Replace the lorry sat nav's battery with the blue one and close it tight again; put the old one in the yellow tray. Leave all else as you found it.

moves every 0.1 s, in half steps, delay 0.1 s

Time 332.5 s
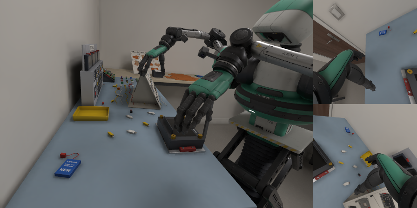C520 R500536448500600500417501444096t515488623i521606624m504606625r487607622l472604602e586485514 L529547345500600500582500557096t515512623i521394624m504394625r487393622l472396602e608516298

hold
B497499495
B489498483
B478497466
B468496451
B461495439
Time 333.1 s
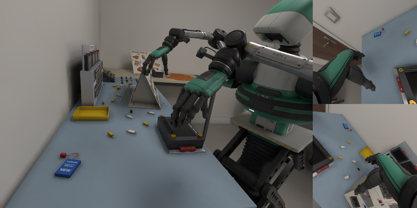C520 R506536460501600501414501449096t515488623i521606624m504606625r487607622l472604602e594485519 L529547355500600500586500551096t515512623i521394624m504394625r487393622l472396602e606516302

B456494432
B455494430
B458495434
B463495441
B470496453
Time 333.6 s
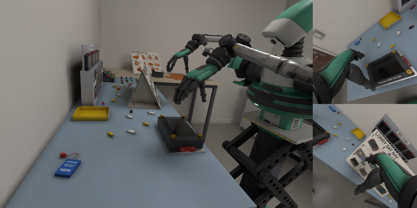C520 R540536503500600500404500471096t515488623i521606624m504606625r487607622l472604602e638485538 L537546396500600499596500529096t515512623i521394624m504394625r487393622l472396602e598516325

B480497468
B491499485
hold
hold
hold
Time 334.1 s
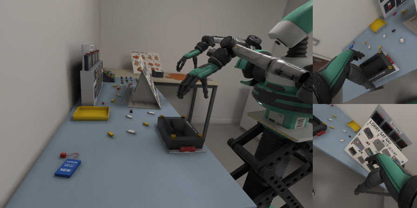C520 R553536514500600500402500479096t515488623i521606624m504606625r487607622l472604602e658485543 L541547408500600500598500522096t515512623i521394624m504394625r487393622l472396602e596516335

hold
hold
hold
hold
hold
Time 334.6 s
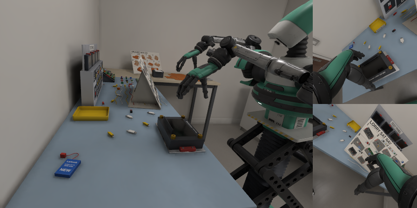C520 R553536514500600500402500479096t515488623i521606624m504606625r487607622l472604602e657485543 L541546408500600500598500522096t515512623i521394624m504394625r487393622l472396602e596516335

E507498
E530491
E561481
E588473
E598470
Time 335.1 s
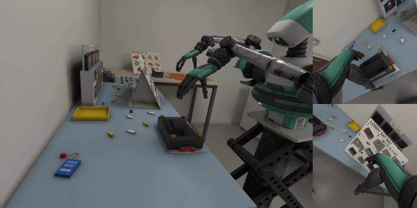C520 R553536514501600500402501479096t515488623i521606624m504606625r487607622l472604602e657485543 L541547408500600500598500522096t515512623i521394624m504394625r487393622l472396602e596516335

E585474
E555484
hold
hold
hold
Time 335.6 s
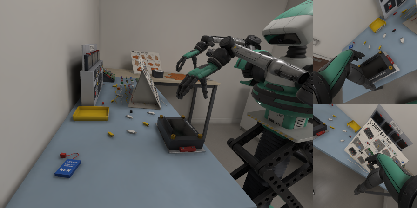C520 R553536514501600500402501479096t515488623i521606624m504606625r487607622l472604602e657485543 L541547408500600500598500522096t515512623i521394624m504394625r487393622l472396602e596516335

hold
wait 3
Re497528516
Re491556531
R500498500e487568535
Re484564529
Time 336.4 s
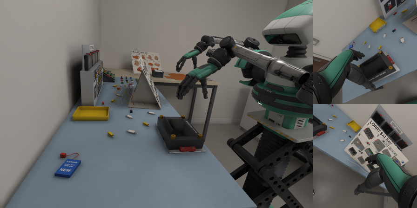C520 R553536514501600500402501479096t515488623i521606624m504606625r487607622l472604602e656490546 L541547408500600500598500522096t515512623i521394624m504394625r487393622l472396602e596516335

Re482562525
Re480560522
Re478558518
Re477554514
Re477554512
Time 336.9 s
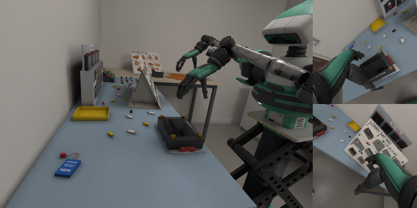C520 R553535514500600500402500479096t515488623i521606624m504606625r487607622l472604602e652506553 L541547408500600500598500522096t515512623i521394624m504394625r487393622l472396602e596516335

Re481542508
hold
hold
hold
hold
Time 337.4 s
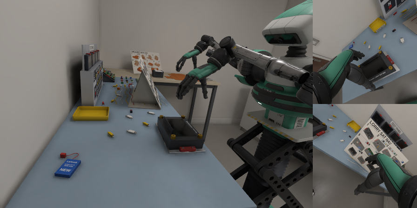C520 R553536514501600500402501479096t515488623i521606624m504606625r487607622l472604602e648515554 L541547408500600500598500522096t515512623i521394624m504394625r487393622l472396602e596516335

Li499500500m500505500r500501500
Li497500500m500529496r500518501l500506503
Li496500500m501553477r501548490l503533507
Li496500500m502552460r502562461l507559489
Li497500500m502530456r502543450l507556460
Lm501510472r501517462l502529455
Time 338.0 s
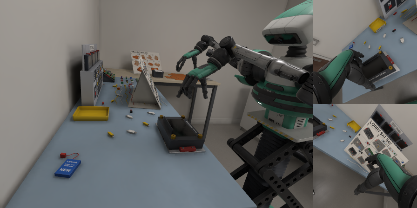C520 R553536514501600500402501479096t515488623i521606624m504606625r487607622l472604602e648515554 L541547408500600500598500522077t515512623i517395624m505446603r488444609l476432608e596516335

Lm500501489r501502481l501505472
Lm500501497
Lr500499496l501500498
Ri499500500m500495500r500499500 Lr500500498l501500498
Ri497500500m500471496r500482501l500495503
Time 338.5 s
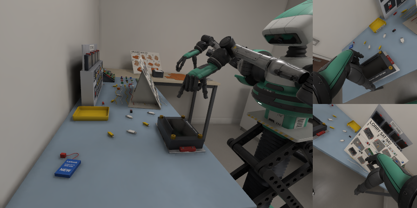C520 R553536514501600500402501479096t515488623i521606624m504606625r487607622l472604602e648515554 L541547408500600500598500522071t515512623i515396624m506456575r490460567l479461563e596516335

Ri495500500m501447477r501452490l503467506 Ll500500498
Rm502448460r502438461l507440489
Ri497500500m502470456r502457450l507443460
Rm501490472l502472455 Ll500500499
Rm500499489r501498481
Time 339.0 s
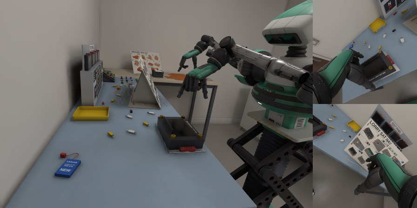C520 R553536514501600500402501479072t515488623i516604624m506546586r489542586l478543591e648515554 L541547408500600500598500522071t515512623i515396624m506457575r490460566l479461560e596516335

Rm500499497l500503491
Rt500502501i500494502r500500495l501500496 Lt500498501i500502501
R495502490500502500500t500507501i500488501 L502500498500504500500t500493501i500508501
R490506477500506500500t500512501i500485501 L502504494500508500500t500488501i500512501
R481514456500512500500t500514501i500489500 L503508486500516500500t500486501i500512500
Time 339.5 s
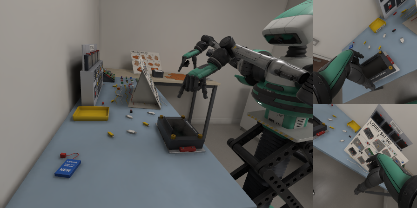C520 R552536513501600500402501479066t515490624i515599626m506543575r490540566l479539561e648514554 L541547408500600500598500521067t515510623i515399625m506457575r490460566l478461560e597516334

R475520436500518502500i500490500 L504512480500522500500i500511500
R467526417500522502500i500488500 L506516476500530500500i500512500
R462530405500524500500t500503498i500489500 L508518475500534500500t500497498i500512500
R458532400500526500500t500508500i500489500 L506520472500536500500t500492499i500512500
R458532398500526500500t500511500i500489500 L506520472502538500500t500489500i500512500
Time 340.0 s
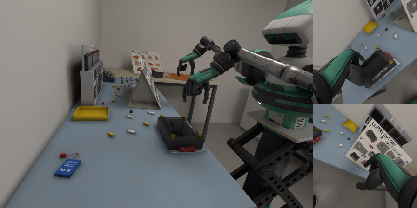C520 R545542496501600500400501496041t515505625i515579626m506543575r490540566l479539560e629513555 L543550403500600499600500499042t515495625i515420626m506457575r490460566l478461560e603519326

R458530398500526502500t500511500i500494500 L508520473502538500500t500488500i500505500
R460530398500528502500t500509500i500495500e355534434 L508520471500536500500t500489500i500505500
R460532398500528500500t500510500e366530421 L506520470500536500500t500490500
R458532398500526500500t500501499i500496499 L506520472500538500500t500500499
R458532398500526500500t500509498i501488497m500500498r500500498l500500498 L506520472502538500500t501492498i501513497m500500498r500499498l500499499e536506475
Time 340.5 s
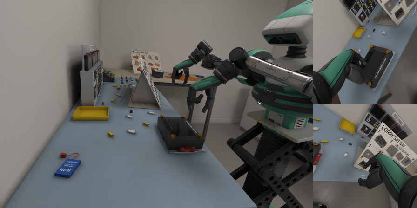C520 R534550470501600500402501520021t515520625i515568626m506543574r490540566l479539560e591521541 L544556396500600499594500466020t515479624i516431626m506457574r490460566l478461560e613524317

R460532398500526502500t500504500i499500500m500501500r501500500l500500499 L508520473500538500500t499497500i499501500m500499500r500499500l501500500
R460532398500526502500i499503501r500500501 L508520471500538500500
R462532399500526502500t500502500i500501500m500500501r500500501e437508386 L508520471500536500500t499501501i499498501m500500501r500500501
R460534398500526500500t500501500i500502500e449482389 L508522473500536500500t500499500i500498500
R460532400500524500500e459462388 L508520475500538500500i500499500
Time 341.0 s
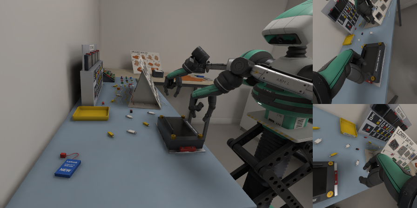C520 R523559443501600500410501543014t515526624i515566625m506544574r490540566l479539559e568526513 L546561388500600500577500436015t515475624i515434626m506456574r490459566l479461560e622526311

R463528409500522502500e470464395 L506518474500534500500
R468522421498520502500e482484404 L504514478500528500500
R477516444498516502500e492500429 L505512486500520500500
R485510465498510502500 L503506492500514500500
R493506483 L502502496
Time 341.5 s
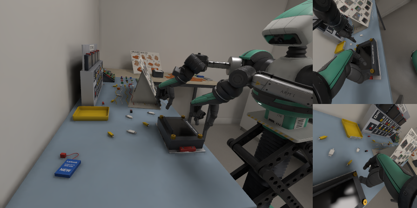C520 R514566421501600501420500560014t515526624i515567625m506544574r490540566l479539559e561521487 L548566382499600500556500417014t515474624i515433625m506456574r490460566l479461560e625528310

hold
R502498500500500500500
hold
hold
R500500500
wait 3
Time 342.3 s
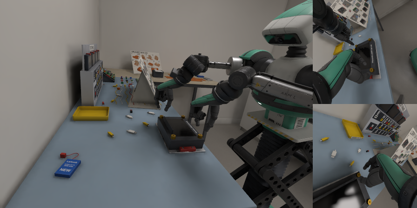C520 R513567419500600500421500562014t515526624i515567625m506544574r490540566l478539559e561521484 L548566382500600500554500416014t515474624i515433625m506456574r490460566l479461560e625529310

R502510500 L502512500
R502524502 L502524502
R502534502500500498500 L502532502
R500536500 L500532502500502500500
R500532500 L500528500
R502524500t500502500i500498500 L502522500500500500500t500498500i500503500
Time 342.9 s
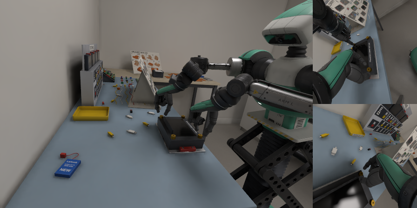C520 R513573419501600501421500562014t515526624i515567625m506544574r490540566l478539559e561524484 L548572382500600500554500416014t515474624i515433625m506456574r490460566l479461560e625531310

R502512500500498500500t500504500i500496500 L502512500t500496500i500505500
Rt500504500 Li500505500
Rt499504500i500496500 Lt500496500i500506500
Rt499504500i500496500 L500498500500498500500t500497500i500506500
Rt499504500i500496500 Lt500497501i500502500
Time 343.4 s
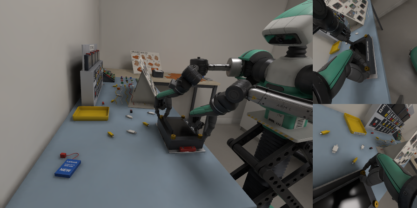C520 R514577419501600501421500561008t515531624i516563625m506543574r490540566l478539559e561526484 L548575382500600500554500416008t515470624i515438626m506457574r490460566l479461560e626532310

R500498500500492500500t500502500i500499500 L500500500500492500500t500497500i500500499
R500500500500460500500t501508497i501491497m500500499r500500499e501490538 L502500498500460500500t500495500
R500500500500426500500t502517494i503482493m500500497r500500497l501500497 L502500500500426500500t501491497i502513496m500500499r500500499l500500499
R502500502500404500500t503524490i505476489 L502498502500406500500t502482493i504524491m500500497r500500497l500500497e508508499
R502500502498396500500t502525489i505475489m500500497r500500497 L500498502500398500500t504475489i506532486
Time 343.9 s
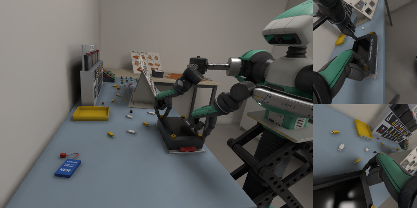C520 R514577419501600501407501537003t516534624i516559625m506543573r490540565l479539558e562524491 L548575382500600500575500434003t515466624i515439625m506456574r490460566l479461560e628531309

R502498504498392500500m500500497r500500497l501500498 L500500500500392500500m500500497r500500497l501500497
R502498504500390500500t501525490m500500497r500500497l501501498e524496574 L502498500500390500500m500500497r500500497l501499497
R500498504498418500500t500524490m500500497r500500497l500500498 L502498502500416500500t503474489i505528487m500500497
R498498504498460500500m500500497r500500497l500500498 L500498502498458500500m500500497r500500497l500500498
Lm500500497l500500498
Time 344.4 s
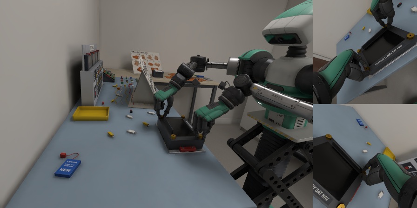C520 R514577419501600501413502451001t517535623i516558625m506544569r490540560l479540554e567524510 L548575382499600501599501517002t515466624i516442626m506456569r490460561l479460555e620536314

Rm500500497r500501498l500501498 Lt505474489m500500497r500499497l500500498
hold
Rm500500497r499501498 Lm500500497r500499498l500499498
hold
Rt499524490m500501498r500501499l500501499 Lm500499498r499499498
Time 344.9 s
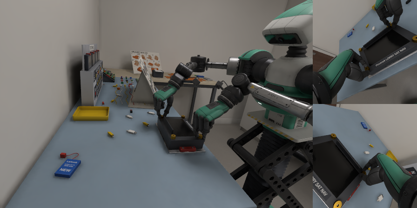C520 R514577419501600501416501446001t517535623i516558625m506544564r490541557l479540552e567524511 L548575382500600500598501522002t514466624i517442626m506456565r490459558l479460552e619536315

hold
Lt505473489m500499499r499499499l500499500
Rr499502499
hold
hold
L502498502t506473489r500499500
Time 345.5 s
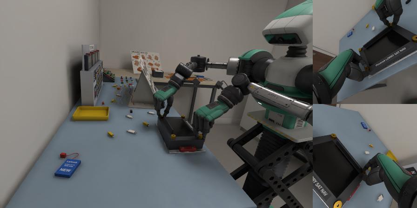C520 R514577419501600501416501446001t517535623i516558625m507545563r490543556l478541551e567524511 L548575382500600500598500522003t514466624i517442626m506455563r490458556l478458551e619536315

hold
hold
Rt499517493i503483493 Lt504481493i502520492
Rt500505498i501495498 Lt501494498i501506498
Rt500499500i500501500 Lt499500500i501500500
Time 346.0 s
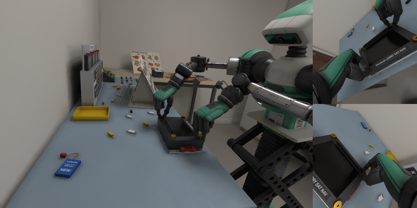C520 R514577419501600501416501446002t517535624i516558625m507545563r490543556l478541551e567524511 L548575382500600500598500522003t515466624i516441626m506455563r490457556l478458551e619536315

Rt500499500i500501500 Lt499501500i501499500
Rt500499500i500501500 Lt500502500i501499500
Rt499499500i499502500 Lt500502500i500499500
Rt499494500i500506500m500500502r500499502l500499502 Lt500506500i500494499m500500502r500501502l500501501
Rt497491500i499510500m500499505r500498504l500499503 Lt500508500i499490499m500501505r500502504
Rt498491500i500507500m500497506r500499503 Li499492499m500503506r500501504l501502505
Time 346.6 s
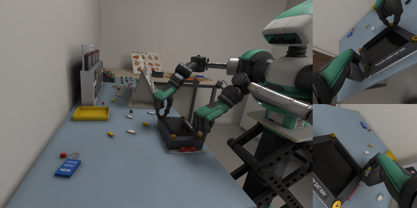C520 R514577419501600501415501447008t517531624i515563625m507545563r490543556l478541551e567524511 L548575382500600500598500522009t515470624i517437626m506455563r490457557l478459551e619536315

Rt499496500m500499506r500499506l501499505 Li499496500m500501508l501501504
Rm500500506 Li499500500m500500506r500502504
Rm500501505r500500504l500500503 Lm500499504r500502504l500500502
R502498504m500500502r500500502l500500502 L504498504
R508496519m500500502r500500502 L513496513m500500501r500500502l500500502
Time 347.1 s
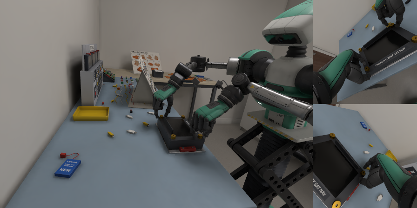C520 R514577419501600501415501447018t515523624i515570625m507543573r490541564l478540558e567524511 L548575382500600500598500522018t515477624i515430625m507457573r490460563l478460556e619536315

R516494525498500500500 L523494516
R526496500l501500501 L525496492r500499502l501500502
R524498472 L513498467
R493500459i500496500 L481500468
R458498472i500495500 L451500490i500505500
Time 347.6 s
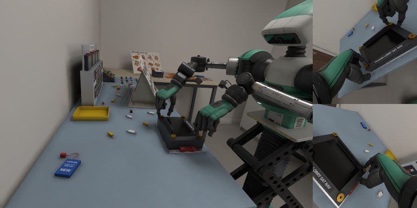C520 R517576420501600500415501447020t515523624i515574625m507543574r490541566l479539559e568524513 L552574381499600500598501522020t515477624i515427626m507457574r490460566l479461559e621536313

R445500506i500499500 L452500524i500501500
R463500535e505494512 L476500544e462502527
R509500543t497503500e513492535 L521498536t503497500e487498507
R544500528t496506500 L551500508
R555500492t499502500 L550500474
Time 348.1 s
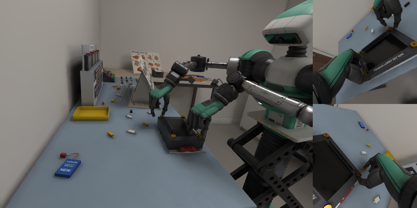C520 R511576422502600500415501447019t516522624i515570625m507543574r490541566l479539559e567523512 L546574385500600500598500521019t514478624i515430625m507457574r490460566l479461559e615536318

R537496465 L524498456
R493500457 L481502464
R456502472i501495500 L451502490i500504499
R445500508i500499500 L450500526i500501500
R465500535 L476498544
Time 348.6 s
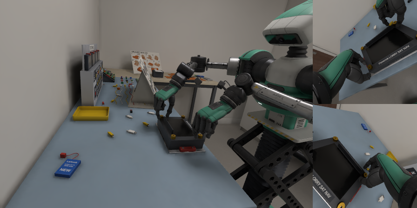C520 R514576416501600500415501447017t515524624i515570625m507543574r490541566l479539559e566524509 L547575379500600500598500522018t515476624i515430625m507457574r490460566l479461559e620536314

R506498545e515494537 L521498536
R544500528e517492540 L551500508
R555498492 L550500474
R537498465 L524498456e543484469
R493500457 L479502464
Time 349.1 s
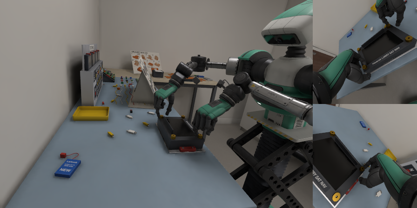C520 R516576422501600500415501447019t515524624i514573626m507543574r490541566l479539559e568523515 L551574384499600500598501521019t515476624i515427626m507457574r490460566l479461559e619537315

R456500474i501495499 L448500492i500505499
R445500508i500499500 L452500526i500501500
R463500535 L478500544
R507500543 L521498536
R544500528t497505499 L550500508
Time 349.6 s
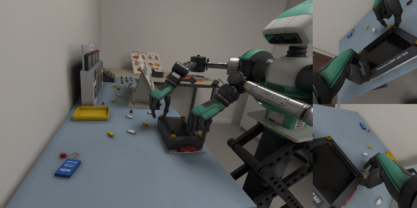C520 R510576419502600500415502447023t517519625i515570625m507543574r490541566l479539559e566524509 L545574384500600500598500521021t513480625i515430626m507457574r490460566l479461559e616536317

R555498492 L550500474
R537498465 L524498456
R493500459e483496464 L481500466e511488489
R456500474i501495499e483494462 L448500492i500505499
R445500508t500499501i500498500 L450500526i500502500
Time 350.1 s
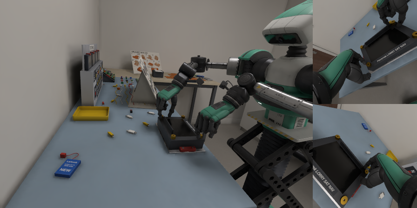C520 R517576417501600500415501447018t515524624i515571626m507543574r490541566l479539559e567524511 L551574379499600500598501522018t515476624i515429626m507457574r490460566l479461559e622536313

R465500535 L478500544
R507500543t498503500 L523498536
R544500526t498506499 L550498508i500500499
R555500492t500502500 L548500474
R537498467 L524500456i500499500
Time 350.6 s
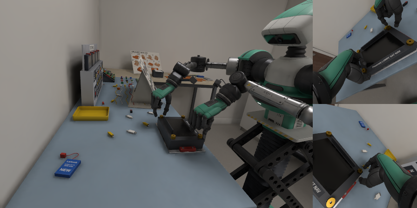C520 R513576423501600500415501447018t515523625i515569626m507543574r490541566l479539559e568524514 L549574385500600500598500521018t515476624i515431626m507457574r490460566l479461559e617537316

R493500459i501497499 L481502464
R456500472i501495499e483496461 L450500492i500504500
R445500506i500499500 L450498526
R465500535 L476500544i500501500e460500529
R506498545t497503499 L521500534
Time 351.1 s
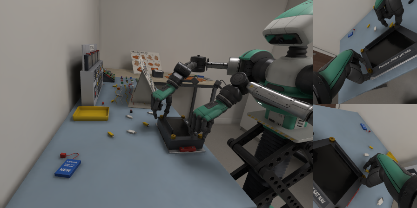C520 R511576417502600500416502446020t518521625i515570625m507543574r490541566l479539559e566524508 L545575381500600500598500522021t513479625i515430625m507457574r490460566l479461559e617537316

R544500528t496506499 L551500508
R555500492t499502499 L550498474
R543498467t500500499 L532498456
R525498470t500499500 L513502465
Ri501494499 Li500505499
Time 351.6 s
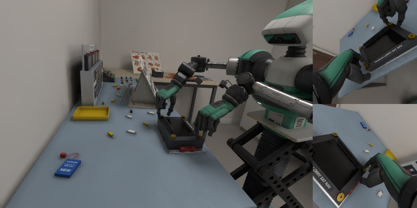C520 R518576420501600500415501447019t515525624i514575626m507543574r490541566l479539559e568524513 L552574381499600500598501522020t515476624i515426626m507457574r490460566l479461559e622536313

Ri500498499 L502498500
R500500504
Ri500501500
Li500499500
L500500498
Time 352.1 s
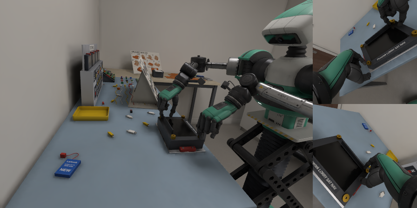C520 R519576419501600500415501447018t515523624i515569625m507543574r490541566l479539559e568524512 L553574379500600500598500522017t515476624i515431625m507457574r490460566l479461559e623536312

L498500498
hold
L500500500
hold
hold
R483500493 L482500501
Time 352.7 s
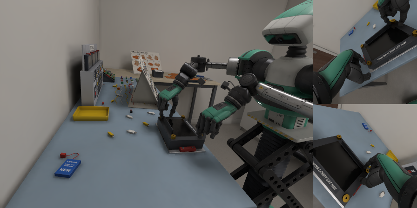C520 R519576418501600500415501447018t515523624i515570625m507543574r490541566l479539559e568524512 L553575379500600500598500522018t515476624i515430625m507457574r490460566l479461559e623536312

R455500482e487494469 L452500500
R444500493 L445498514
R450498522 L461498537
R487498539 L501498540
R529500540t497506499 L540500525e502498496
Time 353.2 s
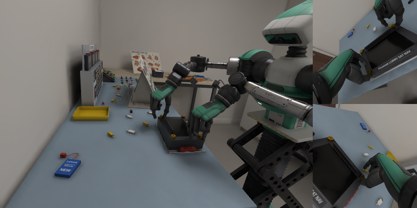C520 R510576418502600500416502446023t518518625i515570625m507543574r490541566l479539559e566524509 L544575382500600500598500522023t511481625i515430625m507457574r490460566l479461559e617537317

R553502510 L553502492
R550500476t500501500 L541498461
R515496459 L501498458
R473500462i501495500 L460500477i500505500
R447500492 L447500510
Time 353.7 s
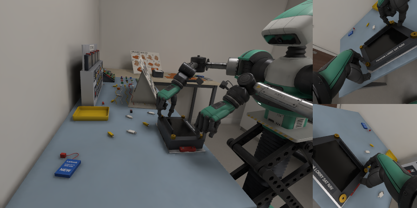C520 R518576418501600500415501447019t515524624i515572625m507543574r490541566l479539559e567524512 L552575380499600500598501522019t515476624i515428625m507457574r490460566l479461559e622536313

R450502524e500494500 L461500541
R487498539 L501500542
R529498540t496505499 L540498523
R553500510 L553500490
R550498476 L539498461
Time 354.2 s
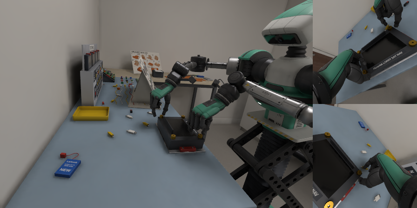C520 R512576422502600500415501447019t515523625i515570626m507543574r490541566l479539559e568524513 L548575385500600500598500521018t515477624i516430626m507457574r490460566l479461559e616537317

R513498461 L501500458e528486478
R473500462 L462502477i499505499
R447500490 L447498510
R450500524e500494500 L461498541
R487500541 L501500542i500499500
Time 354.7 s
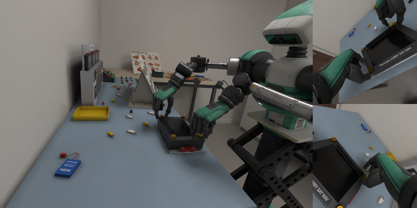C520 R512576416502600500415501447018t515524624i515570626m507543574r490541566l479539559e566524508 L546575380500600500598500522018t515476624i515431625m507457574r490460566l479461559e619536315

R527498540 L540498523
R553502510 L553500490
R550498476 L539498461
R515498461 L499500458i500501500
R473500462 L460502477
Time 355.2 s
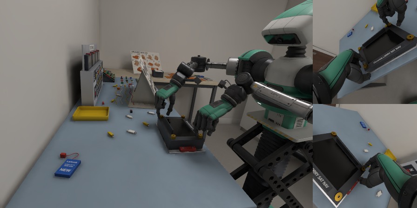C520 R517576421501600500415500447020t515524624i514575626m507543574r490541566l479539559e568524514 L552574382499600500598501522020t515476624i515425626m507457574r490460566l479461559e621536314

R447500490 L447500510
R450502524 L461498541e453500532
R487500541 L501498542
R527498540e518492544 L540498523
R553498510 L553500490
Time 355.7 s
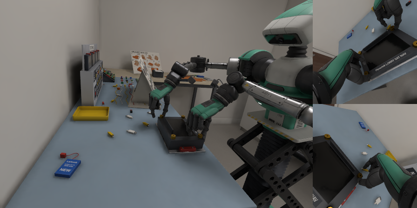C520 R510576420502600500415501447020t516521625i515570626m507543574r490541566l479539559e567524511 L545574384500600500598500521020t514478625i515430626m507457574r490460566l479461559e615536318

R550496476 L539498461
R515500461 L501500460
R473502462 L462502477
R447500492 L447500508
R450500524 L459498539
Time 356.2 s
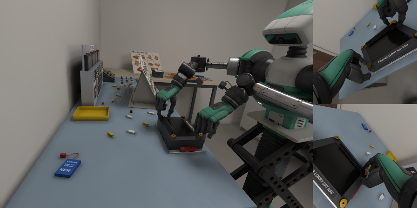C520 R515576417501600500415501447018t515524624i515570626m507543574r490541566l479539559e566524510 L549575379500600500598500522018t515476624i515430626m507457574r490460566l479461559e621536313

R487500539 L501498542
R527500538e517494542 L540498525e502498496
R551500510 L553502492
R550496478 L539500461
R515498461 L501498458
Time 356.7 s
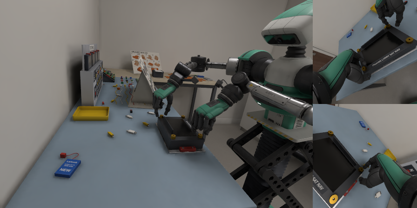C520 R515576423501600499415501447018t515524624i515570626m507543574r490541566l479539559e568524514 L550575385500600499598501521018t515476624i515430626m507457574r490460566l479461559e618536315

R473500462 L462500477
R447500490 L447500510
R450502524 L461500541
R487500541 L501500542
R527500540e519494542 L540498523e504498496
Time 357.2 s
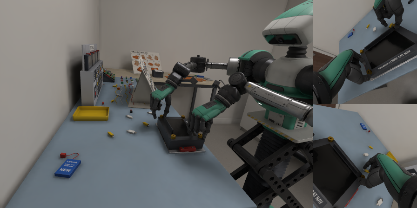C520 R510576417502600500416502446023t519519625i515570626m507543574r490541566l479539559e566524509 L545575382500600500598500521023t512481625i515430626m507457574r490460566l479461559e616537317

R553500510 L553500490
R552496478 L539498461
R533498469 L519500459
R518502477i501494499 L510500477
R504500494
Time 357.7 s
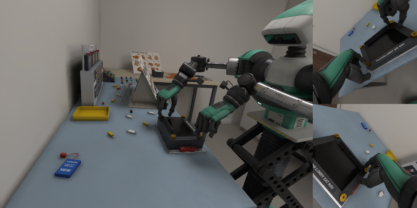C520 R519576419501600500415501447019t515524624i515573626m507543574r490541566l479539559e568524513 L553575380499600500598501522019t515476624i515429626m507457574r490460566l479461559e623536312

hold
hold
hold
R471500490 L470500498
R445500483 L442500503
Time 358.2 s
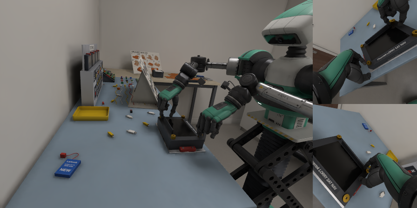C520 R519576418501600500415501447018t515524624i515570625m507543574r490541566l479539559e568524512 L553574379500600500598500522018t515476624i515430626m507457574r490460566l479461559e623535312

R442500503 L446500524
R461500531 L474500542
R505498543e515492537 L519498536
R542498532t496506499 L549500512e517496487
R554498496t499502500 L550500478
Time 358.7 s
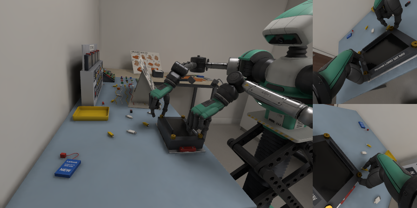C520 R511576421502600500415501447019t516522624i515570625m507543574r490541566l479539559e567524512 L546574385500600500598500521019t515478625i515430626m507457574r490460566l479461559e615537318

R541498467 L528498456
R497502458i500498500 L485502463
R458502471i501495499 L451500488
R446500504i500499500 L448500524
R461500533 L472500544
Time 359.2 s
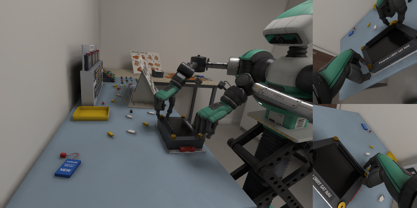C520 R514576416501600500415501447018t515524624i515570625m507543574r490541566l479539559e566524509 L548575379500600500598500522018t515476624i515430626m507457574r490460566l479461559e620536314

R502498544 L519498538
R540498531 L549498512e515496487
R554500496 L550500478
R541498467 L528498456
R497500460e485494467 L485500463
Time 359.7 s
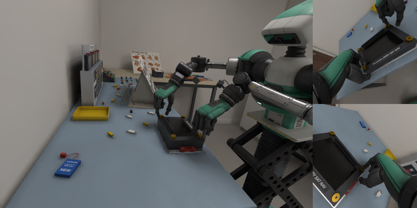C520 R516576422501600500415501447019t515524624i515572626m507543574r490541566l479539559e569524514 L551574384499600500598501521019t515476624i515428626m507457574r490460566l479461559e619536315

R458500471i501495499 L451500488
R445500506 L448500524
R461502533 L472500544
R502500544 L519498538
R540498531i500501500 L549500512
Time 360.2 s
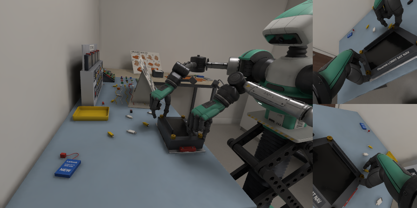C520 R510576419502600500415502447022t518519625i515569625m507543574r490541566l479539559e566524509 L544575383500600500598500521023t512481625i515430626m507457574r490460566l479461559e616537317

R554498496 L550500478e539492469
R541498467 L528498456e543484467
R497500458 L485500463
R458500471i500494500 L451500488
R446500504i500498500e492494481 L450500524
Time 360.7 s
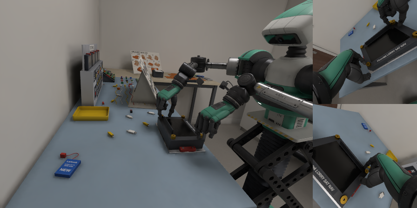C520 R517576418501600500415501447019t515524624i515571625m507543574r490541566l479539559e567524511 L551575379499600500598501522018t515476624i515429626m507457574r490460566l479461559e622535313

R461500533 L472500546
R503498542 L517498538t502498500
R542500532 L549498512t503495500
R554500498 L552500478
R541498467 L528500456
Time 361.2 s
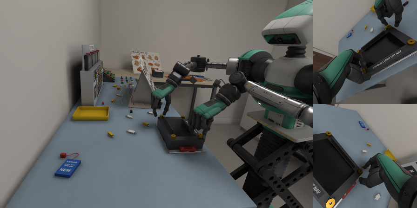C520 R513576423501600500415501447018t515523625i515569625m507543574r490541566l479539559e568524514 L549575385500600500598500522018t515477625i515430626m507457574r490460566l479461559e617537317

R497500458 L483500462e517488485
R458500469 L451500488e481492509
R446498504 L450498522
R461500533 L474500544t500501500
R502498544e515494535 L517498538
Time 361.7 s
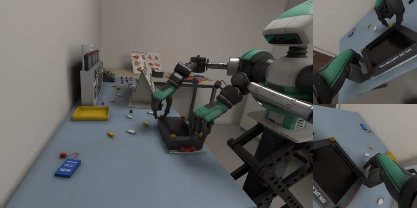C520 R511576416502600500416502446020t517522625i515570625m507543574r490541566l479539559e566525508 L545575380500600500598500522020t513478625i515430626m507457574r490460566l479461559e618536315

R542498530e517492540 L549498512t503495499
R554498496 L552498478
R541500467 L528500456t500499500
R497500460 L483500464
R458502472 L451500490
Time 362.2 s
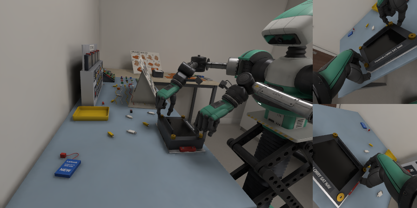C520 R518576420501600500415501447020t515524624i515573626m507543574r490541566l479539559e568524513 L552574381499600500598501522019t515476624i515427626m507457574r490460566l479461559e621536313

R445500506 L450500524
R455500530 L468500544
R475498530 L487498535
Rt500505499 Lt501495499
R498500500t500501500
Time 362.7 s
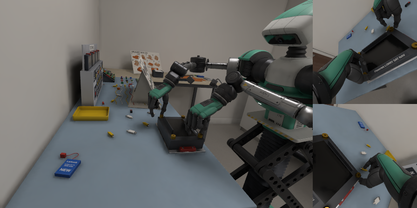C520 R508576421502600500415501447019t515523625i515570625m507543574r490541566l479539559e567524510 L543574385500600500598500521019t515477625i515430626m507457574r490460566l479461559e614537318

hold
Lt500501500
hold
R502498502 L500500504
R502498502
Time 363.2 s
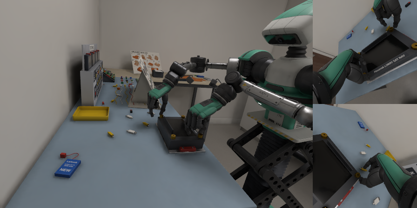C520 R508576421501600500415501447018t515524625i515570625m507543574r490541566l479539559e567525510 L543575385500600500598500522018t515476624i515430626m507457574r490460566l479461559e614537319

hold
L502498500
hold
hold
R516500505 L516500499e509492493
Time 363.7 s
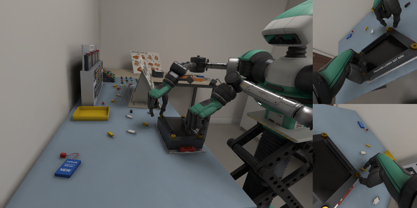C520 R508576421501600500415501447018t515524625i515570625m507543574r490541566l479539559e567524510 L543575385500600500598500522018t515477624i515430626m507457574r490460566l479461559e614537319

R532500507 L530500496
R530500498 L527498488
R521502488 L516500481
R509500487 L505500484
hold
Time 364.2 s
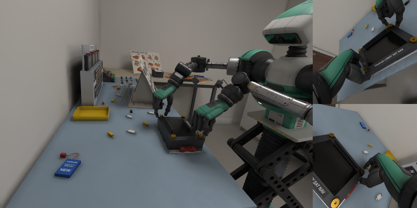C520 R514576420501600500415501447018t515524625i515570625m507543574r490541566l479539559e568524512 L548575383500600500598501522018t515477624i515430626m507457574r490460566l479461559e618536316

hold
Rt500503500i499498500 L500500500t500497500i500503500
Rt500506500i500496500 Lt500495500i500505500
Ri500496500 Li500505500
Rt500505500i500495500 Lt500496500i500506500
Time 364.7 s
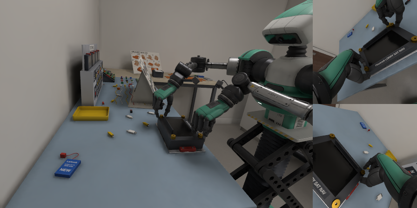C520 R514576420501600500415501447013t515527625i515567625m507543574r490541566l479539559e567524512 L548575382500600500598500521013t515473624i515433626m507457574r490460566l479461559e619536315

Rt500505500i500495500 Lt500496500i500506500
Ri500495500 Lt500496500i500506500
Rt500505500i501495500 Lt500496500i501506500
Rt500505500i501495500 Lt500496500i500501499
Rt500503499i500497499 Lt499500500i501503499
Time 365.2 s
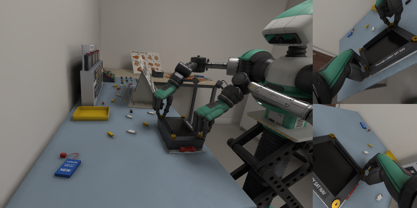C520 R514576420501600500415501447004t515533625i516561626m507543574r490541566l479539559e567524512 L548575382500600500598500522005t515468624i516440626m507457574r490460566l479461559e619536315

Rt501507497i501493497m500500498r500500499l500500499 Lt500496499i501508498r500500499
Rt502512496i502489496m500500497r500500497l500500497 Lt501491497i502513496m500500497r500500497l500500498
Rt501513496i502488496m500500497 Lt502487496i503516495
R502500500500498500500m500500497r500500497l501500497 L502498500500498500500m500500497r500500497l501500497
R502498500500486500500m500500497r500500497l501501498 L502498500500484500500i502514495m500500497r500500497
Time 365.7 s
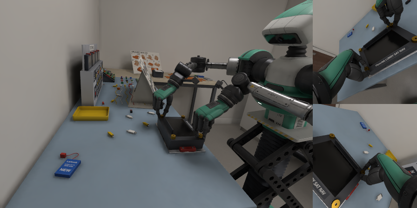C520 R514576420501600500415501447002t515534624i516560625m507543572r490541563l479540557e567524512 L548575382500600500598500522003t515467624i517441626m507456571r490460564l479460557e619536315

R500498500500470500500m500500497l501501498 L500498502500470500500m500500497r500500497l501499498
R500496500500462500500t502512496m500500497r500500497l500500498 L500498502500464500500m500500497r500500497l500500498
R500496500500462500500e502496506 L502496502500462500500
R502496500500466500500m500500497r500501497l500500498 L502494500500466500500m500500497r500499497l500500498
R502494500498472500500 L502492500500472500500
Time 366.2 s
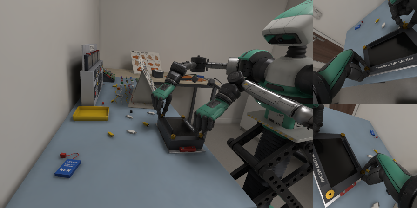C520 R514576420501600500431501428002t515535624i516560625m507544568r490541559l479540554e568524513 L548574382500600500589500545003t515467624i516441626m507456567r490460560l479460554e613538320

R500486500498484500500i502488496m500500497r500501498l500501498 L502488502500482500500
R502482500500494500500 L502482502t502488496m500499497r500499498l500499498e490488505
R502476500 L500476500
R500472500m500501498r500501499l500501499 L500474498
R500474500 L500476500r499499499l500499499
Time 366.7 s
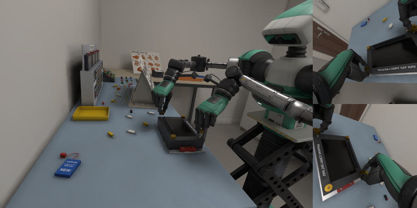C520 R514572420501600500441501419002t515535624i516560625m507544564r490542557l478541551e568524513 L548570382499600500582500557004t515467624i516442626m507455563r490458557l478459551e610537322

R500480500 L500480500
R500488500 L500486500
hold
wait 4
R500500498 L500500498
hold
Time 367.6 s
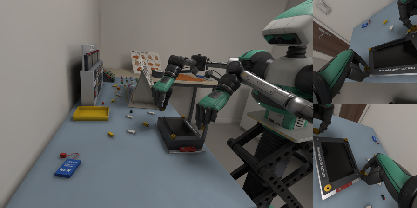C520 R514568420502600500441501419003t515535624i516560625m507545562r490542556l478542551e568522513 L548567382500600500582500557004t515467624i516442626m507455563r489458556l478458551e609536322

hold
hold
R502498504500504500500 L500500496500504500500
R503498508500508500500 L503500492500510500500
R505500516500516500500 L503500484500516500500
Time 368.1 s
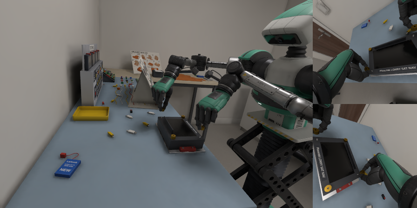C520 R514568420502600500440501420003t515535624i516560625m507545562r490542556l478542551e568522513 L548567382500600500583500555004t515467624i516442626m507455563r489458556l478458551e610536322

R504500522500524500500 L504500478500524500500t503487496i502513496
R504500530500530500500e512488523 L504500470500530500500
R505500533500534500500 L505500464500534502500
R505500535500536500500 L505500462500536502500
R507504537502538500500 L505504462500538500500
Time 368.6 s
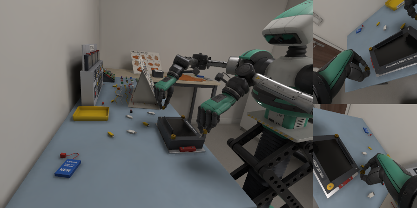C520 R515568427501600499422501438003t515535624i516560625m507545562r490542556l478542551e570520518 L549567374499600500594501533004t516467624i516442626m507455563r489458556l478458551e620534314

R505514537502538500500 L503512462500538500500
R505528535500534500500 L503528466500534500500
R504554522500524500500 L504554476500524500500
R503574512502512500500 L503574488500512500500
R502572504e498520496 L500570496
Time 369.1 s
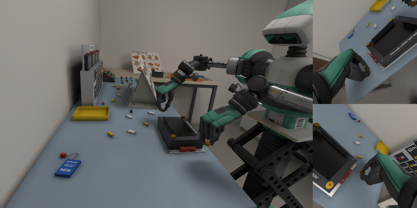C520 R516577435501600500408501462003t515535624i516560625m507545562r490542556l478542551e573523523 L550576366500600499600500505004t516467624i516442626m507455563r489458556l478458551e634533307

R500554500 L500554500e504510500
R500534500500500500500 L502536500
R502522500 L500520500
L500510500
R500502500
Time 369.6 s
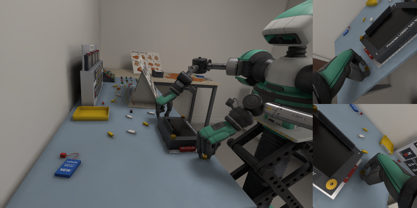C520 R516588435501600501407501462003t515535624i516560625m507545562r490542556l478542551e573527522 L550587366499600499600501504004t516467624i516442626m507455563r489458556l478458551e636536307

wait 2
Rt501506498i501494498 Lt501494498i501507498
Rt500501500i500500501 Lt499500500i500500501
Rt500499500i500501500 Lt500501500i500499500
Rt500499500i500502500 Lt500501500i500498500
Rt500498499i500502499 Lt501501499i500497499
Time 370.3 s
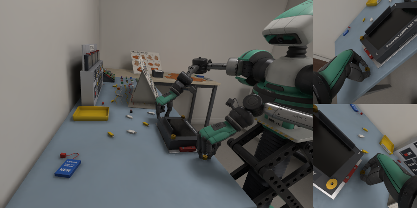C520 R516588435501600500407501462005t515533624i516561626m507545562r490542556l478542551e573527522 L550587366499600500600501504006t516470625i516442627m507455563r489458556l478458551e636536307

Rt500498500i500503500 Lt500502500i499496500
Rt500491500i499510500m500499504r500500503l500499503 Lt500508500i499487500m500501504r500500503l500501503
Ri499511500m500499506r500499504 Lt499509500i499484499r500501504
Ri499510500m499500506r500497504l501498506 Lt499505500i499485499m500502505r501503504l501502506
Ri500503500m499500506r500499505l500499503 Lt499501500i499491499m499500506r500501505l501501503
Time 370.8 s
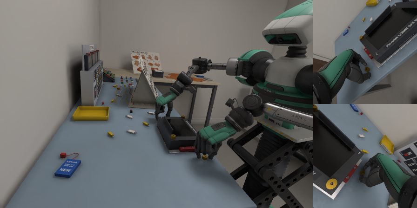C520 R516588435501600500407501462014t515527624i515568625m507544565r490542558l478541552e573527522 L550587366499600500600501504014t516475624i516435625m507456565r490458558l478459552e636536307

R500494500m500500506r500499505l500500503 L502494500t499499500i500501500m499500506r500501505l500500503
R500484500i500499500r500500504l500500502 L502482500i500505501m500499505r500500504l500500502
R500464500i500497500m500500502 L500462500i500506501
R500444500m500500501r500500502l501499502 L500440500r500500502
R504426498500504500500t500503500i500496500l501499502 L496424502500506500500t500497500i500503500m500500501r500500501l501501502
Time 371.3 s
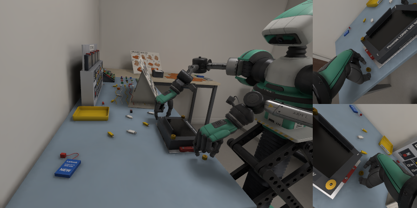C520 R516585435501600500407501462020t515523624i515573625m507544574r490540565l478540558e573526522 L550583366499600499600501505020t515477624i515428625m506457573r490460565l478460558e636535306

R512414495500512500500i500496500 L488414505500514500500t500498500i500503500
R521428492500522500500i500498500e493470491 L479430508500524500500t501489498i502512497m500500499r500500498l501500499
R527460488500530500500t500511498i501490498m500500498r500500498l500500498e488478481 L471462512500532500500t500501500i500501500m499500500r500499500l501500500
R531488487500534500500t500502500i500498500m499500500r500500499l500501500 L467490511500536500500t501491498i501509498m500500499r500500499l500500499
R533498485500536498500t501511497i501489497m500500499r500500498l500500499 L465500513500538500500t500503501i499496501m500500501r500500501l500500501
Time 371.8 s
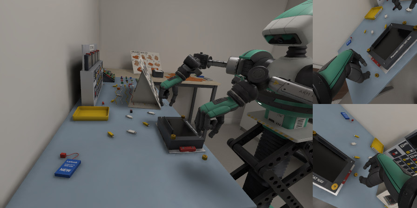C520 R520567434501600500403501476012t515528624i515567625m507543574r490540566l479539559e572519521 L546566368499600499599501489009t516470623i516437624m506457573r490460565l479461559e632531307

R535500485500538498500t500495501i499504501m500500501r500500501l500500501 L465500513502538500500t500493499i500506499m500500499r500500499l500500499
R535500485502538500500m500500501 L467498513502538500500t499505501i499495501m500500501r500500501l500500501
R535500485502536500500 L467498513500538500500
R533500485500536500500 L467500511500538502500e471498516
R533500485500536498500 L465500513500536502500
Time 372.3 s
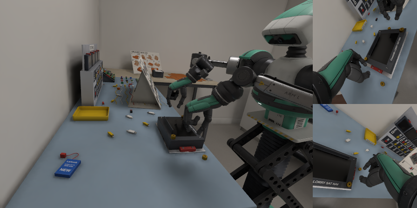C520 R529567430501600500400501510013t515527624i515567625m506543574r490540566l479539559e567519512 L537566371500600500589500455011t515472624i515435625m506457574r490460566l479461559e625532310

R533500485502536498500 L467500513500536500500
R531500487502534500500e485492457 L467500513500538500500
R527500488500530500500e489478461 L467500511500538500500
R521500492500522500500e492474471 L469500512500536502500
R515500493500516498500e495480482 L473500510500532502500
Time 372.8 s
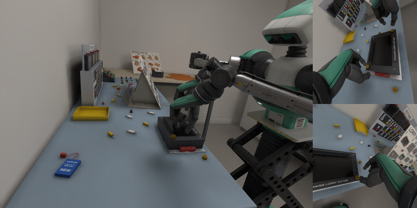C520 R537567426501600500408501540014t515527624i515567625m506543574r490540566l478539560e563518501 L528566375500600500569500428014t515474624i515433625m506457574r490460566l479461560e616533316

R508498497e497488486 L479498508500524502500
R504498500500504500500 L485496507500516500500
L492502503500508500500
hold
hold
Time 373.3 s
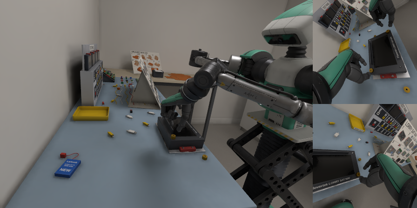C520 R539567425501600500412501547014t515527624i515567625m506543574r490540566l478539560e563515498 L523566377500600500554500416014t515474624i515433625m506457574r490460566l479461560e609533322

hold
hold
hold
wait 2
R502510498e500498498 L502510500
R502524498e500494496 L502522500
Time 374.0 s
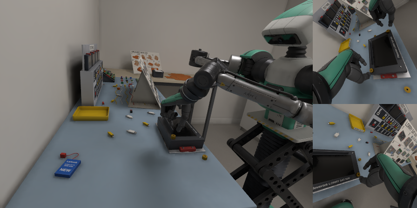C520 R539567425501600500412501547014t515527624i515567625m506543574r490540566l478539560e563515498 L523566377499600500554501416014t515474624i515433625m506457574r490460566l479461560e609533322

R500532500e500492496 L502532500
R500534500e498500494 L500534500
R500530500 L500528500498502500500
R500522500t500503500i500498500 L500522500t500498500i500501500
R500512500t500505500i500496500 L500512500500500500500t500495500i500504500
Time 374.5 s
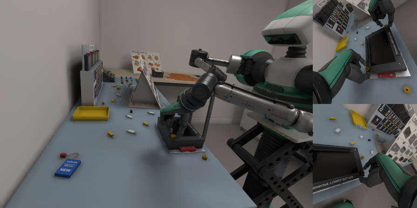C520 R539575425501600500412501547014t515527624i515567625m506543574r490540566l478539560e563515497 L523574377500600499553500415014t515474624i515433625m506457574r490460566l479461560e610536322

Rt500505500i500496500
Rt500505500i500496500 L500498500500498500500t500496500i500504500
R502498500500498498500t500504500i501495500 L500498500t500497500i500504500
Rt500499500i501495500 Lt500497500i500504500
R500500502500492500500t500501500i500499500 L500500500500492500500t500497500i500502500
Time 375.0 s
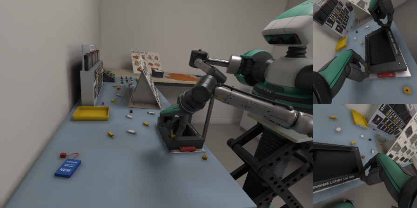C520 R539576425502600500411501546005t515532625i516562626m506543574r490540566l478539560e563516497 L523575377500600500554500416005t515468624i515438625m506457574r490460566l479461560e610537322

R500500500500458500500t501512496i501490496m500500499r500500498l500500499 L500500500500458500500t501500500
R502500500500422500500t502523492i503480492m500500497r500500497l501500497e521488568 L502500500500422500500t501490497i502511497m500500498r500500498l500500499
R502500502500400500500t503528488i505474488 L504500502500400500500t502480493i504521492m500500497r500500497l501500497e523520488
R502498500498392500500t502526489i505475489m500500497r500500497l501501497 L502498502500392500500t503474489i505527488m500500497r500500497e507534507
R502498500498388500500m500500497r500500497 L500498502500388500500i504527487m500500497r500500497l501499497
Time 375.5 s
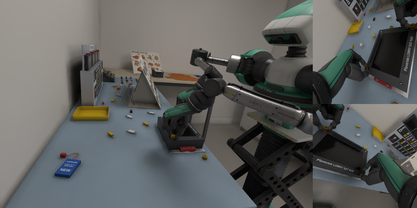C520 R539577425502600501400502491002t517535624i516560625m506543571r490540563l479539557e566514509 L523575377500600500591499459002t513465624i517440625m506456572r490460564l479461558e614537319

R500498500498392500500m500500497r500500497l500500498 L500498500500390502500t506475489i504528487m500500497r500500497
R500498500496426502500i505474488m500500497r500500497l500500498e528500544 L500498500500424502500t506474489i504527487m500500497r500500497l500500498
R500498500496468502500 L500496500498466502500m500500497r500500497l500500498
Rt501525489m500500497r500501497l500501498 L500498500498492500500
Li503526488m500500497r500499497l500499498
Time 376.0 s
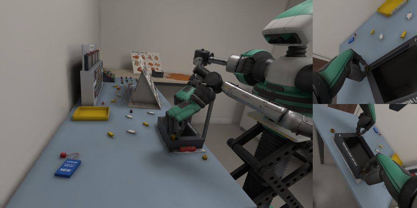C520 R539577425501600500426501433002t517535624i516559625m506544567r491540559l479540554e574514524 L523575377499600500598501522002t513465624i518441625m506456567r490460560l479460554e610542324

Rt500522491i504478490m500500498l500500498 Lt505477491i502523490r500500498
Rt500509497i501490497m500500501r500500501l500499500 Lt502490497i500510497m500500499r500500499
Rt501500500i499500500r500499501l500500501 Lt500501500i499500500m500500502r500501502l500501501
Rt502499500i499501500 Li498499500r500500502
R500498500t501499500i500502500 Lt500501500i500499500
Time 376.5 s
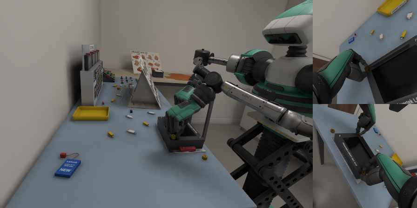C520 R539577425501600500426501433004t516533624i516561625m507544567r491540558l478540553e574514524 L523575377499600500598501522004t513467624i517440626m507456566r491460559l478460553e610542324

Rt501499500i500502500 L502498500t501501500i500498500
Rt500496500i499504500m500500501r500500501l500500501 Lt501504500i500496500l500500501
Rt500491500i500507500m500499503r500500503l500500502 Lt502509500i499491499m500500503r500500502l500500502
Rt499492500i499506500m500500505r500500503l500500503 Li498493499m500500505l501501503
Rt499495500m500500505l500500503 Lt501504500m500500505r500500502l501501503
Rm500500502r500500502 Li499499500m500500504r500500502
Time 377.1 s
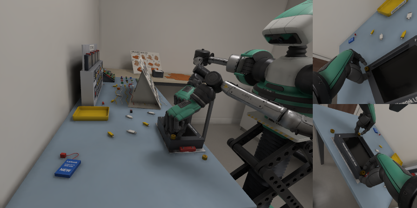C520 R539576425501600500426501433016t516525624i515568625m507543570r491540561l478540555e574514524 L523575377499600500598501522016t514475624i516432625m507456570r491460561l478461556e610542324

Rm500500502l500500502 Lr500500502l500500502
Rm500500502r500500502 Lr500500502
R505498512r499501503l501499502 L509498509r500500502
R510494527 L521496518l500500501
R523494512500500498500r500500502 L526496500r499500502
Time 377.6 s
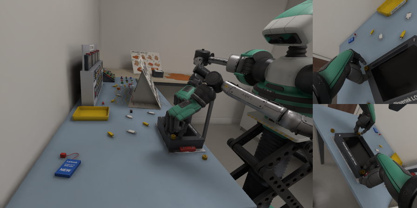C520 R540576427501600500425501433018t515523624i515570625m507543574r490540565l479540559e575514525 L524575378499600500598501522018t515476624i515430625m507457574r491460565l479461559e610542324

R534496483r500500501 L521496470
R509500463 L489500463
R471502460i502494499 L455500480i500505500
R449500486i501498500 L449498516
R452500520 L466500543
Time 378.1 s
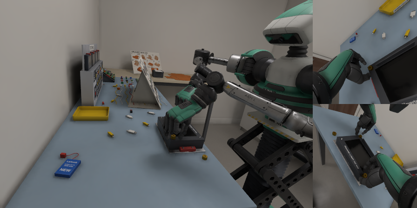C520 R539576421502600500426502433018t515523624i515570625m507543574r490540566l479539559e573514522 L521574373500600500598500522018t515476624i515430625m507457574r490460566l478461559e611542323

R489500539 L511500541t501500500i499500500
R531500541t496505500e529496540 L547500520e516500481
R553500512 L551500484500500500500t502498500
R550498480 L533498459
R513500459 L493500459
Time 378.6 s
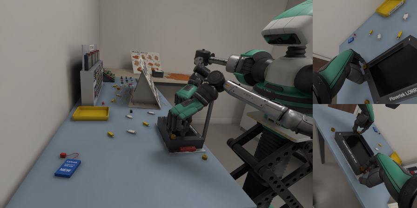C520 R541576428501600500425501434020t515524625i514574626m507543574r490540566l479539559e576514527 L526574378499600499598501521020t515477624i515426626m507457574r490460566l478461559e610542324

R471502460 L455502480i501505499
R447498488 L446498518i501501499
R450500522 L466498543
R489498541t499501499 L511498539t501499500
R529498540t496505499e529498540 L547500518t504495500
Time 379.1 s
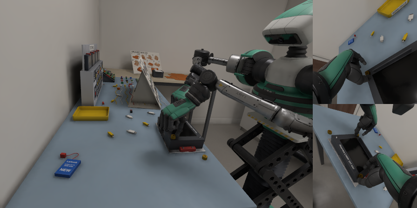C520 R535576424502600500425502433021t517520625i515570626m507543574r490540566l479539559e573514522 L519574378500600500598500521021t513480625i516430625m507456574r490460566l478461559e607541327

R553500510e516496523 L552500482t501498500i499500501
R550498478e495496492 L533498459
R513500461e478498470 L491500461
R471502462e473498462 L455502482i500505499
R447502488e486498479 L446500518
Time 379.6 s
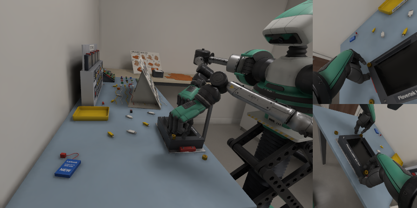C520 R542576423501600500426501433018t515524624i515570626m507543574r490540566l479539559e574514524 L525574373500600500598501522018t515476624i515429626m507457574r490460566l478461559e612542322

R450500520 L467500541i500501500
R489496539t499501500 L511496539
R531500541t496506499 L547500520
R553500512 L551500484
R550498480t500501500 L533500459e535494461
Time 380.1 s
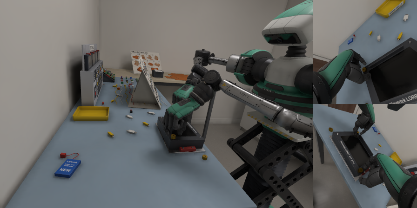C520 R539576428502600500425501433018t515524625i515570626m507543574r490540566l479539559e576514526 L525575380500600499598500521018t515477625i515430626m507457574r490460566l478461559e608542326

R513500461t501500500 L491500459
R471502460e473494462 L455500480i500505499
R447498488 L448496518
R450500520 L466500543
R489500539 L509500539
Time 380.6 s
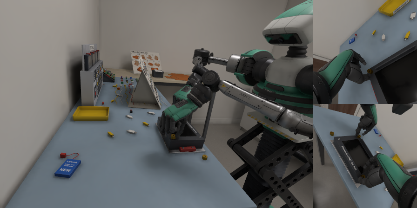C520 R538576421502600500426502433019t517523625i515570626m507543574r490540566l479539559e572514521 L520574374500600500598500522018t514477625i515431625m507457574r490460566l478461559e609541325

R529498540t495505499 L547500518i500499500
R553500512 L552500482
R550498480 L533498459
R513500461t501500500 L493500461i500501500
R471502460t501500500e473492462 L455502482i500505500
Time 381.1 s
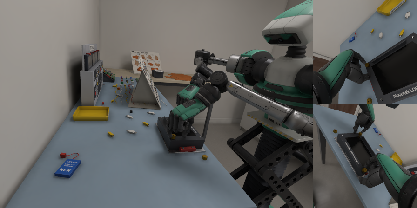C520 R543576425502600500426501433019t514524624i515573626m507543574r490540566l479539559e576515526 L527574375499600499598501522019t515476624i515427626m507457574r490460566l478461559e612542322

R447500488 L446500518i500502500
R450500522 L467500541
R489498539 L511498539e489498509
R529498540t495505500 L547498520
R553500512t498502500 L551500484
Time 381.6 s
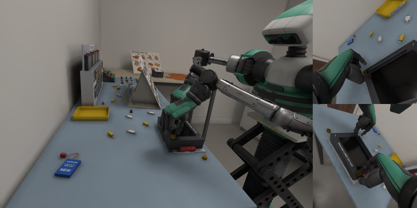C520 R536576427502600500426501433019t516523624i515570626m507543574r490540566l479539559e574514524 L522574380500600499598500521019t515477625i515430626m507457574r490460566l478461559e607542327

R552498480 L536500457
R534500473 L517500459
hold
R504498498 L502498498
hold
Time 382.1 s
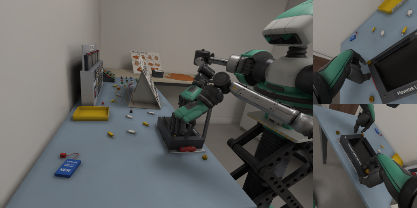C520 R545576424502600500425501433018t515524625i515570626m507543574r490540566l479539559e575515525 L528574373500600500598501521018t515476624i515430626m507457574r490460566l478461559e614542321

hold
hold
R500500498
R500500498
hold
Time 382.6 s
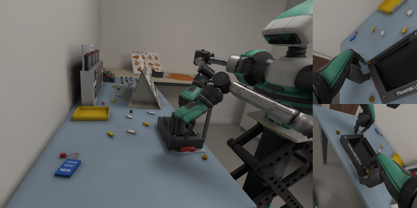C520 R545576425502600500426501433018t515524625i515570626m507543574r490540566l479539559e575515525 L528574373500600500598500522018t515476624i515430626m507457574r490460566l478461559e614542321

hold
hold
R473500486e488492479 L470500500
R448500476 L442500503
R442500493 L446500524
R458502523 L474502542
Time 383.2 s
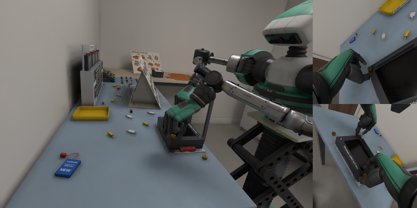C520 R538576421502600500426502433018t515524625i515570626m507543574r490540566l479539559e572514521 L521574374500600500598500522018t515476624i515430626m507457574r490460566l478461559e610541324

R497498542500500502500 L519498536
R535498539t497506499 L549498514
R554498506 L550500478e535498463
R546498474t500501500 L528500456e533492465
R505500458 L483500461
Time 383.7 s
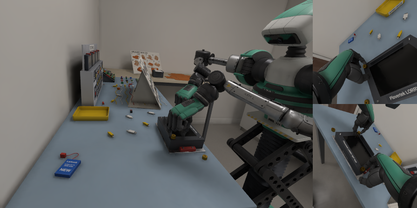C520 R542576427501600500425501433020t515524624i514575626m507543574r490540566l479539559e576515527 L527574377499600499598501521020t515476624i515425626m507456574r490460566l478461559e611542324

R465500463t500499500i500495499e475492462 L451498488i500505499
R446500496e489492483 L450498524i500501500
R456500526 L474500544
R497500542t498502500 L517500538
R535498535t497505499i500501500 L549498512
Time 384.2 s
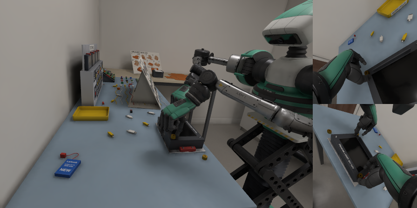C520 R535576425502600501426502433021t516521625i515569625m507543574r490540566l479539559e573514522 L519574379500600500598500521021t514479625i515430626m507457574r490460566l478461559e607541327

R554498506 L550500476
R546498476t500501500 L528498456
R505500458i501497500 L483500462
R463502463 L451502488i500505499e476490518
R444500495 L450500524i500501500
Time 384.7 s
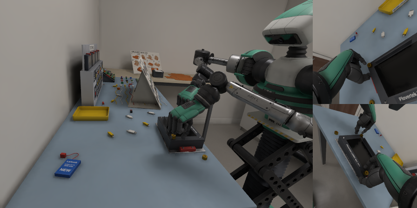C520 R541576422501600501426501433018t515524624i515571625m507543574r490540566l479539559e574514524 L524574373500600500598500521018t515476624i515430626m507457574r490460566l478461559e612542322

R456500526 L474500544
R497498542e523496536 L519498538
R535498537t495506499e527496538 L549498514
R554498506t499502500 L550500476
R544498474 L528498456
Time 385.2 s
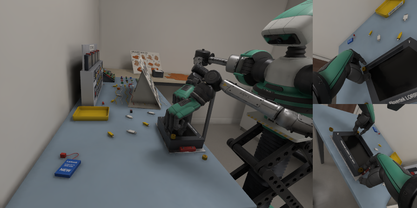C520 R538576428501600500426501433018t515524625i515570625m507543574r490540566l479539559e576514526 L524574380500600499598500521019t515477625i515430626m507457574r490460566l478461559e609542325

R505500458 L483500462
R465502465i500495499 L451500488i500505499
R446500496i500499500 L450500524
R456500526 L474502544i500500499
R497498542 L517498538e496498506
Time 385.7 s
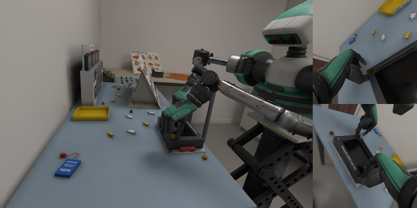C520 R536576422502600501426502433022t519520625i515570625m507543574r490540566l479539559e572514521 L519575376500600500598500521022t512480625i515431625m507457574r490460566l478461559e608542326

R535498535t496505499 L549498512
R554498504t499502499 L550498476
R546500476e491494487 L528500456
R505502460 L483502462
R463500465t500499500i500495499 L451502488i500505500
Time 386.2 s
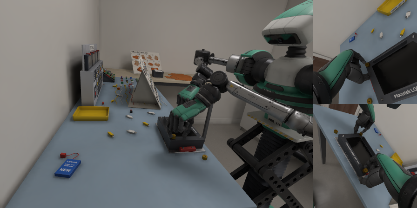C520 R544576425501600500426501433018t515524624i515572626m507543574r490540566l479539559e575514526 L527574374500600499598501522019t515476624i515428625m507456574r490460566l478461559e612542322

R444498493 L450498524i500502501
R456500526 L474500544
R497500542i500501500 L519498538
R535500537t496506499 L549498512e522500478
R556500507t499502500 L550500476e537496463
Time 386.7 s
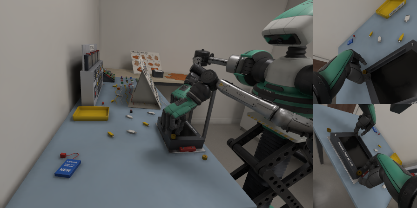C520 R537576427502600500426501433019t515522624i515570625m507543574r490540566l479539559e574514524 L522574380500600499598500521018t515477625i515430626m507456574r490460566l478461559e607542327

R544496474t500501500 L528500456e535494467
R505500458i501497500 L483502462i499502499
R465500463t501500500i501494499 L451500488i500505499
R444500495i500498500 L450498524i500501499
R456500526e507496511 L474500544
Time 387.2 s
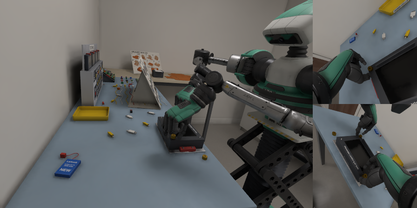C520 R538576421501600501426502433018t515524624i515570625m507543574r490540566l479539559e572514522 L521574374500600500598500522018t515476624i515430626m507456574r490460566l478461559e610541324

R497500542e521496532 L519498538
R535498535t496506499e527500538 L549498512
R554498506t499502500e513500517 L550500476
R550498478 L532500456
R532502475 L515502463
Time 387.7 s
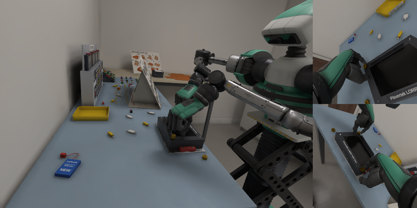C520 R542575427501600500425501433020t515524624i514575626m507543574r490540566l479539559e576514527 L527574377499600499598501521020t515476624i515426626m507456574r490460566l478461559e611542324

Ri501494499 Li500505500
Ri500498500
L500500502
hold
hold
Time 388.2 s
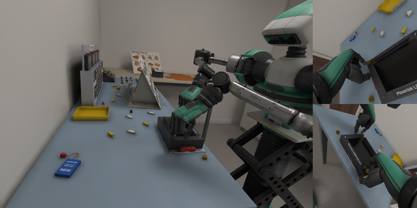C520 R545576425501600500426501433017t515524624i515570626m507543574r490540566l479539559e575514525 L528574374500600499598500521018t515476624i515430626m507456574r490460566l478461559e614542321

L500500498
L500500498
hold
hold
hold
R473498484 L470500500
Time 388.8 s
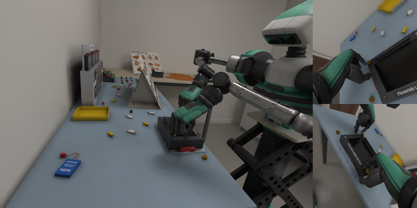C520 R545576425502600500426501433017t515524625i515569626m507543574r490540566l479539559e575514525 L528575373500600499598500522018t515476624i515430626m507456574r490460566l478461559e614542321

R448500474 L442498503
R442500493 L446500524e459492537
R458500523 L474500542
R497498542 L519498538
R535500537t496506499 L549498516
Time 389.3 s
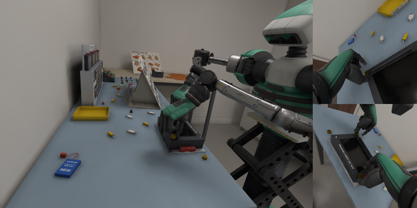C520 R535576425502600501426502433021t517520625i515569626m507543574r490540566l479539559e573514522 L519574378500600500598500521021t513480625i515430626m507456574r490460566l478461559e607541327

R553500508 L550500478
R546498476e491492485 L528498456
R505500458i501498499 L483500461
R465500463i501495499 L451500488
R446500494 L450498524
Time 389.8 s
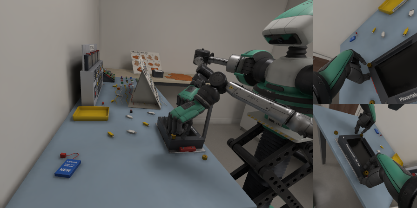C520 R541576422501600501426501433018t514524624i515570625m507543574r490540566l479539559e574514524 L524574373500600500598500522018t515476624i515430626m507456574r490460566l478461559e612542322

R456500526t501499500 L474500546
R496498544t498502500 L517498538e496498506
R535498537t496506499 L549498512
R554498506t499502500 L550498476
R544500474 L528500456
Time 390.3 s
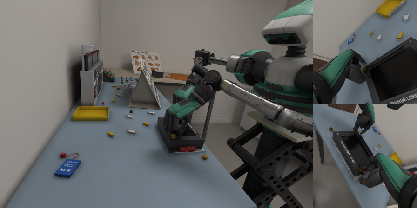C520 R540576428502600500426501433018t515524624i515570625m507543574r490540566l479539559e576514526 L525574379500600499598501521018t515476624i515430626m507456574r490460566l478461559e609542325

R505500458 L483502462
R465500463 L451500488i500504499
R446500496e489494483 L450500524i500501500
R456500526 L474500546
R497498542 L519498538
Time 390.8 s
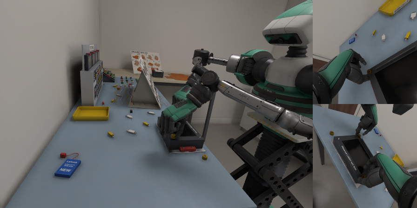C520 R536576422502600501426502433022t519520625i515570625m507543574r490540566l479539559e572514521 L519575376500600500598500521022t511481625i515430626m507456574r490460566l478461559e608542326

R535498535t496505499 L549498512e522500478
R554500506t499502499 L550500476
R544498476 L528500456
R505500458 L483502464
R465500463 L451500490i500504499
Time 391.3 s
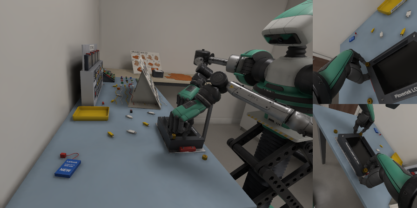C520 R543576425501600500426501433019t515524624i515572626m507543574r490540566l479539559e575514526 L527575374500600499598501522019t515476624i515429626m507456574r490460566l478461559e612542322

R444500495 L450498524
R456502526e507496511 L474500544i499500500
R497498542t498502500e521494532 L517498538
R535498537t496506500 L549498512i500499500
R554500506t499502500 L550500476e537496463
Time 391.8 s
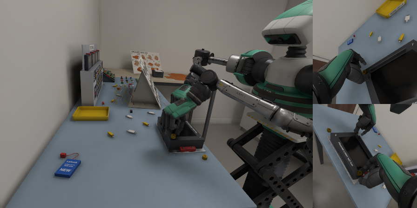C520 R536576426502600500426501433019t515522624i515570625m507543574r490540566l479539559e574514524 L520574379500600499598500521019t514478625i515430626m507456574r490460566l478461559e607542327

R544498474 L528498456
R505500458 L483500462i500503500
R465502465 L451502488
R444500495 L450500524
R456500526 L474500544
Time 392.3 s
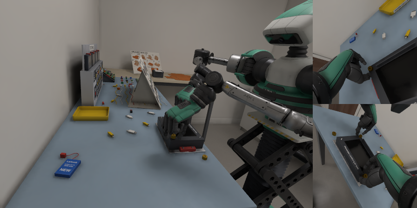C520 R538576421502600501426502433018t515524624i515570625m507543574r490540566l479539559e572514521 L521574374500600500598500522018t515476624i515430626m507456574r490460566l478461559e610541324

R497498542 L519498538
R537498535 L549498512
R554498504 L550500476
R544498474e491492487 L528498456
R503500460 L483500464
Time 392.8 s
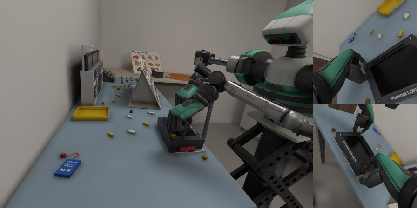C520 R542575427501600500426501433020t515524624i514574626m507543574r490540566l479539559e576515527 L526574376499600499598501522020t515476624i515427626m507456574r490460566l478461559e611543324

R463500467 L451500490i500503499e474490518
R446502496 L450500526
R452502524 L468500546
R470498526t499502500 L487498537i500499500
Rt499505499
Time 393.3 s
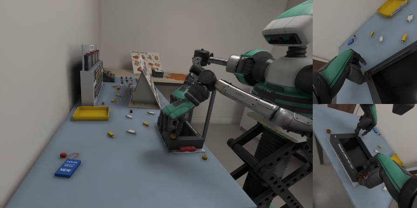C520 R534576425502600500426502433020t515521625i515570625m507543574r490540566l479539559e573514522 L518574379500600500598500521020t515479625i515431625m507456574r490460566l478461559e607541327

hold
hold
hold
Rt500499500
R500498504 L500498502
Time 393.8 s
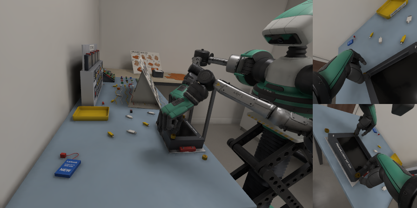C520 R533576425502600500426501433017t515524624i515570625m507543574r490540566l479539559e573514523 L518575379500600500598500521018t515476624i515430625m507456574r490460566l478461559e606542328

L502498504
R502498502
R502500500
L500498500
hold
R508500503 L508498499
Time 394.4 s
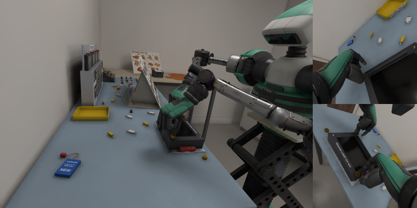C520 R533576425501600500426501433018t514523624i515570625m507543574r490540566l479539559e574514523 L518574380500600499598500521018t515476624i515430625m507456574r490460566l478461559e605542329

R521498510 L524498498
R529498508 L531500492
R526500498 L521500484
R519502490 L509500483
R509502491 L501502488
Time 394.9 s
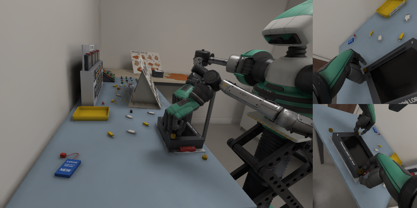C520 R538576427501600500426501433018t514523624i515570625m507543574r490540566l479539559e575515525 L522574379499600499598501522018t515476624i515430625m507456574r490460566l478461559e609542326

hold
hold
Rt501504500i500495500 Lt500495500i500504500
hold
Ri500495500 Lt500495500i500504500
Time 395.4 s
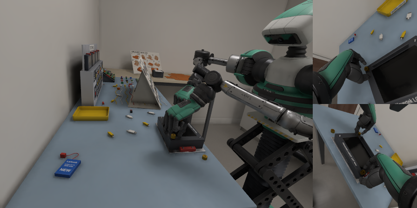C520 R539576425501600500426501433017t515524624i515569625m507543574r490540566l479539559e574515524 L523575377500600499598500521017t515475624i515431625m507456574r490460566l478461559e609542325

Rt500503500i500495500 Lt500495500i500504500
Rt500503500i501495500 Li500504500
Ri501495500 Lt500496500i500504500
Rt500503500i500497500 Lt500496500i500505500
Rt500503501i499500500 Lt499495500i500505500
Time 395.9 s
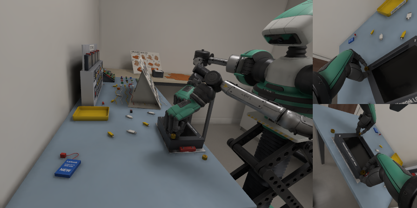C520 R539576425501600500426501433008t515529624i516562626m507543574r490540566l479539559e574515524 L523575377500600499598500521006t515468625i516437625m507456574r490460566l478461559e609542325

Rt500503500 Lt500499500i500501500
Rt500504500 Lt501494498i501505498m500500499r500500499
Rt499505500 Lt502489496i502510496m500500497r500500497l501499498
Lt501487495i502513495
Rt500503499i501494498 Li502512496m500500497r500500497l501499497
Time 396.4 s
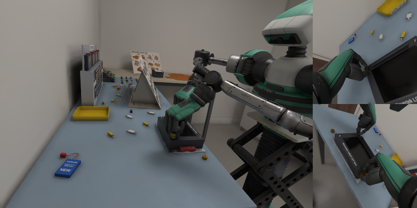C520 R539576425502600500426501433004t515534625i515562626m507543574r490540566l479539559e574515524 L523575377500600499598500521003t515466624i516439625m507456573r490460565l479461559e609542325

Rt501507497i502488496m500500498r500500498l500500498 Lt501487496m500500497r500500497
Rt502511496i503484495m500500497r500500497 Lm500500497r500500497l500500498
Rt502512496i502486496m500500497r500500497l501500497 Lm500500497r500500497l500500498
R502498500500494500500i502487496m500500497r500500497 L500498500500492500500
R502498500500478500500m500500497r500500497l501501498e504492502 L500498500500478500500t502487496m500500497r500499497l500499498
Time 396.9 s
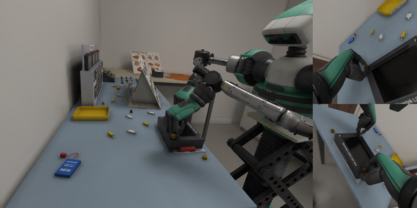C520 R539576425501600500426501433002t515534624i516560625m507544572r490540563l479539557e574515524 L523575377500600500598500521003t515466624i516440625m507456568r490460561l479460555e609542325

R500498500500466500500m500500497r500500497l500500498 L500498500500466500500
R500496500500462500500 L500496500500462500500t503487496m500500497r500499498l500499498
R500496500498464500500m500500497r500501497l500500498 L502496500500464500500
R500494500498468500500 L500494500500468500500m500499498r500499498l500499498
R500490500500476500500m500500497r500501498l500501498 L500492500500476500500
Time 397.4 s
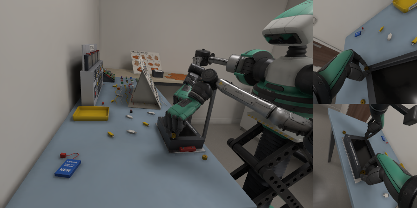C520 R539576425502600500446501416002t515535624i516560626m507544568r490540559l479540554e575514526 L523574377500600500588500547003t515466624i516440625m507456564r490459558l478459552e606543329

R500486500500486500500 L502486502500488500500e489490507
R502480500m500500497r500501498l500501498 L502480500r500498499
R502474500 L500474500
R500472500 L500474500
R500476500m500501499r499502499l500501500 L500476500
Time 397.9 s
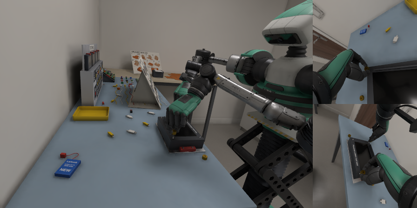C520 R539572425501600500457501410002t516535624i516560626m507544563r490542556l478541551e576513526 L523570377500600500582500557003t516466624i516440625m507455563r490457556l478458551e603541331

R500484500 L500482500
R500492500
hold
hold
hold
hold
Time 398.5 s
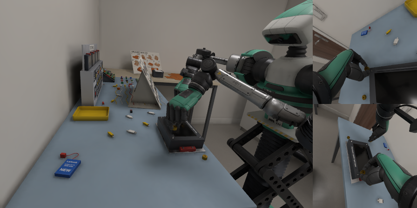C520 R539568425502600500456501410003t516535624i516560626m507545562r490543556l478542551e576512526 L523567377500600500583500556003t516466624i516440625m507455563r490457555l478458551e602540332

hold
R500498498 L500500498
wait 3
R500500504500504500500 L502498496500504500500
R500500506500510500500 L505498492500508500500
R497500512500518500500 L509500485500516500500
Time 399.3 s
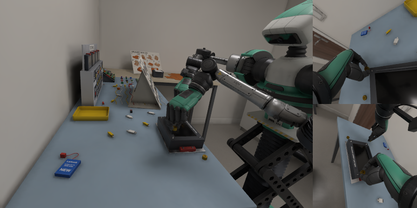C520 R539568425502600500455501411003t516535624i516560626m507545562r490543556l478542551e576512526 L523567376500600500584500555003t516466624i516440625m507455563r490457555l478458551e603540331

R493500515500524500500e507490509 L514500479500524500500
R490500519502532500500 L516500471500530500500
R490500523502536500500 L517500467500534500500
R490500525500538500500 L517500465500536500500e548490456
R490502525500538500500 L519502467500538500500
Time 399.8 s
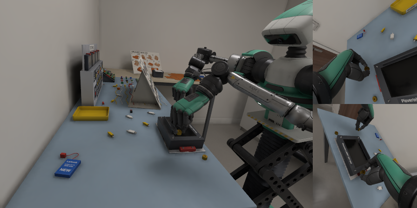C520 R537568430502600500433501426003t516535624i516560626m507545562r490543556l478542551e578511529 L527567369500600500595500533003t516466624i516440625m507455563r490457555l478458551e611540322

R490500525500538500500 L519510467500538500500
R490504525502538500500 L517528467500534500500
R490508525502538500500 L510556477502524500500
R490522523502536500500 L505576488502512500500
R493552517500526500500 L502572496
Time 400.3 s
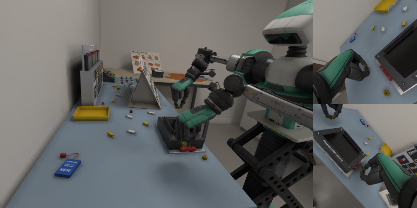C520 R534570437502600500412502453003t516535624i516560626m507545562r490543556l478542551e579511530 L530576362500600500600500505003t516466624i516440625m507455563r490457555l478458551e623540314

R497576510500516500500 L502554500
R500574504e491522491 L500534500
R502558502e493514491 L500520500
R502536500 L502510500
R502522500
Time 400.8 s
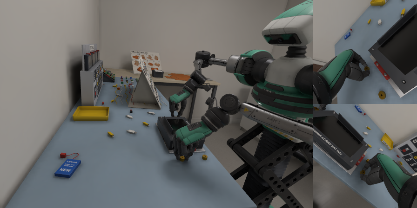C520 R533586439502600501407502463003t516535624i516560626m507545562r490543556l478542551e577516529 L530587362500600500600500504003t516466624i516440625m507455563r490457555l478458551e625544314

R500510500
hold
Rt503512496i502488496
hold
Rt501509497i501491497 Lt503490497i501508497
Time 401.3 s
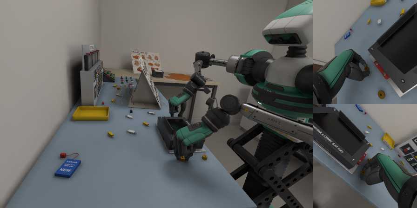C520 R533588439501600500407501462003t517534624i516560625m507545562r490543556l478542551e577517528 L531587362500600500600500505003t516466624i516440625m507455563r490457555l478458551e626545314

Rt499503499i500497499 Lt501497499i500503499
Rt498500500i500501500 Lt500501500i500499500
Rt499499500i500502500 Li500499500
Rt500499500i500503500 Lt499502500i500498500
Rt500498500i500503500 Lt500502500i500498500
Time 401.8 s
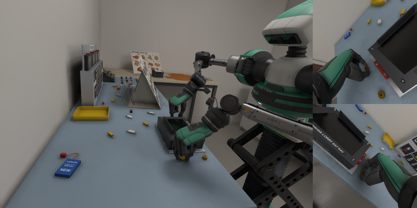C520 R533588439501600500407501462006t516532624i516561625m507545562r490543556l478542551e577517528 L531587362500600500600500505006t516467624i516438625m507455563r490457555l478458551e626545314

Rt500495500i500507501m500500502r500499501l500499501 Lt500507500i500495500m500500502r500501501l500501501
Rt499490500i499511501r500499502l500500503 Lt500510500i500493500m500499504r500501502
Rt499489499i499512500m499499506r500498506l500499504 Lt499508500i499494500m500500506r500502506l501502505
Rt500495500i499511500m499500506r500499504l501498506 Lt499504500m499500506r500501504l501501504
Rm500500506r500499507 Lm499501505r500503504l501501506
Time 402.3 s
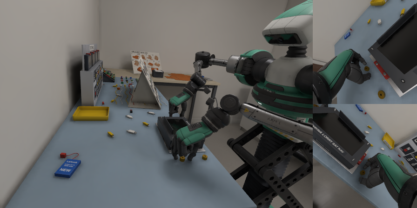C520 R533588439501600500407501462020t515522624i515571625m506544567r490541560l478541555e577517528 L531587362500600500600500505019t515477624i515430625m507455568r490459560l478460554e626545314

Rt500502500m500500506r500499505l501500502 Lm500501504r500501505
Rr500499503l500500502 Lm500501503l501501503
Rt500501500i500501500r500500501 Lt500499500m500500502r500499503l500500502
Rr500500501 Ll500500501
Ri499499500l501499501 Lm500500501
Ri499499501
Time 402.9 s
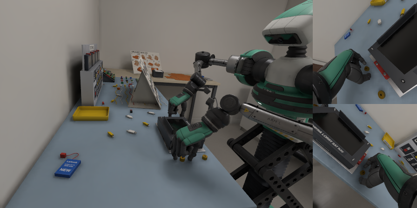C520 R533588439501600500407501462021t515523624i515574625m506544574r490540566l478539560e577518528 L531587362500600500600500505019t515477624i515429625m506456574r490460566l479461560e626545314

Ri499498501
Ri500498501
Ri500498500
Ri500497500 L500498500
R500492500 L500488500
R502478500 L498472500
R500456500 L500448502e490478497
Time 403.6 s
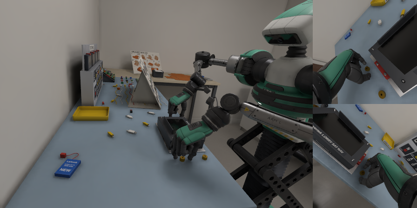C520 R533587439502600500407502462019t515523624i515571626m506544574r490540566l479539560e577517528 L530585362500600500600500505019t515477624i515429625m506457574r490460566l479461560e625544314

R500438504 L499428510e482472499
R502424522500504500500 L491424535500496500500
R504420545500510500500 L483434565500490500500
R504432569500514500500 L477456590498486500500
R507452583500516500500 L474478602498484500500
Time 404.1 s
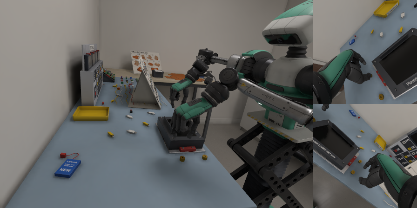C520 R534569445501600500406501467019t515523624i515571626m506544574r490540566l479539560e582513533 L528568371500600500600500509019t515477624i515429625m506457574r490460566l479461560e618540317

R507466581500516500500 L476490598500484500500
R507472567500514498500 L479494583500486500500e445494562
R504480546502510498500 L485496557500490500500
R504486530502506500500 L491496535
L497500518500498500500
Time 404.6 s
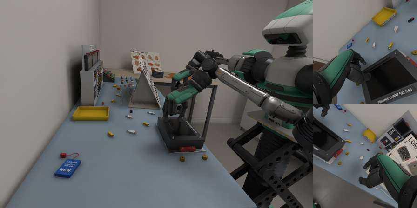C520 R535562462502600500402502478019t515523624i515571626m506544574r490540566l479539560e596513544 L523566392500600499598500521019t515477624i515429625m506457574r490460566l479461560e601539333

R500496504500502500500
hold
hold
hold
Lt500504501i500495501m500500504
Lt500515502i500483502m499497520
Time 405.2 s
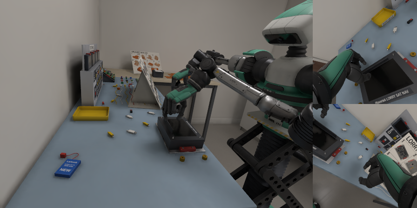C520 R535561463501600500402501479019t515523624i515571626m506544574r490540566l479539560e597514545 L522566393500600499598500521019t515477624i515429625m506457574r490460566l479461560e600539335

Lt500526501i503476501m498477542
Lt500529498i507474498m497445544
Lt500521496i506482497m500447527
Li505490498m502461508
Li503496499m503483500
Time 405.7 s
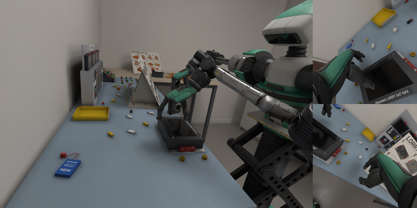C520 R535561463501600500402501479019t515523624i515571626m506544574r490540566l479539560e597514545 L522566393500600499598500521094t515510624i521396625m504405625r490460566l479461560e600539335

hold
hold
Ri500500499
Rt500495501i500506501
Rt500484502i500518501
Rt500473501i500528500
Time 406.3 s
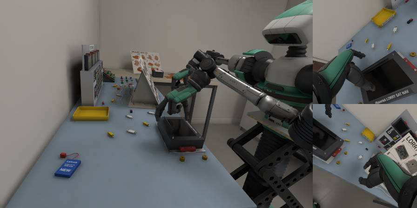C520 R535561463501600500402501479021t515522624i515572626m506544574r490540566l479539560e597514545 L522566393500600499598500521096t515512623i524397625m507394625r490460566l479461560e600539335

Rt500471498i500527497
Rt500480496
Ri501507498
hold
Rt500499500
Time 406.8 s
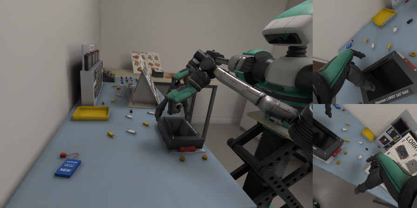C520 R535561463501600500402501479070t515489623i515605624m506544574r490540566l479539560e597514545 L522566393500600499598500521096t515512623i524397625m507394625r490460566l479461560e600539335

hold
hold
Rt500508502i500498501 L495504508t500491502i500502500m500503500
Rt500512501i499492501 L491508517t500485502i500508500m500509500
Rt500512501i499489501 L488510521t500483501i500510500m500513500
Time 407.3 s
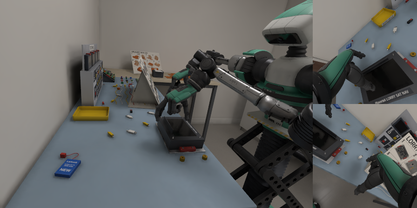C520 R535561463501600500402501479070t515489623i516605624m506544574r490540566l479539560e597514545 L522566394500600499598500521096t515510623i524398625m507394625r490460566l479461560e600539335

Rt500509499i500488500 L488510521t500488500i500508499m500513500
Rt500509493i500487491 L493506513502500502500t500489500i500509499m500512500
Rt500512486i500487485 L498502504t500487500i500511500m500512500
Rt501511484i501489484 Lt500484500i500512500m500512500
Rt501509489i502490491 Li500512500m500512500
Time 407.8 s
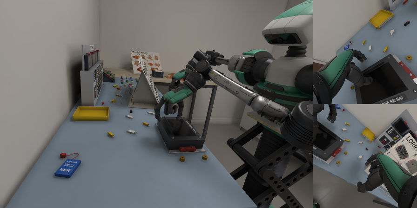C520 R535561463501600500402501479039t515509618i515582617m506544574r490540566l479539560e597514545 L520569398499600500598501521059t515488624i523414625m507414625r490460566l479461560e598540339

Rt501511495i502490497 Lt500491500i500512500m500512500
Rt501510498i501490500 Lt500493500i500512500m500512500
Rt501511499i501489500 Lt500498500i500507500m500507500
Ri501495499 Lt500497500i500505500m500505500
Ri501495500 Lt501495498i500503499m500502499
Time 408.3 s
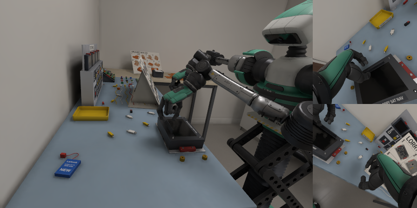C520 R535561463501600500402501479015t517525607i517566608m506544574r490540566l479539560e597514545 L520569398499600500598501521026t515473625i523432625m507432625r490460566l479461560e598540338

Rt500503500i500499500 Lt502480494i499510497m499509497r500500498l500500498
Rt500501498i501492497m500500499r500500499l500500499 Lt500497500i500502500m500502500r499500500l501500500
Rt500497500i500499500m500500501r500501500l500500499 Lt501488497i499506499m500506498r500500499l500500499
Rt500501500m500500501r500501500 L500502500t499510503i501496502m500497502r500500502l500500501
Rt501509497i501494497m500500499r500500499l500500499 L500508500r500500501
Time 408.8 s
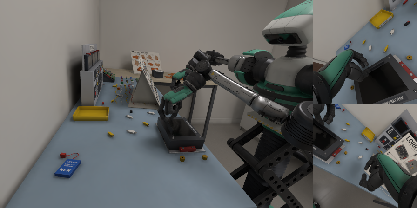C520 R535561463501600500402501479006t517530606i518559606m506544573r490540566l479539559e597514545 L520569398499600500598501521009t516462622i523439624m506438624r490460565l479461559e598540338

Rt500502500i499501500m500499500r500499500l500500501 L500516500m500496502
Rt500499501i499502501 L500522500
Rt500497502m500500501r500500501 L500524500
L500520500
Ri500501500 L500514500
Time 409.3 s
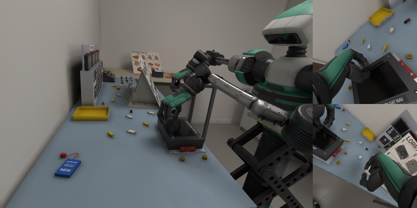C520 R535561463501600500402501479005t518532606i518561608m506543574r490540566l478539560e597514545 L519573398499600500598501521020t515471624i524436626m506435625r490460566l478461559e599542339

L500508500
hold
hold
Lt500496500i500505500m500504500
Lt500495500i500506500m500505500
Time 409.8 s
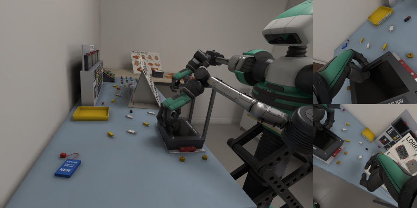C520 R535561463501600500402501479005t518532607i518562608m506543574r490540566l478539560e597514545 L519575398499600500598501521020t515471624i524436626m506436625r490460566l478461559e599543339

Lt500495500i500507500m500505500
Lt500495500i500507500m500505500
Lt500496500i500507500m500505500
Lt500496500i500507499m500506500
Lt500495500i500503499m500506500
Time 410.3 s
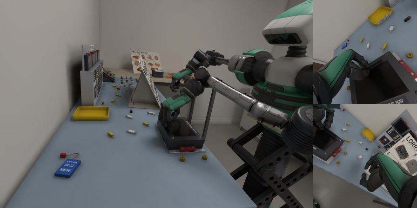C520 R535561463501600500402501479005t518532607i518562608m506543574r490540566l478539560e597514545 L519575398499600500598501521004t515463624i524446626m506444626r490460566l478461559e599543339

Lt500497499i499504499m500503499
Lt502478491i496513495m499509494r500500498l500500499
Lt505462478i494522489m498517488r500500497l501500497
L502496500t508454468i492526485m498522485r500500497
L502488500t508455469i493526485r500500497l501499497
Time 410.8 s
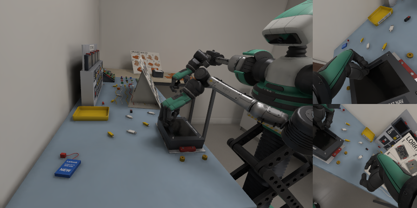C520 R535561463501600500402501479005t518532607i518562608m506543574r490540566l478539560e597514545 L519575398499600500598501521000t515460624i523448626m506448624r490460564l479461558e599543339

L500476500t508455469i493527485r500500497
R502500500 L500462500i492527485r500500497l500500498
L500456500500498498500m498522486r500500497l500500498
L500458500
L500470500r500499497l500499498
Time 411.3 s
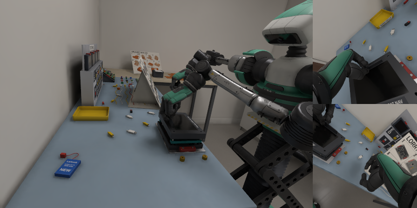C520 R535561463501600500402501479005t518532607i518562608m506543574r490540566l478539560e597514545 L519568398500600500598500522000t515460624i524448626m506448625r490460559l479460554e598541339

hold
L502494500
Lr500499499l500499498
hold
L498498498e498492496
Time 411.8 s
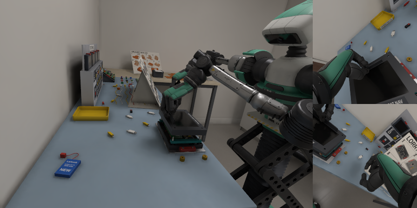C520 R535561463502600500402501479005t518532607i518562608m506543574r490540566l478539560e597514545 L520565398500600500598500522000t515460624i524448626m506448625r490459557l478459551e597539339

L495498488r499499499
L492498473
L486498453
L479498434
L473498415
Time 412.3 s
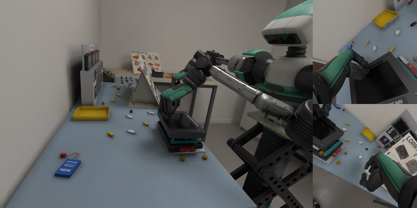C520 R535561463501600500402501479005t518532607i518562608m506543574r490540566l478539560e597514545 L517565391500600500598500522000t515460624i524448626m506448625r490458556l478458551e598538336

L470498405
L470498399
L468498399500498500500e520488472
L468498399e516486475
L468496399e512488481
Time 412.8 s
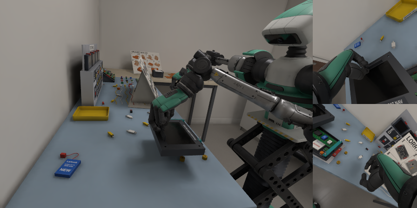C520 R535561463501600500402501479005t518532607i518562608m506543574r490540566l478539560e597514545 L509565365500600500597500523000t515460624i524448626m506448625r490458556l478458551e604537328

L468498399502500498500e509490487
L468500401e507490493
L470512405500498500500e502494498
L474528420e500502502
L484550453e502512502
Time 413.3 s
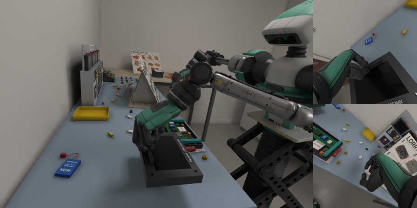C520 R535561463501600500402501479005t518532607i518562608m506543574r490540566l478539560e597514545 L501567340501600502597499523000t515460624i524448626m506448625r490458556l478458551e606534325

L493562481
L500552498
L502534502
L502522502
L502516502
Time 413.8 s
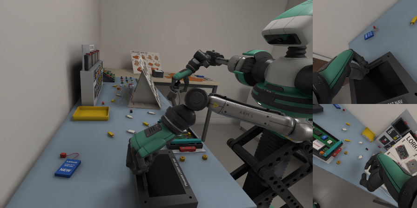C520 R535561463501600500402501479005t518532607i518562608m506543574r490540566l478539560e597514545 L499579335501600501597499524000t515460624i524448626m506448625r490458556l478458551e606538326

hold
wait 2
L500500500t504468483i495518491m499515492
Lt501492497i499504498m500504498
Lt500501500i500499500m501500500
Lt501501500i501499500m501499500
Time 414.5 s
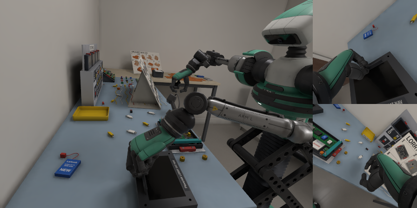C520 R535561463501600500402501479005t518532607i518562608m506543574r490540566l478539560e597514545 L499581335501600501597499524000t515461624i523448626m505447625r490458556l478458551e606539326

Lt500501500i500498500m500498500
Lt500501500i500498500m500497500
Lt500506500i500491500m500493500r500501502l500501501
Lt500510500i500489500m500491500r500502506l501502505
Lt500507500r500501505l500501504
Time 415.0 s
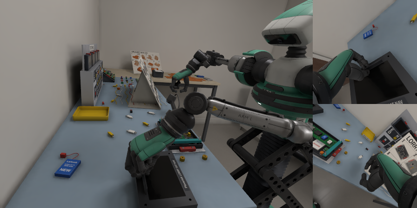C520 R535561463501600500402501479005t518532607i518562608m506543574r490540566l478539560e597514545 L499581335501600501597499524007t515465624i524444626m506443625r490458556l478458551e606539326

Lt500503500i500496500m500496500l501502504
Lr500500502l501501504
Lr500500502l501501504
L500496500r500500502
L500484500r500500502
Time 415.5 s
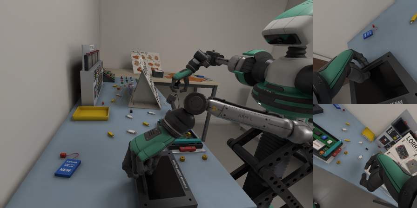C520 R535561463501600500402501479005t518532607i518562608m506543574r490540566l478539560e597514545 L499581335501600501597499524021t515472624i524435626m506436625r490459562l479461557e606539326

L502468502500502500500t500502500i500498499m500498500r500500502
L506448504500506500500r500500502l500500501
L511442513500512500500
L520460524500524500500
L529484533500534500500
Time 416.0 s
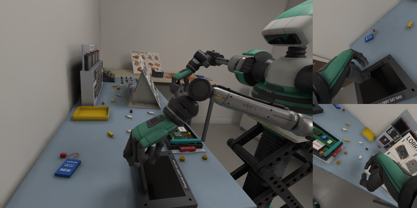C520 R535561463501600500402501479005t518532607i518562608m506543574r490540566l478539560e597514545 L500572337501600501598499519025t515473624i524433625m506434625r490459565l478461560e607536325

L533498537502538500500
L533498537502538500500
L533500537500540500500
L531500537500540500500
L531500539500538500500e515500489
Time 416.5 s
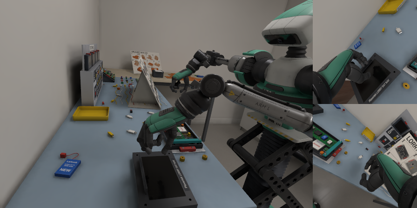C520 R535561463502600500402501479005t518532607i518562608m506543574r490540566l478539560e597514545 L508570346500600500599500486025t515474624i524433625m506434625r490459566l478461560e612538320

L533500537500538500500
L533498537500538500500
L533500537502538500500
L531500539502538500500
L531500537500540498500
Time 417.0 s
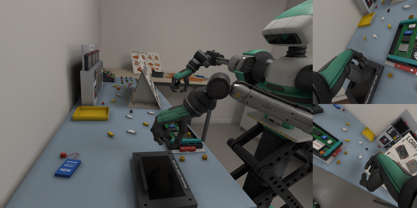C520 R535561463501600500402501479005t518532607i518562608m506543574r490540566l478539560e597514545 L517570356500600500588500452025t515474624i524433625m506434625r490459566l478461560e615539318

L531498539500540498500
L531498539500538500500
L533500537500538500500
L533500537500538500500
L533500537502538500500
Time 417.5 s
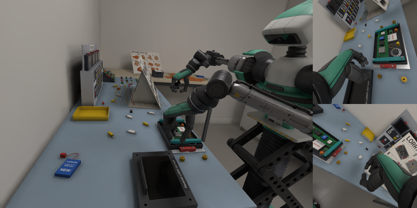C520 R535561463501600500402501479005t518532607i518562608m506543574r490540566l478539560e597514545 L525570366500600499566500425025t515474624i524433625m506434625r490459566l478461560e615541319

L531500537500538500500
L531500537500538500500
L531500537500538498500
L527500532500534498500
L522500526500526500500
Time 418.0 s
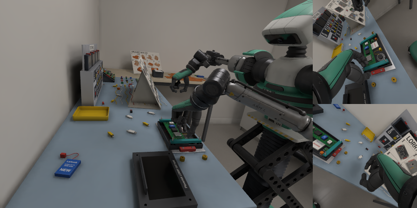C520 R535561463501600500402501479005t518532607i518562608m506543574r490540566l478539560e597514545 L533570375499600500539500408025t515474624i524433625m506434625r490459566l478461560e614542321

L515504517500518500500e496498504
L509508509500510500500e498498500
hold
hold
L500498500
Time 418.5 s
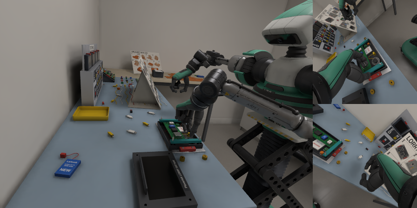C520 R535561463502600500402502479005t518532607i518562608m506543574r490540566l478539560e597514545 L537571380499600499521500402025t515474624i524433625m506434625r490459566l478461560e613542322

hold
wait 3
L500508500
L500516502500502498500
L500524502
L502526502
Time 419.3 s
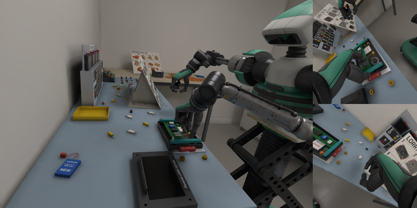C520 R535561463501600500402501479005t518532607i518562608m506543574r490540566l478539560e597514545 L537573380500600500521500402025t515474624i524433625m506434625r490459566l478461560e613543322

L502526500
L502524500
L500520500
L500516500
hold
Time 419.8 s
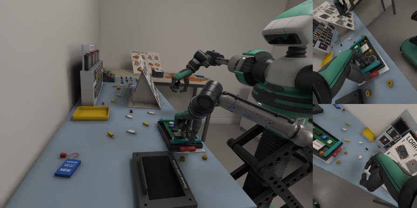C520 R535561463501600500402501479005t518532607i518562608m506543574r490540566l478539560e597514545 L537579380500600500521500402025t515474624i524433625m506434625r490459566l478461560e613546323

L500506500500500500500i500500501m500498501
L500504500
hold
Lt500497500i500503500m500500501
Lt500495500i500507500m500503501
hold
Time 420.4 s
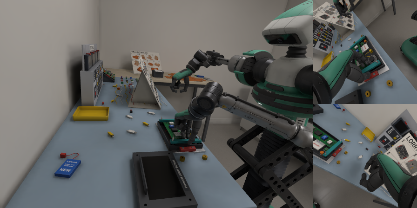C520 R535561463501600500402501479005t518532607i518562608m506543574r490540566l478539560e597514545 L537580380500600500521500402024t515473624i524434626m506435624r490459566l478461560e614546323

Lt500496500i499507499m500504500
Lt500496500i499507499m500505500
Lt500496500i500506500
Lt500501500i500499500m500504500
Lt500497499i499502499m500501500
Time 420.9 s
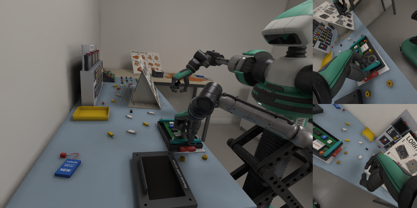C520 R535561463501600500402501479005t518532607i518562608m506543574r490540566l478539560e597514545 L537580380500600500521500402011t515468625i524442626m507441625r490459566l478461560e614546323

Lt501491497i499505498m500502498r500500499l501499498
Lt501485496i499507498m499504498r500500497l501500497
Lt501484495i499508497m499505497l501500497
L500492500t501486496m499506498r500500497l501500497
L500484500r500500497
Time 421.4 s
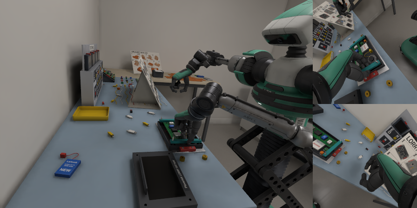C520 R535561463501600500402501479005t518532607i518562608m506543574r490540566l478539560e597514545 L537580380500600500521500402009t515467624i524443626m506442625r490459563l479461557e614546323

L500472500l500500498
L500466500r500500497l500500498
L500466500
L500472500r500499497l500499498
L500484500
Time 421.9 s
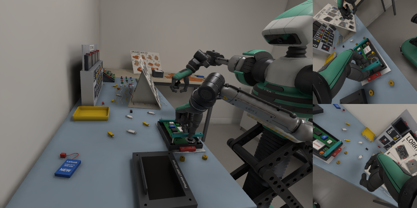C520 R535561463501600500402501479005t518532607i518562608m506543574r490540566l478539560e597514545 L537574380500600500521500402009t515467624i524443625m506442625r490460559l479461554e613544322

L500494500
Lr500499498l500499499
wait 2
L502492494
L505486486
L513488463
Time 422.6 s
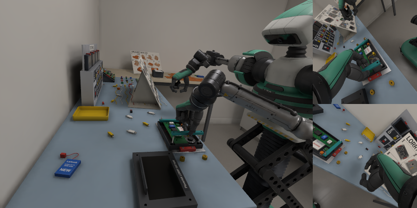C520 R535561463501600500402501479005t518532607i518562608m506543574r490540566l478539560e597514545 L537571380500600500521500402009t515467624i524443625m506442625r490458556l478459552e612543322

L521496440
L527500418500498500500e547490462
L532500406e553486460
L532500400e555486462
L532502400500498500500
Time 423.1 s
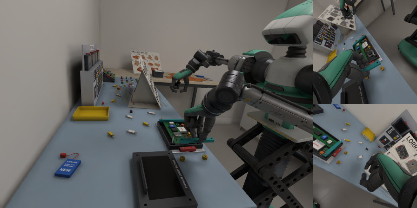C520 R535561463501600500402501479005t518532607i518562608m506543574r490540566l478539560e597514545 L541570366500600500522500402009t515467624i524443625m506442625r490458556l478459552e622541315

L532514402
L529528412
L519550443
L508562477
L502558496
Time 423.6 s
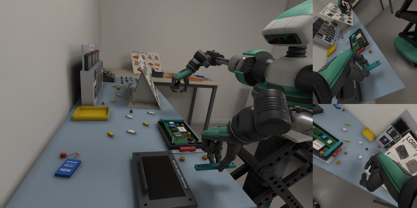C520 R535561463501600500402501479005t518532607i518562608m506543574r490540566l478539560e597514545 L550576340499600500523501403009t515467624i524443625m506442625r490458556l478459552e634540308

L500542500
L500526502
L500516502
L500508500
hold
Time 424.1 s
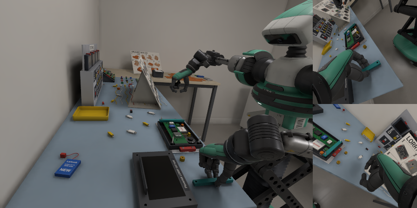C520 R535561463501600500402501479005t518532607i518562608m506543574r490540566l478539560e597514545 L550586340500600500523500403009t515467624i524443625m506442625r490458556l478459552e635543309

hold
hold
Lt501493498i499504499m500503499
Lt501500500i500501500m500501500
Lt500501500i500499500m500499500
Lt500501500i500498500m500498500
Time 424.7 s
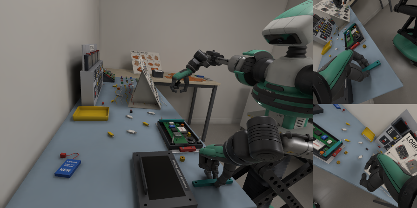C520 R535561463501600500402501479005t518532607i518562608m506543574r490540566l478539560e597514545 L550587340500600500523500403011t515468624i524442626m506442625r490458556l478459552e635543309

Lt500501500i500497500m500497500
Lt500502500i500497500m500497500
Lt500505500i500493500m500494500r500501504l500500502
Lt500504500l501503503
Lm500496500r500501507l501502505
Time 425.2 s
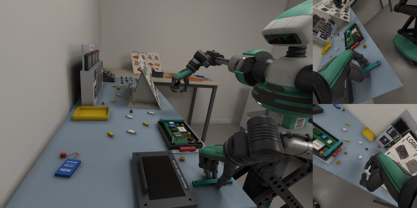C520 R535561463501600500402501479005t518532607i518562608m506543574r490540566l478539560e597514545 L550587340500600500523500403019t515471625i524438626m506437625r490458557l478459552e634543309

Ll500500503
Lr500500504l500500502
Ll500500502
L500494500r500500502
L500484500l500500502
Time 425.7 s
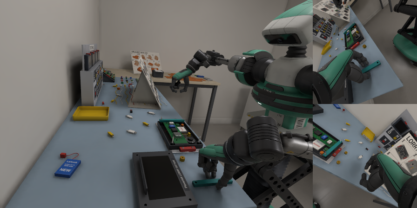C520 R535561463501600500402501479005t518532607i518562608m506543574r490540566l478539560e597514545 L550587340500600500523500403025t515474624i524434626m506433625r490459564l478461557e634543309

L500464500
L500444502
L496434520l501500501e490478497
L488436547
L480452573
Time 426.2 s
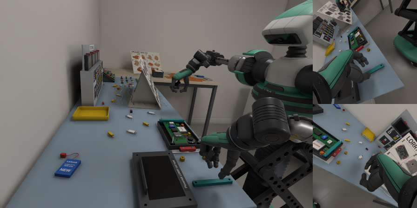C520 R535561463501600500402501479005t518532607i518562608m506543574r490540566l478539560e597514545 L550576341500600500523500403025t515474624i524434626m506433625r490459566l478461559e633540309

L474476592
L472494602
L473500604
L474500602
L474498602e449504538
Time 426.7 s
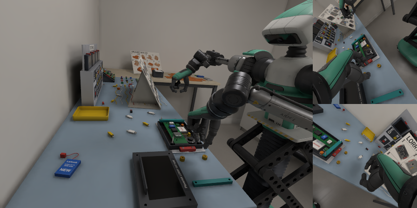C520 R535561463502600500402502479005t518532607i518562608m506543574r490540566l478539560e597514545 L543570364500600500523500403025t515474624i524434626m506433625r490459566l479461560e622541315

L472498602e446502542
L472500602e446502546
L472502602502502500500
L472498602
L474498602
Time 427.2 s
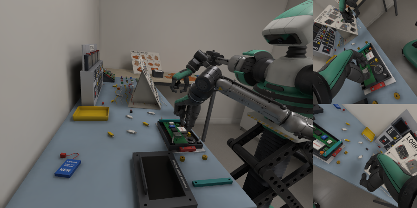C520 R535561463501600500402501479005t518532607i518562608m506543574r490540566l478539560e597514545 L536570391500600500522500402025t515474624i524434626m506433625r490459566l479461560e608543327

L474498602
L474498594
L477500582
L485502561
L491506535
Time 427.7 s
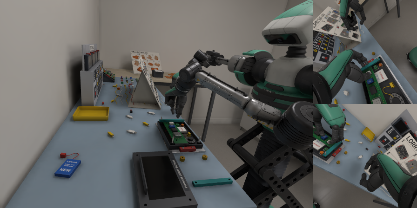C520 R535561463501600500402501479005t518532607i518562608m506543574r490540566l478539560e597514545 L529570417501600500522500402025t515474624i524433626m506433625r490459566l479461560e596542344

L497506516
L500504504
hold
L500500500
hold
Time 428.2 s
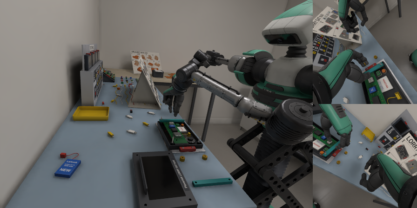C520 R535561463501600500402501479005t518532607i518562608m506543574r490540566l478539560e597514545 L527571422500600500522500402025t515474624i524433626m506433625r490459566l479461560e594542348

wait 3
L500506500500502500500
L502516500e500498498
L502524500498502500500e502502498
L500526500
L502526500
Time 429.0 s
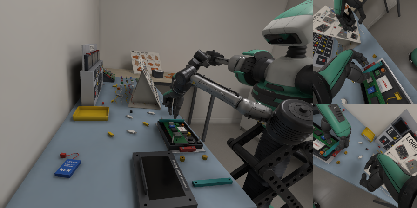C520 R535561463501600500402501479005t518532607i518562608m506543574r490540566l478539560e597514545 L528575422500600499520499402025t515474624i524433626m506433625r490459566l479461560e594542347

L500522500
L500518500
L500514500
L502508500
hold
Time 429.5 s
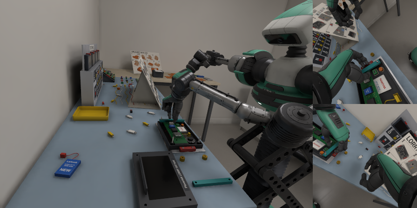C520 R535561463501600500402501479005t518532607i518562608m506543574r490540566l478539560e597514545 L527580422500600499520499402025t515474624i524433626m506433625r490459566l479461560e595545348

hold
Lt501500500
Lt501497500i499504500m500503500
Lt501495500i499506500m500505500
Li500506500m500505500
Lt501500500i500506500m500505500
Li500506500m500505500
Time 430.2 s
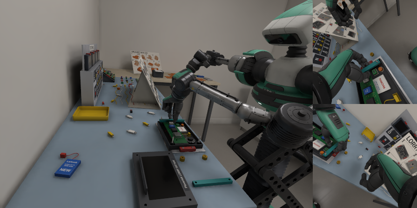C520 R536561463501600500402501479005t518532607i518562608m506543574r490540566l478539560e597514545 L528580422500600499520499402018t515471624i523438626m506437626r490459566l479461560e595545348

Li500507500m500505500
Li500501499m500506500
Lt500498500i499504499m500501499
Lt500493499i499505498m500502498r500500499l500500499
Lt501488497i499508498m500505497r500500497l500500497
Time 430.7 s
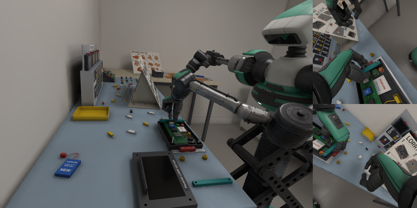C520 R535561464501600500402501479005t518532607i518562608m506543574r490540566l478539560e597514545 L528580422500600499520499402014t515472624i524443626m506443626r490459566l479461560e595545348

L500500498t501486496i498509497m500507497
Lt501488496i498510496r500500497l501500497
L500498498r500500497l501499497
L500492498
L500482498r500500497l500500498
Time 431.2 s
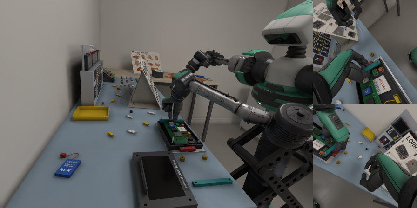C520 R535561463501600500402501479005t518532607i518562608m506543574r490540566l478539560e597514545 L528580422500600499520499402009t515468624i525444626m506443625r490460561l479460555e595545348

L500470498l500500498
L500462498r500499497l500500498
L500464498
L502472498
L502484498i498508497r499499498l500499499
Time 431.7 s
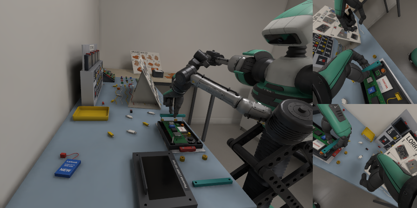C520 R535561463501600500402501479005t518532607i518562608m506543574r490540566l478539560e597514545 L528573422500600499520499402009t515468624i524444625m506444625r491459558l479460552e594542348

L500492500
hold
hold
L503494492t502488496r500499499l500499499
L505488482
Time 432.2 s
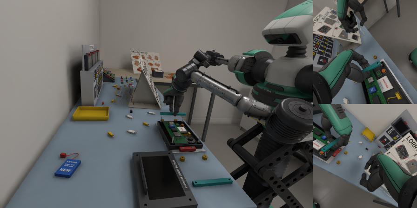C520 R535561463501600500402501479005t518532607i518562608m506543574r490540566l478539560e597514545 L528571422500600499520499402009t515468624i524445625m506444625r490458556l478459551e594542348

L512488457
L520494431
L526500408500498500500e540504431
L529500396
L531500392
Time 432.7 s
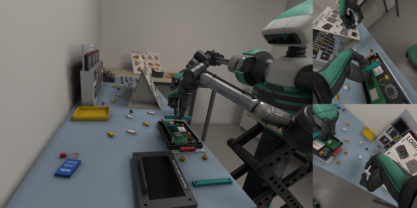C520 R535561463502600500402502479005t518532607i518562608m506543574r490540566l478539560e597514545 L532570406499600499521500402009t515468623i524445625m506444625r490457555l478458551e599542337

L531500392500498498500
L531500390
L531498390
L531500392500498498500e558488449
L531500392
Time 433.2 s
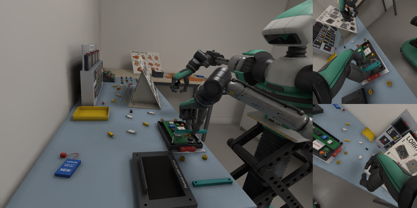C520 R535561463501600500402501479005t518532607i518562608m506543574r490540566l478539560e597514545 L540570377500600500522500403009t515468623i524445625m506444625r490457555l478458551e614543321

L529506392
L528518400498498500500t503488497m499506497
L520544429
L511566465
L503564488
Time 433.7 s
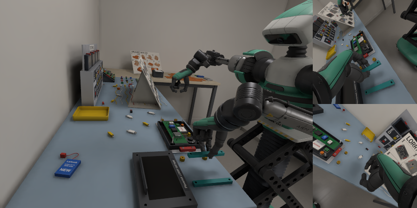C520 R536561463501600500402501479005t518532607i518562608m506543574r490540566l478539560e597514545 L547576354500600500524500403010t515469624i524445625m506444625r490457555l478458551e629541311

L500546498
L500530500
L502520500
L500510500
hold
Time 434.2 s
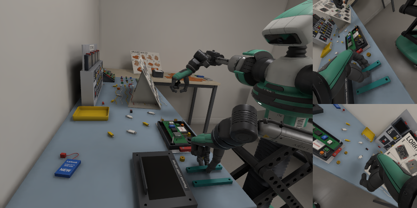C520 R535561463501600500402501479005t518532607i518562608m506543574r490540566l478539560e597514545 L547586353500600500524500403010t515469624i524445625m506444625r490457555l478458551e630545312

hold
hold
Lt501493499i499504499m500503499
L502498500t500501500i500501500m500501500
Li500499500m500499500
Lt500501500i500498500m500498500
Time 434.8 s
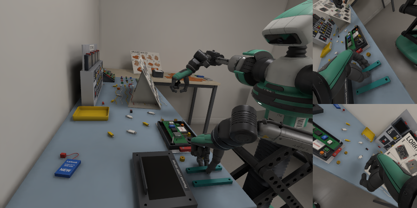C520 R535561463501600500402501479005t518532607i518562608m506543574r490540566l478539560e597514545 L547586353500600499524499403012t515471624i525444626m506444625r490457555l478458551e630545312

Lt500501500i500497500m500497500
Lt500502500i500497500m500497500
Lt500505500i500491500m500492500r500501504l500501503
Lt500503500
Lt500501500i499494500r500502507l501502506
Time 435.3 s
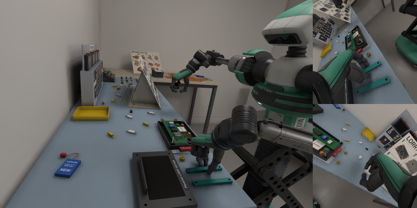C520 R535561463501600500402501479005t518532607i518562608m506543574r490540566l478539560e597514545 L547586353500600499524499403019t515473624i524439626m506439625r490458556l478459551e631545312

Lt500499500m500498500r500501504l501501503
L500492500
L500480500t500499500r500500502l500500502
L500460500
L500438502r500500502e493476493
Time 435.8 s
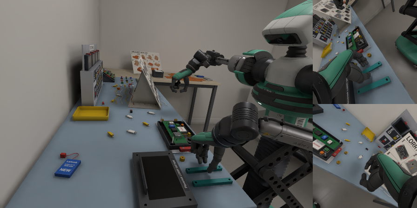C520 R535561463501600500402501479005t518532607i518562608m506543574r490540566l478539560e597514545 L547584353500600499524499403025t515474624i523433626m506434625r490459563l478460557e630544312

L495430510500490500500t500504500i500495499m500495500r500500502l500500502
L490440523502478500500
L485460535502468500500i500496500
L483482539500462500500
L483496541500460500500
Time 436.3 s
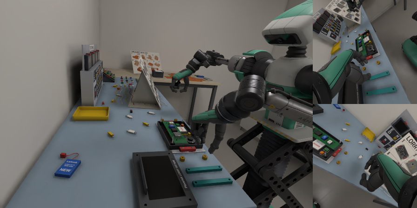C520 R535561463501600500402501479005t518532607i518562608m506543574r490540566l478539560e597514545 L545570358500600500541500409034t515477624i524428625m506429625r490459566l478460559e629540310

L483500541500462500500
L483500541500462500500
L483498541500462500500
L483498541500462502500
L483500541500460502500
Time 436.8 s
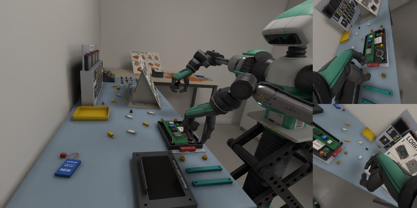C520 R535561463501600500402501479005t518532607i518562608m506543574r490540566l478539560e597514545 L540570368500600500570499428034t515477624i524428625m506429625r490459566l478460559e627541311

L485500541500460500500
L485498541500462500500
L483500541500462500500
L483500541500460502500e468502521
L483500541500460502500
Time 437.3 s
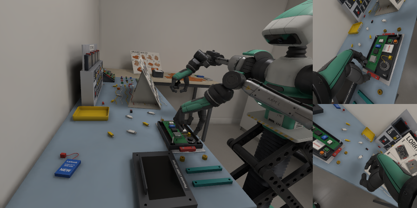C520 R535561463501600500402501479005t518532607i518562608m506543574r490540566l478539560e597514545 L535570379500600499590499457034t515477624i524428625m506429625r490459566l478460559e621542316

L483498541500462500500
L483498541500462500500
L483500539500460500500
L483500539500460500500
L483500541500462500500
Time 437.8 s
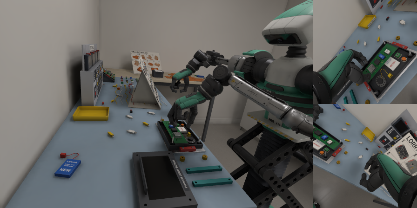C520 R535561463501600500402501479005t518532607i518562608m506543574r490540566l478539560e597514545 L531570390500600500600500492034t515477624i524428625m506429625r490459566l478460559e611544324

L485500539500464500500
L487500533500468500500
L490502525500476502500
L493506515500486502500
L497508508500492500500
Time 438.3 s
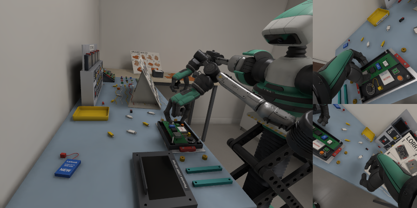C520 R535561463501600500402501479005t518532607i518562608m506543574r490540566l478539560e597514545 L527570398500600500598500520034t515477624i524428625m506429625r490459566l478460559e601545336

hold
hold
hold
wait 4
L500508500
L498516500
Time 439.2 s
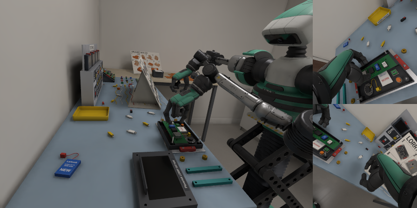C520 R535561463501600500402501479005t518532607i518562608m506543574r490540566l478539560e597514545 L527571399500600500598500522034t515477624i524428625m506429625r490459566l478460559e601545337

L498524500
L500526500e504504496
L500526500500502500500
L500522498
L500520498
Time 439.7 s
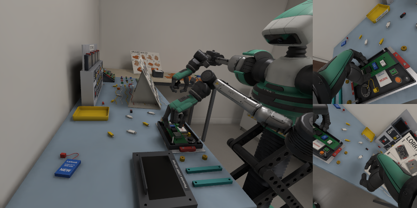C520 R535561463501600500402501479005t518532607i518562608m506543574r490540566l478539560e597514545 L526578399500600500598500521034t515477624i524428625m506429625r490459566l478460559e602547337

L502516500
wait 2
L500500500
hold
Lt500497500i500503500m501502500
Lt500495500i500505500m500504500
Lt500495500i500505500
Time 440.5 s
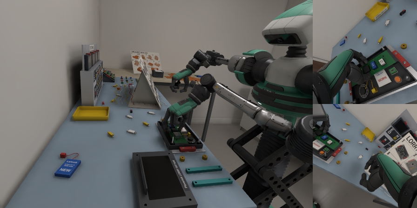C520 R535561463501600500402501479005t518532607i518562608m506543574r490540566l478539560e597514545 L526580399500600500598500521032t515476624i524429626m506430625r490459566l478460559e602548337

Lt500495500i500500499m500504500
Lt500496500i500500499m500504500
Lt500496500m500504500
Lt500496500m500504500
Lt500495500i500499500m500504500
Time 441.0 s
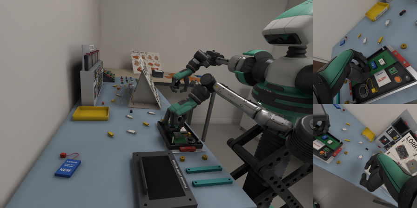C520 R535561463501600500402501479005t518532607i518562608m506543574r490540566l478539560e597514545 L527580399500600500598500521024t515471625i524429625m506436625r490459566l478460559e602548337

Lt501496499i500501500m500502499
Lt502485495i499507499m500506497r500500498l501500498
Lt503476491i499512498m499511495r500500497
Lt503474489i499512497m499513494l501500497
Lt503474490m499515494r500500497
L498494500r500500497l501500498
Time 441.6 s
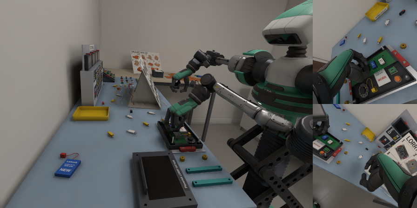C520 R536561463501600500402501479005t518532607i518562608m506543574r490540566l478539560e597514545 L527580399500600500598500521017t515468624i523436624m506437625r490460563l479460557e602548337

L498484500l500500498
L498472500r500500497l500500498
L500464500
L500466500t502475490i499509497r500499497l500499498
L500474500
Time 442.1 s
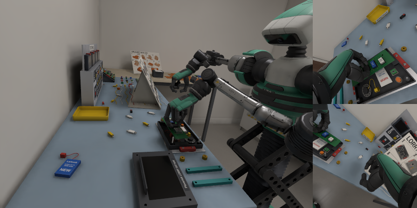C520 R535561463501600500402501479005t518532607i518562608m506543574r490540566l478539560e597514545 L526574399500600500598500521016t516468624i523436624m506437625r490460559l479460554e601547337

hold
Lt501475490r500499499l500499498
hold
hold
L496490498m500515493r499499499
L489482493
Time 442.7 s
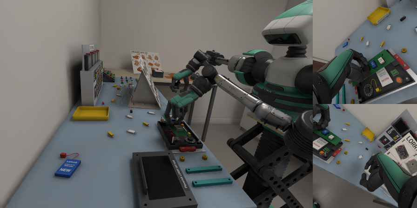C520 R535561463501600500402501479005t518532607i518562608m506543574r490540566l478539560e597514545 L526572399500600500598500521016t516468624i523436624m506437625r490458557l478459551e601545337

L465484483500502502500
L442496471498504502500
L423510462498506502500e489484509
L417522459500508502500e489488511
L440544469e495504510
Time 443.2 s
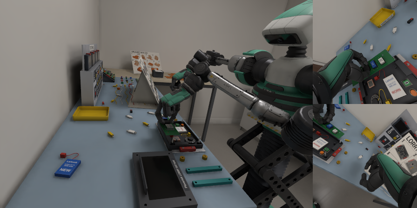C520 R535561463501600500402501479005t518532607i518562608m506543574r490540566l478539560e597514545 L515571393499600499598501518016t516468624i523436624m507437625r490457556l478458551e599542339

L471564484500502502500
L490562495
L498546498
L502530500
L502520500
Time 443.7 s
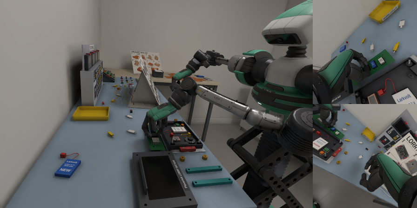C520 R535561463501600500402501479005t518532607i518562608m506543574r490540566l478539560e597514545 L506584389499600499599501516016t516468624i523436624m507437625r490457556l478458551e599546341

L500508500
L500502500
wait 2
Lt500487496i499504499m499508497
Lt500501500i500501500m500501500
Li500499500m500499500
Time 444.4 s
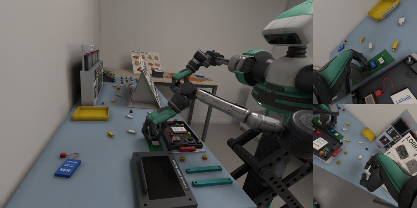C520 R535561463501600500402501479005t518532607i518562608m506543574r490540566l478539560e597514545 L506586389498600499599502516017t516468624i523436624m507437625r490457556l478458551e599547341

Lt500501500i500499500m500499500
Lt500501500i500498500m500498500
Lt500502500i500497500m500497500
Lt500509500i500493500m500493499r500500503l500501503
Lt499510500i500494501m500495500r500501504
Lt499510500i500497501r501503504l501502506
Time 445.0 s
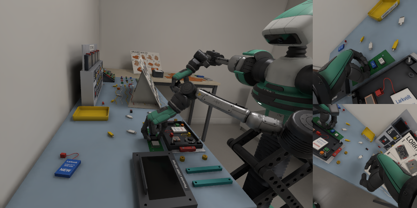C520 R535561463501600500402501479005t518532607i518562608m506543574r490540566l478539560e597514545 L506586389498600499599502516023t516471624i523432624m507433626r490457556l478458551e599547341

Li500501500r500501505
R498500494 L500494500t500500501i500502500r500501505l500500503
R497502484 L500482500i500501500r500500504l500500502
R495504467500500502500e471488482 L502462500l500500502
R492508451500500504500e458486470 L502440498t500499500r500500502
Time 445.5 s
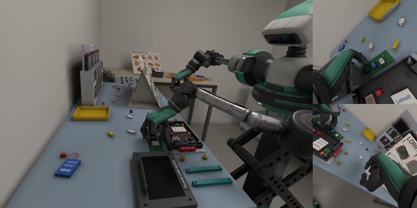C520 R535562462502600500402502479005t518532607i518562608m506543574r490540566l478539560e596514544 L506585389498600499599502516036t515480625i523429625m507429626r490460564l478460558e599547341

R489510433500500506500e443482455 L515428485500502500500t500499500r500500501
R487514415498500506500 L539430465500508500500
R486516403497500508500 L559444443500510500500
R486518399497500508500 L574464430500512498500e561490419
R486516401497500508500 L582480426500514498500e573490418
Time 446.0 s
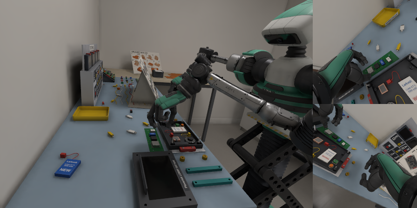C520 R532564446498600499402498479006t518532607i518562608m506543574r490540566l478539560e580510531 L512570384498600499599502513035t515478625i523429625m507429626r490460566l478461559e603542332

R486516403497500508500 L582484426500514498500
R486516403497500510500e451498410 L582484426500514498500
R486518401499500510500 L582484426500516496500
R484516400499500508500 L584484427500516496500
R484516402497500508500 L582484424500514498500
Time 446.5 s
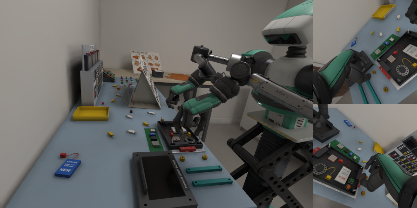C520 R527570417490599498403489479006t518532607i518562608m506543574r490540566l478539560e566510507 L535564363498600499600502499035t515478625i523429625m507429626r490460566l478461559e625539312

R487520415497500508500e482510420 L578484430500512498500
R491528435498500506500 L569486439500512498500
R493530461 L554488454500510498500
R497530486 L535492469500506498500
R498520498 L519494484
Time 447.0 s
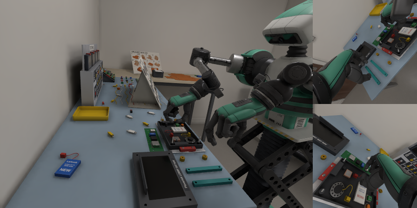C520 R524576397485599497403485480006t518532607i518562608m506543574r490540566l478539560e561514488 L553560347499600499599501488035t515478625i523429625m507429626r490460566l478461559e650529302

R498510502 L508498495502502498500
L502500498
L500500498500500500500
L500500500
hold
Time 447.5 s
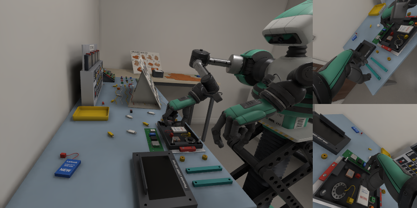C520 R524579397485599497403484480006t518532607i518562608m506543574r490540566l478539560e561515487 L556560344500600500599500487035t515478625i523429625m507429626r490460566l478461559e654526302

hold
hold
R502510500
R502522500500500502500
R500534502
R500540502
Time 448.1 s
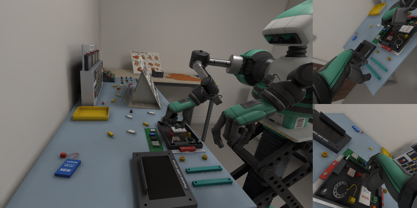C520 R524582397484599497403484480006t518532607i518562608m506543574r490540566l478539560e561517487 L556560344500600500599500487035t515478625i523429625m507429626r490460566l478461559e654527302

R502538500e498514494
R502528500e499508492
R500520500
R498514500
R500512500
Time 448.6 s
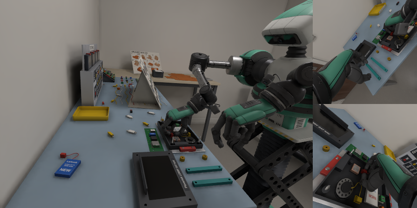C520 R524589397483599497404483480005t518532607i518562607m506543574r490540566l478539560e561520486 L556560344500600500599500487035t515478625i523429625m507429626r490460566l478461559e654527301

hold
hold
Ri500500501
Rt500503500i500498501
Rt500505500i501496501
Ri501496501
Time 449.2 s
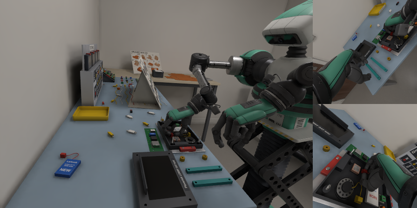C520 R524590397483598496404482480003t518534607i518560607m506543574r490540566l478539560e561521486 L556560345500600500599500487035t515478625i523429625m507429626r490460566l478461559e654527302

Ri500501501
Rt500507496i501493496m500500499r500500498l501500499
Rt502516489i503484490m500500497r500500497l501500497
R498506502t503522484i505478485r500500497
R500502502m500500497r500500497l501500497
R500498502m500500497r500500497l501500497
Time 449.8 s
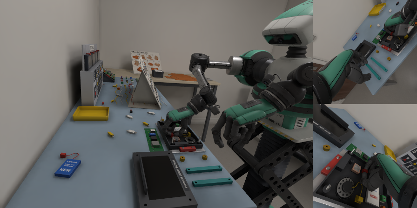C520 R524590397484599496404483480000t518535606i519558607m506544572r490540564l479539558e561521486 L556560344500600500599500487035t515478625i523429625m507429626r490460566l478461559e654527301

R500494502t503523484m500500497r500500497
R500490502i505478485m500500497r500500497l500500498
R500488502t503524483m500500497r500500497l500500498
R500486502t503525482i505477484m500500497l500500498
R500482502
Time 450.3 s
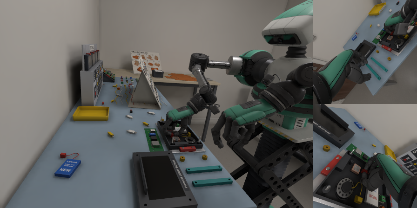C520 R524590397485599497403484480000t518535607i519557608m506544568r490540560l479539554e561520486 L556560344500600500599500487035t515478625i523429625m507429626r490460566l478461559e654527301

R500480502t504526481i506476482m500500497r500501498l500501499
R500478502
R500478502t504525482i506476480m500501498l500501499
Rr499501499l500501499
Rr499502499l500501499
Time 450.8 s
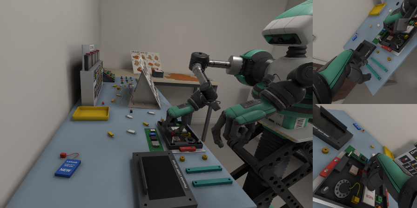C520 R524586397484599497403484480000t518537607i518556610m507544563r490540557l479540552e561519487 L556560345500600500599500487035t515478625i523429625m507429626r490460566l478461559e654527302

R500500498l500501499
hold
hold
hold
R496502504t503522485i505479484r500501500
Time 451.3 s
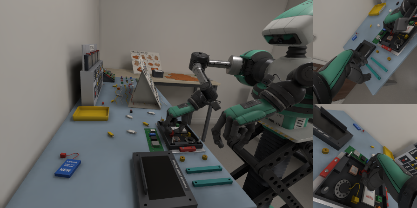C520 R524586397484599497403484480000t518537607i518556610m506545563r490542556l478542551e561519486 L556560344500600500599500487035t515478625i523429625m507429626r490460566l478461559e654527301

R490504505t502518488i504482487
R492508505t502516490i504484489
R496510502t502514491i503486490
R500508500t502513492i503487491
Rt502512493i503488492
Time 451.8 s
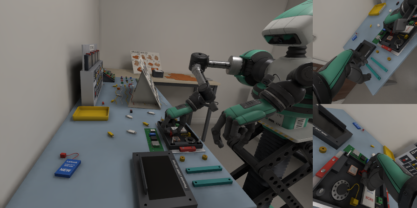C520 R522588398484599497403484480000t517537607i518556610m506545563r490543556l478542551e561520487 L556560344500600500599500487035t515478625i523429625m507429626r490460566l478461559e654527301

hold
Rt501511494i502489493
Rt501508496i502492495
Rt501503499i501497499
Rt500499500i500501500
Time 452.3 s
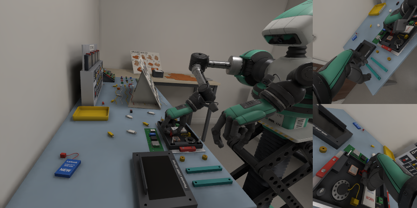C520 R522588398484599497403484480000t517537607i518556609m506545563r490543556l478542551e561520487 L556560344500600500599500487035t515478625i523429625m507429626r490460566l478461559e654527301

Rt500498500
Rt500498500i499502500
Rt500497500i499502500
Rt500495500i499507499m500500502r500499501l500499501
Rm500499506r500500503
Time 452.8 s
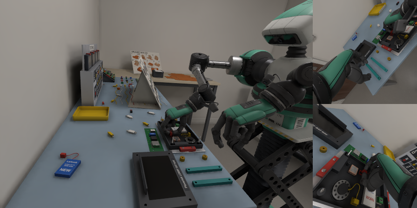C520 R523588398484599497403484480003t517534607i518559610m506545563r490543556l478541551e561520487 L556560344500600500599500487035t515478625i523429625m507429626r490460566l478461559e654527301

Ri500504499m500500506r500499504l500499504
Ri500500499m500500506r500497504
R500496500m500500506r500497504l501499506
R500488500t500500499r500498504
R500478502r500500502l501499504e502482506
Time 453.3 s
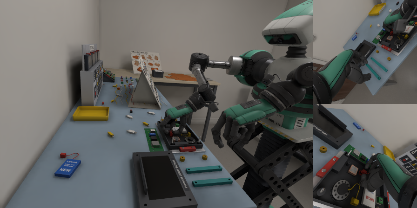C520 R523588398484599497403484480009t517530607i518564608m507544572r490539562l478540557e561520487 L556560344500600500599500487035t515478625i523429625m507429626r490460566l478461559e654527301

R505468506500500498500r500500502
R511462513500500494500
R520474526503500490500r500500502
R525484534503500486500r500501501
R529492538503498484500r500501501
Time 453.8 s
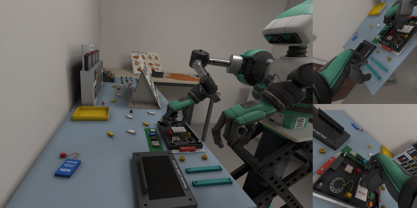C520 R526581401489599498403489480008t517530606i518564608m507544574r490539565l479539559e562516490 L556560344500600500599500487035t515478625i523429625m507429626r490460566l478461559e654526302

R529494538503500484500
R526496530503500486500
R520496522503500488500
R509498513e502490506
hold
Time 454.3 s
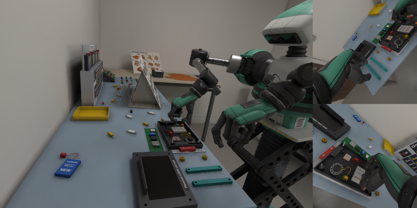C520 R532579409501600500402501479008t517530606i518564608m507544574r490540566l479539559e563515499 L556560344500600500599500487035t515478625i523429625m507429626r490460566l478461559e654526302

R500500500
hold
hold
Rt501497505i499504506
Rt500486514i497517515
Rt502470518i497532516
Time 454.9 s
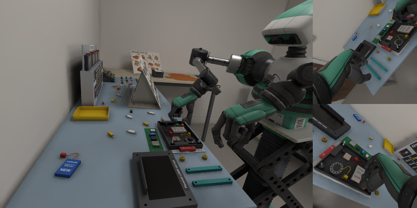C520 R532579410501600500402501479012t518528609i517567612m507544574r490540566l479539559e563513499 L556560344500600500599500487035t515478625i523429625m507429626r490460566l478461559e654527301

Rt499465512i499535508
Rt498472502i501522500
Rt497486498i501509498
hold
Ri500501500
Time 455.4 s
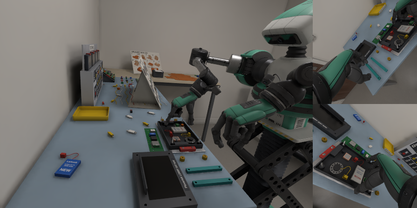C520 R532579410501600500402501479071t516488623i515605624m507544574r490540566l479539559e563513499 L556560344500600500599500487035t515478625i523429625m507429626r490460566l478461559e654527301

hold
Rt499503501i500490502
Rt499508501i500488502
Rt500511501i500489501
Rt500512501i500490500
Rt500511500i500496500
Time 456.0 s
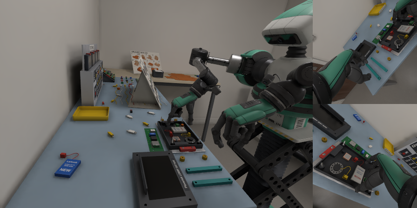C520 R532579410501600500402501479058t515496624i515594626m507544574r490540566l479539559e563513499 L556560344500600500599500487035t515478625i523429625m507429626r490460566l478461559e654527301

Rt500504500i500496500
Rt500503500
Rt500502500i500497500
Rt500507500i500492500m500500498r500500498l500500498
Rt500500499i500499500m500500501r500500501l500501500
R500500500t500506500i500495500m500500499r500500499l500500499
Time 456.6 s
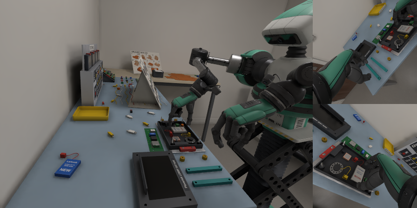C520 R532579410501600500402501479042t515507625i515585626m507544573r490540565l479539559e563513499 L556560344500600500599500487035t515478625i523429625m507429626r490460566l478461559e654527301

R500508500t500498500i500504500m500500501r500500501l500500501
R500516500
R500522500
R500526500
R502524500
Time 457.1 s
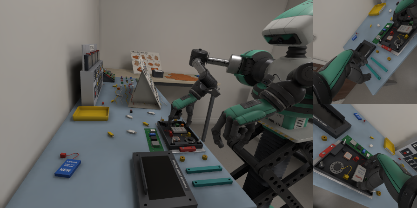C520 R532582409501600500402501479043t515507625i515586626m507544574r490540566l478539559e563515499 L556560344500600500599500487035t515478625i523429625m507429626r490460566l478461559e654527301

R502518500
R500510500
Ri500501500
hold
hold
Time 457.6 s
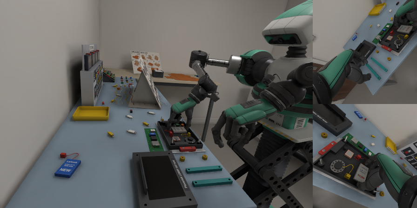C520 R532586409500600500402500479043t515507624i515586626m507544574r490540566l478539559e563517498 L556560344500600500599500487035t515478625i523429625m507429626r490460566l478461559e654527301

Ri500498500
Ri500496500
hold
R502504500i500496500
Ri500495500
hold
hold
Ri500495500
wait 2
Ri501495500
hold
Ri501495500
Ri500495500
hold
Ri500495500
Rt500503500i501497500
Rt500508500i501492500m500500498r500500498l501500499
Rm500500497r500500497l501500497
R502498500m500500497
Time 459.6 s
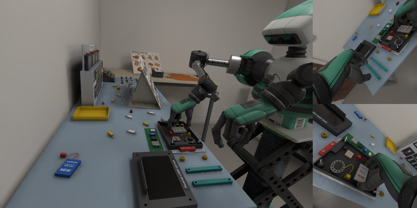C520 R532586409500600500402500479040t515508624i514581625m507544574r490540566l479539559e563517498 L556560344500600500599500487035t515478625i523429625m507429626r490460566l478461559e654527301

R502490500t501507500i501491499m500500497r500500497
R500478500t501507500i501491499m500500497r500501498l500501498
R500466500t500509500i501490499r500501498
R500452502t500511500i501489499m500500497r500501498l500501498e503472506
R500440500t500512499i501488498r500501498l500501498
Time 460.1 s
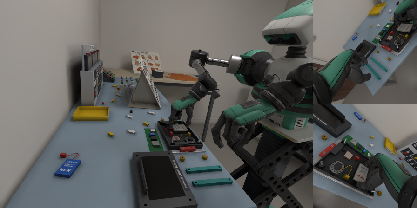C520 R532583409501600500402501479038t515508625i515579625m507544569r490540562l479540556e563515499 L556560344500600500599500487035t515478625i523429625m507429626r490460566l478461559e654527301

R500428500t501514499i502487498m500500497r500501498
R500426500
R500428500t501516499i502485498m500501498r500501498l500501498
R500434500e506470504
R500450500i501485498m500501498r499501498e504476498
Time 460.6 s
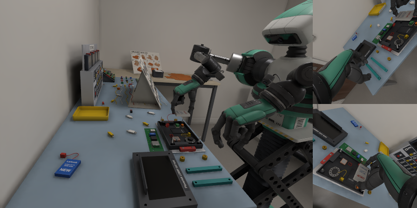C520 R532564409501600500402501479038t515508625i516578625m507544565r490542559l478541553e564508500 L556560344500600500599500487035t515478625i523429625m507429626r490460566l478461559e654527302

R500468500e504482502
R500486500e502492502
hold
hold
hold
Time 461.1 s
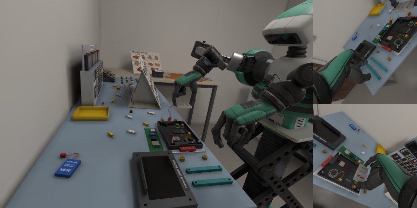C520 R532557409501600500402501479038t515509625i515578625m507545563r490543557l478542552e565504500 L556560344500600500599500487035t515478625i523429625m507429626r490460566l478461559e654527302

hold
hold
hold
hold
hold
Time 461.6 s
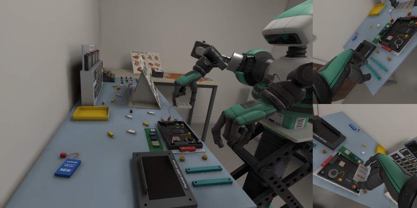C520 R532557409501600500402501479038t515509625i515578625m507545563r490543557l478542552e565504500 L556560344500600500599500487035t515478625i523429625m507429626r490460566l478461559e654527302

B504501499
B510503496
B518506494
B525508491
Rt502516499r500501499l500500499 B530509490
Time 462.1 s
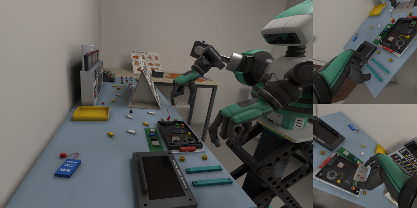C520 R529557409501600500402501480038t515509625i515578625m507545563r490543557l478542552e562504499 L552559344499600499599501486035t515478625i523429625m507429626r490460566l478461559e649527300

B534510488
B537511487
B538511487
B537511487
B535511488
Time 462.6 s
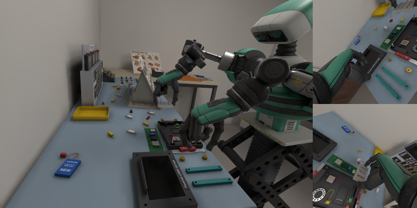C520 R513557406501600500401501484038t516508625i515578625m507545563r490543556l478542551e549504494 L534560340500600500598500482035t515478625i523429625m507429626r490460566l478461559e627527291

B532510489
B527508491
B521506493
B513504495
B506502498
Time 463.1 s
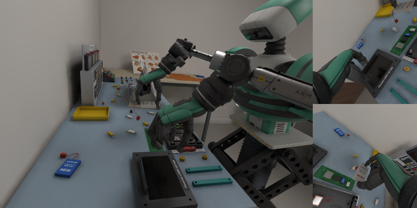C520 R495557403501600500401501488038t516508625i515578625m507545563r490543556l478542551e537504491 L513560336500600500598500478035t515478625i523429625m507429626r490460566l478461559e608527285

hold
hold
hold
hold
hold
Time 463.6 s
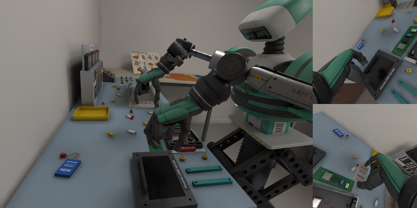C520 R495557403501600500401501488038t516508625i515578625m507545563r490543556l478542551e536504490 L512560336500600500597500478035t515478625i523429625m507429626r490460566l478461559e606527284

hold
R502498500
hold
hold
hold
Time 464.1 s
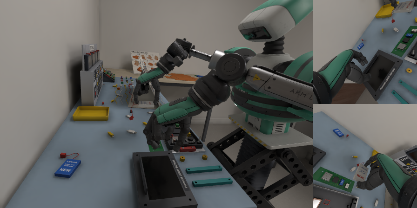C520 R495557403501600500401501488038t516508625i515578625m507545563r490543556l478542551e535504490 L512560336500600500597500478035t515478625i523429625m507429626r490460566l478461559e606527284

R490500504500502500500
R480500510500504500500
R464500520500508500500
R446498527500512500500
R428498535500514500500
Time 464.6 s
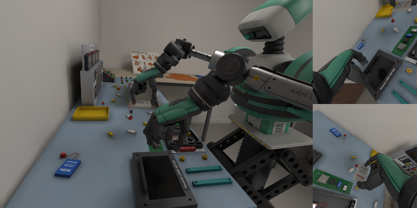C520 R492557404501600500400501490038t516508625i515578625m507545563r490543556l478542551e535504491 L512560336500600500597500478035t515478625i523429625m507429626r490460566l478461559e606527284

R418500541500516500500
R413500545500518500500e498504496
R411498545500518502500e496498488
R409498543500518502500
R409498543500520502500
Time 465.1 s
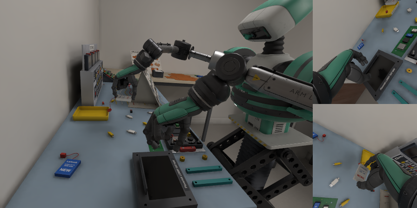C520 R469557415502600500400502506038t516508625i515578625m507545563r490543556l478542551e535506490 L512560336500600500597500478035t515478625i523429625m507429626r490460566l478461559e606527284

R409498545500520502500
R411500545500520502500
R410498543500518502500
R414500541500518502500
R430512535500514502500
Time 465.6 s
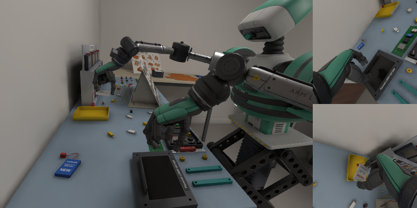C520 R445557427502600499403502523038t516508625i515578625m507545563r490543556l478542551e532509480 L512560336500600499597500478035t515478625i523429625m507429626r490460566l478461559e606527284

R452524523500510502500
R476528512e494508474
R492524504e498506492
R500514500
hold
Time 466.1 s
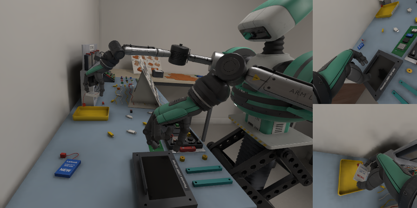C520 R434563433501600499405501531038t516508625i515578625m507545563r490543556l478542551e530512471 L512560336500600500597500478035t515478625i523429625m507429626r490460566l478461559e606527284

hold
hold
hold
hold
R500510500
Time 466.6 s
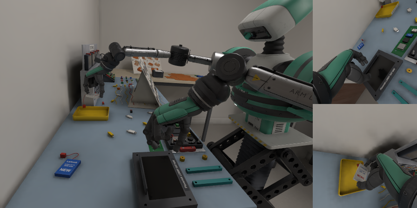C520 R434564433501600499405501531038t516508625i515578625m507545563r490543556l478542551e530513472 L512560336500600500597500478035t515478625i523429625m507429626r490460566l478461559e606527284

R502524500
R504546500
R504562500
R504574498
R506572498502500500500
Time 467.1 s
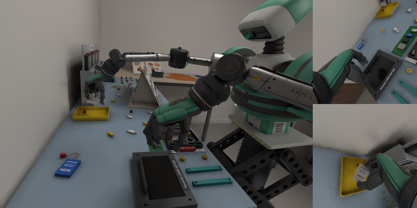C520 R435572433501600499405501531038t516508625i515578625m507545563r490543556l478542551e530517472 L512560336500600500597500478035t515478625i523429625m507429626r490460566l478461559e606527284

R504558500
R502540500e500512496
R502526500e500506496
R500516500
hold
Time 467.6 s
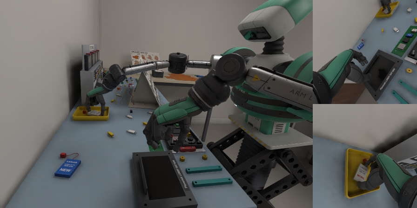C520 R436586432501600500405501531038t516508625i515578625m507545563r490543556l478542551e530523471 L512560336500600500597500478035t515478625i523429625m507429626r490460566l478461559e606527284

R502502500
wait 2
Rt500516499
Rt500512499i501491499m500499502r500499501l500499501
Rt499504500i500501500m500499506r500499504l501498505
Rt499498500i499508500m500499510r501496507l501497506
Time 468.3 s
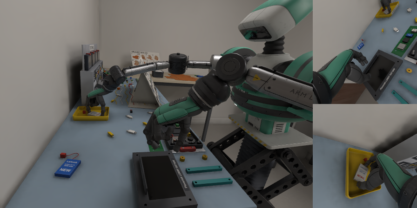C520 R436587432501600500405500531038t516508625i515578625m507545563r490543556l478542551e530523471 L512560336500600500597500478035t515478625i523429625m507429626r490460566l478461559e606527284

Rt499497500i499509500m500499509r500498508l501498506
Ri500508500r500499505
Ri500506500r500500502
Rr500500501l500500501
R500498500r500500501l500500501 L498500500t500502500i500498500m500498500
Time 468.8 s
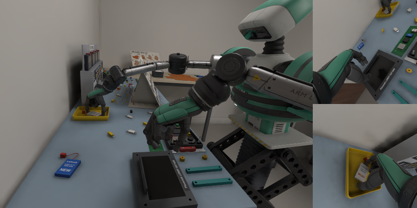C520 R436587432501600500405501531045t515506625i515589626m507543574r490540565l479539558e530523471 L512560336500600500597500478035t515478625i523429625m507429626r490460566l478461559e606527284

R500488500 L490500502t500505500i500494500m500494500
R500474500i500499500 L478502504500498500500
R500452500i500498500 L460506506500496500500
R500434500 L442510509500496500500
R502420500i500498500 L422512511500494500500
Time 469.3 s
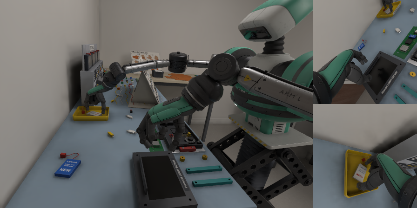C520 R436582432501600500405501531046t515505624i515589626m507543574r490540566l478539559e530521472 L507561337500600500598500479045t515483625i523423625m507423626r490460566l478461559e601530285

R508416502e504454516 L408512513500492500500
R534426506500496500500e509452546 L402514513500492502500
R560440509500490500500e517462576 L400514515500492502500
R586462511500486498500e525474592 L402514515498492502500
R602482515500484498500e533484598 L402514515498492502500
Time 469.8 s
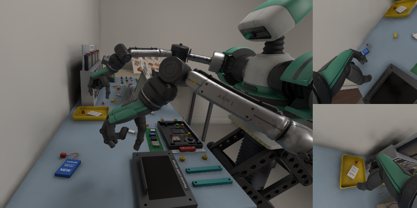C520 R440564433500600500404500529045t515505624i515588626m507543574r490540566l478539559e532510482 L487564339500600500599500484045t515483625i523423625m507423626r490460566l478461559e580538296

R608496515500484498500e537490592 L400516513500492502500
R608496513498482498500e541494584 L398514513500492502500
R608496513500482498500e543498575 L400514513500492502500
R610496513500482498500e545502569 L406516513498492504500
R608496515500484498500e547500563 L430530509498494504500
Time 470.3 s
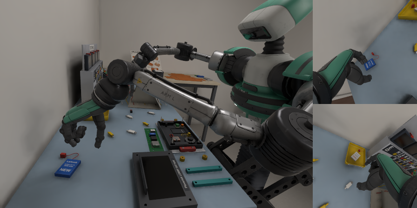C520 R469560436500600500401500513045t515505624i515587626m507543574r490540566l478539559e542508505 L458568344501600501600499491045t515483625i523423625m507423626r490460566l478461559e560537314

R606496513500484498500e547498555 L456540505
R596496511500484498500 L480538500500498502500
R580498509500486496500 L494530498500498502500
R556498507500490498500 L498516498
R536498504500494498500
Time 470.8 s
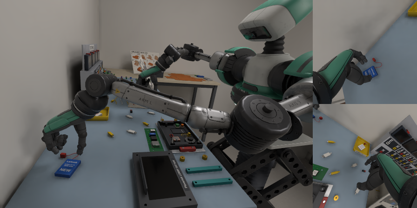C520 R495559440500600500400500499045t515505624i515587626m507543574r490540566l478539559e553508519 L447577345500600500600500494045t515483625i523423625m507423626r490460566l478461559e553537324

R518500502
hold
hold
hold
hold
L504506500
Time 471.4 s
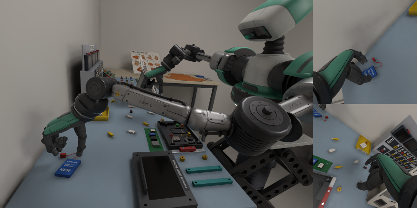C520 R499559440501600500400501497045t515505624i515587626m507543574r490540566l478539559e556509521 L447578345500600500600500494045t515483625i523423625m507423626r490460566l478461559e553538324

L506514500
L506522500
L506526500
L504528500
L502524498
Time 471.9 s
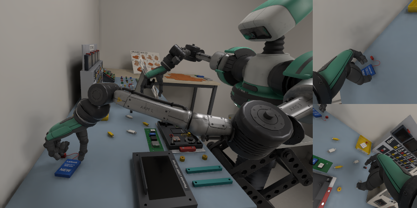C520 R499559440501600500400501497045t515505625i515587626m507543574r490540566l478539559e556509521 L448582345500600500600500494045t515483625i523423625m507423626r490460566l478461559e555540323

L500518500
L500514500
hold
L502502500
hold
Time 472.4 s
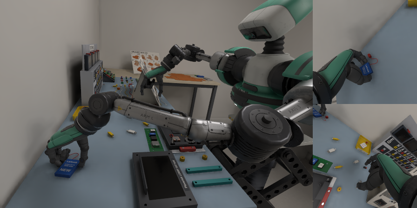C520 R499559440501600500400501497045t515505624i515587626m507543574r490540566l478539559e556509521 L448586345500600500600500494045t515483625i523423625m507423626r490460566l478461559e555542324

hold
Lt500495500i500502500m499503500
Lt500493500i500505500m499505500
Lt500493500m500505500
Lt500494500i500505500m500505500
Lt500494499i500502500m500503499
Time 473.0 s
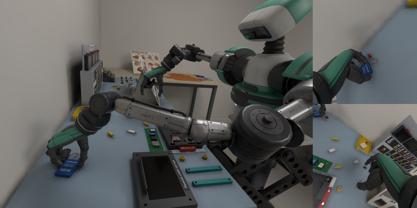C520 R499559440501600500400501497045t515505625i515587626m507543574r490540566l478539559e556509521 L448586345500600500600500494038t515479625i524426625m506426626r490460566l478461559e555542324

Lt501483496i499506499m500507498r500500498l501500498
Lt502472491i499511497m500512495r500500497
Lt503470490i499513497m499514495r500500497l501499497
L500498500t503470490i499515496m499515495r500500497
L500490500r500500497l500500498
L500478500r500500497l500500498
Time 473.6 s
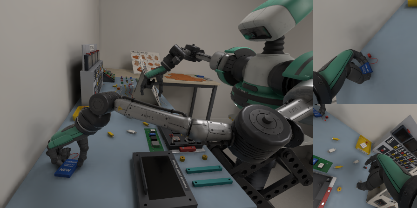C520 R499559440501600500400501497045t515505624i515587626m507543574r490540566l478539559e556509521 L448586345500600500600500494034t515476624i524427625m506427625r490460562l479460556e555542324

L500458500r500500497l500500498
L500442500
L500426500r500499497l500499498
L500418500
L500418500e492462496
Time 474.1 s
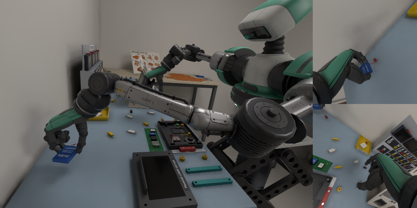C520 R499559440501600500400501497045t515505625i515587626m507543574r490540566l478539559e556509521 L448573345500600500600500495034t515476625i524427625m506427625r490459558l478459553e554538323

L500426500r499499499l500499498e492462498
L500444500
L500462500
L502480500r500498499
hold
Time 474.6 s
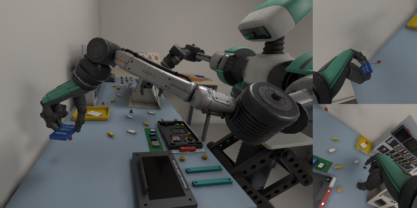C520 R499559440501600500400501497045t515505624i515587626m507543574r490540566l478539559e556509521 L448558345500600500600500494034t515476625i524427625m506427625r490458557l478458551e552530322

hold
L500500500
hold
hold
hold
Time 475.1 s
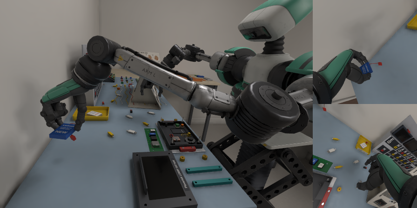C520 R499559440501600500400501497045t515505625i515587626m507543574r490540566l478539559e556509521 L448558345500600500600500494034t515476625i524427625m506427625r490457556l478458550e552530322

hold
hold
L506498504500504500500
L516498510500508500500
L528500518500514500500
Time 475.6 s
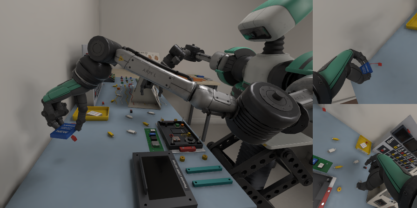C520 R499559440501600500400501497045t515505624i515587626m507543574r490540566l478539559e556509521 L449558346500600500600500493034t515476625i524427625m506427625r490457556l478458550e553530322

L540500528500520500500
L552500535500528500500
L560498539500534500500
L565498543502536498500
L567498543502536498500
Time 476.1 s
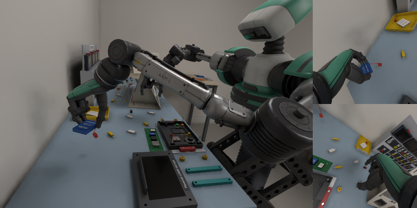C520 R499559440501600500400501497045t515505624i515587626m507543574r490540566l478539559e556509521 L462558354499600500595501470034t515476625i524427625m506427625r490457556l478458550e558535315

L567500545500536498500
L567500545500536500500e522508476
L567500545500536500500
L565498543500536498500
L560500541502534498500
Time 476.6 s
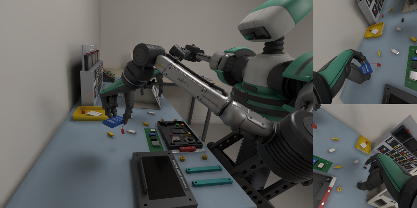C520 R499559440501600500400501497045t515505624i515587626m507543574r490540566l478539559e556509521 L479558366499600499581501441034t515476625i524427625m506427625r490457556l478458550e564538308

L552504535502530498500
L536516524500520498500
L518526512500510500500
L506528504
L500522500
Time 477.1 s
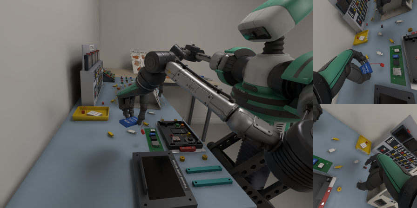C520 R499559440501600500400501497045t515505624i515587626m507543574r490540566l478539559e556509521 L489562372499600500568500427034t515476625i524427625m506427625r490457556l478458550e567541306

L500516498
L500514500
hold
hold
hold
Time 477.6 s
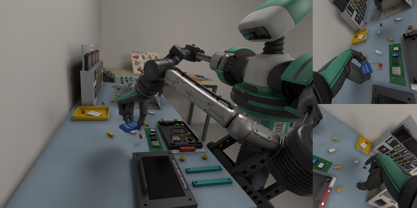C520 R499559440501600500400501497045t515505624i515587626m507543574r490540566l478539559e556509521 L488566372499600500568500427034t515476625i524427625m506427625r490457556l478458550e569543306

hold
hold
L500500500
L500506500
L502514500
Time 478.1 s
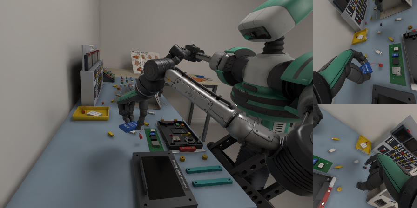C520 R499559440501600500400501497045t515505625i515587626m507543574r490540566l478539559e556509521 L488566372499600500568500427034t515476625i524427625m506427625r490457556l478458550e568543306

L502520498
L500524496
L500530486500502500500
L502534476500506500500t502471490
L502532470500512500500
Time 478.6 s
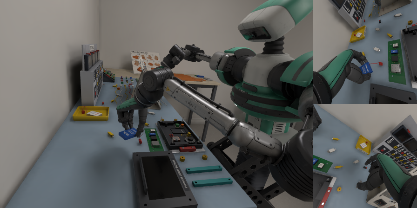C520 R499559440501600500400501497045t515505625i515587626m507543574r490540566l478539559e556509521 L488572370500600500568500426034t515476625i524427625m506427625r490457556l478458550e570545306

L500530470500518500500
L496520482500522500500
L494510496500526500500
L492504504500528500500
L492502504500528500500
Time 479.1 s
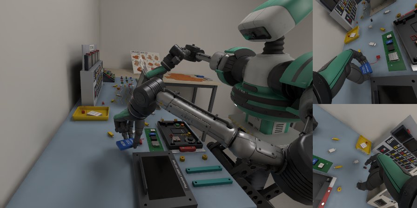C520 R499559440501600500400501497045t515505624i515587626m507543574r490540566l478539559e556509521 L488578365500600500555500416034t515476624i524427625m506427625r490457556l478458550e571547306

L494504504500528500500
L494504502500528500500
L494504502500528500500
L494504504500528500500
L492504504500528500500
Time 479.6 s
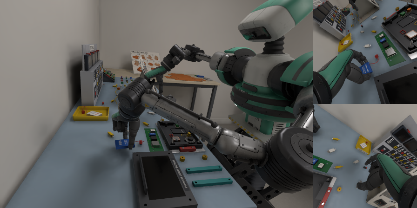C520 R499559440501600500400501497045t515505625i515587626m507543574r490540566l478539559e556509521 L486579366500600500529500404034t515476624i524427625m506427625r490457556l478458550e566547311

L492504502500528500500
L492504502500528500500
L492504504498528500500
L492504504498528500500
L492504504500526500500
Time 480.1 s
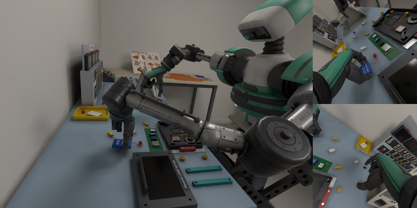C520 R499559440501600500400501497045t515505625i515587626m507543574r490540566l478539559e556509521 L484581367500600500503500400034t515476624i524427625m506427625r490457556l478458550e560545318

L494502502500516500500
hold
hold
hold
L500500500500502500500
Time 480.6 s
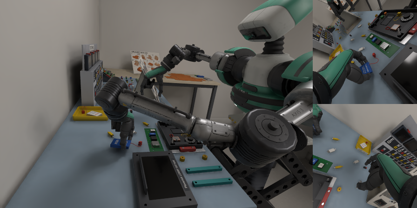C520 R499559440501600500400501497045t515505624i515587626m507543574r490540566l478539559e556509521 L482581368500600500493500400034t515476624i524427625m506427625r490457556l478458550e556543322

L498502502500512500500
L494504502500522500500
L490504504500528500500
L490504504500528500500
L488510504500522500500
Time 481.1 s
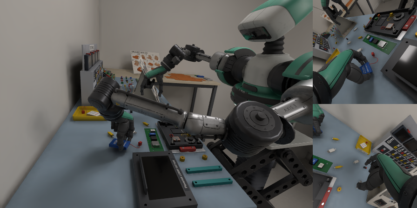C520 R499559440501600500400501497045t515505624i515587626m507543574r490540566l478539559e556509521 L481582368500600500477500403034t515476624i524427625m506427625r490457556l478458550e553541327

L488516504500516502500
L492518502500510502500
L498516500
L500510500
hold
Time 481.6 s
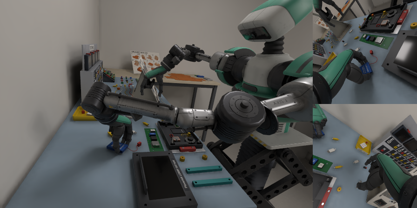C520 R499559440501600500400501497045t515505624i515587626m507543574r490540566l478539559e556509521 L479586369499600500467500405034t515476624i524427625m506427625r490457556l478458550e549538335

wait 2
Lt501485497i499508499m500508498
Lt500501500i500501500m500501500
Li500499500m500499500
Lt500501500i500498500m500498500
Lt500501500i500497500m500498500
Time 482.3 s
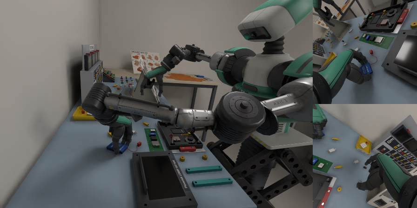C520 R499559440501600500400501497045t515505625i515587626m507543574r490540566l478539559e556509521 L479586369499600500467500405038t515479625i524426625m506426626r490457556l478458550e549538335

L500500500t500502500i500497500m500497500
Lt500505500i500496500m500496500r500502504l500502503
Li500498500m500498500r500501503l500501503
Li500501500r500502507l501502506
Lt500501500i500501500r500500504l501501503
L500494500m500501500r500500504
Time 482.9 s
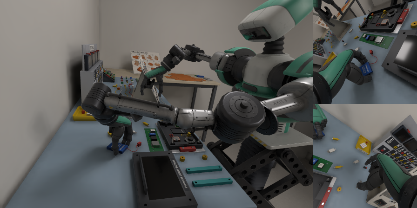C520 R499559440501600500400501497045t515505625i515587626m507543574r490540566l478539559e556509521 L479586369499600500468500405047t515484625i524422625m506422626r490458559l478459553e549538335

L500488500r500500502l500500502
L500476500r500500502l500500503
L502466500l500500502
L500462500r500501501l500500502
L500470500r500501501
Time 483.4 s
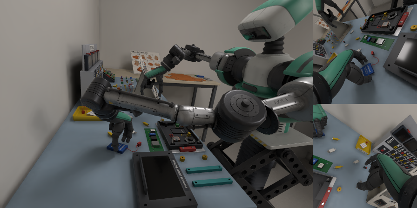C520 R499559440501600500400501497045t515505625i515587626m507543574r490540566l478539559e556509521 L479582369499600500468500405046t515484625i524423625m506423626r490459565l478461558e549537334

L500482500500478498500l501500501e512500470
L500492500500438498500r500500501
L502498498500408500500
L504500498500394500500
L502498500502390500500
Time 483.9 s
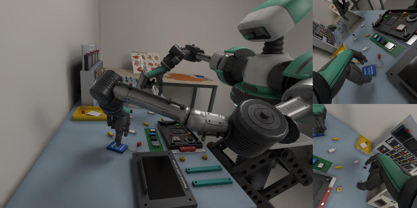C520 R499559440501600500400501497045t515505625i515587626m507543574r490540566l478539559e556509521 L479578369500600499505499400046t515484625i524423625m506423626r490460566l479461560e555541322

L502498502502392502500
L502500502502392502500
L502500502502392500500
L500498502502392500500
L500498502500392500500e486502516
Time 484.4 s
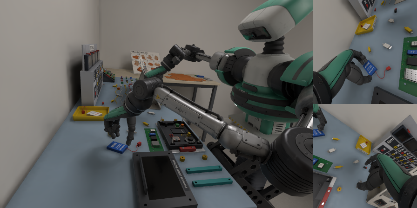C520 R499559440501600500400501497045t515505625i515587626m507543574r490540566l478539559e556509521 L479578369500600500586500448046t515484625i524423625m506423626r490460566l479461560e568546309

L498500502500390500500
L498498500500390500500
L500500500498390498500
L500500500498390498500
L500500500498396498500e453498585
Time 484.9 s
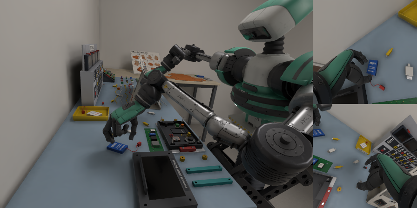C520 R499559440501600500400501497045t515505624i515587626m507543574r490540566l478539559e556509521 L479578369499600501591500543046t515484625i524423625m506423626r490460566l479461560e561548319

L500500500498410498500
L502500504498422498500e459458558
L502500502500440498500e464436530
L500496496498468498500
hold
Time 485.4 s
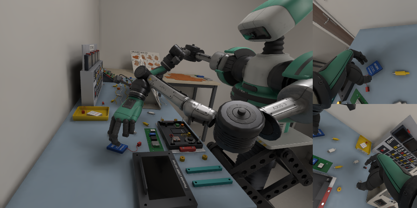C520 R499559440501600500400501497045t515505625i515587626m507543574r490540566l478539559e556509521 L479578369499600500536500593046t515484625i524423625m506423626r490460566l479461560e550542335

L502500500
hold
L502502500500500500500
L502508500500496500500
L502516498500492500500
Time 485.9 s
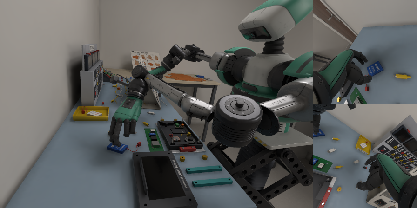C520 R499559440501600500400501497045t515505624i515587626m507543574r490540566l478539559e556509521 L479578369500600500532500595046t515484625i524423625m506423626r490460566l479461560e550540335

L504522496502490500500
L504526496
L502526498500496500500e502506500
L500522500e500502500
L500518502
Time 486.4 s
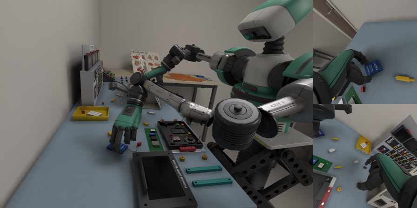C520 R499559440501600500400501497045t515505625i515587626m507543574r490540566l478539559e556509521 L480585368500600500526500597046t515484625i524423625m506423626r490460566l479461560e550543336

L500512500
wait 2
Lm500499500
hold
Lt500494500i500505500m500505500
hold
Lt500494500i500505500m500505500
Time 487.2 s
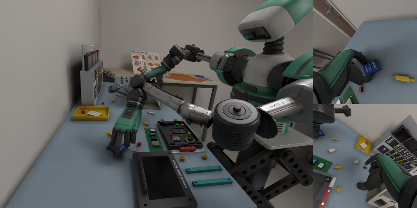C520 R499559440501600500400501497045t515505624i515587626m507543574r490540566l478539559e556509521 L479587368500600500526500597044t515483625i524424625m506424625r490460566l479461560e550543336

Lt500499500i500505500m500501500
Li500505500
Lt501493499i500502500m500504499
Lt502481495i499506498m500508497r500500497l500500498
Lt503471492i498511497m500513496
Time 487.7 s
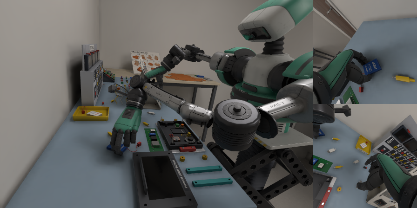C520 R499559440501600500400501497045t515505625i515587626m507543574r490540566l478539559e556509521 L479586368500600500526500597038t515481625i524430626m506428625r490460566l479461560e550543336

R502500502500498500500 L500496500t503470491i498513496m499514495r500500497l501500497
R506498508500496500500 L500486500t502471491i498515496m499515495r500500497
R512498518500492500500 L500468502r500500497l501500498
R518498528500488500500 L502450502r500500497l500500498e494464490
R522500534500484500500 L502434500r500500497l500500498e488436484
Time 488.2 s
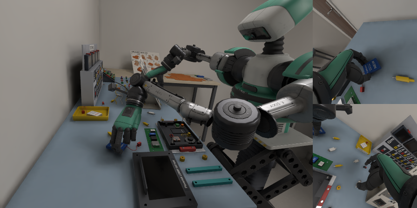C520 R500559442501600500400501494045t515505624i515587626m507543574r490540566l478539559e558510523 L479584368500600500526500597034t515478624i523429625m506428625r490460562l479460556e550542336

R524500536500482500500 L502422498e486418484
R522500532500484500500 L500418500500500500500r500499497l500499498e490418488
R516498522500490500500 L500416502500502500500e494420492
R508498512500494500500 L502430506500510500500e498432492
L504452510500522500500r499499499l500499498e504448486
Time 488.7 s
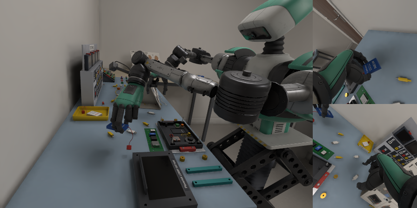C520 R506559450501600500402501480045t515505624i515587626m507543574r490540566l478539559e569513531 L480564368499600500526500596034t515478624i523429625m506428625r490459558l479460553e547523333

L506476516500532498500e508462482
R500500500 L506490520502538498500e508468482
L506498522502538500500t501471491r500499499e510476478
L506498522500538500500e510484480
L508500522500538500500
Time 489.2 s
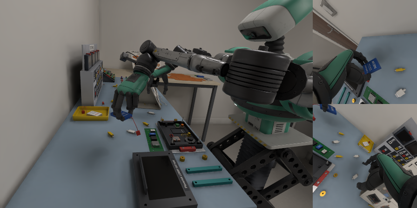C520 R506559450501600500402501479045t515505624i515587626m507543574r490540566l478539559e571513531 L481558373500600500552500586034t515478624i523429625m506428625r490458556l478459551e549513328

L506496520500538502500
L508500520500538500500
L506498520502538500500
L506498522502538500500
L506498522500538500500
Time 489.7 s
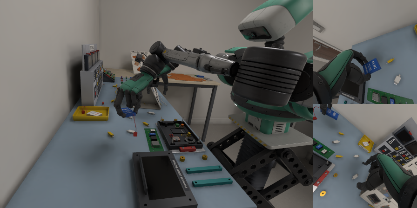C520 R506559450501600500402501479045t515505625i515587626m507543574r490540566l478539559e571513531 L483558378500600500578500563034t514478624i523429625m506428625r490458556l478459551e551512323

L506500522500538500500
L506500520502538500500
L508500520502538500500
L508498520500538500500
L506498522500538502500
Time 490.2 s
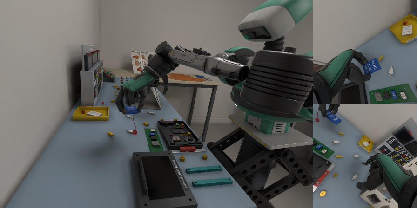C520 R506559450501600500402501479045t515505625i515587626m507543574r490540566l478539559e571513531 L484558384500600500595500532034t514478624i523429625m506428625r490458556l478459551e554513319

L506498522500538502500
L506500522500538500500
L506500520502538500500
L506498520502538500500
L508498520500538500500
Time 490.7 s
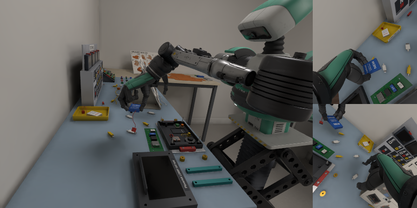C520 R506559451501600500402501479045t515505624i515587626m507543574r490540566l478539559e571513531 L486558389500600500600500497034t514478624i523429625m506428625r490458556l478459551e556515315

L508498520500534500500
L506500518500530500500
L504500514502524500500
L502498508502516500500
L502498504500510500500
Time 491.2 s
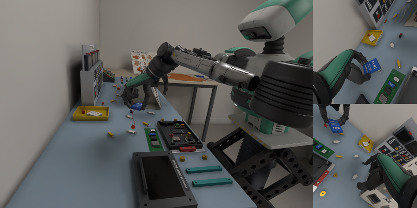C520 R506559451501600500402501479045t515505625i515587626m507543574r490540566l478539559e571513531 L487558394500600500595500468034t514478624i523429625m506428625r490458556l478459551e557517314

L500500502500504500500
hold
hold
L502498500
hold
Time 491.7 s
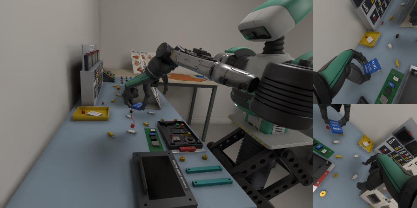C520 R506559450501600500402501479045t515505624i515587626m507543574r490540566l478539559e571513531 L487558395500600500593500464034t514478624i523429625m506428625r490458556l478459551e557517314

hold
B494498502
B481494507
B466489513
B454485517
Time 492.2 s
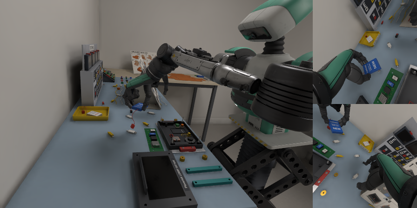C520 R507559450502600500402502478045t515505624i515587626m507543574r490540566l478539559e572513532 L489559395500600501594500465034t514478624i523429625m506428625r490458556l478459551e560517315

B447483519
B446482519
B451484518
L494504498 B461487515
B474491511
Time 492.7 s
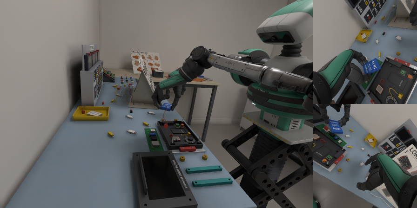C520 R532558456501600500404501472045t515505625i515587626m507543574r490540566l478539559e589513541 L518557399499600500596501471034t514478624i523429625m506428625r490458556l478459551e591517323

B488496505
hold
hold
hold
hold
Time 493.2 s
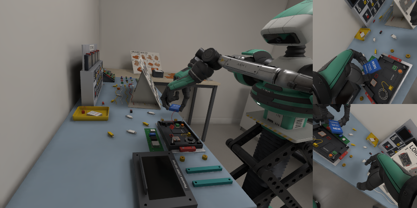C520 R536559456501600500405501470045t515505625i515587626m507543574r490540566l478539559e593513543 L523558399500600500596500473034t514478624i523429625m506428625r490458556l478459551e600517325

hold
hold
hold
hold
hold
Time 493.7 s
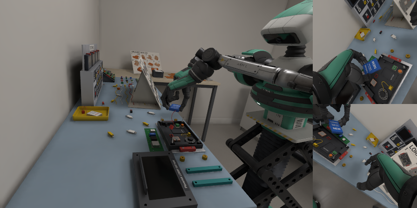C520 R537559457501600500405501470045t515505625i515587626m507543574r490540566l478539559e593513543 L524558400500600500596500473034t514478624i523429625m506428625r490458556l478459551e600517325

hold
hold
hold
hold
hold
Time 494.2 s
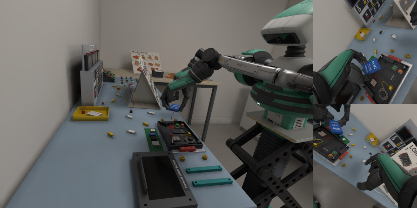C520 R537559457501600500405501470045t515505625i515587626m507543574r490540566l478539559e593513543 L524558400500600500596500473034t514478624i523429625m506428625r490458556l478459551e600517325

hold
L500502500500496500500
L500506500500494500500
L500510502500492500500
L500510502500492500500
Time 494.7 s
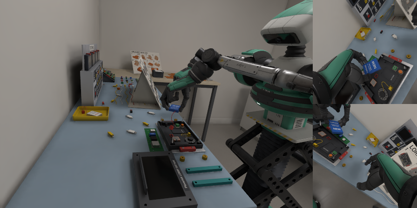C520 R537559457501600500405501470045t515505624i515587626m507543574r490540566l478539559e593513543 L523559400500600500597500475034t514478624i523429625m506428625r490458556l478459551e600518326

L500514500500494500500
L500516500
L500514500
L500512500
hold
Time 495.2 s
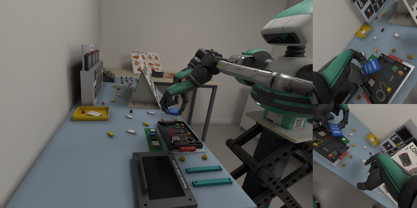C520 R537559457501600500405501470045t515505625i515587626m507543574r490540566l478539559e593513543 L523562400500600500598500479034t514478624i523429625m506428625r490458556l478459551e599519326

hold
hold
hold
hold
hold
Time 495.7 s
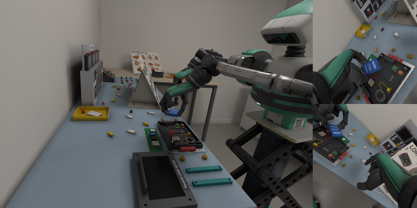C520 R537559457501600500405501470045t515505625i515587626m507543574r490540566l478539559e593513543 L523563400500600500598500479034t514478624i523429625m506428625r490458556l478459551e599520326

hold
L500506500
L500516500
L500522500
L498526504
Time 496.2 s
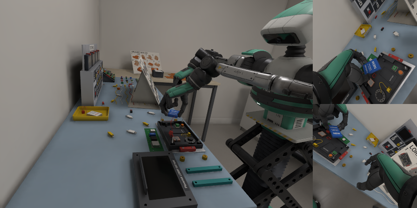C520 R537559457501600500405501470045t515505624i515587626m507543574r490540566l478539559e593513543 L523565400500600500598500479034t514478624i523429625m506428625r490458556l478459551e599520326

L493530513500502500500
L486534521500504500500
L486532527500512500500
L488530525500518500500
L497520516500524500500e498504504
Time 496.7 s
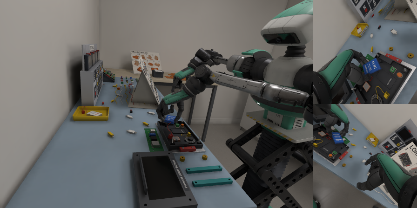C520 R537559457501600500405501470045t515505624i515587626m507543574r490540566l478539559e593513543 L521573403500600500597500475034t514478624i523429625m506428625r490458556l478459551e597524329

L504510506500528500500
L508502501500530502500
L508502501502530502500t503472491i499515496r500499500
L508504501502530500500
L508506501500528500500
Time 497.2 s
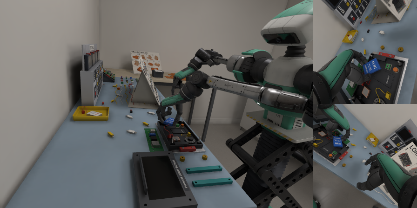C520 R537559457501600500405501470045t515505624i515587626m507543574r490540566l478539559e593513543 L521576406500600500588500452034t514478624i523429625m506428625r490457556l478459551e598526329

L508506501500528500500
L508504501500528500500
L508504501500530500500
L508504501500530500500
L508504501500530498500
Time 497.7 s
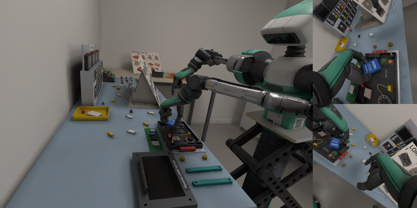C520 R537559457501600500405501470045t515505625i515587626m507543574r490540566l478539559e593513543 L523578406500600500572500431034t514478624i524429625m506428625r490457556l478459551e599528328

L510504501500528498500
L510504503500528500500
L512506503500530500500e498504504
L512506503500530500500
L510504503500528500500
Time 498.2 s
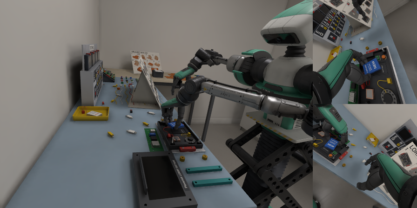C520 R537559457501600500405501470045t515505624i515587626m507543574r490540566l478539559e593513543 L525579406500600500553500415034t515478624i524429625m506428625r490457556l478459551e598530329

L510504503500528500500
L508504501500526500500
L510510501500518500500
L512514503500510498500
L508510503
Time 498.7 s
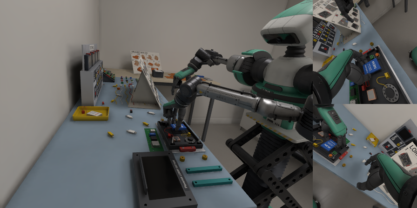C520 R537559457501600500405501470045t515505625i515587626m507543574r490540566l478539559e593513543 L528581407500600500530500405034t514478624i524429625m506428625r490457556l478459551e597532331

L502502500500502500500
hold
hold
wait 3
L500504500
L500508500500498500500
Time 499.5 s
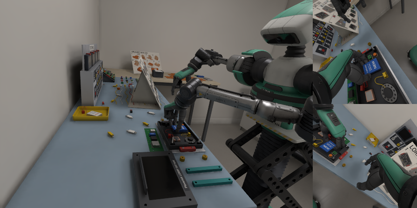C520 R537559457501600500405501470045t515505624i515587626m507543574r490540566l478539559e593513543 L529582407500600500528500404034t515478624i524429625m506428625r490457556l478459551e597533331

L500510502
L502508500
L502506500
hold
hold
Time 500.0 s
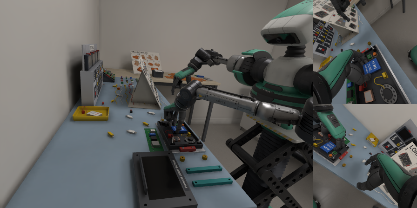C520 R537559457501600500405501470045t515505625i515587626m507543574r490540566l478539559e593513543 L529584407500600500529500404034t515478624i524430625m506429625r490457556l478459551e598534331

Lt501485497i499507498m500507498
Lt500499500i500499500m500500501
Lt500501500m500499500
Li500498500m500498500
Lt500501499i500498500m500497500
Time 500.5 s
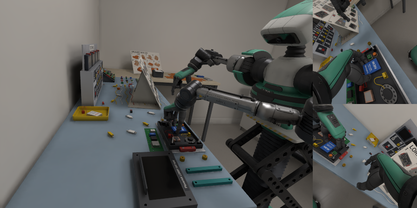C520 R537559457501600500405501470045t515505624i515587626m507543574r490540566l478539559e593513543 L529584407500600500529500404037t515481625i524429625m506429624r490457556l478459551e598534331

Lt500502500i500497500m500496501
Lt500504500i500495500m500495501r500502503l500500502
Lt500503500r500503504l500501503
Lr500502507l501502506
Lm501498500
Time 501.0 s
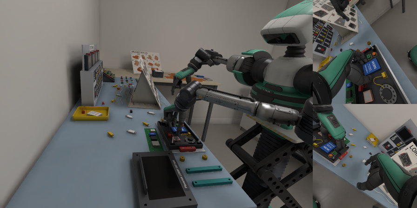C520 R537559457501600500405501470045t515505625i515587626m507543574r490540566l478539559e593513543 L529584407500600500528500404046t515484624i524423625m506423625r490459559l478459553e598534331

R498500494t500505500i500495500 L500494500t500499500m501498500r500500504l500500503
R495504484t500510500i500490500 L500482500r500500502l500500502
R491508463500502500500t500511500i500489500 L500462498m500500501r500500502l500500502
R487512441t500510500i500488500 L502440496500498500500m500502500e501470490
R482514420500504500500t500509500i500487500 L508434477500490500500r500500501e514464473
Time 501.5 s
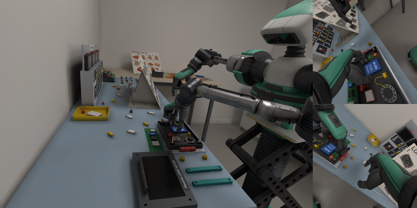C520 R536560453501600500404501471032t515514625i515579626m507543574r490540566l478539559e589512540 L529581407501600500528500404047t515484624i524422625m507421625r490460565l478460558e598533330

R478518406500504500500t501509500i501487500 L518446447500476500500e536472451
R474520396500504502500t500510500i500493500 L526466424500468500500e558480434
R475520392500504502500t500507500 L531482414500464500500e566482433
R475520392500506500500t501506498i501491497m500500499r500500499 L531490412500462500500
R475520394t500501500i500498500m499500500r500500501 L531492414500462500500
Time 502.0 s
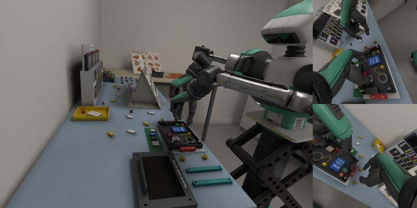C520 R530564428501600500403501474011t515528625i515564626m507543574r490540566l478539559e570509519 L534569393500600500548500412046t515484624i524422625m507423625r490460566l478460559e608525318

R475520394498504502500t500502500i500498500r500500501e459502390 L531492414500462500500
R474520396498506502500t501511497i502491497m500500498r500500499l501501499e469504391 L531492414500462498500
R476522404t500501500i500501500m500501500r500500499l501500500e478510400 L531492414500462498500
R480528420500504502500t500503499i500498499e487516417 L531492414500462500500
R486534447t501509497i501492497m500500498r500500498l500500498 L531494414498462500500
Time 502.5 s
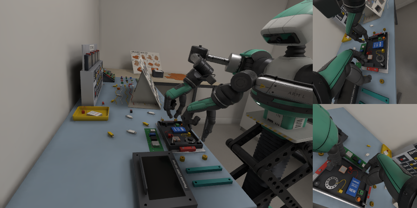C520 R523570401502600500402502478000t516536623i517555623m506543573r490540565l479539559e560511491 L542567370500600500576500435046t515484624i524422625m507423625r490460566l478460559e628523305

R494532477t500499500i500501500m500500501r500500501l500500501 L531492416498464500500
R498524498t500505499i500496499m500500499r500500499l500500499 L528492422500466500500
Rt499493503i498509503m500500502r500500501l500500502 L526494432500470500500
Rr500500501l500500501 L520496445498476498500
Ri499507502 L515498463498484498500
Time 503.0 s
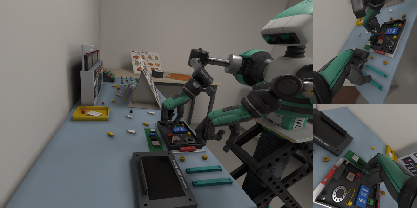C520 R521577394501600500402501479000t516538622i517554623m506544573r490540565l479539559e559514483 L549566351499600500592501460046t515484624i524422625m507423625r490460566l478460559e647521300

L508498479500490500500
hold
hold
hold
hold
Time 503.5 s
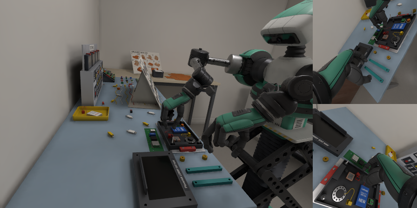C520 R521577394501600500402501479005t515532625i516561625m506544574r490540566l479539560e559514483 L552565344499600500595501470046t515484624i524422625m507423625r490460566l478460559e651520300

R500508500
R502518500
R504528498
R504530498
R502524500498500500500
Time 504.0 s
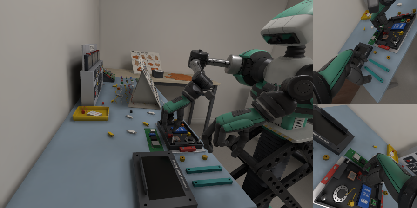C520 R522581394501600500402501479005t515532625i516561625m506544574r490540566l479539560e559516483 L552565344500600500595500470046t515484624i524422625m507423625r490460566l478460559e651520300

R502518500
R500512500
R500510500
hold
Ri499503501
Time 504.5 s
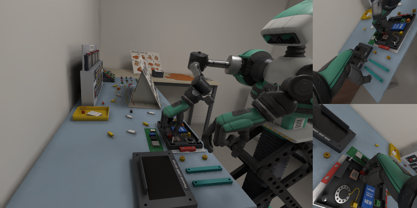C520 R522585394501600499402501479004t515532625i516559625m506544574r490540566l479539560e558519483 L552565344499600500595500470046t515484624i524422625m507423625r490460566l478460559e651520300

Ri499504501
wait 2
R498502500i499505501
R496500500t500504500i500500501
Rt500506500i500497501
Rt500504499i500496500
Rt500502499i501493499
Rt501506498i501495499
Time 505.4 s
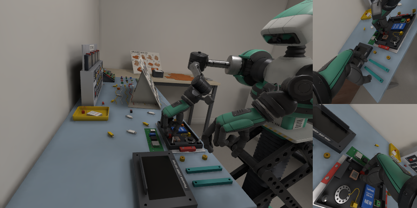C520 R522585394501600500402501479003t514532625i516557626m506544574r490540566l479539560e558519483 L552565344500600500595500470046t515484624i524422625m507423625r490460566l478460559e651520300

Rt501509498i501493498m500500499r500500499l500500499
Rt501513497i501491497m500500497r500500497l501500497
Rt501513497i501490496
Rt501513496i502488495m500500497r500500497l501501497
R500498502m500500497r500500497l501500497
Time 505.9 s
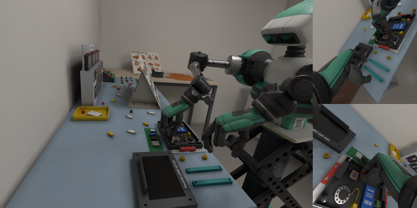C520 R522585394501600500402501479000t515536625i516555626m506544572r490540564l479539558e558519483 L552565344500600500595500470046t515484624i524422625m507423625r490460566l478460559e651520300

R500494502m500500497r500500497l500500498
R500488502t502512496m500500497r500500497l500500498e500488500
R506488504500504500500
R511494511500506500500m500500497r500501497l500501498
R511500513500508500500
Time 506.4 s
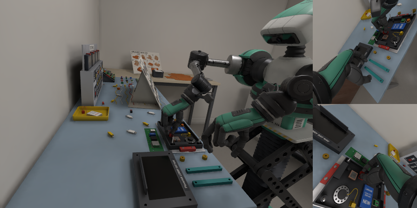C520 R522583394501600500402501480000t514536624i516555626m506544568r490540560l479539554e559517483 L552565344500600500595500470046t515484624i524422625m507423625r490460566l478460559e651520300

R509500511500506500500m500500497l500501498
R505500506m500500497r499501499
hold
hold
R500502500m500501499r500501499l500501499
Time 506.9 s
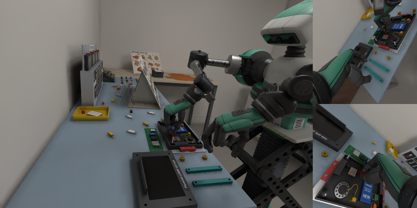C520 R524583396501600499401501484000t514536624i516555626m506544563r490541557l478541552e559517484 L552565344500600500595500470046t515484624i524422625m507423625r490460566l478460559e651520300

R500506502
R500508502
R500508500
R500504500
hold
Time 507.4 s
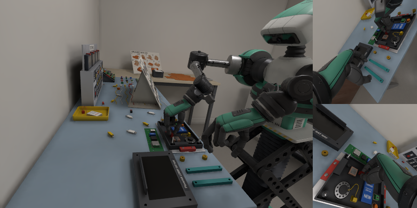C520 R524585396501600500401501484000t515536624i516555625m506545563r490542556l478542551e559518484 L552565344500600500595500470046t515484624i524422625m507423625r490460566l478460559e651520300

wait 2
Rt501509497i501491497r500501500
Rt500503499i500497499
Rt500499500i500501500r500499500
Rt500499500i500501500r500499500
Rt500499500i500502500
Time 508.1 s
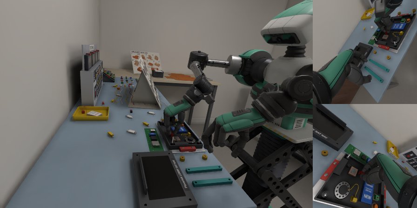C520 R524585397501600500401501484001t514534625i516556626m506545563r490542556l478542551e559518484 L552565344500600500595500470046t515484624i524422625m507423625r490460566l478460559e651520300

Rt500498500i499503500
Rt500496500i499505500m500500502r500500501l500499501
Rm500501504r500498503
Rt501499500m500500505r500499506l500499504
Rm500498507
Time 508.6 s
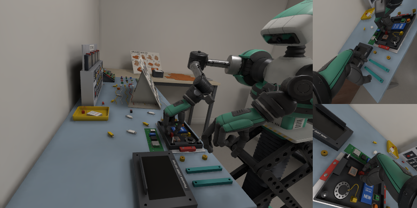C520 R524585397501600500401501484008t514530625i515561626m506546566r490540558l478541552e559518484 L552565344500600500595500470046t515484624i524422625m507423625r490460566l478460559e651520300

Ri500501500r500500503l501499506
R502492500500498506500m500499504r500500502
R504486500499494510500m500500502r500500502l501499504
R504484502497492514500m500500502r500500502
R504484502497494514500m500500502r500500502
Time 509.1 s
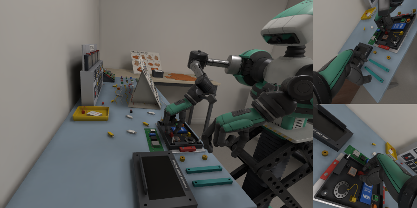C520 R524583397496600499402496482007t515531625i515562626m507543572r490540564l479539559e559517485 L552565344500600500595500470046t515484624i524422625m507423625r490460566l478460559e651520300

Rr500500502
hold
hold
Rt500506500i501494500
hold
Rt500506500i501494500
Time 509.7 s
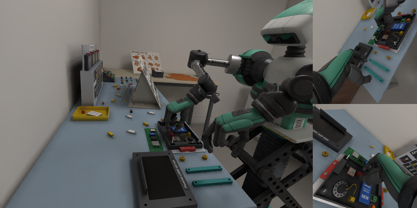C520 R524581397491600498402491480005t515532625i516561626m507543574r490540566l479539559e559516487 L552565344500600500595500470046t515484624i524422625m507423625r490460566l478460559e651520300

Rt500505500i501494500
Rt500505500i500494500
Rt500505499i500495499
R500502500t500507498i501492498r500500499
R500506500t500508497i501492497m500500497r500500497l500500497
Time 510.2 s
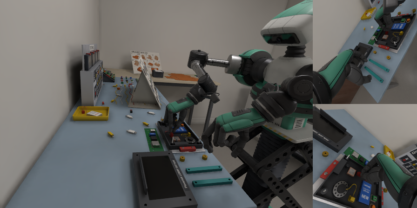C520 R524581397491600498402491480000t515540625i516552626m507543574r490540566l479539559e559516487 L552565344500600500595500470046t515484624i524422625m507423625r490460566l478460559e651520300

R502510500t500506498i501495498
R502512500m500500497r500500497
R502514500m500500497r500501498l500501498
R500518500500498500500t501513496i502486495r500501498e500502498
R500524500t503520492i504478491m500500497r500501498l500501498
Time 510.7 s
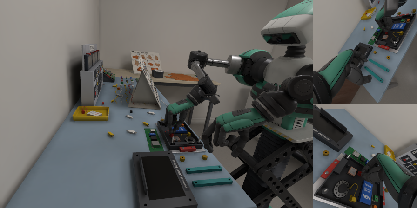C520 R524583397491600497402491480000t514542624i517552626m507544570r490541562l479539556e559517487 L552565344499600500595501470046t515484624i524422625m507423625r490460566l478460559e651520300

R500530502t504523490i505475488m500500497r500500497l501501498
R500532504m500500497l501501498
R500530506t504521491i504478489m500500497r499501497l500501498
R497530508t505521491i505476489l500500498
R494530505m500501498r500501498l500501498
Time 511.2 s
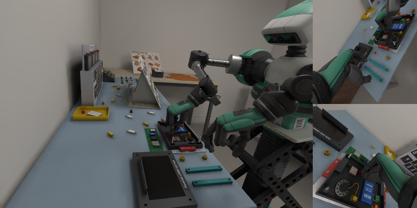C520 R525583396490599497403489479000t513544623i517552626m507544566r490541558l479541553e559517487 L552565344499600500595501470046t515484624i524422625m507423625r490460566l478460559e651520300

R492530503m500501498r500501498
R492530499
R496530500
R498530502
R500530504t505520492i504478490
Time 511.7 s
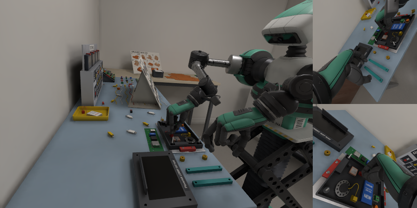C520 R525583396490599497403490479000t512544623i517551626m507545563r490543556l478542551e559517486 L552565344499600500595501470046t515484624i524422625m507423625r490460566l478460559e651520300

hold
Ri504477489
hold
Ri504477490
R496524502t505520491i504476489
R496516504t505519492i504477490
R494506503t505517493i504479491
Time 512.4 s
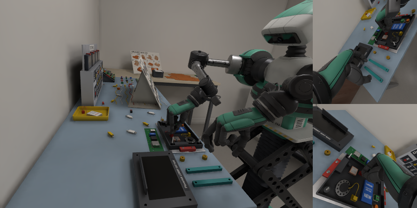C520 R525583396490599497403490479000t512544623i517551626m507545563r490543556l478542551e559517486 L552565344499600500595501470046t515484624i524422625m507423625r490460566l478460559e651520300

R494498503t504516494i503481492m500500501r500500501
R496494504t504512496i503487495l500499501
R498490502i502487495m500500502r500499502l500499502
R500490500500500494500t503511496i500489495m500500502
R500494498503500484500t502502498i498497498m500499505r500500503l501499504e500490494
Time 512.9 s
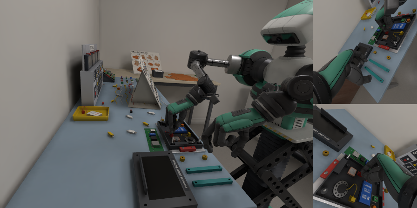C520 R524582397491600498403491479000t514543624i520550626m507545564r490542557l478541552e559517487 L551565344500600500595500470046t515484624i524422625m507423625r490460566l478460559e651520300

R500496496503500482500t502492500i498507500m500499508r500499504l500499504
R500498496503500490500t501489501i498511500m500499508l501498505
R500504500t501490501i498510500r500498504
R500512500i498506500r500498503l501499503
R502516500r500499503
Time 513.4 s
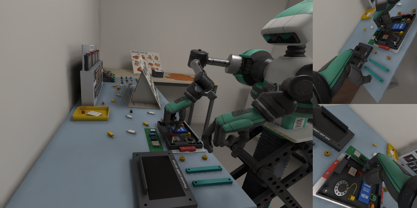C520 R524581396501600500402501479004t515533625i516560625m507543574r490540563l479539558e559516485 L552565344500600500595500470046t515484624i524422625m507423625r490460566l478460559e651520300

R502516500r500500502
R500514500
R500512500r500501501
hold
hold
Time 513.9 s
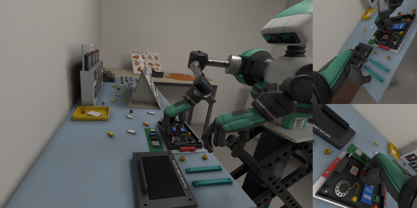C520 R524585396501600500402501479007t515531624i515562625m507543574r490540566l479539560e559518485 L552565344500600500595500470046t515484624i524422625m507423625r490460566l478460559e651520300

hold
Rt500506500i501495500
hold
Ri500495500
Rt500505500i500495500
Rt500502499i500498499
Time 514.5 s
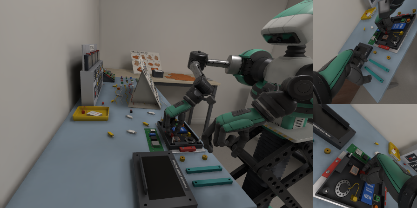C520 R524585396501600500402501479000t515536625i516558626m507543574r490540566l479539560e559518485 L552565344500600500595500470046t515484624i524422625m507423625r490460566l478460559e651520300

Rt501506498i501494498m500500499r500500499l500501499
Rt501510496i502490496m500500497r500500497l500500497
Rt501511496i502489496l501500497
Rt501511496i502489496m500500497r500500497l501500497
Rm500500497r500500497l501501497
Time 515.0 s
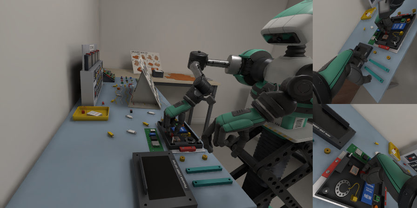C520 R524586396501600500402501479000t515537624i516556625m507543572r490540563l479539557e559518485 L552565344500600500595500470046t515484624i524422625m507423625r490460566l478460559e651520300

Rm500500497r500500497
Rm500500497r500500497l500500498
Rm500500497r500500497l500500498
hold
R500496500m500500497r500501498l500501498
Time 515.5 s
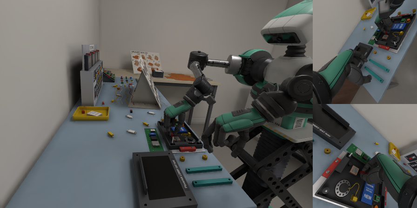C520 R524586396501600500402501479000t515537624i516556625m507544567r491540559l479540553e559518485 L552565344500600500595500470046t515484624i524422625m507423625r490460566l478460559e651520300

hold
R500494500
Rm500501498r499501499l500501499
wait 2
Rt500506498i500495498
Rt500501500i500500501m500499501r501500500
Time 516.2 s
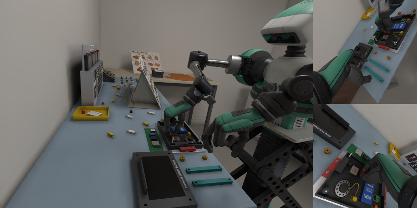C520 R524585396501600500402501479000t515537624i516556625m507545563r490542557l478541551e559518485 L551565344500600500595500470046t515484624i524422625m507423625r490460566l478460559e651520300

Rt500499500i500501500l500499500
Rt500499500i500501500
R502498502500500498500t500498499i500502499
Rt500498500i500503500
Rt500497500i500503500
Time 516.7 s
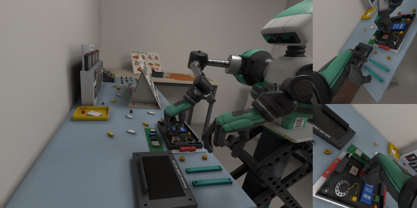C520 R524585396501600500402501479002t515534624i516559625m507544564r491542557l478541551e559517485 L552565344500600500595500470046t515484624i524422625m507423625r490460566l478460559e651520300

Rm500500502r499499502l501500502
Rt500498500i499502500m500500505r500497503l501499503
R500500500m500500504r499499506l501499506
R500494500m499500507r500500504l500499505
R500482500r500500503
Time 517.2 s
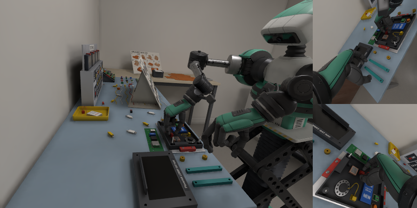C520 R524585396501600500402501479006t515531624i515562626m507543568r490540562l479539556e559517485 L552565344500600500595500470046t515484624i524422625m507423625r490460566l478460559e651520300

R500462502m500500504r500500502l500500502 L496500506500498500500t500495500i500504500m500505500
R502442506m500500502r500500502l500500502e501472510 L487500513500496500500
R506438529r500500502e505464535 L474502528500492500500i500505500m500505500
R511448565r500500502e511472565 L456504543500486500500i500501500m500501500
R515462591e521480592 L441504559500480500500t501489498i499505499m500505498r500500498l500500499e416502515
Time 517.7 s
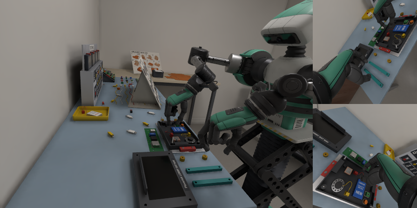C520 R525573400501600500402501479006t515531624i515562626m506543574r490540565l478539559e559512489 L548566347500600500597500474036t515479624i524427625m507428625r490460566l478460559e647521300

R515476606e528490601 L430506573498476500500t500499500i500501500m500501500r500500501l500500501
R515482610e538494605 L423506578498474500500t501490498i499506499m499506499r500500499l501500499
R517484608e546498604 L423510580500474500500t500505501i500499501m500498501r500500501l501500501
R519484608e556502603 L421508580500474502500t500504501
R519484608e564504598 L421508580500474502500
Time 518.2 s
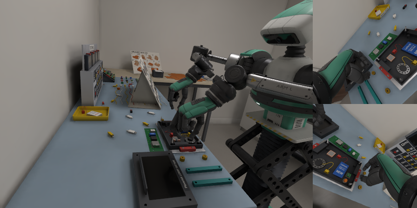C520 R529567427501600499402501479006t515531624i515562626m506543574r490540566l478539559e567509515 L529568367501600500600499496028t515474623i523430625m506431625r490460566l479461559e621522308

R517484608e573506592 L423508580500474502500
R517486608 L423510580500474500500
R516486600 L430516571500476500500
R515488588 L447532554498480502500
R511490565 L469540532498488502500
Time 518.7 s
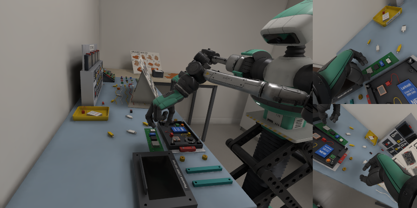C520 R534563455501600499402501479006t515531624i515562626m506543574r490540566l478539559e587512539 L509571386501600500598499518034t515477624i523429626m507429625r490460566l479461560e597524329

R509492543 L487536511
R506494525 L496526500
hold
hold
hold
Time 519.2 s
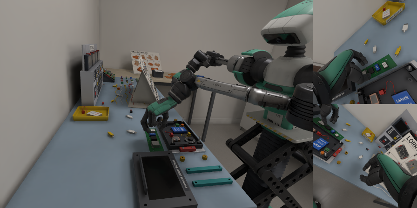C520 R536561463501600499402501479006t515531624i515562626m506543574r490540566l478539559e598515546 L506578389500600499598500522034t515477624i523429626m507429625r490460566l479461560e593527336

hold
R500500500
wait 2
L502508500500502500500
L502516500
L500524500502504500500
L500526498
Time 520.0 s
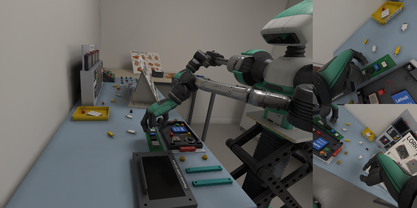C520 R535561463502600500402502479006t515531624i515562626m506543574r490540566l478539559e597515546 L506579389500600499598500521034t515477624i523429626m507429625r490460566l479461560e593528335

L500526498500502500500e502504498
L500522500
L500518502
L502514500
L502508500
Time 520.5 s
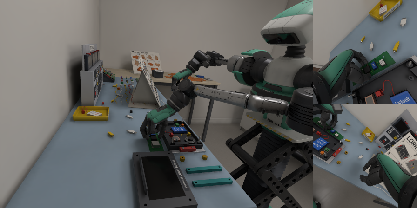C520 R535561463502600500402502479006t515531624i515562626m506543574r490540566l478539559e597515546 L506586389500600500598500519034t515477624i523429626m507429625r490460566l479461560e594530336

hold
hold
Lt500495500i500506500m500505500
hold
Lt500495500i500506500m500505500
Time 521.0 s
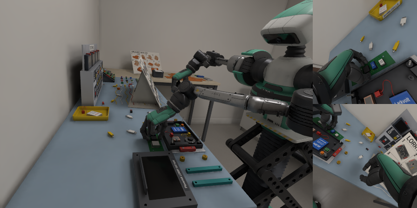C520 R535561463502600500402501479006t515531624i515562626m506543574r490540566l478539559e597515546 L506586389500600500598500519029t515475624i523431626m507431625r490460566l479461560e594530336

Lt500496500i500506500m500505500
Lt500496500i500506500m500505500
Lt500501500i500507500m500505500
Lt500501500i500507499m500502500
Lt500493498i500504498m500502499
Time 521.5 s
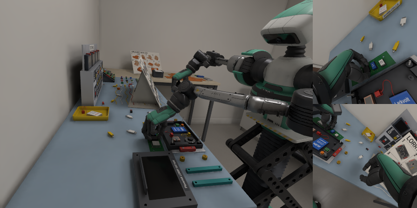C520 R535561463502600500402501479006t515531624i515562626m506543574r490540566l478539559e597515546 L506586389500600500598500519020t515473625i524439626m507438625r490460566l479461560e594530336

Lt502480494i499506497m499506497r500500497l500500498
Lt503470490i498510496m499511495
L500498500t503470489i498513495m499512494r500500497l500500497
L500492500i498514495r500500497
L500480500t503473489m499513494r500500497l501500498
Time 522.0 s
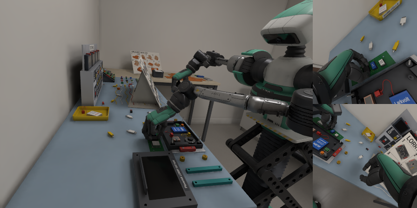C520 R535561463502600500402501479006t515531624i515562626m506543574r490540566l478539559e597515546 L506586389500600500598500519016t515470624i524439625m506439625r490460563l479460557e594530336

L500466498i497514495r500500497l501499498
L500462500r500500497l501499498
L500468500l500500498
L500480500t503473490r500499497l500500498
hold
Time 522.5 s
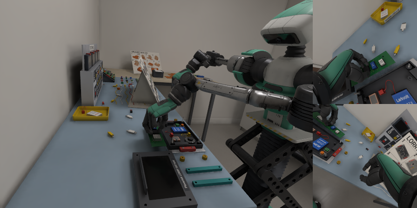C520 R535561463502600500402501479006t515531624i515562626m506543574r490540566l478539559e597515546 L506579389500600500598500519016t515470624i524439625m505439625r490460559l479460554e594528335

Ll500499498
hold
Lr499499499
L500494500
L500484500
L506470502r500498499l500499499
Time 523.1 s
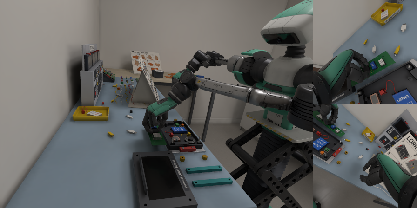C520 R535561463502600500402502479006t515531624i515562626m506543574r490540566l478539559e597515546 L506578389500600500598500519016t515470624i524439625m505439625r490458556l479459551e593527335

L514458505
L535460517500500502500e507480487
L562478529502498504500e512486479
L577492536
L577502536502498502500
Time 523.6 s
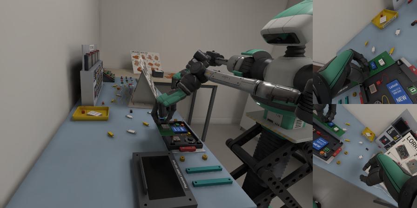C520 R535562463502600499402502479006t515531624i515562626m506543574r490540566l478539559e597515546 L515570393498600501598502520016t515470624i524439625m505439625r490457556l478458551e595524332

L562512529
L539528519
L517534507
L506532502
L502522500
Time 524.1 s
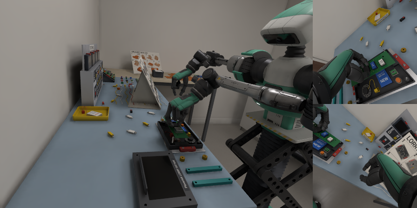C520 R535561463502600499402501479006t515531624i515562626m506543574r490540566l478539559e597515546 L527575399497600501598503521016t515470624i524439625m505439625r490457556l478458551e597527329

hold
hold
hold
Lt502473490i498515495m500513494
hold
hold
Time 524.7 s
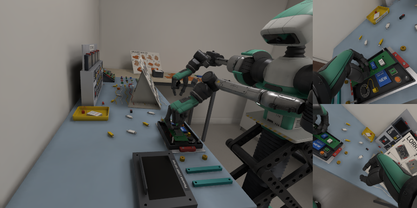C520 R535561463502600500402501479006t515531624i515562626m506543574r490540566l478539559e597515546 L527577399497600501598503521016t515470624i524439625m506439625r490457556l478458551e597528330

hold
L500504500
L498510500500498500500
L500512500
L500508500
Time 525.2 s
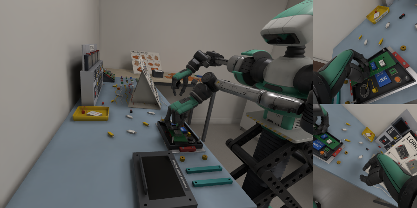C520 R535561463502600500402501479006t515531624i515562626m506543574r490540566l478539559e597515546 L526579399497600501598503521016t514470624i524439626m506439625r490457556l478458551e597529330

L500506500e500496502
hold
hold
hold
L500502500
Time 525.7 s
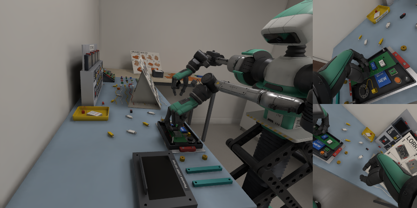C520 R536561463502600500402502479006t515531624i515562626m506543574r490540566l478539559e597514546 L526579399497600501598503521016t514470624i524440625m506439625r490457556l478458551e597528330

L500498500
L500494500
L502490500
L502490500
hold
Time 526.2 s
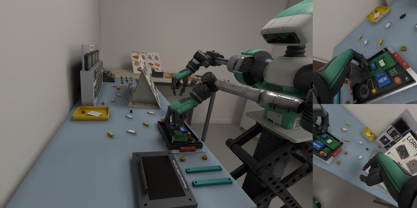C520 R535561463502600500402502479006t515531624i515562626m506543574r490540566l478539559e597515546 L526578399497600501598503521016t514470624i524440625m506439625r490457556l478458551e597528330

hold
hold
Lt504472489
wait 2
L500500500
L500500500500496500500
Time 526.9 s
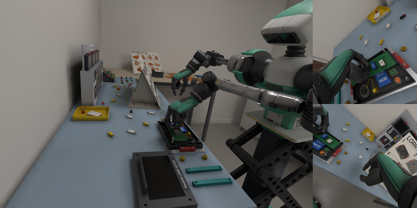C520 R535561463502600500402502479006t515531624i515562626m506543574r490540566l478539559e597515546 L526578399497600501598503521016t515470624i524439626m506439625r490457556l478458551e597527330

L500502500
L500502500500496500500
L500504500500494500500i497515494
L500506500
L500508500
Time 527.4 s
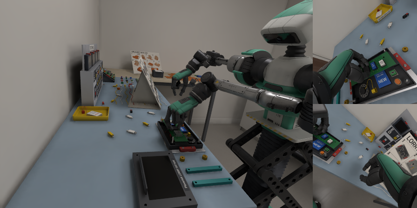C520 R535561463502600500402502479006t515531624i515562626m506543574r490540566l478539559e597515546 L526578399497600501597503526016t515470624i524440625m506439625r490457556l478458551e597528331

L500508500
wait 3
L500500500
L500502500
hold
hold
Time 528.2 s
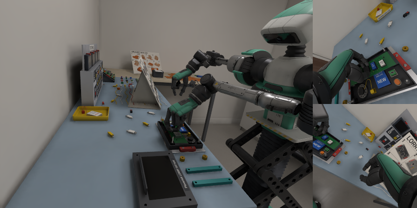C520 R535561463502600500402501479006t515531624i515562626m506543574r490540566l478539559e597514546 L526580399497600501597503526016t515470624i524440625m506439625r490457556l478458551e596529331

Lt502485496i498508497m500506497
Lt500501500i500501500m500501500
Li500499500m500499500
Lt500502500i500499500m500499500
Lt500502500i500498500m500498500
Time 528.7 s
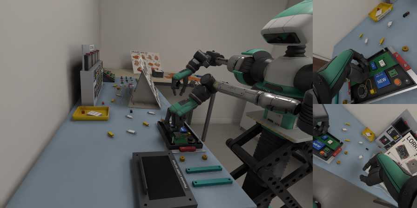C520 R535561463502600500402502479006t515531624i515562626m506543574r490540566l478539559e597514546 L526580399497600501597502526020t514472624i524438626m506437625r490457556l478458551e596529331

Lt500503500i500498500m500497500
Lt500508500i500491500m500492500r500502504l500502503
Lt501508500r500501503
Lt501508500r500502507l501502506
Lr500501504l500500504
L500494500t500501500r500500504l500500502
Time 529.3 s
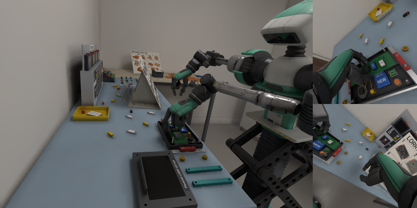C520 R535561463502600500402502479006t515531624i515562626m506543574r490540566l478539559e597515546 L526580399497600501597502526036t515480624i524429626m506429625r490458560l478460554e596529331

L500482500t500497500r500500502l500500502
L502464498500502500500t500495500i500505499m500505500r500501504l501501503
L505446492500506500500t500495500r500501503
L507450483500516500500i500504500e514472475
L512472473500526500500t500497500m500501500
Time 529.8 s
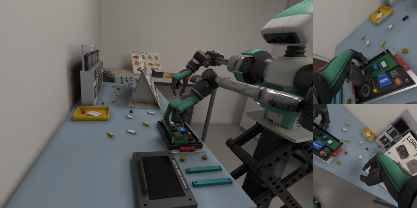C520 R535561463502600499402502479006t515531624i515562626m506543574r490540566l478539559e597515546 L527574398497600501597502524030t515477624i524432625m506432625r490460566l479461559e597526330

L515492465498534500500t500497500
L515498461500538500500i500502500m500502500r500500499
L517500461500538500500t499500500i499500500m500499500r499500500
L517500461500538500500t500498500i500501500m500501500r500500499
L517500463500538500500t500499500i500499500m500499500r500500501
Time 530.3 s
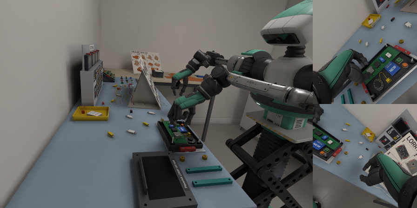C520 R535561463502600499402501479006t515531624i515562626m506543574r490540566l478539559e597515546 L530570390497600501600503494025t515474624i524434626m506434625r490460566l479461559e607524318

L517500461500536500500
L517500461498536498500
L517500461498538498500
L517500463500538500500e540494477
L517500461500538500500r500500499e536492481
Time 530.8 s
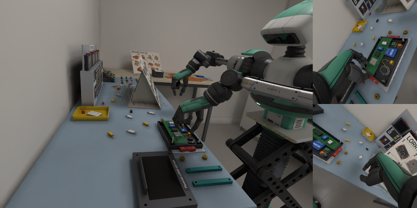C520 R535561463502600499402502479006t515531624i515562626m506543574r490540566l478539559e597515546 L535570380499600501592501461025t515473624i524433626m506433625r490460567l479461560e619524310

L515498461500538500500
L515500461500538500500
L517500461498538500500
L517500461498538500500
L517500463498538500500
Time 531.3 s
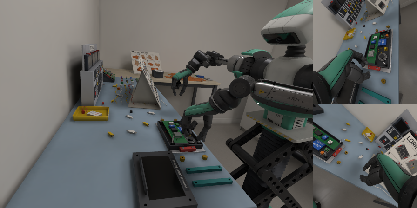C520 R535562463502600500402502479006t515531624i515562626m506543574r490540566l478539559e597515546 L539570370499600501574502432025t515473624i524433626m506433625r490460566l479461560e627524306

L517500463500538500500
L515500463500538498500
L515500461498538498500
L517500461498538500500
L517500463500538500500
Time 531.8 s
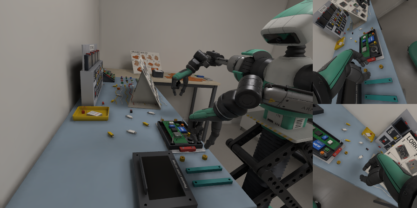C520 R535561463502600500402501479006t515531624i515562626m506543574r490540566l478539559e597515546 L544570360500600501546501411025t515473624i524433626m506433625r490460566l479461560e629525305

L515510467500532500500
L510528475498524500500
L507538485498516500500e496504502
L504536494
L500522498
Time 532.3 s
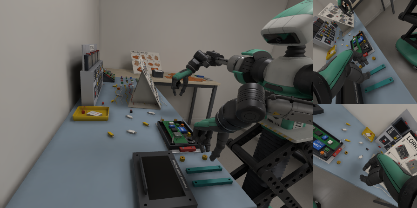C520 R535561463502600500402502479006t515531624i515562626m506543574r490540566l478539559e597515546 L547575352499600500522500402025t515473624i524433626m506433625r490460566l479461560e629527305

L500510500
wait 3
L500500500
hold
hold
L500508500
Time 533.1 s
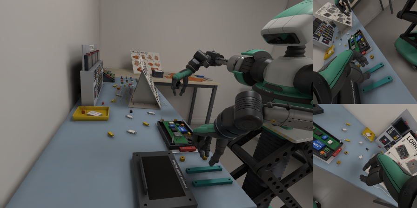C520 R535561463502600500402502479006t515531624i515562626m506543574r490540566l478539559e597515546 L547578352499600500522500402025t515473624i524433626m506433625r490460566l479461560e629527305

L502516500
L502522500
L502524500
L500526500
L500524500500498500500
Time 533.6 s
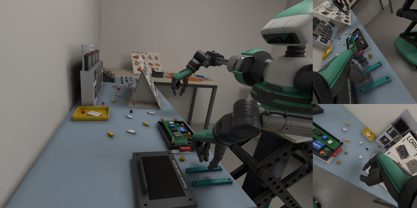C520 R535561463502600500402502479006t515531624i515562626m506543574r490540566l478539559e597515546 L547583352500600500521500402025t515473624i524433626m506433625r490460566l479461560e629529305

L500518500
L500514500
L500508500
hold
hold
Lt500499500i500503500m500503500
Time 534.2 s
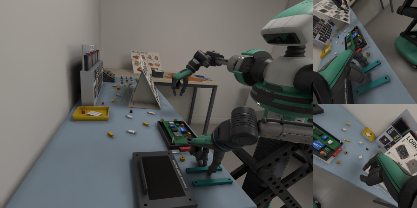C520 R536561463502600499402501479006t515531624i515562626m506543574r490540566l478539559e597515546 L547587352500600500522500403025t515473624i524434625m506433625r490460566l479461560e629530306

Lt500497500i500505500m500505500
hold
Lt500497501i500506500m500505500
Lt500497501i500506500m500505500
Lt500496500i500506500m500505500
Lt500495500i500506500m500505500
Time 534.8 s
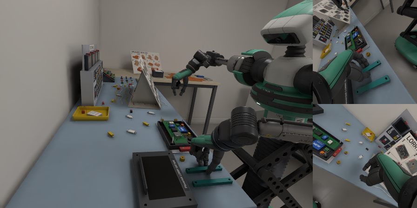C520 R536561463502600499402501479006t515531624i515562626m506543574r490540566l478539559e597515546 L547587352499600500522500403014t515469625i524440626m506440625r490460566l479461560e629530306

Lt500498499i500502499m500501499
Lt500492497i499503498m500502498r500500499l500500499
Lt501486495i498505497m500504497r500500497l500500497
Lt501484495i498507497m499506497l501500497
L500496500i499507498r500500497
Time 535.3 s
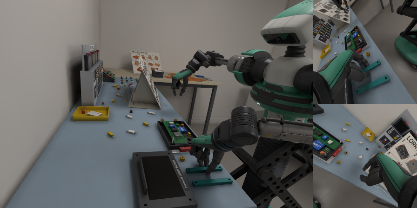C520 R535561463502600500402501479006t515531624i515562626m506543574r490540566l478539559e597515546 L547587352500600500522500403010t515467624i524443625m506442625r490460565l478461558e629530306

L500486500r500500497l501499498
L500472500l501499498
L500464500r500500497l500500498
L502468500l500500498
L500474500r500499497l500500498
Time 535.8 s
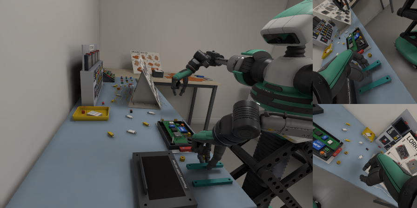C520 R535561463502600500402502479006t515531624i515562626m506543574r490540566l478539559e597515546 L547582352500600500522500403009t515467624i524443625m506442625r490460560l479460555e629529305

L500486500
Lr500499498l500499498
hold
hold
L500486500r499499499l500499499
L500472504
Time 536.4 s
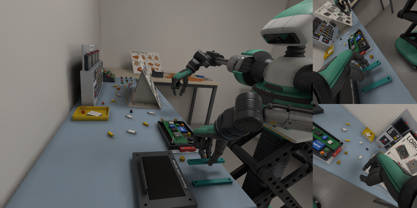C520 R535561463502600500402502479006t515531624i515562626m506543574r490540566l478539559e597515546 L547579352500600500522500403009t515467624i524443625m506442625r490459557l478459551e629528305

L497458518e490482501
L491456537i498508497r500499499
L481468567
L474488592
L471498608500500498500
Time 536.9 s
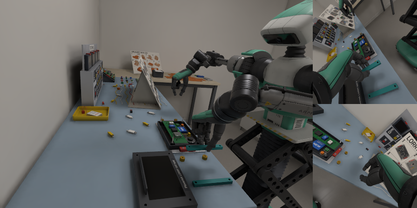C520 R536561463502600500402501479006t515531624i515562626m506543574r490540566l478539559e597515546 L545570360499600500522500403009t515467624i524443625m506442625r490458556l478458551e625525306

L469500608e437500539
L469500608e438498543
L471498606e438498549
L471500606e437498553
L471500606e439498559
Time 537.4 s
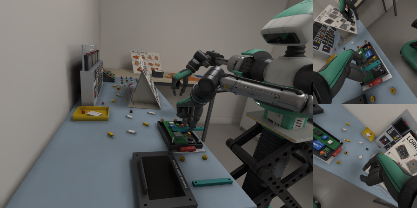C520 R535561463502600500402502479006t515531624i515562626m506543574r490540566l478539559e597515546 L537570388501600500522500403009t515467624i524443625m506442625r490457556l478458551e608526317

L471500608e440498565
L471496604e446496570
L474498594e454498567
L480500579e463498559
L486510549
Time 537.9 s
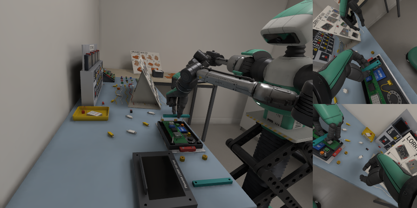C520 R535561463502600500402501479006t515531624i515562626m506543574r490540566l478539559e597515546 L529570415501600500522499403009t515467624i524443625m506442625r490457556l478458551e593525335

L492514523
L498512506
hold
hold
hold
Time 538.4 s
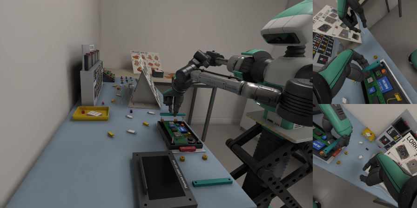C520 R535561463502600500402502479006t515531624i515562626m506543574r490540566l478539559e597515546 L527572422501600500522500403009t515467624i524443625m506442625r490457556l478458551e590526340

hold
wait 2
L502504500
L502510502
L502512502
L500510500
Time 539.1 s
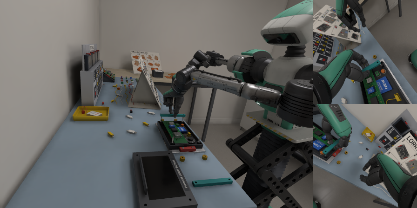C520 R535561463502600500402502479006t515531624i515562626m506543574r490540566l478539559e597515546 L528574422500600500522500403009t515467624i524443625m506442625r490457556l478458551e590526340

hold
hold
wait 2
L502510500
L502520500
L500526500
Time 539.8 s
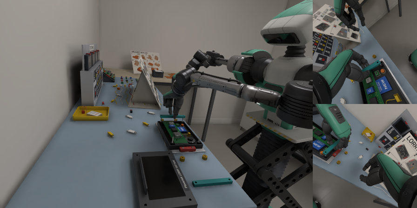C520 R535561463502600500402501479006t515531624i515562626m506543574r490540566l478539559e597515546 L528575422500600500522500403009t515467624i524443625m506442625r490457556l478458551e591527340

L500522500
L500514500
hold
hold
Lt501490497i499506498m500505498
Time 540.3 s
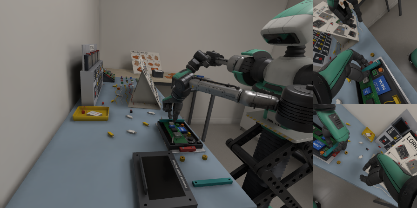C520 R535561463502600500402502479006t515531624i515562626m506543574r490540566l478539559e597515546 L528580422500600500522500403009t515467624i524443625m506442625r490457556l478458551e591530341

Lt500497499i500502499m500502499
Lt500501500i500499500m500499500
Lt500501500m500498500
Lt500501500i500498500m500498500
Lt500502500i500497500m500498500
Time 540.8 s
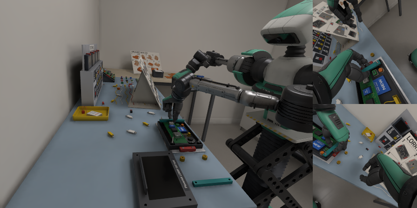C520 R535561463502600500402502479006t515531624i515562626m506543574r490540566l478539559e597515546 L528580422500600500522500403013t515469624i524442625m506441625r490457556l478458551e591530341

Lt500506500i500493500m500494500r500501502l500501501
Lt500507500i500493500m500494500r500503503
Lr500502506l500501504
Lt500502500r500501504
L502498500t501500500r500500503l501501506
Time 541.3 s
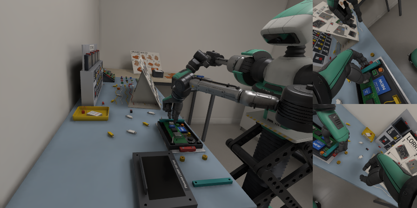C520 R535561463502600500402502479006t515531624i515562626m506543574r490540566l478539559e597515546 L528580422500600500522500403026t514475624i524434625m506434625r490460559l478460552e591530341

L502488500r500500502l501500503
L500474498t500498500r500500502l500500503
L503456490r500500502l500500502
L506448474m501499500r500500502l501501502e508472479
L515462443r500500502l501500501e524476454
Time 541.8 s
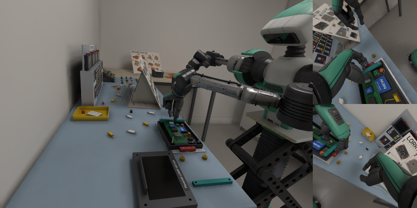C520 R535562463502600499402502479006t515531624i515562626m506543574r490540566l478539559e597515546 L528575421500600500522500403026t515474624i524433625m506434625r490460564l478460558e591528340

L523482414r500500502l501500501
L528496398
L529498396
L529500396
L526500398e557498444
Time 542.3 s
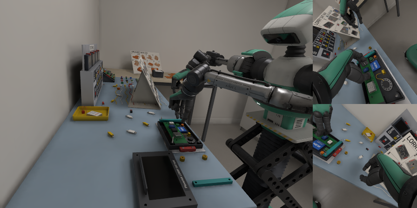C520 R535561463502600499402502479006t515531624i515562626m506543574r490540566l478539559e597515546 L534570400500600500523500403026t515474624i524433625m507433625r490460566l479461560e601526324

L526500398e556494450
L527500396e558496455
L529500396e557500461
L529500396500502500500e557498465
L528498398
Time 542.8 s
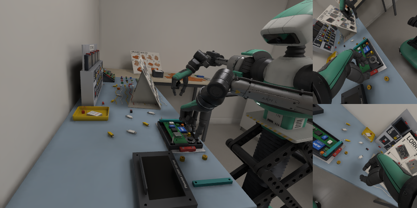C520 R535561463502600499402502479006t515531624i515562626m506543574r490540566l478539559e597515546 L541570373500600500522500403026t515474624i524433625m507433625r490460566l479461560e617526311

L528500398
L526500398
L524502402
L520520423
L514536449
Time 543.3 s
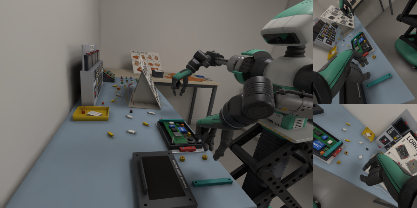C520 R535561463502600499402501479006t515531624i515562626m506543574r490540566l478539559e597515546 L547570349499600501522501402026t515474624i524433625m507433625r490460566l479461560e631525304

L506538474
L501530492
L500516502
hold
hold
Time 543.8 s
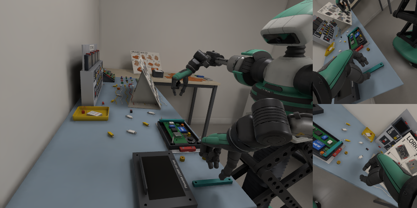C520 R535561463502600500402502479006t515531624i515562626m506543574r490540566l478539559e597515546 L550578339500600500522500402026t515474624i524433625m507433625r490460566l479461560e634527303

L500500500
L500500500
Le498492500
hold
hold
hold
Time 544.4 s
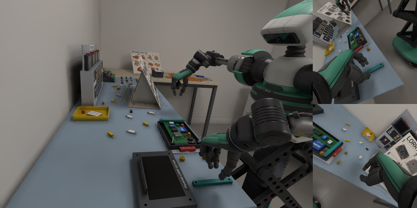C520 R535561463502600500402501479006t515531624i515562626m506543574r490540566l478539559e597515546 L550578339500600500522500402026t515474624i524433625m507433625r490460566l479461560e633526303

L500506500500502500500
L500516500
L500524502
L500526502
L502526500500502500500
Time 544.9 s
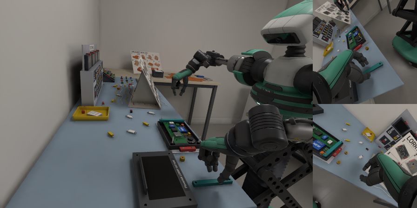C520 R535561463502600500402502479006t515531624i515562626m506543574r490540566l478539559e597515546 L549582340500600500521500402026t515474624i524433625m507433625r490460566l479461560e633527304

L502524500
L500520500
L500514500
L500506500
L500502500
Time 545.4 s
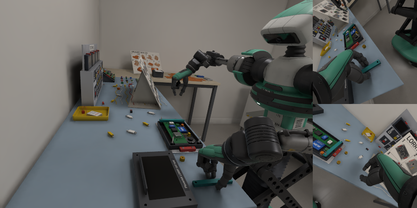C520 R535561463502600500402501479006t515531624i515562626m506543574r490540566l478539559e597515546 L550587340500600500520500402026t515474624i524433625m507433625r490460566l479461560e633529304

Lt501497500i500502500m500501500
Lt501491498i499504499m499504499r500500498l500500498
Lt501486496i499507498m499506498r500500497
Lt501488497i499506498m500506498r500500497l500500497
Li500504499m500504499r500500497
L502492500i500504499r500500497l501500498
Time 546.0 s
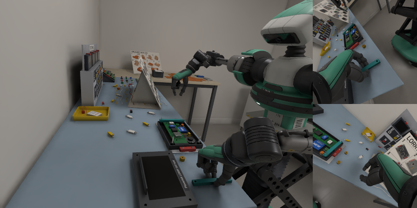C520 R535562463502600500402502479006t515531624i515562626m506543574r490540566l478539559e597515546 L550587340500600500520500402011t516464622i523438624m506438623r490460563l479460558e633529304

L502484500t501494498i500505499m500503499r500500497l501499498
L500472500m500504499r500500497l501499498
L500464500t501493498l500500498
L500466500i499505499r500499497l500500498
L500474500l500500498
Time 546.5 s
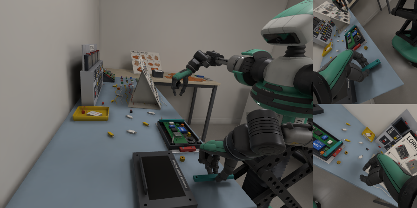C520 R535561463502600500402502479006t515531624i515562626m506543574r490540566l478539559e597515546 L550582340500600500520500402010t516464622i524439624m506439624r490460559l479460554e633528304

Lt501492498l500499498
Lm500504499r500499499
hold
hold
L500488500t501491497i499506498m499505498r499499499l500499499
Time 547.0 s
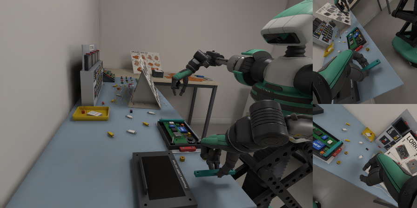C520 R535561463502600500402502479006t515531624i515562626m506543574r490540566l478539559e597515546 L550579340500600500520500402010t516464623i523439625m507439624r490459557l479459552e633527304

L500476502
L497460510
L492454523
L484466553e473488508
L475486580498498500500e463494513
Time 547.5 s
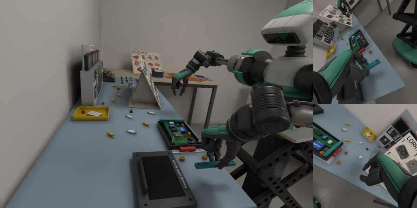C520 R535561463502600500402501479006t515531624i515562626m506543574r490540566l478539559e597515546 L549572342500600500520500402010t516464623i523439625m506439624r490458556l478458551e632526304

L470496594e452500520
L470498596e448504524
L470498596e448502528
L472502592502498500500e447504530
L475500580e451502530
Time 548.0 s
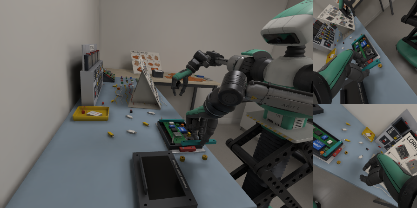C520 R535562463502600500402502479006t515531624i515562626m506543574r490540566l478539559e597515546 L542570365500600499521499402010t516464623i523439625m506439624r490458556l478458551e620526309

L481504567e462500525
L487506541500500500500e476502518
L495514518
L500512502
hold
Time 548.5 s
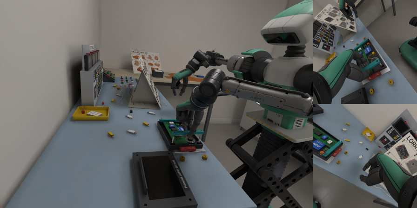C520 R535561463502600499402501479006t515531624i515562626m506543574r490540566l478539559e597514546 L537572379501600499521499402010t516464623i523439625m506439624r490458556l478458551e611526315

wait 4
L502500500
hold
hold
hold
L500500500500502502500
L500502500
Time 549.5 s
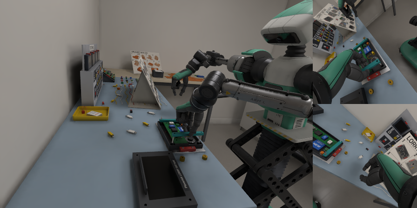C520 R535561463502600500402502479006t515531624i515562626m506543574r490540566l478539559e597514546 L537573379501600500521499402010t516464623i523439625m506439624r490458556l478458551e612527315

L500506500500502502500
L500508502500502500500
L500508502500502500500
L500508500
hold
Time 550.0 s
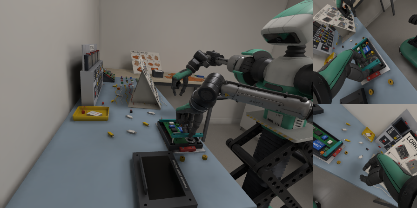C520 R535561463502600500402502479006t515531624i515562626m506543574r490540566l478539559e597514546 L537574379500600499519500402010t516464623i523439625m506439624r490458556l478458551e611527315

hold
hold
hold
L502508500t500491498i499506499r500499500
L502520500
L502526500
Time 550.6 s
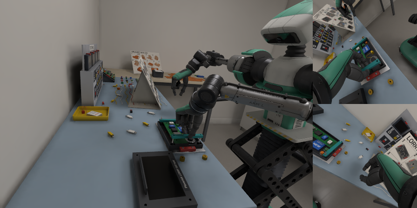C520 R535561463502600500402502479006t515531624i515562626m506543574r490540566l478539559e597514546 L537575379500600499519500402010t516464623i523439625m506439624r490458556l478458551e612528315

L500524500t500489496i500507498m500505498
L500514500
hold
hold
Lt500494498i499503499m500503499
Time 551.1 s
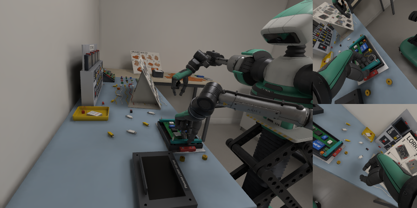C520 R535561463502600500402501479006t515531624i515562626m506543574r490540566l478539559e597514546 L537580379500600499519500402010t516464623i524440625m506439624r490457556l478458551e612530315

Lt500500501i499500500m500501500
Lt500501500i500499500m500499500
Lt500501500i500498500m500498500
Lt500502500i500498500m500497500
Lt500503500i500497500m500497500
Lt500503500i500497500
Lt500504500i500497500m500498500r500501502l500500503
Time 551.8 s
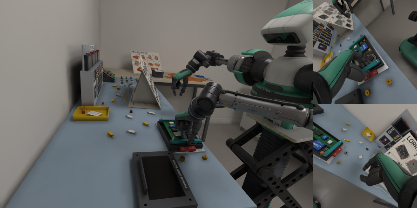C520 R535561463502600500402502479006t515531624i515562626m506543574r490540566l478539559e597514546 L537580379500600499519499402016t515467624i523436625m506436625r490457556l478458551e612530315

Lt500504500r500502506l501502505
hold
L500494500r500501504
L500482500l500501501
L498464498500498500500t500499500i500501499r500500504l500501504
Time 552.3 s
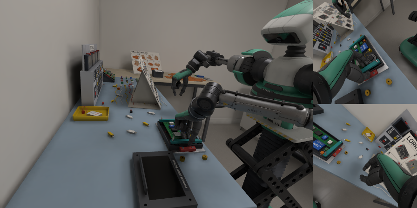C520 R535561463502600500402502479006t515531624i515562626m506543574r490540566l478539559e597514546 L537580379500600499519500402023t515472624i523434625m506434624r490459562l479460556e612530315

L495446492500492500500t501487497i499507498m500505498r500500502l500501502
L485450483500482500500t500499500i500501500m500500501r500500503l501500502
L476472472500470500500t501487496i499506498m500506498r500500499l501500499e511482489
L469494463500462500500t499506502i501498501m500499501r500500501l500500501e515486487
L467500461500460500500t500496499i500502500m500502499r500500499l500499500
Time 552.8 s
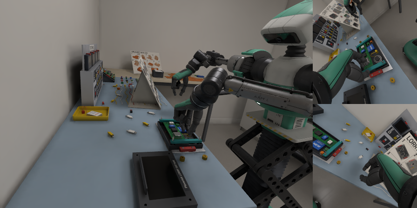C520 R535561463502600499402501479006t515531624i515562626m506543574r490540566l478539559e597515546 L534570376500600499531500405013t516465622i523438624m506437624r490460565l479461559e613526314

L469500463500462500500t499509503i501496502m500497502r500500502l500500501
L469500463500462500500r500500501
L469498463500460502500
L469498463500460502500t500502500
L469500463500462500500
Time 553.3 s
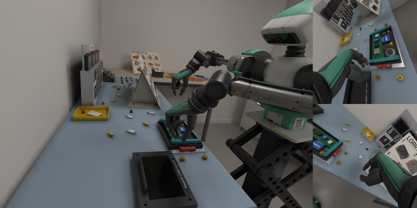C520 R535561463502600500402501479006t515531624i515562626m506543574r490540566l478539559e597515546 L526570366500600500563500422020t515471625i524435626m506436625r490460566l479461559e615524312

L469500463500462500500
L469500463500460500500
L469498463500460502500e498486500
L469498463498462502500
L467498461498462500500
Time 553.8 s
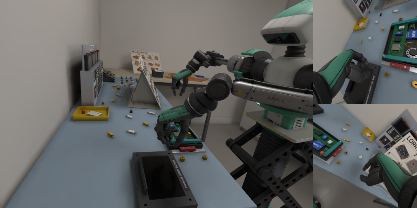C520 R535562463502600500402502479006t515531624i515562626m506543574r490540566l478539559e597515546 L517570356500600500586500450021t515471624i524435626m506436625r490460566l479461559e615522312

L469500463500460500500
L469500463500460500500
L469500463500462500500
L469500463498462500500
L469500463498460502500
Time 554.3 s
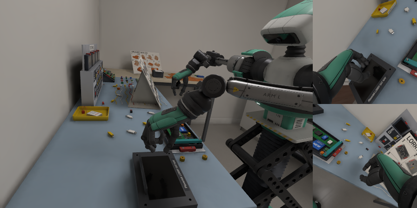C520 R535561463502600500402501479006t515531624i515562626m506543574r490540566l478539559e597515546 L509570346500600501599500483021t515471624i524435626m506436625r490460566l479461559e612521314

L467498463500460502500
L469500465500464500500e478490518
L474506470500468500500
L482514480498478500500
L493524489498488500500
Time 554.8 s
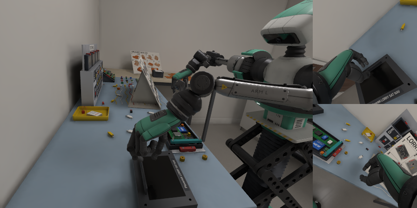C520 R535561463502600500402501479006t515531624i515562626m506543574r490540566l478539559e597515546 L501570337500600501599500517021t515471624i524435626m506436625r490460566l479461559e607519318

L498522498
hold
hold
hold
hold
hold
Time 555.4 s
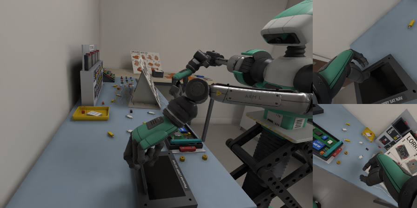C520 R535561463502600500402502479006t515531624i515562626m506543574r490540566l478539559e597515546 L499574336500600500598500522021t515471624i524435626m506436625r490460566l479461559e606521319

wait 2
L500508498
L500516498500502502500
L500522500
L502524500
L502522500
L500516500
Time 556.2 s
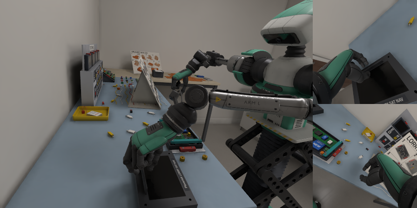C520 R535561463502600500402502479006t515531624i515562626m506543574r490540566l478539559e597515546 L499578336499600500598501521021t515471624i524435626m506436625r490460566l479461559e606523319

L500508500
hold
hold
Lt500498500i500504500m500503500
Lt500495500i500506500m500505500
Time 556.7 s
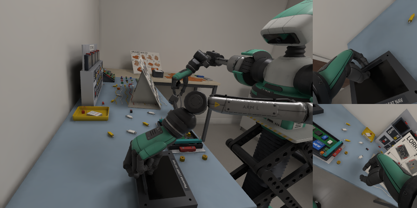C520 R535561463502600500402502479006t515531624i515562626m506543574r490540566l478539559e597515546 L499581336499600500598501521021t515471624i524435626m506436625r490460566l479461559e606524319

Li500506500m500505500
Lt500496500i500506500m500505500
Lt500496500i500506500m500505500
Li500507500m500505500
Lt500496500i500506499m500505499
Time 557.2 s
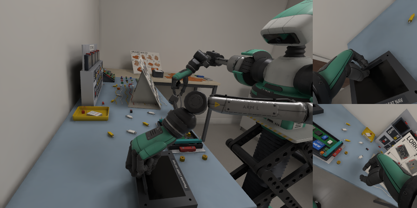C520 R535561463502600500402502479006t515531624i515562626m506543574r490540566l478539559e597515546 L499581336499600500598501521006t515465624i524444626m506444626r490460566l479461559e606524319

Lt500496500i500501499m500505500
L500498500t501492498i498506498m500504498
L500490500t503473488i496515494m499511493r500500498l500500498
L500480500t506459474i493524488m498519486r500500497l501500497
L500466500t508455469i492526486m498522485r500500497
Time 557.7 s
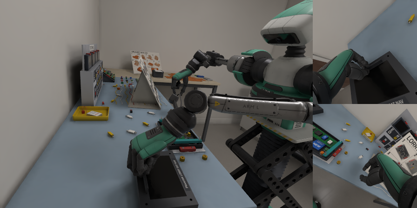C520 R535562463502600500402502479006t515531624i515562626m506543574r490540566l478539559e597515546 L499580336499600500598501521000t515462624i525448626m506448625r490460565l478461558e606523319

L502456500t508455469r500500497l501499497
L502456500r500500497
L502468500500500498500r500500497l500500498
L500482502r500500497l500500498
hold
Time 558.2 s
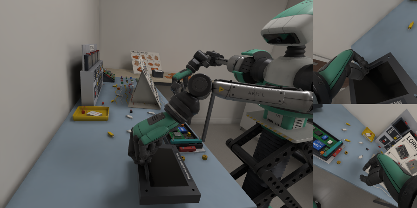C520 R535561463502600500402501479006t515531624i515562626m506543574r490540566l478539559e597515546 L500571335500600500598501521000t515461624i524449626m506448624r490460560l479460554e607520318

L500498500r500499497l500499498
hold
L500496500
L500488500r499499499l500499499
L502476504e500484500
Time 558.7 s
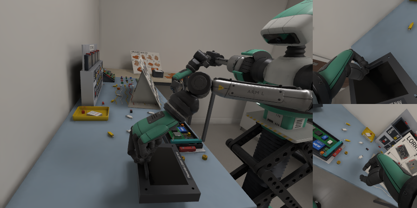C520 R535561463502600500402502479006t515531624i515562626m506543574r490540566l478539559e597515546 L499570336500600500598500521000t515461624i524449626m506448624r490459557l478459552e606520319

L508470521
L515472543502498498500r500498499
L522482570
L529490591502498498500
L532496599
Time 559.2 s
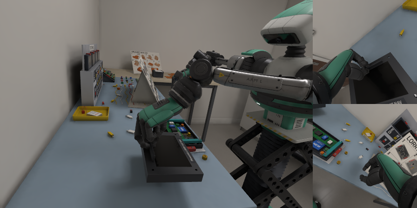C520 R535561463502600500402502479006t515531624i515562626m506543574r490540566l478539559e597515546 L503565346500600501598500522000t515461624i524449626m506448624r490457556l478458551e606517319

L532498599502498498500e485490515
L532498599502498496500e482488519
L532498601502498496500e478492524
L532500601e474496528
L532498599502498498500e473496530
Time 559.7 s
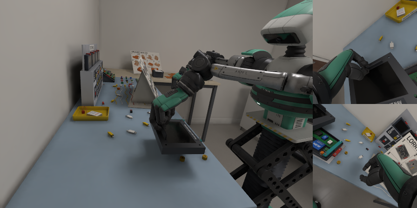C520 R535561463502600500402502479006t515531624i515562626m506543574r490540566l478539559e597515546 L511565373501600502597498524000t515461624i524449626m506448624r490457556l478458551e602515323

L532498597e471496536
R500498500500500502500 L529496593502498498500e471494540
L524508574e475500534
L518520552e482508525
L510526527502500498500e491510513
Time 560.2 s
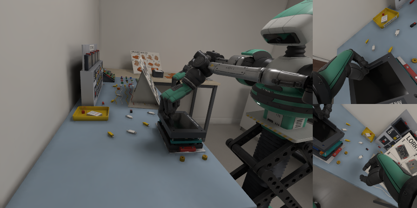C520 R535562463501600500402501479006t515531624i515562626m506543574r490540566l478539559e598515546 L518566395502600503597497525000t515461624i524449626m506448624r490457556l478458551e595515332

L503524508
L500514500
hold
L500498500
hold
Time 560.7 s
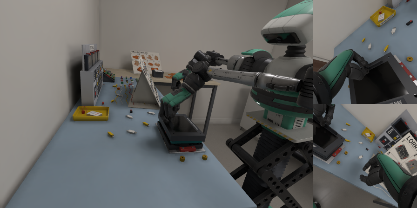C520 R535562463501600500402501479006t515531624i515562626m506543574r490540566l478539559e598515546 L519571398502600504597497526000t515461624i524449626m506448624r490457556l478458551e594517333

hold
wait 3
L500502500500498498500
L498506500500498496500
L500510500
L500508502
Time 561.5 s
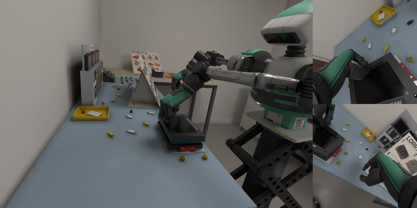C520 R535562463501600500402501479006t515531624i515562626m506543574r490540566l478539559e598515546 L519571397504600504596495526000t515461624i524449626m506448624r490457556l478458551e594517334

hold
hold
hold
L502504500
L502510500
L500512498t508455469m498521487
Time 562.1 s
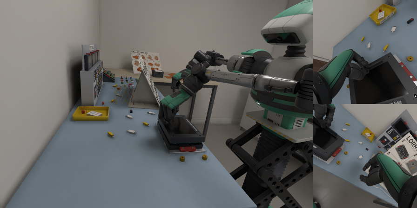C520 R535562463501600500402501479006t515531624i515562626m506543574r490540566l478539559e598515546 L519573398504600504596495526000t515461624i524449626m506448624r490457556l478458551e594518334

L500508498
L500504500
hold
hold
hold
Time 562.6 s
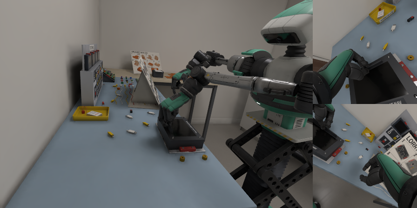C520 R535562463501600500402501479006t515531624i515562626m506543574r490540566l478539559e598515546 L519575398504600504596495526000t515461624i524449626m506448624r490457556l478458551e593519334

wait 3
L500502500500500500500t504474488i496513494m499511494
Lt500499500i500501500m500501500
Lt500501500i500499500m500499500
Lt500501500i500498500m501498500
Lt500500499i500498499m500498499
Lt500501499i500497500m500497500
Lt501507500i500487500m500492501r500502504l500501501
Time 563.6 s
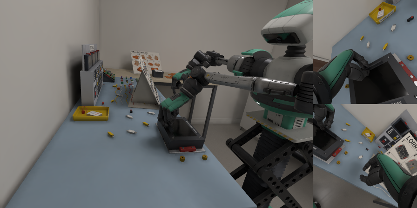C520 R535562463501600500402501479006t515531624i515562626m506543574r490540566l478539559e598515546 L519575398504600504596495526003t514465624i524447625m506446624r490457556l478458551e593519334

Lt501510500i500485499m500491501r500501503l501502505
Lt500506501i500485499m500493501r500502507l500501504
Lt500501500i499490499m500495500r500500504l500501503
R496500494t500494500i500506500 L500494498i500500501m501495501r500500504l500500502
R489504485500498500500t500493500 L500486500t500499500i500504501r500500502
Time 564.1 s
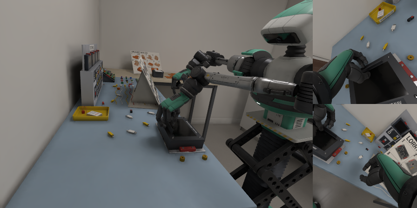C520 R535562463501600499402501479007t515531624i515563626m506543574r490540566l478539559e598515546 L519575398504600504596495526024t515472624i523430624m506437624r490459562l478460556e593519334

R479510468500494500500 L507476493500502500500t500504501i500501501m500494501r500500502l501500502
R466516449500490500500 L520472482500504502500t500504500m500497500
R455522432500488500500 L537476463500508502500t500503500r500501501l500500502
R446528419500486500500e425488438 L555488444498510502500r500501501e549490438
R445528417500486502500 L566496433498512502500r500501501l500500501e564492429
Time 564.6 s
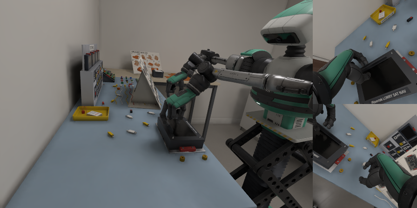C520 R528565453501600500404501473016t515525624i515568626m506543574r490540566l478539559e587513538 L523570394503600504597496523029t515475624i524431625m507431625r490459565l479460558e597517329

R450524424500486502500 L570500431498514502500e576496426
R461520441500490502500 L570500431498516502500
R473514460498494502500 L570500433498514502500
R486506479498496502500 L563500439498512502500
R495502492 L554500448498512502500
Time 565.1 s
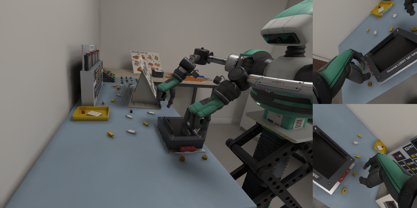C520 R517571436501600500407501464016t515525624i515568626m506543574r490540566l478539559e573512524 L540570376500600501599499512029t515475624i524431625m507431625r490460566l478461559e618517310

L541500461498510500500
L528500472
L515500485498502500500
hold
hold
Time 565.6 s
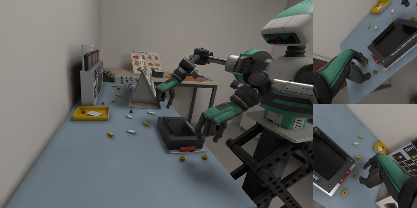C520 R516572435501600499407501463016t515525624i515568626m506543574r490540566l478539559e572513523 L550570366499600500600501505029t515475624i524431625m507431625r490460566l478461559e632518303

L500498500
hold
Lt500501500i500498500
Lt500509502i499489502m499509494
Lt500522502i496476502m498522477
Lt500531499i495470499m499523462
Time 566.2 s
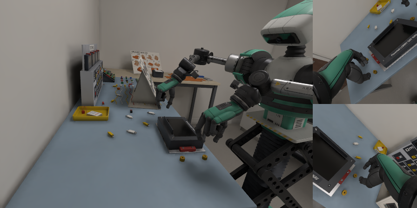C520 R516572435501600499407500463016t515525624i515568626m506543574r490540566l478539559e572513523 L550570366499600499600501505032t515478625i523427626m506434624r490460566l478461559e632517303

Lt501527497i495476496m499514460
Lt500517497m501504474
Lt500507498i496495498m501502490
Lm501500496
hold
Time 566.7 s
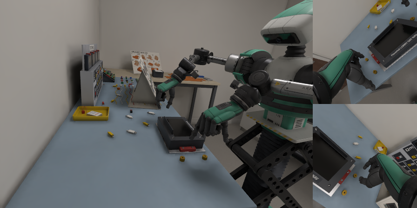C520 R516572435501600499407500463016t515525624i515568626m506543574r490540566l478539559e572513523 L550570366499600499600501505070t515512623i517396625m506457577r490460566l478461559e632517303

R500502500 L500504500t500495501i499507501m500499498
R500510500 L500512500t500489501i500511501
R500520500 L502522500t500484501i500511501
R502530500 L500530500t500487500i500511500
R502532500 L500530500t500488500i500513500
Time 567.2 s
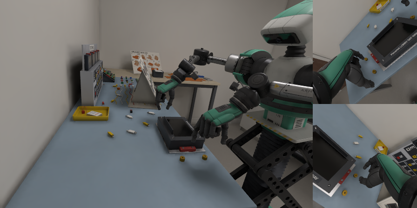C520 R516574435501600499407500463016t515525624i515568626m506543574r490540566l478539559e572513523 L550572366499600499600501505055t515501624i515405625m506456574r490460566l478461559e632518303

R502526500 L500526500502500498500t500487500i500513500e498500500
R500516502 L500516500t500486500i500513500
L500506500500500500500t500489500i500512500
R500500500 Lt500491500i500510500
Lt500498500i500505500
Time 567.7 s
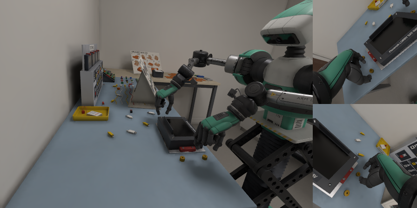C520 R516579435501600499407501463016t515525624i515568626m506543574r490540566l478539559e571516523 L550578366500600500600500505028t515483624i515423625m506456574r490460566l478461559e632519304

Lt500498500i500503500
Lt500501500
Lt500495499i500506499m500500499r500500499
Lt500499500i500501500m501500500r500500501
Lt500495499i500505499m500500499r500500499
Lt500500501i500498500m500500501r500500501
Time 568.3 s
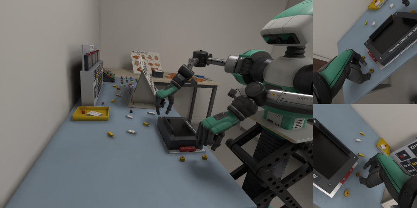C520 R516579435501600499407501463016t515525624i515568626m506543574r490540566l478539559e571516523 L550578366500600500600500505016t515476624i516433625m507457574r490460566l478461559e632519304

hold
R500506500 L502504500
R502516500 L502516500
R502526498e497502494 L504526500
R500530498 L502532502
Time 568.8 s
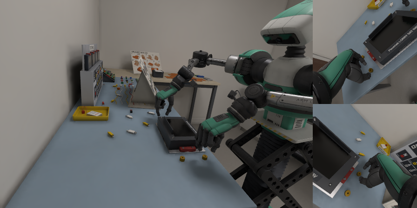C520 R516582435501600499407500463016t515525624i515568626m506543574r490540566l478539559e571517522 L550580366500600500600500505016t515475625i516432625m506457574r490460566l478461559e632520304

R500530500 L502530502
R500528500 L502528500
R500516500 L502516500
R500506500502500500500
hold
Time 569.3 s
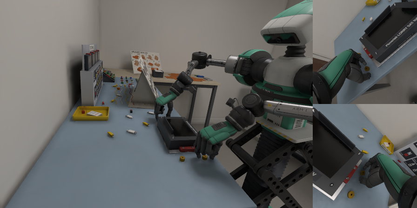C520 R516588435501600500407501463016t515525624i515568626m506543574r490540566l478539559e571518521 L551587366500600500600500505016t515475625i516432625m506457574r490460566l478461559e631522304

hold
Rt500505500i500495500 Lt500493499i499503500
hold
Ri500494500 Lt500494500i500503501
Rt500504501i500494500 Lt500496500i500504500
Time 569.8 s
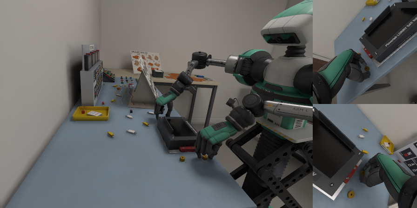C520 R516588435501600500407501463011t515528624i515565626m506543574r490540566l478539559e570518521 L551587366500600500600500505011t515471624i515433625m506457574r490460566l478461559e631522304

Ri500494500 Lt500497500i501505500
Rt500504500i501493500 Lt500496500i501506500
Rt500506500i501493500 Lt500496500
Rt500505498i501495498 Lt500499499i500502499
Rt501510497i502491496m500500498r500501498l500500499 Lt500494498i500506498m500500498r500500498l501500499
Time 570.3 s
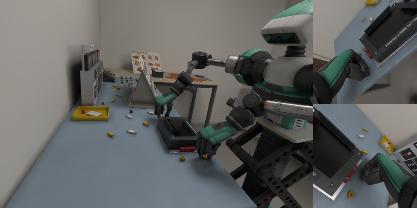C520 R516588435501600500407501463004t515532625i516559627m506543574r490540566l478539559e570518521 L551586366500600500600500505004t515466625i516438626m506457574r490460566l478461559e631522304

Rt501514495i502486494m500500497r500500497l501500497 Lt501489496i501511496m500500497r500500497l501500497
Rm500500497r500500497 Lt502487496i502512496m500500497r500500497
Rm500500497r500500497l501501497 L500500500i502512496m500500497r500500497l501500497
Rm500500497r500500497 Lt501488496m500500497r500500497
Rt502513496m500500497r500500497l500500498 Lm500500497r500500497l500500498
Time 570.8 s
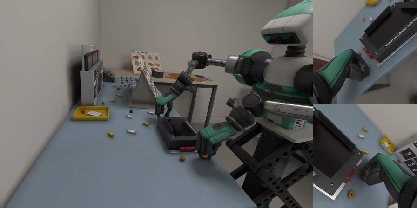C520 R516588435501600500407501463003t515533624i516558626m506544570r490540562l479540556e570518521 L551587366500600500600500505003t515466624i516440625m506456571r490460562l479460556e631522304

Rm500500497r500500497l500500498 Lm500500497r500500497l500500498
R500494500 L500492500
R500486500m500500497r500501497l500501498 L500480500m500500497r500499497l500499498
R500468500 L500460500
R500448500m500500497l500501498 L500440500m500500497l500499498
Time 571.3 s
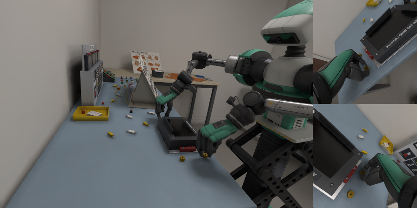C520 R516586435501600500407501463003t515533624i516558626m506544566r491540558l479540553e570518521 L551584366500600500600500505002t515465624i516440625m507456566r490460558l479460553e631522304

R500430496500496500500r499501499 L499424510500494500500m500500497r499499499
R499418490500490500500e504466502 L496420526500484500500
R498428480500482500500m500501499r499501499l500501499 L492438544500474500500
R494458471500474500500 L491470557500468500500m500499499r500499499l500499499
R493486465500468498500 L489498557500466500500e418488546
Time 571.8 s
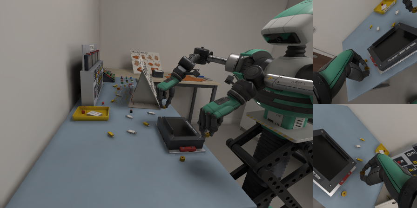C520 R516569432501600500411501454003t515533624i516558626m507544563r490542556l478542551e571511522 L550567373500600500598500518002t515465624i516440625m507456563r490459557l478459551e626516306

R491498463498464500500r500502500 L490512551498470500500
R493500463498464500500 L493520534498478500500
R495498463500466500500 L501526516
R497502466500470500500 L502522502
R496514474500476500500
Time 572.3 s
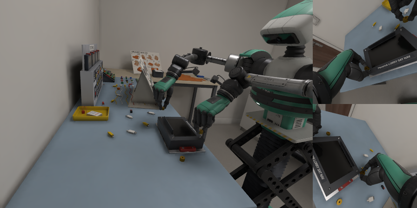C520 R514568422501600500430501429004t515533624i516558626m507545563r490543556l478542551e568512516 L548571382500600499593501537003t515465624i516440625m507455562r490458556l478458550e611516315

R497522484500484500500 L500502500
R498524494e497504494
R500520500
hold
hold
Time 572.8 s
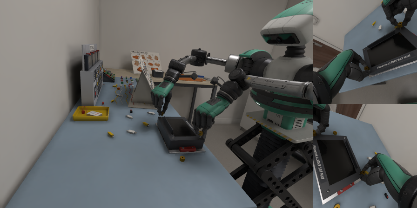C520 R513573419501600500437501422004t515533624i516558626m507545563r490543556l478542551e566514513 L548572382500600499593501536003t515465624i516440625m507455562r490458556l478458550e611517315

hold
R502502502 L500504500
R502506502 L500508500502500500500
R502508500498504500500 L500508500502504500500
R500508500498508500500 L500506500500508500500
R500506500500514502500 L502506500500514500500
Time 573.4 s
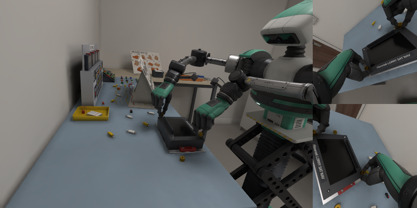C520 R513574419501600500436501423004t515533624i516558626m507545563r490543556l478542551e566515513 L548573382499600500594500535003t515465624i516440625m507455562r490458556l478458550e611517315

R500504500500522500500 L502506500500520500500
R500502498500528500500 L502504500500528500500
R500502500500528500500 L500502500500530500500
R500500500502518500500 L498500500500520500500
R500500500502508500500
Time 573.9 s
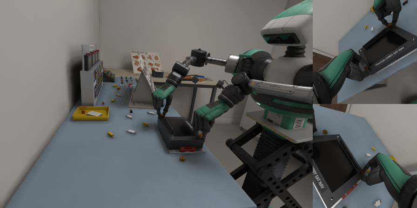C520 R513576419501600499422500437004t515533624i516558626m507545563r490543556l478542551e566515512 L548575382500600500599500516003t515466624i516440625m507455562r490458556l478458550e615518312

hold
L500500500
Rt501510497i502490497 Lt501490497i501508497r500499500
Rt500503499i500497499 Lt500497499i500503499
Rt500499500i500501500 Lt500501500i500499500r500501500
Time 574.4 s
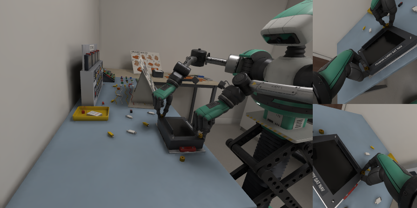C520 R513576419501600500420501440004t515533624i516559626m507545563r490543556l478542551e565514512 L548575382500600500599500513003t515466624i516440625m507455562r490458556l478458550e616518311

Rt500499500i500501500 Lt500501500i500499500r500501500
Rt500499500i500502500 Lt500502500i500498500
Rt500498500i500502500 Lt500502500i500498500
Rt500495500i499506500m500500502r500499501l500499501 Lt500506500i500494500m500500502r500500501l500501501
Rt500492500i499509500m500499505r500500503 Lt500507500i499493500r500502503l500501503
Rt500495500m500499504r500499504l501498505 Lm500501506r500501506l501503504
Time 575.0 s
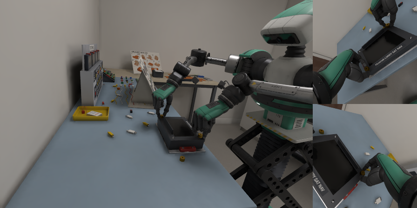C520 R513576419501600500420501440010t515529625i516563626m507545564r490543556l478542551e565514512 L548575382500600500599500513010t515471624i516436625m507455563r490458556l478458551e616518311

Rm500498505r500496505l501499503 Lm500500506r500501504l501502505
Rm500498504r500498506l501499506 Li500499500m499500506r500500503
Rm500499504 Lm500500502r500500502
R504500500r500501503l500499504 L502498498m500500502r500500502l500500502
R520498504m500500502r500500502 L515498493m500500502r500500502
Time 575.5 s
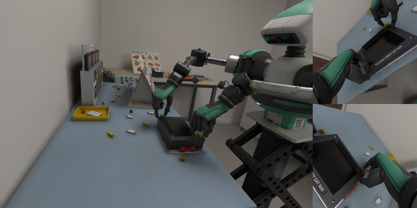C520 R513576419501600500420501440017t515524625i515570626m507542571r490540564l479540558e565514512 L548575382500600500599500513018t515476624i515430625m506456570r490460562l479461556e616518311

R531496509m500501502 L527496492r500500502l500500502e521492486
R512496523 L523498514m500500502r500500502
R485498533 L503498538m500500502r500500502l501500502
R463502509i501495499m500501501e495496490 L472500528i501504500
R458502472i501495499 L450500498i501505500
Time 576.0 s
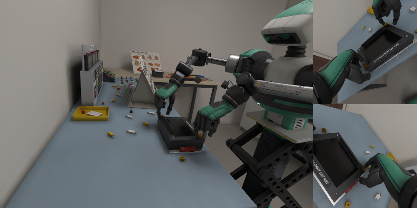C520 R515575423501600500420501440020t515524625i515574626m507543574r490540566l478539559e567514516 L551574384499600500599501513020t515476624i514426626m507456573r490460565l479461559e616518311

R484498447i500499500 L461498463m500500501
R518498451 L492500449
R541498489 L529498470i500499500
R542498529 L550498504t497495500e521496488
R514500553 L539500539e490494505
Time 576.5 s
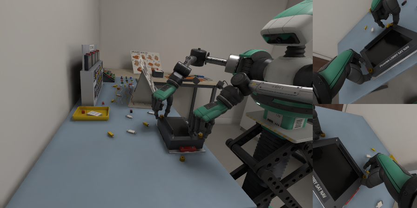C520 R514576416501600500420501440019t514522625i515570626m507544574r490540566l478539559e564514509 L547574379500600500599500513020t515478624i515430626m507456574r490460566l479461560e618518310

R484500549 L510500551
R461502511i500497499 L471500530i500503500
R458500470i500495499 L448500494i500505499
R486498447i500499500e478494452 L461500461
R518498451e486494469 L492500449
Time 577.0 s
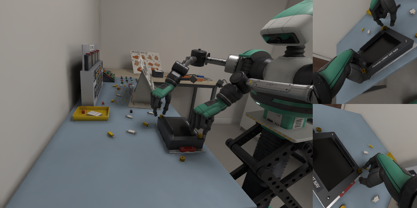C520 R512576422501600500420501440018t515524625i515570625m507544574r490540566l478539559e565514512 L548574386500600500599500513018t515476625i515429626m507456574r490460566l479461560e613518313

R541496489e504494506 L531498470
R542498529e519498542 L552498504t497494498
R514500553e524498550 L539498537t499498499
R484502549 L508500551
R461500513 L471500530t500501500
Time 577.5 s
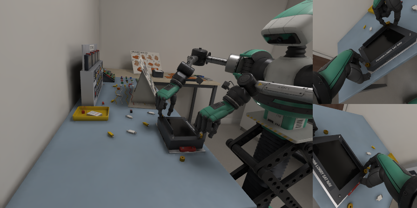C520 R517575421501600500420500440020t515523625i515573626m507544574r490540566l478539559e567513514 L552574381499600500599501514018t515475624i514428625m507456574r490460566l479461560e618518310

R460502473i500495499 L450502494i501505500e481496514
R486498445i500499500 L461498463i500501500e511494493
R516498449 L492498451e532496479
R539498489 L529498470
R542498531t503505499 L552500504t497494500
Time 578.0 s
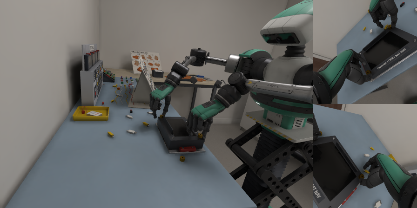C520 R512576416501600500420501440022t513520625i515570626m507544574r490540566l478539559e564514508 L545574380500600500599500513023t517481625i515430625m507456574r490460566l479461560e616517311

R514498555t501502500 L539498537t499498500
R484500549e516496529 L510498551t500499500
R461502511t500499500 L471500530
R460500471i500495499 L450500494i501505500
R486500445i500499499 L461500461t500501500
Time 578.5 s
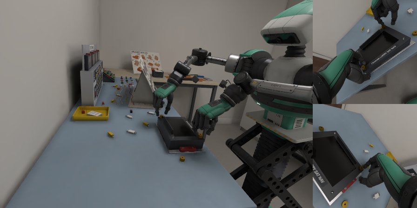C520 R514576424501600500420501440019t515524625i515572626m507544574r490540566l478539559e567513515 L551574386500600500599500513019t515476624i514428625m507456574r490460566l479461560e614518313

R516500451 L492500451
R539498489 L529498470t498498500i500500499e534494479
R542498531t503505499 L550498506t497495500i500499500
R516500555t501502500e524496550 L539500539i500499500
R484498549t500501500e516496529 L510500551t500499500
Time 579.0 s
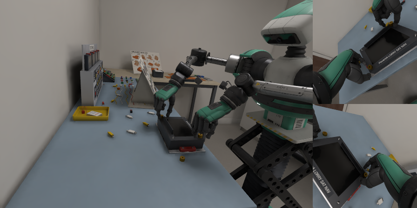C520 R516576418501600501420501440019t515523624i515570625m507544574r490540566l478539559e566514512 L550574379500600500599500513019t515477625i515430625m507456574r490460566l479461560e619518309

R461502511e497498492 L472500528
R460502471i500495500e479500458 L448500494i501505499
R486498445i500499500 L461500461i500502500
R516500451 L492500449t500501500
R539496489 L529498470
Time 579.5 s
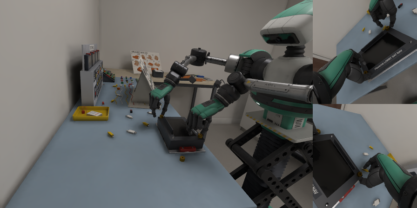C520 R510576418502600500420502440019t514522624i515570625m507544574r490540566l478539559e564513510 L545575383500600500599500513020t518478625i515430625m507456574r490460566l479461560e614518313

R542498531 L552498504t496494499
R516500553 L541500537t499498499
R488500553 L514498551e464494523
R481502535 L501500540
R491502515i500494500 L501500518i501506499
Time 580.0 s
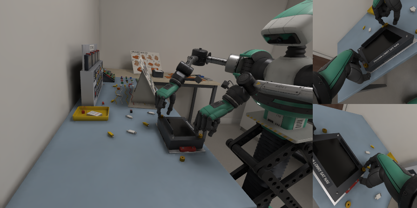C520 R516575423501600500420500440020t515524624i515574626m507544574r490540566l478539559e568514516 L552574384499600500599501513020t515476624i514425626m507456574r490460566l479461560e616518311

Ri500498500
Li500501500
Li500499500
hold
R489500489 L482500495
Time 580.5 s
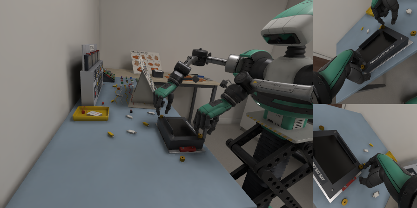C520 R515576425501600500420501440018t515524624i515569625m507544574r490540566l478539559e568514517 L552574387500600500599500513018t515476624i515431625m507456574r490460566l479461560e614517313

R471500466e479494458 L457500484
R474500448 L452500470
R500498446 L474500452
R528500472 L511500461
R545498512 L543498487
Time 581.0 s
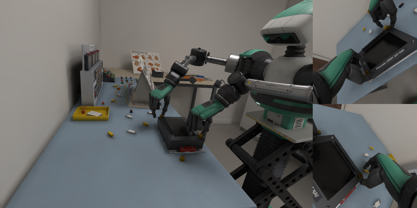C520 R511576417501600501420502440022t512520624i515569625m507544574r490540566l478539559e564513509 L544575381500600500599500513023t518481625i515430625m507456574r490460566l479461560e615518312

R530500545t502503500 L548498522t499496500
R499498556 L526498548t500499500
R471500530 L491500541
R457504490e486496473 L457502513i500505499e472494518
R472500456t500499500e476494450 L452500476i500503500
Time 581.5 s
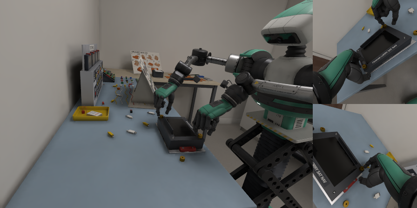C520 R514575424501600500420501440018t515524624i515571626m507544574r490540566l478539559e567514516 L551574385500600500599500513019t515476624i515428625m507456574r490460566l479461560e615518312

R501498444e481498458 L474500450i500501500
R531498468e495498488 L511498459
R545496510t503504500e512494525 L543498487
R530498545 L548500524t498496500
R499500556 L526500548t500499500
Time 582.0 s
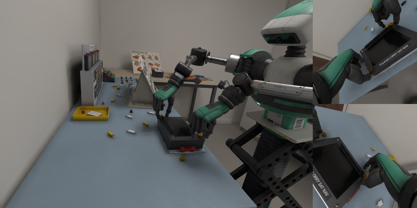C520 R516576417501600501420501440019t515523625i515570625m507544574r490540566l478539559e565512511 L548574379500600500599500513019t515477624i515430625m507456574r490460566l479461560e619517310

R471502532 L491500541
R457504490 L457500513
R470500453 L452500476
R501498442 L474500450
R531498470e495494488 L511498459
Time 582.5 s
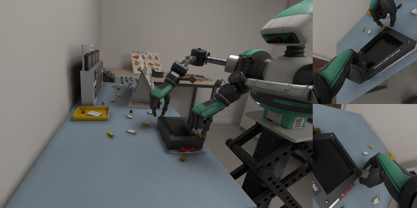C520 R510576420501600500420501440018t515524625i515570625m507544574r490540566l478539559e565513511 L545574384500600500599500513018t515476624i515430625m507456574r490460566l479461560e614518313

R545498512e512492527 L543498487t495495499
R530500545t502503499e522496548 L548500522e506496496
R499500556e523502544 L526500548t500499500e475494514
R471498530e507498513 L489498541
R457504490 L457500513
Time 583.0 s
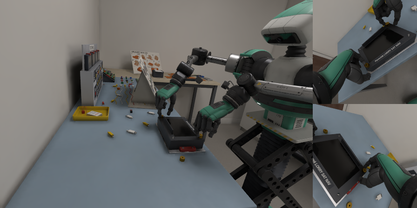C520 R516575422500600500420500440020t515524624i515574626m507544574r490540566l478539559e567513515 L552574383499600500599501513020t514476624i514426626m507456574r490460566l479461560e617518311

R470500453 L452498476
R501500444 L476500452
R531496468 L511500459
R545496510 L543500485t495495499
R530498545t501503500 L548500522
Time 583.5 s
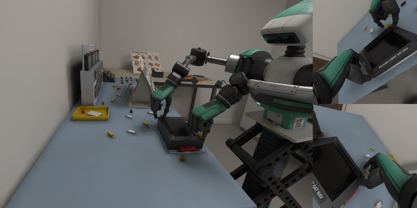C520 R512576416502600500420501440022t513519624i515570625m507544574r490540566l478539559e564513508 L545574380500600500599500513023t518481625i515430625m507456574r490460566l479461560e617518311

R499500558 L526498548e472496518
R471500532 L491500541t501500500e462494525
R457504490 L457502513e472496518
R470500453t500499500 L452500476
R501500442e480494454 L474500452
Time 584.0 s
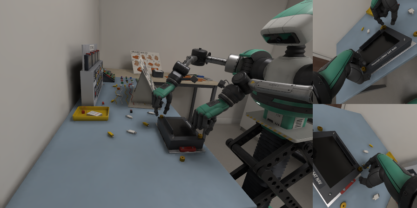C520 R512576423501600500420501440018t515524624i515570625m507544574r490540566l478539559e566513513 L548574385500600500599500513018t515476624i515429625m507456574r490460566l479461560e613518313

R531498468e495492488 L511498459
R545498512t504505500e512496527 L543498487t495495500
R529498544e522498548 L548498522t497496500
R499500556t500501500e521500542 L526500548t499499500
R471500532e509500517 L491500541
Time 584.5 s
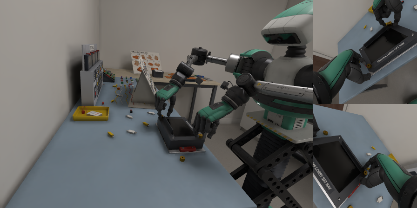C520 R517575420501600500420501440018t515524624i515570625m507544574r490540566l478539559e566512513 L551574380499600500599501513019t515476625i515430625m507456574r490460566l479461560e619518310

R457504490e486504473 L457502513
R470500453e476500450 L452498476
R503500442e481500458 L474500452
R531498470e495496488 L511498459
R545498512 L543498487
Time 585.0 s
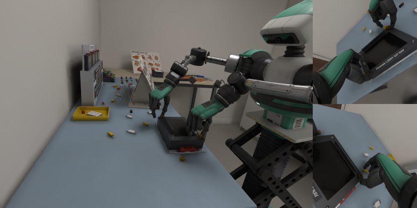C520 R511576417501600501420502440022t511520624i515570625m507544574r490540566l478539559e564513509 L544575381500600500599500513023t518481625i515430625m507456574r490460566l479461560e615518312

R529498544t502503500 L548500524t499496499
R499500556 L526500548t500499500
R482500543 L506500547
R486504525
L499500508i500503500
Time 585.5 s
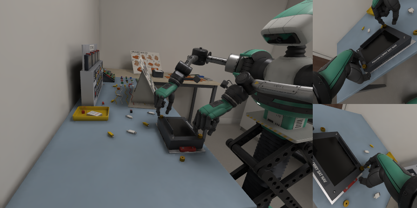C520 R515575425501600500420501440018t515524624i515571626m507544574r490540566l478539559e568513516 L552574386500600500599500513019t515476624i515428626m507456574r490460566l479461560e615518312

hold
hold
hold
R480500478 L471498490
R466500455 L448498478e498494500
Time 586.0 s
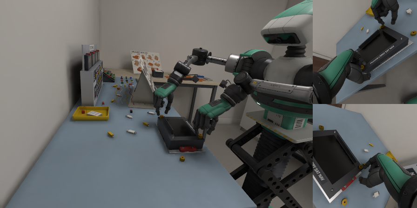C520 R514576425501600500420501440018t515524624i515570625m507544574r490540566l478539559e568513517 L552575387500600500599500513018t515476624i515430626m507456574r490460566l479461560e614519313

R485500443 L459500459e513492491
R516500453e487490467 L490500451
R541498491t502502500 L528498472
R542496529 L552498504t496494499
R516500553 L541500535t499498500
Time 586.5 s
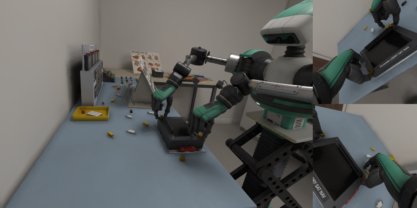C520 R513576416501600500420501440021t514521625i515570625m507544574r490540566l478539559e564512509 L545574379500600500599500513022t516480625i515430626m507456574r490460566l479461560e618517310

R484500549 L510500549
R461502511 L471502530
R458504470 L448502496i501505499
R484500447 L461498463i500501500
R518498451 L492498449e534494477
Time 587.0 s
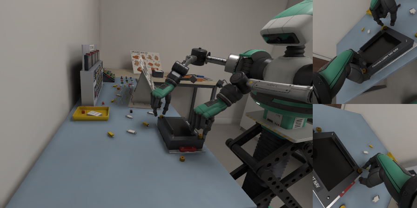C520 R511576421501600500420501440018t515524625i515570625m507544574r490540566l478539559e565513512 L546574385500600499599500513018t514476625i515430625m507456574r490460566l479461560e613518313

R541496489e504492506 L531498470e536494477
R542496529t504505499e519490540 L550500504t497494499e521498488
R514498553t501502500 L539500537t499498499e489500507
R484500549 L510498551e466500519
R461504511t500499500 L471500530t501501500e464500523
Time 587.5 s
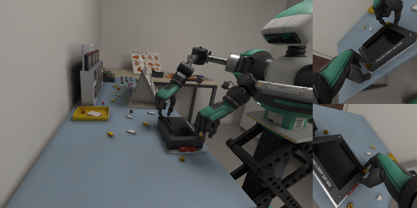C520 R517575421500600500420500440018t515524624i516572626m507544574r490540566l478539559e567512514 L552574381499600500599501513019t515476624i514428626m507456574r490460566l479461560e618518310

R458504470 L448502494t500501500i501505499e483500511
R484498447 L459500461i500501499e511498493
R518498451 L492498449
R541498489 L531498470
R542500529t504505500 L552500504t497494499
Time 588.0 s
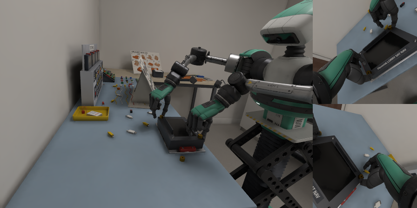C520 R512576416501600501420501440022t512520624i515570625m507544574r490540566l478539559e564512508 L545574380500600500599500513023t518481625i515430625m507456574r490460566l479461560e616518311

R516500553t501502500 L539500537
R484500549 L510500551t500499500
R461502511 L471500530i501502500
R458504470e479496458 L448502494i501504500e483494511
R484498447 L459500461
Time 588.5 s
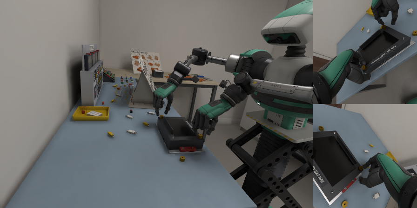C520 R514576424501600500420501440018t516524624i515571626m507544574r490540566l478539559e567513515 L551574386500600500599500513019t515476624i514428625m507456574r490460566l479461560e614519313

R516496451 L492500449
R541496489 L531498470
R544500530 L552500504t497494499
R516500553 L539500537t499498500
R484500549 L508498551
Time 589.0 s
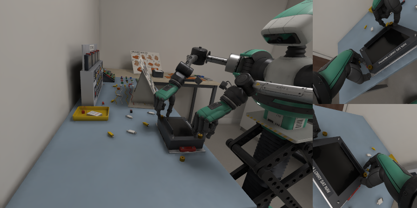C520 R516576418501600500420501440018t515523624i515570625m507544574r490540566l478539559e566512512 L550574379500600500599500513018t515477624i515430625m507456574r490460566l479461560e619518309

R461502511 L471500530e464494523
R458504470e479500458 L450502494
R484500447e478492450 L461500461i500501500
R516498451 L492500449
R541496489 L529498470
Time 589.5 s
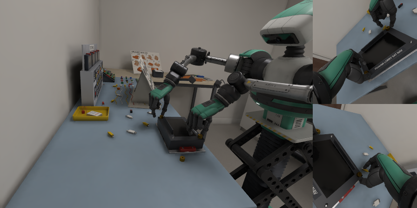C520 R510576418501600500420501440020t514522625i515570625m507544574r490540566l478539559e564512509 L545574383500600500599500513020t517478625i515430625m507456574r490460566l479461560e614518312

R542500529 L550500506
R514500553 L539500539
R484500549 L510500551
R461502513 L472500528
R458504470 L448502494
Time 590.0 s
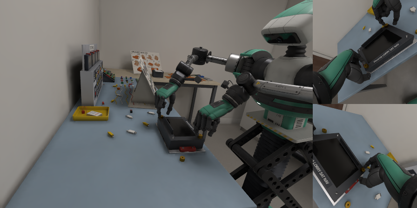C520 R515575423501600500420500440019t515524624i515572626m507544574r490540566l478539559e567512515 L551574384499600500599501513020t514476624i514427626m507456574r490460566l479461560e616518311

R484498445e478494450 L461500461e511494493
R518498451e487492467 L492500449
R541496489t502502500e504492506 L529498470
R542500529t503505500 L550500504t496494499
R514500553t501501500 L539500537t500498500
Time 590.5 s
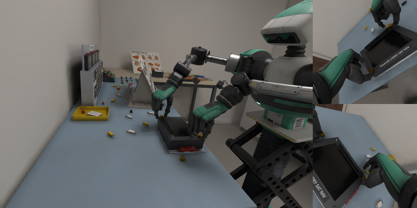C520 R514576416501600501420501440019t515523625i515570625m507544574r490540566l478539559e564511509 L547574379500600500599500513019t515477625i515430625m507456574r490460566l479461560e618518310

R486498553 L514498551
R481500535 L503500540t500501500
R493504515 Lt500501500
hold
hold
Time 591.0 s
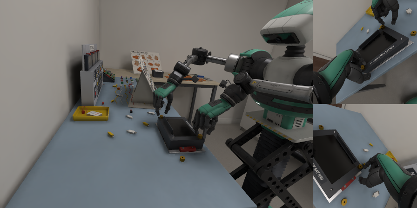C520 R514576426501600500420501440018t515524625i515570625m507544574r490540566l478539559e568512517 L552574387500600500599500513018t515476625i515430625m507456574r490460566l479461560e614518313

hold
hold
R489498487 L482500495
R482498472 L471500488
R492502469 L480502480
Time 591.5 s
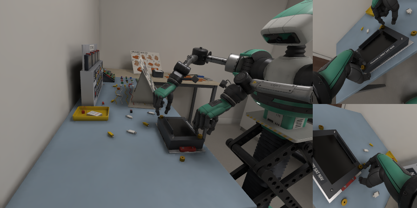C520 R514576425501600500420501440018t515524625i515570625m507544574r490540566l478539559e568512516 L551574386500600500599500513018t515476625i515430625m507456574r490460566l479461560e614518313

R506504476t500503500i500498500 L494502475t500497500i500503500
R509502489t500505500i500495500 L501502484t500495500i500505500
R506500497t500505500 Lt500495500i500505500
Rt500505500i500495500 L502500500500502500500t500495500i500505500
Rt499505500i500495500 Lt500495500i500505500
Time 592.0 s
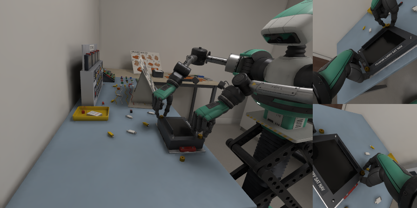C520 R513576420501600500420501440013t516527625i515567625m507544574r490540566l478539559e566512512 L548575382500600500599500513013t515473625i515433625m507456574r490460566l479461560e616519311

R500500500500502500500t499504500i500495500 Lt500496500i500505500
Rt499505500i500495500 Lt500495500i501505500
Rt500505500i500499500 Lt500500499i501506500
R500500500500508500500t501504499i501496499 L500500500500508500500t500496499i501505499
R500500500500546500500t502509496i502489496m500500498r500500498l501500498e491510483 L500500500500546500500t501489497i502510496m500500498r500500498l500500498e530492482
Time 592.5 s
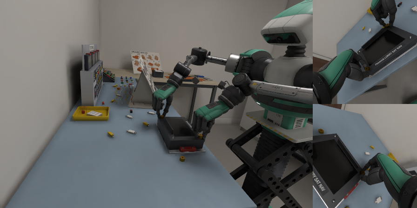C520 R514576420501600500420501441004t514533625i515561626m507544574r490540566l478539559e566512512 L548575382500600500599500512005t515468625i516440626m507456574r490460566l479461560e616519311

R500500500500584500500t502515494i503483494m500500497r500500497 L502500500500584500500t502483494i503516493m500500497r500500497l500500497
R500500498500598500500t502517494i503482493m500500497r500500497l501501497 L502500500500598500500t502482494i503516493m500500497r500500497l501500497e546490474
R500498498500594500500i502484494m500500497r500500497 L502498500502594500500i502517493m500500497r500500497l501500497
R500498500502590500500m500500497r500500497l501500498 L500498500502590500500m500500497r500500497
R500498500502588500500m500500497r500500497l500500498e483498418 L500498500502588500500m500500497r500500497l500500498
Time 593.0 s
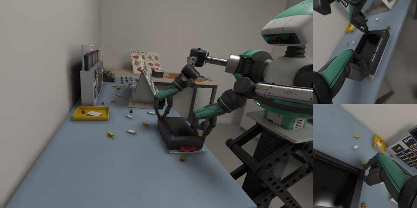C520 R513576420501600499400501501003t514534624i516559625m507544571r490540563l479540556e562514502 L548575382501600499586499449003t515466624i516440625m507456571r490460563l479461556e624517306

R500498498502584500500m500500497r500500497l500500498e488490421 L500498500502582500500m500500497r500500497l500500498
R500498498502556500500 L500498500502554502500
Rt508517495m500500497r500501497l500501498 L500498502502524502500m500500497r500499497l500499498
hold
Rm500500497l500501498 Lt498484495m500500497l500499498
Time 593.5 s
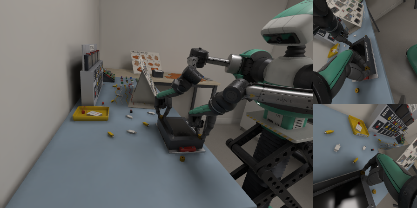C520 R514577420501600500416501554002t510534624i516558625m507544567r490540559l479540553e559513487 L548575382500600500546500411003t517466624i516441625m507456567r491460559l479461553e622519308

Rt507514496i502489496 Lt499487496i503514496
Rt503505499i501496499m499500500l501500500 L502498500t500495499i501505499m499500500l500500501
Rt499500500i500501500m500500502r500500501l500500501 L502498500500496500500t501500500i500499500m500500502r500500501
Rt500499500 L500500500500468498500t500501500
Rt500498500i499501500 L500500500500436498500t500501499i499499499
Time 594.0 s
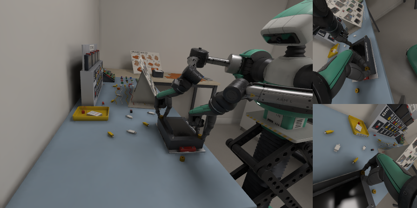C520 R514576420501600500416501554004t510533624i516560625m507544565r490541558l478541552e559513487 L548575382500600500549500413005t518468625i516439626m507456565r491459558l479460553e622519308

Rt501498500i500502500 L502498500498418500500t500502500i500498500
Rt502495500i500505500m500500501r500500501l500499501 L502498500498414500500t500503500i499496500
Rt503494500i500506500m500499503r500500503l501498503 L500500500500412500500i500497500e492522503
Rt503496500m499499505r500500504 L500500502500406500500
Rt503498500m499500505r500500504l501499503 L500500500500396500500t498498500i500501500m499501508r500501506l500501506
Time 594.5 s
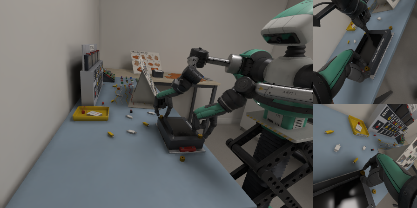C520 R514576420501600500416501554013t512527624i516566625m507543568r490541560l479539555e559513487 L548575382501600500595499469010t517471624i515435625m507456566r491459558l479460553e624518307

Rm499500505r499501503 L498496500500422502500t498495500i500504500r499500508
Rm500500502r500500502l500500502 L498498502500464502500t498495500
Rm500500502r500500502l500500502 Lt499495500i500505500
Ri499500500 Lt500500499i500505500r500500501l501500501
Rl500500502 L500500498498532500500i500503500
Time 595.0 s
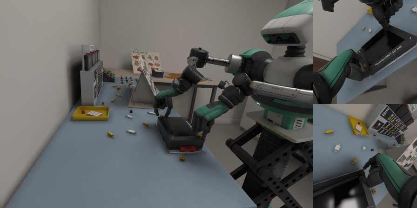C520 R514576420501600500416501554014t515526624i516567625m506543573r490541565l479539558e559513487 L548575382499600501599500513005t515468625i515439626m506457574r490459566l478461559e617521311

Rr500499501 L500502500498576498500t501492498i501505498r500500499l501500500
L502502498500598498500t501485496i502510496m500500497r500500497l500500498e550486472
L502500498502598500500t502480494i503516493
L500498500502592502500t500483494m500500497r500500497l501500497
L500498500502590502500t497485495i503518493m500500497r500500497
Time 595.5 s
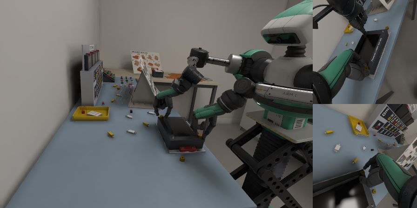C520 R514576420501600500416501554014t515526624i515568625m506543574r490540566l478539560e559513487 L548575382501600499585499447002t518465624i516440625m506456571r490460564l479461558e624519307

L498498498502590500500m500500497l501499497
L498498498504566500500m500500497r500500497e483504509
L498498500
L498498500502508502500t494484494m500500497r500499497l500500498
hold
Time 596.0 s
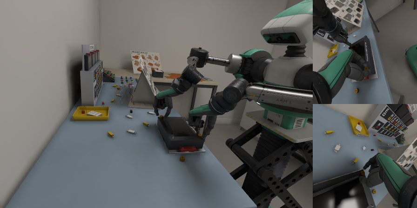C520 R514576420501600500416501554014t515526624i515568625m506543574r490540566l478539560e559513487 L548575382500600500546500411002t519465624i516441625m506456568r490460560l479460554e623520308

L498498500500500500500
Lm500500497r500499498l500499498
hold
Lt494486495i503515495
Lt497494498i501507498m500500501l500500501
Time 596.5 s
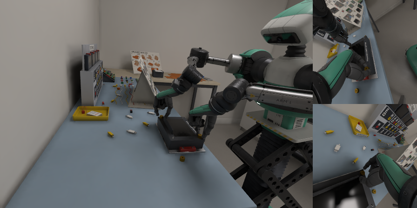C520 R514576420501600500416501554014t515526624i515568625m506543574r490540566l478539560e559513487 L548575382500600500546500411003t519466624i516440625m506456564r490458557l478459551e622520308

Lt500501500i500499500m500500502r500501501
Lt500501500l500501501
Lt500501500i500499500r500500501
Lt500502500i500498500
Lt499503500i499496500
Lt497506500i499495500m500500502r500500503l500500503
Lt497505500r500500504
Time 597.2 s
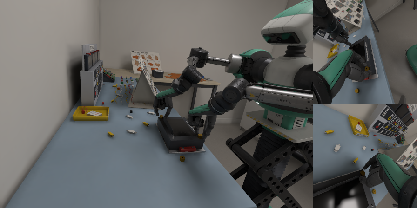C520 R514576420501600500416501554014t515526624i515568625m506543574r490540566l478539560e559513487 L548575382500600500546500411009t519470624i515436625m506456565r490459558l478460553e622520308

Lt497503500i500497500m500502505r500501503
Lt498501500r500500502l501500502
Lm500501504r500500502
Ll500500502
R500490500 L500490500m500500502r500500502l500500502
R500478500t500499500i500501500 L500478498t499501500i500499500m500499502r500500502
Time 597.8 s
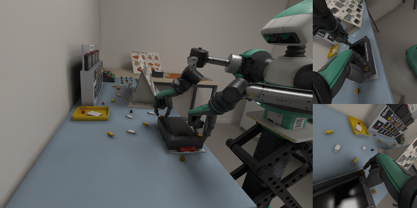C520 R514576420501600500416501554014t515526624i515568625m506543574r490540566l478539560e559513487 L548575382500600500546500411014t516474625i515432625m506458571r490459563l479460557e622520308

R504468504500494502500 L498466496500494500500l500500501
R511464511500486500500 L493462491500486500500r500500502l500500501
R519472518500476500500 L487472485500476500500m500499501r500501501
R522486522500468500500 L482486478500466500500
R526498526500464500500e513490559 L480498476498462500500l501501501
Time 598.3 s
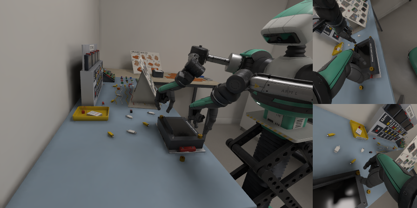C520 R515569422501600500411501546016t514525624i515569625m506543574r490540566l478539560e560510492 L547568380500600501554501416016t515475625i515431625m506457573r490459566l478460559e624518307

R528500526500462500500e517492564 L480500476500460500500
R528498526500462500500e521496566 L480500476500460500500
R528498528500462500500e523500562 L478498476500460500500
R528498528498462500500e527500562 L480498476500462500500
R528500526498462498500 L480500476498462500500
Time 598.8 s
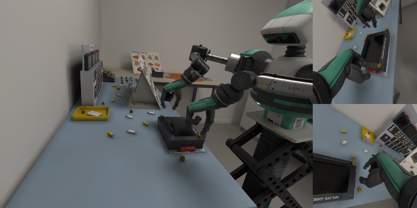C520 R522569428500600500401500513016t514525624i515569625m506543574r490540566l478539560e565509508 L541567374500600501580500441016t515475625i515431625m506457574r490460566l479461560e626516306

R528498526500462498500 L478498476498460500500
R528500526500462500500 L480500478500460500500e494490503
R526500526500462500500 L480500476500462500500
R526502526500462500500 L480500476500462500500
R522522522500470500500 L480500476498460500500
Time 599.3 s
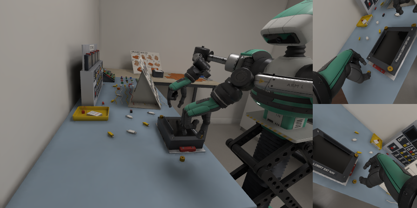C520 R530569435501600500402501479016t514525624i515569625m506543574r490540566l478539560e573510524 L535567368500600501596500472016t515475625i515431625m506457574r490460566l479461560e625515307

R515548515500480498500 L480502476498460500500
R507554509500490498500 L482520480500468500500
R502540502 L487546487500478500500
R500522500 L495554494
L500542496500496502500
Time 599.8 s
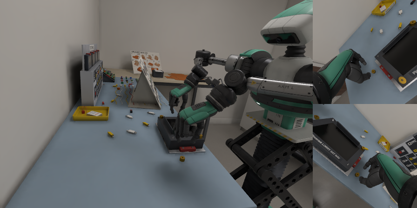C520 R533578439501600500407501463016t514525624i515569625m506543574r490540566l478539560e577515530 L531572362500600500600500502016t515475625i515431625m506457574r490460566l479461560e621516308

L502522498
L502508500
hold
R500500500
hold
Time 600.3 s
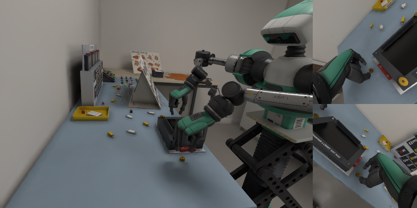C520 R533579439501600500407501463016t514525624i515569625m506543574r490540566l478539560e577516530 L530578362500600500600500504016t515475625i515431625m506457574r490460566l479461560e621519308

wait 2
R502510500 L500510500e494496504
R502522498e496500498 L500522500
R502530498 L500528500
R500530498 L500530498
R502528500 L500528500
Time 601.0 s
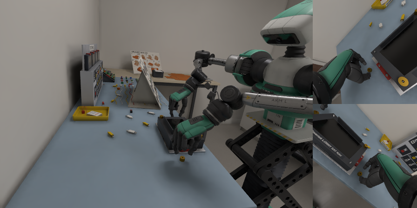C520 R533583439501600500407501463016t514525624i515569625m506543574r490540566l478539560e577516529 L530582362500600500600500504016t515475625i515431625m506457574r490460566l479461560e620519309

R502522500 L500522502
R500512502
L500504500
hold
R502500500t501503500i500498500 Lt500497500i500502500
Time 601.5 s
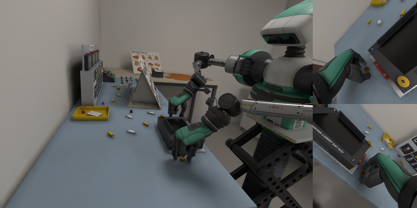C520 R533588439501600500407501463016t514525624i515569625m506543574r490540566l478539560e576518529 L530587362500600500600500504016t515475625i515431625m506457574r490460566l479461560e620521309

Rt501505500i500495500 Lt500495500i500505500
Lt500495500
Rt500504500i500495500 Lt500495500i500505500
Rt500503500i501495500 Lt500495500i500505500
Rt500503500i501494500 Lt500495500i500505500
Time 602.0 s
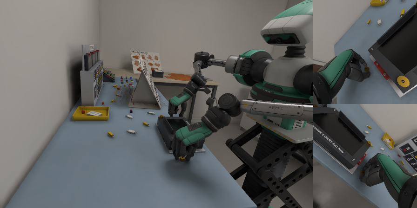C520 R534588439501600500407501463008t515531624i515564626m506543574r490540566l478539560e576518529 L530587362500600500600500504009t515470625i515436626m506457574r490460566l479461560e620521309

Rt500503500i501494500 Lt500495500i501505500
Rt500504500i500494500
Rt500502499i500496498 Lt501494498i501505498l500500499
Rt500507498i501492497m500500498r500500498l500501498 Lt501490496i501509496m500500497r500500498l500500498
Rt501512496i502488495m500500497r500500497l501500497 Lt501486495i501513495r500500497l501500497
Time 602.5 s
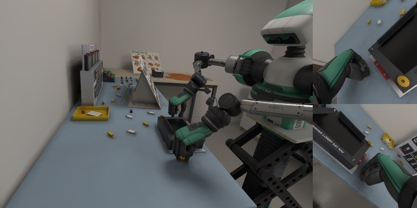C520 R534588439501600500407501463004t515532624i516559626m506543574r490540566l478539560e576518529 L530587362500600500600500504004t515467625i516440625m506456574r491460566l479461559e620521309

Rt501513496m500500497r500500497l501501497 L500500500i502512496m500500497
Rt501513496i502488496m500500497r500500497l501501497 Lm500500497r500500497l501500497
Rm500500497r500500497 Lm500500497r500500497
Rm500500497r500500497l500500498 Lm500500497l500500498
Rm500500497r500500497l500500498 Lm500500497r499500497l500500498
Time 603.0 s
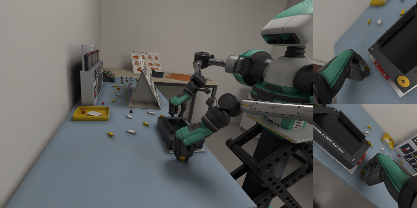C520 R534588439501600500407501463003t515533624i516559625m506544569r490540561l479540555e576518529 L530587362500600500600500504003t515466624i516440625m507456569r491460561l480461555e620521309

hold
R500498500m500500497r500501497l500501498 L500498500t502488496m500500497r500499497l500499498
R500488500 L500488500
R500474500m500500497l500501498 L500474500m500500497
R500450500r499501499 L500454500m500499498r499499499l500499499
R500432498500498500500 L500436502500498500500
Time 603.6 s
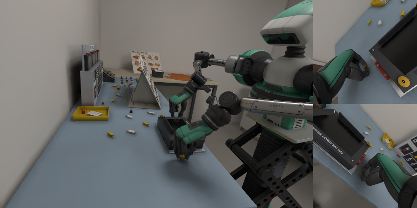C520 R534586439501600500407501463003t515533624i516559625m506544565r490541557l478541552e576517529 L530584362500600500600500504003t515466624i516440625m507456564r491460557l479460552e620520309

R503420490500488500500m500501498r499502499e508468505 L495422510500492498500e492468505
R507424483500478500500e506468504 L488420521500484500500t502488496r500498499l500499499e477462516
R510450477500470500500 L483446533498474500500e458472529
R510482473500466500500 L479480540498466500500
R508496471498464500500 L476496546500464500500
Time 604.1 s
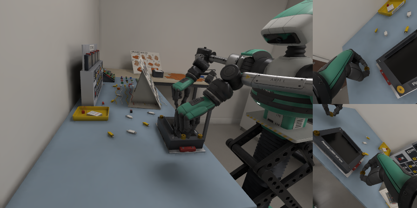C520 R535568435501600500413501450004t515533624i516559625m506545562r490543556l478541551e578511530 L528567366500600500599500516003t515466624i516440625m507455563r490458556l478458551e616513311

R511500469498462500500 L476502544500464500500
R513500469498462500500 L481510537500470500500
R512502471500464500500 L486518529500478500500
R510508475500468500500 L493524515500488500500
R510514479500474500500 L498524504
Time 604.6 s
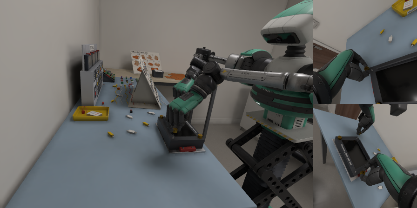C520 R537568428501600500432501427004t515533624i516559625m506545562r490543556l478541551e576511528 L523568375500600500591500541003t515466624i516440625m507455563r490457556l478458551e603514322

R505522488498486500500 L500516500
R504524496
R502516500
R500504500500500500500
R500500500
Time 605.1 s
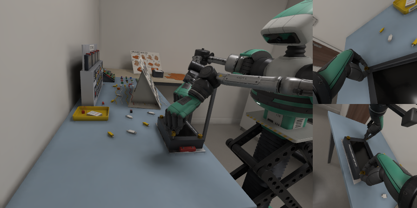C520 R539573425501600500444500417004t515533624i516559625m506545562r490543556l478541551e574513526 L522572377500600500590500544003t515466624i516440625m507455563r490457556l478458551e602515323

hold
hold
Lt503488496
R500502502 L502502500
R500506502 L502504500
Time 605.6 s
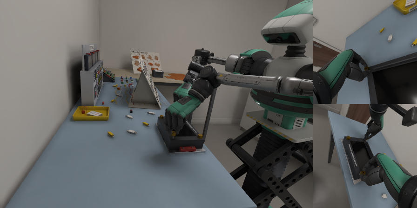C520 R539573425501600500444500417004t515533624i516559625m506545562r490543556l478541551e574513526 L522572377500600500590500544003t516466624i516440625m507455563r490457556l478458551e602515323

R500508500500502500500 L502508500
R500508500500506500500 L502508500500504500500
R500506500500512500500e498494498 L502506500500512500500
R502504500500518500500 L500504500500520500500
R502504498500524502500 L500504500500524500500e511496489
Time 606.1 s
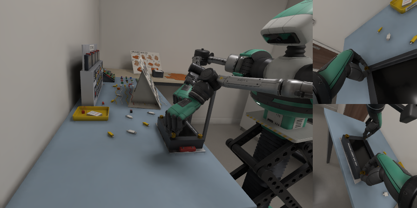C520 R538575425501600499439500421004t515533624i516559625m506545562r490543556l478541551e574514526 L523574377500600500592500539003t517466624i516440625m507455563r490457556l478458551e602516323

R500504500500530502500 L500504500500528500500
R498502500500526500500 L500502500500526500500
Rt503513496 L500500500
hold
hold
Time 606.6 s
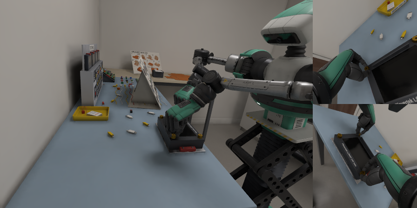C520 R539576425501600499426500433004t515532624i516558625m506545562r490543556l478541551e573514524 L523575376500600500598500522003t517466624i516440625m507455563r490457556l478458551e605516320

R500498500
Rt501510497i501492497 Lt500491497i501509497
Rt500503499i500497499 Lt500497499i500503499
Rt500499500i500501500 Lt500501500i500499500
Rt500499500i500501500 Li500499500
Rt500499500i500502500 Lt500501500i500498500
Rt500498500i500502500 Lt500502500i500498500
Rt500495500i499507500m500500502r500499501l500499501 Lt500506500i500494500m500500502r500501501l500501501
Rt500493500i500509500r500499502l500499504 Lt500507500i500493500m500499504r500503503
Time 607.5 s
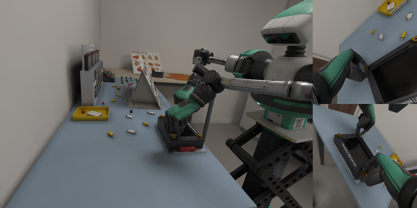C520 R539576425501600499426500433008t516530624i516561625m506545562r490543556l478541551e573514524 L523575377500600500598500522007t517469624i516438625m507455563r490457556l478458551e605516320

Rt500495500i500507500m500500505r500498506l500499503 Lt499506500i499494500m500502507r500502506l501502505
Ri500504500m500499508r500499504l501499506 Lm500502508l501501504
R504500500m500498508r501497504l501499504 L504500498r500500503
R518498505t499500500m500499506r500498503l501499504 L516498495r500500502l500500502
R529498512m500500502r500499503 L529496494t499500500m499499502r500500502
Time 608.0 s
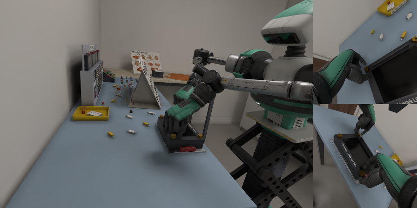C520 R539576425501600499426500433018t516524624i516570625m506543571r490540562l478539557e573514525 L523575377500600500598500522017t516476624i515430625m507457572r490460562l479460555e606516319

R512496525m500501502 L519496516r500500502l500500502
R483498531 L499498536r500500502l500500502
R463500505r500501501 L470500524r500500502
R462500469i499495499r500501501 L450500492i501505500e483496517
R488500447i499498500r500501501e464490451 L463500461i500502500l501500501
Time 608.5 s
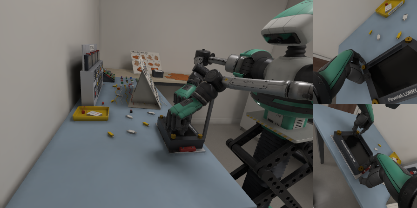C520 R538575429501600499426500433019t515523624i515571625m506544574r490539565l479539559e576514528 L524574380500600500598500522019t515476624i515429625m506456574r490460565l478460558e604516321

R518500453502500500500i500499500 L496500450i500501500
R539496493 L532498473
R539496533t504505500 L552498506t496495499
R512500555t502502500 L537500541t499498500
R480500547t501500500 L506500551
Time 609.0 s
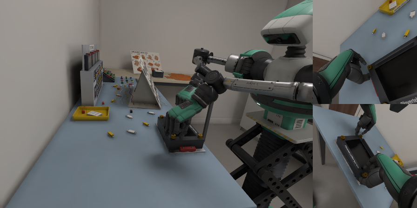C520 R542575424501600500426501433018t515523624i515569625m506544574r490540566l479539559e573513525 L525574374500600500598500522019t515477624i515430625m506456574r490460566l479460559e608516317

R461502509 L470500528e472496528
R463502467 L449500492i501505499e480494520
R488500445i500499500 L463498459
R522500452 L496502450
R541496493t501502500 L532500471
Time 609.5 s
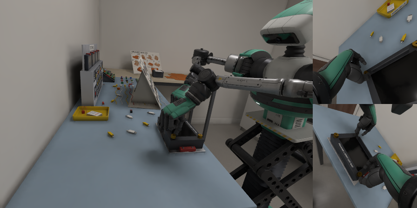C520 R536576424501600500426501433020t514522625i515570625m506544574r490540566l479539559e572513522 L519574377500600500598500522020t517478625i516430625m506456574r490460566l479460559e604515321

R539498533 L550498506i499500500
R512500555e536498547 L537498541
R480500547 L506498553
R459500509 L470500528
R463500467i500495499 L451502490i501505500
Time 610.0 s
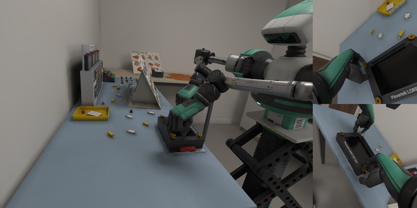C520 R540575429501600500426500433020t515524625i515574626m506544574r490540566l479539559e576513528 L526574379499600500597501522020t515476625i514426626m506456574r490460566l479460559e606516319

R488498445i500499500 L463500457e502496498
R520500451 L496500450i500501500
R541498493 L532498473
R539498533t504505499 L550498508
R512500555 L537498541
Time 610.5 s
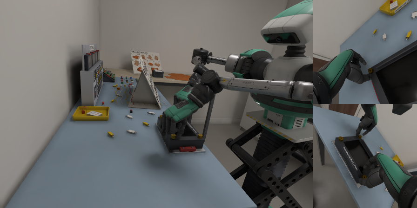C520 R540575421501600500426501433020t514522625i515570626m506544574r490540566l479539559e571513522 L522574373500600500598500522020t515478625i515430625m506456574r490460566l479460559e607516318

R480500547 L506498551
R461502509t499500500e497494494 L470502528
R463500467t499499500e471490463 L449502492
R488498445e464492453 L463500457e502496498
R520498451 L496500448
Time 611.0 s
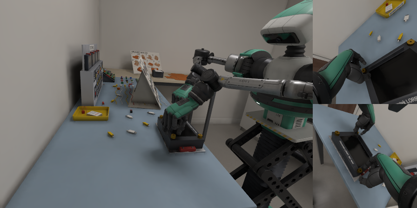C520 R536576426501600500426501433018t515524624i515570626m506544574r490540566l479539559e573513525 L521574379500600500598500522018t515476625i515429625m506456574r490460566l479460559e603516322

R541496493 L532496473
R539498533t504505500 L552498508
R512500555 L537498541
R480500547t501501500 L504498550
R461502509 L470500528
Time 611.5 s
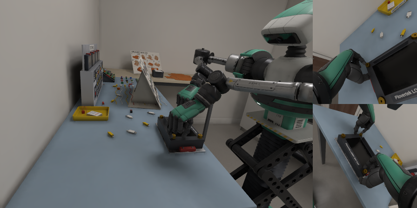C520 R542575426501600500426500433020t515524624i516573626m506544574r490540566l479539559e575514527 L526574376500600500597500522020t515476625i514427626m506456574r490460566l479460559e607516318

R463502467i500495499 L451502490i501505500e483496517
R488500445i500499499e464492451 L463500457i500502500
R520498451e475490462 L494500449i500501500
R541496493i499501500e504496506 L532498473
R539498533t503505500e527502538 L552498506t497494499
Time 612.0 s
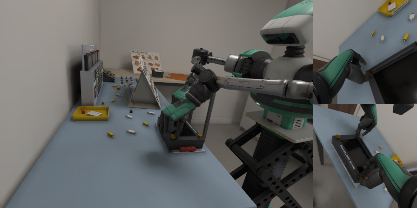C520 R537576422501600500426501433022t513520624i516569625m506544574r490540566l479539559e571513521 L520574375500600500598500522023t518481625i515430626m506456574r490460566l479460559e605516320

R512500555 L537498541t500498500
R484500551t500501500 L510498555
R477502532t499500500i500497500 L497502540
R491502513i501495500 L499502518i501506499
Rt500499500 Li500502500
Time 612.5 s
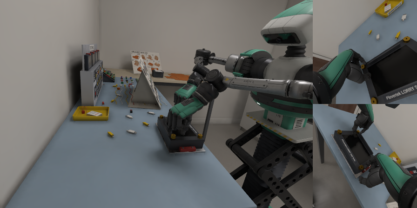C520 R539576431501600500426501433018t515524624i515571625m506544574r490540566l479539559e577514529 L526574381500600500598500522018t515476625i515429626m506456574r490460566l479460559e605516320

R502498498i500499500
hold
hold
hold
hold
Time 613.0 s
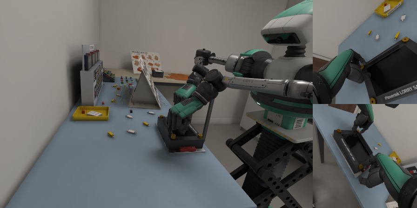C520 R539575431501600500426501433018t515524624i515569625m506544574r490540566l479539559e577514530 L526574382500600500598500522018t515476625i515430626m506456574r490460566l479460559e604516321

R500500500
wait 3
R482498474 L473500486
R470498449 L450500472
R489500441 L461500457
R520500455 L494500451
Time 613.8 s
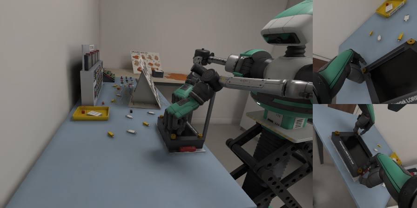C520 R536575426501600500426501433018t515524624i515569625m506544574r490540566l479539559e573513525 L521574379500600500598500522018t515476625i515430626m506456574r490460566l479460559e603516322

R541498495e504494504 L530498474e528494474
R539498533t504506500 L552498508t496494499
R512498553t501502500 L537498539t499498499
R482500547 L506500551
R461502509 L470500528
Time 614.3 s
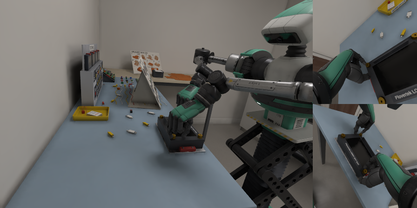C520 R542575426501600500426500433019t516524624i515572626m506544574r490540566l479539559e575513527 L526574376499600500597501522019t515476625i515428626m506456574r490460566l479460559e607516318

R461502467 L450502492
R488498445 L463500459i500501499
R522498454 L496500450e522494478
R541498493e504494506 L532498473
R539498533t504505500 L550498506t496495499
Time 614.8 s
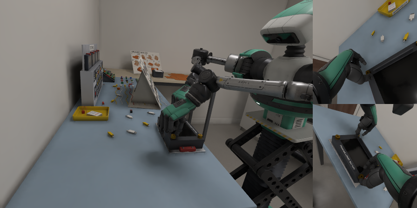C520 R537576422501600500426501433022t512520625i515570626m506544574r490540566l479539559e571513521 L520574375500600500598500522023t518481625i515430625m506456574r490460566l479460559e605516320

R510498553t501502500 L535496541t499498500
R482502547 L506500551
R461502509 L470500528i500502500
R463502467t499500500 L451502490i500505500
R488498445 L463500457i500502500
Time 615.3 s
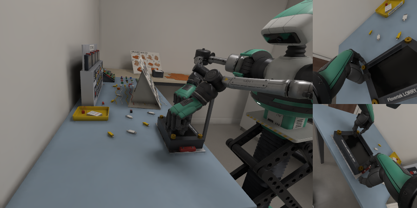C520 R538576429501600500426501433018t516524625i515570626m506544574r490540566l479539559e576513527 L524574380500600500598500522019t515476624i515429625m506456574r490460566l479460559e604516321

R520498451 L496500448i500501500
R541498493e502494502 L532498473
R539498533t505505499 L552500508t496494499e520494482
R512500553 L537500541t499498500
R480498547t501500500 L504498550
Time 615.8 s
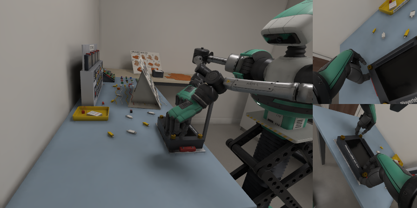C520 R542576424501600500426501433018t515524625i515570626m506544574r490540566l479539559e573512524 L525575374500600500598500522018t515476624i515430625m506456574r490460566l479460559e608516317

R461502509 L468500527
R463502467t499499500 L451500490i501505499
R488500445 L465498457t500501500i500502500
R520498451 L496500450i500501500
R541496493 L530500472t498498499e528494474
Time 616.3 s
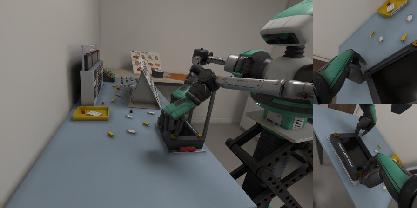C520 R536576424501600500426501433020t513522624i515570626m506544574r490540566l479539559e572513522 L519574377501600500598500522020t517478625i515430625m506456574r490460566l479460559e604516321

R539498533t504505500 L550500508t497494499
R512500555 L537498541t500498500
R480500547e527498536 L506498551
R461502507e496492496 L470500528
R463502467 L451502490
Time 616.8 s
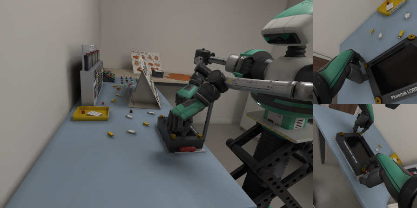C520 R540575429501600500426500433019t515524624i515573626m506544574r490540566l479539559e576513528 L526574379499600500597501522020t515476625i515426626m506456574r490460566l479460559e606516319

R488498445 L463500457
R520498451t500499500 L496500450
R541498493 L532498475t497498499e528494474
R539498533t504505500 L550498508t496494499e522492482
R512500555t501502500 L537498539t499498499e496494506
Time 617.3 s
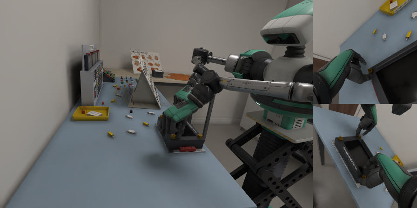C520 R539575421501600500426501433021t513521625i515570626m506544574r490540566l479539559e571512522 L520574373500600500598500522022t517480625i515430625m506456574r490460566l479460559e607516318

R482500547t500501500 L506500551
R461502507 L470502528
R463502467 L449502492
R488500445 L463498457
R520498451 L496500448
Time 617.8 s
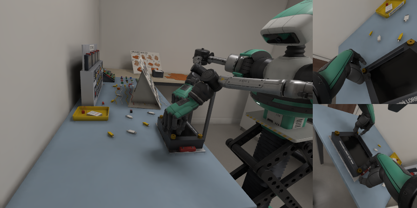C520 R536576426501600500426501433018t515524624i515570626m506544574r490540566l479539559e573513525 L521574379500600500598500522018t515476624i515430625m506456574r490460566l479460559e603516322

R541496493 L532498473
R539498533e527498538 L552500506t496495500e522494480
R512500555e536498549 L537500541e498492502
R484500551 L510498553
R477502532 L497500540
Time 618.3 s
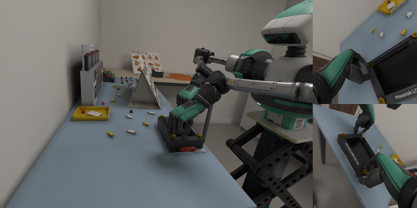C520 R542575427501600500426500433020t515523624i515572626m506544574r490540566l479539559e575513527 L526574376500600500597500522019t515476624i515428626m506456574r490460566l479460559e607516318

L499502518
R500498502
R502498498
hold
hold
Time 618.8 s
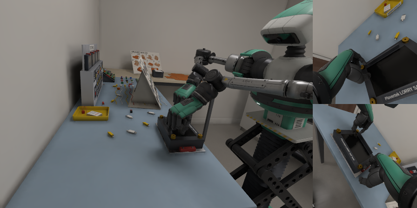C520 R539575431501600500426501433018t515524624i515570626m506544574r490540566l479539559e577513530 L526574381500600500598500522018t515476624i515430625m506456574r490460566l479460559e604516321

R482500474 L471500488
R470500449 L450500472
R489500443 L461500457
R520500455 L494500451
R541496495 L532498475e528494474
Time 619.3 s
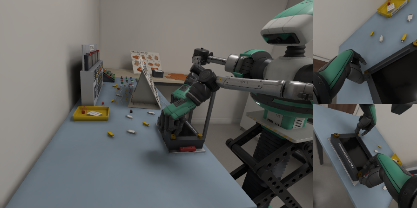C520 R536576423501600500426501433020t513521625i515570626m506544574r490540566l479539559e571513522 L519574377501600500598499522021t517479625i515430625m506456574r490460566l479460559e604517321

R539498533t504505500 L552498508t497494499e519492484
R512498553t501502500 L537498541
R480500547 L506500551
R459502509 L470502528
R463502467e471494463 L449502490t500501500
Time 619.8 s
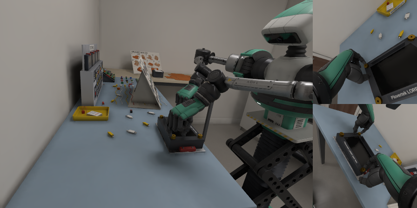C520 R540575429500600500426500433019t515524625i515573626m506544574r490540566l479539559e576513528 L526574379499600500597501522020t515476624i515427626m506456574r490460566l479460559e606516319

R490498445e464488449 L463500457
R520498451 L496500448
R541498493t502501500 L532496473t498498500
R539500533t504505499 L552498508t497494499e519492484
R512500555 L537500541
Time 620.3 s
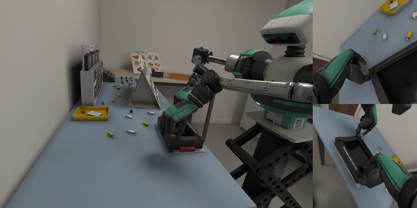C520 R540575421501600500426501433020t514522625i515570626m506544574r490540566l479539559e571512522 L522574373500600500598500522020t515478625i515430625m506456574r490460566l479460559e607517318

R480498547t500501500 L504498550t500499500
R461502507t500499500 L470502528
R463502467 L451502490
R488500445 L463500457
R520498451e475492462 L496500450
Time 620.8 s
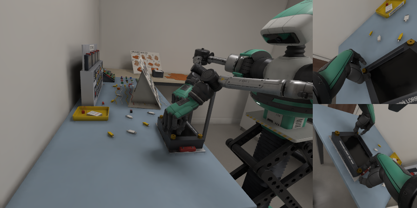C520 R536576426501600500426501433018t515524624i515570626m506544574r490540566l479539559e573513525 L521574379500600500598500522018t515476624i515430625m506456574r490460566l479460559e603516322

R541498493t501502500e502494502 L532500473
R539498533t503505500e527500538 L550500508t496495499
R512500555t501502500e538506553 L535498541
R480500549e527504534 L506498551
R461502509e496502496 L470502528
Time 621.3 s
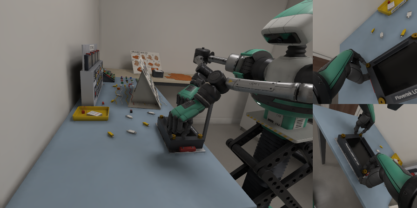C520 R542575427500600500426500433019t515524624i515572626m506544574r490540566l479539559e575512527 L526574376499600500597501522019t515476624i515428626m506456574r490460566l479460559e607516318

R461502465e471496462 L451502490e480496518
R488500445500500500500e464496449 L463500457
R520498451e477494466 L494496449
R543498493e502502502 L532500473t498498500
R539500533e527504538 L552500506t497495500
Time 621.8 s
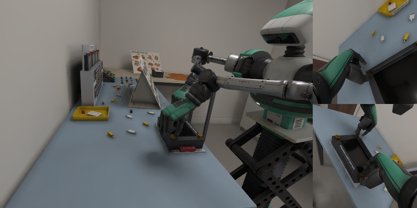C520 R537576422501600500426501433022t512520625i515570626m506544574r490540566l479539559e571512521 L519574375500600500598500522023t518481625i515430625m506456574r490460566l479460559e605516320

R510500553e536504549 L537500539
R480500547e527504536 L506498551
R461502509e497498494 L470502528
R463502467 L449504490
R488498445 L461498457
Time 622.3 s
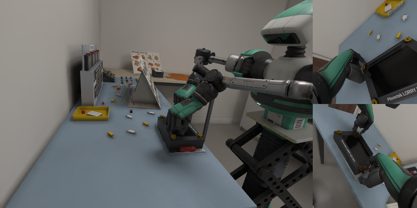C520 R538576429501600500426500433018t515524624i515570626m506544574r490540566l479539559e575513527 L524574380500600500598500522018t515476625i515429626m506456574r490460566l479460559e604516321

R522500452 L496502450
R541498493 L532498473t497498499
R539500533 L552500506t496494499
R510500555 L537500541t499498499
R480500547 L506500551e474494524
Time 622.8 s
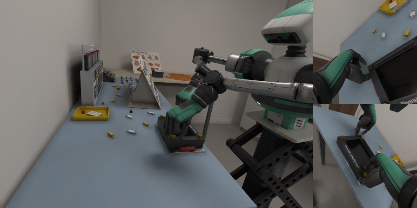C520 R542575424501600500426501433018t515524624i515570626m506544574r490540566l479539559e573512524 L525574374500600500598500522018t515476624i515430625m506456574r490460566l479460559e608516317

R461502507 L470500528
R463502467e471490463 L449502490
R488498445 L461500457
R520498451 L496500450
R541498493 L532498473
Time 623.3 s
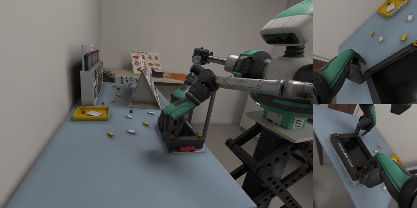C520 R536576424501600500426501433020t513522624i515570626m506544574r490540566l479539559e572512522 L519575377501600500598499522020t517478624i515430625m506456574r490460566l479460559e604516321

R539498533 L552500506t495495500
R510500553 L537500541t499498500e498494502
R482500551 L510498553e476492522
R479502534 L497500540
hold
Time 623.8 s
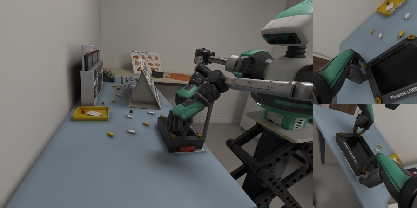C520 R540575429500600499426500433019t515524624i515571626m506544574r490540566l479539559e576513528 L526574379499600500597501522020t515476624i515426626m506456574r490460566l479460559e606516319

Lt500501500
hold
hold
hold
R491500487 L484500495
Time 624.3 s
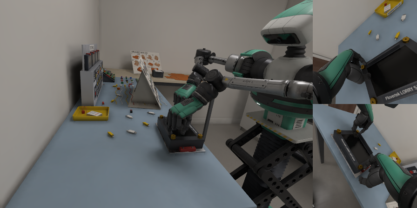C520 R539575431501600500426500433018t515524624i515570626m506544574r490540566l479539559e577513530 L526574381500600500598500522019t515477624i515430625m506456574r490460566l479460559e604516320

R484500473 L473500486
R494502469 L482502476
R508502477t500502500i500497500 L496502476t501498500i500503500
R511502487t500505500i500495500 L503502484t501495500i500505500
Ri500495500e498494498
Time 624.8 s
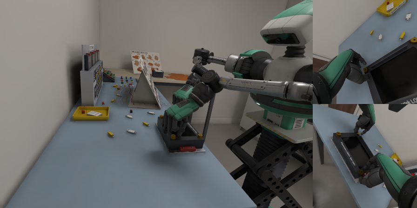C520 R538576426501600500426501433017t515524624i515569626m506544574r490540566l479539559e573513525 L522575377500600500598500522018t515476624i515430625m506456574r490460566l479460559e605516320

R502500502500502500500t499504500i500494500 L502500502500502500500t500496500i500505500
Rt499504500i500494500 Lt500496500i500505500
Rt500504500i501494500 Li500505500
Rt500504500i500498500 Lt499496500i500506500
R500500500500502500500t500504500 L500498500500502500500t499496500i500506500
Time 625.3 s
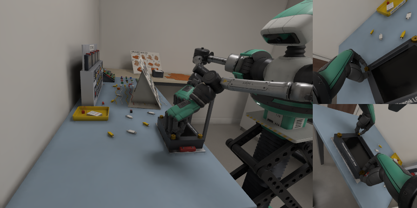C520 R539576425501600500425501434007t515531624i515561626m506544574r490540566l479539559e573512524 L523575377500600500598500521007t515470624i516438626m506456574r490460566l479460559e605517319

R502500500500508500500t500501500i500497499 L500498500500508500500t500496500i500501500
R502500500500542500500t501506498i502490497m500500499 L502500500500544500500t501495498i501507497
R500502500500580500500t501512496i502484495m500500497r500500497l500500498 L502502500500580500500t501489496i502513495m500500497r500500497l500500498e532498473
R500500498500594500500t502516495i504480493l501500497 L502500498500594500500t501484494i503519493
R502498498500592500500i503482493m500500497r500500497e460494424 L500498496502590500500m500500497r500500497l500500497e519498486
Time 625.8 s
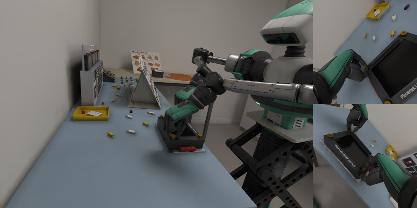C520 R539576425501600500409501458003t514534624i516560626m507544573r490540565l479539559e570512520 L523575377501600499600499491004t516467624i516441625m506456574r490460565l479460559e609517316

R502500498500588500500t505517494m500500497r500500497l501501497 L500498496502588500500m500500497r500500497
R502500498502586500500t507516495m500500497 L500498496502586502500m500500497r500500497l501499498
R500500498502586500500i503484494m500500497r500500497l500500498e472506420 L498498498502586502500t497485495m500500497r500500497l501499498e483542515
R500500498502562500500t509516494m500500497r500501497l500500498 L500498500502562500500
R500500496500528500500 L500498500502530500500t495485495m500500497r500499497l500500498
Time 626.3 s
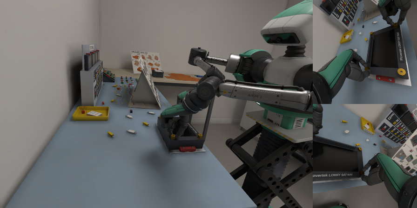C520 R539576426501600499407501536002t510534624i516557625m507544569r490540560l479540555e562513501 L523575377500600499564499423003t520466624i516441626m506456569r490460560l479460555e609521316

Rm500500497r500501498l500501498
Lt494486495m500500497l500500498
R500500498t511517495m500500497r500501498
Lm500500497r499499499l500499498
Rt511517495m500501498r499501499l500501499
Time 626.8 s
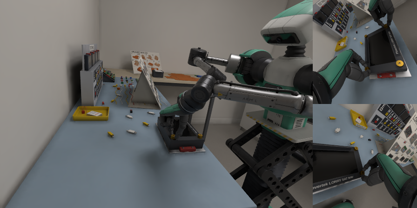C520 R539576425500600499412501547002t510534623i517558625m507544564r490541557l479540552e561513498 L523575377500600500553500415003t519466624i516441626m506455565r490459558l479459552e608523317

L500498498
Lt494485495i503518493r500499499
hold
Rt511518494i501485494r500501499
hold
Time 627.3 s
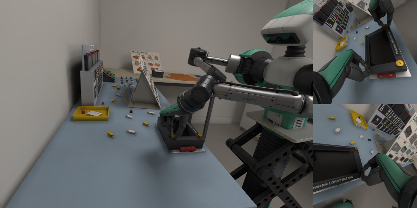C520 R539576425500600499412501547003t512533624i517558625m507545563r490542556l478541551e561513498 L523575377500600500553500415003t518466624i516441626m506455563r490458556l478458551e608523317

Rt508512497i501490497r500501500 Lt496490497i502512496
Rt500503499i501497499r500499500 L500498498t499498499i500503499
R500500500500490500500t498500500i501500500 L500498498500488500500t500501500i500499500
R500500500500458500500t498499500i501501500 L500498498500458500500t500502500i500499500
R500500500500430500500t499498500i500502500 L500500500498430500500t500502500i500499500
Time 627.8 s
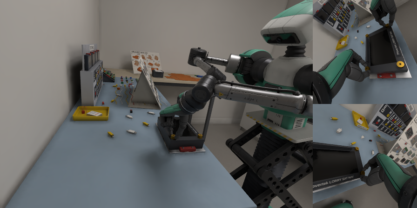C520 R539576425501600499409501541006t512532624i516559626m507545562r490542556l478542551e561513498 L523575376500600500559500419005t518468624i515439626m506455563r490458556l478458551e608523317

R502500500500416500500t500498500i500502500e526492570 L502498502498416500500t500503500i500499499
R502498500500414500500t501496500i500505500m500500502r500499502l500499501 L502498502500414500500t500503500i499497499e506496495
R500498500500412500500t502497500i499506499m500497504r500499506l501497503 L500500502502412500500t500501500i499497499e496526504
R500498500498404502500t502499500i499504499m500498507r500499505l501498505 L500500500500402500500i499497500m500500501r500500501
R500498500498400502500t502505500i499496500m499499510r500500508l501499507 L500500500500400500500t497498500i500502500m500501511r500502510l501502509
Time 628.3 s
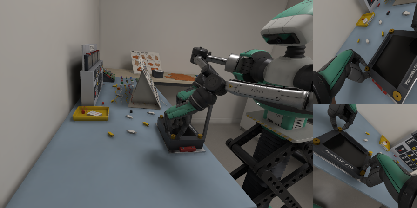C520 R539576425501600501406501466012t513527624i516566625m507543566r490540560l478539553e568512516 L523575376501600500598499483010t518471624i515436625m506455563r490458556l478458551e611521315

R500496502498434502500t501506500i499497500e527500540 L498496502498434502500t497496500i500504500
Rt501505500i500496500m500501504 L500500502498474500500
Rt500504500i500495500r500500501 L500500498t500501500i501505500
R500500498500508498500t500504500i500496500 L500500498500508500500t500502500i500504500m500500501
R500500500500542498500t501502499i500498499 L500500500500544500500t500499500i500501500
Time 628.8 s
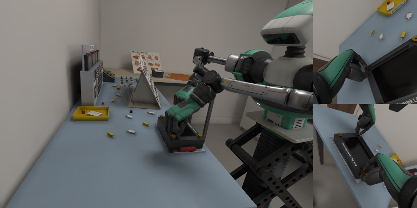C520 R539576425500600500425500434005t514533625i515562626m506544574r490540566l479539559e573512524 L523575376500600500598500521007t515469624i516439626m506456574r490460566l479461560e606522319

R500502500500580500500t502509497i501493497m500500498r500500498l500500499e470496453 L502502500500582498500t501493498i501505498m500500499r500500499l500500499
R500500498500596500500t502515495i502487495m500500497r500500497l500500497 L502500498500596500500t501489497i502509496m500500497r500500497l500500497e532494475
R500498498500596500500t503516495i503485495m500500497r500500497l501500497 L500498498502594500500t501489497i502511496
R500500500500592500500t504516494m500500497r500500497 L500498500502592500500t499489497i502513496m500500497r500500497l501500497
R500500500502590500500t507516494i502486495m500500497r500500497l501501498e467502417 L500498500502590500500t497488496i502515495m500500497r500500497
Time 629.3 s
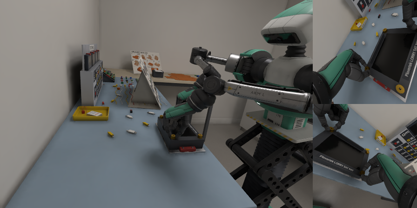C520 R539576425501600499400501499002t511535624i517560625m507544571r490540563l479539557e566512513 L523575376501600499588499452003t519466624i516440625m506456571r490460563l479460557e611522315

R500498498502586500500t508516495m500500497r500500497l500500498 L500498498502586502500t496486495i502516494m500500497l501499498
R500498496502558502500m500500497r500500497l500500498 L498498498504558502500i503515494m500500497r500500497l500500498
R498498496502526500500t510515495m500500497r500500497l500500498 L498500498502526500500m500500497l500500498
Lt495487495m500500497r500499497l500500498
Rt512515496m500500497r500501498l500501498
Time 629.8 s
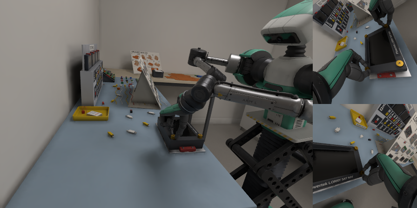C520 R539576426501600500412501547000t509536623i516558624m507544566r490540559l479540553e561514498 L523575377500600499553500415002t519466623i516441625m506456567r490460559l479460554e608526318

Rt510512497i501490497 Lt496490497i502513496m500500498l500500499
Rt504504499i501496499m499500500r499500500l501500500 Lt498496499i500505499m500500501r500501500
R498498496500496502500t500499500i500501500m500500502r500499501l500499501 L500500498500496500500t500501500i500499500r500501501l500500501
R498500496500466502500t500499500 L500500498500466500500t500501500
R500500498500434500500t501498500i499502500e517488558 L500500498500432500500t500502500i500499500r500500501e520474480
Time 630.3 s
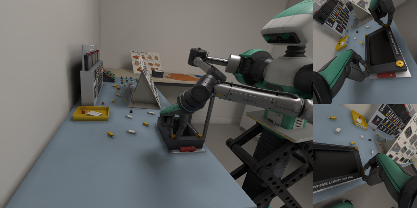C520 R539576425500600500410500544002t507535623i516560625m506544566r490540558l479540553e561513498 L523575377500600499557499418004t519467624i516439625m506456566r490460559l479460553e608526318

R500498500498416500500t502498500i500502500 L502500500500416500500t500502500i500498500
R502498500498410500500t502497500i500503500 L502498502500412500500t500502500e509500493
R500498500500408500500 L500498502500410500500t500501500i500499499e498526504
R500500500500402500500 L498500500500400500500
R500498500498400500500t502498500m500500502r500500502l501500502e542500570 L498498500500398502500t496500501i499502500m500500508r500500507l500501506
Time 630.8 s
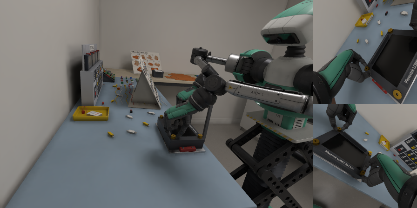C520 R539576425501600501405501468007t509531623i516563625m507544566r490540558l478539553e567512515 L523575376501600500598499480008t519469624i516437625m506456567r490460559l479460554e611525315

R500498502496432502500t504497501i499501500m500501503r500500504l501500503 L500498502500430502500t496498501
R498496502496472502500t505497501i499502500m499501504r500499503l501499503 L500498502498470500500t497497501i500503501
Rr500500502l500500502 Lt499495500i501504500
Rr500500502l500500502 L500500498500506500500t499500500i501505500
Rt501500500m500500502r500500502l500500502 L500502498500542500500t500496499i500503499
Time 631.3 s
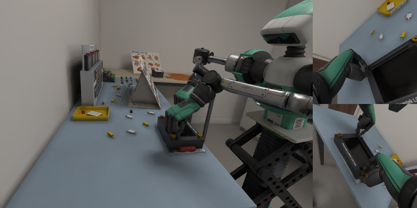C520 R539576425500600499426500433012t514528624i515565625m506545570r491539562l479539556e573512525 L523575377500600500598500522006t515468625i516439626m507456574r490460566l478461559e606526319

Rr500500502 L500502500500582498500t500489497i501509497m500500498r500500499l501500499
Rm500500502r500500502l500500502 L502500500500600500500t501482495i502514495m500500497r500500497l501500497e530490474
L500498498502598500500t501481494i503517494m500500497
Rm500500501 L500498498502594500500m500500497r500500497l501500497
Rm500499501 L500500500502594500500t497484494i503518493m500500497r500500497l501500497
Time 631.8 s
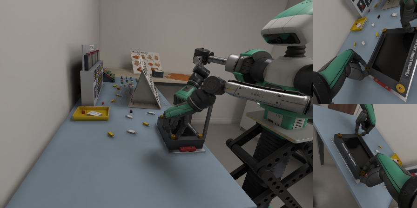C520 R539576425501600499426500433012t514528624i515566625m506545572r491540565l479539559e573512525 L523575376501600499587499451002t519465625i515440626m507456571r490460563l479461557e611525315

L500498502502586502500t495485494m500500497
Rm500499501 L500498500502554502500m500500497r500500497l500500498
Rm500500501 L498498498
L498498498500504500500t493485494m500500497r499500497l500499498
hold
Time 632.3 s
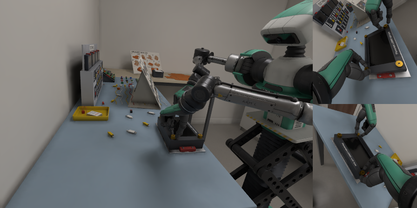C520 R539576425501600499426500433011t514528624i515566625m506544574r491540565l479539559e573512525 L523575377500600500554500416001t521464624i516441625m507456567r491460559l479461554e608528318

Lt492485494i503517493m500500497r500499498
Lt494490497i502512496
Lt498497499i500504499m500500501r500500501
Lt500501500i500499500l500500501
Lt500501500i500499500
L498498498t499501500i500498500
Lt499502500i500498500
Lt497506500i499494500m500500502r500500501l500501501
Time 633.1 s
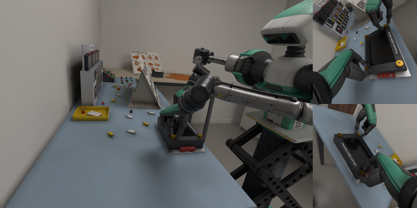C520 R539576425501600499426500433011t514528624i515566625m506544574r491540565l479539559e573512525 L523575377500600500553500415005t522467624i516439626m507456566r490460559l479460553e608528318

Lt495508500i499494500r500500502l501501503
Lt495506500m500500502l501502503
Lt497502500m499500502r500499504
Lt498500500r500500504l500500502
Lm500500502r500499503l500500502
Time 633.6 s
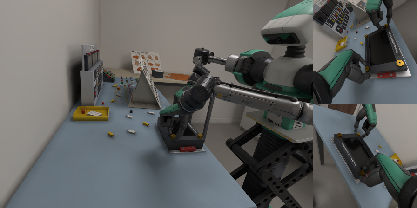C520 R539576425501600499426500433011t514528624i515566625m506544574r491540565l479539559e573512525 L523575377500600500553500415015t516474624i515432626m507456569r490460561l479462556e608528318

R500498500 L500498500m500500502r500500502
R502488500 L500488500m500500502r500500502l500500501
R502478502502502500500t501495500i500505500 L504476498500498500500t499503500i500498500m500500502l500499501e504484494
R501470510502508500500t501489500i500510500 L519466491500490500500t499508500i500492500m500500502
R502466520500516500500t501486500i500514500 L534464483500480500500t500512500i500488500m500500502l500499501
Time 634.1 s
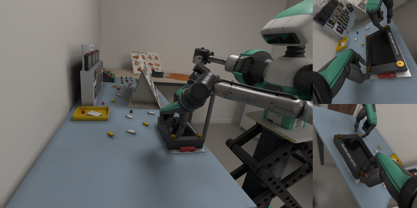C520 R539574425501600500425500434013t515527624i515567625m506544574r491540565l479539559e574512525 L523572377500600500554500416016t515475624i515431626m506456571r490460566l479462558e608527317

R505468533500526500500t500490500 L548464476500472500500
R505472539500532500500 L559466471500466500500m500500501
R503474540500534500500 L563468469500464500500
R503474540500534500500 L563468469500464498500
R505474543500534498500e517486513 L561468469500464498500
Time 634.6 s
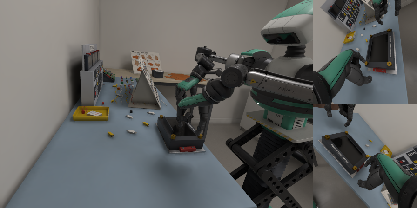C520 R539566433500600499412500453033t515514624i515580625m506544574r491540565l479539559e578510530 L535564370499600500574500432034t515486624i515420626m506456574r490460566l479461559e623522307

R505474543500536498500 L559470471500464498500
R505474543502536500500 L552472474500468500500
R503474540502534500500 L544476479500474500500
R503478534502528500500 L531484484500482498500
R502482528500522498500 L519490489498488498500
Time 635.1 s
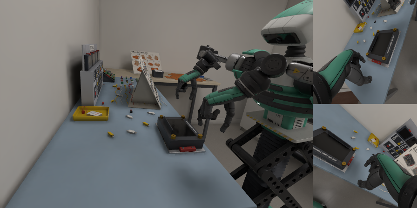C520 R541559444500600499401500483034t515514624i515580625m506544574r491540565l479539559e582507534 L550556363499600500590501457034t515486624i515420626m506456574r490460566l479461559e639518301

R500488520500516498500
R499492512500510500500 L502498500
R500496506502506500500 L500500500
hold
hold
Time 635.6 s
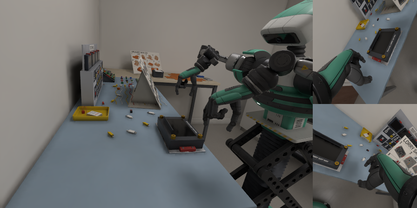C520 R541556449501600499400501496034t515514624i515580625m506544574r491540565l479539559e584507535 L552555362500600499592500462034t515486624i515420626m506456574r490460566l479461559e641518301

hold
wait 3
L502500502
hold
hold
hold
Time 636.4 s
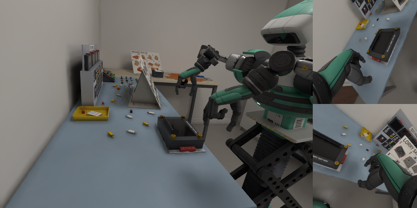C520 R541556449501600500400501497034t515514624i515580625m506544574r491540565l479539559e583507535 L552555362500600499592500462034t515486624i515420626m506456574r490460566l479461559e641518301

hold
hold
hold
hold
hold
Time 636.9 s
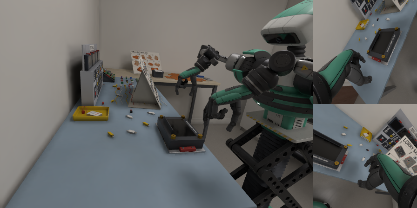C520 R541556449501600500400501497034t515514624i515580625m506544574r491540565l479539559e583507535 L552555362500600499592500462034t515486624i515420626m506456574r490460566l479461559e641518301

hold
hold
hold
hold
hold
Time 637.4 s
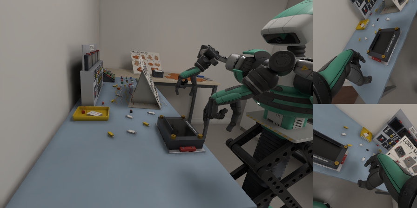C520 R541556449501600500400501497034t515514624i515580625m506544574r491540565l479539559e583507535 L552555362500600499592500462034t515486624i515420626m506456574r490460566l479461559e641518301

done
